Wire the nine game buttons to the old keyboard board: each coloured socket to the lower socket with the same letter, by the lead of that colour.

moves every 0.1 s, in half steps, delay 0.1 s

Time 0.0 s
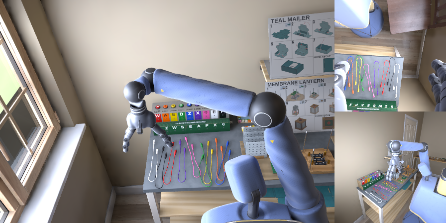C539 R445727479500600500400500505152t500408677i515590678m485590678e554674450

R501498497
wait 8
Rt500501500i500499500m500499500
R499494498t500509500i500491500m500491500
R499490498t500512500i500488500m500488500e507498505
Rt500511499i500489499m500489499e507498500
Rt500508499i500490499m500490499
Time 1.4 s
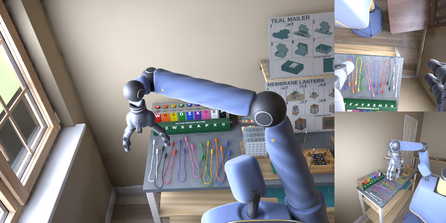C539 R445726479500600500400500505138t500419677i515579679m485579679e555674451

R500498496t500506500i500489500m500489500
Rt500506500i500488500m500488500
Rt500506500i500488500m500488500
Rt500507500i500488500m500488500
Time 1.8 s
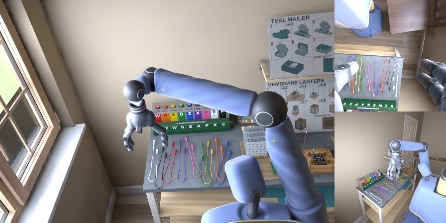C539 R445726479500600500400500505116t500427677i515566678m485566678e555674451

R501498497t500508500i500488500m500488500
R500496496t500509500i500488500m500488500
Rt500509500i500488497m500488497
Rt500509500i500488492m500488492
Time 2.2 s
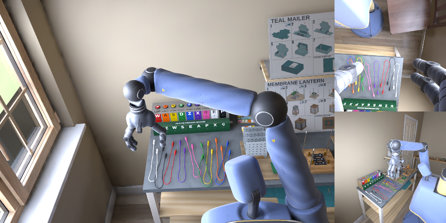C539 R445725479500600500400500505092t500437677i515551678m485551678e555674451

Rt500509500i500487486m500487486
Rt500510500i500488486m500488486
Rt500510496i500489490m500489490
Rt500512490i500490495m500490495
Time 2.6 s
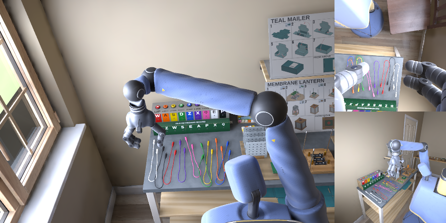C539 R445725479500600500400500505063t500449677i515534663m485534663e555674451

Rt500512486i500491499m500491499
Rt500512486i500489500m500489500
R501494497t500510491i500495500m500495500
R501488497t500508496i500495500m500495500e498488501
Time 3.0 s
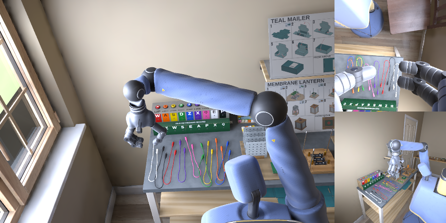C539 R445725479500600500400500505038t500463663i515524660m485524660e555674451

R501480497t500506499e496480498
R501474497t500505500e497472495
R501470497t500508500e500470500
R500462500t500506500e498464501
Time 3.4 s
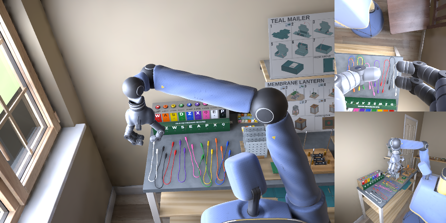C539 R445722479500600500400500505025t500472658i515519660m485519660e555670451

R499456498t500505500e499460503
R500450496t500501499i500498499m500498499e502460508
R501444497t500501500i500499500m500499500e505460518
R502448499t500501499i500498499m500498499e503458512
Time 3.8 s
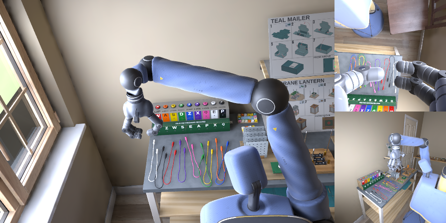C539 R445711479500600500400500505017t500478658i515518660m485518660e556662452

R501454497t500502500i500501500m500501500e499456503
R500454496i500501500m500501500e500456500
R498454497t500501501e501458502
R499458498e497458499
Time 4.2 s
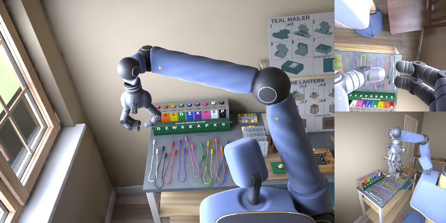C539 R445701479500600500400500505016t500480658i515518660m485518660e556652453

R501456497e498458501
R501456497e499456498
R501454497e501458502
R501458497e498460501
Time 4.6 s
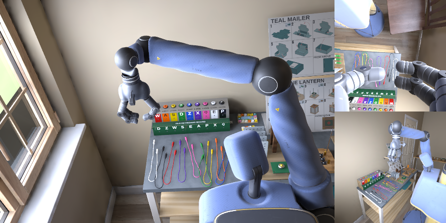C539 R445692479500600500400500505016t500480659i515519660m485519660e556643453

R501456497e500460504
R501456497e499460503
R501456497e498458501
R501456497e498456501
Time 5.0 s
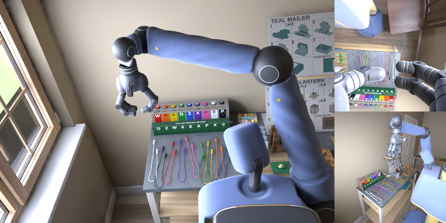C539 R445683479500600500400500505016t500480659i515519660m485519660e556634453

R498456497e499456498
R498458497e499458498
R501458497e498458501
R501454497e499458503
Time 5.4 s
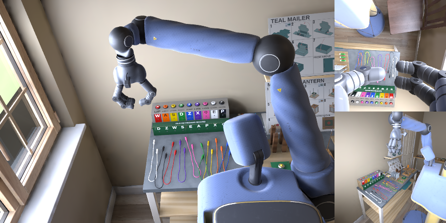C539 R445674479500600500400500505016t500480659i515519660m485519660e556625453

R501454497e501458502
R501456497e500460500
R501458497e498460501
R501456497e499458503
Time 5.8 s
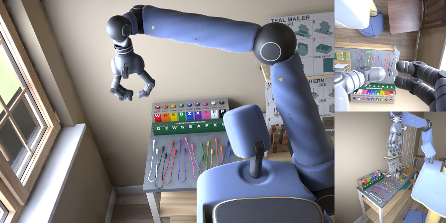C539 R445665479500600500400500505016t500480659i515519660m485519660e556616453

R501454497e500458504
R500456496e498458501
R500456496e498458501
R501456497e498458501
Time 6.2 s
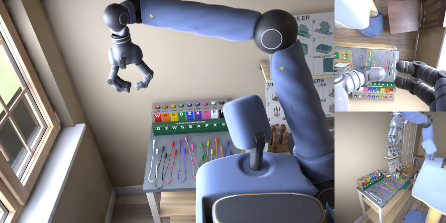C539 R445656479500600500400500505016t500480659i515519660m485519660e556607453

R501454497e500456500
R501454497e499458503
R501456497e499458503
R499456498e498458501
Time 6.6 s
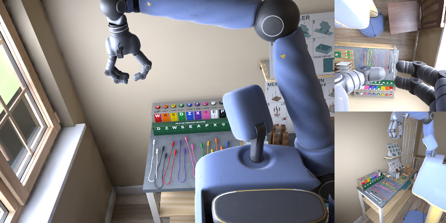C539 R445647479500600500400500505016t500480659i515519660m485519660e556598453

R500456496e500458500
R500454496e501458502
R501456497e498458501
R501458497e498458501
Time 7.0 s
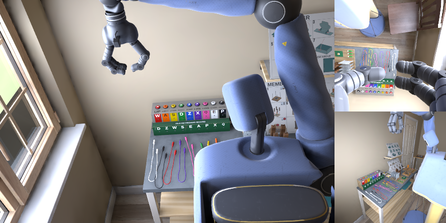C539 R445637479500600500400500505016t500480659i515519660m485519660e556589453

R501458497e499458498
R501458497e498458497
R500466496e494458490
R500472496e494464490
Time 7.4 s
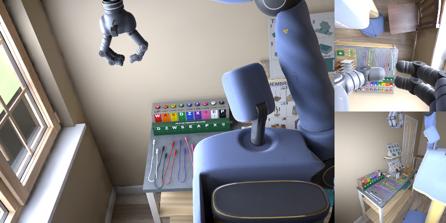C539 R445629479500600500400500505016t500480659i515519660m485519660e556579452

R501478497e497476495
R501486497e499490503
Re501496506
hold
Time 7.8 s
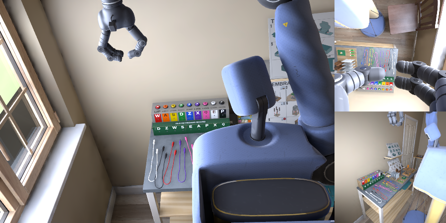C539 R445626479500600500400500505016t500480659i515519660m485519660e555574450

hold
hold
hold
B496500507
B488501520
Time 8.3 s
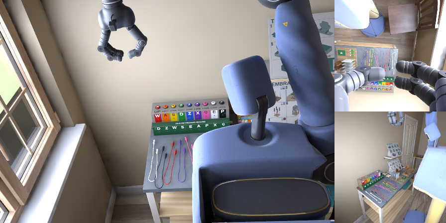C539 R445626479500600500400500505016t500480659i515519660m485519660e555573450

B478501535
B470501549
B463501561
B458502569
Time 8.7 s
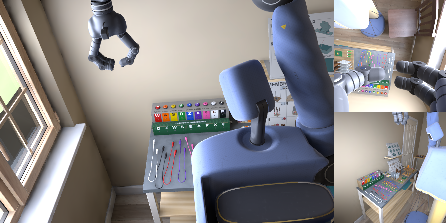C539 R438626462500600500400500496016t500480659i515519660m485519660e551573443

B456502573
B455501574
B457501571
B461501565
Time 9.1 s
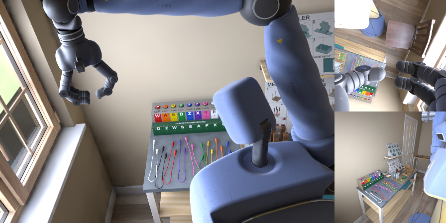C539 R427626421500600500403500475016t500480659i515519660m485519660e542573427

B466501555
B473501543
B483501528
B492501513
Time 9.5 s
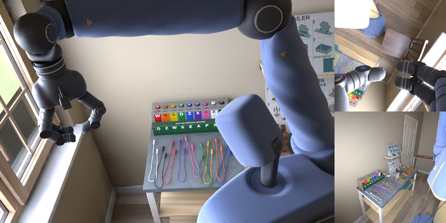C539 R426626387500600500409500459016t500480659i515519660m485519660e537574413

hold
hold
hold
hold
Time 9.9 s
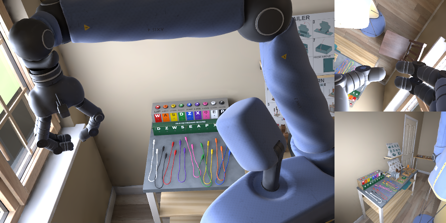C539 R426626384500600500410500457016t500480659i515519660m485519660e537574410

hold
hold
R501498497
hold
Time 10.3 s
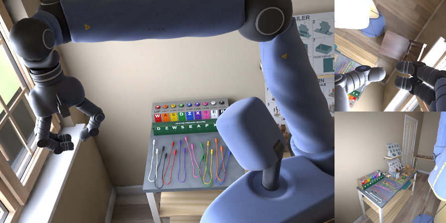C539 R426626383500600500410500457016t500480659i515519660m485519660e537573410

hold
hold
hold
R502498496500502500500
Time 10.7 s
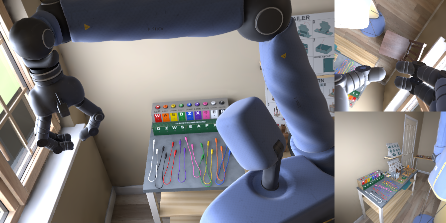C539 R426626384500600500410500457016t500480659i515519660m485519660e537574410

R502498499497508499500
R501500502495514499500
R499502505493518500500
R497502506492524498500
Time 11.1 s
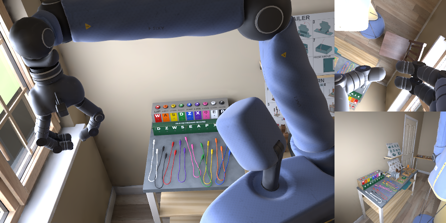C539 R426626384500600498407500462016t500480659i515519660m485519660e537574412

R499500505490530499500
R496502509487536498500
R494502510486542496500
R490504515484548493500
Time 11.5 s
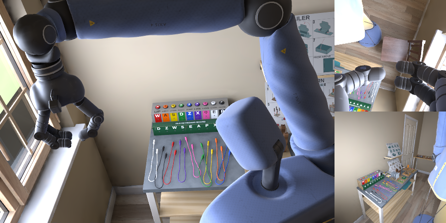C539 R425626385501600492402499479016t500480659i515519660m485519660e538573416

R489504520483552494500
R486506524482556492500
R484506525481560490500
R478510531480566489500
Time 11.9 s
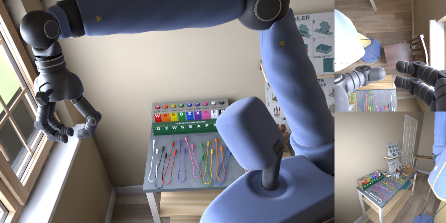C539 R422628390501597478402505520016t500480659i515519660m485519660e540574426

R475512537479570487500
R474514543478574485500
R471518549477576481500
R470522556476578479500
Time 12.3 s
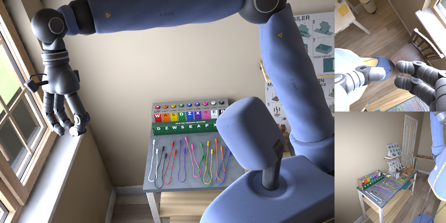C539 R417631398496593463426522564016t500480659i515519660m485519660e542576438

R467528563475582477500
R467534572476586474500
R467540579475586473500
R469546587475588473500
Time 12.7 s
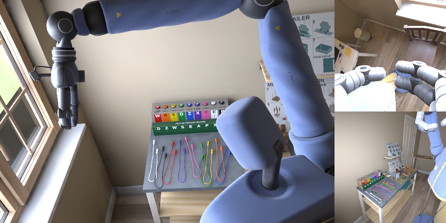C539 R410637411487586452479545587016t500480659i515519660m485519660e545579452

R471554595476590470500
R476564603476590466500
R483572607476590466500
R489578610476590466500
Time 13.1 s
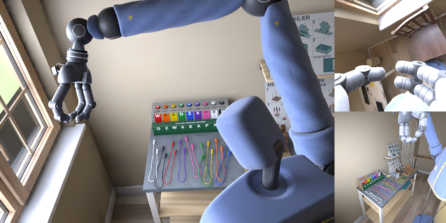C539 R403649432474581448545558568016t500480659i515519660m485519660e549584467

R497586612477590465500e524534569
R506594614479590464500
R516600616479588464500
R526606614479586464500
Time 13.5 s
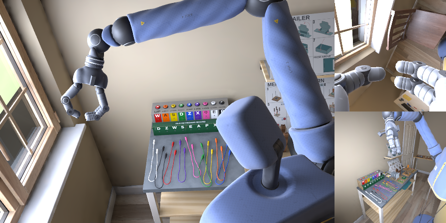C539 R402667457463581454587547512016t500480659i515519660m485519660e554592481

R534608612482584464500e520542560
R545608606485582465500e519542558
R555610600486580464500e519542554
R562610596489578465500e517540550
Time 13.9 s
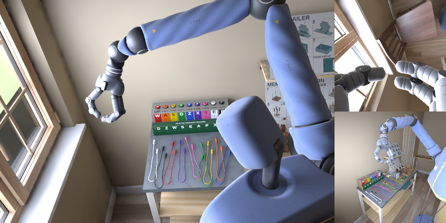C539 R409691482460585465585520451016t500480659i515519660m485519660e560601495

R570610589492574466500e515542547
R576604583493570467500e515540542
R581600576495568468500e516540539
R583594568496564470500e515538538
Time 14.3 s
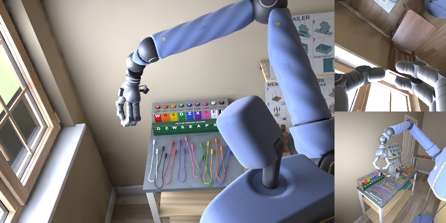C539 R424714502466591477548496412016t500480659i515519660m485519660e565610506

R585588560500560472500e513538534
R584580553501556474500e511536531
R581572546502550476500e510536529
R578562540503546477500e508532526
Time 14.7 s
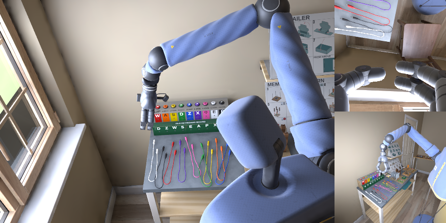C539 R443734516477597488503489401016t500480659i515519660m485519660e570618514

R574556533503542477500e507530524
R569548527505536481500e505528520
R561540522506530483500e504526519
R552534519505526485500
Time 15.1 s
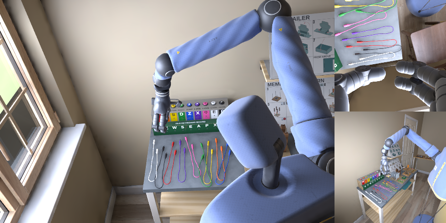C539 R460747525489599495471492405016t500480659i515519660m485519660e574624519

R546526515504522486500
R538522510503518489500e502518511
R529516506502514492500e503518512
R518510503501510495500e501514509
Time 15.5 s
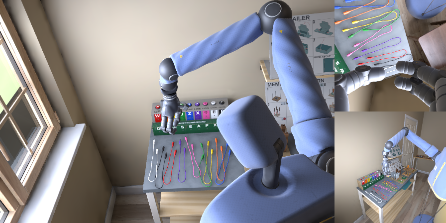C539 R470754529497600499455498411016t500480659i515519660m485519660e575628522

R510502501502506496500
hold
hold
R498498497
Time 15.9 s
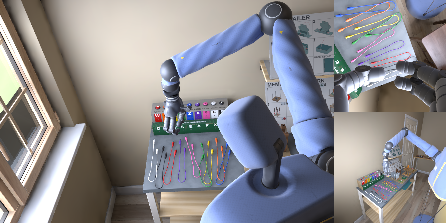C539 R473756530500600500450500413016t500480659i515519660m485519660e575629522

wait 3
R498496497
hold
R498496497
hold
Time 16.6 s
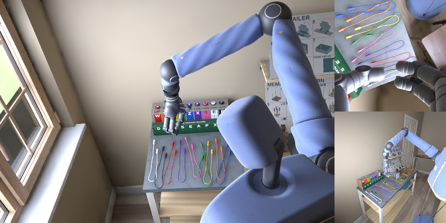C539 R473755529500600500450500413016t500480659i515519660m485519660e575629522

hold
R505520513
R513542531
R521562545500506500500
R525572552500514500500e511552531
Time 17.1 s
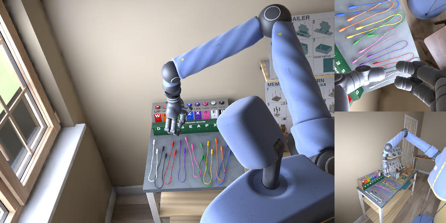C539 R475762534500600500450500414016t500480659i515519660m485519660e576632524

R527576558501520502500e511554531
R527578558501522502500
R527578558503524501500
R528578558503524501500
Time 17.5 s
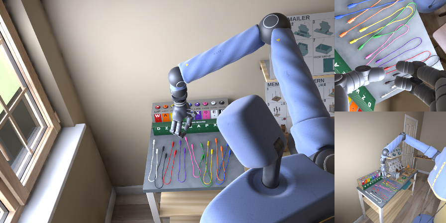C539 R481779547500600499438499422016t500480659i515519660m485519660e578643530

R528576560503522501500e521588536
R527574556502522499500e522590534
R524568551500520500500e514572524
R519556542503516501500
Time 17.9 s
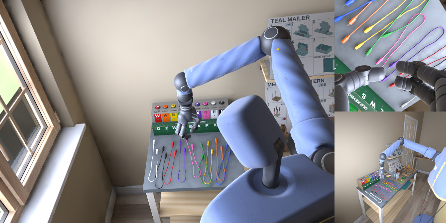C539 R487796560500600499425500433016t500480659i515519660m485519660e582659537

R513540531503512501500
R510530522503510501500
R504514511
R501504502
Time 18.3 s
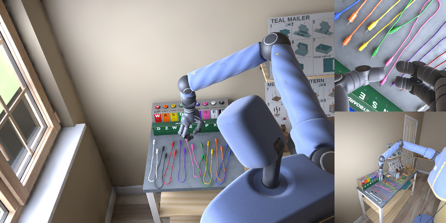C539 R490804567500600500420500440016t500480659i515519660m485519660e583667540

R499498498500500500500
hold
hold
R497524495
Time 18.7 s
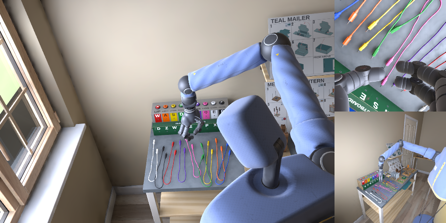C539 R490805567500600500420500440016t500480659i515519660m485519660e584668540

R495552491497498499500
R494574490495494499500e483568514
R493578492496494500500e488584516
R496574493e491574512
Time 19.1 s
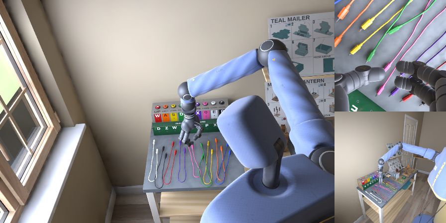C539 R489817566501600497421499438016t500480659i515519660m485519660e581676542

R497562495498500501500e488554507
R497544495
R500532496
R499516498
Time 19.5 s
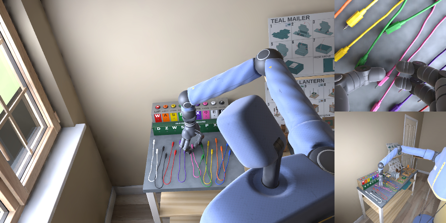C539 R489829565500600496422497438016t500480659i515519660m485519660e579687543

hold
hold
Rt500504500i500496500m500496500
Rt500505500i500495500m500495500
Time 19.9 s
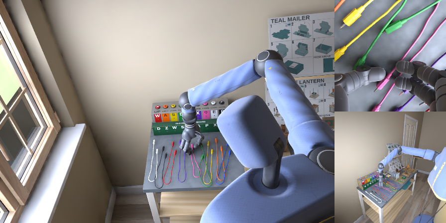C539 R489831565500600496422497438016t500480659i515519660m485519660e579689543

Rt500505500
Rt500504500i500495500m500495500
Rt500503500i500495500m500495500
Rt500504500i500495500m500495500
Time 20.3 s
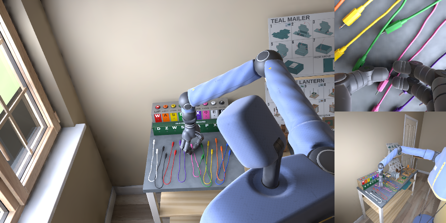C539 R489831565500600496422497438004t500486659i515513660m485513660e579689543

Rt500504500i500495500m500495500
Rt500504499i500495500m500495500
Rt500499499i500495500m500495500
Ri500495500m500501500
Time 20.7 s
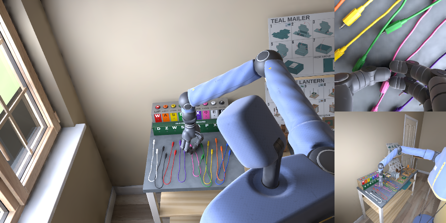C539 R489831565500600496422497438000t500489659i515508660m485508660e579689543

Rt500504498i500498499m500498499
hold
Rt500505498
Rt500504498i500499499m500497499
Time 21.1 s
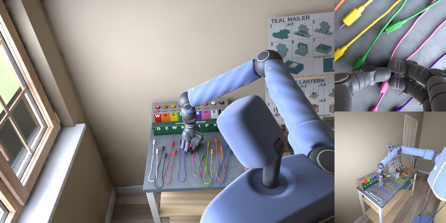C539 R489831565500600496422497438000t500490659i515506660m485507660e579689543

Rt500504497i500498498m500497498
R500494496t500505497m500496498
R500468493i500497498
R502438492t500505497
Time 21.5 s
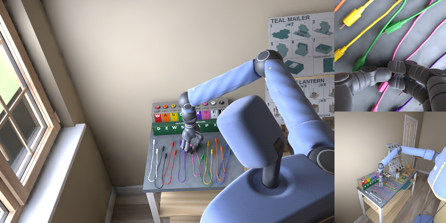C539 R489831565500600496422497438000t500490658i515505659m485507660e579689543

R503410494502504499500t500502499i500499500m500497499e518452495
R507400500502510499500e521444493
R521418532500514500500e527460494
R540444565499516498500e526480497
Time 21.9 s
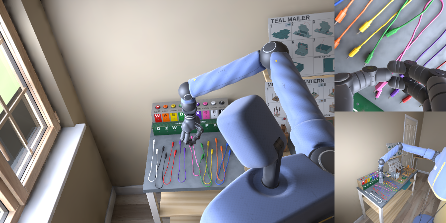C539 R490812565500600497419498441000t500491658i515504659m485507660e584679542

R559470579499514498500e534494499
R572482569500514500500e548500500
R591490538502516499500e572500498
R602492506502516499500e589500495
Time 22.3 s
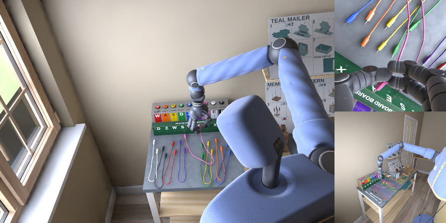C539 R503807580499600496413498451000t500491658i515504659m485507660e593675542

R610494487502514499500e601502491
R608500484502514499500e599506487
R597522488502512499500e584518489
R578544495499508498500e559530494
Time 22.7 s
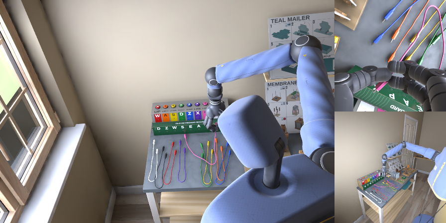C539 R527807579499600498408499460000t500491658i515504659m485507660e614674539

R545562502499504498500e523540503
R516568507
R502558511e488554511
R500538512e498556508
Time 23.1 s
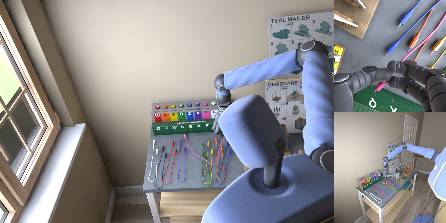C539 R535821580500600497407499463000t500491658i515504659m485507660e621681539

R501518506e506536503
Re501518502
hold
hold
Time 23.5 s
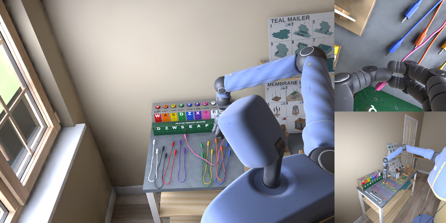C539 R535825581500600497407499463000t500491658i515504659m485507660e622688540

R499496498502488499500
R500498500503474501500
R503498501503466501500
R503496501503468501500
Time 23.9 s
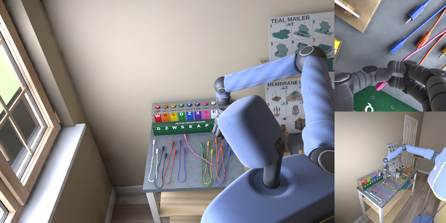C539 R535825582500600499412499452000t500491658i515504659m485507660e621688540

R500496500502480499500
R499496498
hold
hold
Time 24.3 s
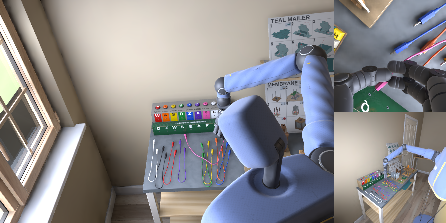C539 R536825582500600499419500442000t500491658i515504659m485507660e621687540

hold
R501494497
R504490500
R505488501
R503490501501500502500
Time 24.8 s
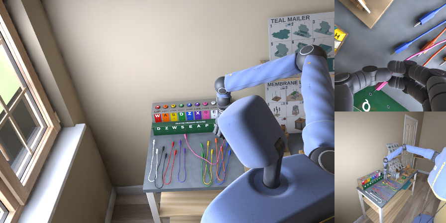C539 R536824582500600499419500442000t500491658i515504659m485507660e622686540

R499498503
R499502503
R498504504
R498502504
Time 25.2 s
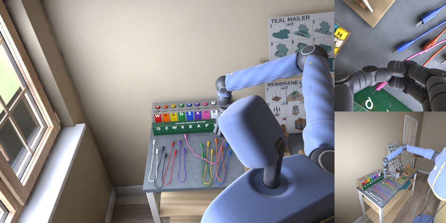C539 R536824583499600500419499442000t500491658i515504659m485507660e622686540

R497502502e486502503
R498500501
R498496501
R501496502509502499500
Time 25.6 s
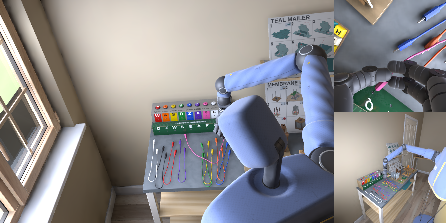C539 R536825584499600500419499442000t500491658i515504659m485507660e621686540

R500498504521504500500
R500498504528506500500e520522498
R500496507530508499500e524530498
R502498511528508500500t500503498
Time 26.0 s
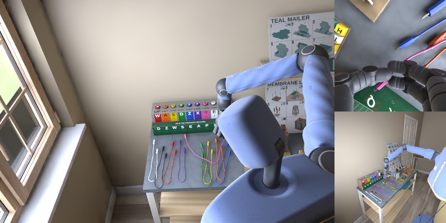C539 R536825585500600509418505443000t500491659i515504659m485507660e624687539

R502498511523506500500
R502498511516504500500
R502496511513504499500m500495498
R501496513t500503498i500498499
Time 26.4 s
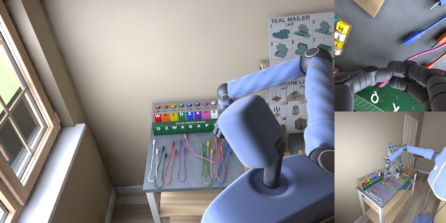C539 R536825588501596527415515449000t500491659i515505659m485509661e626689539

R502496515t500504498m500493497
R502496520
R503496521501502502500
R502498520t500504497i500497498m500491496
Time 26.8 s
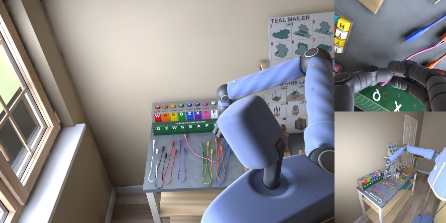C539 R537825589502595530415517450000t500492658i515505659m485511661e626690539

hold
hold
R499496505500500500500t500504497i500496498m500489496
R496496498t500502498i500499499m500492497
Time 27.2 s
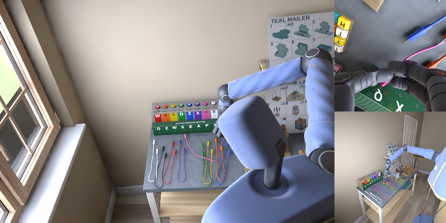C539 R537826590501595530415517450000t500493658i515505659m485512661e627690539

R497498495t500495499i500506500m500499498
R499496494t500489501i500513501m500507499
R500494493t500488502i500514502m500509500
R498490489500500500500t500491501i500512502m500508500
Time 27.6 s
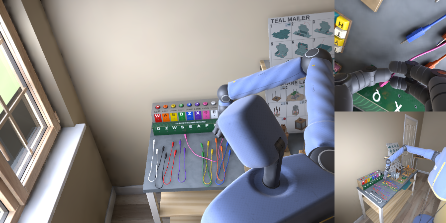C539 R536826589501595530415517450000t500488658i515509658m485511660e627690539

R499482482t500497500i500509502m500504500
R499470478i500506501m500501500
R498450476i500502501
R496434477i500498500e508466493
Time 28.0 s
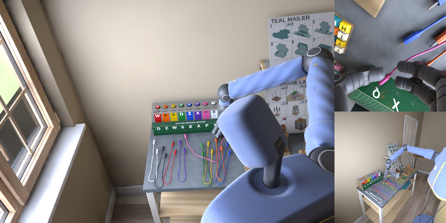C539 R537823587501595530415517450017t500480659i515521660m485519660e628689538

R489418481493496500500i500497500
R473414485487494498500
R443438498486492499500
R413472509485492497500e412488520
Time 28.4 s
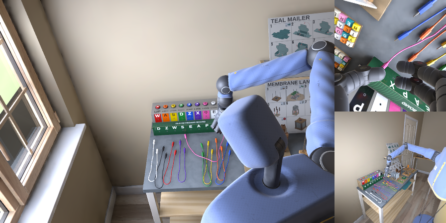C539 R535809583500596528416515448017t500480659i515520660m485519660e630680537

R398494515485492497500e394500524
R396498516487492498500e392506521
R399500517487492498500e394512517
R401500516488492500500e392516513
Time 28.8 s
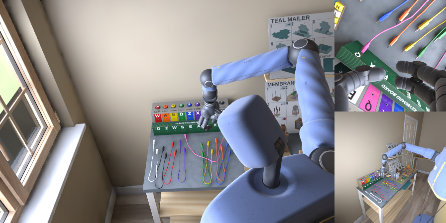C539 R514804585500599516420509441016t500480659i515519660m485519660e610678541

R402500515488492500500e392518509
R406500513488492500500e392518504
R415500512488494500500
R427500510491494501500
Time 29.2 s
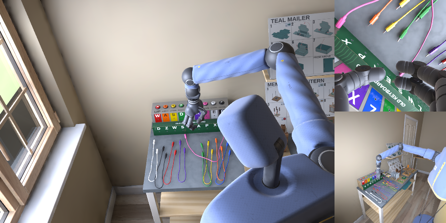C539 R494805589500600506423504436016t500480659i515519660m485519660e587681543

R445498509496496500500
R459498505497496499500
R478498501498498501500
hold
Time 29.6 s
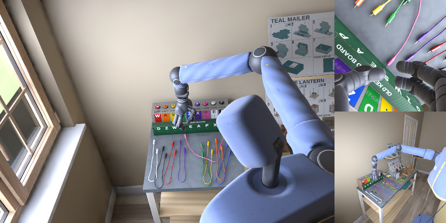C539 R481805591500600500426500433016t500480659i515519660m485519660e572683542

hold
hold
R499516494498514504500
R498536489495528507500
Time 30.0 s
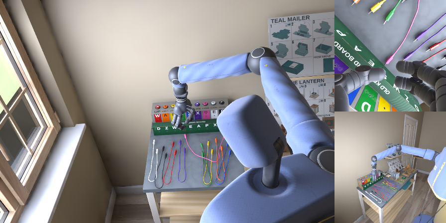C539 R480806591500600500426500433016t500480659i515519660m485519660e571684542

R500548488493532508500
R498546489493532508500
R498546489494532510500e519548505
R497546488496530509500
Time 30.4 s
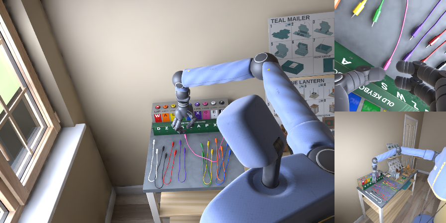C539 R480815590494600496413493451016t500480659i515519660m485519660e576693544

R498550489497520506500
R499554491
R499548494
R498532497
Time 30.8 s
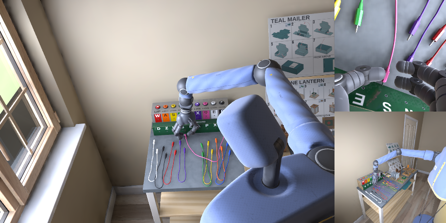C539 R480826588489599495407488465016t500480659i515519660m485519660e579702544

R500516496
R501502497
hold
Rt500504500i500495500m500496500
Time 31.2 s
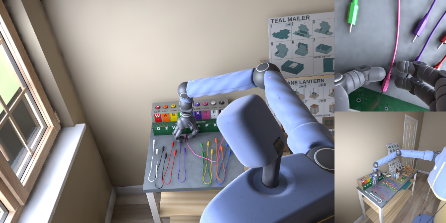C539 R479831588489599495407488464016t500480659i515519660m485519660e578705544

Rm500495500
Rt500504500i500495500m500495500
Rt500504500i500495500m500495500
Ri500495500m500495500
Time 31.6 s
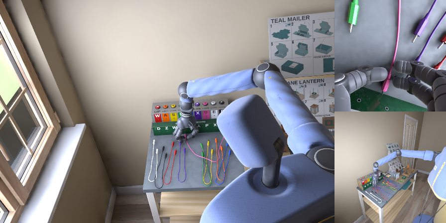C539 R480831588489599495407488464008t500484659i515515660m485514660e578705544

Rt500504500i500495500m500495500
Rt500504500i500494500m500495500
Rt500499500i500494500m500499500
Ri500494499m500500499
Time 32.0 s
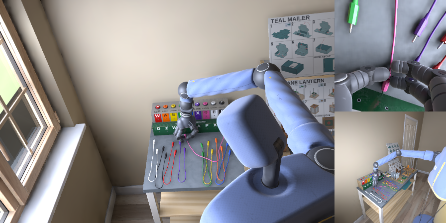C539 R479831588489599495407488464000t500488659i515509661m485510661e578705544

Rt500503498i500498498m500497498
Rt500505498i500499498m500496499
Rm500496499
hold
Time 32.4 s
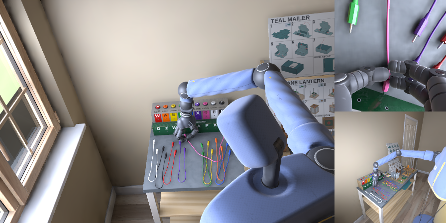C539 R480831588489599495407488464000t500487659i515506660m485510660e578705544

hold
R502474483
R503448473501502497500
R503418477500506496500e507454500
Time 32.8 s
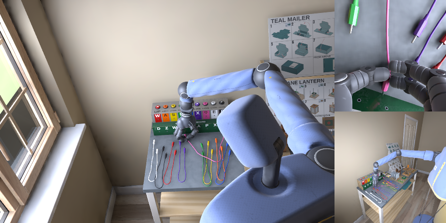C539 R480830587489599495407488464000t500488659i515506660m485509661e580704544

R504402486500512493500e496444498
R517396493500516493500e505444497
R536406491500516493500
R567436489499516491500e544450496
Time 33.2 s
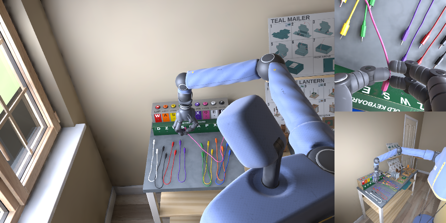C539 R481811584492600497405492471000t500488659i515506660m485509660e583692544

R592466484499514491500e559452494
R604486484499514491500e570470494
R599496487500514493500e569490495
R572518505e543508498
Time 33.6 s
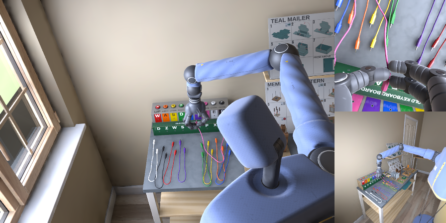C539 R499802581497600498402497482000t500488659i515506660m485509660e597682543

R541534523498502497500e511524503
R517534534e487526505
R504518535
R500504521
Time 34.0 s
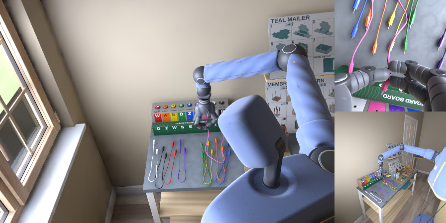C539 R510808585500600497401499486000t500488659i515506660m485509660e602685543

hold
hold
hold
hold
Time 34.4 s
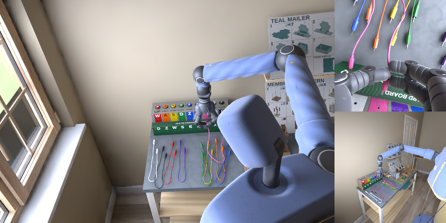C539 R511809588500600497401499486000t500488659i515506660m485509660e601685543

hold
R499496503
R501494506500498500500
R502492508
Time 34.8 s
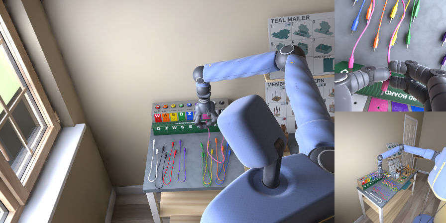C539 R510809588500600497401499486000t500488659i515506660m485509660e601685543

R502492508503496501500
R502494508
R502494508500496500500
R500494507
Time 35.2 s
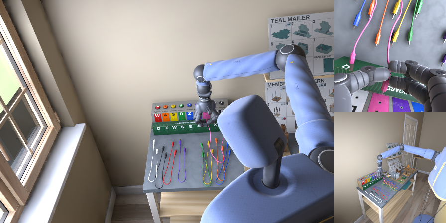C539 R511808591500600498401499483000t500488659i515506660m485509660e601685543

R501492509502498499500
R501492509502496499500
R502492508
R501496506500498500500
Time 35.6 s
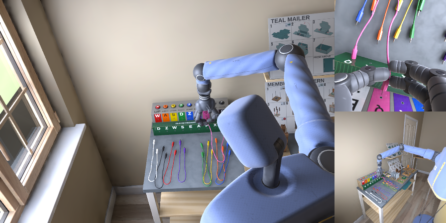C539 R511807593500600498402499481000t500488659i515506660m485509660e600684543

R500502504
R498504504
R498504504
R498502504
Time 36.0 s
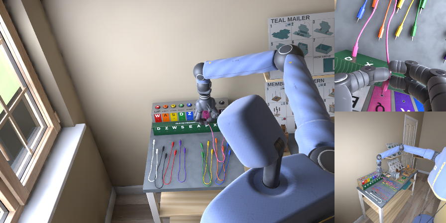C539 R512808595500600498402499480000t500488659i515506660m485509660e599685543

R499502503
hold
R498496501
R499494503509500499500
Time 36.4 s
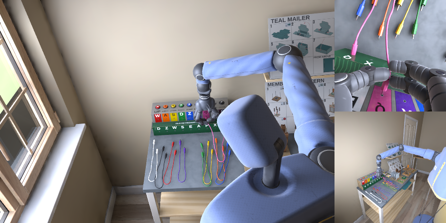C539 R512809596500600498402499480000t500488659i515506660m485509660e598686543

R500496504518500499500
R500496504525500499500
R501498506527500498500
R502498508527500498500e512494497
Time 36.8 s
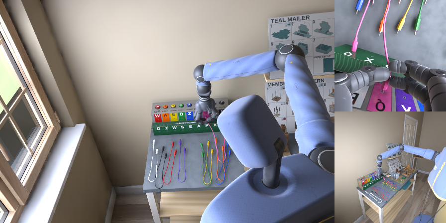C539 R511809597500600509402502480000t500488659i515506660m485509661e601684543

R503498510525500499500e511496498
R503498510525500499500e511498498
R502496511519500501500e504500500
R501496513510502501500t500504497i500498499m500494497
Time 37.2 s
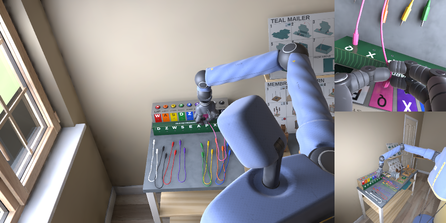C539 R512809599501596526402507480000t500488659i515505659m485510661e604683542

R501496518
R503496521502500499500
R501496518t500505497m500493497
hold
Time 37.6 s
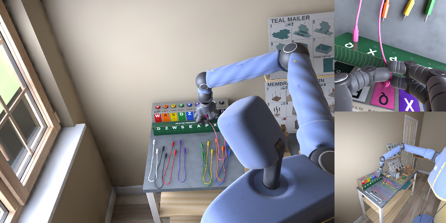C539 R512810601501595530402508481000t500489658i515505658m485511661e604683542

Rt500506497i500497499m500492496
hold
Rt500507496i500496499m500491496
R500494507t500505497i500498499m500493496
R497496499500500500500t500499499i500505501m500499498
R495496496t500493500i500512501m500505499
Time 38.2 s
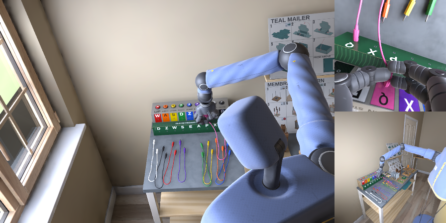C539 R512810601502595530402508481000t500489658i515504659m485511661e604683542

R496496493t500491501i500513502m500507500
R497494490t500491501i500512501m500508500
R497492488i500506500m500504500
R499486482t500499500i500502500
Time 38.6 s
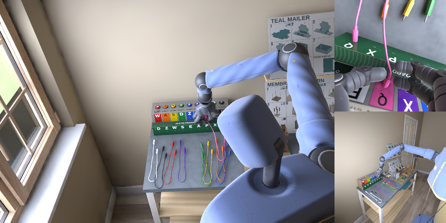C539 R512810600502595530402508481014t500481659i515517660m485517660e604683542

R499480478
R492472466498498501500
R482470453496496500500
R464476442492490498500e475488501
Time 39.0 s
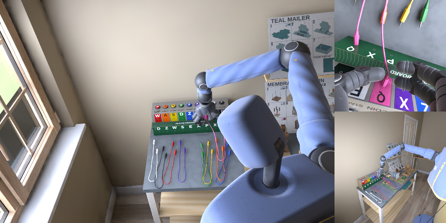C539 R511807597501595530402508480017t500480659i515519660m485519660e605681542

R442488434485484497500e454494504
R427498433482482497500e438504505
R424504433480482498500e436508505
R424504433480480498500
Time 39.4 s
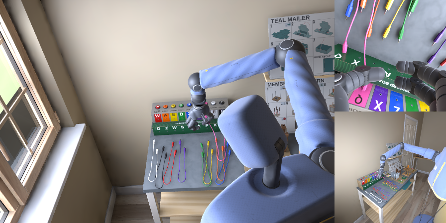C539 R500804583500598521405506470017t500480659i515519660m485519660e597678542

R428500435480480498500
R436502440483484498500
R442502448485486497500
R454502455487488498500e451508498
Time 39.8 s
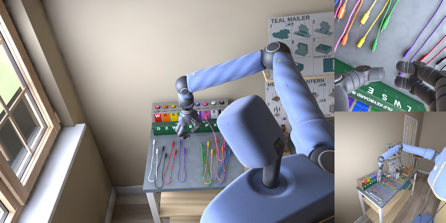C539 R485805569499600508410503457017t500480659i515519660m485519660e585680542

R465498467490490499500
R479496480494494501500
R491498489
hold
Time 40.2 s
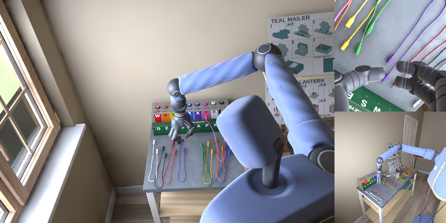C539 R477805562500600500413500450017t500480659i515519660m485519660e577680542

hold
R498502497
R497524495497500499500
R497548490
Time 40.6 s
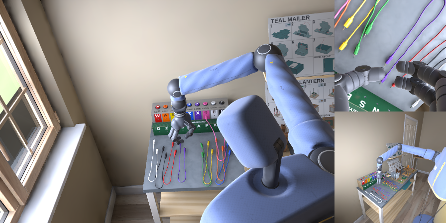C539 R477806562499600500413500450017t500480659i515519660m485519660e577681542

R497570488496500500500
R499578487496500500500e484554504
R498574489e483548503
R499562491e488542503
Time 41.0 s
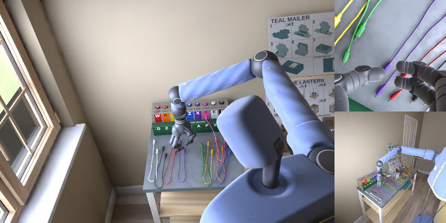C539 R477820560500600496413498450017t500480659i515519660m485519660e574690543

R499546494e494534501
R501532497
R501518497
hold
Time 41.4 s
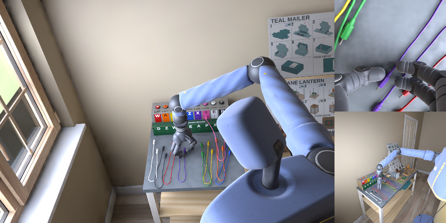C539 R477830559500600496413498450017t500480659i515519660m485519660e572697543

hold
Rt500505500i500496501m500496501
Rt500506500
Ri500495500m500495500
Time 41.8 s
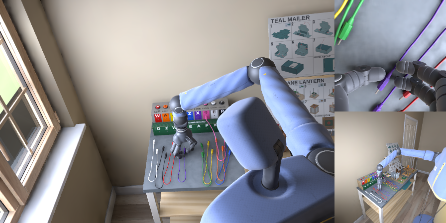C539 R477831559500600497413498450015t500481659i515518660m485518660e572697543

Rt500504500i500495500m500495500
Rt500503500i500495500m500495500
Rt500503500i500495500m500495500
Rt500504500i500495500m500495500
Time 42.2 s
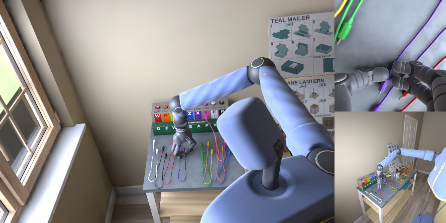C539 R476831559499600497413498450004t500487659i515513660m485513660e572697543

Rt500504500i500495500m500495500
Rt500499499i500495500m500499500
Rt500498499i500495500
Ri500495500m500501500
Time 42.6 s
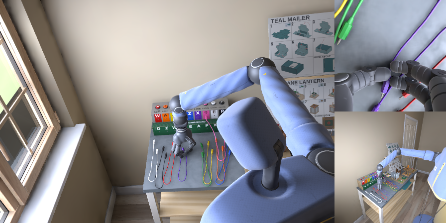C539 R476831559499600497413498450000t500489659i515508660m485510660e572697543

Rt500504498i500499499m500497499
Rt500505498i500499499
R501500497t500505498
hold
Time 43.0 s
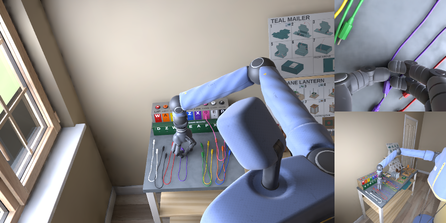C539 R476831559499600497413498450000t500488659i515506660m485510660e572697543

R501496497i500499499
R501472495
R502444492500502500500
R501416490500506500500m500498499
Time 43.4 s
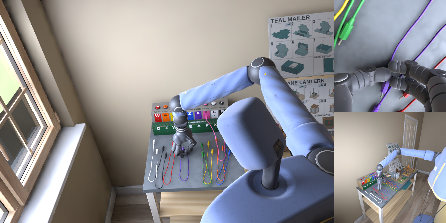C539 R477831559500600497413498450000t500489659i515506660m485510660e573696543

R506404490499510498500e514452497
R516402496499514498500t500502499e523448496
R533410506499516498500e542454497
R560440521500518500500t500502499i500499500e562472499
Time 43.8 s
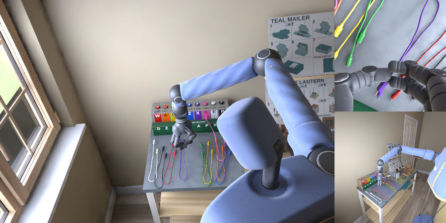C539 R479811558500600497410498456000t500491658i515505659m485508659e578685543

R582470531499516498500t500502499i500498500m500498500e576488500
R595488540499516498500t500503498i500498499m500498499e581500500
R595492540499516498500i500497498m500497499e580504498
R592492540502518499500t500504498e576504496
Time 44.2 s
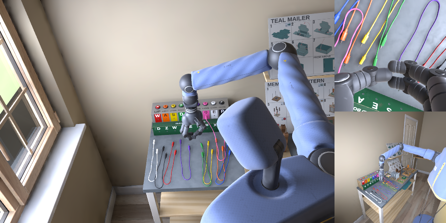C539 R494803564499600497406498467000t500492657i515505659m485507659e594681542

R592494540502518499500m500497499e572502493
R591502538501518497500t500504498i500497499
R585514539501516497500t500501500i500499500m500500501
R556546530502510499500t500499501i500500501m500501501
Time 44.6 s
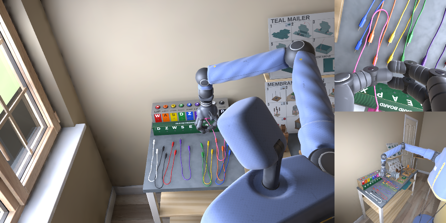C539 R514803573499600497402499480000t500493657i515505659m485506659e611681541

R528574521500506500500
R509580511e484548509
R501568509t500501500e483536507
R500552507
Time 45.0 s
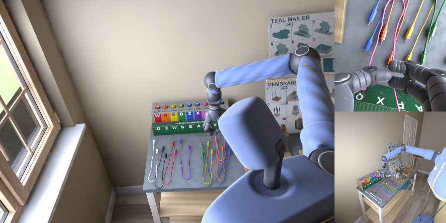C539 R523816579500600496401499485000t500492658i515505660m485507660e615689541

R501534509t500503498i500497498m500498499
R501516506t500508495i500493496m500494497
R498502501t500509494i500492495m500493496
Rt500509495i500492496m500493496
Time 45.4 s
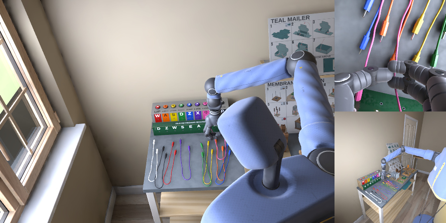C539 R523825581500600497401499485000t500493658i515505659m485506659e613693542

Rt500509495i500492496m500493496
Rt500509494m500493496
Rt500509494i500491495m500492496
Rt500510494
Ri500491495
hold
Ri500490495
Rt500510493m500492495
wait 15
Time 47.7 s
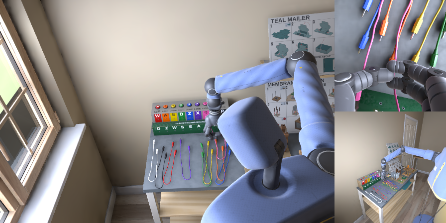C539 R523825581500600497401499485000t500495657i515503659m485504659e613693542

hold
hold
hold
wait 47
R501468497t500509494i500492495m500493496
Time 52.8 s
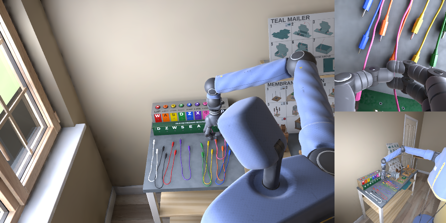C539 R523825581500600497401499485000t500495657i515503659m485504659e613693542

R495436496t500500498i500501498m500501499
R478416490502490499500t500490501i500511500m500510501e489456497
R456420479502480499500t500486502i500515501m500514501e469454499
R428442470502474499500e446466503
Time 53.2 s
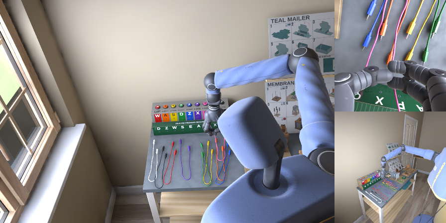C539 R521815580499600498402499483000t500492657i515506658m485507658e613688541

R406470461502472499500e423484507
R400490458502474499500e410496508
R400492458502474499500t500499500e411498505
R409492462502476499500e420498502
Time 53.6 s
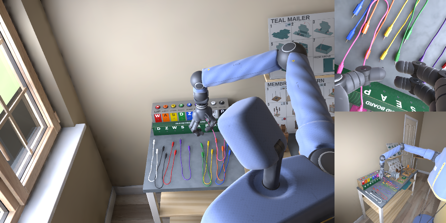C539 R503807573500600499407500464015t500481659i515518660m485518660e599682542

R424490468501480502500e431500500
R441492474501484502500
R456494479501488502500
R474496487500492500500
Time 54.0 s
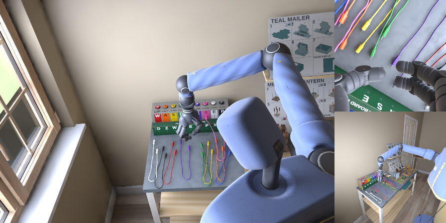C539 R488806568500600500413500451016t500480659i515519660m485518660e585680542

hold
hold
hold
R499524494
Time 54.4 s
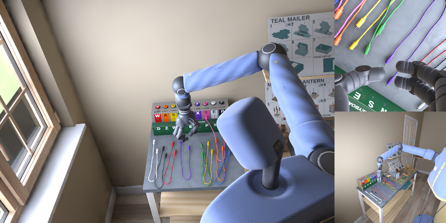C539 R484805566500600500415500447016t500480659i515519660m485518660e582680542

R498552489497498499500
R501572486496496500500
R499576487494496501500e490550506
R500574488e489544504
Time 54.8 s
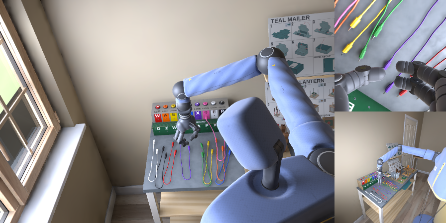C539 R484813565501600498416499446016t500480659i515519660m485518660e581687543

R499562491e490542503
R500548493
R500532496
R499514498
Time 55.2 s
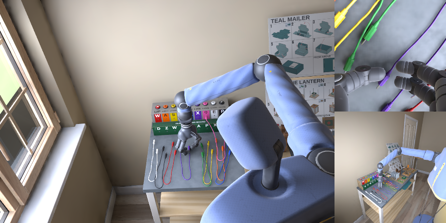C539 R484829563500600496416498445016t500480659i515519660m485518660e578695544

hold
hold
Rt500506500i500496501m500495501
hold
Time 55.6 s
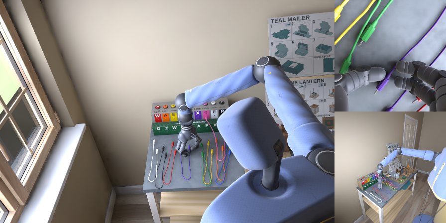C539 R484831563500600496416498445016t500480659i515519660m485518660e578696544

Ri500495500m500495500
Rt500504500i500495500m500494500
Rt500503500i500495500m500494500
Rt500504500i500495501m500495500
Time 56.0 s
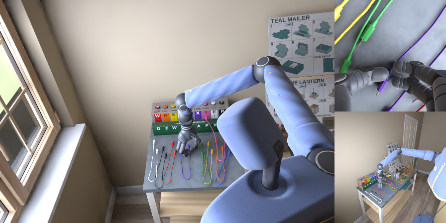C539 R484831563500600496416498445006t500486659i515515660m485513660e578696544

Rt500504499i500495500m500494499
Rt500499499i500495500m500499499
Rt500502498i500498499m500497498
Rt500503498i500498499m500497498
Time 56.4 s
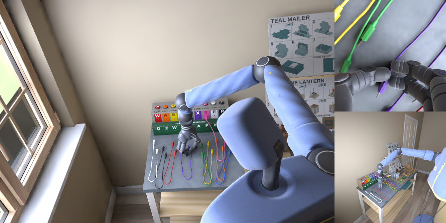C539 R484831563500600496416498445000t500489659i515510660m485508661e578696544

hold
hold
hold
hold
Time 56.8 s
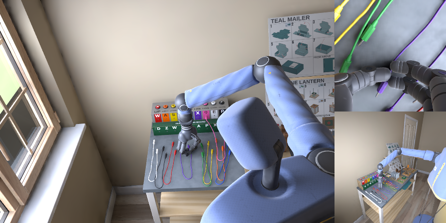C539 R484831563500600496416498445000t500489658i515509659m485507660e578696544

hold
R499468494
R499438491
R497410490e514450497
R503400489500498500500t500502499e510440494
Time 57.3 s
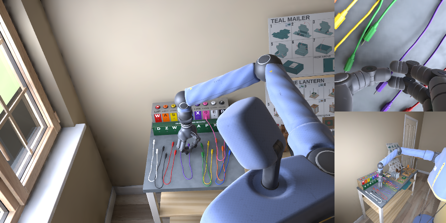C539 R484828562500600496416498445000t500490658i515508659m485507660e580693544

R520398498
R543414510502498499500
R570444525
R588474537499498498500
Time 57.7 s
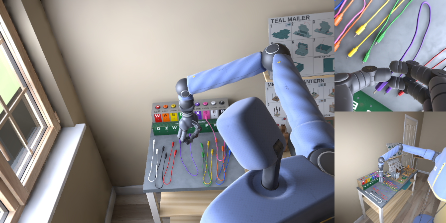C539 R488806562499600497417498444000t500490658i515508659m485507660e588680542

R600490542499498498500e578492495
R598492543e577494493
R596496542500498500500e574500492
R590508541e567506492
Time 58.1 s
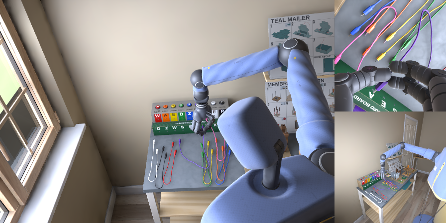C539 R508802571499600497418498443000t500490658i515508659m485507660e605678541

R567540533502498499500e538526499
R539572524e515544505
R516584516m500497499
R505576509
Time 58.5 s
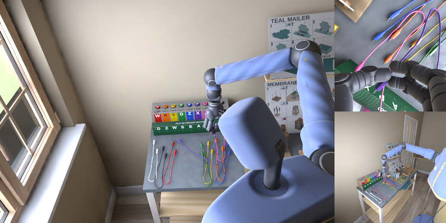C539 R523811579499600497419498442000t500490658i515508659m485507660e614682540

R499556510t500502499
R499536510
R500516504
R499504498
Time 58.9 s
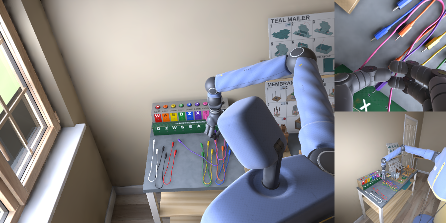C539 R524824582500600497418498442000t500490658i515508659m485507660e612690542

hold
hold
hold
R499496498
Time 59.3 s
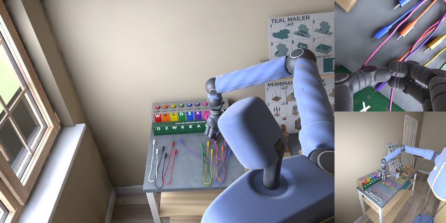C539 R524825582500600497419498442000t500490658i515508659m485507660e612690542

hold
R502488503
R504484507
R502488508500498500500
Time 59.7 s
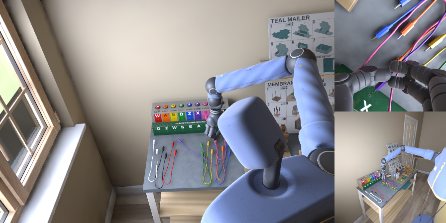C539 R524824583500600498419498442000t500490658i515508659m485507660e612690542

R499498505
R496502505
R498504504
R498502504
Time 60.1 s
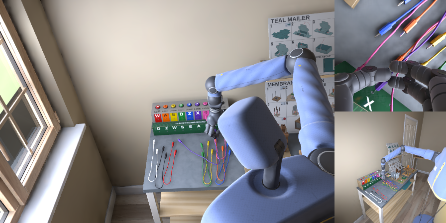C539 R524824584500600497419498441000t500490658i515508659m485507660e612690542

R498502501
R498498501
R500496500502502499500
R500496500512504497500
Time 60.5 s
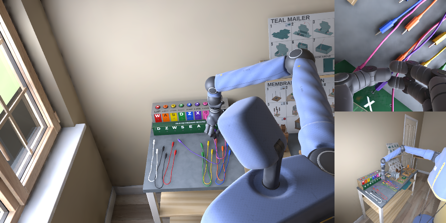C539 R524825585500600497419498441000t500490658i515508659m485507660e611691542

R500496500521504500500e508492498
R499496498516504500500
hold
hold
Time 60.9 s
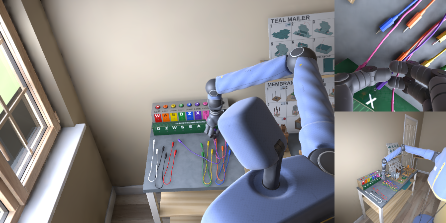C539 R524825586500600507417505444000t500490658i515508659m485507660e612689542

hold
hold
hold
hold
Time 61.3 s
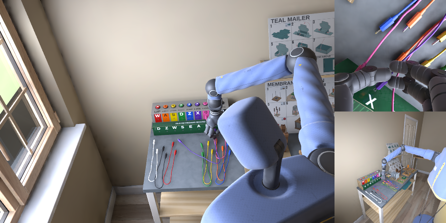C539 R524825586501600507417505444000t500490658i515508659m485507660e612689542

hold
hold
hold
hold
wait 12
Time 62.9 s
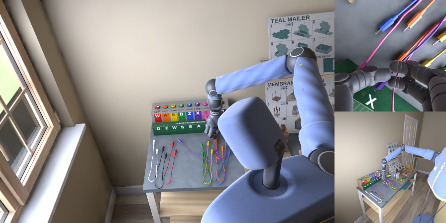C539 R524825586501600507417505444000t500490658i515508659m485507660e612689542

hold
hold
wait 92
R500496500504500500500
R500498500512502500500
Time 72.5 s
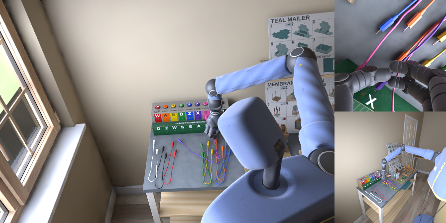C539 R524825586501600507417505444000t500490658i515508659m485507660e612689542

R499498503518504499500i500499500
R501498506523506500500
R501498506525506499500
R502498508521506500500t500502499
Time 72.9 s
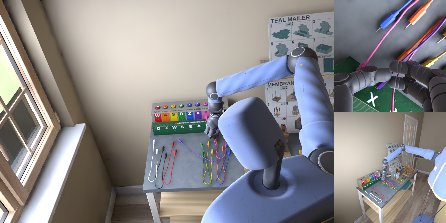C539 R524825587501598519416511447000t500491658i515507659m485507660e614689542

R500496512514504501500
R501496513510502501500
R503496514
R503498514
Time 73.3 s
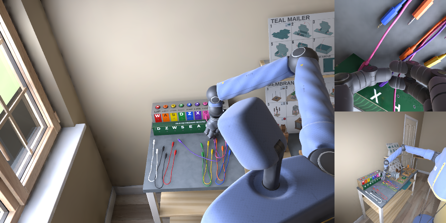C539 R524825589502595530415517451000t500491658i515508659m485508660e614689541

R503496517t500502499m500495498
R501496518m500493497
Rt500502498i500497498
Rt500502498
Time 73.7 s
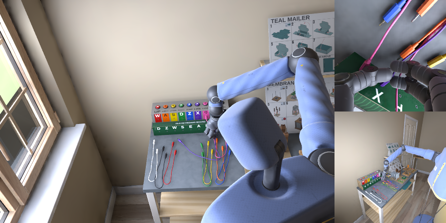C539 R525826590502595530415517450000t500492658i515509660m485510661e614689541

hold
Rt500503498i500496498m500491497
hold
R499494505500500500500t500499499i500499498m500495497
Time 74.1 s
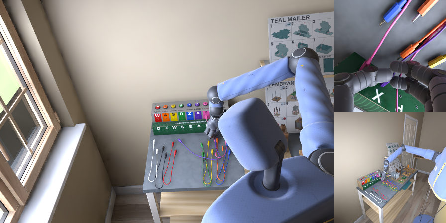C539 R525826590502595531415517450000t500493657i515509660m485511661e614689541

R496496498t500493501i500506500m500502499
R497496495t500488501i500510500m500508499
R499496494t500488502i500510501m500509500
R498494489i500509502
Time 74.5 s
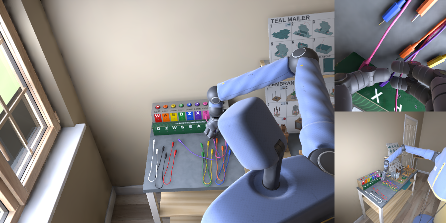C539 R524826590501595531415518450003t500486658i515512659m485512659e614689542

R499492487t500498500i500507501
R499480482i500505502
R497466479i500502501e505482497
R498444476500496500500i500498500e510470494
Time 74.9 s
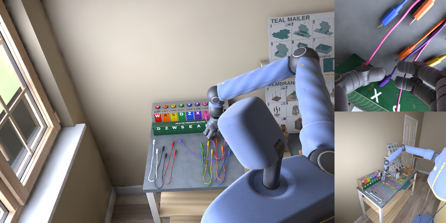C539 R525824588502595531415517450018t500480658i515521660m485519660e615689541

R496426477497492499500e511458491
R481414479491484496500
R461414483485476495500
R428444491483470494500
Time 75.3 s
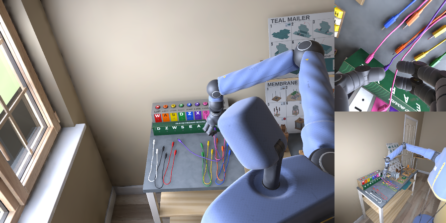C539 R523811583500596529418517445017t500480658i515519660m485519660e617679539

R402480498484470496500e410494512
R388500502484470496500e392504513
R390502501485470495500e390508510
R392502500485470495500e386512506
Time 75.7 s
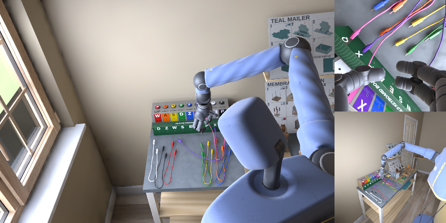C539 R505804583498599516433511427017t500480658i515519660m485519660e601676541

R397500501486470496500e385514501
R406500501487474498500e392516497
R419500500489478497500
R437500499492482498500
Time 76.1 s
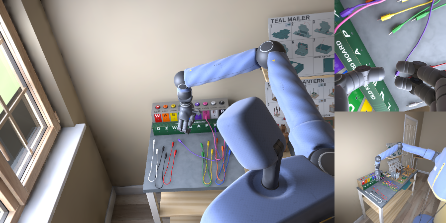C539 R483805583499600505450504413017t500480658i515519660m485519660e577677541

R453498499495486499500
R474496499
hold
hold
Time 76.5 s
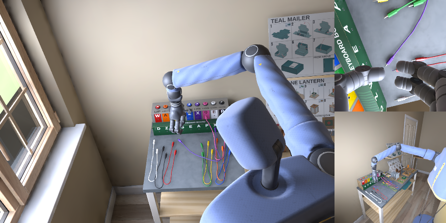C539 R473805584500600500459500409017t500480658i515519660m485519660e565679540

hold
R500524493499500498500
R502552487496500498500
R503574485496500498500
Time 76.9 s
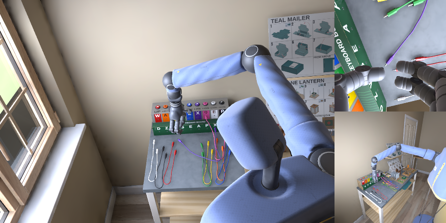C539 R472807583500600500459500409017t500480658i515519660m485519660e564680540

R504576486496502498500e481552504
R506572487e483548503
R504560491
R503548494
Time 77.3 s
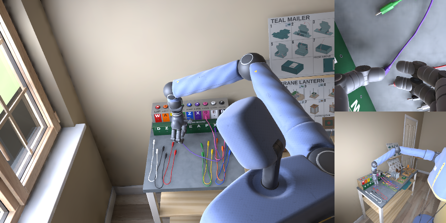C539 R473823581502600497459498409017t500480658i515519660m485519660e561689541

R500532496
R498516497
hold
hold
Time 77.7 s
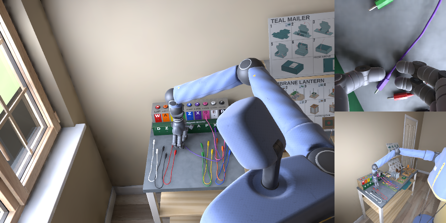C539 R474831580502600497458498409017t500480658i515519660m485519660e560695541

Rt500504500i500495500m500495500
hold
Rt500504500i500495500
Rt500504500i500495500m500495500
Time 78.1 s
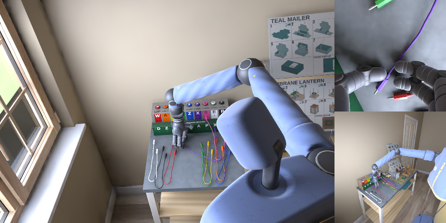C539 R474831580502600497458498409011t500483658i515516660m485516660e560695541

Ri500495500m500495500
Rt500503500i500495500m500495500
Rt500504500i500495500m500495500
Rt500504500i500495500m500495500
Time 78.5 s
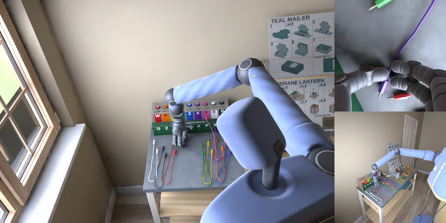C539 R474831580502600497458498409002t500486659i515510660m485510660e560695541

Rt500499500i500495500m500495500
Ri500495500m500501500
Rt500503498i500498499m500498499
Rt500505498
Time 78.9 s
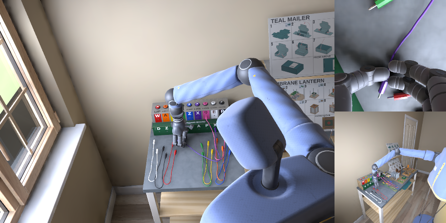C539 R474831580502600497458498409000t500487659i515506660m485507660e560695541

hold
Rt500504498i500499499
hold
hold
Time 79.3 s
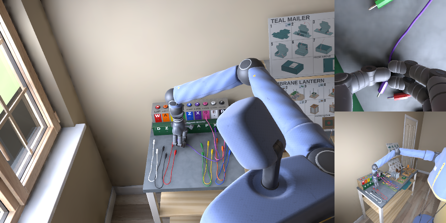C539 R474831580502600497458498409000t500489659i515506660m485507660e560695541

hold
hold
hold
hold
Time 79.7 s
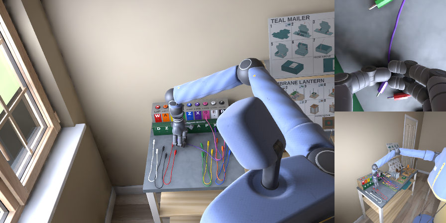C539 R474831580502600497458498409000t500489658i515506660m485507660e560695541

hold
hold
hold
hold
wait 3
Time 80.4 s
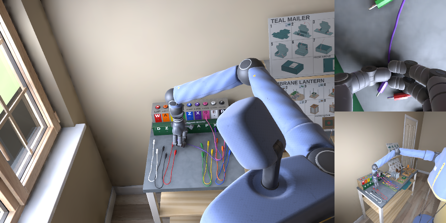C539 R474831580502600497458498409000t500490658i515506660m485507660e560695541

hold
hold
hold
hold
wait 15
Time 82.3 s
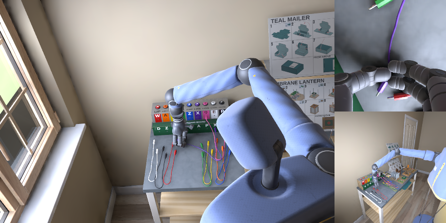C539 R474831580502600497458498409000t500490658i515506660m485507660e560695541

hold
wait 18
R502470496500502500500
R503442494500506500500
R503422494500518500500m500497499
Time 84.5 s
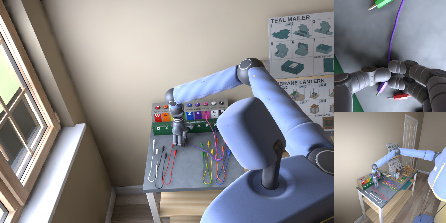C539 R474830580502600497458498409000t500490658i515505660m485507660e561694541

R506422490500530500500e516470500
R505420493500536500500e521470500
R512428493500538500500t500503498i500498499m500497498e523474500
R528436500500538500500t500504498e536480502
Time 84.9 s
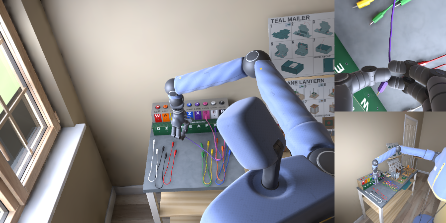C539 R475814579501600497442498419000t500490658i515505660m485506660e567686542

R545448506500536500500m500496498e549488504
R562468511500536500500t500505498i500497499e559496506
R568482514500536500500t500502499i500499500m500497499e563502505
R572492517500536500500e563512505
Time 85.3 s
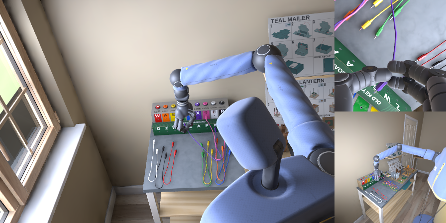C539 R484803580500600497422499438000t500491658i515504659m485506660e579681542

R567500519500534500500t500502499e558516504
R551518528500524500500e534520503
R533532537
R513530539
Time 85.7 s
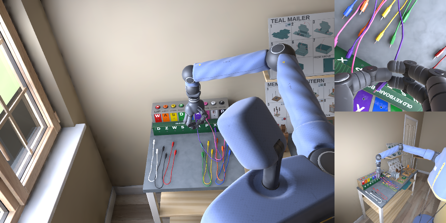C539 R498804585499600498410498457000t500491658i515504659m485506660e591683543

R504516535
R499504519
hold
hold
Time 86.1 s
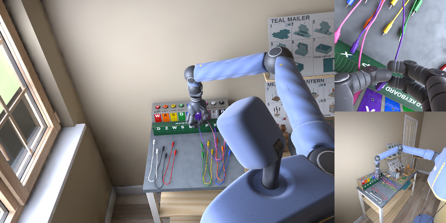C539 R500809593499600497409498458000t500491658i515504659m485506660e589686543

hold
R499496498
hold
hold
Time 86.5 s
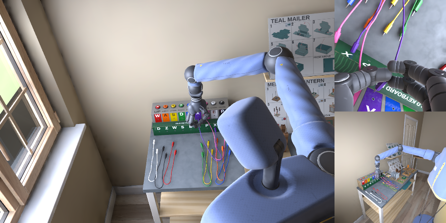C539 R500809593499600498409498458000t500491658i515504659m485506660e589686543

hold
hold
hold
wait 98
R502494499502494499500
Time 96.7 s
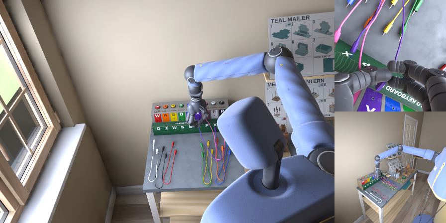C539 R500809593499600498409498458000t500491658i515504659m485506660e589686543

R504492502503486498500
R504488502503482498500
R504490502502482499500
R502494503503488501500
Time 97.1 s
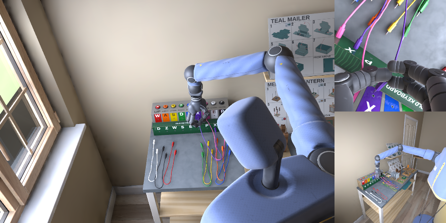C539 R500808593500600499413500451000t500491658i515504659m485506660e589685543

R499500503
R498502504
R496504505
R497502502
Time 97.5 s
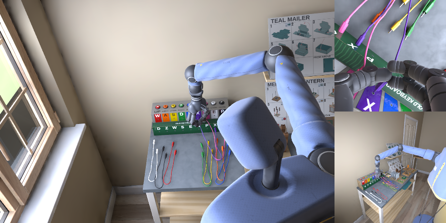C539 R501808595500600500416500446000t500491658i515504659m485506660e589684543

R498502501
R501498502
R501496502
R501494502504500500500
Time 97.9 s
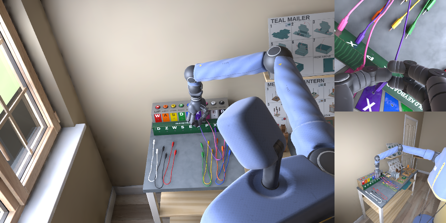C539 R500809596500600500416500446000t500491658i515504659m485506661e588685543

R501494502509502499500
R500496500
hold
hold
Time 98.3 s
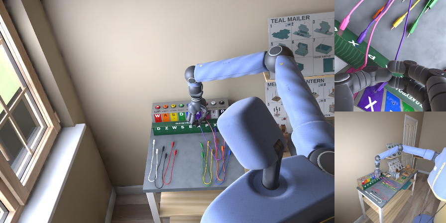C539 R501809596500600504415502447000t500492658i515504659m485506661e589685543

R498496501504500500500
R499496503511500498500
R501496506518502499500
R501498509522502499500i500499499m500496498
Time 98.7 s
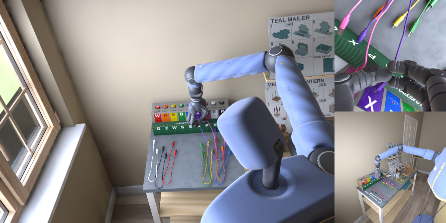C539 R500809596501600506416504447000t500492658i515504659m485507661e590684543

R501498509525502499500
R502496511523502500500e506494499
R503496512519502501500
R503496514516502500500
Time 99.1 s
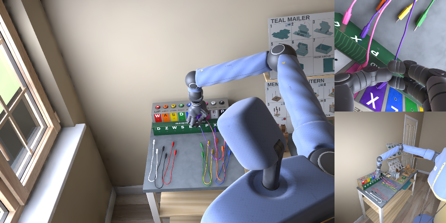C539 R501809598502597523415513449000t500492658i515504659m485508660e592683543

R503496517512502500500
R503496517
R504496519
R503496521t500503499i500497499m500492497
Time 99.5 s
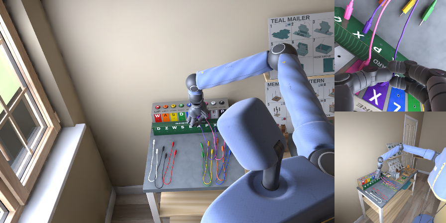C539 R501809600502595530415517450000t500492658i515505659m485510661e592682543

R502496524
R501496522t500504498i500496498m500490496
hold
hold
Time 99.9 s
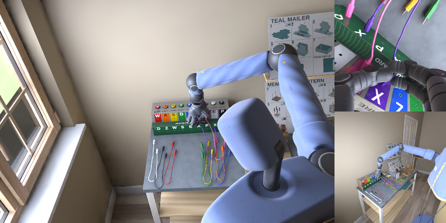C539 R501809601502595530415518450000t500493658i515505660m485511662e592683543

R498496508500502500500t500504497
R496496498500500500500t500500498i500499498m500492496
R497496495t500493500i500507500m500500498
R499496494t500489501i500513501m500507499
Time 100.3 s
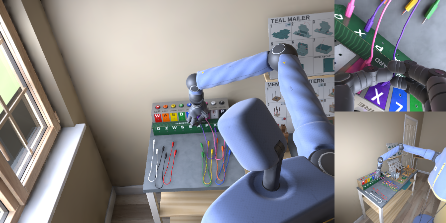C539 R501809601502595531415518450000t500492658i515504659m485510661e593683543

R499492491t500488502i500514501m500509500
R499490487i500511501m500508500
R497482479t500497500i500508501m500504500
R495474471i500502500m500501500
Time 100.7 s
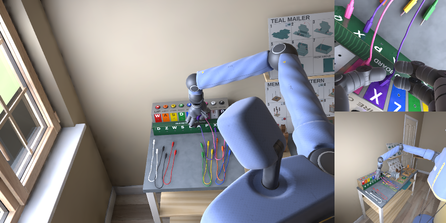C539 R501809600502595531415518450015t500480659i515518660m485518660e593682543

R481470455i500499500e492484498
R465472444496502500500e476484498
R440482435491504501500i500498500e449496499
R420496433487506501500e431510500
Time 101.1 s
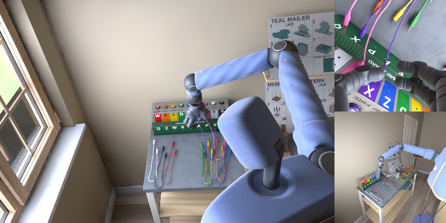C539 R497804592501595530415517450017t500480659i515520660m485519660e592678542

R412504431484506500500e419518500
R412502435483506503500e426520499
R414500434483506503500e426520496
R416500433483508503500e425522494
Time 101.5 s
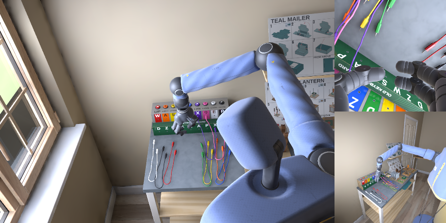C539 R480804578502598520413511453017t500480659i515519660m485519660e577680542

R416502433485508502500e424526493
R417502435485506502500e425520490
R425502442485506502500e427500484
R437500451488506503500e437490483
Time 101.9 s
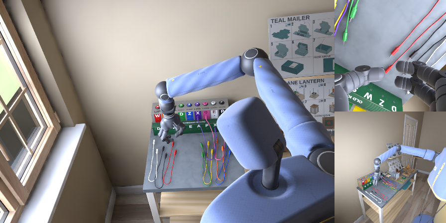C539 R462805564501600508410505456017t500480659i515519660m485519660e561683540

R449498460492504502500
R462498471494502501500
R481498483
R493498492498500501500
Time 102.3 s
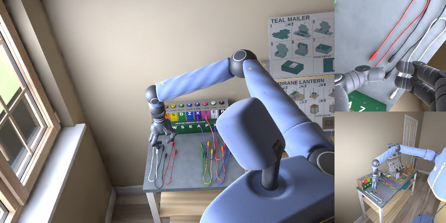C539 R451805556500600501409501459017t500480659i515519660m485519660e551682537

hold
hold
R498524492498502501500
R496552489496504500500
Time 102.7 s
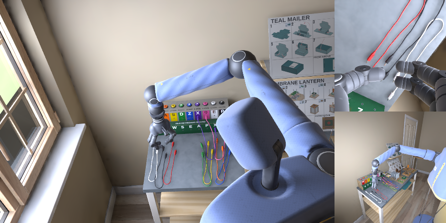C539 R450805555500600500409500459017t500480659i515519660m485519660e550682537

R497574486494506501500
R495576487495506503500e488554503
R497572488498504501500e487550501
R498560489e486546499
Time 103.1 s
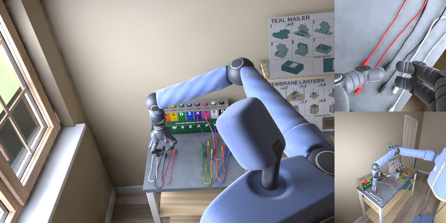C539 R449820553499600496407498463017t500480659i515519660m485519660e549692538

R499546494e487538498
R500534496
R501516497
hold
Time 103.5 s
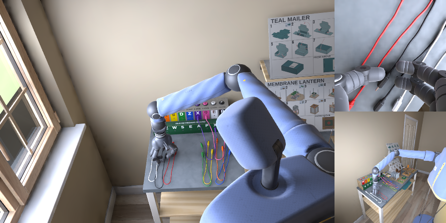C539 R449830552499600496407498463017t500480659i515519660m485519660e547699538

hold
Rt500504500i500496500m500496500
Ri500495500m500495500
Rt500504500i500495500m500495500
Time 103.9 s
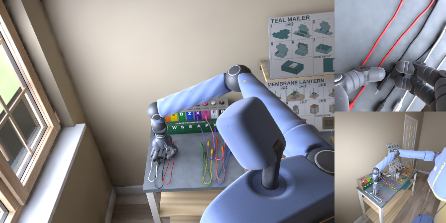C539 R449831552499600496407498463016t500480658i515518660m485519660e547700538

Rt500504500i500495500m500495500
Ri500495500m500495500
Rt500504500i500495500m500495500
Rt500504500i500495500m500495500
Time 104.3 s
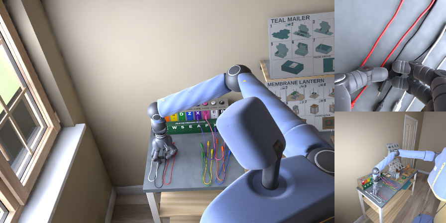C539 R449831551499600496407498463004t500485659i515512660m485513660e547700538

Rt500504500i500495500m500495500
Rt500504500i500495500m500495500
R499500498t500499500i500495500m500501500
Rt500504497i500497498m500498498
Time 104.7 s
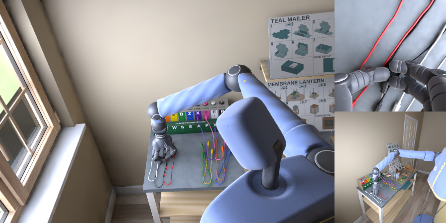C539 R449831552499600497407498463000t500488659i515507661m485508660e547699538

Rm500497499
hold
hold
hold
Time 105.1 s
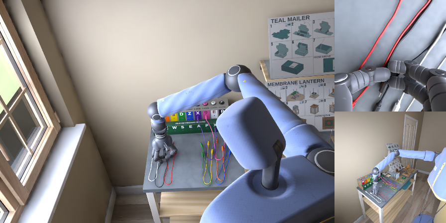C539 R449831552499600496407498463000t500489658i515505660m485507659e547700538

hold
hold
hold
hold
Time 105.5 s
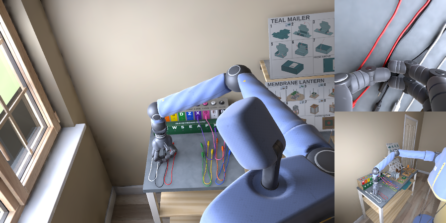C539 R449831552499600497407498463000t500489658i515505659m485507660e547700538

hold
hold
hold
hold
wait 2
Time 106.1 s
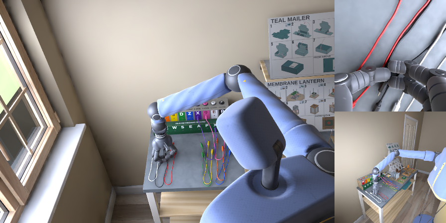C539 R449831552499600497407498463000t500489658i515505659m485507660e547700538

hold
hold
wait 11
Rt500503499
hold
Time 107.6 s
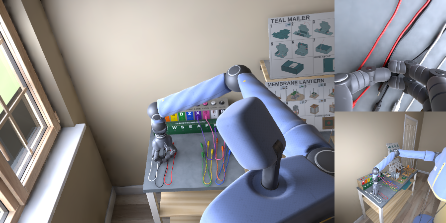C539 R449831552499600497407498463000t500489658i515505659m485507660e547700538

hold
R500480496t500503498i500498499
R499452494t500504498m500497499
R498420492500498500500t500503499m500498499
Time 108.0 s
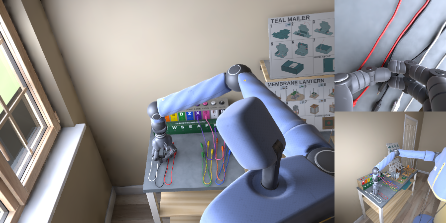C539 R449829551499600496407498463000t500490658i515505659m485507660e547699538

R498400489500496500500e505444497
R502394496500494500500e509432495
R511396512499492498500
R530420536499492498500
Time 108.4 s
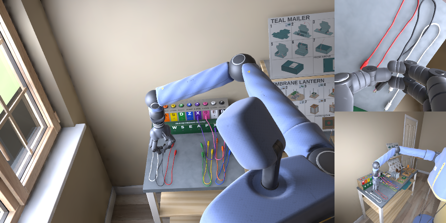C539 R449809551499600497408498460000t500491658i515504659m485507660e551687538

R548454564499492498500
R564480583500492500500
R568488583500492500500e542492508
R578488568502492499500e551486508
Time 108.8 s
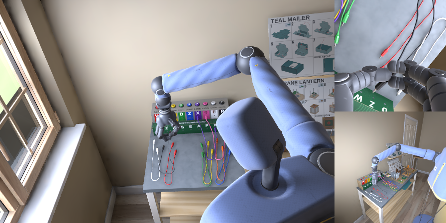C539 R458800563499600496411498455000t500491658i515504659m485507660e559680539

R591490547502492499500
R603494526502492499500
R609496513502492499500
R610498506502490499500e593492505
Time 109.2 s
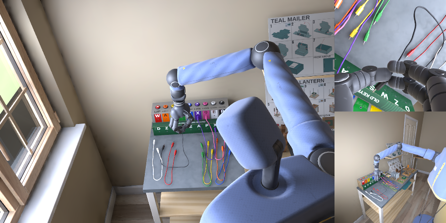C539 R480799575499600497414498449000t500491658i515504659m485507660e575676541

R609498505499490498500e592492500
R607504506499492498500e591498498
R602516506499494498500e584508498
R577542506502494499500e558524501
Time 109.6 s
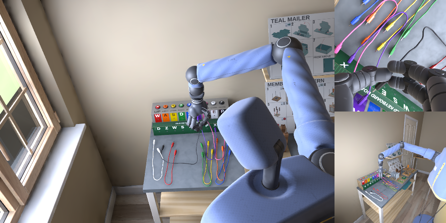C539 R504800576499600497417498444000t500491658i515504659m485507660e596674541

R542574508e518548508
R517590509499500498500e493556511
R502584508e481554511
R499564510m500497499e486544508
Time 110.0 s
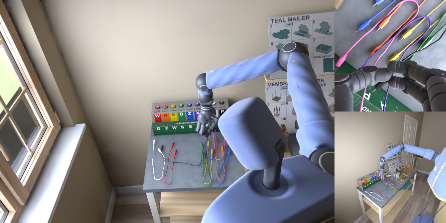C539 R512816578500600497418498442000t500491658i515504659m485507660e603682542

R501546509e490538506
R502524508e495520503
R500508500e492512502
hold
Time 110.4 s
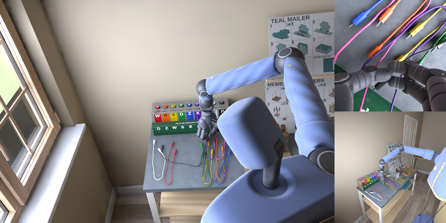C539 R512825580500600497418498442000t500490659i515504659m485507660e601688543

hold
hold
hold
R501496502503498501500
R500494504503496501500
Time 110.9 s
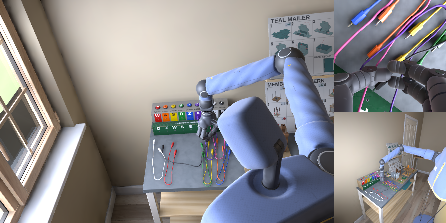C539 R512825580500600497418498442000t500490659i515504659m485507660e600688543

R500490507
R501490509502496499500
R501492509503496501500
R500492507503496501500
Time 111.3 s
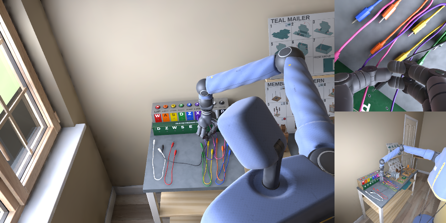C539 R512824582500600499420499440000t500490659i515504659m485507660e601687543

R501492506502496499500
R499498505502498499500
R498502504
R498504504
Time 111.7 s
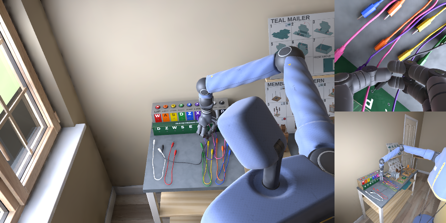C539 R513824584500600500421500438000t500490659i515504659m485507660e600687543

R498502504
R497502502
R497500502
R498498501
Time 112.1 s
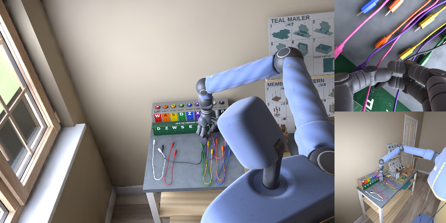C539 R512825586500600500421500438000t500490659i515504659m485507660e599688543

R499496503503500501500
R499496503512504500500
R499496503519508501500
R499496503521508500500i500498500
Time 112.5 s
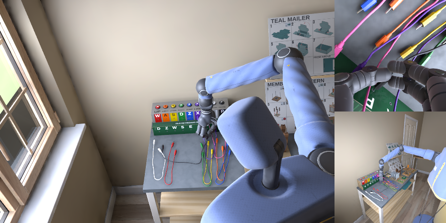C539 R512825586500600503421502439000t500491658i515504659m485507660e600688543

R500496504522508499500t500502498
R501498506523508500500
R500500504524510502500
R502498508522508501500e510518501
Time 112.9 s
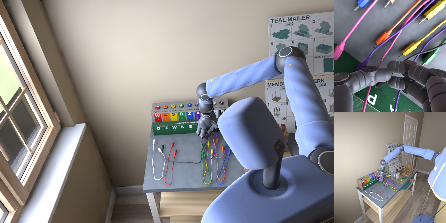C539 R512825588501598519417511445000t500491658i515504660m485507660e602687543

R502496511516506500500t500503498e508526502
R503498512509504499500i500498499m500495498e510524501
R502498515t500504498
R503496517i500497499m500493497
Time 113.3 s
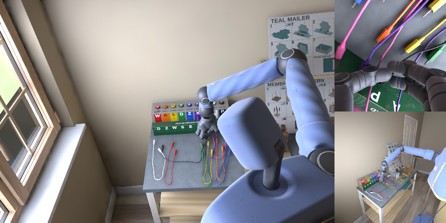C539 R512825589501595530415517450000t500491658i515504660m485509661e603690543

R502496515t500504497i500497498
R501496518
R500496521t500504497i500496498m500491496
hold
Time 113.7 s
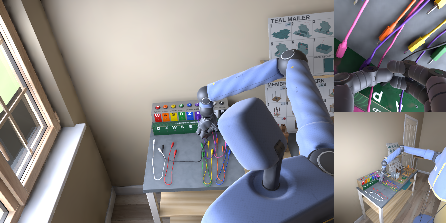C539 R513826591502595530415517450000t500492658i515504659m485510661e603691543

Rt500504497i500495497
Rt500505497m500489495
hold
R498494513t500504497i500496498m500490496
R497494502500500500500t500497499i500503499m500496497
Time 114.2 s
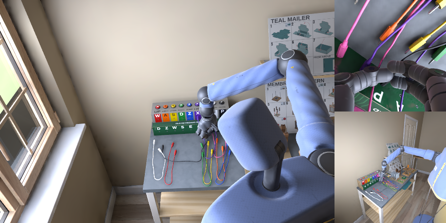C539 R513826591502595531415517450000t500493657i515504659m485511661e604691543

R495496496t500490502i500511501m500504499
R497496495t500488501i500514501m500508499
R499494494t500488502i500514502m500509500
R498494489t500491501i500512502m500505501
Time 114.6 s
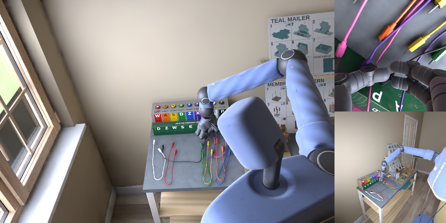C539 R513826591501595531415518450005t500485658i515511658m485514660e604691543

R497488483t500497500i500509502
R497478479t500501500i500507502
R499460478i500502501
R499438475i500497500e513470495
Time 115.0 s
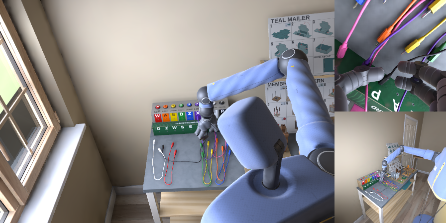C539 R512824588501595531415517450020t500479659i515523660m485519660e604690543

R493422476497496499500i500496500e508456493
R481412474495490499500i500496500e496452493
R456424475489484497500e475462496
R426456476486482496500e441482502
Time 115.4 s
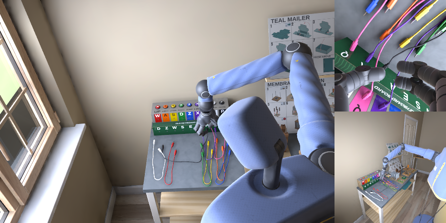C539 R511809583500596529417517447017t500480659i515520661m485519661e606681542

R404486477486482496500e413500506
R394500476488482495500e402510506
R394500476489480497500e403512503
R397500474489480497500e407510498
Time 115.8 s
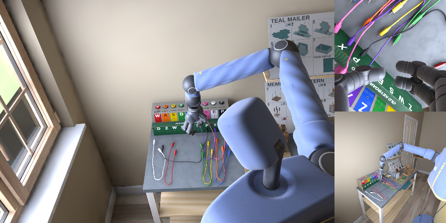C539 R495804579499598521424513436016t500480659i515519661m485519661e590678542

R398498475490482499500e405512495
R397500476490482499500e398516491
R397500476487482498500e398516487
R398502475487482498500
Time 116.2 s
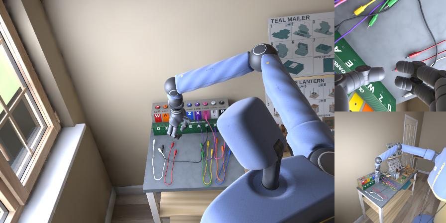C539 R470804574499599512436508424016t500480659i515519661m485519661e569680541

R406502478490482499500
R417498481493484500500
R433498483495488499500
R448498486495490499500
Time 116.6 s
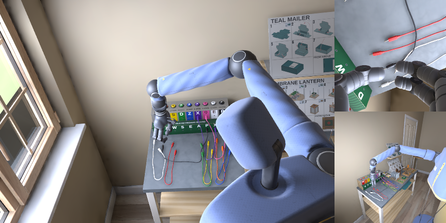C539 R450805570499600503446502416016t500480659i515519661m485519661e549683537

R466498489
R483498494
hold
hold
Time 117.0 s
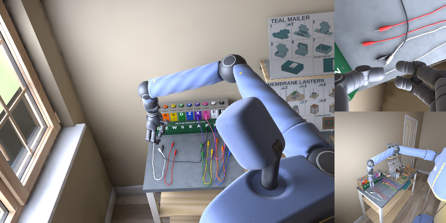C539 R442805568500600500450500414016t500480659i515519661m485519661e541684534

hold
R491522505499498498500t500495500i500506500m500505500
R484548512496496498500e456542488
R477572516496496498500e442558483
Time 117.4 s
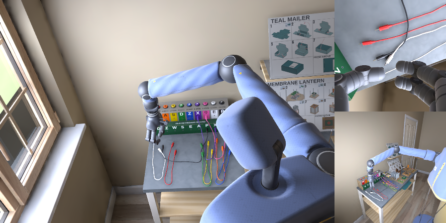C539 R442807568500600500450500413018t500479659i515520661m485520661e539685534

R477576516496498498500e440560479
R482572513
R491560508t500499500
R496546500
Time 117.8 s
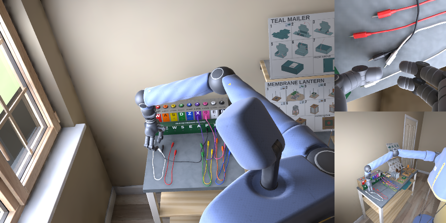C539 R437823572502600496452498413026t500475659i515524661m485524661e528697530

R499534498
R504518491
R510504481
R516498475
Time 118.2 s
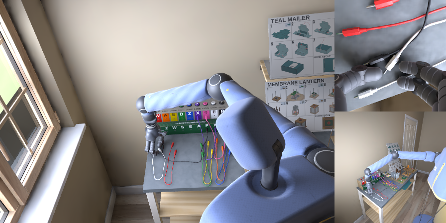C539 R437831572502600497452498413027t500474659i515524661m485523660e527702530

R516498472
R515498470
R515498473t500503500i500497500m500498501
R514500480t500504498i500497498m500498499
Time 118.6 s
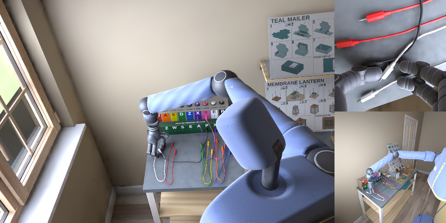C539 R440831567502600497452498413027t500474659i515524661m485523660e533701533

R513500486t500507497i500494497m500495498
R511500491t500510495i500491496m500492496
R507498496t500511495i500491496m500491496
Ri500492497m500492497
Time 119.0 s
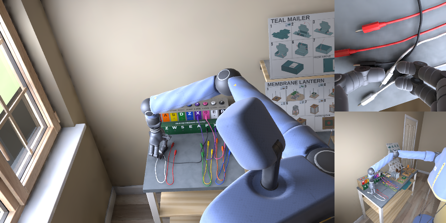C539 R443831564502600497452498412014t500482656i515519658m485518658e536700534

Rt500506499i500494499m500495499
Rt500493505i500506505m500504504
Rt500491505i500508505m500505504
Rt500491505m500506504
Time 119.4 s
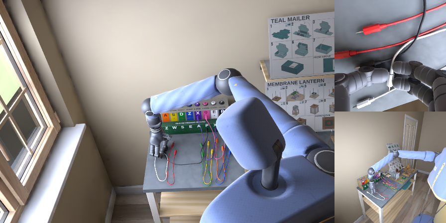C539 R443831564502600497452498413005t500486656i515513657m485515658e536700534

Rt500495503i500502501m500502501
Rt500499500i500499499
Rt500501499i500499499m500499499
Rt500502499
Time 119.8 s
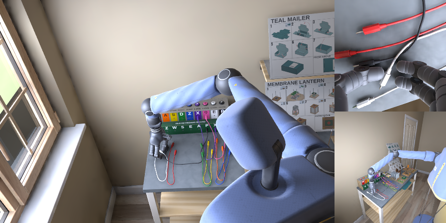C539 R443831564502600497452498413019t500477660i515519661m485519661e536700534

Rt500502499
hold
hold
hold
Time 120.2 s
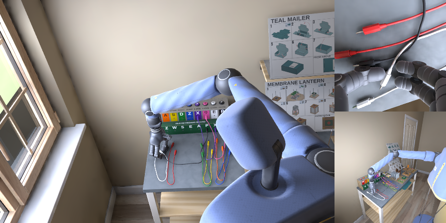C539 R443831564502600497452498413017t500479659i515519660m485519660e536700534

hold
R503496494500494500500
R508498491500488500500
R510498490500486500500
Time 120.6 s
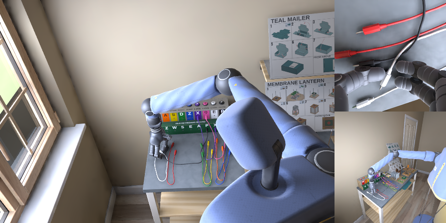C539 R444831564502600497453498412017t500480659i515519660m485519660e537700534

R508498491500488500500
R503498494500492500500
R500496496
hold
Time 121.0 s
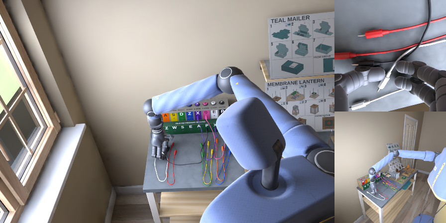C539 R445832562502600497461498408017t500480658i515519660m485519660e538699535

Rt500504500i500496500m500496500
Rt500505500i500495500m500495500
Ri500495500m500495500
Rt500504500i500495500m500495500
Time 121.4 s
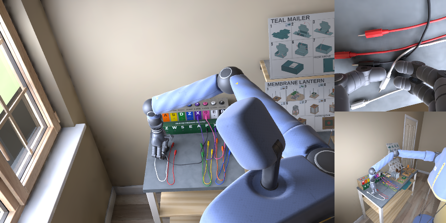C539 R445831562502600497461498408011t500483659i515516660m485516660e538699535

Rt500503500i500495500m500495500
Rt500504500i500495500m500495500
Rt500499500i500494500m500495500
Ri500494499m500500499
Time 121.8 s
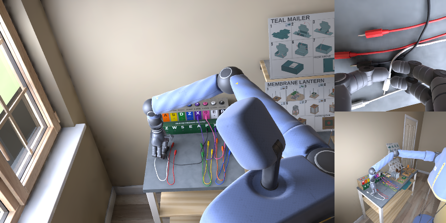C539 R445831562502600497461498408003t500486659i515511661m485511661e538699535

Ri500494499
Rt500501499i500499499m500499499
Rt500504498i500498498m500496499
hold
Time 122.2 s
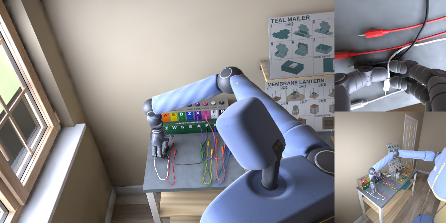C539 R445831562502600497461498408002t500484659i515507661m485511660e538699535

hold
hold
hold
hold
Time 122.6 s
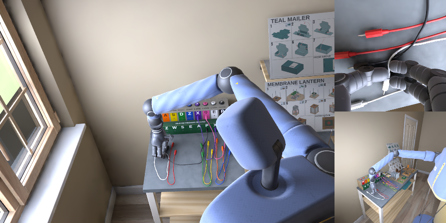C539 R445831562502600497461498408000t500486658i515507660m485509660e538699535

hold
hold
R507474496501502497500
R515450494501506497500e504470500
R521444497504516495500t500503499m500497499
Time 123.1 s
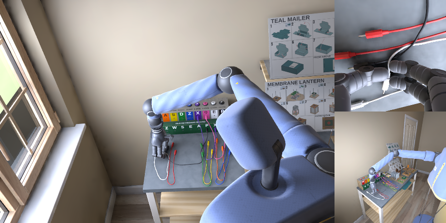C539 R446830562502600497460498408000t500486658i515507660m485509660e539698535

R528458500507528492500i500498499
R533470509507532489500
R536482514506534487500
R539490517506534487500m500497498
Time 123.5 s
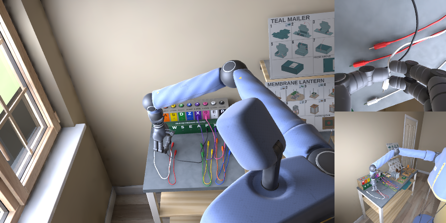C539 R452821563507600500445504416000t500486658i515507660m485509660e542691536

R541494516506534487500e487490494
R541494516507534489500e481478490
R539492517509534488500
R542492517509534488500
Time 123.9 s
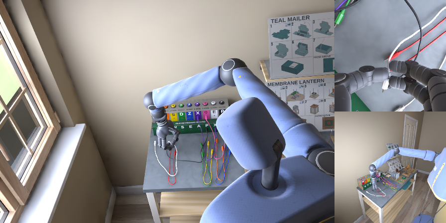C539 R460820567516599502427513433000t500486658i515507660m485508660e541688535

R543496519506534487500e483504494
R541496520506532487500e475492489
R540494518509534488500e476496491
R539494517509534488500e479500491
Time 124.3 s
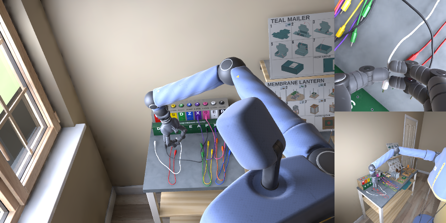C539 R470819571525597502414523454000t500486658i515507660m485508660e539687534

R542494517507532489500e473498490
R541494520507532489500e473502490
R541498520507532489500e476506491
R542512524505522493500e483508494
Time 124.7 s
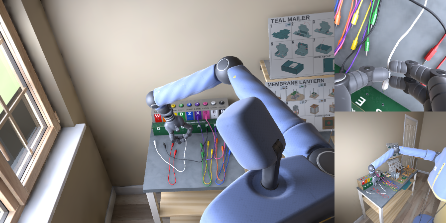C539 R478818575533595501409532474000t500486658i515507660m485508660e536685533

R539524528
R527530526
R510528522
R500516512
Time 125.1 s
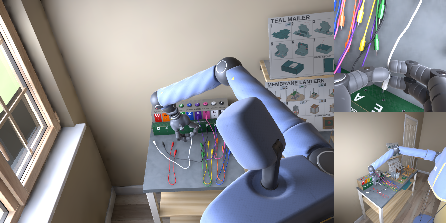C539 R487823582537593498408536487000t500486658i515507660m485508660e536687533

hold
hold
hold
hold
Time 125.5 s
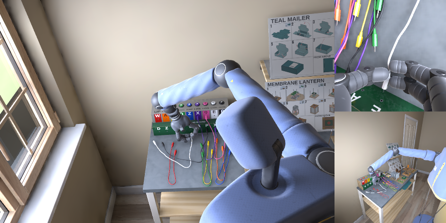C539 R487825583537593499408536487000t500486658i515507660m485508660e535689533

hold
R499494505508492498500
R496490514515486498500
R498492513512490497500
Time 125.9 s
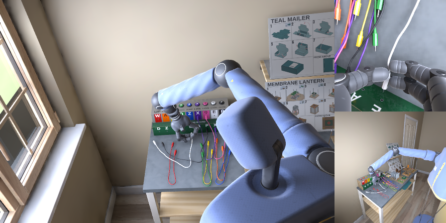C539 R487825584537593501408537486000t500486658i515507660m485508660e535688533

R502498508
R501502506
R501502506
R502502503
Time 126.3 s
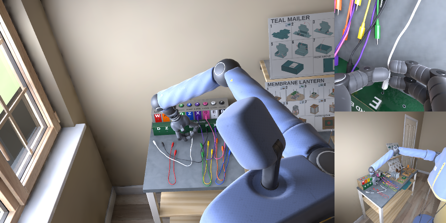C539 R487825587538592508409539484000t500486658i515507660m485508660e534687532

R502500503
R501498502
R500496500
R500496500504500500500
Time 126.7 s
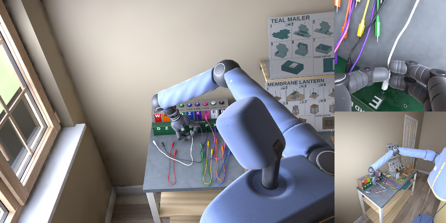C539 R487826588538592508409539484000t500486658i515507660m485508660e534688532

R499496503507498500500
hold
hold
hold
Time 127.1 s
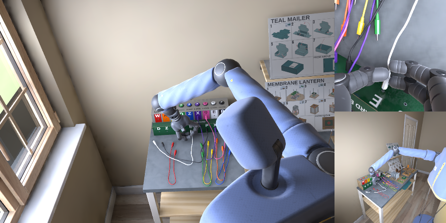C539 R487826589538592511409539484000t500486658i515507660m485508660e535687532

R500496500502500499500
R501496502506498499500
R502496503511496498500
R501496506513494499500
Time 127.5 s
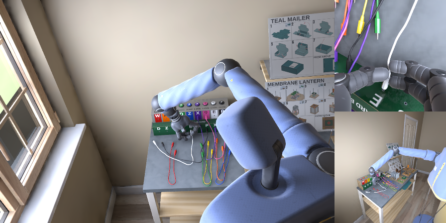C539 R487826589538591514410540484000t500486658i515506660m485509660e534687532

R502496508516494500500
R503498510516494500500t500504498i500498499m500496498
R503498510516494500500
R503498512e491500496
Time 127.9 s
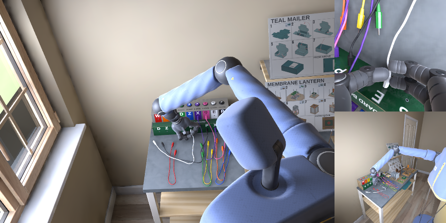C539 R488826591538589525411542485000t500487658i515506659m485509660e535685532

R502496515504498500500t500504498i500497499m500494498e492508498
R501496518e493514500
R501496522t500505498m500493497e493512500
hold
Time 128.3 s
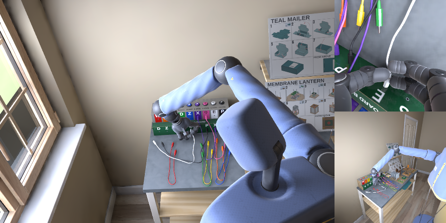C539 R488826592538588528411543485000t500487658i515505659m485510660e535684532

R501496522t500506497i500496498m500492496
hold
hold
R498496508
R496496498t500501499i500503500m500498498
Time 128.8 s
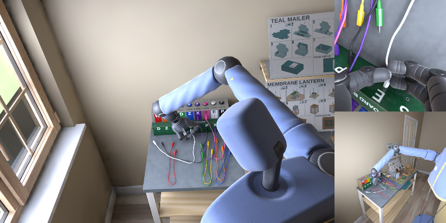C539 R488826592537588528411543485000t500488657i515505658m485510660e535684532

R497496495t500495500i500510501m500506499
R498496492t500493501i500513502m500509500
R498494489t500492502i500512502m500509501
R499490487i500507501m500505501
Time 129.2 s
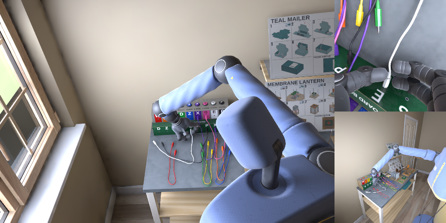C539 R488826591537588529411543485010t500482658i515515660m485516660e535684532

R498478480t500498500i500502500
R498464476500498500500
R499444475496494500500t500501500
R499428478490488503500e532446500
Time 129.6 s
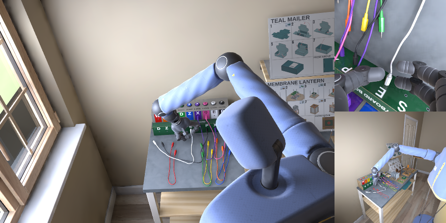C539 R487821587537588529411542484017t500479658i515519660m485519660e536680532

R494418481486480508500e547434501
R485424481483472510500e552442502
R458446483481468511500e543484510
R434474485479468512500e519520512
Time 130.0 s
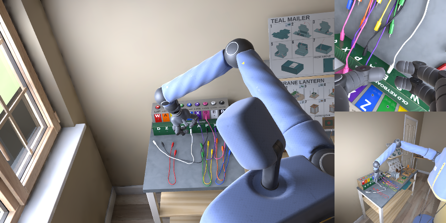C539 R485805584527593525413535465016t500480659i515519660m485519660e546666532

R421492490479468512500e495528507
R416498490479468512500e488538507
R417502488481468511500e486548508
R422502489482468513500e481548506
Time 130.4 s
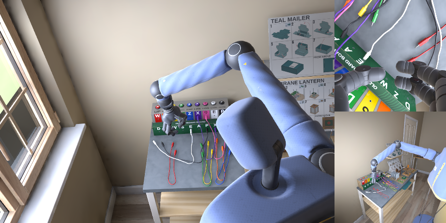C539 R467804581514598515422520441016t500480659i515519660m485519660e548669533

R422502489482470513500e469538499
R426502492482472513500e461528492
R435500491485474511500e460524491
R451500491489480509500
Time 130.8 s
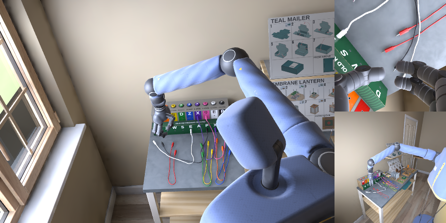C539 R451805580503600504436505424016t500480659i515519660m485519660e542676533

R474498494
R492498498499496503500
R499496498
hold
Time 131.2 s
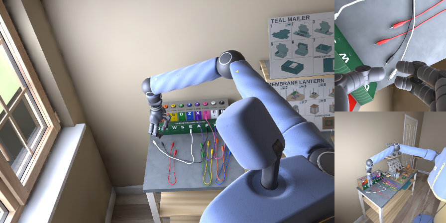C539 R446806579500600500441500419016t500480659i515519660m485519660e538678532

R500500496500502500500
R499524491497504499500
R501550486496506498500
R502572483496508498500
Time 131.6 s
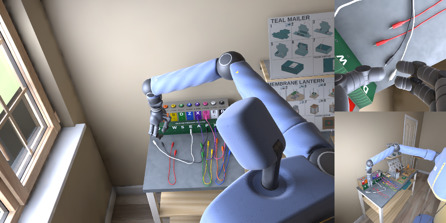C539 R446809578500600499440499420016t500480659i515519660m485519660e538679532

R502578483496508498500
R501572486497504499500
R500560488
R500546493
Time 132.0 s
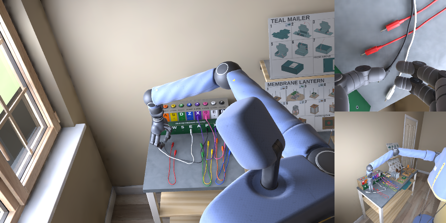C539 R447825576501600496437498423016t500480659i515519660m485519660e535691533

R501534495e486528496
R499516498
hold
hold
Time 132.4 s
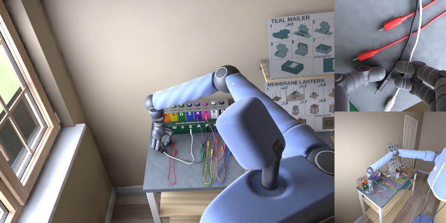C539 R447831575501600496437498422016t500480659i515518660m485519660e534696533

R501498497t500504500i500496501m500496500
Rt500505500i500495500m500495500
Ri500495500m500495500
Rt500504500i500495500m500495500
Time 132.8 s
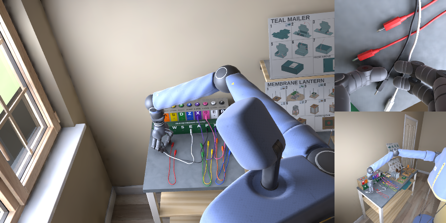C539 R447831575501600496437498423009t500484659i515515660m485515660e534696533

Rt500504500i500495500m500495500
Ri500495500m500495500
Rt500504500i500495500m500495500
Rt500504500i500495500m500495500
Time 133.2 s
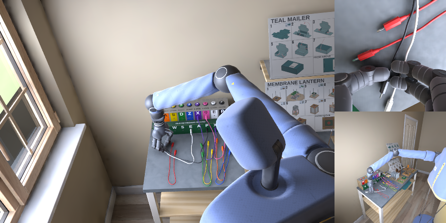C539 R447831575501600496437498423000t500488659i515510660m485510660e534695533

Rt500499500i500495500m500495500
Ri500495500m500500499
Rt500504498i500498499m500498499
Rt500506497i500499498m500498498
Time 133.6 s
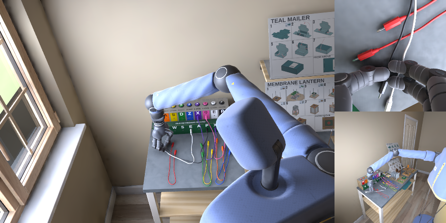C539 R447831575501600496437498423000t500487659i515505660m485507660e534695533

hold
hold
hold
Rm500497499
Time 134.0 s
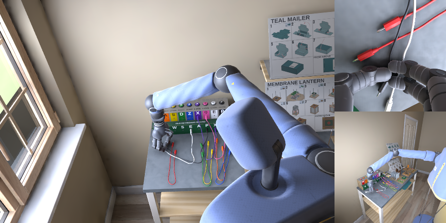C539 R447831575501600496437498423000t500490658i515506659m485508660e534696533

hold
Ri500498499
Ri500499500
hold
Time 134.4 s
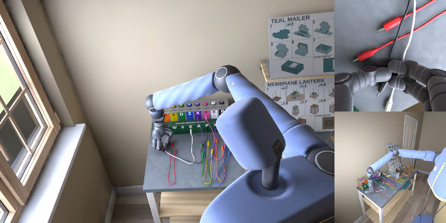C539 R447831575501600496437498423000t500490658i515506659m485508660e534695533

hold
hold
hold
hold
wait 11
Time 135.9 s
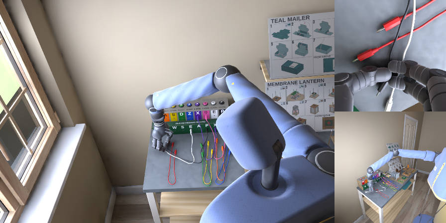C539 R447831575501600496437498423000t500490658i515506659m485507660e534695533

hold
hold
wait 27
R500468496
R501438495
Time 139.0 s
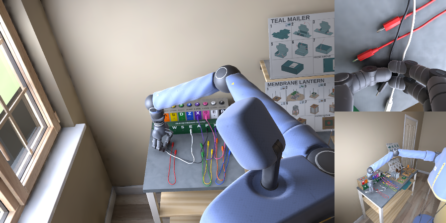C539 R447831575501600496437498423000t500491658i515506659m485507660e534695533

R500410493500502500500
R501400490500504500500
R501392490500506500500e510436494
R504392491500506500500
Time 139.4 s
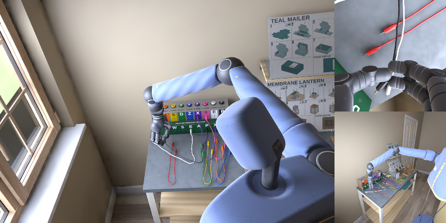C539 R447815574501600497436498423000t500491658i515506660m485507660e539685534

R519396494500508500500
R542410497499508498500
R573444502499508498500
R594472506500508500500e584478518
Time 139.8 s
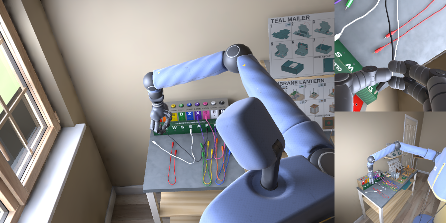C539 R452794573500600498432498427000t500491658i515506660m485507660e547671534

R606492508500508500500e597488520
R608492507500508500500e595492517
R608496507500510500500e596496514
R608494507500508500500
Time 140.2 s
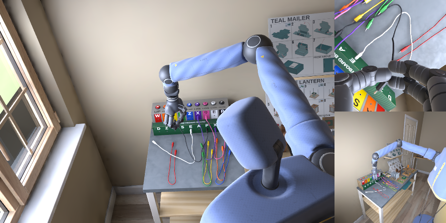C539 R473791575500600498428499431000t500491658i515506660m485507660e568666537

R606494508499508498500
R606496508499508498500
R606496508502508499500e592502500
R606494508502508499500e589496495
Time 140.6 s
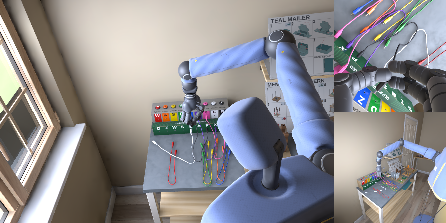C539 R496790577500600498423499436000t500491658i515505659m485507660e590665539

R606492508500508500500e590498492
R606494508500508500500e589504490
R606498508499506498500e585508488
R600508510499506498500e578512487
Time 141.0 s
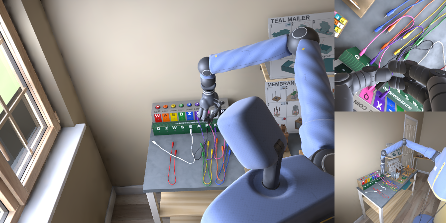C539 R519789580499600500420499440000t500491658i515505659m485507660e612664537

R573538516
R544566521e520558511
R520578523e504576519
R504568523e496564516
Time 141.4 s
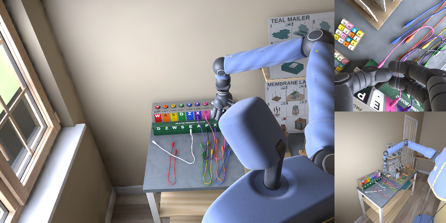C539 R535797583499600499418499442000t500491658i515505659m485507660e624669536

R501544525
R501522525
R500506516
hold
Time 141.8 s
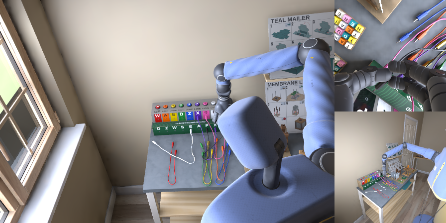C539 R536809589500600498418499442000t500491658i515505659m485507660e622678538

hold
hold
R500496500502498499500
R501492502
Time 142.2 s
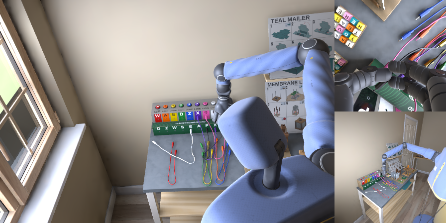C539 R536809590500600499418499442000t500491658i515505659m485507660e622679538

R500490504503496501500
R501490506503496501500
R502490508503496498500
R500492507
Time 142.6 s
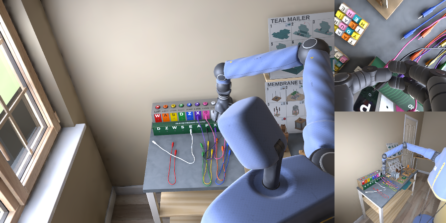C539 R537808591500600500420500440000t500491658i515505659m485507660e622678538

R499498505502498499500
R498502504
R498502504
R497502502
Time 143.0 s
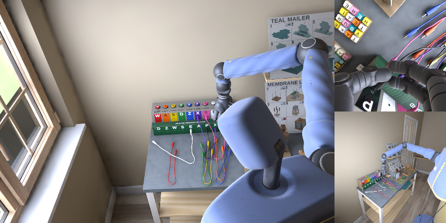C539 R537808593501600501421501439000t500491658i515505659m485507660e621678538

R497502502
R498500501
R499498503
R501496502504502500500
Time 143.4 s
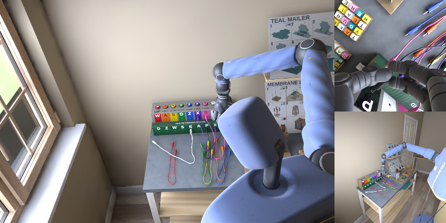C539 R536809594501600501421501439000t500491658i515505659m485507660e620678539

R500496500512504500500
R500494500517506502500
R499494503519508501500
R498496504521508500500
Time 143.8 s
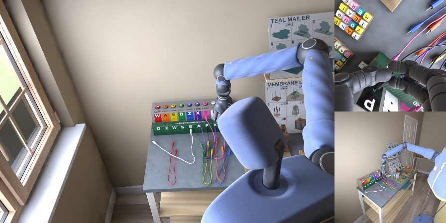C539 R537809595501600508419505441000t500491658i515505659m485507660e622678538

R499498505523508500500e518518499
R501498509523508500500e521528500
R504498511519508501500e516524500
R502498511514506501500i500499499
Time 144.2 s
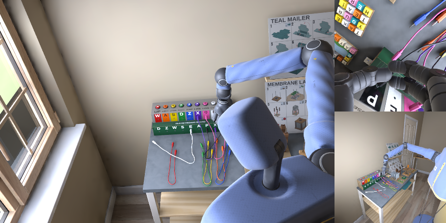C539 R537809597502597524416514448000t500491658i515506660m485508660e626681538

R503496512510504501500t500503498i500498499m500495498
R501496513
R503496517t500503498m500493497
R502496520
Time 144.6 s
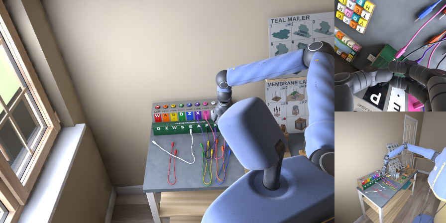C539 R537809598502595530415517451000t500492658i515506659m485511661e627682537

R502496524t500503498i500496498m500491496
hold
hold
Rt500503498i500495497m500489496
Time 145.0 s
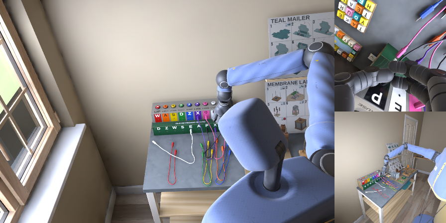C539 R537809599502595531415517450000t500494657i515506659m485512660e627682537

R501496522
R501498522500504500500
R502498524t500504498i500494498m500487496
R502498524500506500500
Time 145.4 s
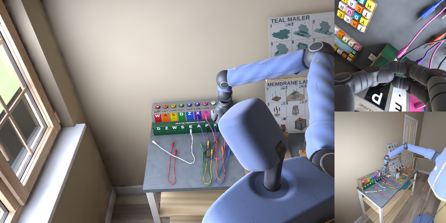C539 R537809599502595531415518450000t500495656i515506659m485513660e627682537

R502498524t500504497i500494497m500486495
R502498524
R502498520t500506495i500493496m500485494
hold
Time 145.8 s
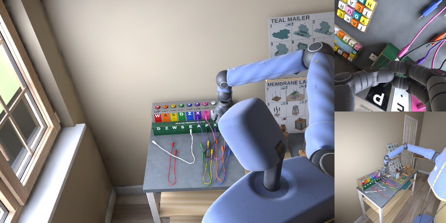C539 R538810600502595531414518452000t500495657i515505659m485513660e627683538

hold
hold
R498496508500502500500
R496496498500500500500t500499498i500500498m500492497
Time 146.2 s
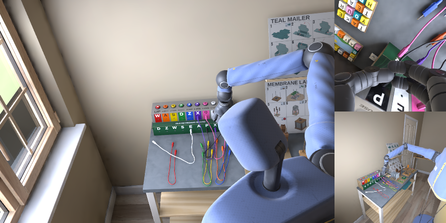C539 R538810600502595531414518451000t500495657i515505659m485513660e627683538

R497496495t500490501i500509500m500501499
Rt500487502i500514502m500507500
R499494494t500487503i500514503m500509501
R498492485t500493501i500512502
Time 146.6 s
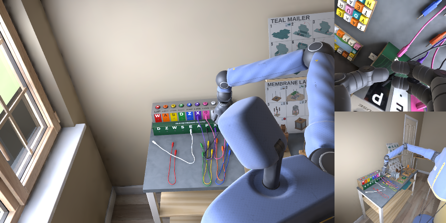C539 R537810600502595532415518451008t500484658i515513659m485515660e627683538

R498482476500500500500t500498500i500509501m500502500
R494472469
R473466465i500499500
R446468466i500496500e458482508
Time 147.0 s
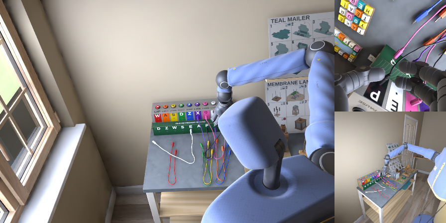C539 R536806595502595532414518451019t500480659i515523660m485519660e629681537

R417482476496492498500e428488516
R394494485492484498500e410498520
R386500490491478496500e398504519
R388500490491476496500e401506516
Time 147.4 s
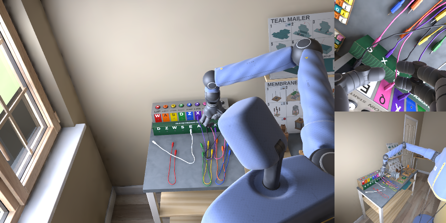C539 R518803591501596528419517444017t500480659i515519660m485519660e615678540

R387498489489476497500e399508512
R388498490489476497500e398508508
R386498490489476497500e394510503
R388498490491476496500e392514500
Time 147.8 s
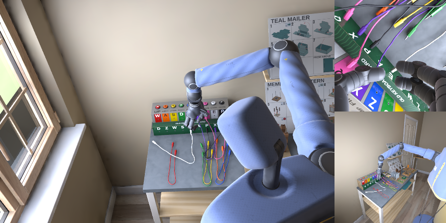C539 R494804589499598520430514430017t500480659i515519660m485519660e593678542

R388498490491474496500e391516495
R387500491490476499500e384516491
R387500491490476499500
R388498490492476498500
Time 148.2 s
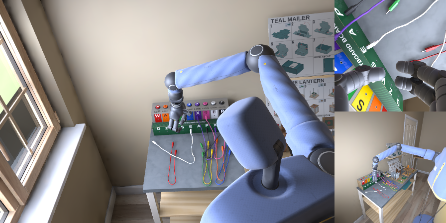C539 R470805588498599512444509417017t500480659i515519660m485519660e570680541

R388498490491476496500
R391498491491476496500
R403500491492478498500
R417498492495482499500e391526459
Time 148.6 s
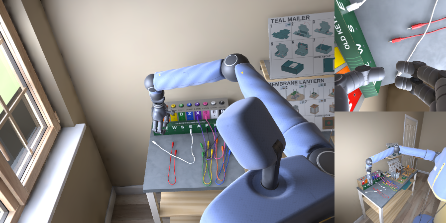C539 R447805586499600504460503408017t500480659i515519660m485519660e543684535

R436496493497486499500e406522461
R453496495497490499500e425518465
R475498496e453520478
hold
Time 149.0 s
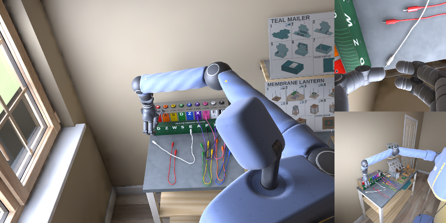C539 R434805585500600500469500405017t500480659i515519660m485519660e525687528

hold
hold
hold
hold
hold
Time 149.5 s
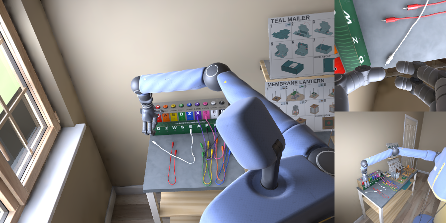C539 R434805585500600500469500405017t500480659i515519660m485519660e523687527

R501498497
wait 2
R501498497
hold
R501512495501498497500
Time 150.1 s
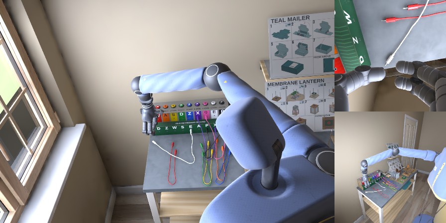C539 R434805585500600500469500405017t500480659i515519660m485519660e524688527

R506536490501498495500
R505560485500498493500
R507574484499498491500
R505576485500498493500
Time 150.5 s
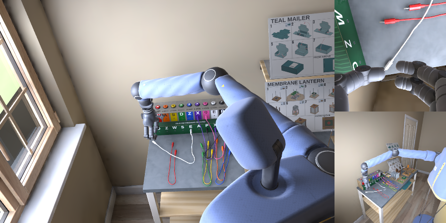C539 R435815584503600500470501405017t500480659i515519660m485519660e521692526

R505568488
R504554491502500499500
R501538495
R500524496
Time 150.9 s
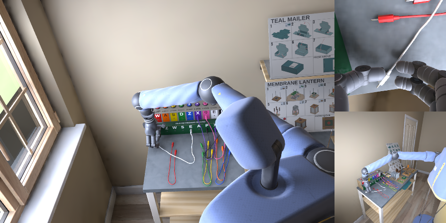C539 R436829582506600500471502404017t500480659i515519660m485519660e517702525

hold
R501500497
Rt500504500i500496500m500496500
Ri500495500m500495500
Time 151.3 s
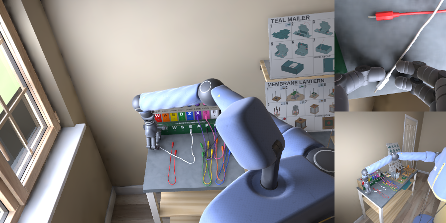C539 R436831582506600500471502404016t500480659i515519660m485519660e517705524

Rt500504500i500495500m500495500
Rt500504500i500495500m500495500
Ri500495500m500495500
Rt500504500i500495500m500495500
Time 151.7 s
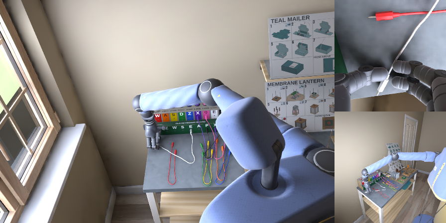C539 R436831582506600500471502404005t500485659i515513660m485513660e517705525

Rt500504500i500495500m500495500
Rt500504500i500495500m500495500
Rt500500499i500494500m500499500
Rt500501499i500499499m500499499
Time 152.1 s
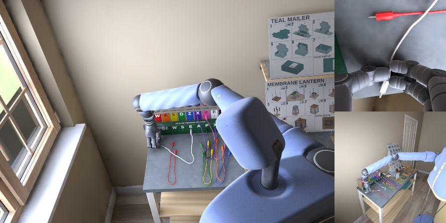C539 R436831582506600500471502404000t500488659i515507661m485508661e517705525

Rt500504498i500497498m500496498
Rt500505498
hold
hold
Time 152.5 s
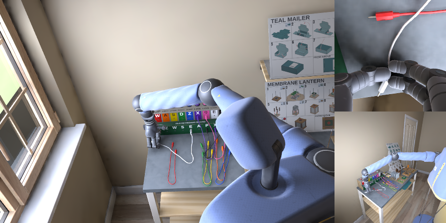C539 R436831582506600500471502404000t500489659i515506660m485507660e517705525

hold
Rt500504497i500497498m500496498
Rt500505497
Ri500497498m500495498
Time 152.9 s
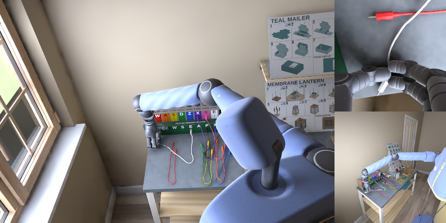C539 R436831582506600500471502404000t500490659i515505660m485507660e517705525

hold
R502478496t500505497
R503448494t500503498i500499499m500497498
R505414493500504500500e509446504
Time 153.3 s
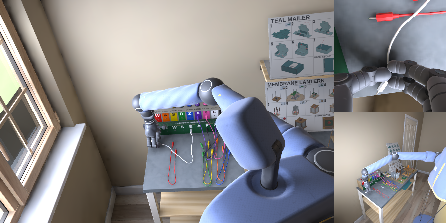C539 R436830582506600500471502404000t500490659i515505659m485507660e517704525

R504396491500508500500
R505386493500512500500i500499500
R505384493498518501500
R521394493498520501500
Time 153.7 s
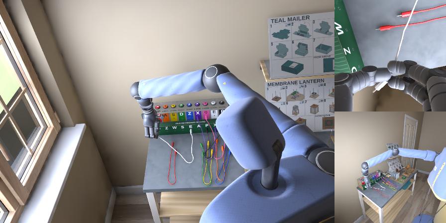C539 R437807581505600501464502407000t500490658i515504659m485507660e523689527

R550412494498522501500
R581440497498522501500e586454529
R604468500498522501500e605452530
R615490499497522502500e610468531
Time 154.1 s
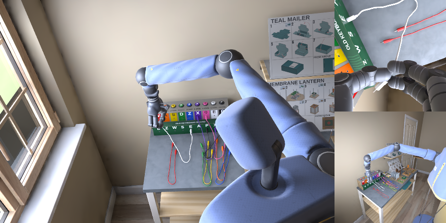C539 R449791580504600500450502413000t500490658i515504659m485507660e537676531

R615496499497522502500e615488531
R616496501498522501500e615500528
R616496501498522501500e614502522
R616496501498522501500e616502517
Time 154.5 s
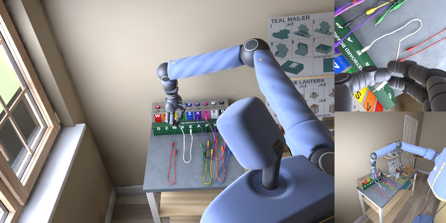C539 R474790581502600499437501423000t500490658i515504659m485506660e563671538

R613494500498522501500e610502511
R614494502498522501500e610504506
R613494500498520501500e605506502
R613496500498520501500e605508498
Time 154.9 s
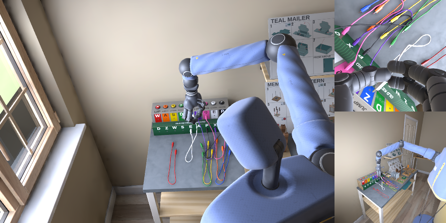C539 R498790581500600498425499434000t500490658i515504659m485506660e589670540

R611496501498518501500e604510493
R598518506500512500500e587520494
R572550514e551534501
R541574520e514546508
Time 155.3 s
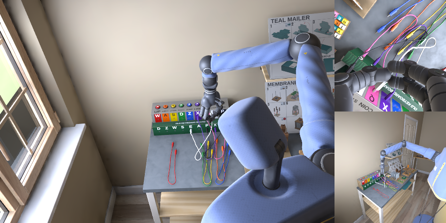C539 R520792583499600498418498442000t500490658i515504659m485506660e612671539

R516578523e494556513
R503560526e486552512
R502538527e483538510
R500514521e485522506
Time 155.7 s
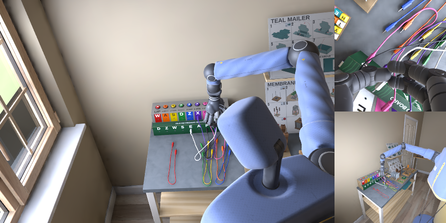C539 R524808589500600497418498442000t500490658i515504659m485506660e613681540

hold
hold
R499496498
hold
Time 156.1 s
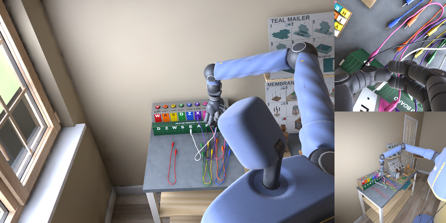C539 R525809591500600498418498442000t500490658i515504659m485506660e612683541

hold
R498496497
R496494498
R496494498
hold
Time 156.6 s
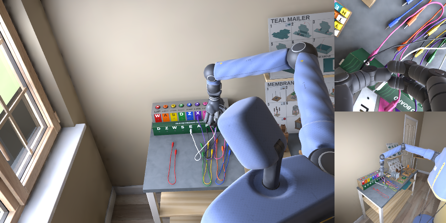C539 R524809591500600498418498442000t500490658i515504659m485506660e612683541

hold
hold
R501494502500498500500
R503492505
R504490507502496499500
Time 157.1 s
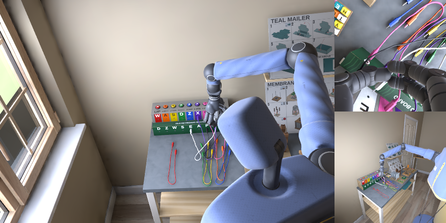C539 R524808591500600498419498441000t500490658i515504659m485506660e612683541

R504490507502496499500
R501492506
R500498504
R498502504
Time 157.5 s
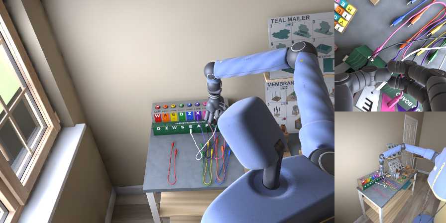C539 R525807593500600498420499440000t500490658i515504659m485506660e611682541

R497504502
R497502502
R498502501
R499500503
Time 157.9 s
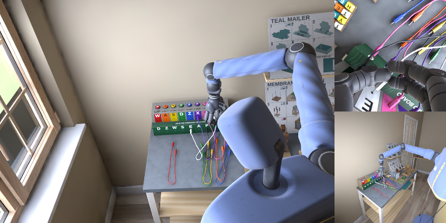C539 R525809594500600498420499440000t500490658i515504659m485506660e610683541

R499498503
R499496503504500500500
R499496503514504501500
R499496503522506501500
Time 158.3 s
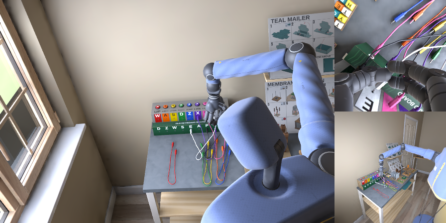C539 R524809595500600500420500440000t500491658i515504659m485507660e610683541

R501496502523508500500
R500496504525508499500
R500498507527508498500
R501498509526508501500e506498499
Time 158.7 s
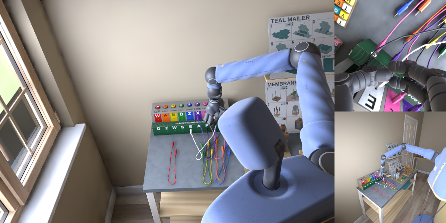C539 R525809596501598517417510445000t500491658i515504659m485509661e614682540

R503498512522506501500t500503498
R503496514514504501500i500498499m500492497
R503498517507504500500
R503498521
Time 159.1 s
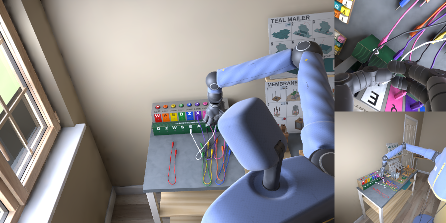C539 R525809597501595530415517450000t500492657i515505659m485512662e616681540

R503500526
R505500529i500499500m500490497
R505500532
R504502528
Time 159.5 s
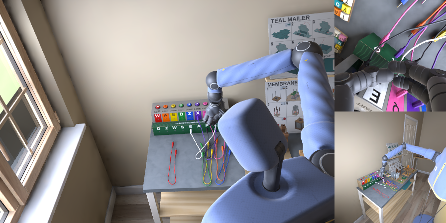C539 R525808600501595531415517451000t500493656i515505659m485512663e616682540

Ri500498499
Rt500501500i500497499m500496498
Rt500502500
Rt500501500i500499499m500498498
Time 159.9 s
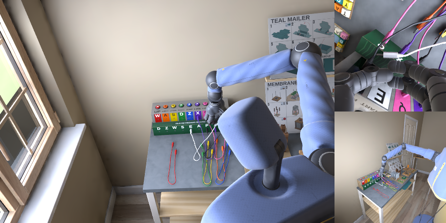C539 R526810602502595531414518452000t500493657i515505659m485505660e615682540

hold
Rm500498499
Rt500500501i500499499m500499499
Rt500498501i500501500m500500499
Rm500500499
Ri500499500
Rt500499501i500499500
Rm500498500
hold
hold
Rm500499499
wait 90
R496496498500498500500
R496496493
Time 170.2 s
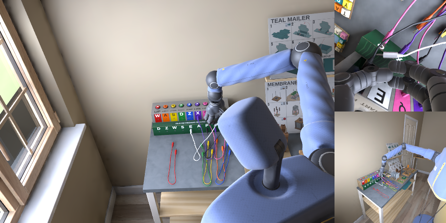C539 R526810602502595531414518452000t500493657i515506660m485506660e616682540

R496494489500500500500t500496501i500503500m500502500
R498490485t500491501i500509500m500508500
R498478480t500488502i500512500m500511500
R499468478498504501500t500491500i500510500m500510500
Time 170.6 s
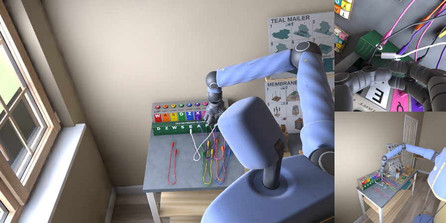C539 R525809600502595532414518452000t500489658i515509660m485509660e616682540

R498470480493516504500
R499480487489528504500
R499486491487536505500e480504505
R498484492487538505500
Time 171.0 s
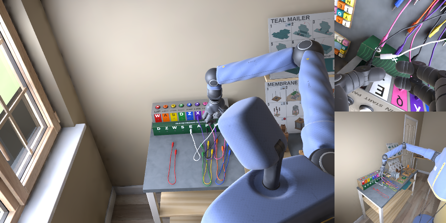C539 R525804597503596528409514461016t500480658i515518660m485518660e616680540

R499482494486536508500
R502484492486536508500
R502484492487536505500
R502484492487536505500e492506502
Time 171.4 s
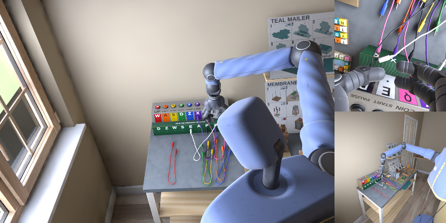C539 R525801596504598517401506486016t500480658i515519660m485518660e615681540

R500484493488536507500e490484499
R502482492488536507500e490482499
R502482492485536506500e496496500
R500484493486532508500
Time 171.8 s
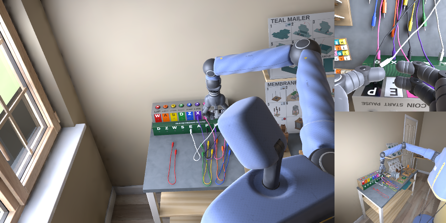C539 R526799594503600507401502513016t500480658i515519660m485518660e614678540

R501490495491520505500
hold
hold
hold
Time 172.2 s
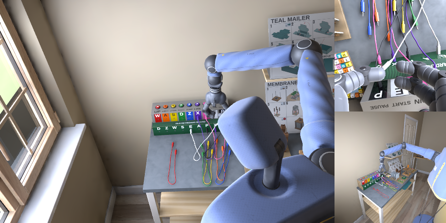C539 R526797593500600500404500528016t500480658i515519660m485518660e615679540

R497524495515500505500
R495550491527500510500
R497562490527500510500
R495560491521500509500e531538498
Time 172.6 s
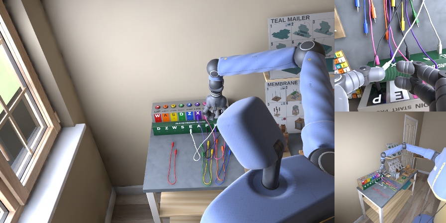C539 R526801593498600506404496528016t500480658i515519660m485519660e620682539

R494552494513500506500e514532501
R497540495
R499518498
R501504497
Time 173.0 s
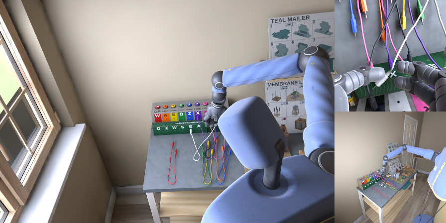C539 R525813593493598519404488527016t500480658i515519660m485519660e624688539

hold
Rt500505500i500496500m500496500
Rt500506500i500495500m500495500
Ri500495500m500495500
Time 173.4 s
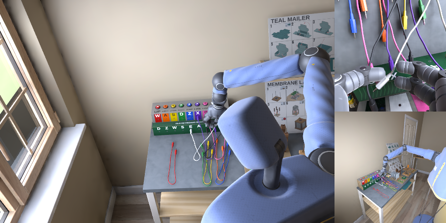C539 R525815593492598519405487527016t500480658i515519660m485518660e624689539

Rt500504500i500495500m500495500
Ri500495500m500495500
Rt500503500i500495500m500495500
Rt500503500i500495500m500495500
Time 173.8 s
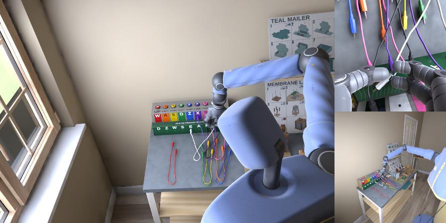C539 R525815593492598519404487527002t500487658i515512660m485512660e624689539

Rt500504500i500495500m500495500
Rt500504500i500495500m500495500
Rt500505500i500495500m500500499
Rt500503498i500498499m500496498
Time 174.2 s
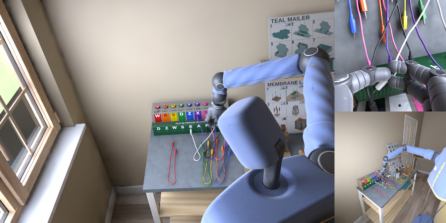C539 R525815593492598519404487527000t500490659i515506660m485507661e624689539

Rt500504497i500498498
Ri500498498
Rm500495498
hold
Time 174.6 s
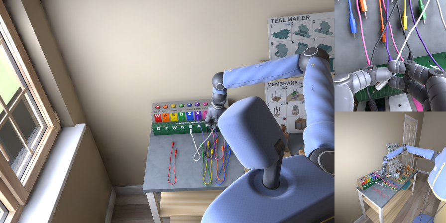C539 R525815593492598519404487527000t500491659i515504660m485507661e624689539

hold
hold
R499490498499492498500
R498482497498482497500
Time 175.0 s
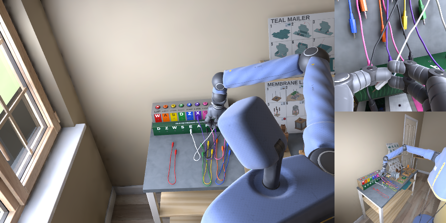C539 R525815593492598519404487527000t500491659i515504660m485507661e624689539

R498482497497474495500
R500484496494470494500
R500486496494468494500
R498486497494466494500e487486501
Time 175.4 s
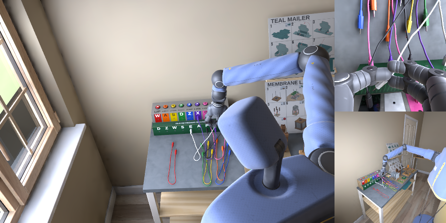C539 R525812592493599515401491510000t500491659i515504660m485507661e623687539

R499486494494466494500e480484502
R498486492494466494500
R498486492494466494500
R498488492494468494500
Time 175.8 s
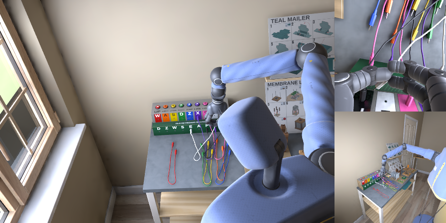C539 R525810591493599509401495486000t500491659i515504660m485507661e621683539

R498490489494468494500
R500494488494466494500
R498494489494466494500
R497494488494468494500e470488504
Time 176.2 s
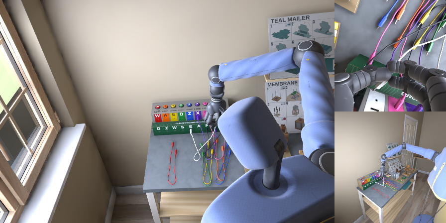C539 R525809590495600503407497462000t500491659i515504660m485507661e617681540

R497496488496468493500e471486503
R498498489496470493500e470492504
R498498492497480495500
hold
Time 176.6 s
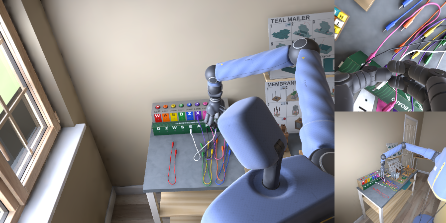C539 R524808588499600499419499441000t500491659i515504660m485507661e612677540

R501498497500500500500
hold
hold
hold
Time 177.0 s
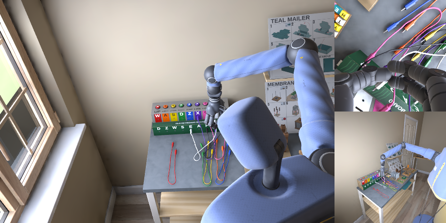C539 R524809587500600498421499439000t500491659i515504660m485507661e611677540

R499494505
R501492513500498500500
R503492517503496501500
R504492516
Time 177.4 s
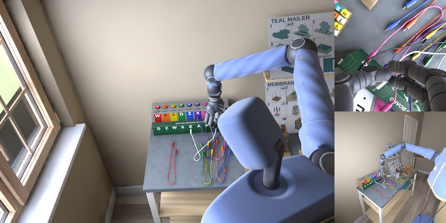C539 R524808589500600498421499438000t500491659i515504660m485507661e611677540

R503490517
R502492515500498500500
R499496510
R497502506
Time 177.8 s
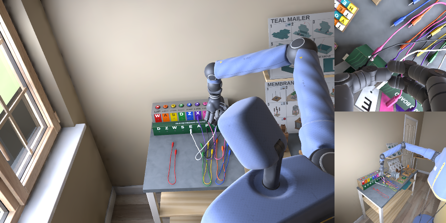C539 R525807593499600499422499437000t500491659i515504660m485507661e610677540

R496504505502500499500
R497504502
R497502502
hold
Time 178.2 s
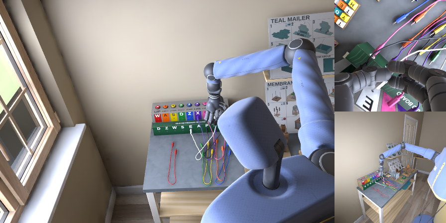C539 R525808595500600499422500437000t500491659i515504660m485507661e609678541

R498498501
R498496501503500501500
R498496501513504499500
R500496500523508500500
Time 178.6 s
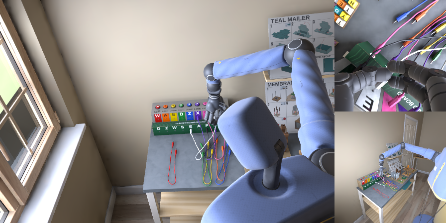C539 R525809595500600500422500437000t500491659i515504660m485507661e609678541

hold
R501494497507502500500
hold
R499498498500500500500
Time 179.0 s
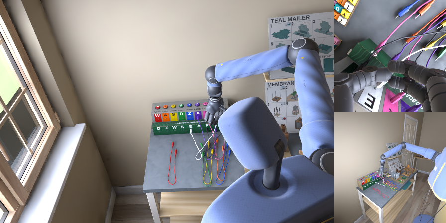C539 R525809596500599511420507440000t500491659i515504660m485507661e612677540

hold
hold
hold
hold
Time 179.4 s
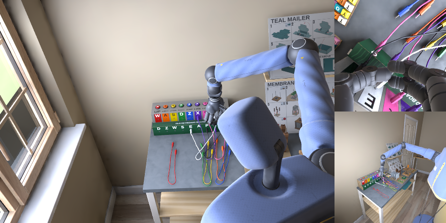C539 R525809596500599511420507440000t500491659i515504660m485507661e612678540

hold
hold
R499496498503502501500
R498498501509504499500e496498500
R499498503516506500500
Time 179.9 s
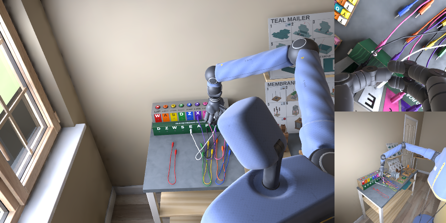C539 R525809596500599512419507441000t500491659i515504660m485507661e612678540

R498496504522508501500e514518501
R501498506524510502500e524534502
R502498508519506501500
R503496510512504500500
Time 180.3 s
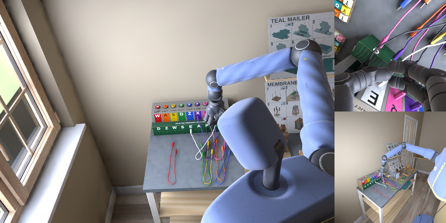C539 R525809598501596527416515447000t500491659i515504660m485507661e615679540

R501494513
R502496515t500504497i500497499m500493497
R502496515
R502496515t500505497i500496498m500491496
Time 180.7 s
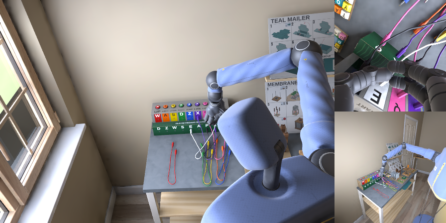C539 R525809600501595530416517449000t500492658i515504660m485509662e616680540

R501494518
R500494516503502501500
R500494516t500505496i500495497m500489495
hold
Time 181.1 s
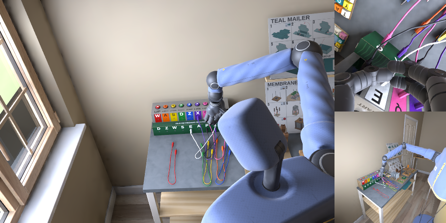C539 R525809600501595531416517449000t500493658i515504660m485510662e616681540

R500494516500502500500
R498494513t500505496
R498494504500500500500t500500498i500500499m500493496
R496496498t500492500i500509500m500502498
R497496495t500487502i500514501m500508499
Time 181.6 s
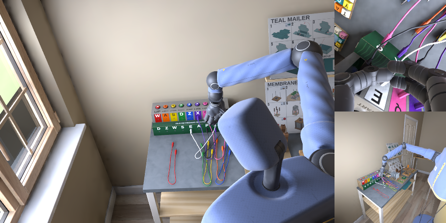C539 R525810600501595531416518448000t500492658i515505659m485510661e616681540

R497494495t500487502i500514502m500509500
R496492489t500492501i500512502m500508500
R497490483t500498499i500509501m500506500
R498482476m500503500
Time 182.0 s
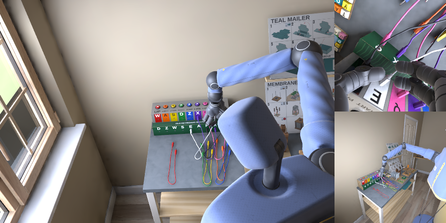C539 R525809599501595531416518449017t500479659i515519660m485519660e616680540

R494472469i500501500m500499500
R473468460498500501500i500497500
R447474456496502500500i500496500
R418486462491504501500e426500512
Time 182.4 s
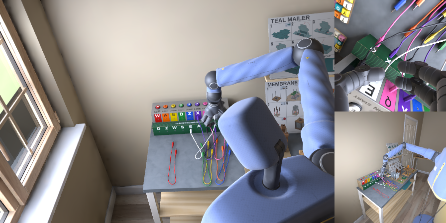C539 R521804592500595530416517448018t500480658i515521660m485519660e616678539

R399496468487506501500e402506515
R389502471484508500500e394512512
R389500471483508503500e395518510
R394500471485508502500e399520505
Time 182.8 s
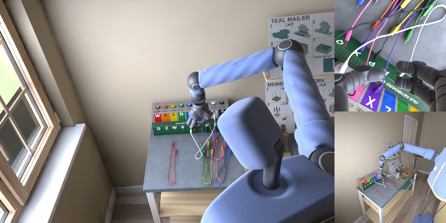C539 R500804586501598521413511451017t500480658i515519660m485519660e598678542

R394500471485508502500e397524501
R392500472485508502500e395528498
R395502473485506502500e399524493
R405500476488506503500
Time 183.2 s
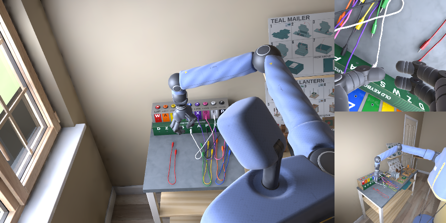C539 R477805580501600509411505456016t500480658i515519660m485519660e576682542

R421500479489506502500
R441500481492504502500
R455498486494502501500
R477496492497502502500
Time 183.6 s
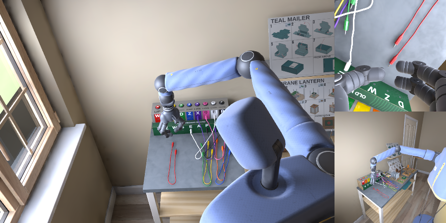C539 R462805576500600501409501459016t500480658i515519660m485519660e560685540

hold
R501498497
hold
R498504497
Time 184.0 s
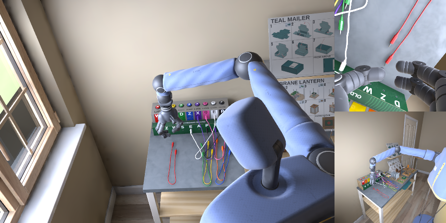C539 R460805576500600500409500459016t500480658i515519660m485519660e558686540

R498526492497500499500
R497552488
R497572486496500500500
R497576488497498502500e487550501
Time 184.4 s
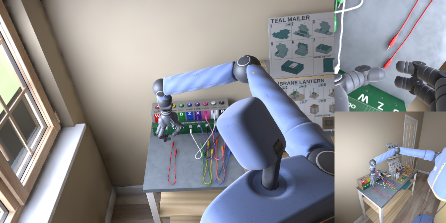C539 R459811575500600498409499459016t500480658i515519660m485519660e556690540

R499572487
R498560489498500501500
R499544494
R498530497
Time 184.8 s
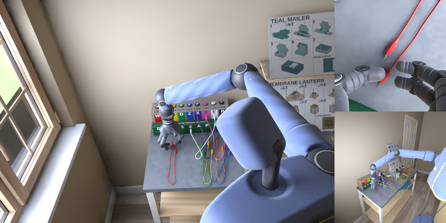C539 R459828573499600496409498459016t500480658i515519660m485519660e554700540

R500516496
hold
hold
Rt500504500i500495500m500495500
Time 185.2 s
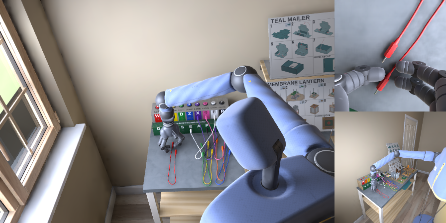C539 R459831572499600496409497459016t500480658i515518660m485519660e554703540

hold
Ri500495500m500495500
Rt500503500i500495500m500495500
Rt500503500i500495500m500495500
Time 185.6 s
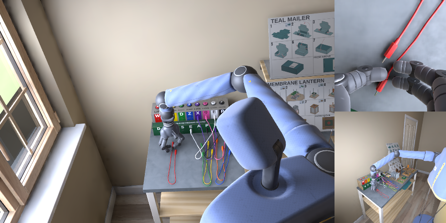C539 R459831572499600496409497459008t500483658i515514660m485514660e554703540

Rt500504500i500495500m500495500
Rt500504500i500495500m500495500
Rt500504500i500495500m500495500
Rt500499500i500495500m500499500
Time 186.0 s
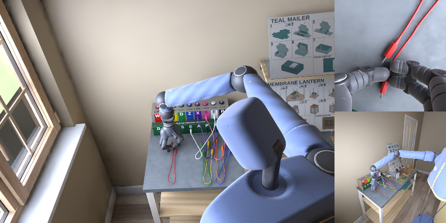C539 R459831572499600496409497459000t500487659i515508660m485508660e554703540

Ri500495500m500501500
Rt500503498i500498499m500497499
Rt500505498
Rm500496498
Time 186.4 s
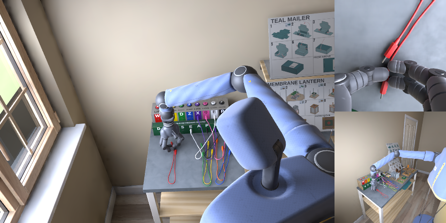C539 R459831572499600496409497459000t500487659i515505660m485507660e554703540

Ri500499499
hold
R498490497
R499464494502498499500
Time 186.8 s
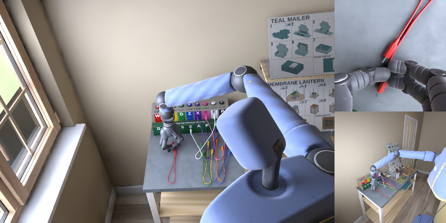C539 R459831572499600496409497459000t500489658i515506660m485506660e554703540

R498436492502496499500t500503498
R497410490500492500500e503446498
R491402492500488500500t500502499e497440495
R468408509502484499500e466446485
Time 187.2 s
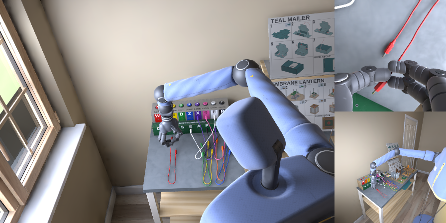C539 R459817571499600496411498455000t500490658i515505659m485506660e556695540

R443428526502484499500
R423456542502484499500
R420480553502486499500
R441508557502492499500
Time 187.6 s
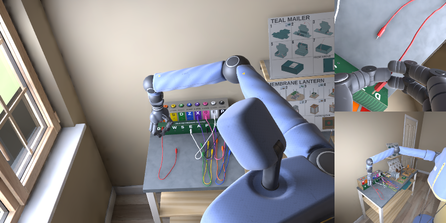C539 R446805578499600497417498445000t500490658i515505659m485506660e544687536

R465520555502496499500
R488518548
R499508538
R503504521503500501500
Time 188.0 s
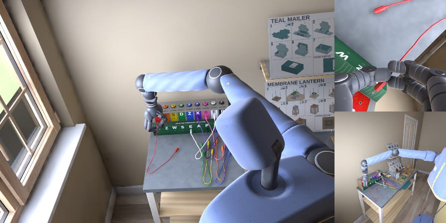C539 R440808590500600496418498442000t500490658i515505659m485506660e527693529

hold
R501498497
hold
hold
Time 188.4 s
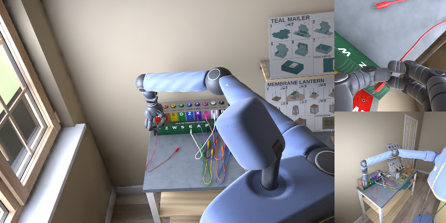C539 R440809591500600497418498442000t500490658i515505659m485506660e525694529

hold
R502498496
hold
hold
hold
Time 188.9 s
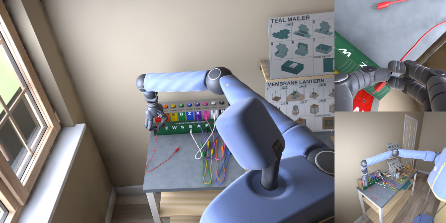C539 R440809591500600497418498442000t500490658i515505659m485506660e526694529

R503494505
R503492514
R506490519
R504492516499500498500
R504494511
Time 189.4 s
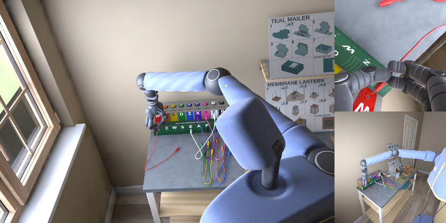C539 R441808594500600497418498442000t500490658i515505659m485506660e524694528

R500500504500500500500
R499504503
R498506501
R498504501
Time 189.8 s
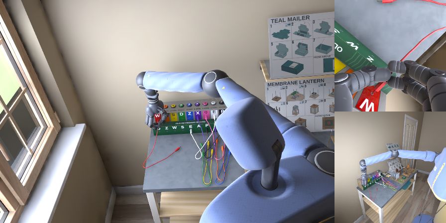C539 R441808597500600497418498442000t500490658i515505659m485506660e521696527

R501502502
hold
R502498499502500499500
R502498499512502500500
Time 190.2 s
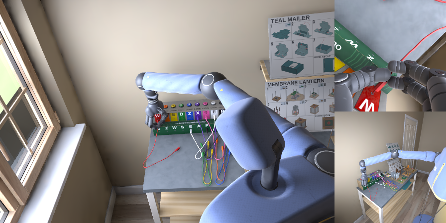C539 R441809598500600497418498442000t500490658i515505659m485506660e519698526

R501496497521506500500
R503494498516504500500
hold
hold
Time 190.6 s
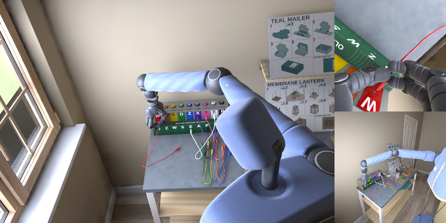C539 R441809599501600506417504444000t500490658i515505659m485506660e526694529

hold
hold
R501496497505502501500
R500496500512502500500
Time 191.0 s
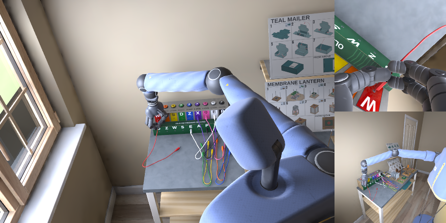C539 R441809599501600507417504444000t500490658i515505659m485506660e526694529

R501498502519504501500
R502500503523506500500e513492506
R501500506526506501500m500497499
R502498508522504501500
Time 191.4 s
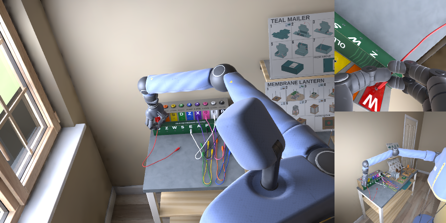C539 R441809600501598519416511447000t500490658i515505659m485507660e531691531

R504498511513502499500t500502499
R505498513509502499500i500498499m500496498
R503498512t500503498m500495498
R504496516t500503498
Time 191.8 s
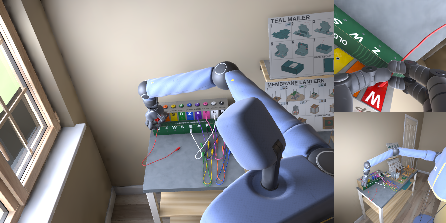C539 R441810601501595530415517450000t500490658i515505659m485508660e533690532

R503496517t500504498i500497499m500493497
R504496519
R505496520
Rt500504498i500496498m500490496
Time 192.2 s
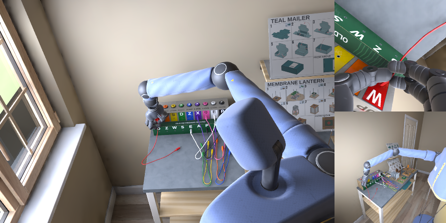C539 R441810603501595530415517450000t500492657i515505659m485510661e532690532

hold
Rt500504497i500495497m500489495
hold
R505498518t500505496i500495497m500488494
R506498519500504500500
hold
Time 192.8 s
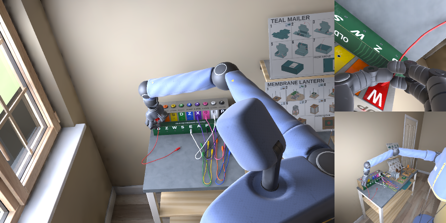C539 R441810603501595531415517450000t500493657i515504659m485511661e532691532

R507496521500504500500t500506496i500494497m500486494
R506498519499504498500
R507496517
R508496518500504500500t500507495i500493496m500485494
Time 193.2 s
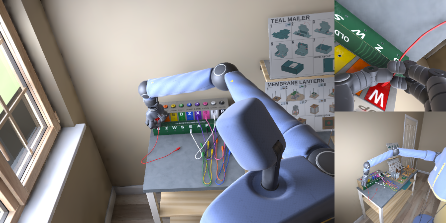C539 R441810604502595531414517451000t500493657i515504658m485511661e532691532

hold
R509496520t500508494m500484493
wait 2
R501496506500502500500m500485493
R498496497500500500500t500502497i500500498m500491495
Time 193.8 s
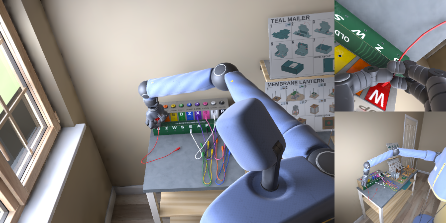C539 R442810604502595531414517451000t500493657i515503658m485511661e532691532

R498496492t500493501i500509501m500502498
R500496493t500487503i500516503m500508500
R501494490t500487503i500516503m500510500
R499492487t500492501i500513502m500508501
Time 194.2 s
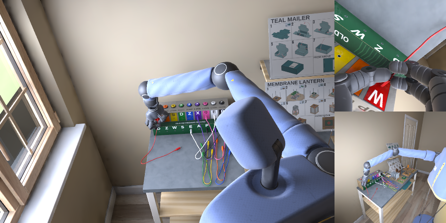C539 R441810604501595531414517451002t500487658i515510658m485513659e533691532

R499484478500500500500t500498499i500509501m500503500
R499474470t500500499i500501500
R504470463498508501500i500497500m500499500e504484500
R508472458495518503500e507488500
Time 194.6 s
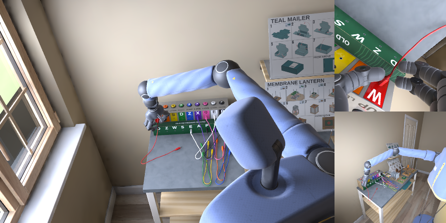C539 R441807600501595531414517451019t500480658i515522660m485519660e534688532

R516482456491526505500e515500505
R527492459490532506500e517508509
R530500460487534505500
R530500460487536505500
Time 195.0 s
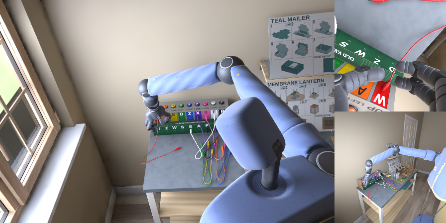C539 R445804591503596526407512466017t500480658i515519660m485519660e539685534

R531500461490536506500e521504509
R531502461490534506500e520494507
R533500461488534507500e524498509
R531500461488534507500e528498509
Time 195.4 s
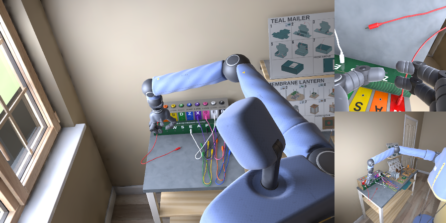C539 R451804584504598519401507488017t500480658i515519660m485519660e545685536

R531502461488534507500e527492507
R533502461487534505500
R532500459487534505500
R531502461490534506500
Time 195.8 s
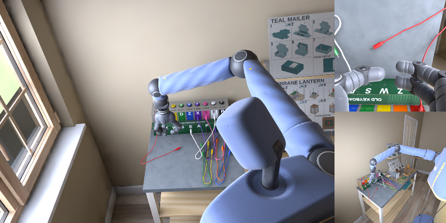C539 R458805575503600509401502516017t500480658i515519660m485519660e554682538

R530502464490532506500e538508510
R526500469491528505500e528490505
R514496480495516503500e514488501
R505498488
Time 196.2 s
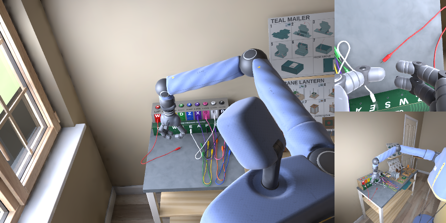C539 R464806568500600502408500538017t500480658i515519660m485519660e563683540

R500498496497500499500
hold
hold
R495524496499506503500
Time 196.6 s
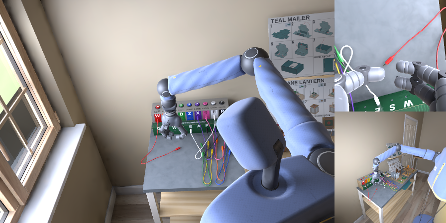C539 R465806567500600500409500541017t500480658i515519660m485519660e564682540

R491550496499512503500
R488572495498518504500
R486576496499518505500e491562505
R490574494499512505500e493556504
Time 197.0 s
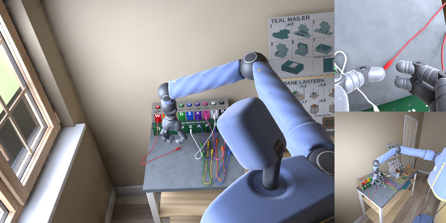C539 R464813566499600499411499546017t500480658i515519660m485519660e563690541

R493560495e489542502
R495546496e491536501
R498534497
R502516499
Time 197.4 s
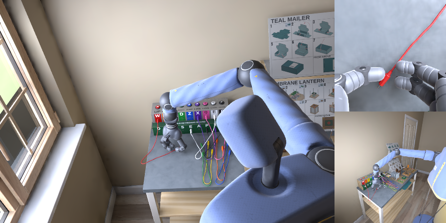C539 R462828566496600498415498552017t500480658i515519660m485519660e561699542

hold
hold
Rt500503500i500496500m500496500
Rt500504500i500495500m500495500
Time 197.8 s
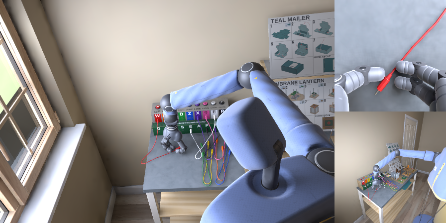C539 R462831566496600498415497552017t500480658i515518660m485519660e561700542

Rt500504500i500495500m500495500
Rt500504500i500495500m500495500
Ri500495500m500495500
Rt500503500i500495500m500495500
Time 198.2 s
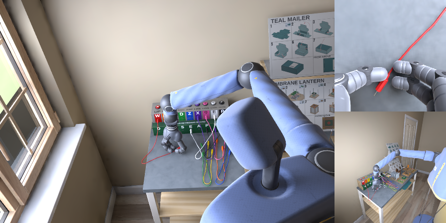C539 R462831566496600498415497552007t500484658i515513660m485513660e561700542

Rt500499500i500495500m500495500
Ri500495500m500495500
Ri500495500m500495500
Ri500495500m500495500
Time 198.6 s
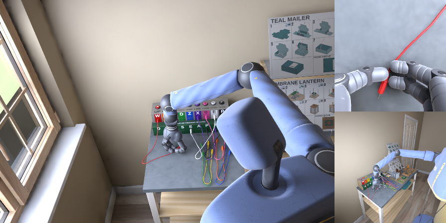C539 R462831566496600498415497552000t500485658i515508660m485507660e561700542

Rt500503499i500499500m500499499
Rt500505498i500499499m500498498
Ri500499499
hold
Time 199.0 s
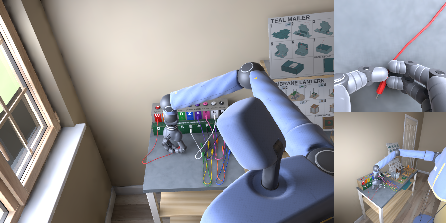C539 R462831566496600498415497552000t500485658i515505660m485504660e561700542

Rt500503499
R498496497502498499500i500498499m500498499
R494486497502490499500t500504499m500497499
R490476499500482500500t500504498i500497499
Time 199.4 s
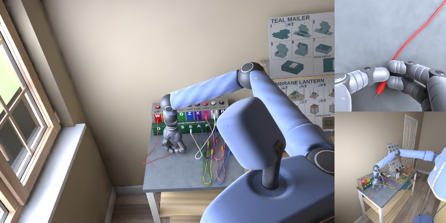C539 R462831566496600498414497552000t500487658i515505659m485504660e561700542

R493474504500472500500t500504498i500497499m500496498
R496480509502466499500t500504498m500495498
R498486513502464499500t500501500i500499500m500497499
R500490512499464498500
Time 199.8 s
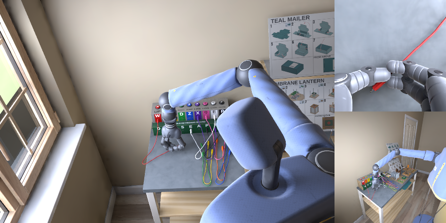C539 R461827567496600498406497535000t500489657i515503658m485504660e559696541

R503492512501464497500t500502499e481486495
R501492513502464499500t500502499e483482494
R503494514502464499500
R505496513500464500500
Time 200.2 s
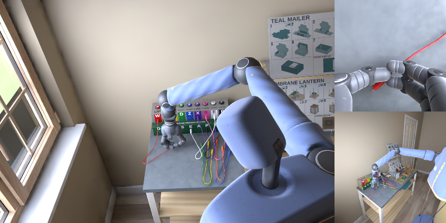C539 R461826570498600498401498512000t500489658i515503659m485504660e556692540

R503494514500464500500
R503494514502464499500
R503494514502464499500
R503494514502464499500
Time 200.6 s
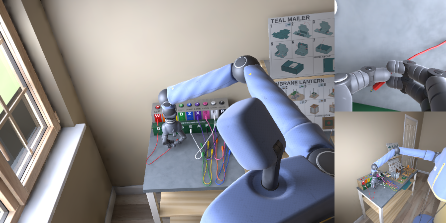C539 R462826574498600497402498482000t500489658i515503659m485504660e554690539

R503496514502464499500
R503496512502464499500e490510499
R503496514502464499500e488516500
R504498516500466500500
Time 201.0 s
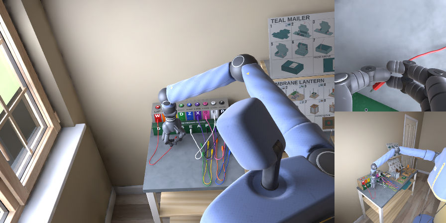C539 R463825577499600498409498459000t500489658i515503659m485504660e553688539

R502496524500478500500e487516498
R502496531e491530501
R502496520e494528501
R501496506e496516500
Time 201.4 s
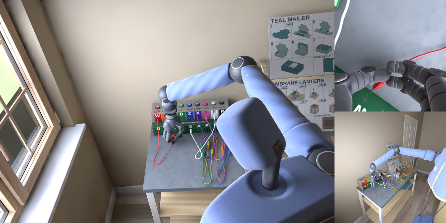C539 R464825583499600497419498442000t500489658i515503659m485504660e552690539

R499496498502500499500e493512500
Re490512499
hold
hold
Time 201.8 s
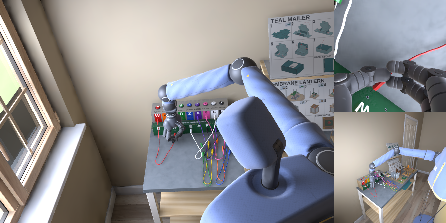C539 R464825584500600498419498442000t500489658i515503659m485504660e552692539

hold
R502496499
R501494502502498499500
R502490503503496501500
R500488504503494501500
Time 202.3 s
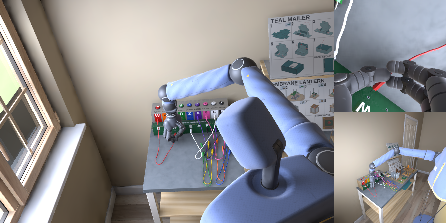C539 R464825584500600498419499442000t500489658i515503659m485504660e552692539

R501490506
R498496504502498499500
R498502504
R498504504
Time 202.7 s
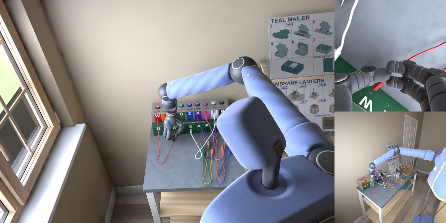C539 R464824586500600499421499439000t500489658i515503659m485504660e552691539

R499504503
R498502501
R498502501
R498498501
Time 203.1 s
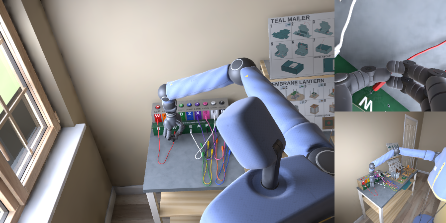C539 R464825587500600499420500439000t500489658i515503659m485504660e551692539

R499496503504500500500
R499496503512504500500
R501498502519506501500m500497498
R501498502523508500500
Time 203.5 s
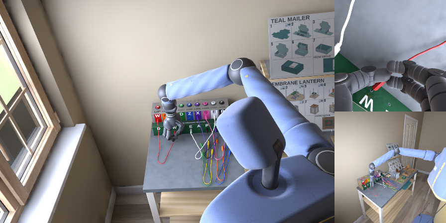C539 R463826588500600503420502440000t500489658i515503659m485504660e551692539

R500496504523508500500
R500496504523508500500
R502498508523508500500
R502498511521508500500e500510500
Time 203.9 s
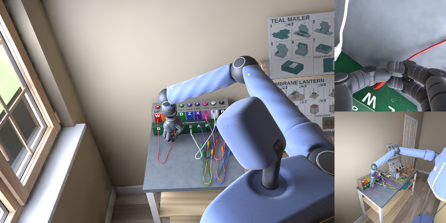C539 R464826589501598519417511446000t500490657i515503659m485504660e554690539

R501498513514506501500e504520502
R503498517509504499500t500501500i500499500m500495498e504522502
R503496514
R502496520t500502499i500498499
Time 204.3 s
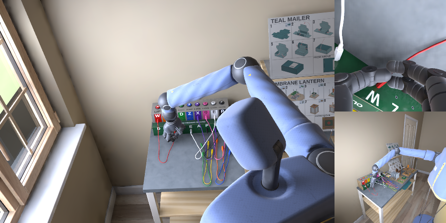C539 R464826591502595530415517451000t500491657i515503659m485506660e555692540

R501498522m500493497
R502498527
R501498530
R499498498500500500500t500502499i500497498m500490497
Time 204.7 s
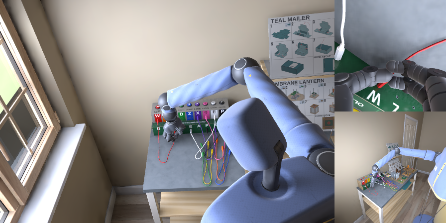C539 R464826591502595530415517451000t500492656i515502659m485507660e554692540

hold
hold
hold
hold
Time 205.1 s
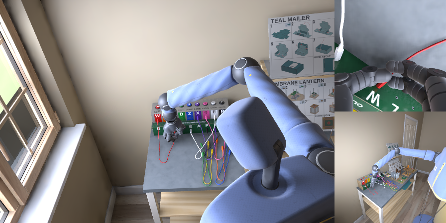C539 R464826591502595530415517450000t500491656i515502658m485506660e555692540

hold
R501496502500502500500
Rt500501499i500501499m500496497
R500496500t500495501i500509501m500504499
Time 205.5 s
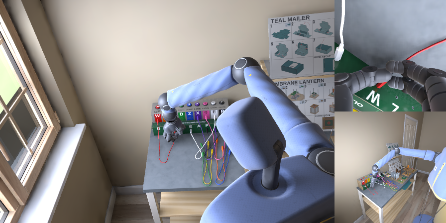C539 R464826591502595530415517451000t500491657i515502658m485505660e555692540

R501496497t500490502i500515502m500512500
R500496493t500489503i500515502m500513500
R499494487t500492501i500513501
R498482480t500497500i500509501m500504500
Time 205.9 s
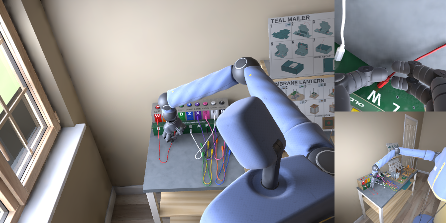C539 R464826590502595530414517451009t500483658i515514660m485515660e555692540

R497466474i500506501
R498446469i500500501
R500432463500498500500i500497500e512458497
R512440440496492500500e525456499
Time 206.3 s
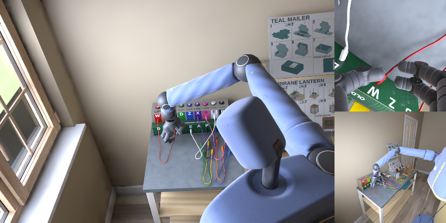C539 R464820586502595531414517451018t500480658i515522661m485518660e557688540

R523460415490486499500
R531482401487480498500
R532494399487476498500
R532504394485476497500e538498506
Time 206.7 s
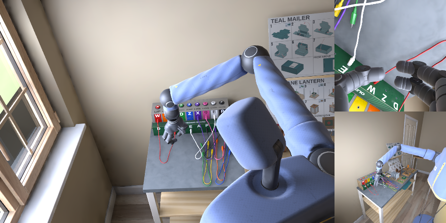C539 R468811570499596526420515442017t500480658i515519660m485518660e566679540

R532504394485476497500e535498505
R533504393485476497500e537496504
R533502393485476497500t500496500i500504500m500505500e535504505
R533502393485474497500t500487500i500513500m500513500e533504504
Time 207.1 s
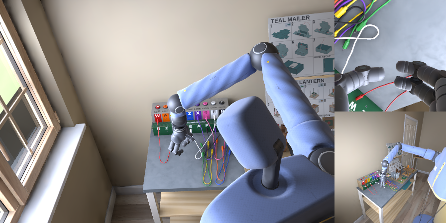C539 R474811551496598518430510430017t500480658i515519660m485518660e574677541

R533502396485474497500t500483504i500520508m500521508e530504504
R533504396485476497500t500484508i500517509m500517509e525508504
R533504393485476497500e523508503
R532502394483476498500i500504502e520508502
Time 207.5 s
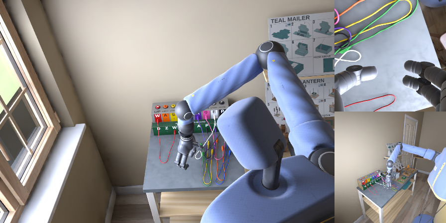C539 R482812526495600507446503416051t500463663i515537667m485537667e580677542

R531502397485476497500
R527500411487478498500
R522502423487482498500
R518502439490486499500t500499500
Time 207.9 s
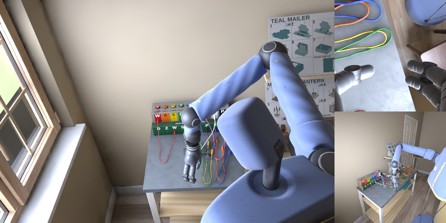C539 R489813506496600497461495408059t500459667i515540669m485540669e582679542

R513502454493490500500t500499501e500506500
R506500474
R501498490497498499500
hold
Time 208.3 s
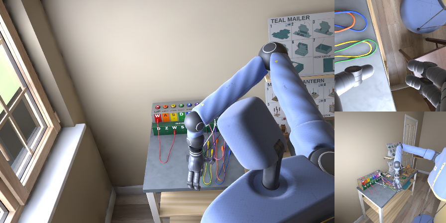C539 R491813496496600491468491406060t500458668i515541669m485540669e582679542

hold
hold
hold
R498496497
hold
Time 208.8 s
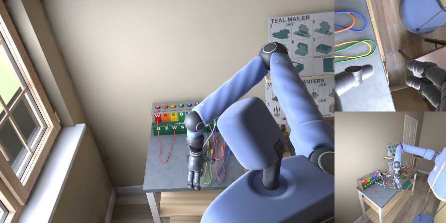C539 R492813496497599491468490406060t500458668i515541669m485540669e583680542

R498498497
hold
hold
R517518493
R533540486
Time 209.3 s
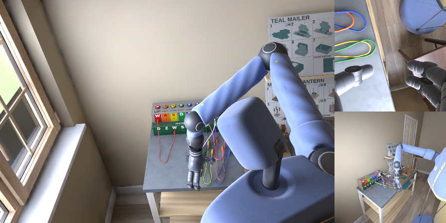C539 R491813496497599491468490406060t500458668i515541669m485540669e582680542

R539552484500498500500
R534552487
R522546490e506536503
R509538492e499526503
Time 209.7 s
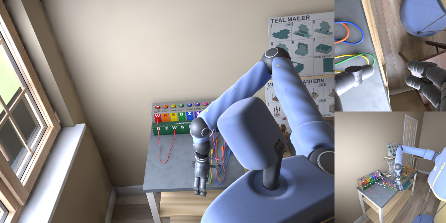C539 R499823493497599490469490406060t500458668i515541669m485540669e586687544

R500520496e498518501
hold
hold
hold
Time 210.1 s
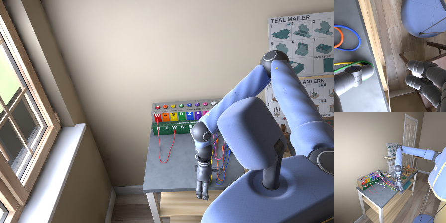C539 R500828493497600491469491405059t500459667i515541669m485540669e585690544

R489502481t500499501
R478502462
R469510446
R464520438t500500501
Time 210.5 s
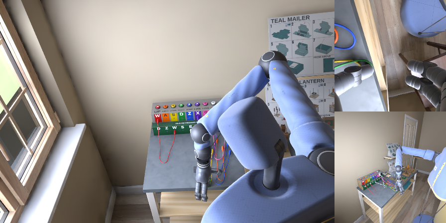C539 R498828490497600492469491405061t500457667i515541669m485540669e582691544

R462522439e437528495
R463520440t500501500
R463510440
R464502438
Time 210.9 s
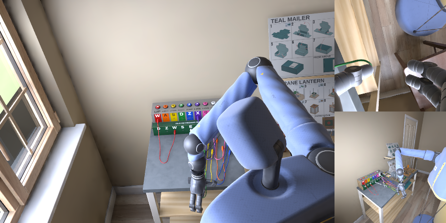C539 R490833477497600491469490405061t500457668i515541669m485540669e567696543

R465498439
R463498440e435510484
R462498439e434510482
R462498439e436508481
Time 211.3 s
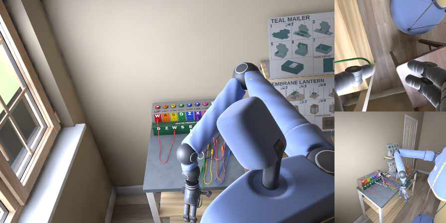C539 R483834465497600491469490406060t500458668i515541669m485540669e553699540

R468498444
R475498457
R494494490
R510484517
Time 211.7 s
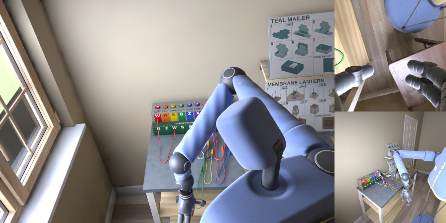C539 R476833454497600491469490406060t500458668i515541669m485540669e540701536

R518456527
R516430523500502500500
R514418533502508499500e549430509
R515424551501516497500t500502497i500496494m500496494e563432510
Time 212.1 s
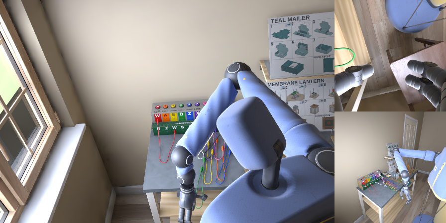C539 R479825459497600491468490406060t500458668i515541669m485540669e547694538

R519448577502526496500t500512491i500488491m500488491
R525472596502532496500i500488492
R527484604502536496500i500490496m500490496
R526484605503536498500i500490499m500489499e588484512
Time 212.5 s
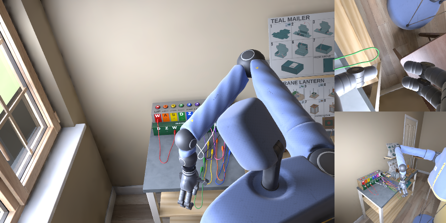C539 R483814474497600493452492412040t500468661i515531661m485531661e562683540

R525484601505536497500t500502500i500495500m500495500
R524482602505536497500t500503500i500495500m500495500
R524482602505534497500t500504500i500495500m500496500
R525482603505534497500t500507500i500496500e560488500
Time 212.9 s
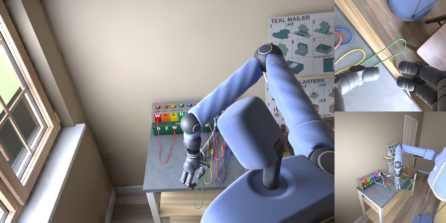C539 R489811497497600495431495428029t500471659i515523660m485522660e579680542

R525484601504534495500t500505500e553488500
R524484599504534495500t500505500e546494499
R523484588505532497500t500500499i500499500m500499500e543492498
R518486575503526498500t500503497i500496498m500496498
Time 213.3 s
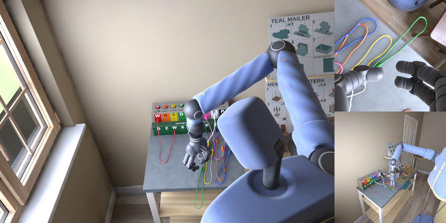C539 R495808519499600498415498448019t500478659i515519660m485519660e591678542

R515488558503520498500t500501500i500499500m500499500
R510492542503516498500t500505499i500497499m500497499
R505494520t500501501i500502501m500502501
Rt500500501
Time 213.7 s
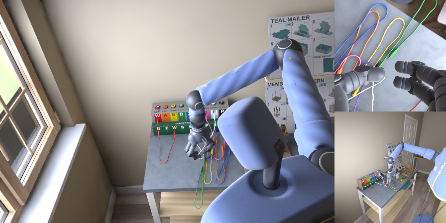C539 R499806533500600500407500462014t500480658i515517659m485517659e597677542

hold
hold
R492514477500502500500t500494500i500506500m500506500
R481532455498506501500
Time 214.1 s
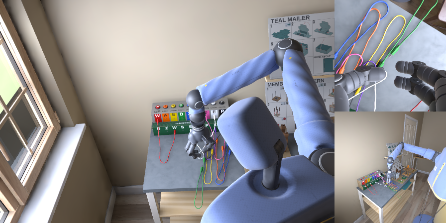C539 R499806533500600500407500463015t500480658i515518660m485518660e597677542

R475546436497508502500t500496500m500504500
R472552426496508500500e461542508
R472558424496506500500e456544507
R473558428497504502500e456546504
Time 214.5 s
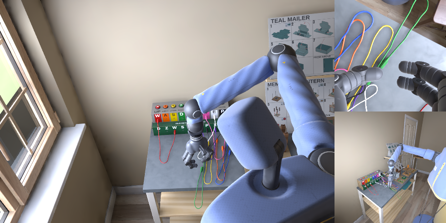C539 R495813524499600498405499467026t500475658i515523660m485523660e590684543

R480556445
R487550461
R493542479
R497534490
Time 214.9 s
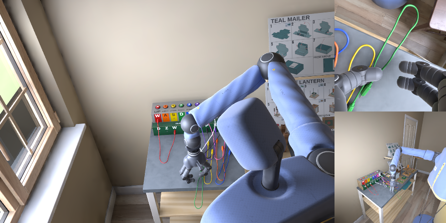C539 R490827510499600497405498470026t500475658i515524660m485523660e581693544

R503518505
R508504518
R511502528
R514502533t500499502
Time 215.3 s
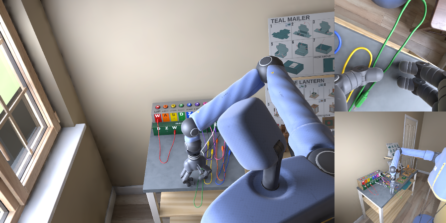C539 R490832511499600497405498470024t500477657i515524660m485523660e581697544

R518500536t500501501i500498499m500498499e528498500
R521500536t500503500i500496499m500496499e531494501
R517500529t500506499i500493498m500493498
R514498524t500506499i500493498m500494498
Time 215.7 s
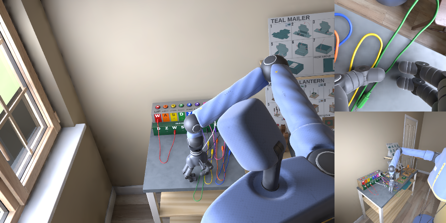C539 R493832518499600496405498470019t500480656i515522659m485522659e586696544

R509498516t500508497i500492497m500493497
R505496509m500494498
R503498501t500503500i500496499m500496500
Rt500500502i500499501m500499501
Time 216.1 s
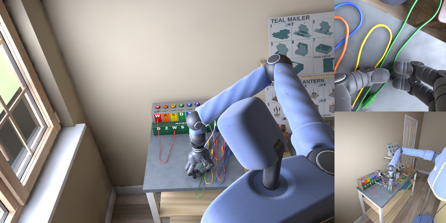C539 R496832522499600496405498470003t500488654i515514657m485514656e589695544

Rt500499503i500500502m500501502
R499496498m500501502
Rt500499502i500500501
Ri500500501m500500501
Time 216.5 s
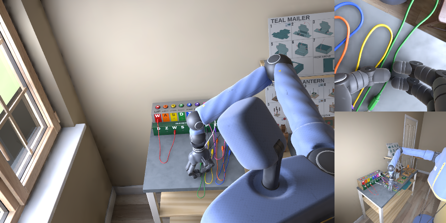C539 R496832522499600496405498470002t500489655i515513658m485513658e590695544

Rt500499502
Rt500498502m500500501
hold
hold
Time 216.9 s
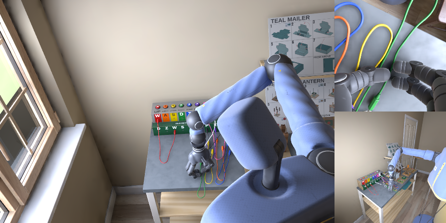C539 R496832522499600496405498470003t500488657i515514659m485513659e590695544

hold
hold
R499502498
R499506498t500502502i500497501m500497501
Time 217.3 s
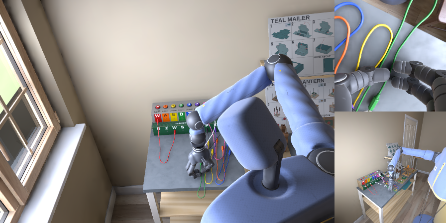C539 R496832522499600496405498470003t500488657i515514659m485513659e590695544

Rt500503502i500496501m500496501
Rt500503501i500496500
Rt500503501i500495500m500496501
Rt500503501i500495500m500496501
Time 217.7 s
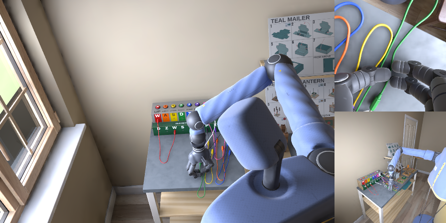C539 R496832522499600497405498470000t500490658i515511660m485510660e590695544

Rt500503501i500495500m500496501
Rt500498500i500495500m500495500
Rt500499500i500499500m500499500
Rt500503498i500497498m500498498
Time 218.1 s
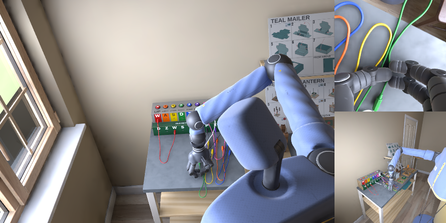C539 R496832522499600497405498470000t500491658i515507661m485507660e590695544

Rt500508496i500495496m500496497
Rt500509495i500493496m500494497
hold
hold
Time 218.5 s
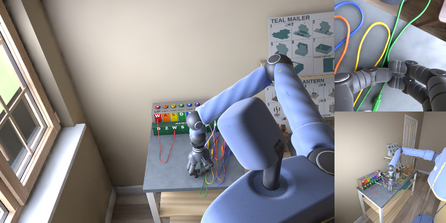C539 R496832522499600496405498470000t500492657i515506659m485506659e590695544

hold
hold
hold
hold
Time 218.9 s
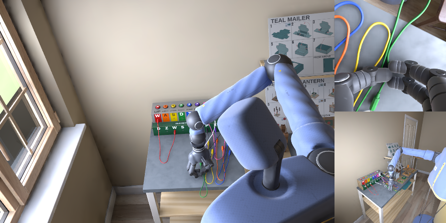C539 R496832522499600496405498470000t500492657i515506659m485505659e590695544

R494496485
R485490470
R469490453
R455494450e446500499
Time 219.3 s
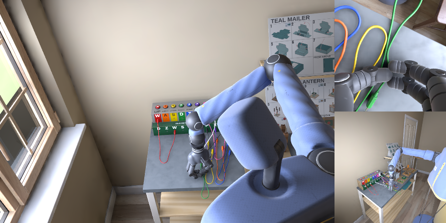C539 R494831520499600496405498470000t500492658i515506660m485505659e588695544

R440496463
R430498483
R436500493
R447498496
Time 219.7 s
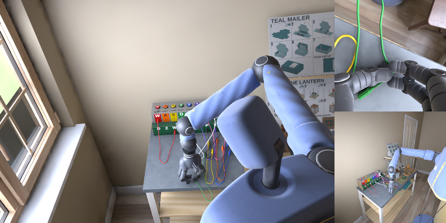C539 R484831513499600497405498470000t500492658i515506659m485505659e575696544

R470496496t500501497i500500498m500501498
Rt500490500i500511500m500512500
Rt500481503i500519501m500519501
Ri500519501m500519502
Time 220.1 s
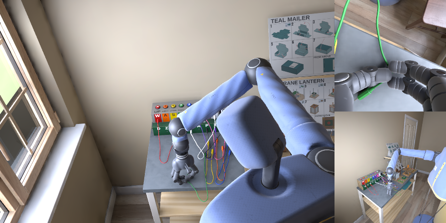C539 R475831513499600496405498470000t500492657i515506659m485506658e569697543

Rt500489501i500511501m500511501
hold
Rt500499499
hold
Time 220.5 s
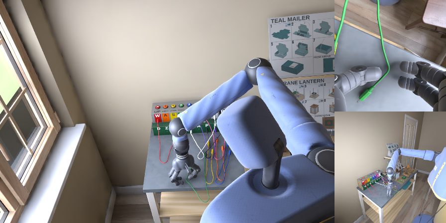C539 R475831512499600496405498470030t500473659i515525660m485526660e569697543

R499498498
hold
R502498499
R506496499
R506490499
R502482499
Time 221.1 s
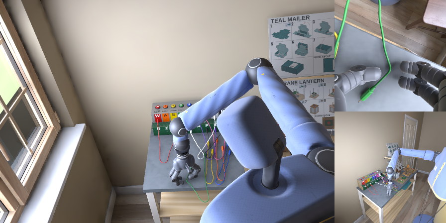C539 R476830513499600496405498470030t500473659i515525660m485526660e569697543

R499470498
R499462498500502500500t500505500i500496500m500496500e506474499
R502450499502512499500t500506500i500495500m500495500
R505440504502522499500i500495500m500495500
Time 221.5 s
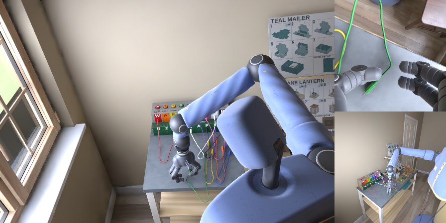C539 R477824513499600497404498471026t500475659i515524660m485524660e571693543

R514440513502528499500t500503500i500496500m500496500
R524444526503532498500t500500499i500499499m500499499
R531452533502534496500t500501500i500499500m500498500e539474500
R531458533501534497500t500501499i500498499m500498499e538476499
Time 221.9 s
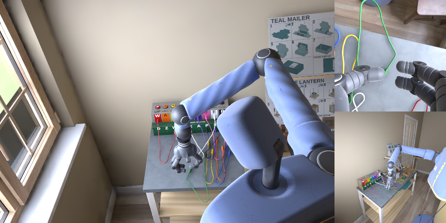C539 R480812517499600499400499492018t500479658i515519660m485520659e576686543

R527466531502528499500t500504498i500495499m500495499
R521474525503522498500t500501500i500499500m500499500
R512484514502512499500i500501501m500501501
hold
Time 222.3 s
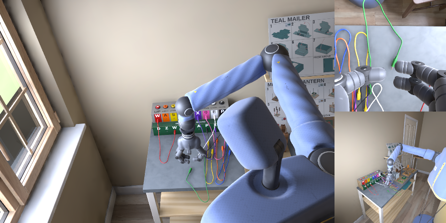C539 R486806524500600500401500512013t500481658i515517659m485517659e584682543

hold
hold
R493526495500486500500
R486552492498472501500
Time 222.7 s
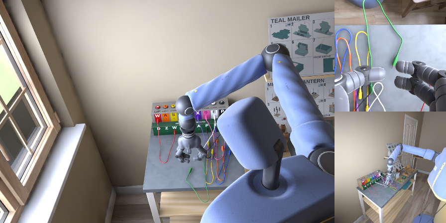C539 R486806524500600500401500511015t500481658i515518660m485519660e585682543

R482568492497464502500e480540505
R481566495497464502500
R484566493497474502500
R488566491498488501500
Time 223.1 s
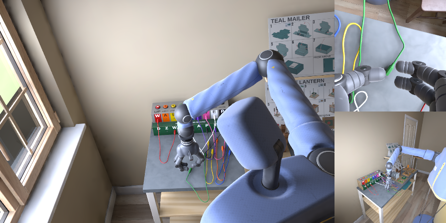C539 R482821523499600497401499486015t500481658i515518660m485519660e580689543

R493554495501496502500
R496538498
R501520497
Re500502500
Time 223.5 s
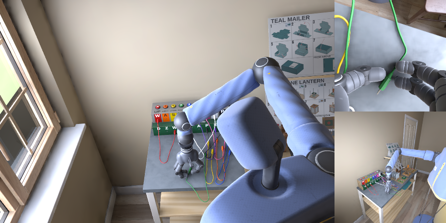C539 R481831522499600497402498483015t500481658i515518659m485519660e577697544

R501502497
Rt500504500i500497501m500496500
Rt500505500i500496501m500495500
Ri500500501m500495500
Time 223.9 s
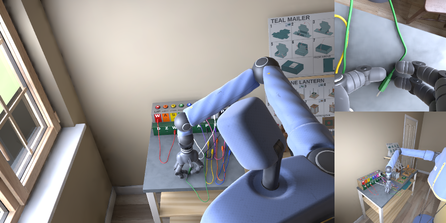C539 R481832522498600497402498483014t500481658i515518659m485518660e577697544

Rt500503500i500502501m500495500
Rt500503500m500495500
Rt500503500m500495500
R501500497t500499500m500499500
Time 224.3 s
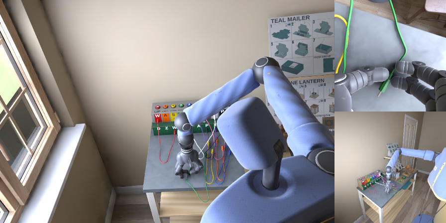C539 R481832522498600497402498483005t500487658i515518659m485511660e577697544

Rt500503498i500497500m500496498
Rt500508495i500493498m500492496
Rt500512493i500490496m500489494
hold
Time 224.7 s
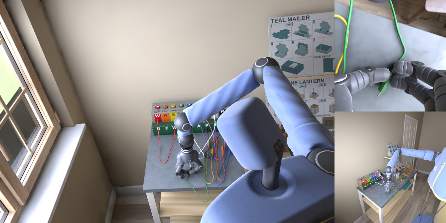C539 R481832522498600497402498483000t500489657i515514658m485509659e577697544

Ri500494498
Rt500506497i500499501m500493498
Rt500504498i500502502m500494498
Rt500502500i500503503m500496500
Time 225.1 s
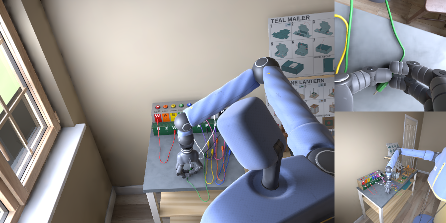C539 R481832522498600497401498483000t500492656i515508656m485508659e577697544

Rt500501500i500504503m500497500
hold
hold
R495472496
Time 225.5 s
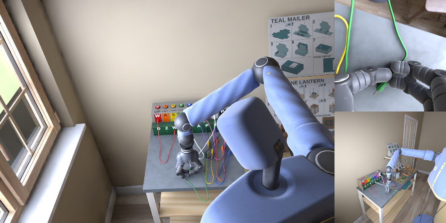C539 R481832522498600497402498483000t500491657i515510658m485508660e577697544

R486444499
R473432525500492500500
R462438554499484498500e478458494
R454450577502480499500e466464492
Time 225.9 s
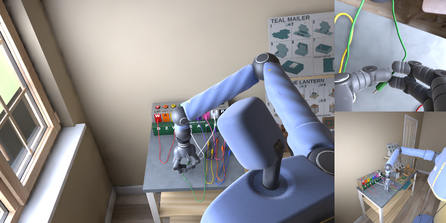C539 R477821526498600497402498479000t500491658i515512659m485508660e576692543

R449458587502478499500e460468491
R452464590502478499500e457474490
R452464590502476499500
R452462592503476501500
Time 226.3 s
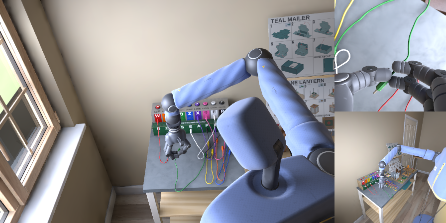C539 R467813545500600496407498464000t500491658i515512659m485508660e568684541

R451466591503476501500
R450474589503476501500e433490483
R448482590504478500500e419498480
R444490592504482500500e413508476
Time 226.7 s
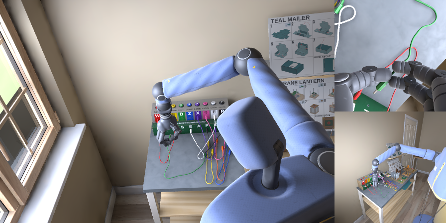C539 R457807564500600496415498448000t500491658i515512659m485508660e557681539

R447504588503488501500
R458534575503494501500
R474564554
R482578533
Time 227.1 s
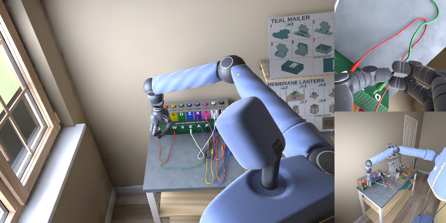C539 R447812582500600496419498441000t500491658i515512659m485508660e539685534

R483570519
R475548509
R472526507
R480510502
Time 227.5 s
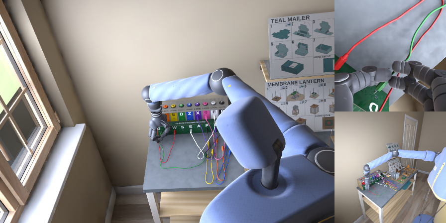C539 R443824587500600497419498441000t500491658i515512659m485508660e530697531

hold
hold
hold
hold
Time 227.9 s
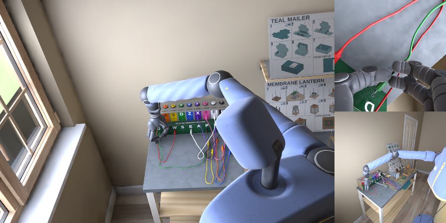C539 R441825587500600498419498442000t500491658i515512659m485508660e527699530

R498498501499494498500
R499500503497490499500
R498502504
R499504503
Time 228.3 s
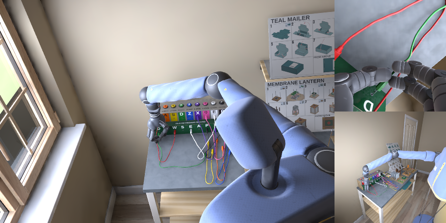C539 R441826588500600496422498438000t500491658i515512659m485508660e525700529

R498504504
R498504504
R499504505
R499504505e480534489
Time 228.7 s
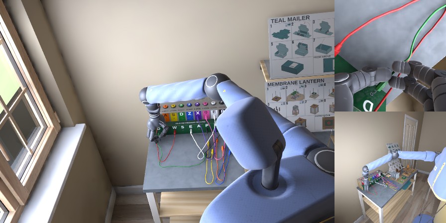C539 R440827589500600497421498439000t500491658i515512659m485508660e524701528

R501504506497496499500
R504502507497496499500
R504498507504500500500
R503496505513502499500
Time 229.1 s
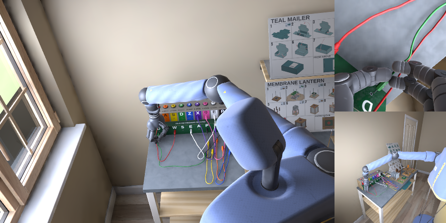C539 R440827589500600499421499439000t500491658i515512659m485508660e524703528

R504492502518504499500
R501490502519504501500
R502492503512504500500t500502499i500498500m500494498
hold
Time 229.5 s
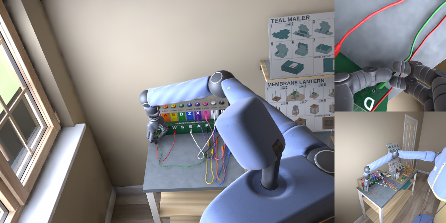C539 R440827590500599512419507442000t500491658i515513659m485510661e528700531

hold
R502496503t500503498i500498499m500493497
hold
Rt500504497i500497498m500492496
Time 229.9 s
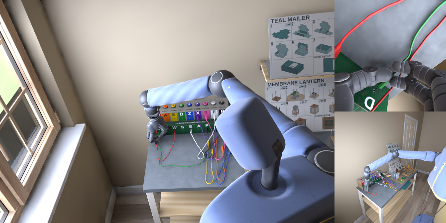C539 R440827590501599512418508443000t500492658i515512660m485510661e529700531

R501494497
R499492491
R502490487498500501500t500502499i500499500m500494498
R502488487497500499500
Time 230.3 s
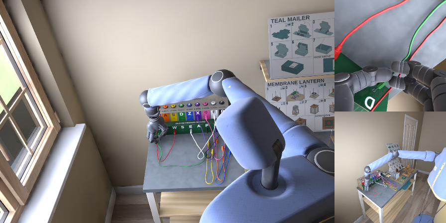C539 R440826589501599512418508443000t500492658i515510658m485508660e529699531

R502490492
hold
hold
hold
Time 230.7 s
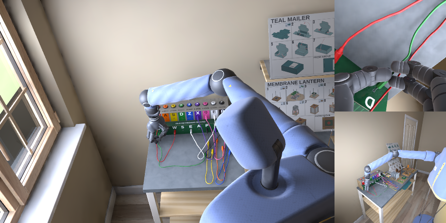C539 R441825588501599511418507443000t500491659i515510659m485508661e530698531

R502492499489498502500
R502488499482496501500
R501492502487496501500
R498500501
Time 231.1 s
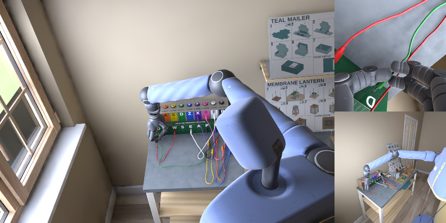C539 R441824588500600503419502441000t500491659i515510659m485508661e529699531

R499504503
R498504504
R499504503
R499502503
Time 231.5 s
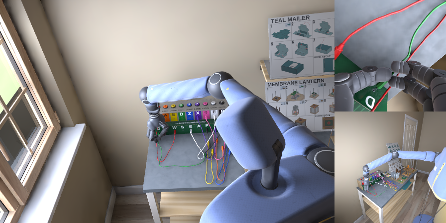C539 R440825589500600502420501440000t500491659i515510659m485508661e527701530

hold
R501498502
R501498502506502499500
R501498502511504498500
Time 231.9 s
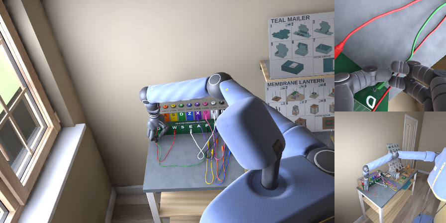C539 R440826590500600503420502441000t500491659i515510659m485508661e526701530

hold
hold
R500496500501500502500
hold
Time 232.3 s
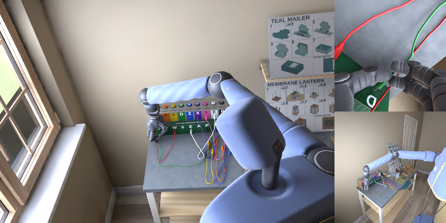C539 R440826590501600507419505442000t500491659i515510658m485508661e527701530

hold
R500496500502502499500
R499498503506502499500
R500498504513504499500
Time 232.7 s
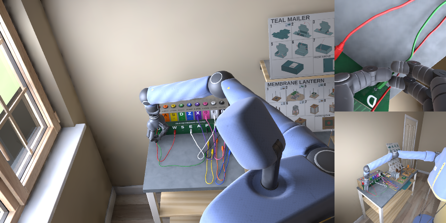C539 R440826590500600508419505442000t500491659i515510658m485508661e528700531

R502498508519506501500
R502496511522508501500
R502496511523508500500
R503496512523508500500
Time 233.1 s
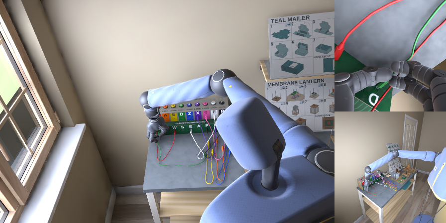C539 R440826592501598521416512447000t500492658i515510659m485509661e530699532

R503496517517506502500e496496498
R505496520510504501500e494500497
R504494523
R503496526
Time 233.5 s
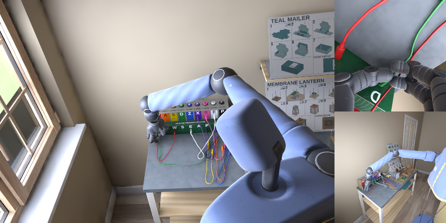C539 R441826593502595531415517450000t500493658i515510659m485510661e531697532

R503498521
hold
R502498520
hold
hold
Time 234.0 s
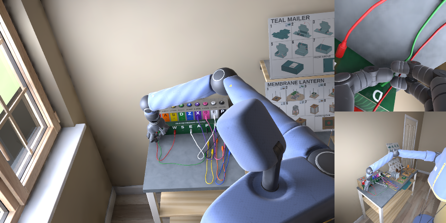C539 R441826594501595531415518450000t500493657i515510659m485511661e531697532

R500496507t500499500i500501500m500493498
R498494497500500500500t500495501i500504501m500499499
R499496494t500490501i500507501m500505499
R500494493t500488502i500508502m500509500
R499494491t500491501i500507502m500509500
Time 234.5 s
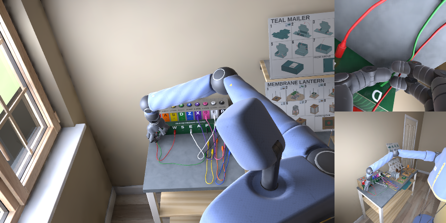C539 R441826594501595531415518450001t500488658i515512658m485511660e531697532

R499490487i500506502m500505500
R498482480i500505502
R498468476i500504501
R498446473i500502500
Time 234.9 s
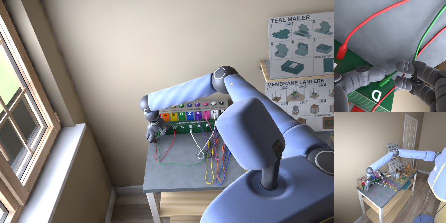C539 R441824591501595531415517450017t500480659i515519660m485519660e532695532

R502430471500504500500i500499499
R511432466497518502500t500501500i500498499e512464500
R522446462493530504500e518474503
R535470457491536505500
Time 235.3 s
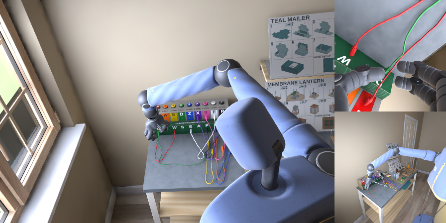C539 R441812586502595531412516455018t500480659i515520660m485519660e536687533

R543490455492536507500i500499500
R548500452492536507500
R550500451491536505500e541510516
R550500451490538506500e531492510
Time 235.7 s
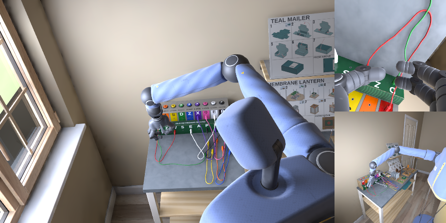C539 R450809577504597525403510478016t500480659i515519660m485519660e545685536

R548502452491536505500e532484507
R550502451491536505500e541498511
R549502449490538506500e543494510
R549502453490538506500e541482507
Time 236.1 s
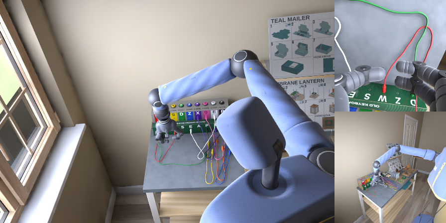C539 R461809566506598518400505504016t500480659i515519660m485519660e554682538

R551500452491536505500e547496510
R550500451492536507500e556512514
R550502451492536507500e561518514
R550500451490536506500e563520513
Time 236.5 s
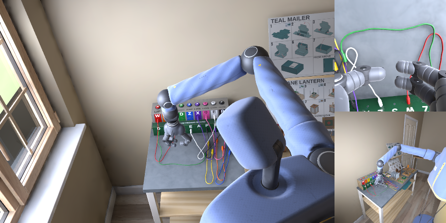C539 R471810556505599511405501531016t500480659i515519660m485519660e565681540

R548500452490536506500e562522511
R549500453491536505500e563522510
R547502453491534505500e562522508
R541500458493530504500
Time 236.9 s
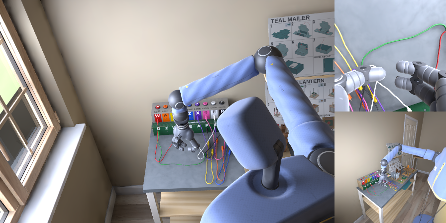C539 R482810546503600505417500555016t500480659i515519660m485519660e579684543

R534500467493524504500
R517498481497512502500
R505498493498504501500
hold
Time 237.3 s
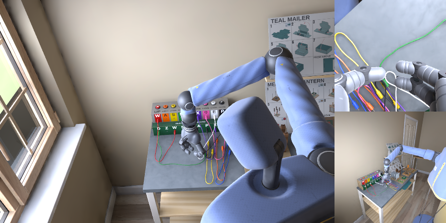C539 R489811539500600501427500568016t500480659i515519660m485519660e589686543

hold
R499520494500506500500
R499544491500514500500t500502498i500498499m500498499
R500562488500518500500t500500499i500500501m500499500e489546504
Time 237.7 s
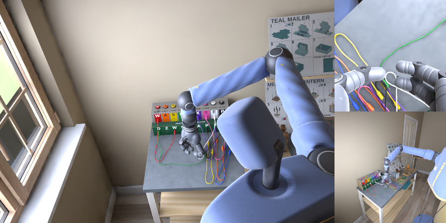C539 R489812539500600500428500570016t500480659i515519660m485519660e589688544

R498564489500518500500t500503498i500498499m500498499e493544504
R498560489500512500500t500505498i500496498m500496498e490544503
R500550493t500506498i500495498m500495498e495536503
R500536496t500498502i500501501m500501501
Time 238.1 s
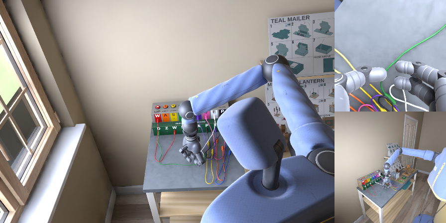C539 R489826537501600500437501578011t500483657i515517659m485517659e586697544

R500530496
R501514497
R501504497m500501501
Rt500504501i500498503m500496501
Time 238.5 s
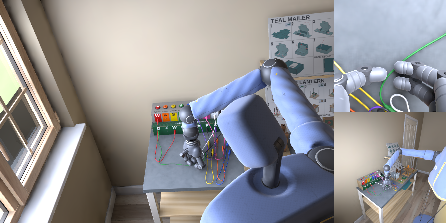C539 R489832537500600500437500578011t500482658i515515658m485517660e586700545

hold
Rm500495500
Rt500504500i500503501m500495500
Rm500495500
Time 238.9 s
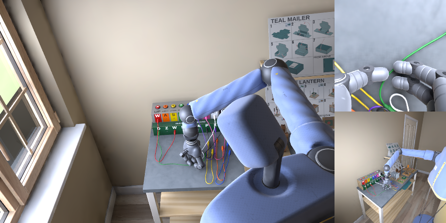C539 R488832537500600500437500578005t500486658i515514659m485513660e586700545

Rt500503500m500495500
R501504497502500499500t500503500m500495500
R501504497t500503500m500496500
Rt500503501m500496501
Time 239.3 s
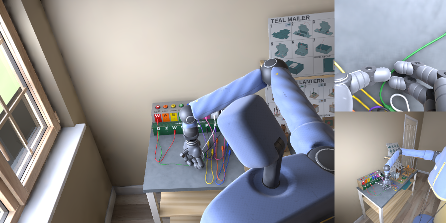C539 R489832537500600500437500578000t500490658i515515658m485507660e586701545

Rt500503501m500496501
Rt500503500i500503502
Rt500504500
Rt500501499i500501502m500498499
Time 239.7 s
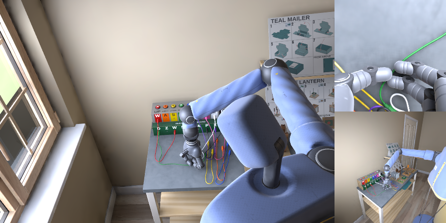C539 R489832537500600501437499578000t500491659i515516658m485506661e586700545

Rt500504497i500498500m500495497
Rt500508495i500495499m500492496
Rt500509495m500492496
Ri500495499
Rt500508495
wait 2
R496498489499494498500
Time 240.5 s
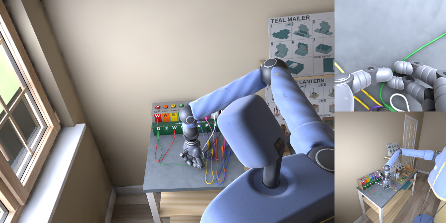C539 R489832537500600501438499578000t500492658i515515658m485505660e586700545

R489492476499490498500
R480490461500484500500
R469492451500478500500t500509494m500491495
R460494447500476500500m500490495
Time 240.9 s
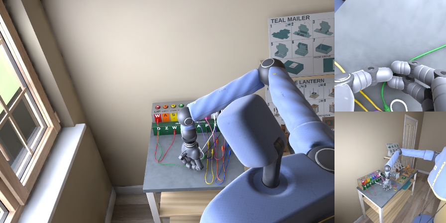C539 R486831532500600500431500572000t500492659i515511657m485506661e583700544

R452496449500476500500e447496496
R449498455500478500500i500499500
R450498462500478500500
R461500467500482500500
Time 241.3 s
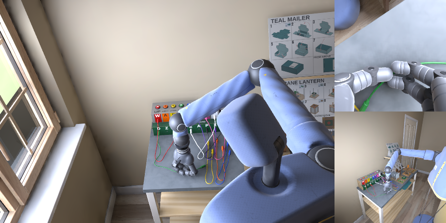C539 R477831523500600501421500561000t500493659i515510657m485506661e572699544

R467496475500486500500
R482496485500492500500t500502497i500503501m500497497
Rt500490499i500511502m500510499
R499498498t500481501i500515503m500519499
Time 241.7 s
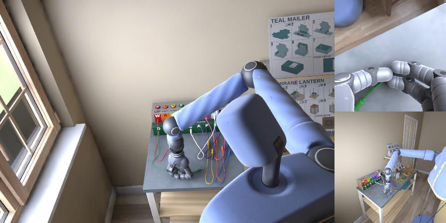C539 R470831518500600500415500552000t500493659i515510657m485506661e564700542

Rt500480503m500520501
Rt500489501i500507501m500512501
hold
hold
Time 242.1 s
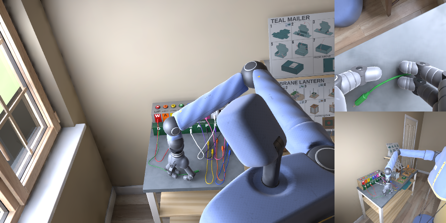C539 R470831518500600500415500552029t500473659i515525660m485525660e564700542

hold
hold
R501498497
R502498496
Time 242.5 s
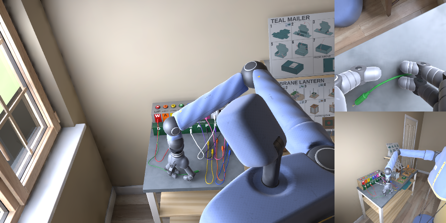C539 R470831518500600500415500552030t500473659i515525660m485525660e564700542

R506496494
R504490495
R501480495
R498470497e499482498
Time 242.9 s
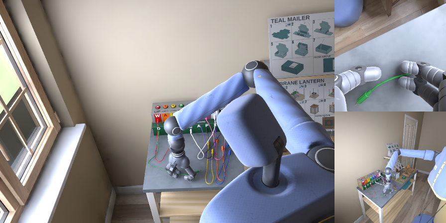C539 R471830518500600500415500552030t500473659i515525660m485525660e565700543

R499460498t500507500i500496500m500496500e504472500
R503450501500492500500i500495500m500495500e512466500
R506440506500484500500i500495500m500495500e519458501
R522438518499476498500t500499499i500499500m500499500
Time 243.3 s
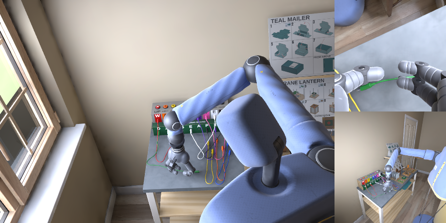C539 R471822518500600501414499550022t500478659i515523660m485523660e567693542

R535438533501470497500t500502498i500498499m500498499
R542448541501470497500t500499499
R539460540500474500500t500503499i500496499m500496499
R533470534500478500500t500500501i500499501m500499501
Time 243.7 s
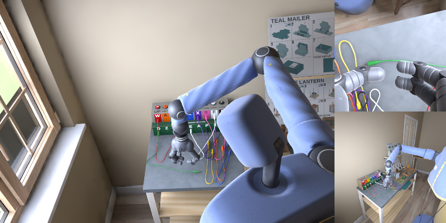C539 R479809525500600501405500530018t500479658i515520659m485520659e575684543

R526478525499484498500t500502500i500499500m500498500
R512486509499492498500t500499501i500501501m500500501e511490498
R503494501e502496499
R499496498502500499500e497498499
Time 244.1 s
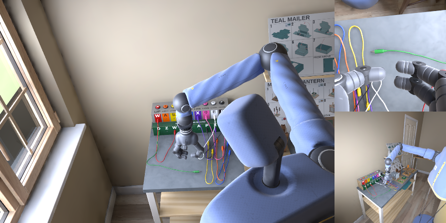C539 R483806530500600500402500520016t500480658i515519660m485518660e582680543

R499498498
R498500497500502500500
R500508496500516500500
R502516492501530502500
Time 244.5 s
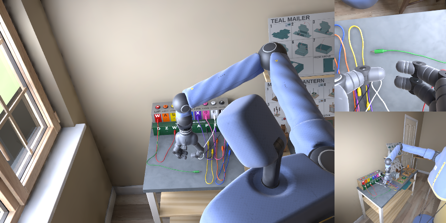C539 R483806530500600500402500521017t500480658i515519660m485518660e582680542

R501520490499536503500
R501520490499538503500
R501522490499538503500e506526503
R503522489499538503500
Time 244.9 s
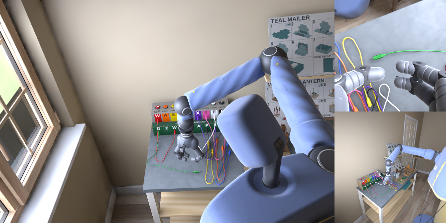C539 R484811529499600500412499547017t500479658i515519660m485518660e583685543

R503522489499538503500
R501520490501538502500
R501520490501538502500t500501500
R501522490499538503500
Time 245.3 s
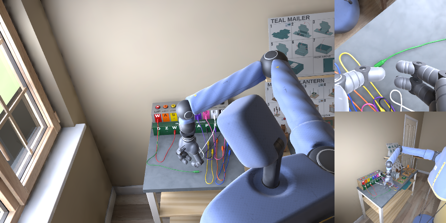C539 R484816527498600500428498570017t500479658i515519660m485518660e584690544

R502522492499538503500e505526501
R501524490499536503500
R501538490501524502500
R503552489500510500500
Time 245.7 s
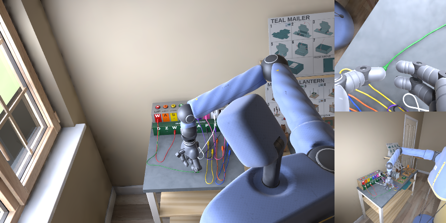C539 R485821526496600501448498585016t500480658i515519660m485518660e585696544

R500550493500502500500
R499538494e497526502
R500520496
hold
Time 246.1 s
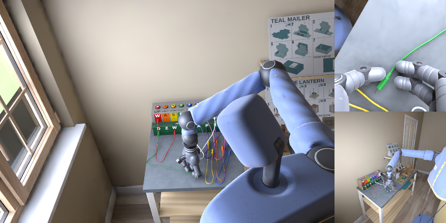C539 R485832524496600501452498588016t500480658i515519659m485518660e584703545

Ri500500501
Rt500504500i500497501m500495500
Rt500505500i500496501
Ri500499500m500494499
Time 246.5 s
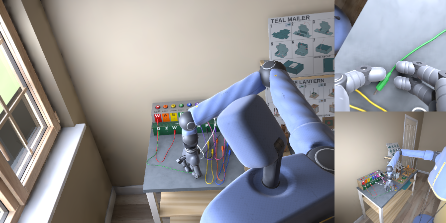C539 R485831525496600501452497588012t500482658i515518660m485516661e584703545

Rt500504500i500501500m500494499
Rt500503500m500495500
Rt500503500m500495500
Rt500501499i500499500m500499499
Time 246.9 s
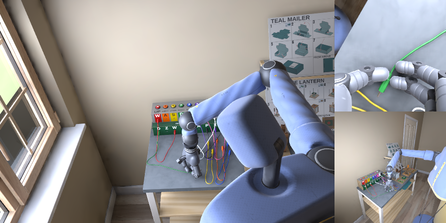C539 R485832525496600501452497588005t500486658i515518659m485511660e585703545

Rt500506496i500494498m500495496
Rt500510493i500490496m500491494
Rt500511493i500490496m500490494
Rt500507496i500494498m500493497
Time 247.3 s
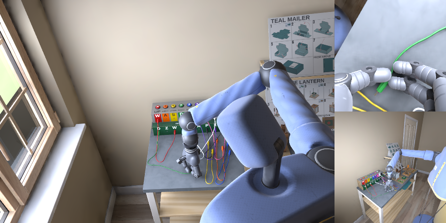C539 R485832524496600501452498588000t500491656i515512657m485508658e584703545

Rt500505498i500498501m500494499
Rt500503499i500501502m500495500
Rt500501500i500502502m500497500
Rt500501500m500497500
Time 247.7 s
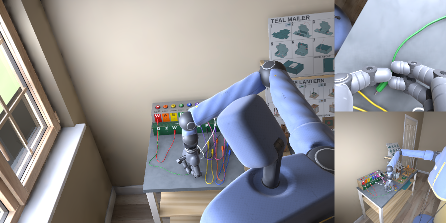C539 R485832524496600501452498587000t500491657i515510658m485507659e584703545

hold
hold
hold
R498470497
R494440497500498500500
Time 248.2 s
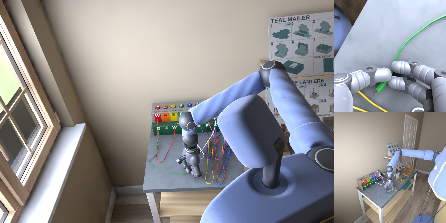C539 R485832524496600501452498587000t500490658i515511658m485507659e584703545

R492430498500488500500e504454500
R494438497500474500500
R495446499502466499500
R495452499501462497500
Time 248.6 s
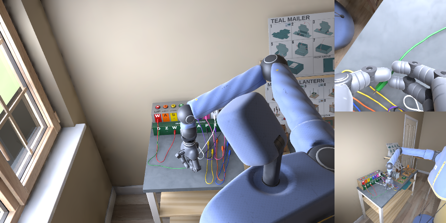C539 R484819524496600500444497583000t500490658i515512659m485507660e585694544

R495452503499462498500
R494454506499462498500
R495458515500462500500e501466495
R492464523502462499500
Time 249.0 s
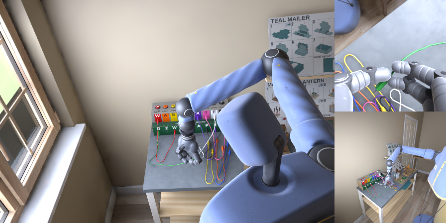C539 R483810525496600499423498564000t500490658i515512659m485507660e585687544

R494472533502462499500
R492480539501462497500
R494490542499462498500
R494494542500462500500
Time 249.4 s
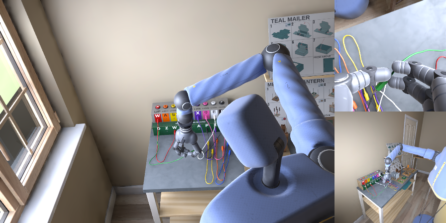C539 R482804532497600499408498540000t500490658i515512659m485507660e585681543

R497496543502462499500e496486498
R495496544502462499500
R493494543502462499500
R494496542502462499500
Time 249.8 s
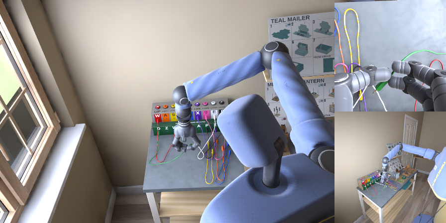C539 R481804541498600498401498516000t500490658i515512659m485507660e583678542

R496496541502462499500
R495494544502462499500
R495494544502462499500e482488497
R494494542502462499500e479486496
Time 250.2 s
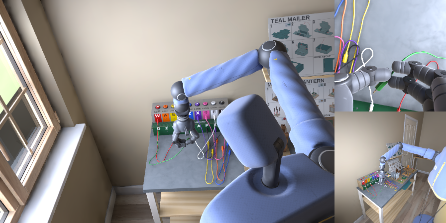C539 R480803552499600497401498484000t500490658i515512659m485507660e581677542

R494494542502462499500e482490497
R495496544502464499500e482492497
R495494551502466499500
R494494561502472499500
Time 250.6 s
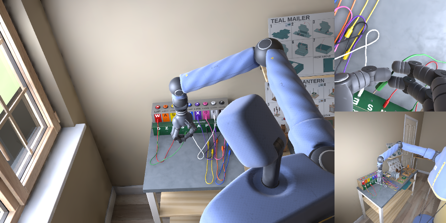C539 R479803561500600497410499457000t500490658i515512659m485507660e577673541

R491492581502484499500
R490496596
R490512584e455522498
R496528565
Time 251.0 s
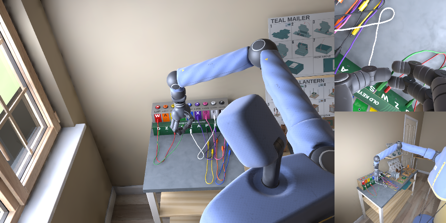C539 R478802578500600497416499445000t500490658i515512659m485507660e570674540

R498532545503500501500
R501526530
R501514513
R500504500
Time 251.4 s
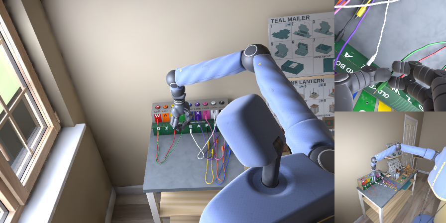C539 R477809590500600497416499445000t500490658i515512659m485507660e565679540

hold
hold
R498494508500498500500
R499492519498494501500
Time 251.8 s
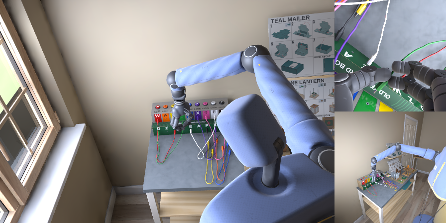C539 R477809590500600498416499446000t500490658i515512659m485507660e565679540

R500490523498494501500
R499492522497494499500
R497494515
R497500506500498500500
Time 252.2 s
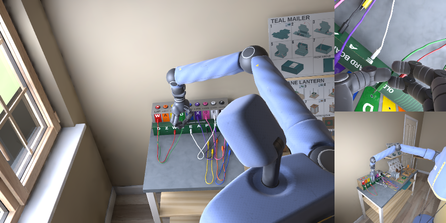C539 R477808595500600496419497442000t500490658i515512659m485507660e562680540

R498504504
R498504504
R498502504
R498502501
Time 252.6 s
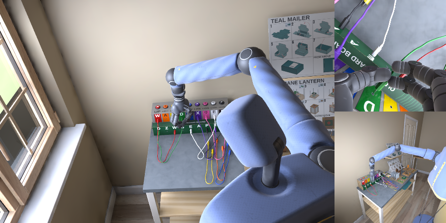C539 R477809597500600496419497441000t500490658i515512659m485507660e560681540

R498500501
R498498501502500499500
R500496500509502499500
R500494500516502500500
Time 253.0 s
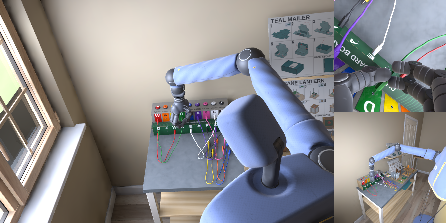C539 R476810598500600497419498442000t500490658i515512659m485507660e560682540

R499494498521504500500
R499494498521504500500
R499494498513502499500t500502499e503492498
hold
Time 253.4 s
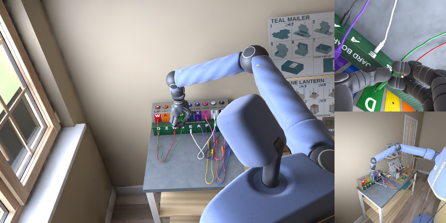C539 R476810598500599510417506444000t500490658i515512659m485507660e564679540

hold
hold
R499496498503502501500
R500496500504502500500
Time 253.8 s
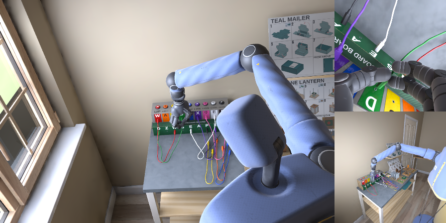C539 R476810598501599512417507445000t500490658i515512659m485507660e564678540

R500496500506502499500
R500496500507502500500
R500496500507502500500
R500496500507502500500
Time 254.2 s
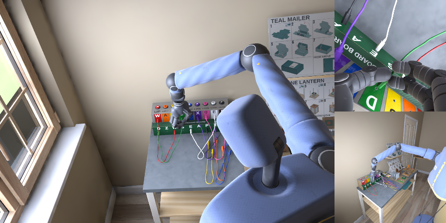C539 R476810599501599516416510446000t500490658i515512659m485507660e564677540

R499496503512502500500
R501498506519504501500
R502498508521504500500e506514503
R502496508514504501500t500503498i500499500m500496498e506522506
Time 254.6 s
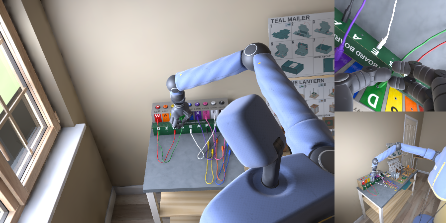C539 R477810600501597525415514449000t500490658i515512659m485508660e565677540

R504496511507502500500m500495498e506524506
R503496514t500503498i500498500e505520504
R504498516t500503498i500498499m500493497
R504496519t500503498i500497499
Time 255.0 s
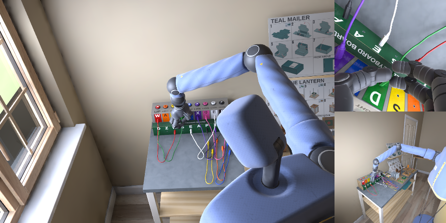C539 R477810601501595531415517450000t500492658i515512659m485510661e567679541

R502498515
R502496515t500504497i500497498m500491496
hold
hold
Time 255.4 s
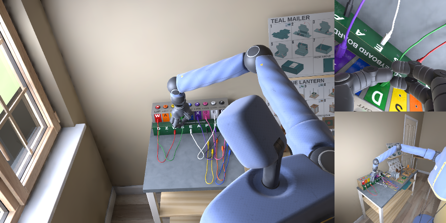C539 R477810602501595531415517450000t500492657i515511659m485510661e567680541

Rt500505497i500496498m500489496
hold
R501494509t500504497m500490496
R498494501500500500500t500498499i500501500m500496498
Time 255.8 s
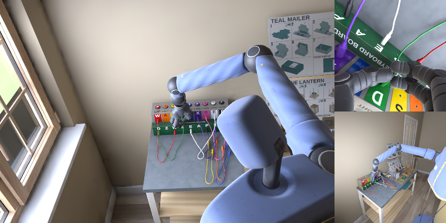C539 R477810602501595531415517450000t500493657i515510658m485511661e567680541

R497494495t500490501i500507501m500504499
R499494494t500488502i500509502m500508500
R499494491t500488502i500508502m500509500
R499494487t500495501i500506502
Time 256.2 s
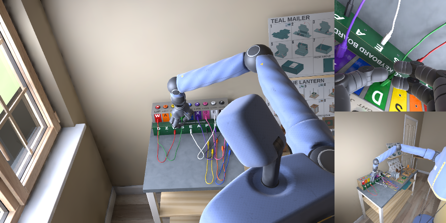C539 R477810602501595532415517450010t500483658i515516659m485515660e568680541

R496488481m500502500
R497478474
R499474459i500499500
R505476440
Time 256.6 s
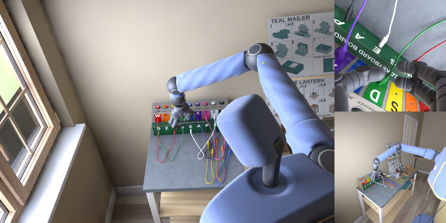C539 R477808599501595531415517450017t500480659i515520661m485519660e569678541

R510486421497496499500e518484499
R517496405495490499500e523486500
R521504396489484497500e532494503
R523508392487478498500e537500504
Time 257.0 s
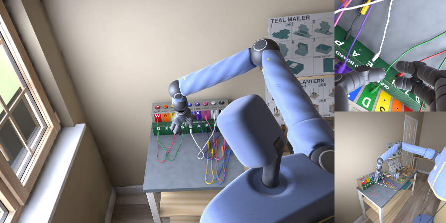C539 R479805581500595530418517446017t500480659i515519660m485519660e574673541

R522510393485476497500e537504504
R522508393485476497500e532502503
R522508393485476497500e529502502
R522508393485476497500e529502502
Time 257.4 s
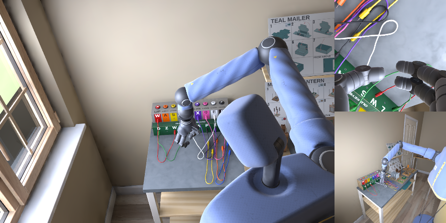C539 R484807558497598521428512431017t500480659i515519660m485519660e581672541

R521508391483474498500t500492500i500507500m500507501e524508502
R520508394483474498500t500483502i500516500m500516501e523510503
R522508393485476497500t500482507i500520509m500520509e518512503
R522510393485476497500t500486508e511514503
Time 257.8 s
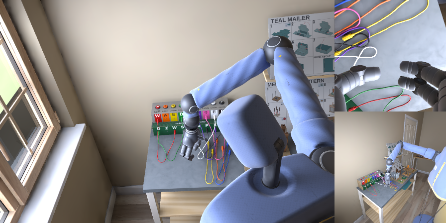C539 R488809536495599510442505418038t500469660i515529661m485529661e586672541

R522510393485476497500i500508506m500508506e511510503
R519508397485476497500e506512503
R518508402485478497500e502516503
R516506412487480498500e502516503
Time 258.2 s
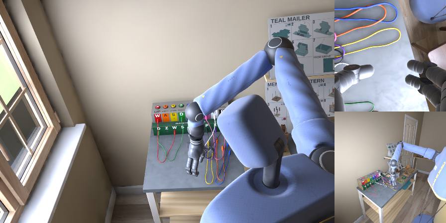C539 R493811514496600499457497410059t500458668i515540669m485540669e588674541

R512504429490484499500e499510503
R509504444490486499500
R506502462493490500500
R502500480
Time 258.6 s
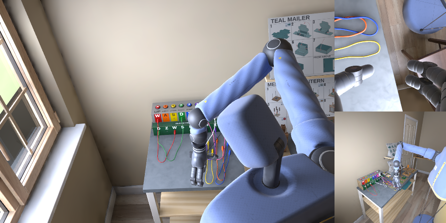C539 R496813500497600492468491406059t500458668i515540669m485540669e586675542

hold
hold
R499498498
R506508499
R520528498
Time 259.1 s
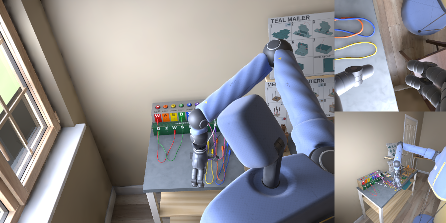C539 R496813499497600491469490405059t500458668i515540669m485540669e587676542

R530546499
R531554501e519540505
R524552498e512536505
R512542497
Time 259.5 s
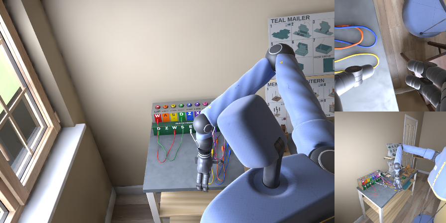C539 R501822499497600491469490405059t500458668i515540669m485540669e590682543

R503528498
hold
R498502497
Rt500499501
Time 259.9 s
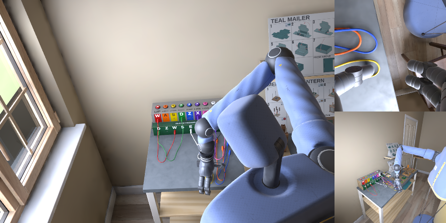C539 R503828500497600491469491405059t500459667i515540669m485540669e590687544

hold
R497500488t500498501
R492500470
R488500451t500499501
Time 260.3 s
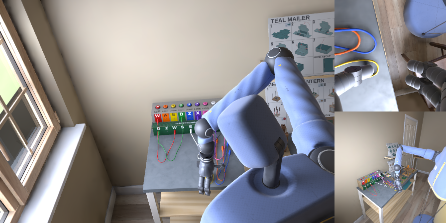C539 R503828499497600492469491405060t500458667i515540669m485540669e589687544

R485502437
R483508429e456516500
R482520428t500501501
R483528427t500502501
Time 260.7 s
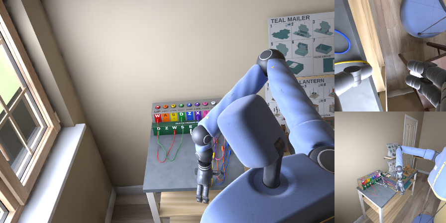C539 R499829486497600492469492405061t500456668i515540669m485540669e581688544

R484520431t500501500
R483512429
R481504430e445516492
R484500428
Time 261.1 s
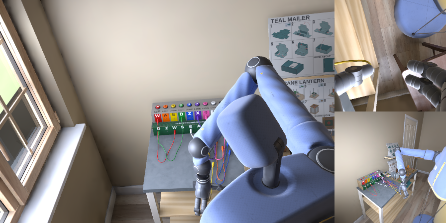C539 R496834472497600491469491405060t500458668i515540669m485540669e569695543

R484498431
R484496431
R484498431
R484498436
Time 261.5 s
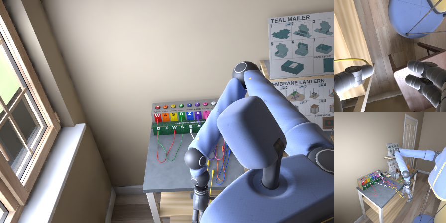C539 R492833457497600491469491405060t500458668i515540669m485540669e555698540

R485498442e447510484
R491496464
R501492502
R508478526
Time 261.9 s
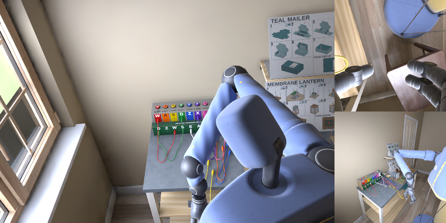C539 R490833448497600492469491405060t500458668i515540669m485540669e543699537

R510446529
R507426528499504498500e547430510
R506418538501512497500
R510432557502518499500t500505495i500493491m500493491
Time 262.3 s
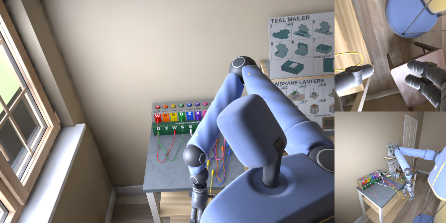C539 R492824454497600491468490406060t500458668i515540669m485540669e551690539

R515456582503526498500t500512490i500488491m500488491
R519476597502532496500t500511492i500489493m500489493e595472512
R520484604502534496500i500491498m500491498e590478508
R519484602503534498500t500503499i500489500m500489500e589482507
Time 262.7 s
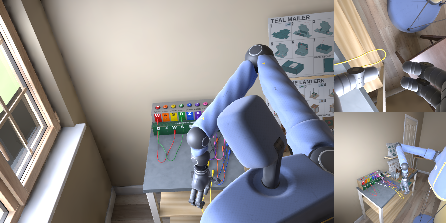C539 R495813471497600493451492413040t500468660i515530661m485530661e568680541

R519482602505534497500t500502500i500495500m500495500e581484504
R520484599504532495500t500503500i500495500m500495500e573486502
R519482602505532497500t500504500i500497500m500497500e568486498
R518482603505534497500t500506500i500497500e564490498
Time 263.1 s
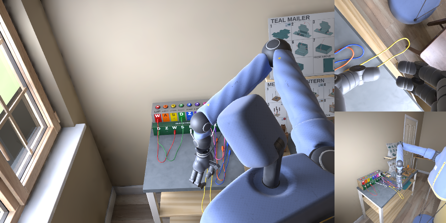C539 R500810496498600496429496430027t500472659i515521660m485521660e585676542

R518482600505534497500t500505500e556492498
R517484594505530497500t500505500e546490496
R516486581505526497500t500500499i500498499m500498499
R512488565503522498500t500503498i500496498m500496498
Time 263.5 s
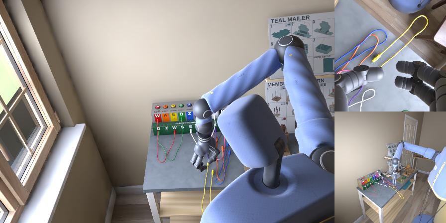C539 R504807517499600499415498448018t500478659i515519660m485519660e597673541

R508488551503518498500t500501500i500499500m500499500
R507492533503512498500t500504499i500498499m500498499
R503496514t500501501i500502501m500502501
hold
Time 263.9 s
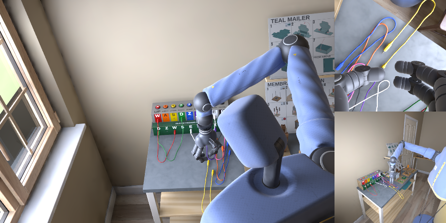C539 R506805527500600500409500458014t500480658i515517659m485517659e602673541

hold
hold
R501498513500500500500
R504498530
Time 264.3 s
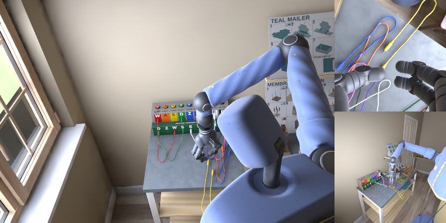C539 R506806527500600501409500458016t500480658i515518660m485518660e602673541

R506498534
R506498527500502500500
R501498513
hold
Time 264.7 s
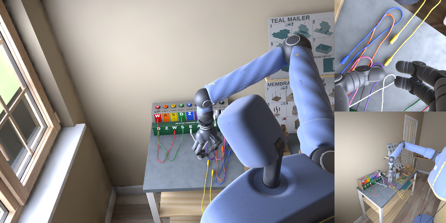C539 R508806534500600500409500459016t500480658i515518660m485518660e604673541

hold
hold
R500524496498502501500e498514504
R499550491
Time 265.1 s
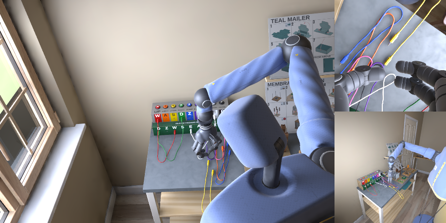C539 R507806534500600500409500459016t500480658i515518660m485518660e604673541

R499572491496504500500
R498578492494506501500
R499572491e493554508
R500560493e487540505
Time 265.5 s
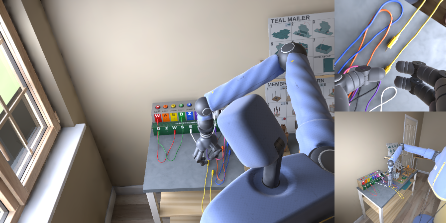C539 R507822533500600496407498462016t500480658i515518660m485518660e602683543

R499546494
R498532497
R499516498
hold
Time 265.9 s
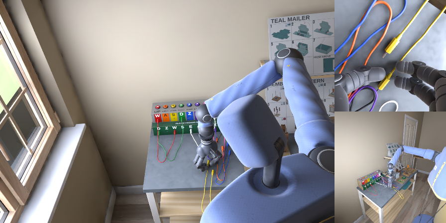C539 R507831532499600496407498462016t500480658i515518660m485518660e600689544

hold
Rt500505500i500496501m500495500
hold
Rt500505500i500496501m500495500
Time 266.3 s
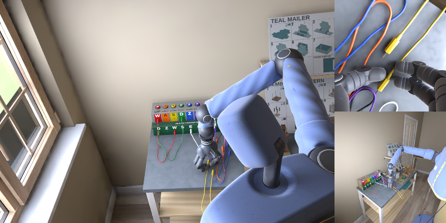C539 R507831532499600496407498462014t500481659i515518659m485518660e600690544

Rt500504500i500495500m500495500
Rt500503500m500495500
Rt500503500i500496501m500495500
Rt500504500i500496501m500495500
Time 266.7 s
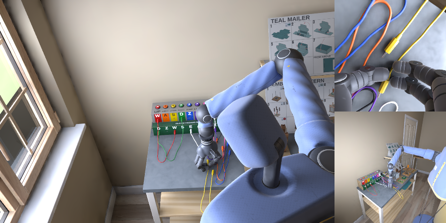C539 R507831532499600496407498462002t500487659i515513659m485510660e600690544

Rt500499500i500501501m500495500
Rt500502498i500498499m500497498
Rt500503498i500497499m500497498
hold
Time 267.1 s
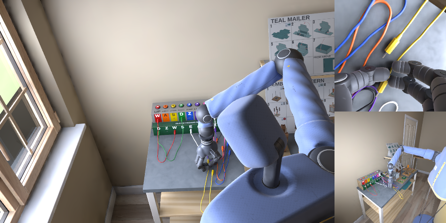C539 R507831532499600496407498462000t500488659i515512660m485507661e600690544

hold
R501498497
hold
hold
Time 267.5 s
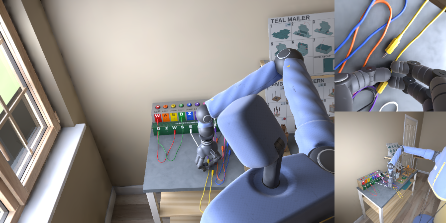C539 R507831532499600496407498462000t500489658i515510659m485507660e600690544

hold
hold
hold
hold
hold
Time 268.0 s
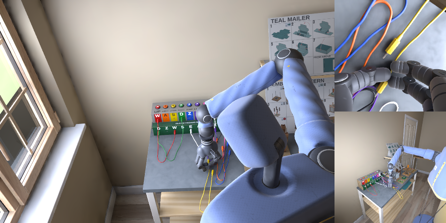C539 R507831532499600496407498462000t500489658i515509659m485507660e600690544

hold
hold
hold
hold
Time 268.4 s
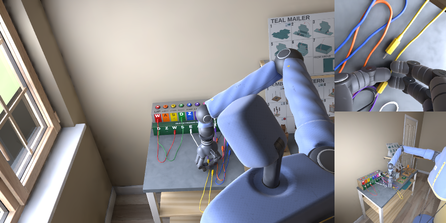C539 R507831532499600496407498462000t500489658i515509659m485507660e600690544

hold
R495476480
R490450467
R487420477502496499500t500502499e501452495
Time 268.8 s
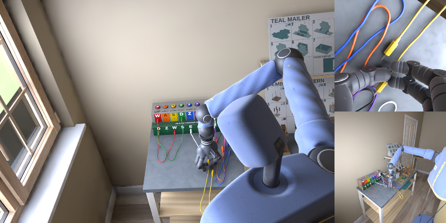C539 R507829530499600496407498462000t500490658i515509659m485507660e600689543

R487404501502490499500e507440492
R476420542500488500500t500502499m500498499e493452492
R461452577500486500500e475472496
R451476600499486498500e456486500
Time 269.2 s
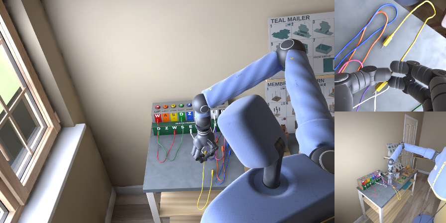C539 R503812534499600497410498456000t500490658i515509659m485507660e600678542

R450488602502486499500e450498501
R452492601502488499500e450500501
R454492600503488501500e443504501
R452490601504488500500i500499500e437504499
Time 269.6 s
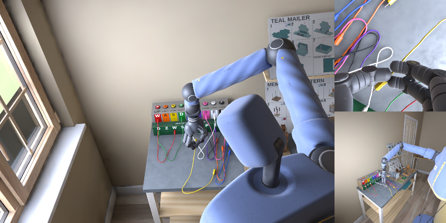C539 R493810556500600496415498448000t500490658i515509659m485507660e590676542

R452494601504490500500e430512499
R455516595503494501500e431530500
R463540581t500502499e434542501
R475560553
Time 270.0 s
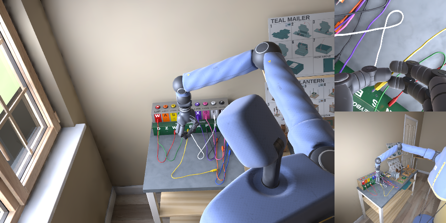C539 R483812577500600496418498442000t500490658i515508659m485507660e576678542

R482566529
R478552515m500497499
R470528508
R476510502
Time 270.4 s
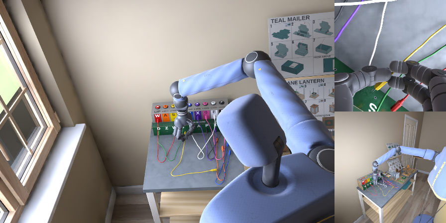C539 R478824584500600497418498442000t500490658i515508659m485507660e567687542

hold
hold
hold
R502490499504492500500
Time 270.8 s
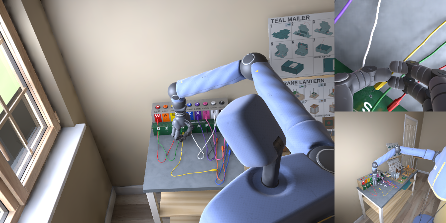C539 R476825585500600497418498443000t500490658i515508659m485506660e564689542

R504486502504486500500
R500490504
R499498503
R497504502502500499500
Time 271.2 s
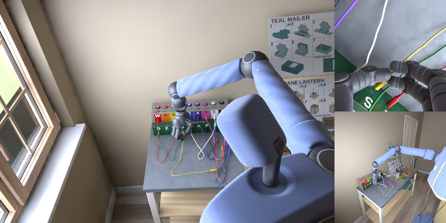C539 R477824586500600499422499438000t500490658i515508659m485506660e564687541

R496504505
R497502502
R498500501
R498498501
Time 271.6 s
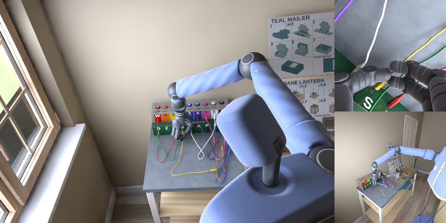C539 R476825587500600500422500438000t500490658i515508659m485506660e563688541

R499498503503500501500
R500496500513504499500
R502496499522508499500
R499494498518506499500
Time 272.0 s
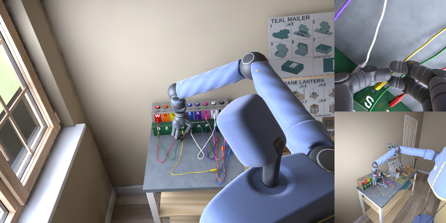C539 R476825588500600504421503438000t500490658i515508659m485507660e563688541

R499496498507504500500t500502499
hold
hold
hold
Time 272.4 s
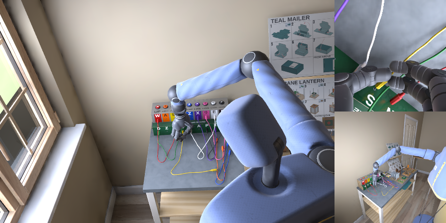C539 R476825588501599511419507441000t500490658i515508659m485507660e564687541

hold
R500496500502500499500
R499498503507502500500e490502499
R500498504514504501500
R501498506521508500500
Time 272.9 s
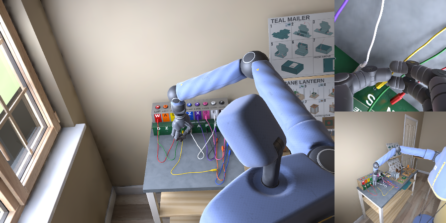C539 R476825588501599513419509442000t500491658i515508659m485507660e564686541

R502498508523510500500
R501498509522508501500e502520503
R502498511514504501500e512526505
R503498512507502500500e509524504
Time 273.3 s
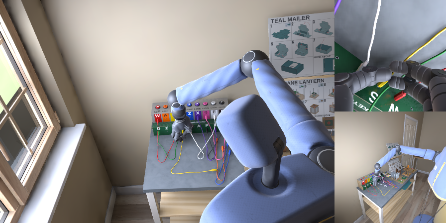C539 R476825590502596528416516448000t500491658i515508659m485508660e565686541

R504498516t500502498i500499500e504518502
R505496518
R504496519t500503498i500498499m500493497
R502496520
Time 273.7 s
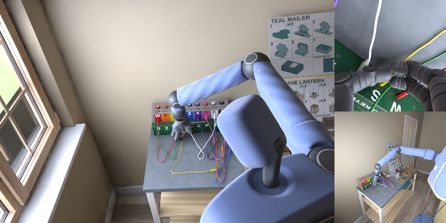C539 R477826591502595530416518449000t500492658i515508659m485510661e566689542

R502496515t500502499
hold
R502496515
hold
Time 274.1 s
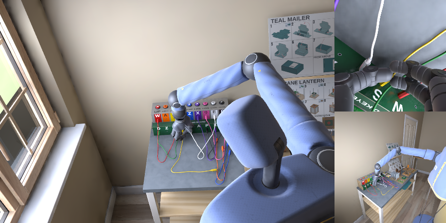C539 R477826592502595531416518449000t500492657i515508659m485511661e566689542

Rt500503498i500498499m500491497
R501494509t500501498i500499499m500493497
R499494498500500500500t500495500i500504500m500499498
R499494494t500489501i500509501m500506499
R499494494t500489502i500510502m500509500
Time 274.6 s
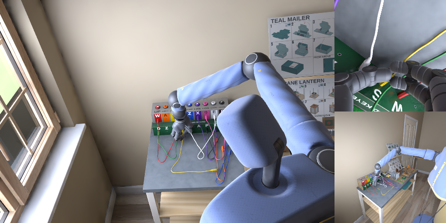C539 R477826592501595531416518449000t500491657i515508658m485510660e566689542

R499494491t500492501i500510502m500508500
R497494488i500508501m500504500
R497486483t500499500i500506501
R497472479i500504501
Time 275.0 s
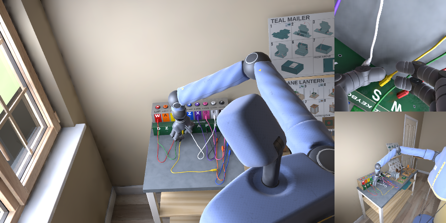C539 R477825591501595531416518449017t500480659i515519660m485518660e567689542

R498450476i500501501
R499428475500502500500i500498500e509456495
R502422476498512501500i500497500
R502426476495526503500
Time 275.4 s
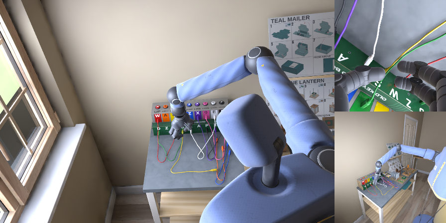C539 R476814586501595531415517450017t500480659i515521660m485519660e569682542

R509446467493534504500
R519462457494538506500
R528480445494540506500
R532492440492538507500e525506504
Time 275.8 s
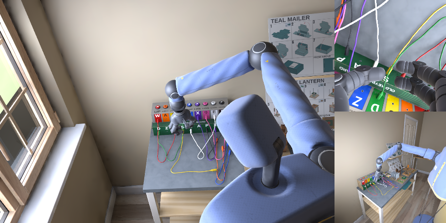C539 R479804579505596527405512472016t500480659i515519660m485519660e572677541

R531500438492538507500e525508504
R534502439494538506500
R532502440494538506500e524500502
R532500440491538505500e520482498
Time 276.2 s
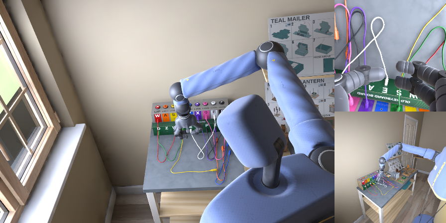C539 R486804566506598521400507499016t500480659i515519660m485519660e579678542

R532500440491538505500e525488499
R532500440492538507500e531496501
R534502439492538507500e529484497
R535500441492538507500e529488497
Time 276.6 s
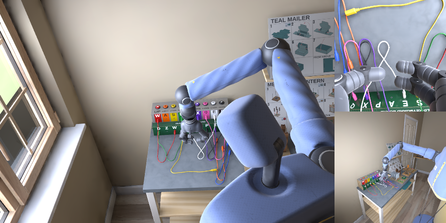C539 R494804554507599515404502527016t500480659i515519660m485519660e585675542

R534500439492538507500e538506501
R534500439492538507500e546516504
R535500441492536507500e545518502
R532500440492536507500e549518502
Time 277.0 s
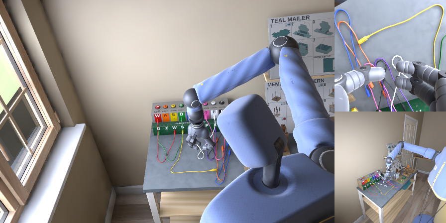C539 R501805541505600508415500552016t500480659i515519660m485519660e592673541

R532500440492538507500
R532500440492538507500
R529500446493534504500
R526500453493528504500
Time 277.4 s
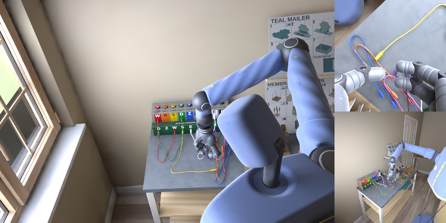C539 R507805530502600504430499571016t500480659i515519660m485519660e603677541

R516500468495520503500
R507498484
hold
hold
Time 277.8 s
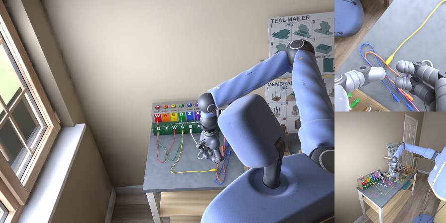C539 R511806523500600500442500581016t500480659i515519660m485519660e608679541

R499502498e500502500
R496524498501498502500e499516503
R493550500500498504500e503534505
R493570500500496504500
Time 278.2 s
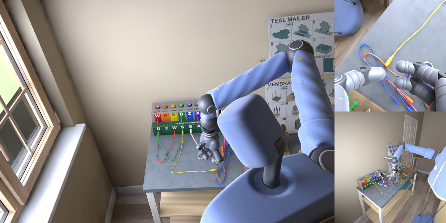C539 R510809523499600500441499581016t500480659i515519660m485519660e608680541

R491578501500496504500
R492574498500498504500
R494564497e496546505
R496546498e495530503
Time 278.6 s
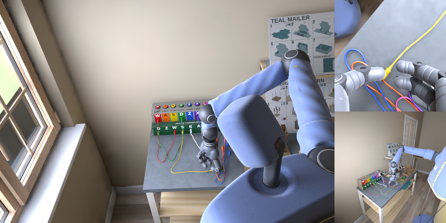C539 R509825524497600500440498580016t500480659i515519660m485519660e606691543

R498534497
R499516498
hold
hold
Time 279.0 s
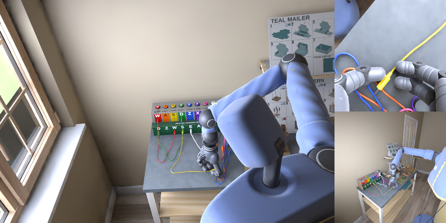C539 R508831524496600500439498580016t500480659i515518659m485519660e605696544

Rt500504500i500496501m500496500
Rm500495500
Rt500504500i500500501
Rt500504500m500495500
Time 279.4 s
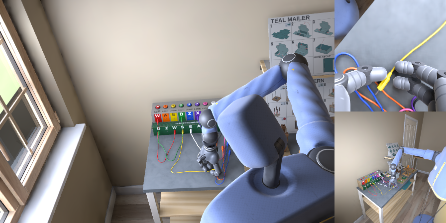C539 R508831524496600500440497580010t500483659i515517660m485515660e605696544

Rt500504500m500495500
Rt500504500m500495500
Rt500498500m500499500
Rt500503497i500496499m500496498
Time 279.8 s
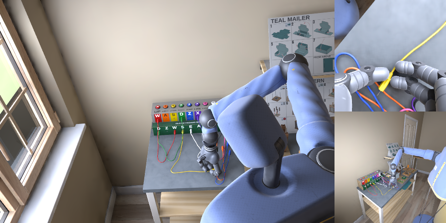C539 R508831524496600500439497580005t500487659i515518659m485511660e605696544

Rt500509494i500492497m500492495
Rt500513492i500489495m500490494
Rt500511494m500491495
Rt500507496i500496499m500493497
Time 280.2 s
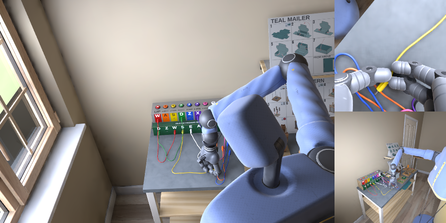C539 R509832524496600500439498580000t500491656i515512657m485508658e605696544

Rt500505498i500500502m500494499
Rt500503499i500502503m500495500
Rt500501500i500504503m500497500
Rt500501500i500503502m500497500
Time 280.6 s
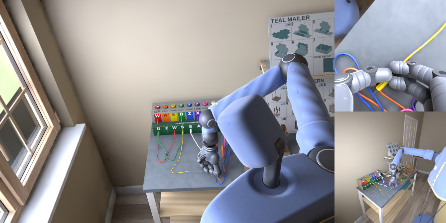C539 R509832524496600500439498580000t500491657i515509658m485508659e605696544

hold
R501500497
R499496498
R491472501
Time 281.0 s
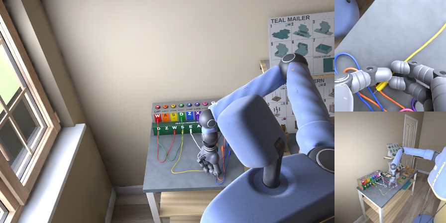C539 R509831524496600500439498580000t500491658i515511659m485508659e605696544

R480446505500498500500
R469438511500488500500m500497499e483460498
R466446517502476499500
R465458523502468499500
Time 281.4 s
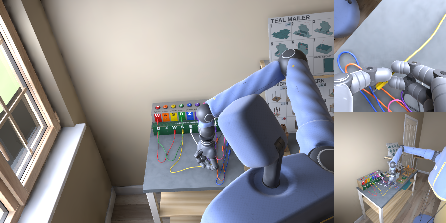C539 R504822526496600500435497576000t500491658i515511659m485507660e603691543

R464466525500464500500
R463472528499462498500
R465474527502462499500
R462472526502460499500e464474498
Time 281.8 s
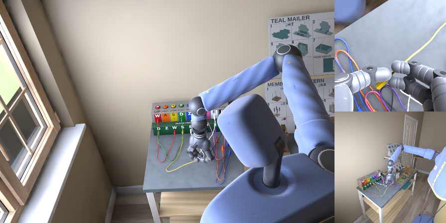C539 R497815532497600499417498556000t500491658i515511659m485507660e598685543

R464472525502462499500e466474497
R462472526502462499500e466478497
R465474527502462499500e468484497
R465474527500462500500e467478496
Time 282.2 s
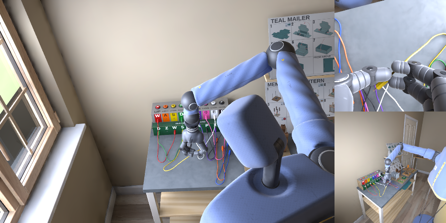C539 R489810538497600499405498530000t500491658i515511659m485507660e590679543

R465474527500462500500
R465472527502462499500
R464474525502464499500
R465474527502462499500
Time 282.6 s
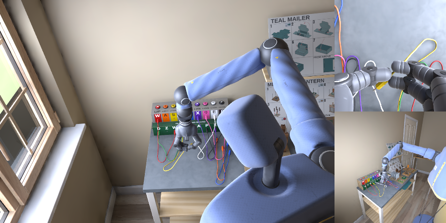C539 R482805544498600498400498502000t500491658i515511659m485507660e583674541

R464474530502462499500
R469476534502462499500e463480491
R471482538502462499500e463482491
R476486542502462499500e464490493
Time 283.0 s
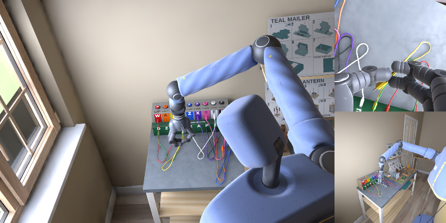C539 R475801552499600498403498474000t500491658i515511659m485507660e575669540

R479488544502462499500e467492494
R486492547502462499500e468492493
R487494549501464502500e469498495
R485498559500470500500e467502494
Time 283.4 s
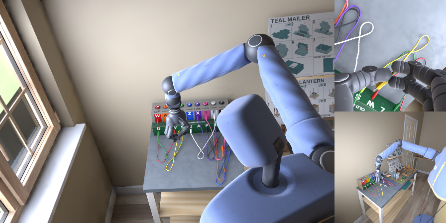C539 R471799560500600498413499451000t500491658i515511659m485507660e567666538

R484498573502480499500e458510494
R479500588503490501500e456534500
R479504595503496501500i500499500e454554504
R486524577e454558504
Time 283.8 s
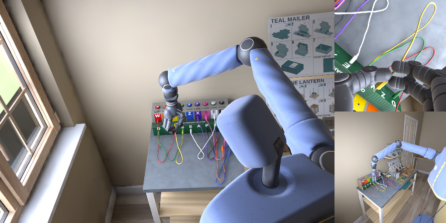C539 R467800579500600497422498438000t500491658i515511659m485507660e560668537

R491542553
R497544534
R500532523
R500516512
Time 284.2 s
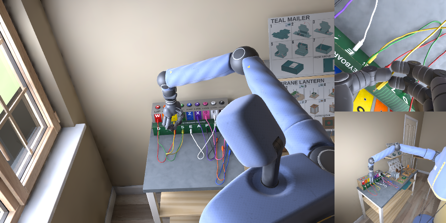C539 R466808591500600497422498437000t500491658i515511659m485507660e553678537

hold
hold
hold
hold
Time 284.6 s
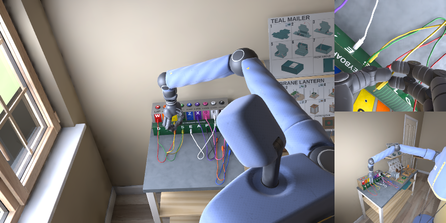C539 R466809592500600498422498437000t500491658i515511659m485507660e552680538

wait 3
R501496497
hold
R500496500
R499494505
R500492507
R500492507499502498500e487516498
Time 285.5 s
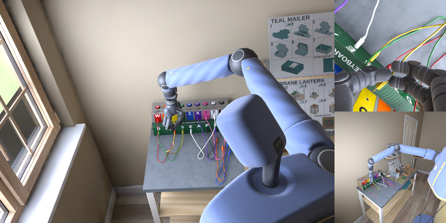C539 R466809593500600498422498438000t500491658i515511659m485507660e552680538

R499492505e486522499
R497492506502502499500e488520500
R500492507e488516500
R500492507e486516499
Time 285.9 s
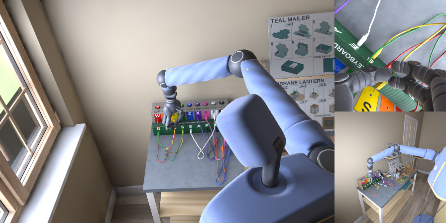C539 R466808595500600498421499439000t500491658i515511659m485507660e551682538

R500494507e483518498
R499500505
R498504504
R497504502
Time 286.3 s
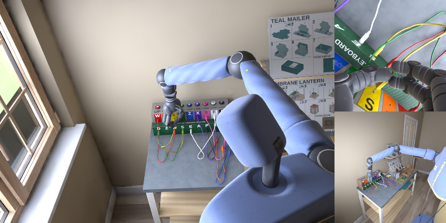C539 R466808597500600498421499439000t500491658i515511659m485507660e550683538

R497502502
R498500504
R499500503
R501498502
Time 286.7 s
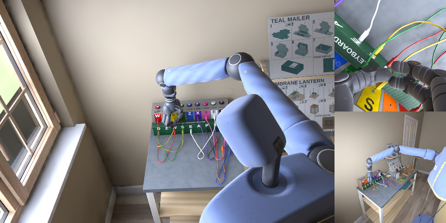C539 R465809598500600498421499439000t500491658i515511659m485507660e549684537

R501498502504502500500
R502498503513504499500
R501498502521506500500
R500496500523508500500
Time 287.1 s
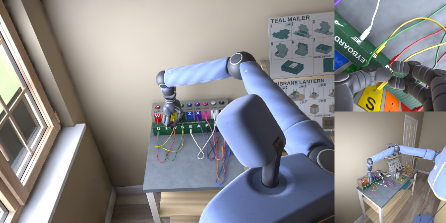C539 R465809599501600503420502440000t500491658i515511659m485507660e550684538

R498496501526508501500
R499496505526510501500
R501498509523510500500t500502499
R502498511519506501500m500496498
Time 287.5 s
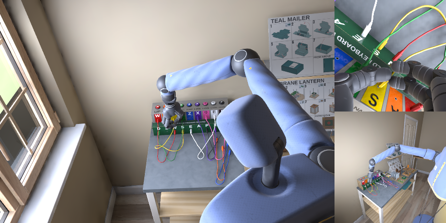C539 R465809600502598521416513447000t500491658i515511659m485508660e554681538

R503498510514504501500t500503498m500495498
R505496513t500503498i500499499
R503496514t500503498i500498499m500493497
R503496517
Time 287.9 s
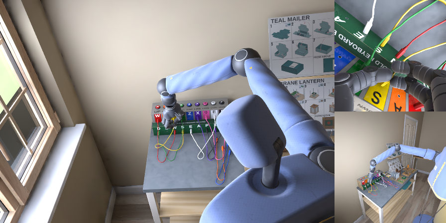C539 R465809602502595530415518451000t500492658i515511659m485511661e555681539

R502498520
R503498517t500503497i500497498m500491496
hold
Rt500504497i500496498m500490496
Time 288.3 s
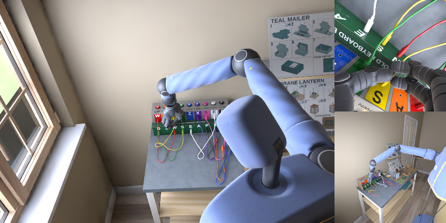C539 R465810603502595531415518450000t500493657i515511659m485511661e555681539

hold
Rt500504497i500496498
R500494504t500500499i500499499m500494497
R500494496500500500500t500493501i500505501m500501499e492498498
R499494494t500488501i500508501m500507499
R499494494t500488502i500509502m500508500
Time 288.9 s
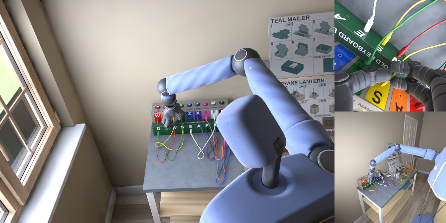C539 R465810603502595531415518450000t500489657i515512659m485512660e555681538

R498494489t500493501i500507502m500507500
R498492485i500505501m500503500
R499482478
R501474469i500499500
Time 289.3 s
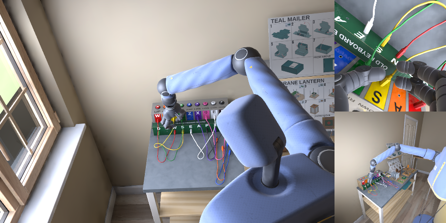C539 R465809601502595531415518450017t500480659i515520660m485519660e555680538

R515470457
R534472446
R561482442496504500500e562478508
R582494442491508501500
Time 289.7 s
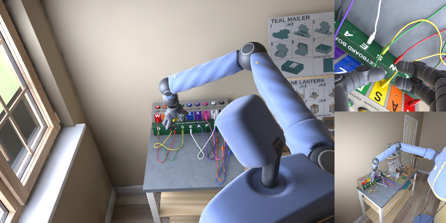C539 R470803592502595531415518451017t500480659i515519660m485519660e561675539

R594502444487508501500
R593502445485508502500
R592502443485510502500e594500506
R593500442487510501500e592500503
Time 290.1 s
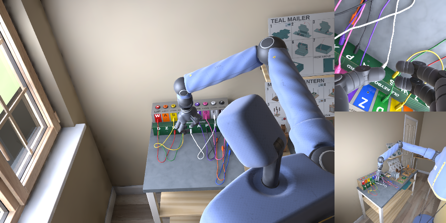C539 R489804580502597523412512455017t500480659i515519660m485519660e580672541

R593500442487510501500e592504500
R594502444487510501500e593508497
R594502444485510502500e595508494
R593502445485510502500e598508490
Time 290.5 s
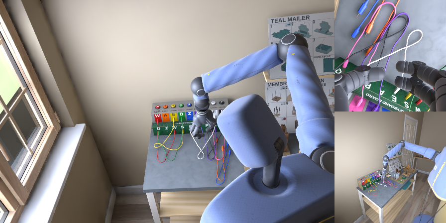C539 R506804569502599516409508459017t500480659i515519660m485519660e601671540

R592502443487510501500
R590502444487510501500
R578502451488508500500
R568502458488506500500
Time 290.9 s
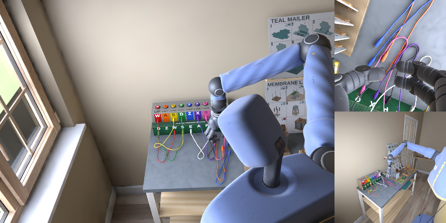C539 R528805556500600506406502466017t500480659i515519660m485519660e622673537

R553500467491506501500e556506484
R539498475493504500500
R519498485
hold
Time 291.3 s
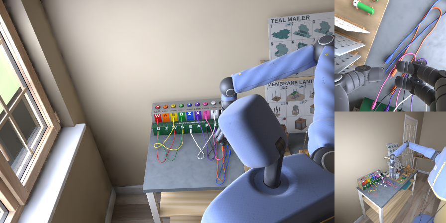C539 R538805550500600501405500469017t500480659i515519660m485519660e634674534

hold
R499496498
hold
hold
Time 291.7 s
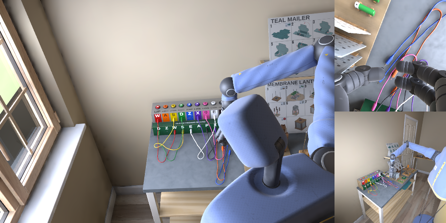C539 R539805550500600500405500469017t500480659i515519660m485519660e635674534

hold
R499496498
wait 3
R498522492498498501500
R496550489497496502500
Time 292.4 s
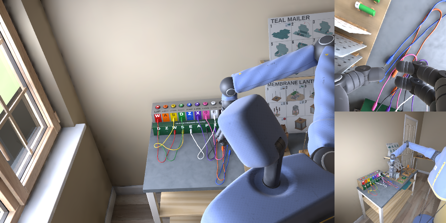C539 R539806550500600500405500469017t500480659i515519660m485519660e635674534

R496570489497494502500
R496576489497494502500e486548512
R497572490497496502500e485538511
R498560492e500552507
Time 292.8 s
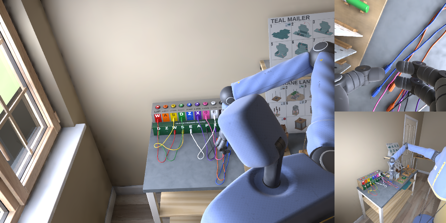C539 R538821548499600497406498465017t500480659i515519660m485519660e632682536

R499544494e509564504
R501532495e508548502
R499516498e501522502
Re504512500
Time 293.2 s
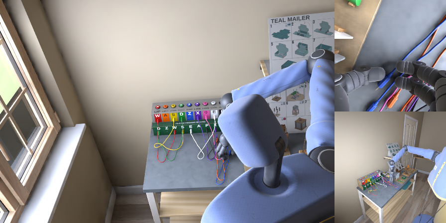C539 R538831547499600496406498465017t500480659i515519660m485519660e632692537

hold
Rt500504500i500496500m500496500
Rt500505500i500495500m500495500
Rt500505500i500495500
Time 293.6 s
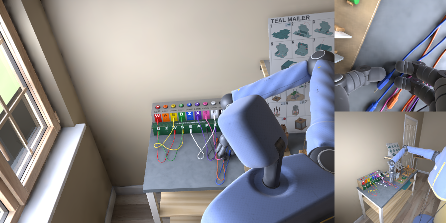C539 R538831547499600496406498465013t500482659i515517660m485517660e632693537

Rt500504500i500495500m500495500
Rt500503500i500495500m500495500
Rt500504500i500495500m500495500
Rt500504500i500495500m500495500
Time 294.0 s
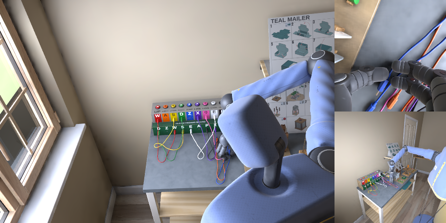C539 R538831547499600496406498465002t500486659i515511660m485511660e632693537

Rt500504500i500495500m500495500
Rt500505500i500494500m500495500
Rt500502498i500498499m500499499
Rt500507496i500495497m500494497
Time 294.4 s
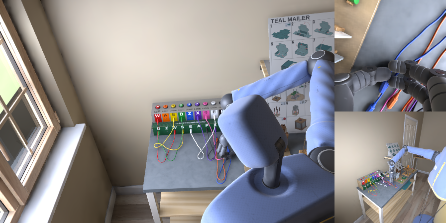C539 R538831547499600496406498465000t500490660i515505661m485508661e632693537

Rt500511493i500492495m500490495
Rt500512493i500491495m500489494
Rt500508495i500494497m500491495
Rt500505496i500496498m500493496
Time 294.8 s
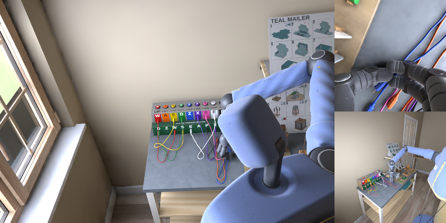C539 R538831547499600496406498465000t500493658i515503659m485507661e632693537

Rt500503498i500498499m500495497
Rt500502499i500499500m500496498
hold
hold
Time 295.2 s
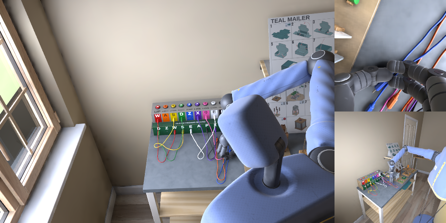C539 R538831547499600496406498465000t500492658i515504660m485507661e632693537

hold
hold
hold
hold
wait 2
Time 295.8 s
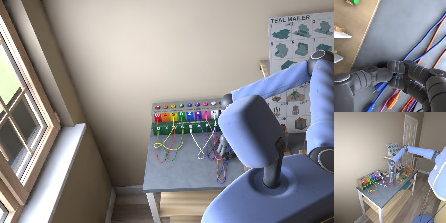C539 R538831547499600496406498465000t500492658i515504660m485507661e632693537

hold
hold
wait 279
Rt500499499i500502499m500500498
Rt500492500i500509500m500507499
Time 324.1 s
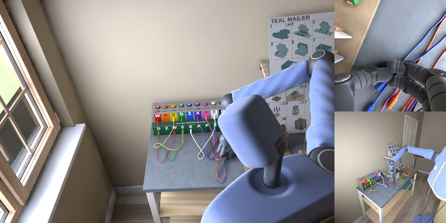C539 R538831547499600496406498465000t500492658i515504660m485507661e632693537

Rt500488500i500514500m500511499
hold
Rm500506501
hold
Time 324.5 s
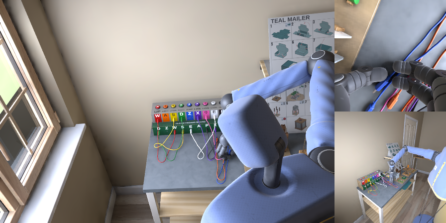C539 R538831547499600496406498465011t500482658i515515660m485516660e632693537

hold
Rm500501500
R496498498
R495498499
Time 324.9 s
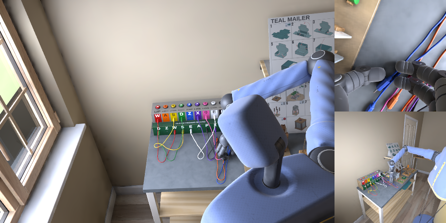C539 R538831547499600496406498465015t500480658i515518660m485518660e632693537

R491498501
R491496501
R495490499
R498486497
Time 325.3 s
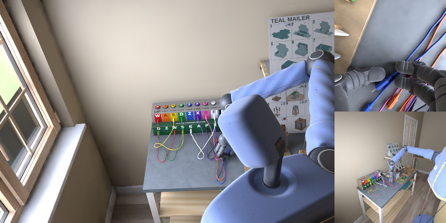C539 R536831548499600496406498465015t500480658i515518660m485518660e631693538

R502484496
R507486496
R505490497
hold
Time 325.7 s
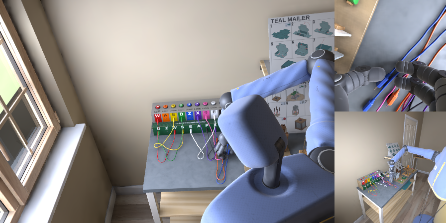C539 R537828548499600496406498465016t500480658i515518660m485518660e632692537

hold
hold
hold
R501500502503510505500
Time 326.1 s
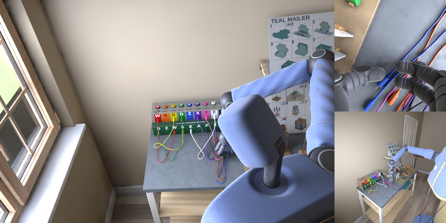C539 R537828548499600496406498465016t500480658i515518660m485518660e632692537

R501504506504518511500
R502508503
R502510499500504504500
R497508499
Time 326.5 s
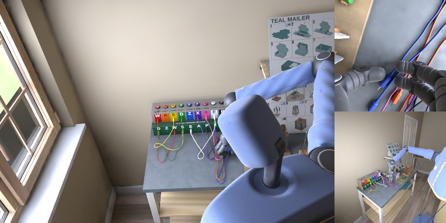C539 R537830549494600498404494472016t500480658i515518660m485518660e637694536

R499506498e500502500
hold
hold
hold
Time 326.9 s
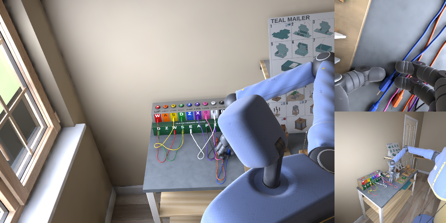C539 R537831549493600498404493473015t500480658i515518660m485518660e637694536

Rt500505500i500496500m500495500
hold
Ri500496500m500495500
Rt500503500i500496500m500495500
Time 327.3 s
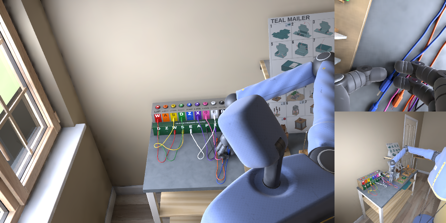C539 R537831549493600498404493473009t500484658i515516660m485515660e637694536

Rt500503500i500496500m500495500
Rt500503500i500496500m500495500
R499498498t500504500i500496500m500495500
Rt500504500i500496500m500495500
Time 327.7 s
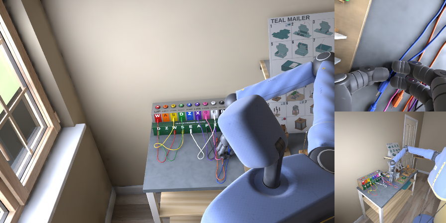C539 R537831549493600498404493473001t500487658i515511660m485510660e637694536

Rt500499500i500496500m500495500
Ri500495500m500501500
Rm500501500
Ri500495500
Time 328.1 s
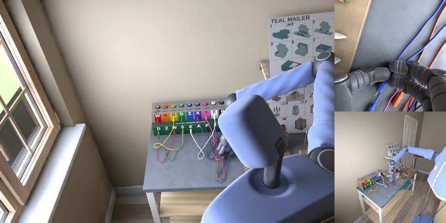C539 R537831549493600498404493473000t500487659i515507660m485506660e637694536

Rt500504498i500499499m500497499
hold
hold
Rt500503499m500497499
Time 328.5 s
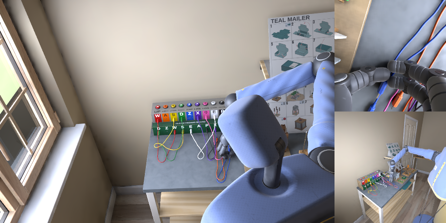C539 R537831549493600498404493473000t500489658i515505659m485506660e637694536

Ri500499500
Rt500502499
R499492498502500499500
R498480497502500496500
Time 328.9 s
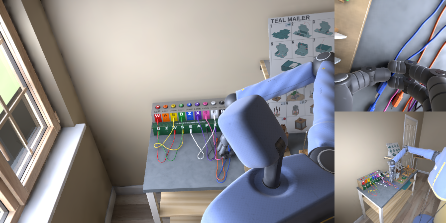C539 R537831549493600498404493473000t500489658i515505659m485506660e637694536

R494468497501500495500
R489460497502500492500
R489462497502500492500
R487466498500500493500
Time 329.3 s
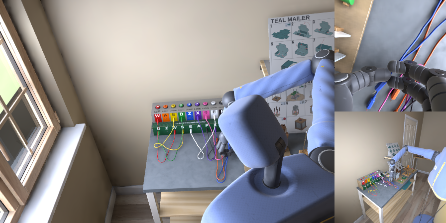C539 R536826549497600500404497472000t500490658i515505659m485506660e635691537

R490476499501500495500
hold
R498496497
hold
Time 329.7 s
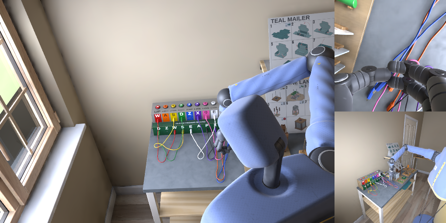C539 R535821549500600501404500472000t500490658i515505659m485506660e631688537

hold
hold
hold
R498498497
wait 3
R492470491e497486499
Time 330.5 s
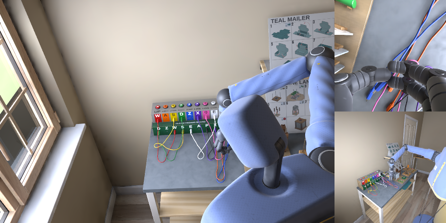C539 R535821549500600501404500473000t500490658i515505659m485506660e630688538

R478442482e490466499
R447432480499496498500
R419444480499494494500
R397456481498490489500
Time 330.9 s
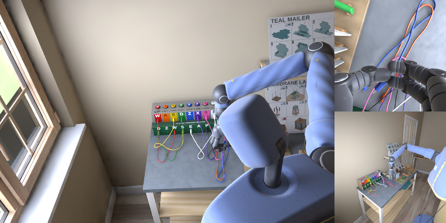C539 R527811546501600500404501471000t500490658i515505659m485506660e627683538

R391468482498488489500e368476518
R388472481498486489500e359476512
R392472484498486489500e364476504
R393476499498484489500
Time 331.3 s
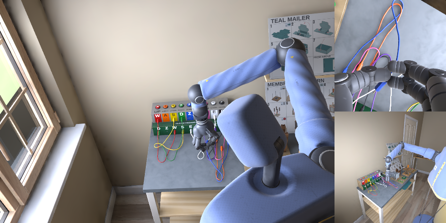C539 R504805543509600499408508463000t500490658i515505659m485506660e599677542

R395480519498486489500e363486491
R403488544498486489500e359470479
R415492565498486489500e367470473
R419492576501486490500
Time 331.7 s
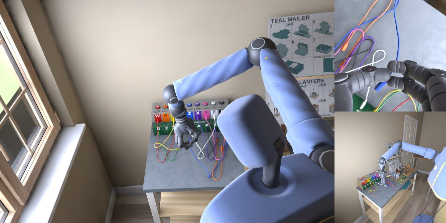C539 R486802547516599498412513454000t500490658i515505659m485506660e570671540

R423496579501486490500
R423498579501486490500
R421498580501488490500e361532455
R422500577501492495500e366540452
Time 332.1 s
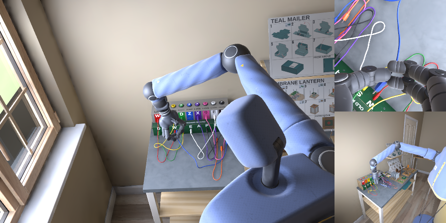C539 R467801566524597499419519444000t500490658i515505659m485506660e543672533

R425504575
R445534564
R464568546
R485586530
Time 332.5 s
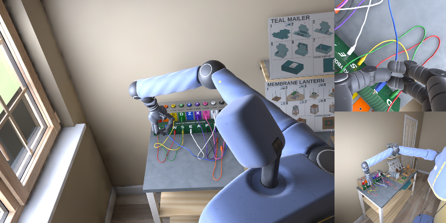C539 R453806581526597498421520442000t500490658i515505659m485506660e519682524

R498582517
R504566511
R503546510
R501524506
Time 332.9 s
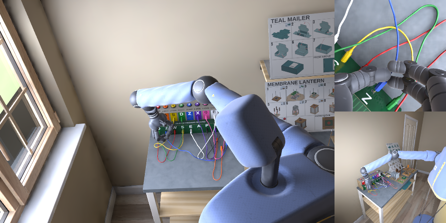C539 R452822585526597499421520442000t500490658i515505659m485506660e511698521

hold
hold
R503498498
hold
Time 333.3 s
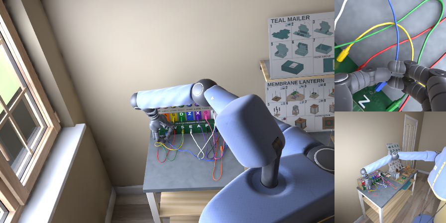C539 R452824586525597500421521442000t500490658i515505659m485506660e510701520

hold
R501498495
R504498495
R504498495
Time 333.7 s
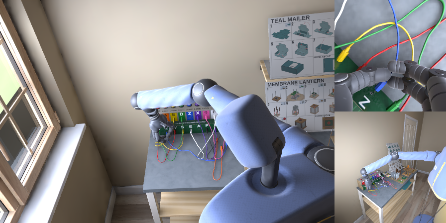C539 R452825586525597500421521442000t500490658i515505659m485506660e510701520

hold
hold
hold
R499494494502504499500
R498490492501510497500
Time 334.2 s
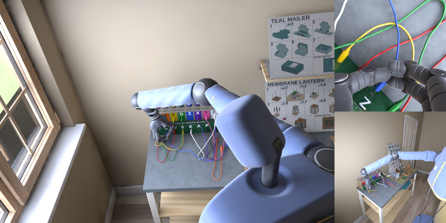C539 R452825586525597500421521443000t500490658i515505659m485506660e511701521

R499492494501510497500
R499498498500506500500
R501502502
R502504503
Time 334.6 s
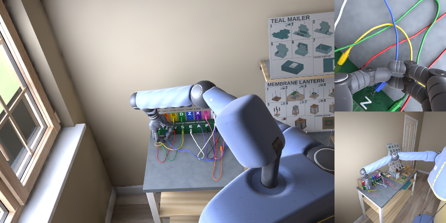C539 R452824586526597498418521447000t500490658i515505659m485506660e509703519

R501504502
R500502500
R500500500
R503498501
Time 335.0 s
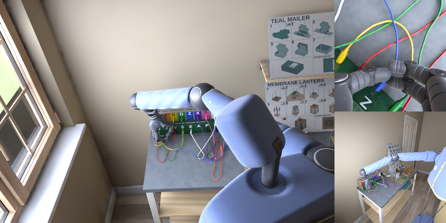C539 R452825587526597498418521447000t500490658i515505659m485505660e507705518

R504498500506498499500
R504498502515496498500
R505498504522496499500
R504496507525496499500
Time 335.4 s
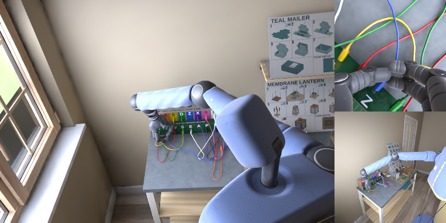C539 R452826588527596505419526447000t500490657i515504659m485506660e509703519

R502496508525496499500
R502496508523494500500
R503496510519496501500m500497499
R504496511516498500500
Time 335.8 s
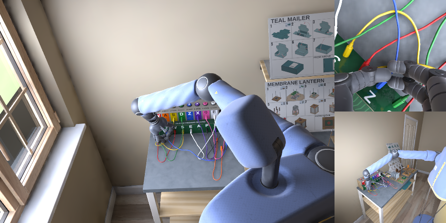C539 R452826590527594521421534449000t500490658i515505659m485506660e514696523

R503498512512498500500
R502496515
R503496517
R504496519
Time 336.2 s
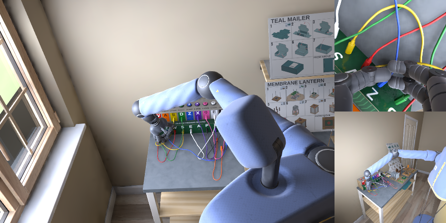C539 R453826592526592529422538451000t500490658i515505659m485507660e516695524

R504496519e486512492
R502496520t500502499i500499499m500494497
R501496518502502499500
Rt500503499i500498499m500492497
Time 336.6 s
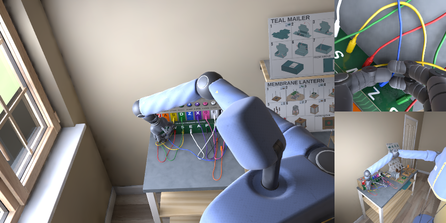C539 R453826593526592529422538450000t500491657i515505659m485509661e515695523

R501496518
hold
R502496515i500497499
R502496503500500500500t500499500i500502500m500497498
R501494495t500492501i500510501m500505499
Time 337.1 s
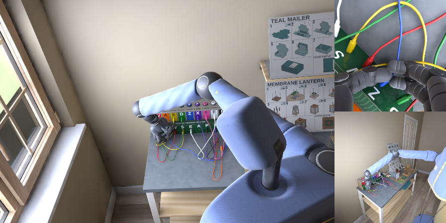C539 R453826593526592530422538450000t500491657i515505659m485509661e515695523

R503496494t500489502i500513501m500509499
R502496492t500489501i500513502m500510500
R499494487t500492501i500512502m500509501
R497490483i500510502
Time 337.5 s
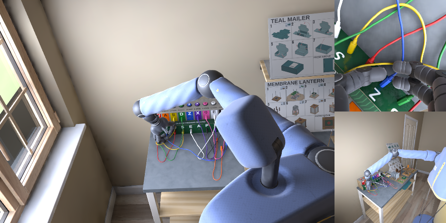C539 R453826593526592529422538451012t500481658i515514658m485517659e516694524

R499478478t500497500i500509502m500504500
R500462472i500504502
R502438467t500502500i500498500m500499500
R511430455500498500500i500496500m500497500
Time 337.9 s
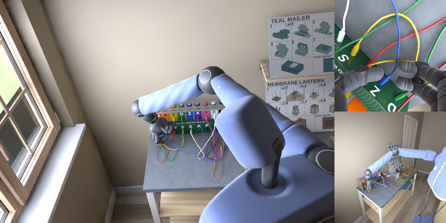C539 R453820588526592530422538450023t500477658i515523661m485521660e518689524

R532446431494492501500e552438519
R552474415489486504500e580444530
R562492407483482507500t500501500i500499500e595462538
R565500405481478506500e599474536
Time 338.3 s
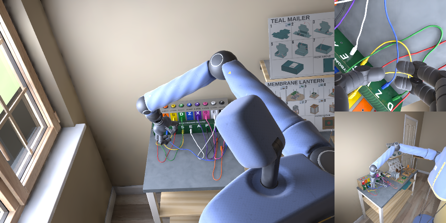C539 R459811575523593528425535445017t500479659i515519660m485519660e530675528

R564502403481478506500e597482532
R564502403482478505500e594484527
R564502403481478506500e590492524
R566504402481478506500t500494500i500506500m500506500e591496522
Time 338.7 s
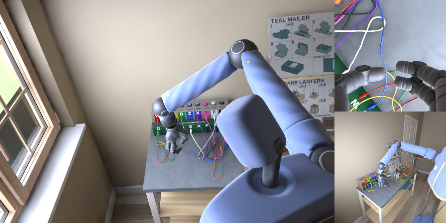C539 R474811553513597520435523428016t500480659i515519660m485519660e551669535

R565502405481478506500t500485500i500514500m500515500e590502520
R565502405481478506500t500482505i500520508m500521509e588504516
R564502403481478506500t500485508i500516509m500516509e587506515
R563504404481478506500e583510512
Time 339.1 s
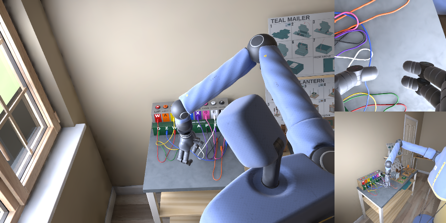C539 R487812533505599509447510416048t500464662i515535665m485535665e570667538

R564504406481478506500i500503502m500503502e581512509
R561504410482478505500e578516508
R554502418485480506500e570516506
R545502430487484505500e558516504
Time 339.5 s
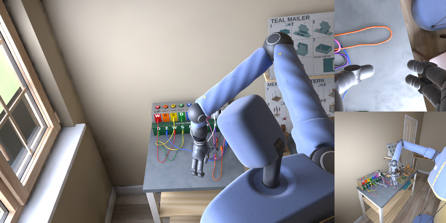C539 R499813516500600499459499409059t500459667i515540669m485540669e586668540

R534502443488488503500e546514504
R524502461489492502500t500499500e533512502
R511500480e522508501
hold
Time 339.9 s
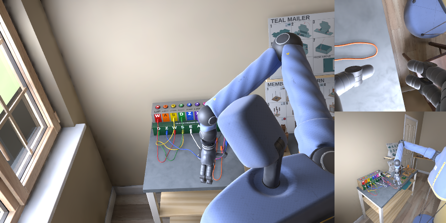C539 R507813504497600491468491406059t500458667i515540669m485540669e595670540

R500498496500500500500
hold
hold
hold
hold
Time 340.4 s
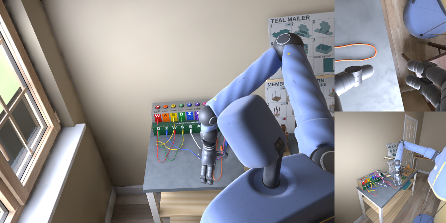C539 R507813503497600491468490406060t500458667i515540669m485540669e596670540

R497498499
R495496499
R496496498
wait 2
R514520501
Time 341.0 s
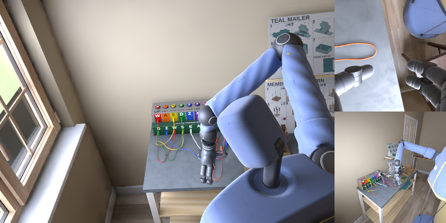C539 R507813503497600491468490406060t500458667i515540669m485540669e596670540

R527542503e531554510
R530556504e542580513
R523554503e531570510
R513546499
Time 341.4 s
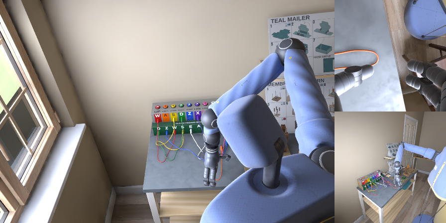C539 R510819504497600491468490406060t500458667i515540669m485540669e601679542

R505534497
R501518497
hold
hold
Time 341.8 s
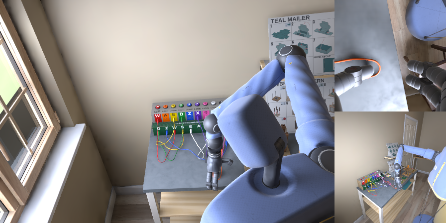C539 R513828505497600491468491406059t500459666i515540669m485540669e601686543

R495502480t500499502
R490502462
R487502445
R483504434e465510504
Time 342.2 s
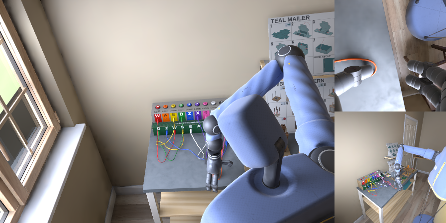C539 R512828502497600492468492406061t500457667i515540669m485540669e599686543

R481504430t500502501
R483506429
R484514431t500503501
R484524431
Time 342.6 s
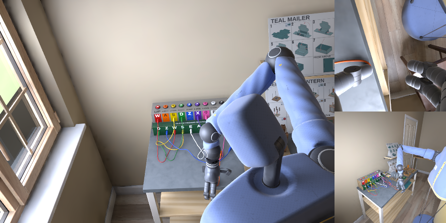C539 R509828489497600493468492406062t500456668i515540669m485540669e589687544

R483524434
R483518434t500500499e453530499
R483512434e451518498
R482502437
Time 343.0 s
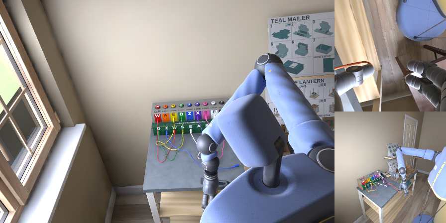C539 R505833475497600491468491406059t500459668i515540669m485540669e577694544

R482498437
R484500436
R484498436
R485498437
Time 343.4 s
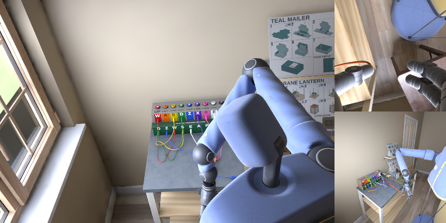C539 R502834464497600491468491406060t500458668i515540669m485540669e564697542

R484498436e438512485
R484498436e438510485
R484498444e445512485
R487496457e463510487
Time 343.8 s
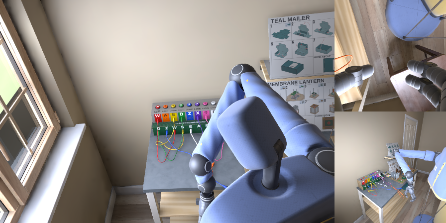C539 R498834449497600491468491406060t500458668i515540669m485540669e550700539

R498496489e505502501
R508480523e539480512
R510448533e552448514
R509430527e553434511
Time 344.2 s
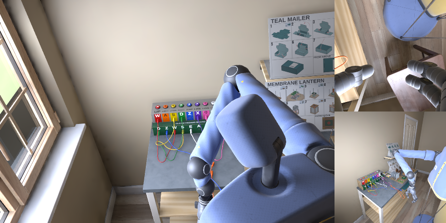C539 R497832447497600491468491406060t500458668i515540669m485540669e547698538

R508416542500508500500e568418510
R514430561501516497500t500502498i500496494m500496494
R519452586502526496500t500512491i500488491m500488491
R521474601502532496500i500489492m500488492
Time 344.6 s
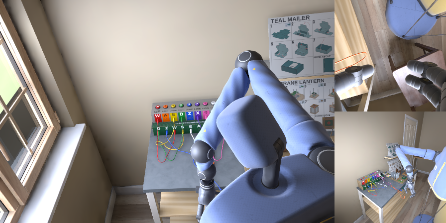C539 R500817457497600492463491408058t500459667i515539668m485539668e560683540

R523482609502534496500i500490496m500490496e614478510
R525484608503534498500i500490499m500490499e606476504
R525482608505536497500t500502500i500495500m500495500
R524482606505534497500t500503500i500495500m500495500
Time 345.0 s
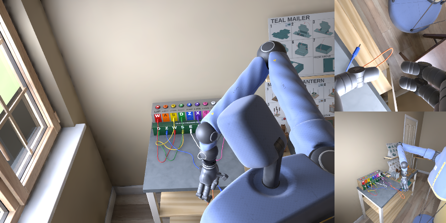C539 R504813477497600493444493417035t500470659i515527660m485527660e583677542

R523484609505534497500t500504500i500495500m500496500
R525484608505534497500t500507500i500496500m500496500e572490493
R524482606505534497500t500505500e564484491
R522482603505534497500t500504500e555488491
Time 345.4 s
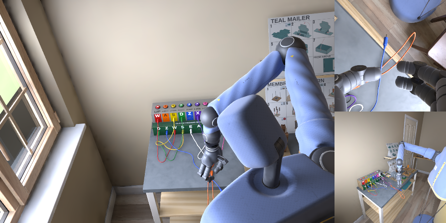C539 R511810503498600497423496437023t500474659i515519660m485520660e601674541

R521486594504530495500t500499500e543498494
R519486581503526498500t500502499i500497499m500497499e535498493
R513490562503520498500t500502500i500499500m500500501
R509490543503514498500t500504499i500498499m500498499
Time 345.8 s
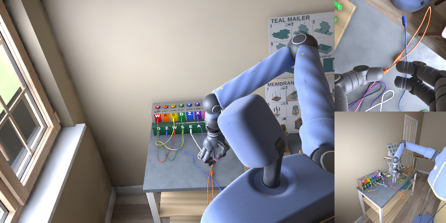C539 R516807524499600499410499456018t500477658i515518660m485518660e611672539

R504494523503508498500t500502500i500501500m500501500
hold
hold
hold
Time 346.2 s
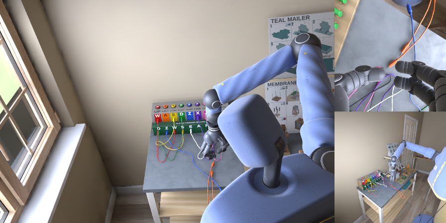C539 R517806530500600500407500462015t500480658i515518659m485518660e613672539

hold
R493516495498514501500
R485538495497526502500
R483548494497532502500
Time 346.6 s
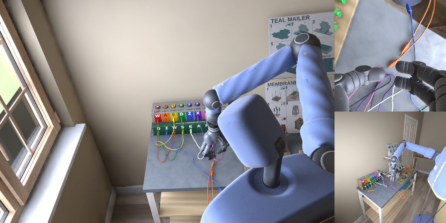C539 R517807530500600500406500465015t500480658i515518660m485518660e612673539

R484548496497532502500e484540509
R484548496497532502500
R485550495498528501500
R487550494498518501500
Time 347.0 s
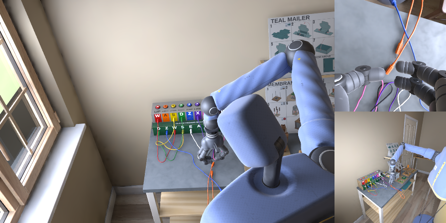C539 R513818529499600497401499488015t500480658i515518660m485518660e609681542

R490550494
R494544497e491530505
R497532499
hold
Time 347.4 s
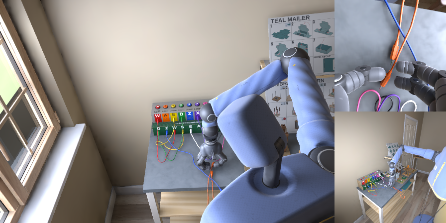C539 R511829529499600496400499496015t500480658i515518660m485518660e605689543

R501502497
hold
Rt500504500i500496500m500496500
Rt500505500m500495500
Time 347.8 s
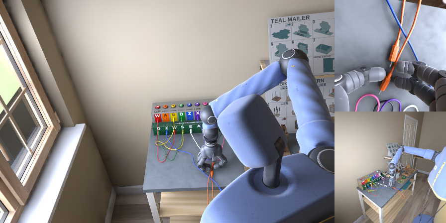C539 R511831529499600496400498496015t500480658i515518660m485518660e605691543

Ri500496500
Rt500503500i500496500m500495500
Rt500503500i500496500m500495500
Rt500503500i500495500m500495500
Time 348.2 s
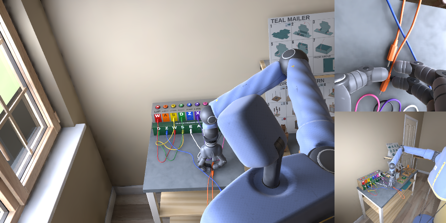C539 R511831529498600496400498496006t500485658i515514660m485513660e605691543

Rt500504500i500495500m500495500
Rt500499500i500495500m500501500
Rt500498500i500495500
Ri500494500
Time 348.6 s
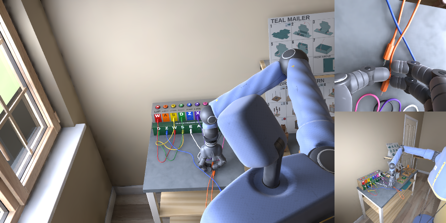C539 R511831529498600496400498496000t500487659i515509660m485510661e605690543

Rt500501500i500498500m500499500
Rt500504498i500498498m500496498
hold
Rt500504498
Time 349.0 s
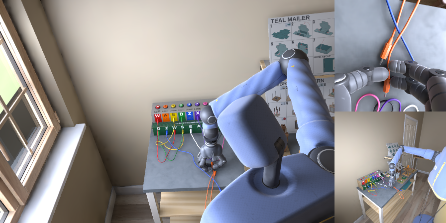C539 R511831529498600496400498496000t500486659i515506661m485511660e605691543

Rm500497499
hold
hold
Rt500502499i500500499m500498499
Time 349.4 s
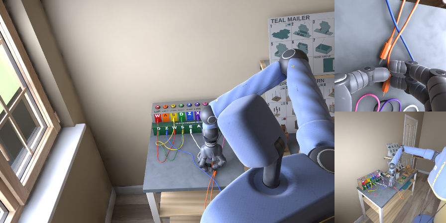C539 R511831529498600496400498496000t500487658i515506660m485510660e605691543

Rt500498500i500505500m500502500
Rt500494500i500510500m500507500
Rt500493500i500511500m500508500
hold
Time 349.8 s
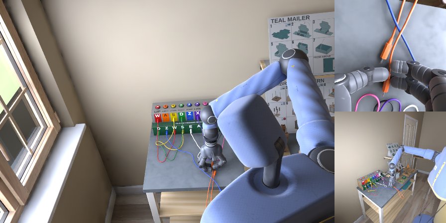C539 R511831529498600496400498496002t500486658i515509660m485511660e605691543

hold
hold
hold
R498494497
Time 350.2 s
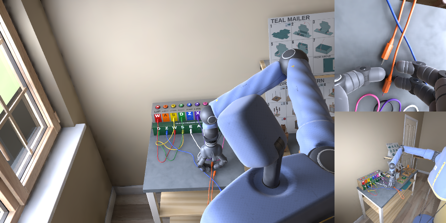C539 R511831529498600496400498496016t500480658i515518660m485518660e605691543

R498486497
R501484497502492499500
R502490499500478500500
R502498499500470500500
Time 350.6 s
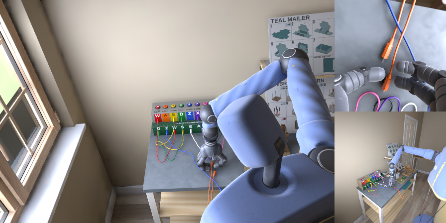C539 R511830529499600497400499494016t500480658i515518660m485518660e605689543

R504500500500466500500
R503500498500466500500e500492500
R503498498498466501500
R502500499500474500500
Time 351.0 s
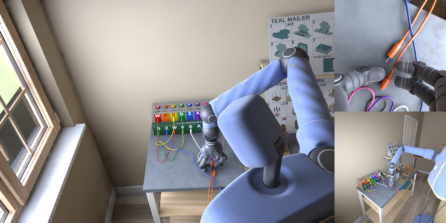C539 R512830529499600496404498471016t500480658i515518660m485518660e605688543

R500508500500488500500
R499510498
hold
hold
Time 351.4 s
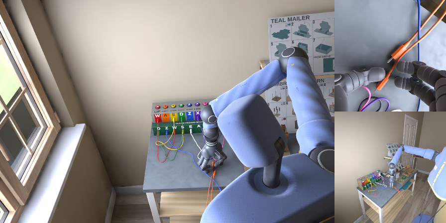C539 R513832529499600495409497459016t500480658i515518660m485518660e604688543

Rt500505500i500496500m500496500
Rt500506500i500495500m500495500
Rm500495500
Rt500504500i500495500m500495500
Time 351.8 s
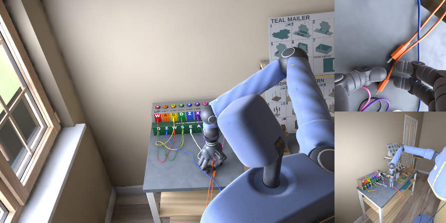C539 R513832529499600495409497460010t500483658i515516660m485516660e604688543

Ri500495500m500495500
Rt500503500i500495500m500495500
Rt500503500i500495500m500495500
Rt500498500i500495500m500501500
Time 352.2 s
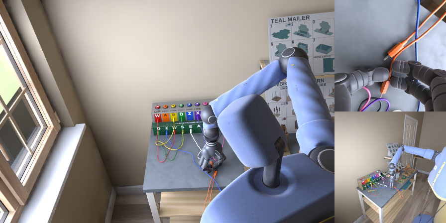C539 R513832529499600495409497460001t500487658i515511660m485510660e604688543

Ri500495500m500501500
R499500498i500494500
Rt500503499i500498498m500497499
Rt500504499
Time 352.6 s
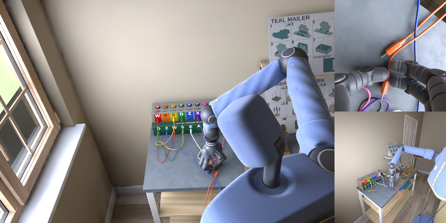C539 R513832529499600495409497460000t500485658i515506661m485510660e604688543

Rt500504499
hold
hold
hold
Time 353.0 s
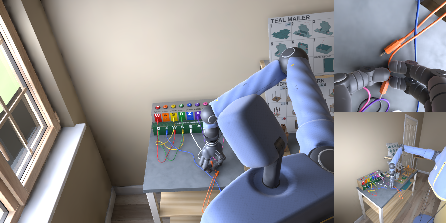C539 R513832529499600495409497460000t500487658i515506660m485509660e604688543

hold
R498484497502500499500
R498468497504500500500
R491454496504500500500t500502499i500498499e498470497
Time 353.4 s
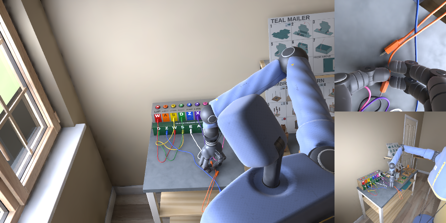C539 R512830529499600496409498460000t500488658i515506659m485509660e604688543

R485450497506500499500m500498499e486462496
R481454499e482470497
R483464498503500498500
R490480499
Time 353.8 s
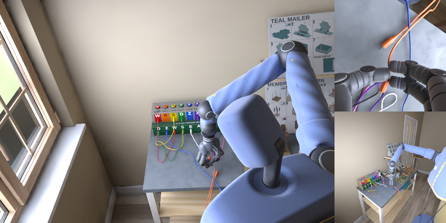C539 R510821529500600500408500460000t500488658i515506659m485509660e602681542

R496490498
hold
hold
R499468494
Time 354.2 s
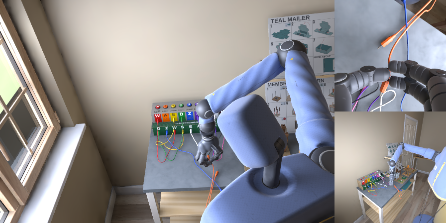C539 R509819529500600500408500460000t500488658i515506659m485509660e601679542

R498438497
R490432527501504490500
R481446564500508479500e433458495
R469466591498508473500e401468497
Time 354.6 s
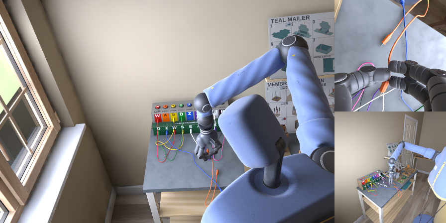C539 R508808533504600500408504461000t500488658i515506659m485509660e601673541

R467484607498508473500e390488496
R470492612500510472500e381500494
R473492610501510474500e375508491
R473492610501510474500e365516485
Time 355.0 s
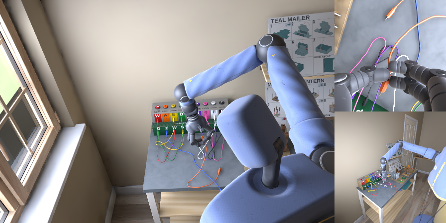C539 R503805553521598497408519467000t500488658i515506659m485509660e579669540

R472498608501508474500e354526478
R477528592503506482500e369532476
R483558572504502491500e402546482
R495574547t500502499
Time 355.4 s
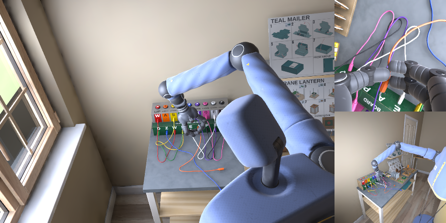C539 R498809577537593494410534473000t500488658i515506659m485509660e552672536

R504576523
R514562513
R517544509
R509520504
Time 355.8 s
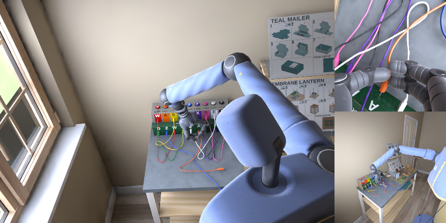C539 R499823582537593495410535472000t500488658i515506659m485509660e545683536

hold
Rm500498499
hold
hold
R499492503498498501500
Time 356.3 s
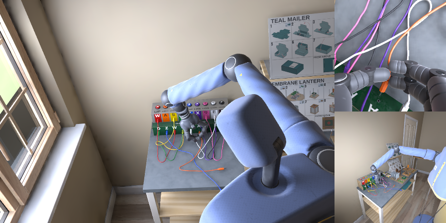C539 R500825583537593496410535472000t500488658i515506659m485509660e546685537

R497486506494496501500
R498490508
R499498505
R502504503
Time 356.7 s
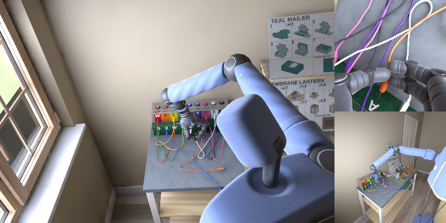C539 R499824584536593494411533470000t500488658i515506659m485509660e545685536

R502504503
R500502504
R500502504
hold
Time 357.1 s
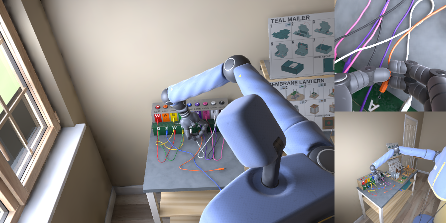C539 R500825585536593494411533470000t500488658i515506659m485509660e545687536

R500496500502500499500
R501496502506498499500
R501496502509496499500
hold
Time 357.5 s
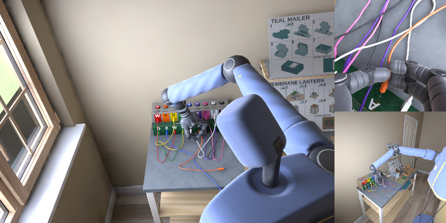C539 R500825586537593496411534469000t500488658i515506659m485509660e545686536

hold
R498496501
hold
R500496500503500501500
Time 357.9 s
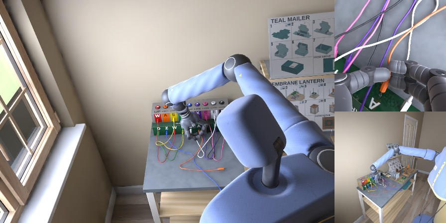C539 R500825586537593498411535469000t500488658i515506659m485509660e545686536

R499496503509498499500
R500496504515496498500
R501498506521494500500e496488498
R502498508525492499500
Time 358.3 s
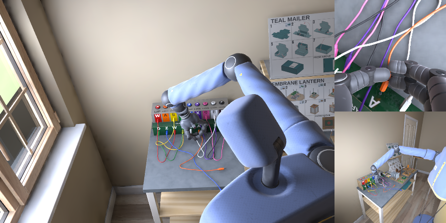C539 R500825587537593502412536469000t500488658i515506659m485509660e546684536

R503498510525492499500t500502499m500497499
R503496512525492499500
R503496512522492499500e509508504
R501496513513496499500e513518506
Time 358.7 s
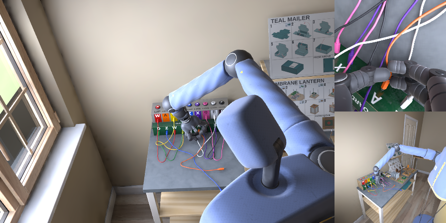C539 R500826589537590522415543470000t500489658i515505659m485510660e547680536

R503496517e511524507
R502496520503502501500
R503496521
hold
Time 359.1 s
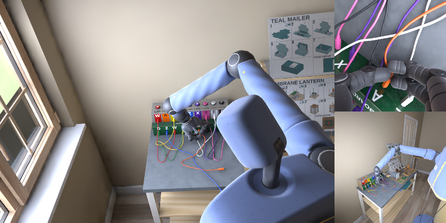C539 R501826590537589528416545469000t500489658i515505658m485511660e549682537

Rt500502499i500499500m500494498
hold
Rt500503498i500498499m500493497
hold
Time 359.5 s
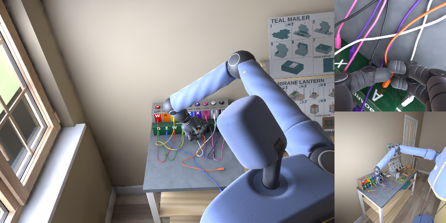C539 R501826590536589529416545469000t500490657i515505659m485512660e550682537

R502494520
R503494521t500504498i500497499m500491497
hold
R504496523t500505497i500496498
hold
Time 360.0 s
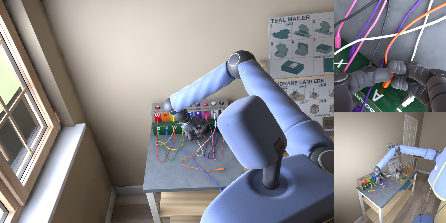C539 R501826590536589529416545469000t500490657i515505658m485512660e550682537

R506496522
hold
R506496522
Rt500503499i500498500m500492498
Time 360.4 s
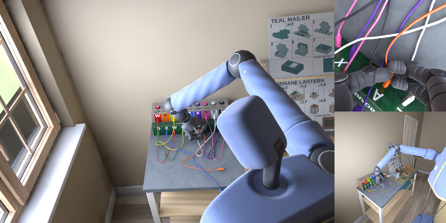C539 R501826591536589530417545468000t500490657i515505658m485512660e550682537

Rt500501500i500499501m500494499
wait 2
R504496523
hold
R504494523t500501499i500498499m500492498
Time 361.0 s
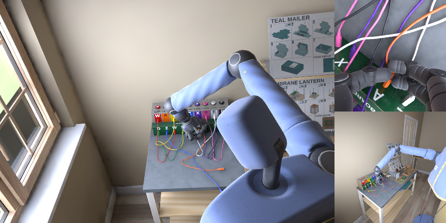C539 R501826591536589530417545468000t500491657i515505660m485513660e550682537

R505492525
R507492524t500502498i500497498m500491497
R507494524
hold
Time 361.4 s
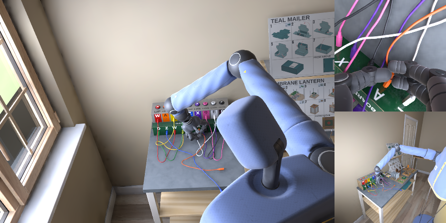C539 R501826591536589530417545467000t500491657i515505659m485513660e550682537

R506496522t500504498i500496498m500489497
R506498522
R504500523
R501498522t500505497i500495497m500488496
R501496522
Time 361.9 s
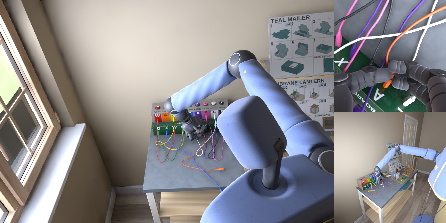C539 R501826591536589530417545467000t500491657i515505659m485513660e550682538

Rt500502499i500497499m500491498
R504496523t500500499i500499500m500493499
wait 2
R502494508502506499500t500500501
R499494498502502499500t500497501i500503500m500497499
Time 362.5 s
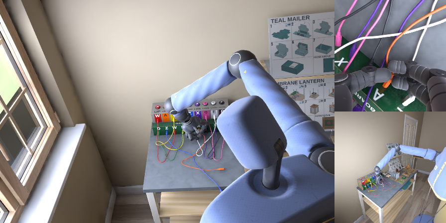C539 R501826591535589530417545467000t500490657i515505659m485513660e551682538

R500496496500502500500t500493501i500509501m500502499
R501494495t500491501i500513501m500506499
R500492493t500493501i500512501m500506500
R497490488i500507501m500505501
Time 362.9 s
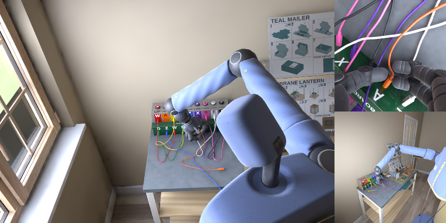C539 R502826590535588531417545466010t500483658i515515660m485516659e551681538

R495482482i500502500m500504501
R495468475t500499500
R497448471
R500434468m500499500e512454493
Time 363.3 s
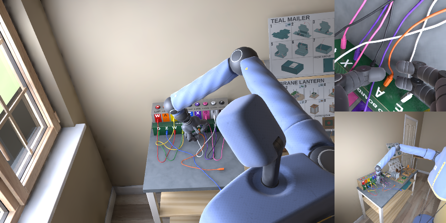C539 R501821587535588531417545467017t500480659i515519660m485520660e552678537

R502432451496498505500
R506442430489496509500
R511466411485494511500
R514490400484494512500e562486508
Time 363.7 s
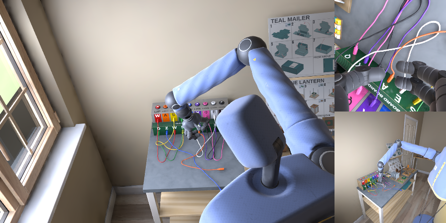C539 R501808575530591528416539463016t500480658i515519660m485519660e560667537

R513504394485494513500e561494509
R511502395485494513500e561500509
R513502394485494513500e561506509
R513504394485494513500e561510509
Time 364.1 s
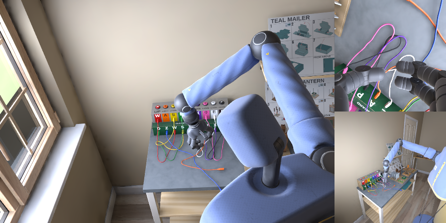C539 R504809554520596520415528456016t500480658i515519660m485519660e573664538

R512502392483494514500e560512507
R512504392482494513500e558516508
R512504396484494512500e555520508
R511504399485494513500e554518506
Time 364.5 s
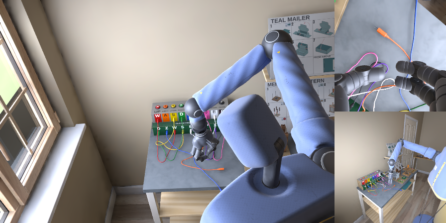C539 R506810532510599511415514450016t500480658i515519660m485519660e584665539

R511502411485494511500
R509500423487496510500
R506502439491496508500
R504502454492498507500
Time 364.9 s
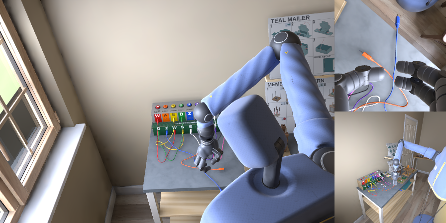C539 R508810514502600503416503446016t500480658i515519660m485519660e593667540

R501500474
hold
hold
hold
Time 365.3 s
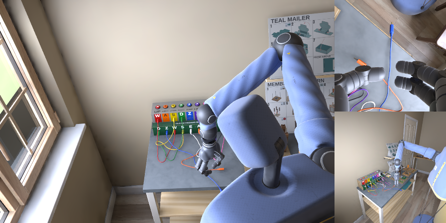C539 R509811510500600501416500445016t500480658i515519660m485519660e596669540

R503520494t500501500i500499500m500499500
R507542489t500503499i500497499m500497499e495530507
R508556486t500501499i500499499m500499499
R509560488t500500501i500500501m500499500
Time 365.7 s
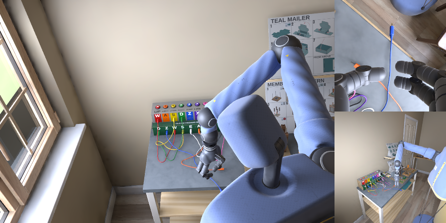C539 R510817509500600500416500445013t500482658i515517659m485517660e595672541

R507558489t500499501i500501501
R504548491e505558509
R501536495e511558507
R501528495e517552506
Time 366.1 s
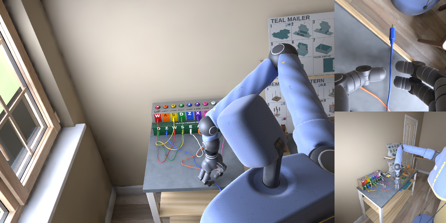C539 R511829507500600500416500445014t500481659i515518660m485517660e593683543

R501514497e508530502
Re507514500
hold
Rt500504500i500496500m500496500
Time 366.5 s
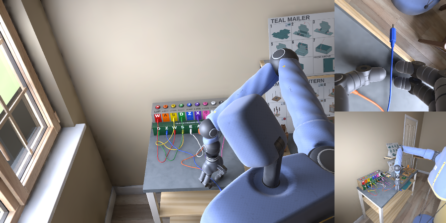C539 R511832507500600500416500445014t500481659i515518660m485517660e595689544

Rt500505500i500495500m500495500
Rt500505500i500495500m500495500
Rt500504500i500495500m500495500
Rt500504500i500495500m500495500
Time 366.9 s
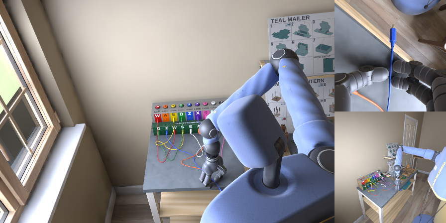C539 R511832507500600500416500445004t500486659i515513660m485512660e595689544

Ri500495500m500495500
Rt500504500i500495500m500495500
Rt500505500i500495500m500494500
Ri500494499m500494499
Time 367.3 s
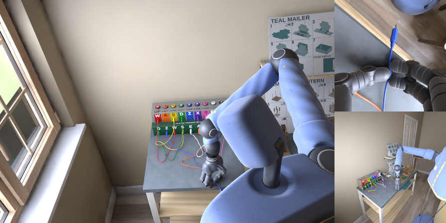C539 R511831507500600500416500445000t500489659i515509661m485508661e595689544

Rt500501499i500498499m500498499
Rt500505496i500496497m500495497
Rt500508494i500493496m500493495
Rt500511493i500492495m500491494
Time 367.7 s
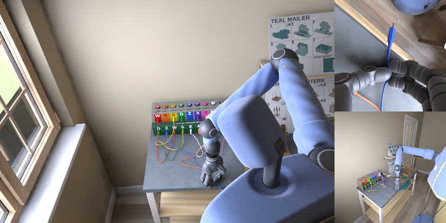C539 R511832507500600500416500445000t500490659i515507660m485506661e595689544

Rt500510494m500492495
Ri500492496
hold
hold
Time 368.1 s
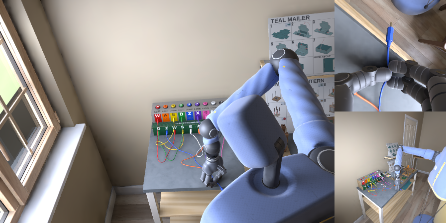C539 R511832507500600500416500445000t500491659i515506660m485505660e595689544

hold
R498480501
R498464504500496500500
R498464504500484500500
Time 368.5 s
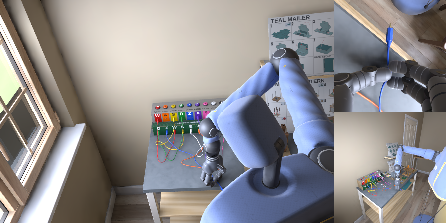C539 R511829507500600500417500445000t500491659i515506660m485505660e595689544

R498476501500470500500
R497484502502462499500
R495486503501462497500e495482499
R493488504499462498500e492482498
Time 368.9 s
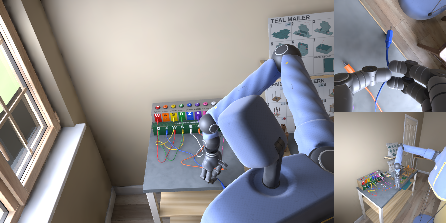C539 R511825508500600501431500428000t500491659i515506660m485505660e596684543

R489490504500464500500
R487492505500464500500
R487496505502464499500
R487498505502462499500
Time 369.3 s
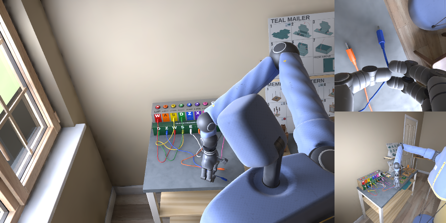C539 R509823510500600500453500412000t500491659i515506660m485505660e594681543

R488500503500462500500
R488502500500464500500e490496499
R488504500500464500500e486496499
R487506498502464499500e484500500
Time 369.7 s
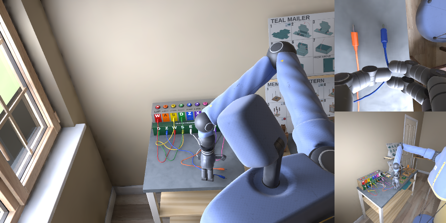C539 R506824511500600500478500402000t500491659i515506660m485505660e591680543

R487506498500462500500e486502499
R488508495500462500500
R489506497500462500500
R490508494502464499500
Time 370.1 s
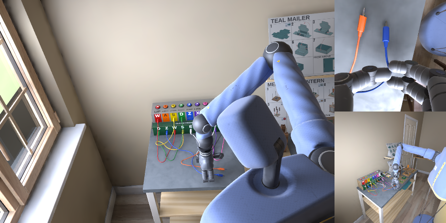C539 R504826511500600500503500400000t500491659i515506660m485505660e587679542

R487510494502468499500e491524505
R482518492500480500500e500548507
R480522493i500493496e494550506
R485516495t500503497i500499498m500500498
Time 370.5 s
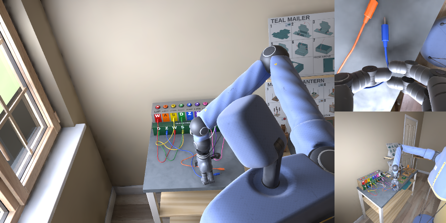C539 R501830510500600500525500403000t500491659i515506660m485505660e585684543

Rt500491499i500510500m500512500
Rt500483500i500518500m500520500
Rt500482501i500519501m500520501
Ri500512501m500512501
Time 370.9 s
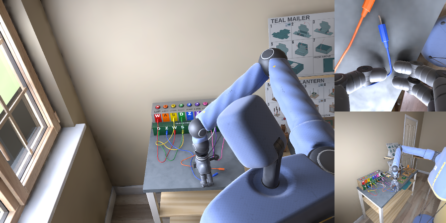C539 R499831510500600500525500403016t500479658i515518660m485518659e583687544

Rt500496500i500504500
Rm500501500
Rt500501500
hold
hold
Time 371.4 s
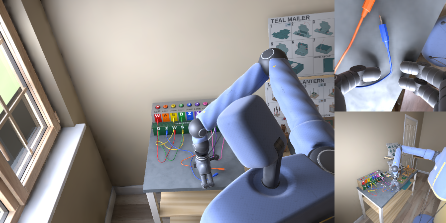C539 R499831510500600500525500403030t500473658i515525660m485526660e583687544

R498498501
R496496505
R498490504
R498480501
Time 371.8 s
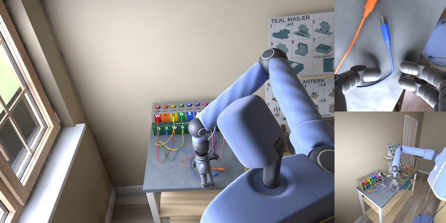C539 R499831510500600500525500403030t500473658i515525660m485526660e583687544

R499470498
R500462496t500504500i500496500m500496500
R500466496500512500500t500505500i500495500m500495500
R499474498500524500500
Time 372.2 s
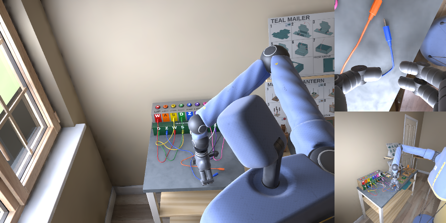C539 R499825511500600500524500403026t500475658i515524660m485524660e585684543

R499482498500534500500t500503500i500496500m500496500e506492499
R499484498500538500500t500502500m500497500e507496500
R501484497500538500500t500500499m500499499
R501486497500538500500t500501500m500499500
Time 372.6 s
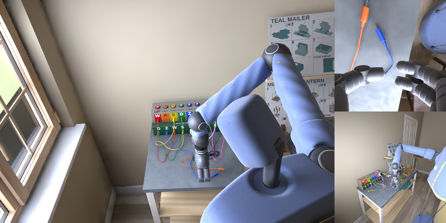C539 R499821511500600500499500400018t500479658i515519660m485519660e586682543

R502488496500538500500t500501499i500498499m500498499
R503486498500538500500t500501501i500500501m500499501
R503486498500538500500t500502499i500497499m500498499
R503488498500538500500t500500501i500500501m500500501e509500499
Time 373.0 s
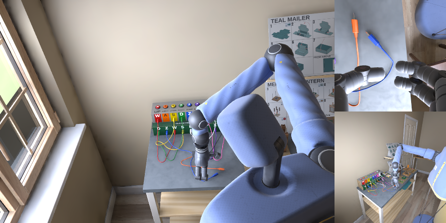C539 R500818511500600500471500404016t500480658i515518660m485518660e589682543

R504488495500538500500e509498499
R504486495500538500500e513502499
R505488497500536500500i500501500e516504500
R506488499500538500500e516500500
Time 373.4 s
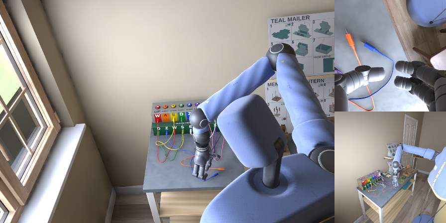C539 R501816510500600500445500416016t500480659i515518660m485518660e591682543

R504486500500538500500e514502501
R506488499500538500500e514506501
R506490499500538500500e516506500
R506490499500538500500e516504500
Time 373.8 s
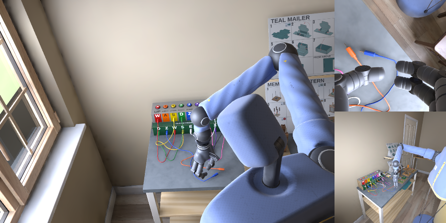C539 R503814511500600500424500435016t500480659i515518660m485518660e593682543

R508488498500538500500
R508488498500538500500
R507490496500536500500
R508490498500536500500
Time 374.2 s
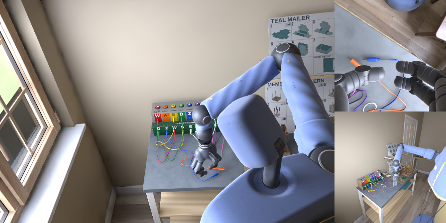C539 R504813511500600500409500459016t500480659i515518660m485518660e596682543

R508490498500538500500e513500499
R508490498500538500500
R508490498500538500500
R508492498500538500500
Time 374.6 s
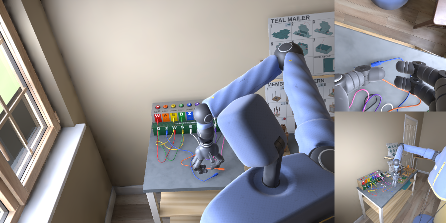C539 R506811511500600500401500485016t500480659i515519660m485518660e598682543

R508490498500538500500
R508490498500538500500
R510492497500538500500e515502498
R510492497500538500500e515500498
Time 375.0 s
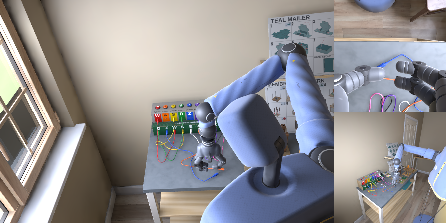C539 R508809511500600500401500514016t500480659i515519660m485518660e601683543

R508490498500538500500e515502498
R508490498500538500500e518504499
R508490498500538500500e515502498
R509490499500538500500
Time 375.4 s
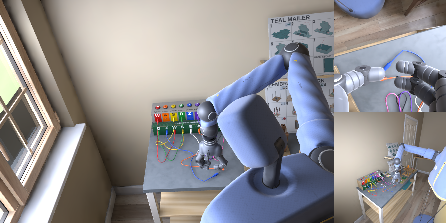C539 R510808511500600500409500541016t500480659i515519660m485518660e604683542

R509490499500538500500
R510492497500538500500
R510490497500538500500
R508492498500536500500
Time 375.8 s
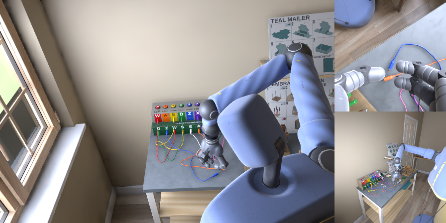C539 R512806511500600500424500565016t500480659i515519660m485518660e607683542

R503494498500522500500e511498498
hold
hold
hold
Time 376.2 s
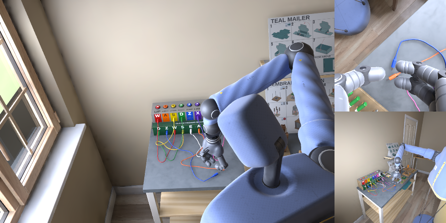C539 R513806511500600500433500575016t500480659i515519660m485518660e608683542

R497518499501486502500
R495538503501472502500
R493548504499466503500
R491548505499464503500
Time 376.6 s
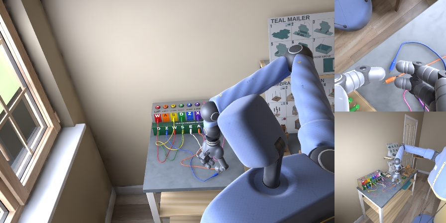C539 R513811512499600500424499565016t500480659i515519660m485518660e608686542

R493548504500466504500
R495550503500468504500e505532501
R495552503499482503500e501534502
R495556503e492538502
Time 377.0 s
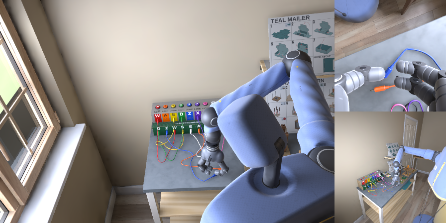C539 R511822513497600498411498545016t500480659i515519660m485518660e608693543

R497548499
R497534499
R499516498
hold
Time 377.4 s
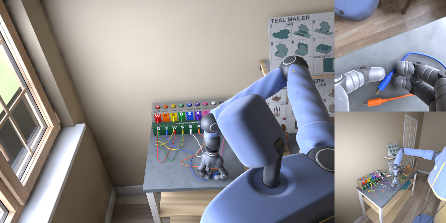C539 R511832514497600498411498545016t500480658i515518659m485518660e606699544

Rt500505500i500496501m500495500
R501502497
Ri500501501m500495500
Rt500504500m500495500
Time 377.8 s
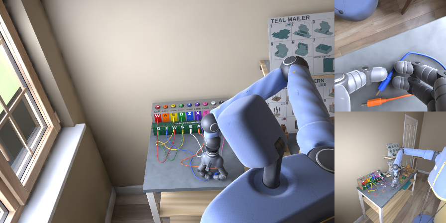C539 R511832514496600498411497545009t500484658i515516659m485514660e606700544

Rm500495500
Rt500498500m500495500
Rt500501499i500499501m500498499
Rt500506496i500494498m500494496
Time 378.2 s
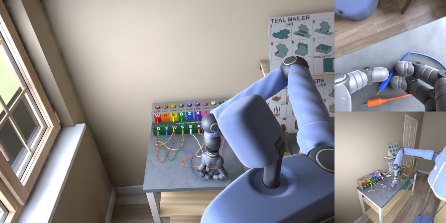C539 R511832514496600498411497545006t500485658i515517659m485510660e606700544

Rt500512494i500491497m500491495
Rt500512493i500491496m500490494
Rt500510495i500493498
Rt500510495m500490496
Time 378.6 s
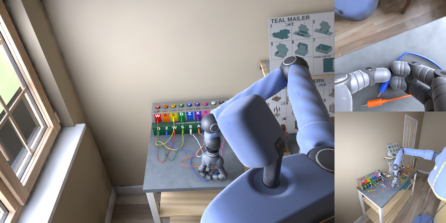C539 R511832514496600498411498545000t500490656i515509656m485509659e606700544

Ri500497500m500489496
R498500497500498500500t500510495
Ri500498500m500488495
hold
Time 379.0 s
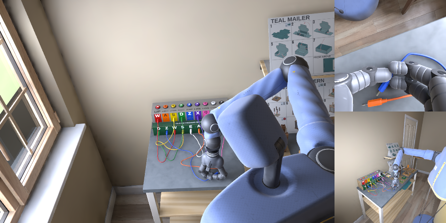C539 R511832514497600498410498544000t500491657i515506656m485510659e606700544

R499500498
R495484499
R487458498
R476436507500494500500t500507496i500500501m500491496
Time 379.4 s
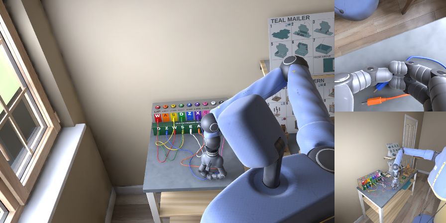C539 R510830514496600498410498544000t500492657i515505656m485508659e606699544

R468430525502484499500t500505498i500501502m500492498e483450498
R462438542501474497500t500503499i500503502m500494499
R459450553501466497500t500501499i500503502m500495499
R459458558500462500500
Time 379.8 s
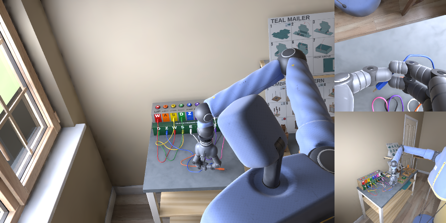C539 R505818519497600498406498534000t500491658i515507658m485507660e602690543

R459458561500462500500e476468498
R459458558502464499500t500503498e468466497
R458458559503462498500e461466497
R459460558502462499500e466472497
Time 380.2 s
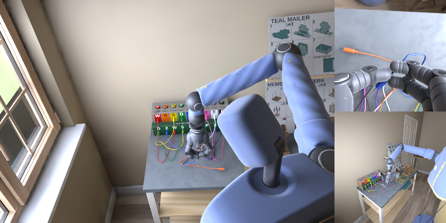C539 R495809534498600497400498504000t500490659i515509659m485506661e597682543

R459458561502462499500e463472496
R467464563502462499500e467476496
R474468570503462501500e472478495
R485478575503462501500e479482496
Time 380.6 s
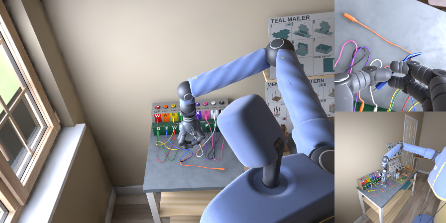C539 R487801547499600497403499476000t500490659i515509659m485506661e589676542

R497488580502462499500
R504494583502468499500
R508496590502478499500
R509498596503486501500e479504500
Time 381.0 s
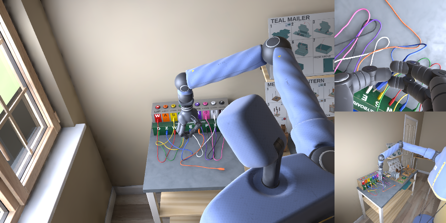C539 R487799565500600497412498452000t500490659i515509659m485506661e585673541

R509502601e470508501
R509514587
R506538563
R502548540
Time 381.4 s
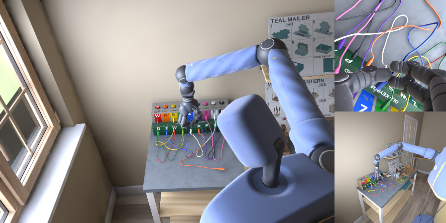C539 R489802585499600497414498449000t500490659i515509659m485506661e581674541

R502542527503500498500
R501524518
hold
hold
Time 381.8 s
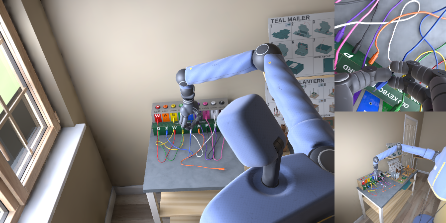C539 R490810591500600498414499449000t500490659i515509659m485506661e577680542

hold
hold
hold
R499492505498494501500
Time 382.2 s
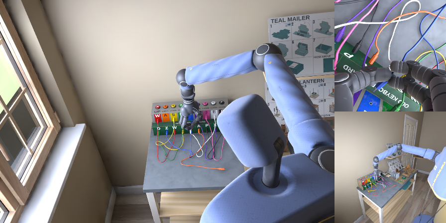C539 R490810591500600498414499449000t500490659i515509659m485506661e577680542

R498486513498486501500
R498482517500482500500
R497484515500484500500
R497492511
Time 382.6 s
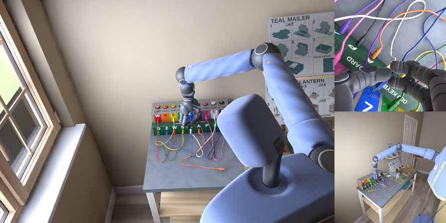C539 R489808594500600497419498442000t500490659i515509659m485506661e575679542

R498502508500496500500
R498506504
R497504502
R497502502
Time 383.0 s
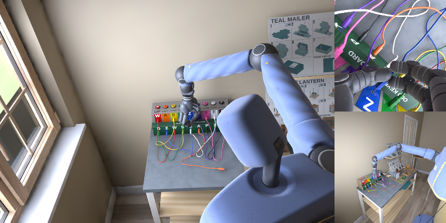C539 R489809596500600497422498438000t500490659i515509659m485506661e574679542

R498500501
R499498503
R499498503503502501500
R499498503516506500500
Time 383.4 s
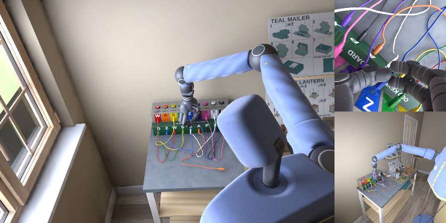C539 R489809597500600497421498439000t500491659i515509659m485507661e573680542

R501496502525508499500e516488500
R501494497521506500500
hold
hold
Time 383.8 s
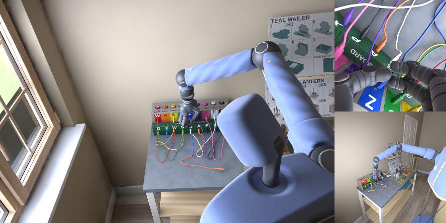C539 R489809598501599511418507443000t500491659i515509659m485507661e576677542

hold
hold
hold
hold
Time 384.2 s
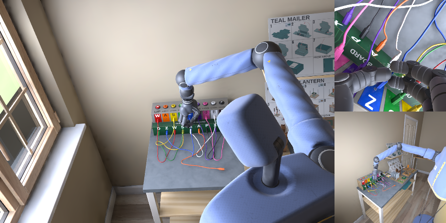C539 R489809598500599511418507442000t500491659i515509659m485507661e576677542

hold
hold
hold
hold
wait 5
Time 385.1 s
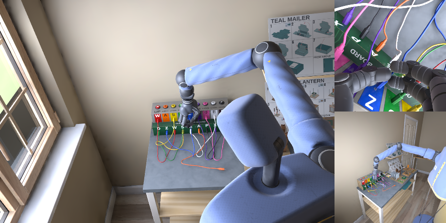C539 R489809598500599511418507442000t500490659i515509659m485507661e576677542

hold
hold
hold
hold
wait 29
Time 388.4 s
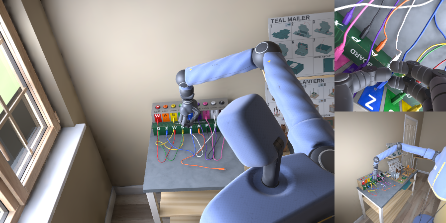C539 R489809598500599511418507442000t500490659i515509659m485507661e576677542

hold
hold
hold
hold
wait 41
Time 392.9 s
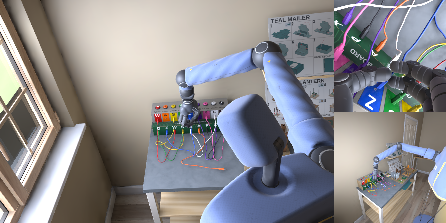C539 R489809598500599511418507442000t500490659i515509659m485507661e576677542

hold
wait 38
R499496498503500501500
R498498501507502500500
R499498503516506500500
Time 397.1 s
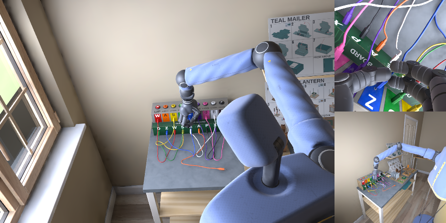C539 R489809598500599511419507442000t500490659i515509659m485507661e577677542

R500498504523508500500
R501498506526510501500e511512503
R501498509522508501500e514520504
R502498511513504502500e510528506
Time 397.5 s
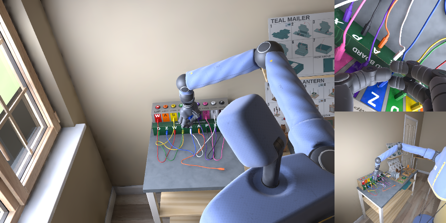C539 R489810599501596527415515449000t500491659i515509659m485508661e578677542

R504496511e505520504
R503498514t500504498i500499500m500493497e499516503
R503498517
R503498517
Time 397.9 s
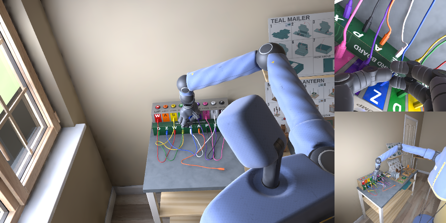C539 R489809601501595531415517450000t500492658i515509659m485509661e580680542

R503496514502502499500t500504497i500498499m500491496
hold
R502496515t500504496i500497498m500489495
hold
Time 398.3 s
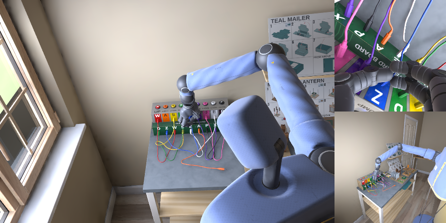C539 R489810602501595531415517450000t500493658i515509659m485511661e580680542

Rt500505496m500488495
hold
R501496509t500504497m500489496
R500494500500500500500t500498499i500503500m500496497
R500494496t500490501i500508502m500504499
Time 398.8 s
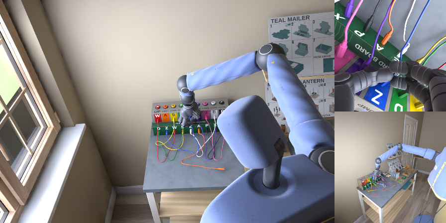C539 R489810602501595531415518450000t500493658i515508658m485511661e580680542

R499494494t500487502i500511502m500508499
R499494491t500488502i500511503m500509500
R497494488t500495500i500509502m500506500
R497490483m500502500
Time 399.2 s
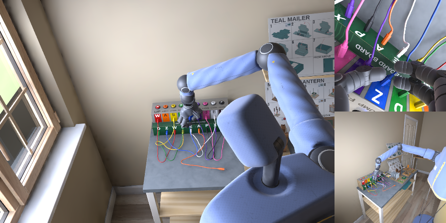C539 R489809601501595531415517450013t500481659i515516659m485517660e581680542

R497480474i500505501
R501472462i500501501
R509468444500502500500i500498500
R516474435498510501500i500497500e520484498
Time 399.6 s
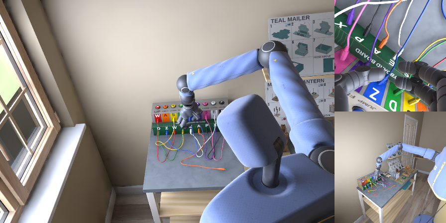C539 R489805595501595531415517450018t500480658i515522661m485519660e582678542

R519486441498524504500e513494499
R521498449496534505500
R521502451494536506500
R521500451494536506500
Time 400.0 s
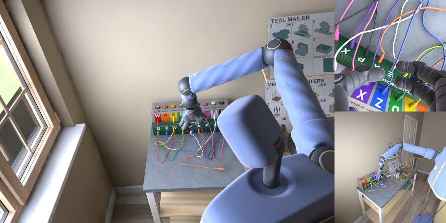C539 R494803583504595530407514466017t500480658i515519660m485519660e587675542

R521500451494538506500
R521500451494538506500e513510502
R521498451494536506500
R521498451494536506500e512502500
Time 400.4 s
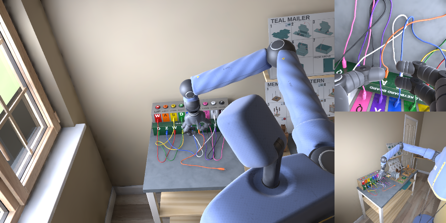C539 R498804573506597525401509492017t500480658i515519660m485519660e590677542

R521500451494536506500e508488498
R522498453494538506500e510482497
R522498450494536506500e518496499
R522500450494536506500e522512501
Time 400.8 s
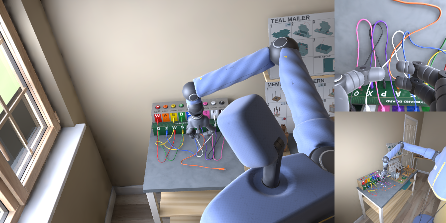C539 R503804563508598519402504519017t500480658i515519660m485519660e593675542

R522500453494536506500e524516502
R522500453494538506500e529516502
R521500451494538506500e532524503
R521500449494536506500e539532503
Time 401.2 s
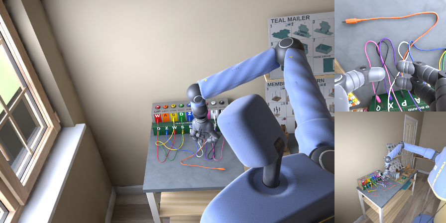C539 R508804553508599513411501545017t500480658i515519660m485519660e598676542

R522498450495536507500e535530501
R522498453497536506500
R521500451494536506500
R522500450494538506500
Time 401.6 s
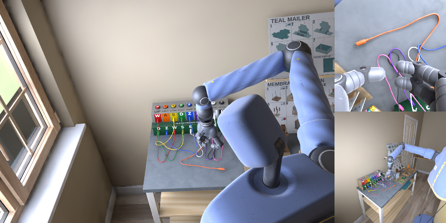C539 R512805543506599509426498567017t500480658i515519660m485519660e606681542

R522500450494538506500
R521500451494536506500
R522500450494536506500
R519500457494532506500e541512495
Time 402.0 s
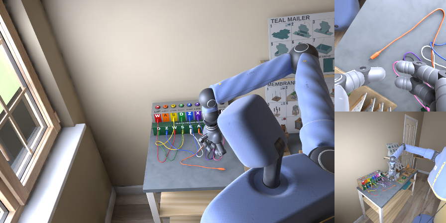C539 R517805533504600504447499585017t500480658i515519660m485519660e613684541

R513498470496522505500
R507498480498514504500
R502500483498510501500e519544501
R501498481498510501500e529586502
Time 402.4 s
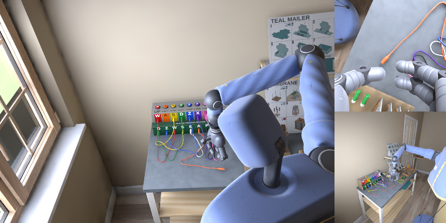C539 R520805527501600501461499592017t500480658i515519660m485519660e619686540

R505498485498510501500
R508498493
R502496496500502500500
Re513554499
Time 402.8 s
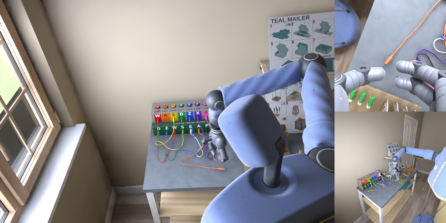C539 R521805525500600500466500594017t500480658i515519660m485519660e623697540

hold
hold
hold
hold
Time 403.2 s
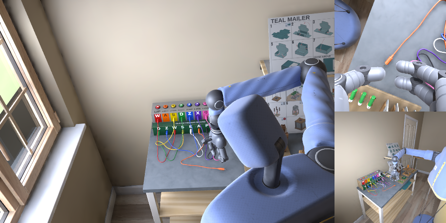C539 R521805525500600500466500594017t500480658i515519660m485519660e624703540

hold
hold
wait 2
R496524498501498502500e503488501
R495552499502496503500e498476501
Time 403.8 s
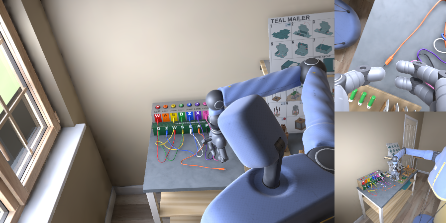C539 R521805525500600500466500594017t500480658i515519660m485519660e624703540

R491570501503494505500e492470502
R492578502501492506500e494490501
R495572503e494514501
R498564501
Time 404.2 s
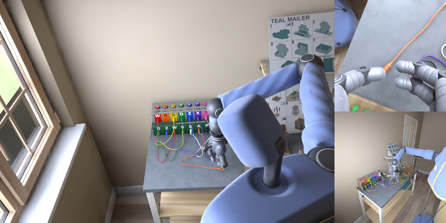C539 R519819526497600501462498593017t500480658i515519660m485519660e620698541

R497548499
R500536496
R498516497
hold
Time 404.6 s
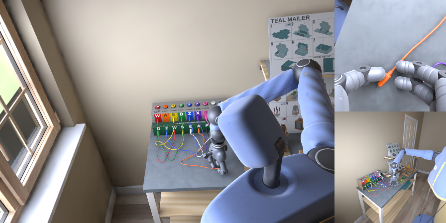C539 R519831526497600501462498592017t500480658i515519660m485519660e619704541

hold
Rt500504500i500496501m500496500
Rm500495500
Rt500504500i500495500m500495500
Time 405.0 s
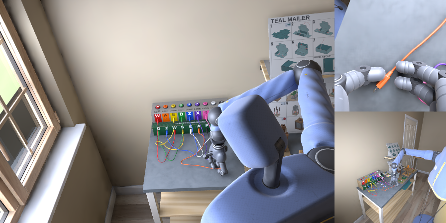C539 R519831526496600501462498592015t500481658i515518660m485518660e620705541

R500500496t500504500i500501500m500495500
Rm500495500
Rt500499500m500495500
Rm500498500
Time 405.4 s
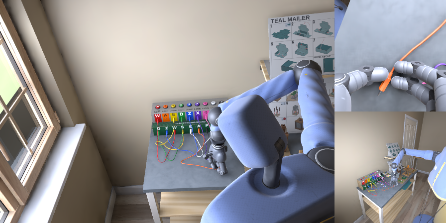C539 R519832526496600501462498592006t500486659i515516659m485512660e620705541

Rt500504498i500497500m500497498
Rt500510495i500493498m500494496
Rt500513493i500490496m500491494
Rt500511494m500490495
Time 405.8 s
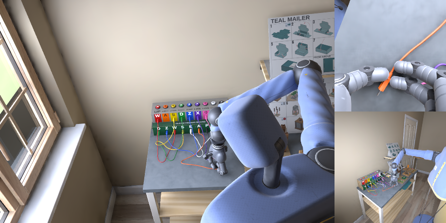C539 R519832526496600501462498592002t500488657i515514658m485510660e619705541

Rt500509495i500495498m500491496
Rt500506497i500499501m500492498
Rt500503499i500501502m500494499
Rt500501500i500503503m500496500
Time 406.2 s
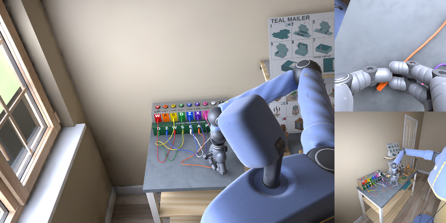C539 R519832526496600501462498592000t500492656i515507656m485508658e619705541

hold
hold
hold
R489472502
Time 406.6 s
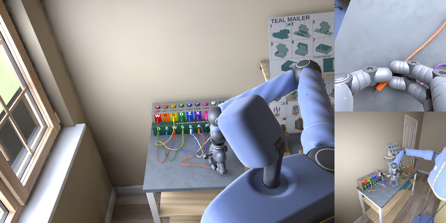C539 R519832526496600501462498592000t500491657i515510658m485508660e619705541

R478444506500498500500
R465436511502490499500e480456505
R458448515502480499500e466460506
R455460519502470499500t500502499e464472505
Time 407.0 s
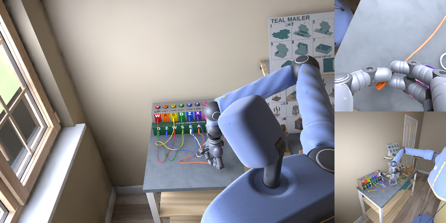C539 R514822528496600501457497590000t500491658i515510659m485507660e617699542

R455468519500464500500e465482504
R459478517500462500500e470486504
R457476518500462500500e465482504
R457476518502462499500
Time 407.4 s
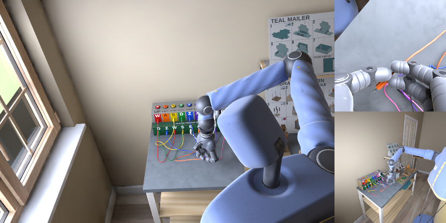C539 R506817532496600500438497578000t500490658i515510659m485507660e609694543

R457476518502462499500
R457478518502462499500
R457476518502462499500
R457476518500462500500
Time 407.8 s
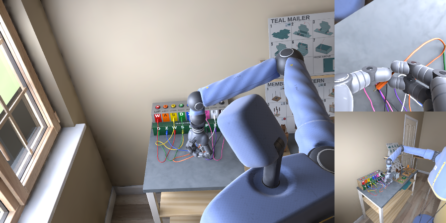C539 R496812537497600500416497555000t500490658i515510659m485507660e600690544

R457476518500462500500e458478499
R457476518502462499500
R457476518502462499500
R457478518502462499500
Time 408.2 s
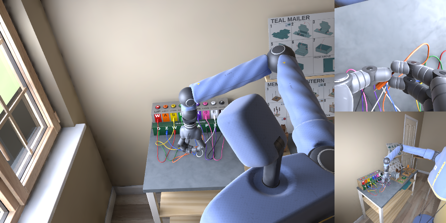C539 R486807541497600499404498529000t500490658i515510659m485507660e591685543

R457476518502462499500
R459476517502462499500
R458478519500462500500
R460480523500464500500e457480493
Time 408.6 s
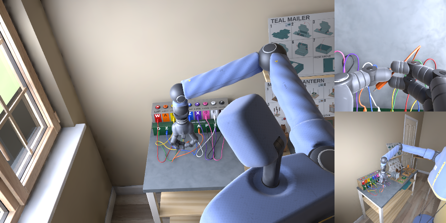C539 R478803546498600498400498501000t500490658i515510659m485507660e582681543

R460480527502462499500
R463482533503462501500
R469488534502462499500
R475492540502462499500
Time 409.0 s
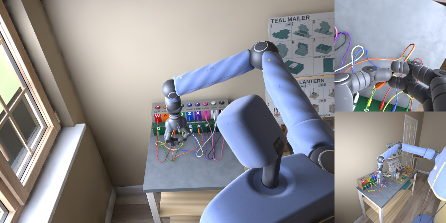C539 R470800551498600498403498477000t500490658i515510659m485507660e573676541

R476494542502462499500
R479496544502464499500
R476496546502464499500e457490490
R470496564502474499500
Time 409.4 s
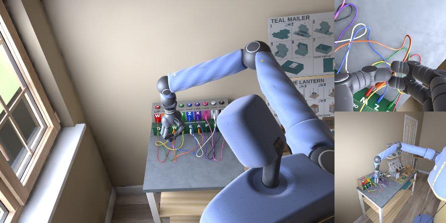C539 R466799561500600497413499451000t500490658i515510659m485507660e565674539

R462496582502488499500
R459502593
R460506592503500501500
R470524572503500501500e429540485
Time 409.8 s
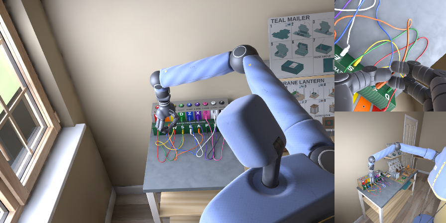C539 R458799577500600497420499440000t500490658i515510659m485507660e552676537

R482542549e443548489
R492542534e459548493
R500532523e475536496
R503516512
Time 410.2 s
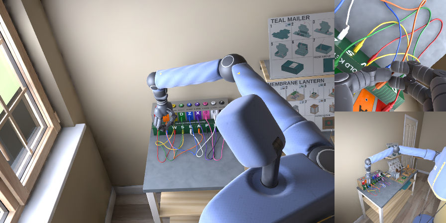C539 R454808591500600497420498440000t500490658i515510659m485507660e541683535

R501504502
hold
hold
hold
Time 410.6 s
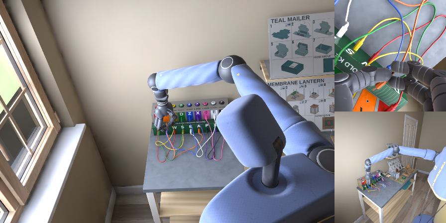C539 R454809592500600498420499440000t500490658i515510659m485507660e540685534

hold
R501498497
hold
R501498497
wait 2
R500496500500498500500
R500494504
R500492507502498499500
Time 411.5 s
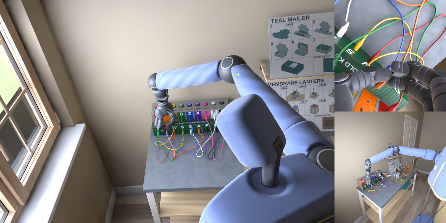C539 R454809593500600498420499440000t500490658i515510659m485507660e540685535

R498490508502496499500
R497490506503496501500
R497492506503496501500
R500492507
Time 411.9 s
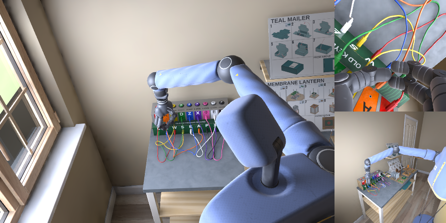C539 R454808595500600499421499438000t500490658i515510659m485507660e539685534

R498492508502496499500
R499494505
R498498504
R498502504
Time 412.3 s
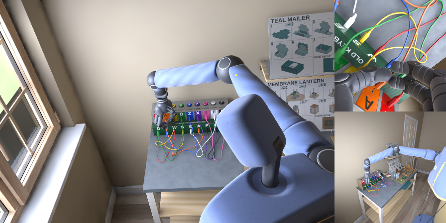C539 R454808597500600500423500436000t500490658i515510659m485507660e537685533

R498504504
R498504504
R498502501
R498502501
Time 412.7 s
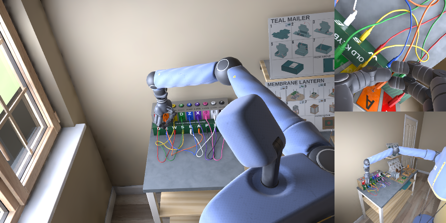C539 R453809598500600500423500436000t500490658i515510659m485507660e536686533

R499500503
R501500502503500501500
R499500503512502500500
R500500504519506501500
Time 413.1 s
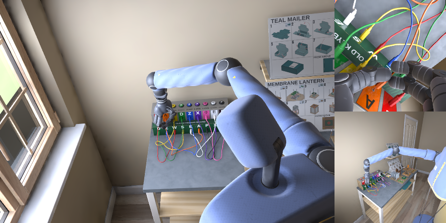C539 R453809599500600501422501437000t500491658i515510659m485507660e536686533

R501496502523508500500
R501494502523508500500
R500496504523508500500
R501498509524510502500
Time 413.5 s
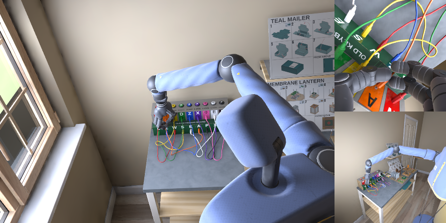C539 R453809600501599515420510441000t500491658i515510659m485508660e541683534

R503496512520508502500
R504496511513504502500
R503496514507502500500
R503496517t500503498i500498499m500493497
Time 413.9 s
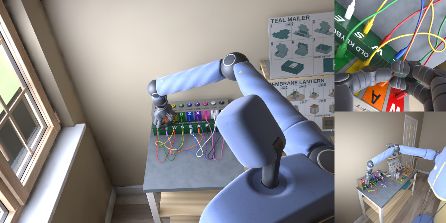C539 R453810602501596529417517447000t500491658i515511659m485509661e543682535

R503496517
R503496521
R504496523
R503496521t500502499i500497499m500490497
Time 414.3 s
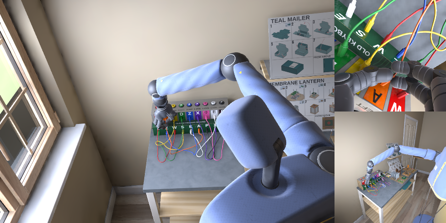C539 R453810603501595531417518448000t500493657i515510659m485512661e543683535

hold
Rt500503498i500497498m500488496
hold
R503496521500504500500
R503496521500506500500t500504498i500497499
R504496523500508500500
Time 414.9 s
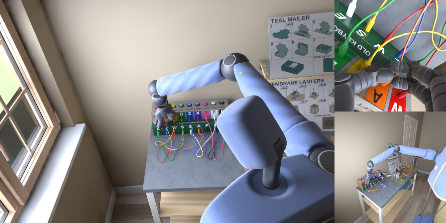C539 R454810603501595531417518448000t500494656i515509658m485513660e543683535

R505496525500510500500t500504497i500496499m500486495e481510495
R505496525500510500500e480506493
R506496527e486510496
R506496527500506500500t500505496i500496497m500484494
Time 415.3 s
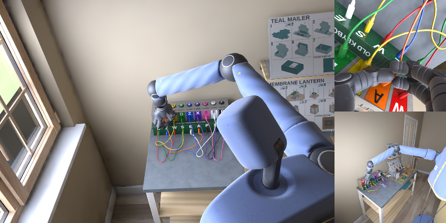C539 R454810603503595531415519451000t500495656i515508658m485513660e541683534

R507496528
hold
Rt500507495i500495498m500483494
hold
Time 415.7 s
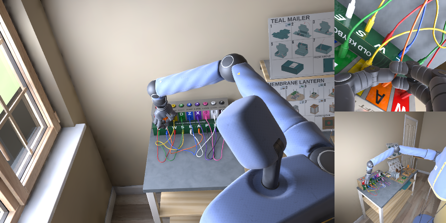C539 R454810604503595531414519452000t500495656i515507657m485513660e541683534

hold
R502494508500502500500t500505496i500496498m500485495
R501494497500500500500t500497499i500502500m500493497
R500496496t500488502i500509502m500502499
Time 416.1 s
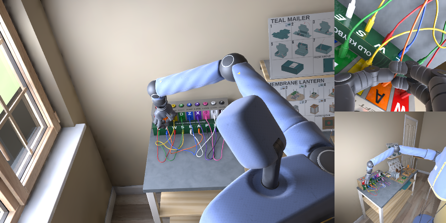C539 R454810604503595532415519452000t500494657i515507657m485513661e541683535

R501494495t500486503i500512503m500506500
R501492490500502500500t500488502i500512503m500507500
R499490487t500495500i500510502m500506500
R498482480m500502500
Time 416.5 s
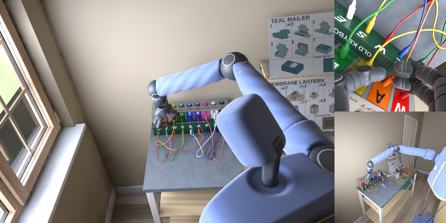C539 R454809603503595532414519452015t500480659i515517660m485518660e542682535

R498468476i500503501
R498446476i500498500m500499500
R497424479e505458493
R499408475496502500500e504450491
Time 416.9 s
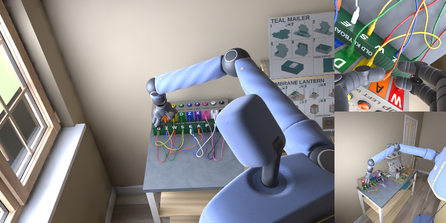C539 R453801599503595532414519452017t500480658i515521660m485519660e544677535

R504404467491506501500e511450491
R516428443487508501500i500499500
R527462418485508502500
R532488403487508501500
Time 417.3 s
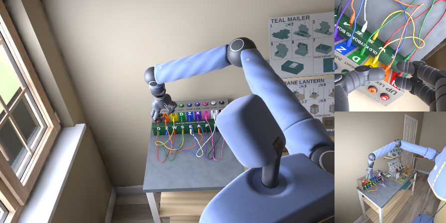C539 R455786591503596527413516454017t500480658i515519660m485519660e549665533

R535498399487508501500t500495500i500504500m500504500e545496511
R534504395485508502500t500487501i500513500m500513500e543498510
R534504395485508502500t500482505i500521508m500521508e545502511
R534504395485508502500t500482513i500521516m500521516e544510512
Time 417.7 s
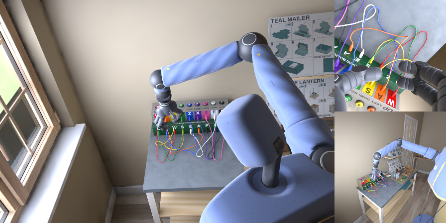C539 R463785568502598517410509458032t500472659i515526661m485526660e560662535

R534504395485508502500t500485515e541512511
R534504398485508502500i500507508m500507508e540510509
R535504399485508502500
R530502411487506501500e531504505
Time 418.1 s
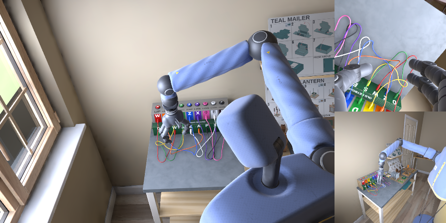C539 R470785547501600509407504463069t500454675i515545676m485545676e570663537

R527504422489506502500e521482497
R518502439491504501500e511482496
R513500454491504501500e512498500
R508500474
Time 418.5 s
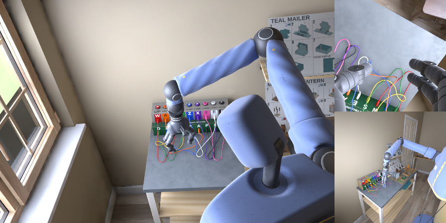C539 R475786532500600502406501466070t500454675i515546677m485546677e575660537

hold
hold
R498498497
hold
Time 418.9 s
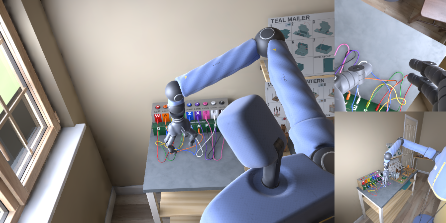C539 R476786530500600500406500467070t500454675i515546677m485546677e576660537

hold
R510506522503494494500t500505492i500492487m500491487
R522516550509488488500t500510486i500488483m500488483
R529524566513486483500t500511485i500489486m500489486
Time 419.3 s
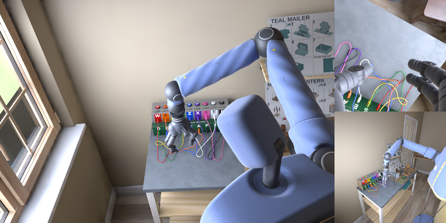C539 R478788534503600502407503464060t500457671i515539670m485539670e575660537

R534528575514484480500t500509491i500490494m500490494e459496493
R534528580515482478500t500505496i500490499m500490499
R537528580515482478500t500503499i500487500m500488500
R537528580516482479500t500504500i500495500m500495500
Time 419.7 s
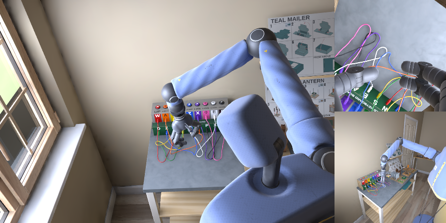C539 R485794550516598512413520454035t500468658i515526661m485526660e568659536

R538530582516482479500t500505500i500494499m500495499
R538528582516484479500t500508500m500497500e456514495
R535530581515486482500t500505500m500497500e461518497
R528534581510490490500t500504500i500499500e477530504
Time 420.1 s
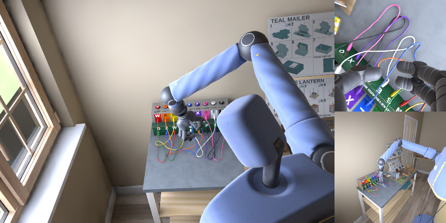C539 R494801569528593523423536447022t500475659i515519660m485520660e560661535

R522544579t500504500
R516560560t500501499i500498499m500498499
R513574539t500504497i500495498m500495498
R511574524t500501500i500499500m500499500
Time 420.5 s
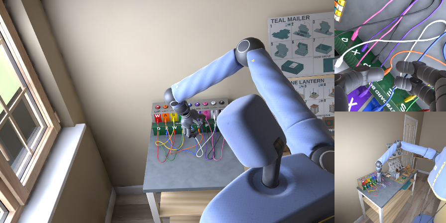C539 R498812584530592526426540445017t500478658i515518659m485518660e558668537

R508560518t500501501i500502501m500502501
R503540517m500503501
R503522517
R502508511e500524504
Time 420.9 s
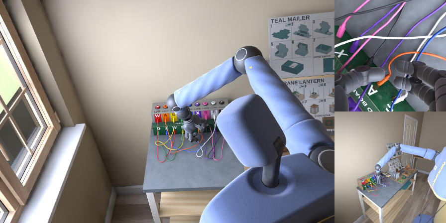C539 R500824588530592527426540446016t500480658i515518660m485518660e557679539

R501500502e502518503
hold
hold
hold
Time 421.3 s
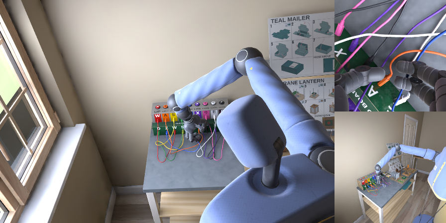C539 R500825589530592527426540445016t500480659i515519660m485518660e557681539

hold
R499500498
Rt500505500i500496500m500496500
R501500497t500506500i500495500m500495500
Ri500495500
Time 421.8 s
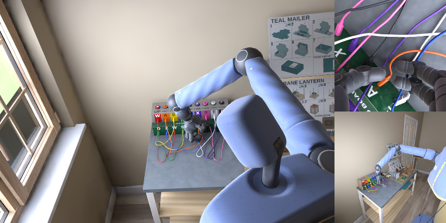C539 R500825590530592527426540446015t500481659i515518660m485518660e557681539

Rt500504500i500495500m500495500
R499496498t500503500i500495500m500495500
Rt500503500i500495500m500495500
Rt500504500i500495500m500495500
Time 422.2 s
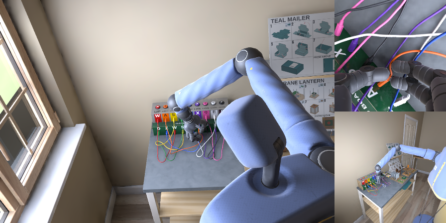C539 R501825590530592527426540446001t500487659i515511660m485511660e558681539

Rt500504500i500495500m500495500
Rt500504500i500495500m500495500
Rt500500499i500499500m500499500
Rt500504497i500497498m500497498
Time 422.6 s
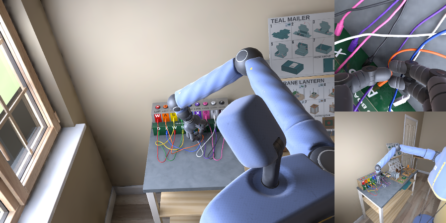C539 R500825589530592527426540446000t500490660i515506661m485507661e558681539

Ri500497498m500496498
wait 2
R500496500m500496498
R500496504t500505498i500497498
R501496506t500505497i500496498m500495497
R501496509t500505497
R503498512t500505497i500495497
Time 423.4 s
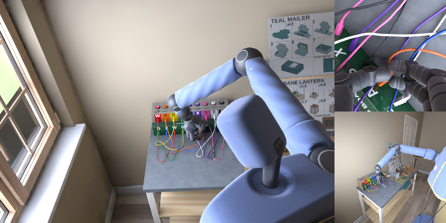C539 R501825590530592527426540445000t500491659i515506660m485508661e558681539

R503498512t500506497m500493497
R503496512t500506496i500494497
R502496515m500492496
Rt500506496m500491496
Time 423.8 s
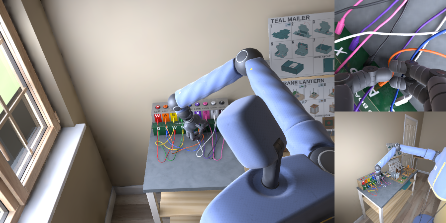C539 R501825591530592527427540445000t500492658i515507660m485509661e558681539

R501498518t500506496i500493496
Rm500490495
R499498498500500500500t500507496i500492496m500489495
hold
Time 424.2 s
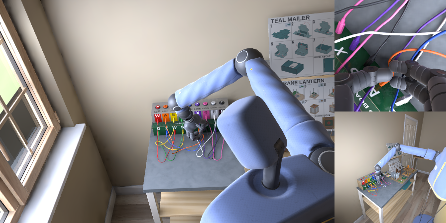C539 R501825591530592527427540445000t500492658i515507660m485510661e558682539

Rt500508494i500491495
hold
Rt500509494m500489494
hold
R499496503i500490495m500488494
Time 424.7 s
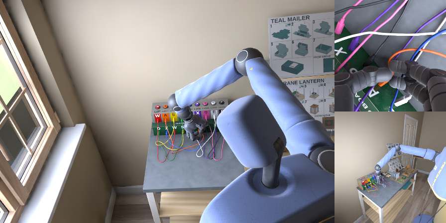C539 R501825591530592527427540445000t500492658i515507660m485509661e558681539

R498496501502502499500t500506495i500494496m500492495
R499496498t500497498i500503498m500501497
Rt500490500i500510500m500508499
R500494496t500488501i500512501m500510500
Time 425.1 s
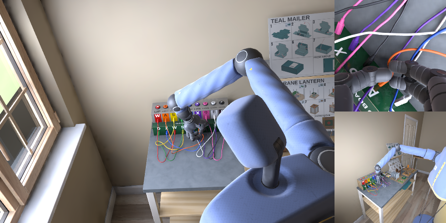C539 R501825591530591527427541446000t500491657i515507659m485509659e557682539

R498494492t500489502i500511501m500510501
R498494489t500496501i500505501m500504501
R500484484i500501500m500501500
R500470479
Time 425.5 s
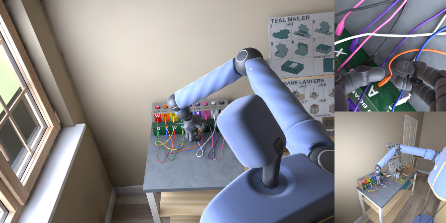C539 R501825589530591527427541446017t500479659i515519660m485519660e557681539

R497450479
R498430480
R498410485496502505500e524446493
R499398487493504508500
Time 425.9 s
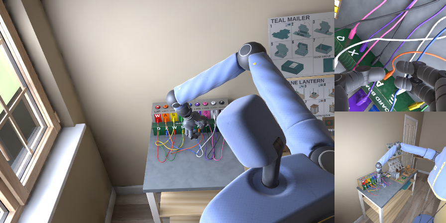C539 R500813586530591528426540446016t500480659i515519660m485519660e560674539

R500392488490506510500
R501392486488508511500
R499406466488508511500e552456493
R498426441489506513500t500498500i500502500m500502500e552462493
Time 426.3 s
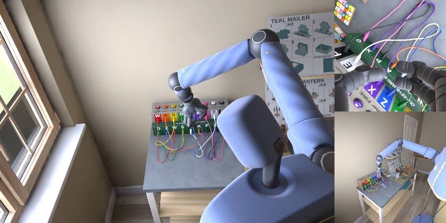C539 R500791583523595520421530447016t500480659i515519660m485519660e571661537

R500458415489506513500t500489500i500511500m500511500e552480498
R500486399488506511500t500483503i500519505m500519505e550500503
R500504392488508511500t500482510i500520514m500520514e548512507
R500506392489508513500t500483516i500513513m500513513e548516507
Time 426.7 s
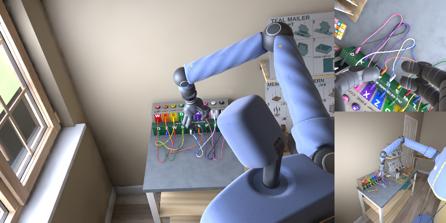C539 R500784565514598513417519448042t500467661i515532664m485532663e583655536

R500506392487506514500t500489512i500506508e547516505
R500506396486506512500i500505504m500505504
R500504403488506511500m500504503
R500504415490504510500i500503502
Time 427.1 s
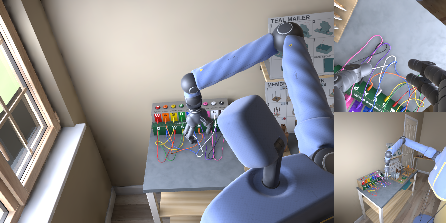C539 R500786543506600506413508452068t500453675i515544675m485544675e593656536

R498504432492504507500
R498504448494504506500
R498500469
R501498486497500502500
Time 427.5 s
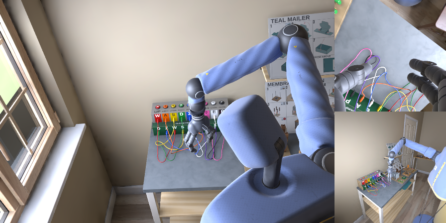C539 R500786530501600502411501454070t500453675i515546677m485546677e598660537

R500498496
hold
hold
hold
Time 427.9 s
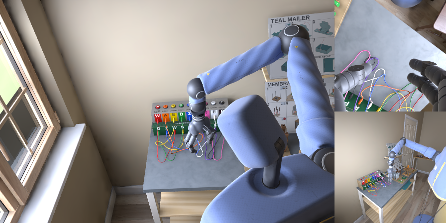C539 R500787530500600500411500454070t500453675i515546677m485546677e599660537

hold
hold
hold
hold
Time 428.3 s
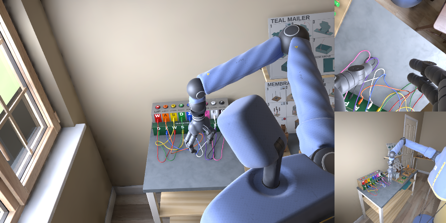C539 R500787530500600500411500454070t500453675i515546677m485546677e599660537

hold
hold
hold
hold
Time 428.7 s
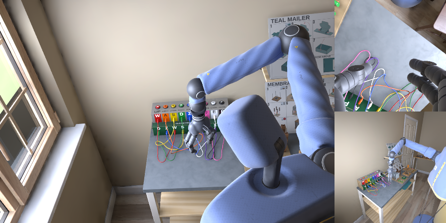C539 R500787530500600500411500454070t500453675i515546677m485546677e599660537

done
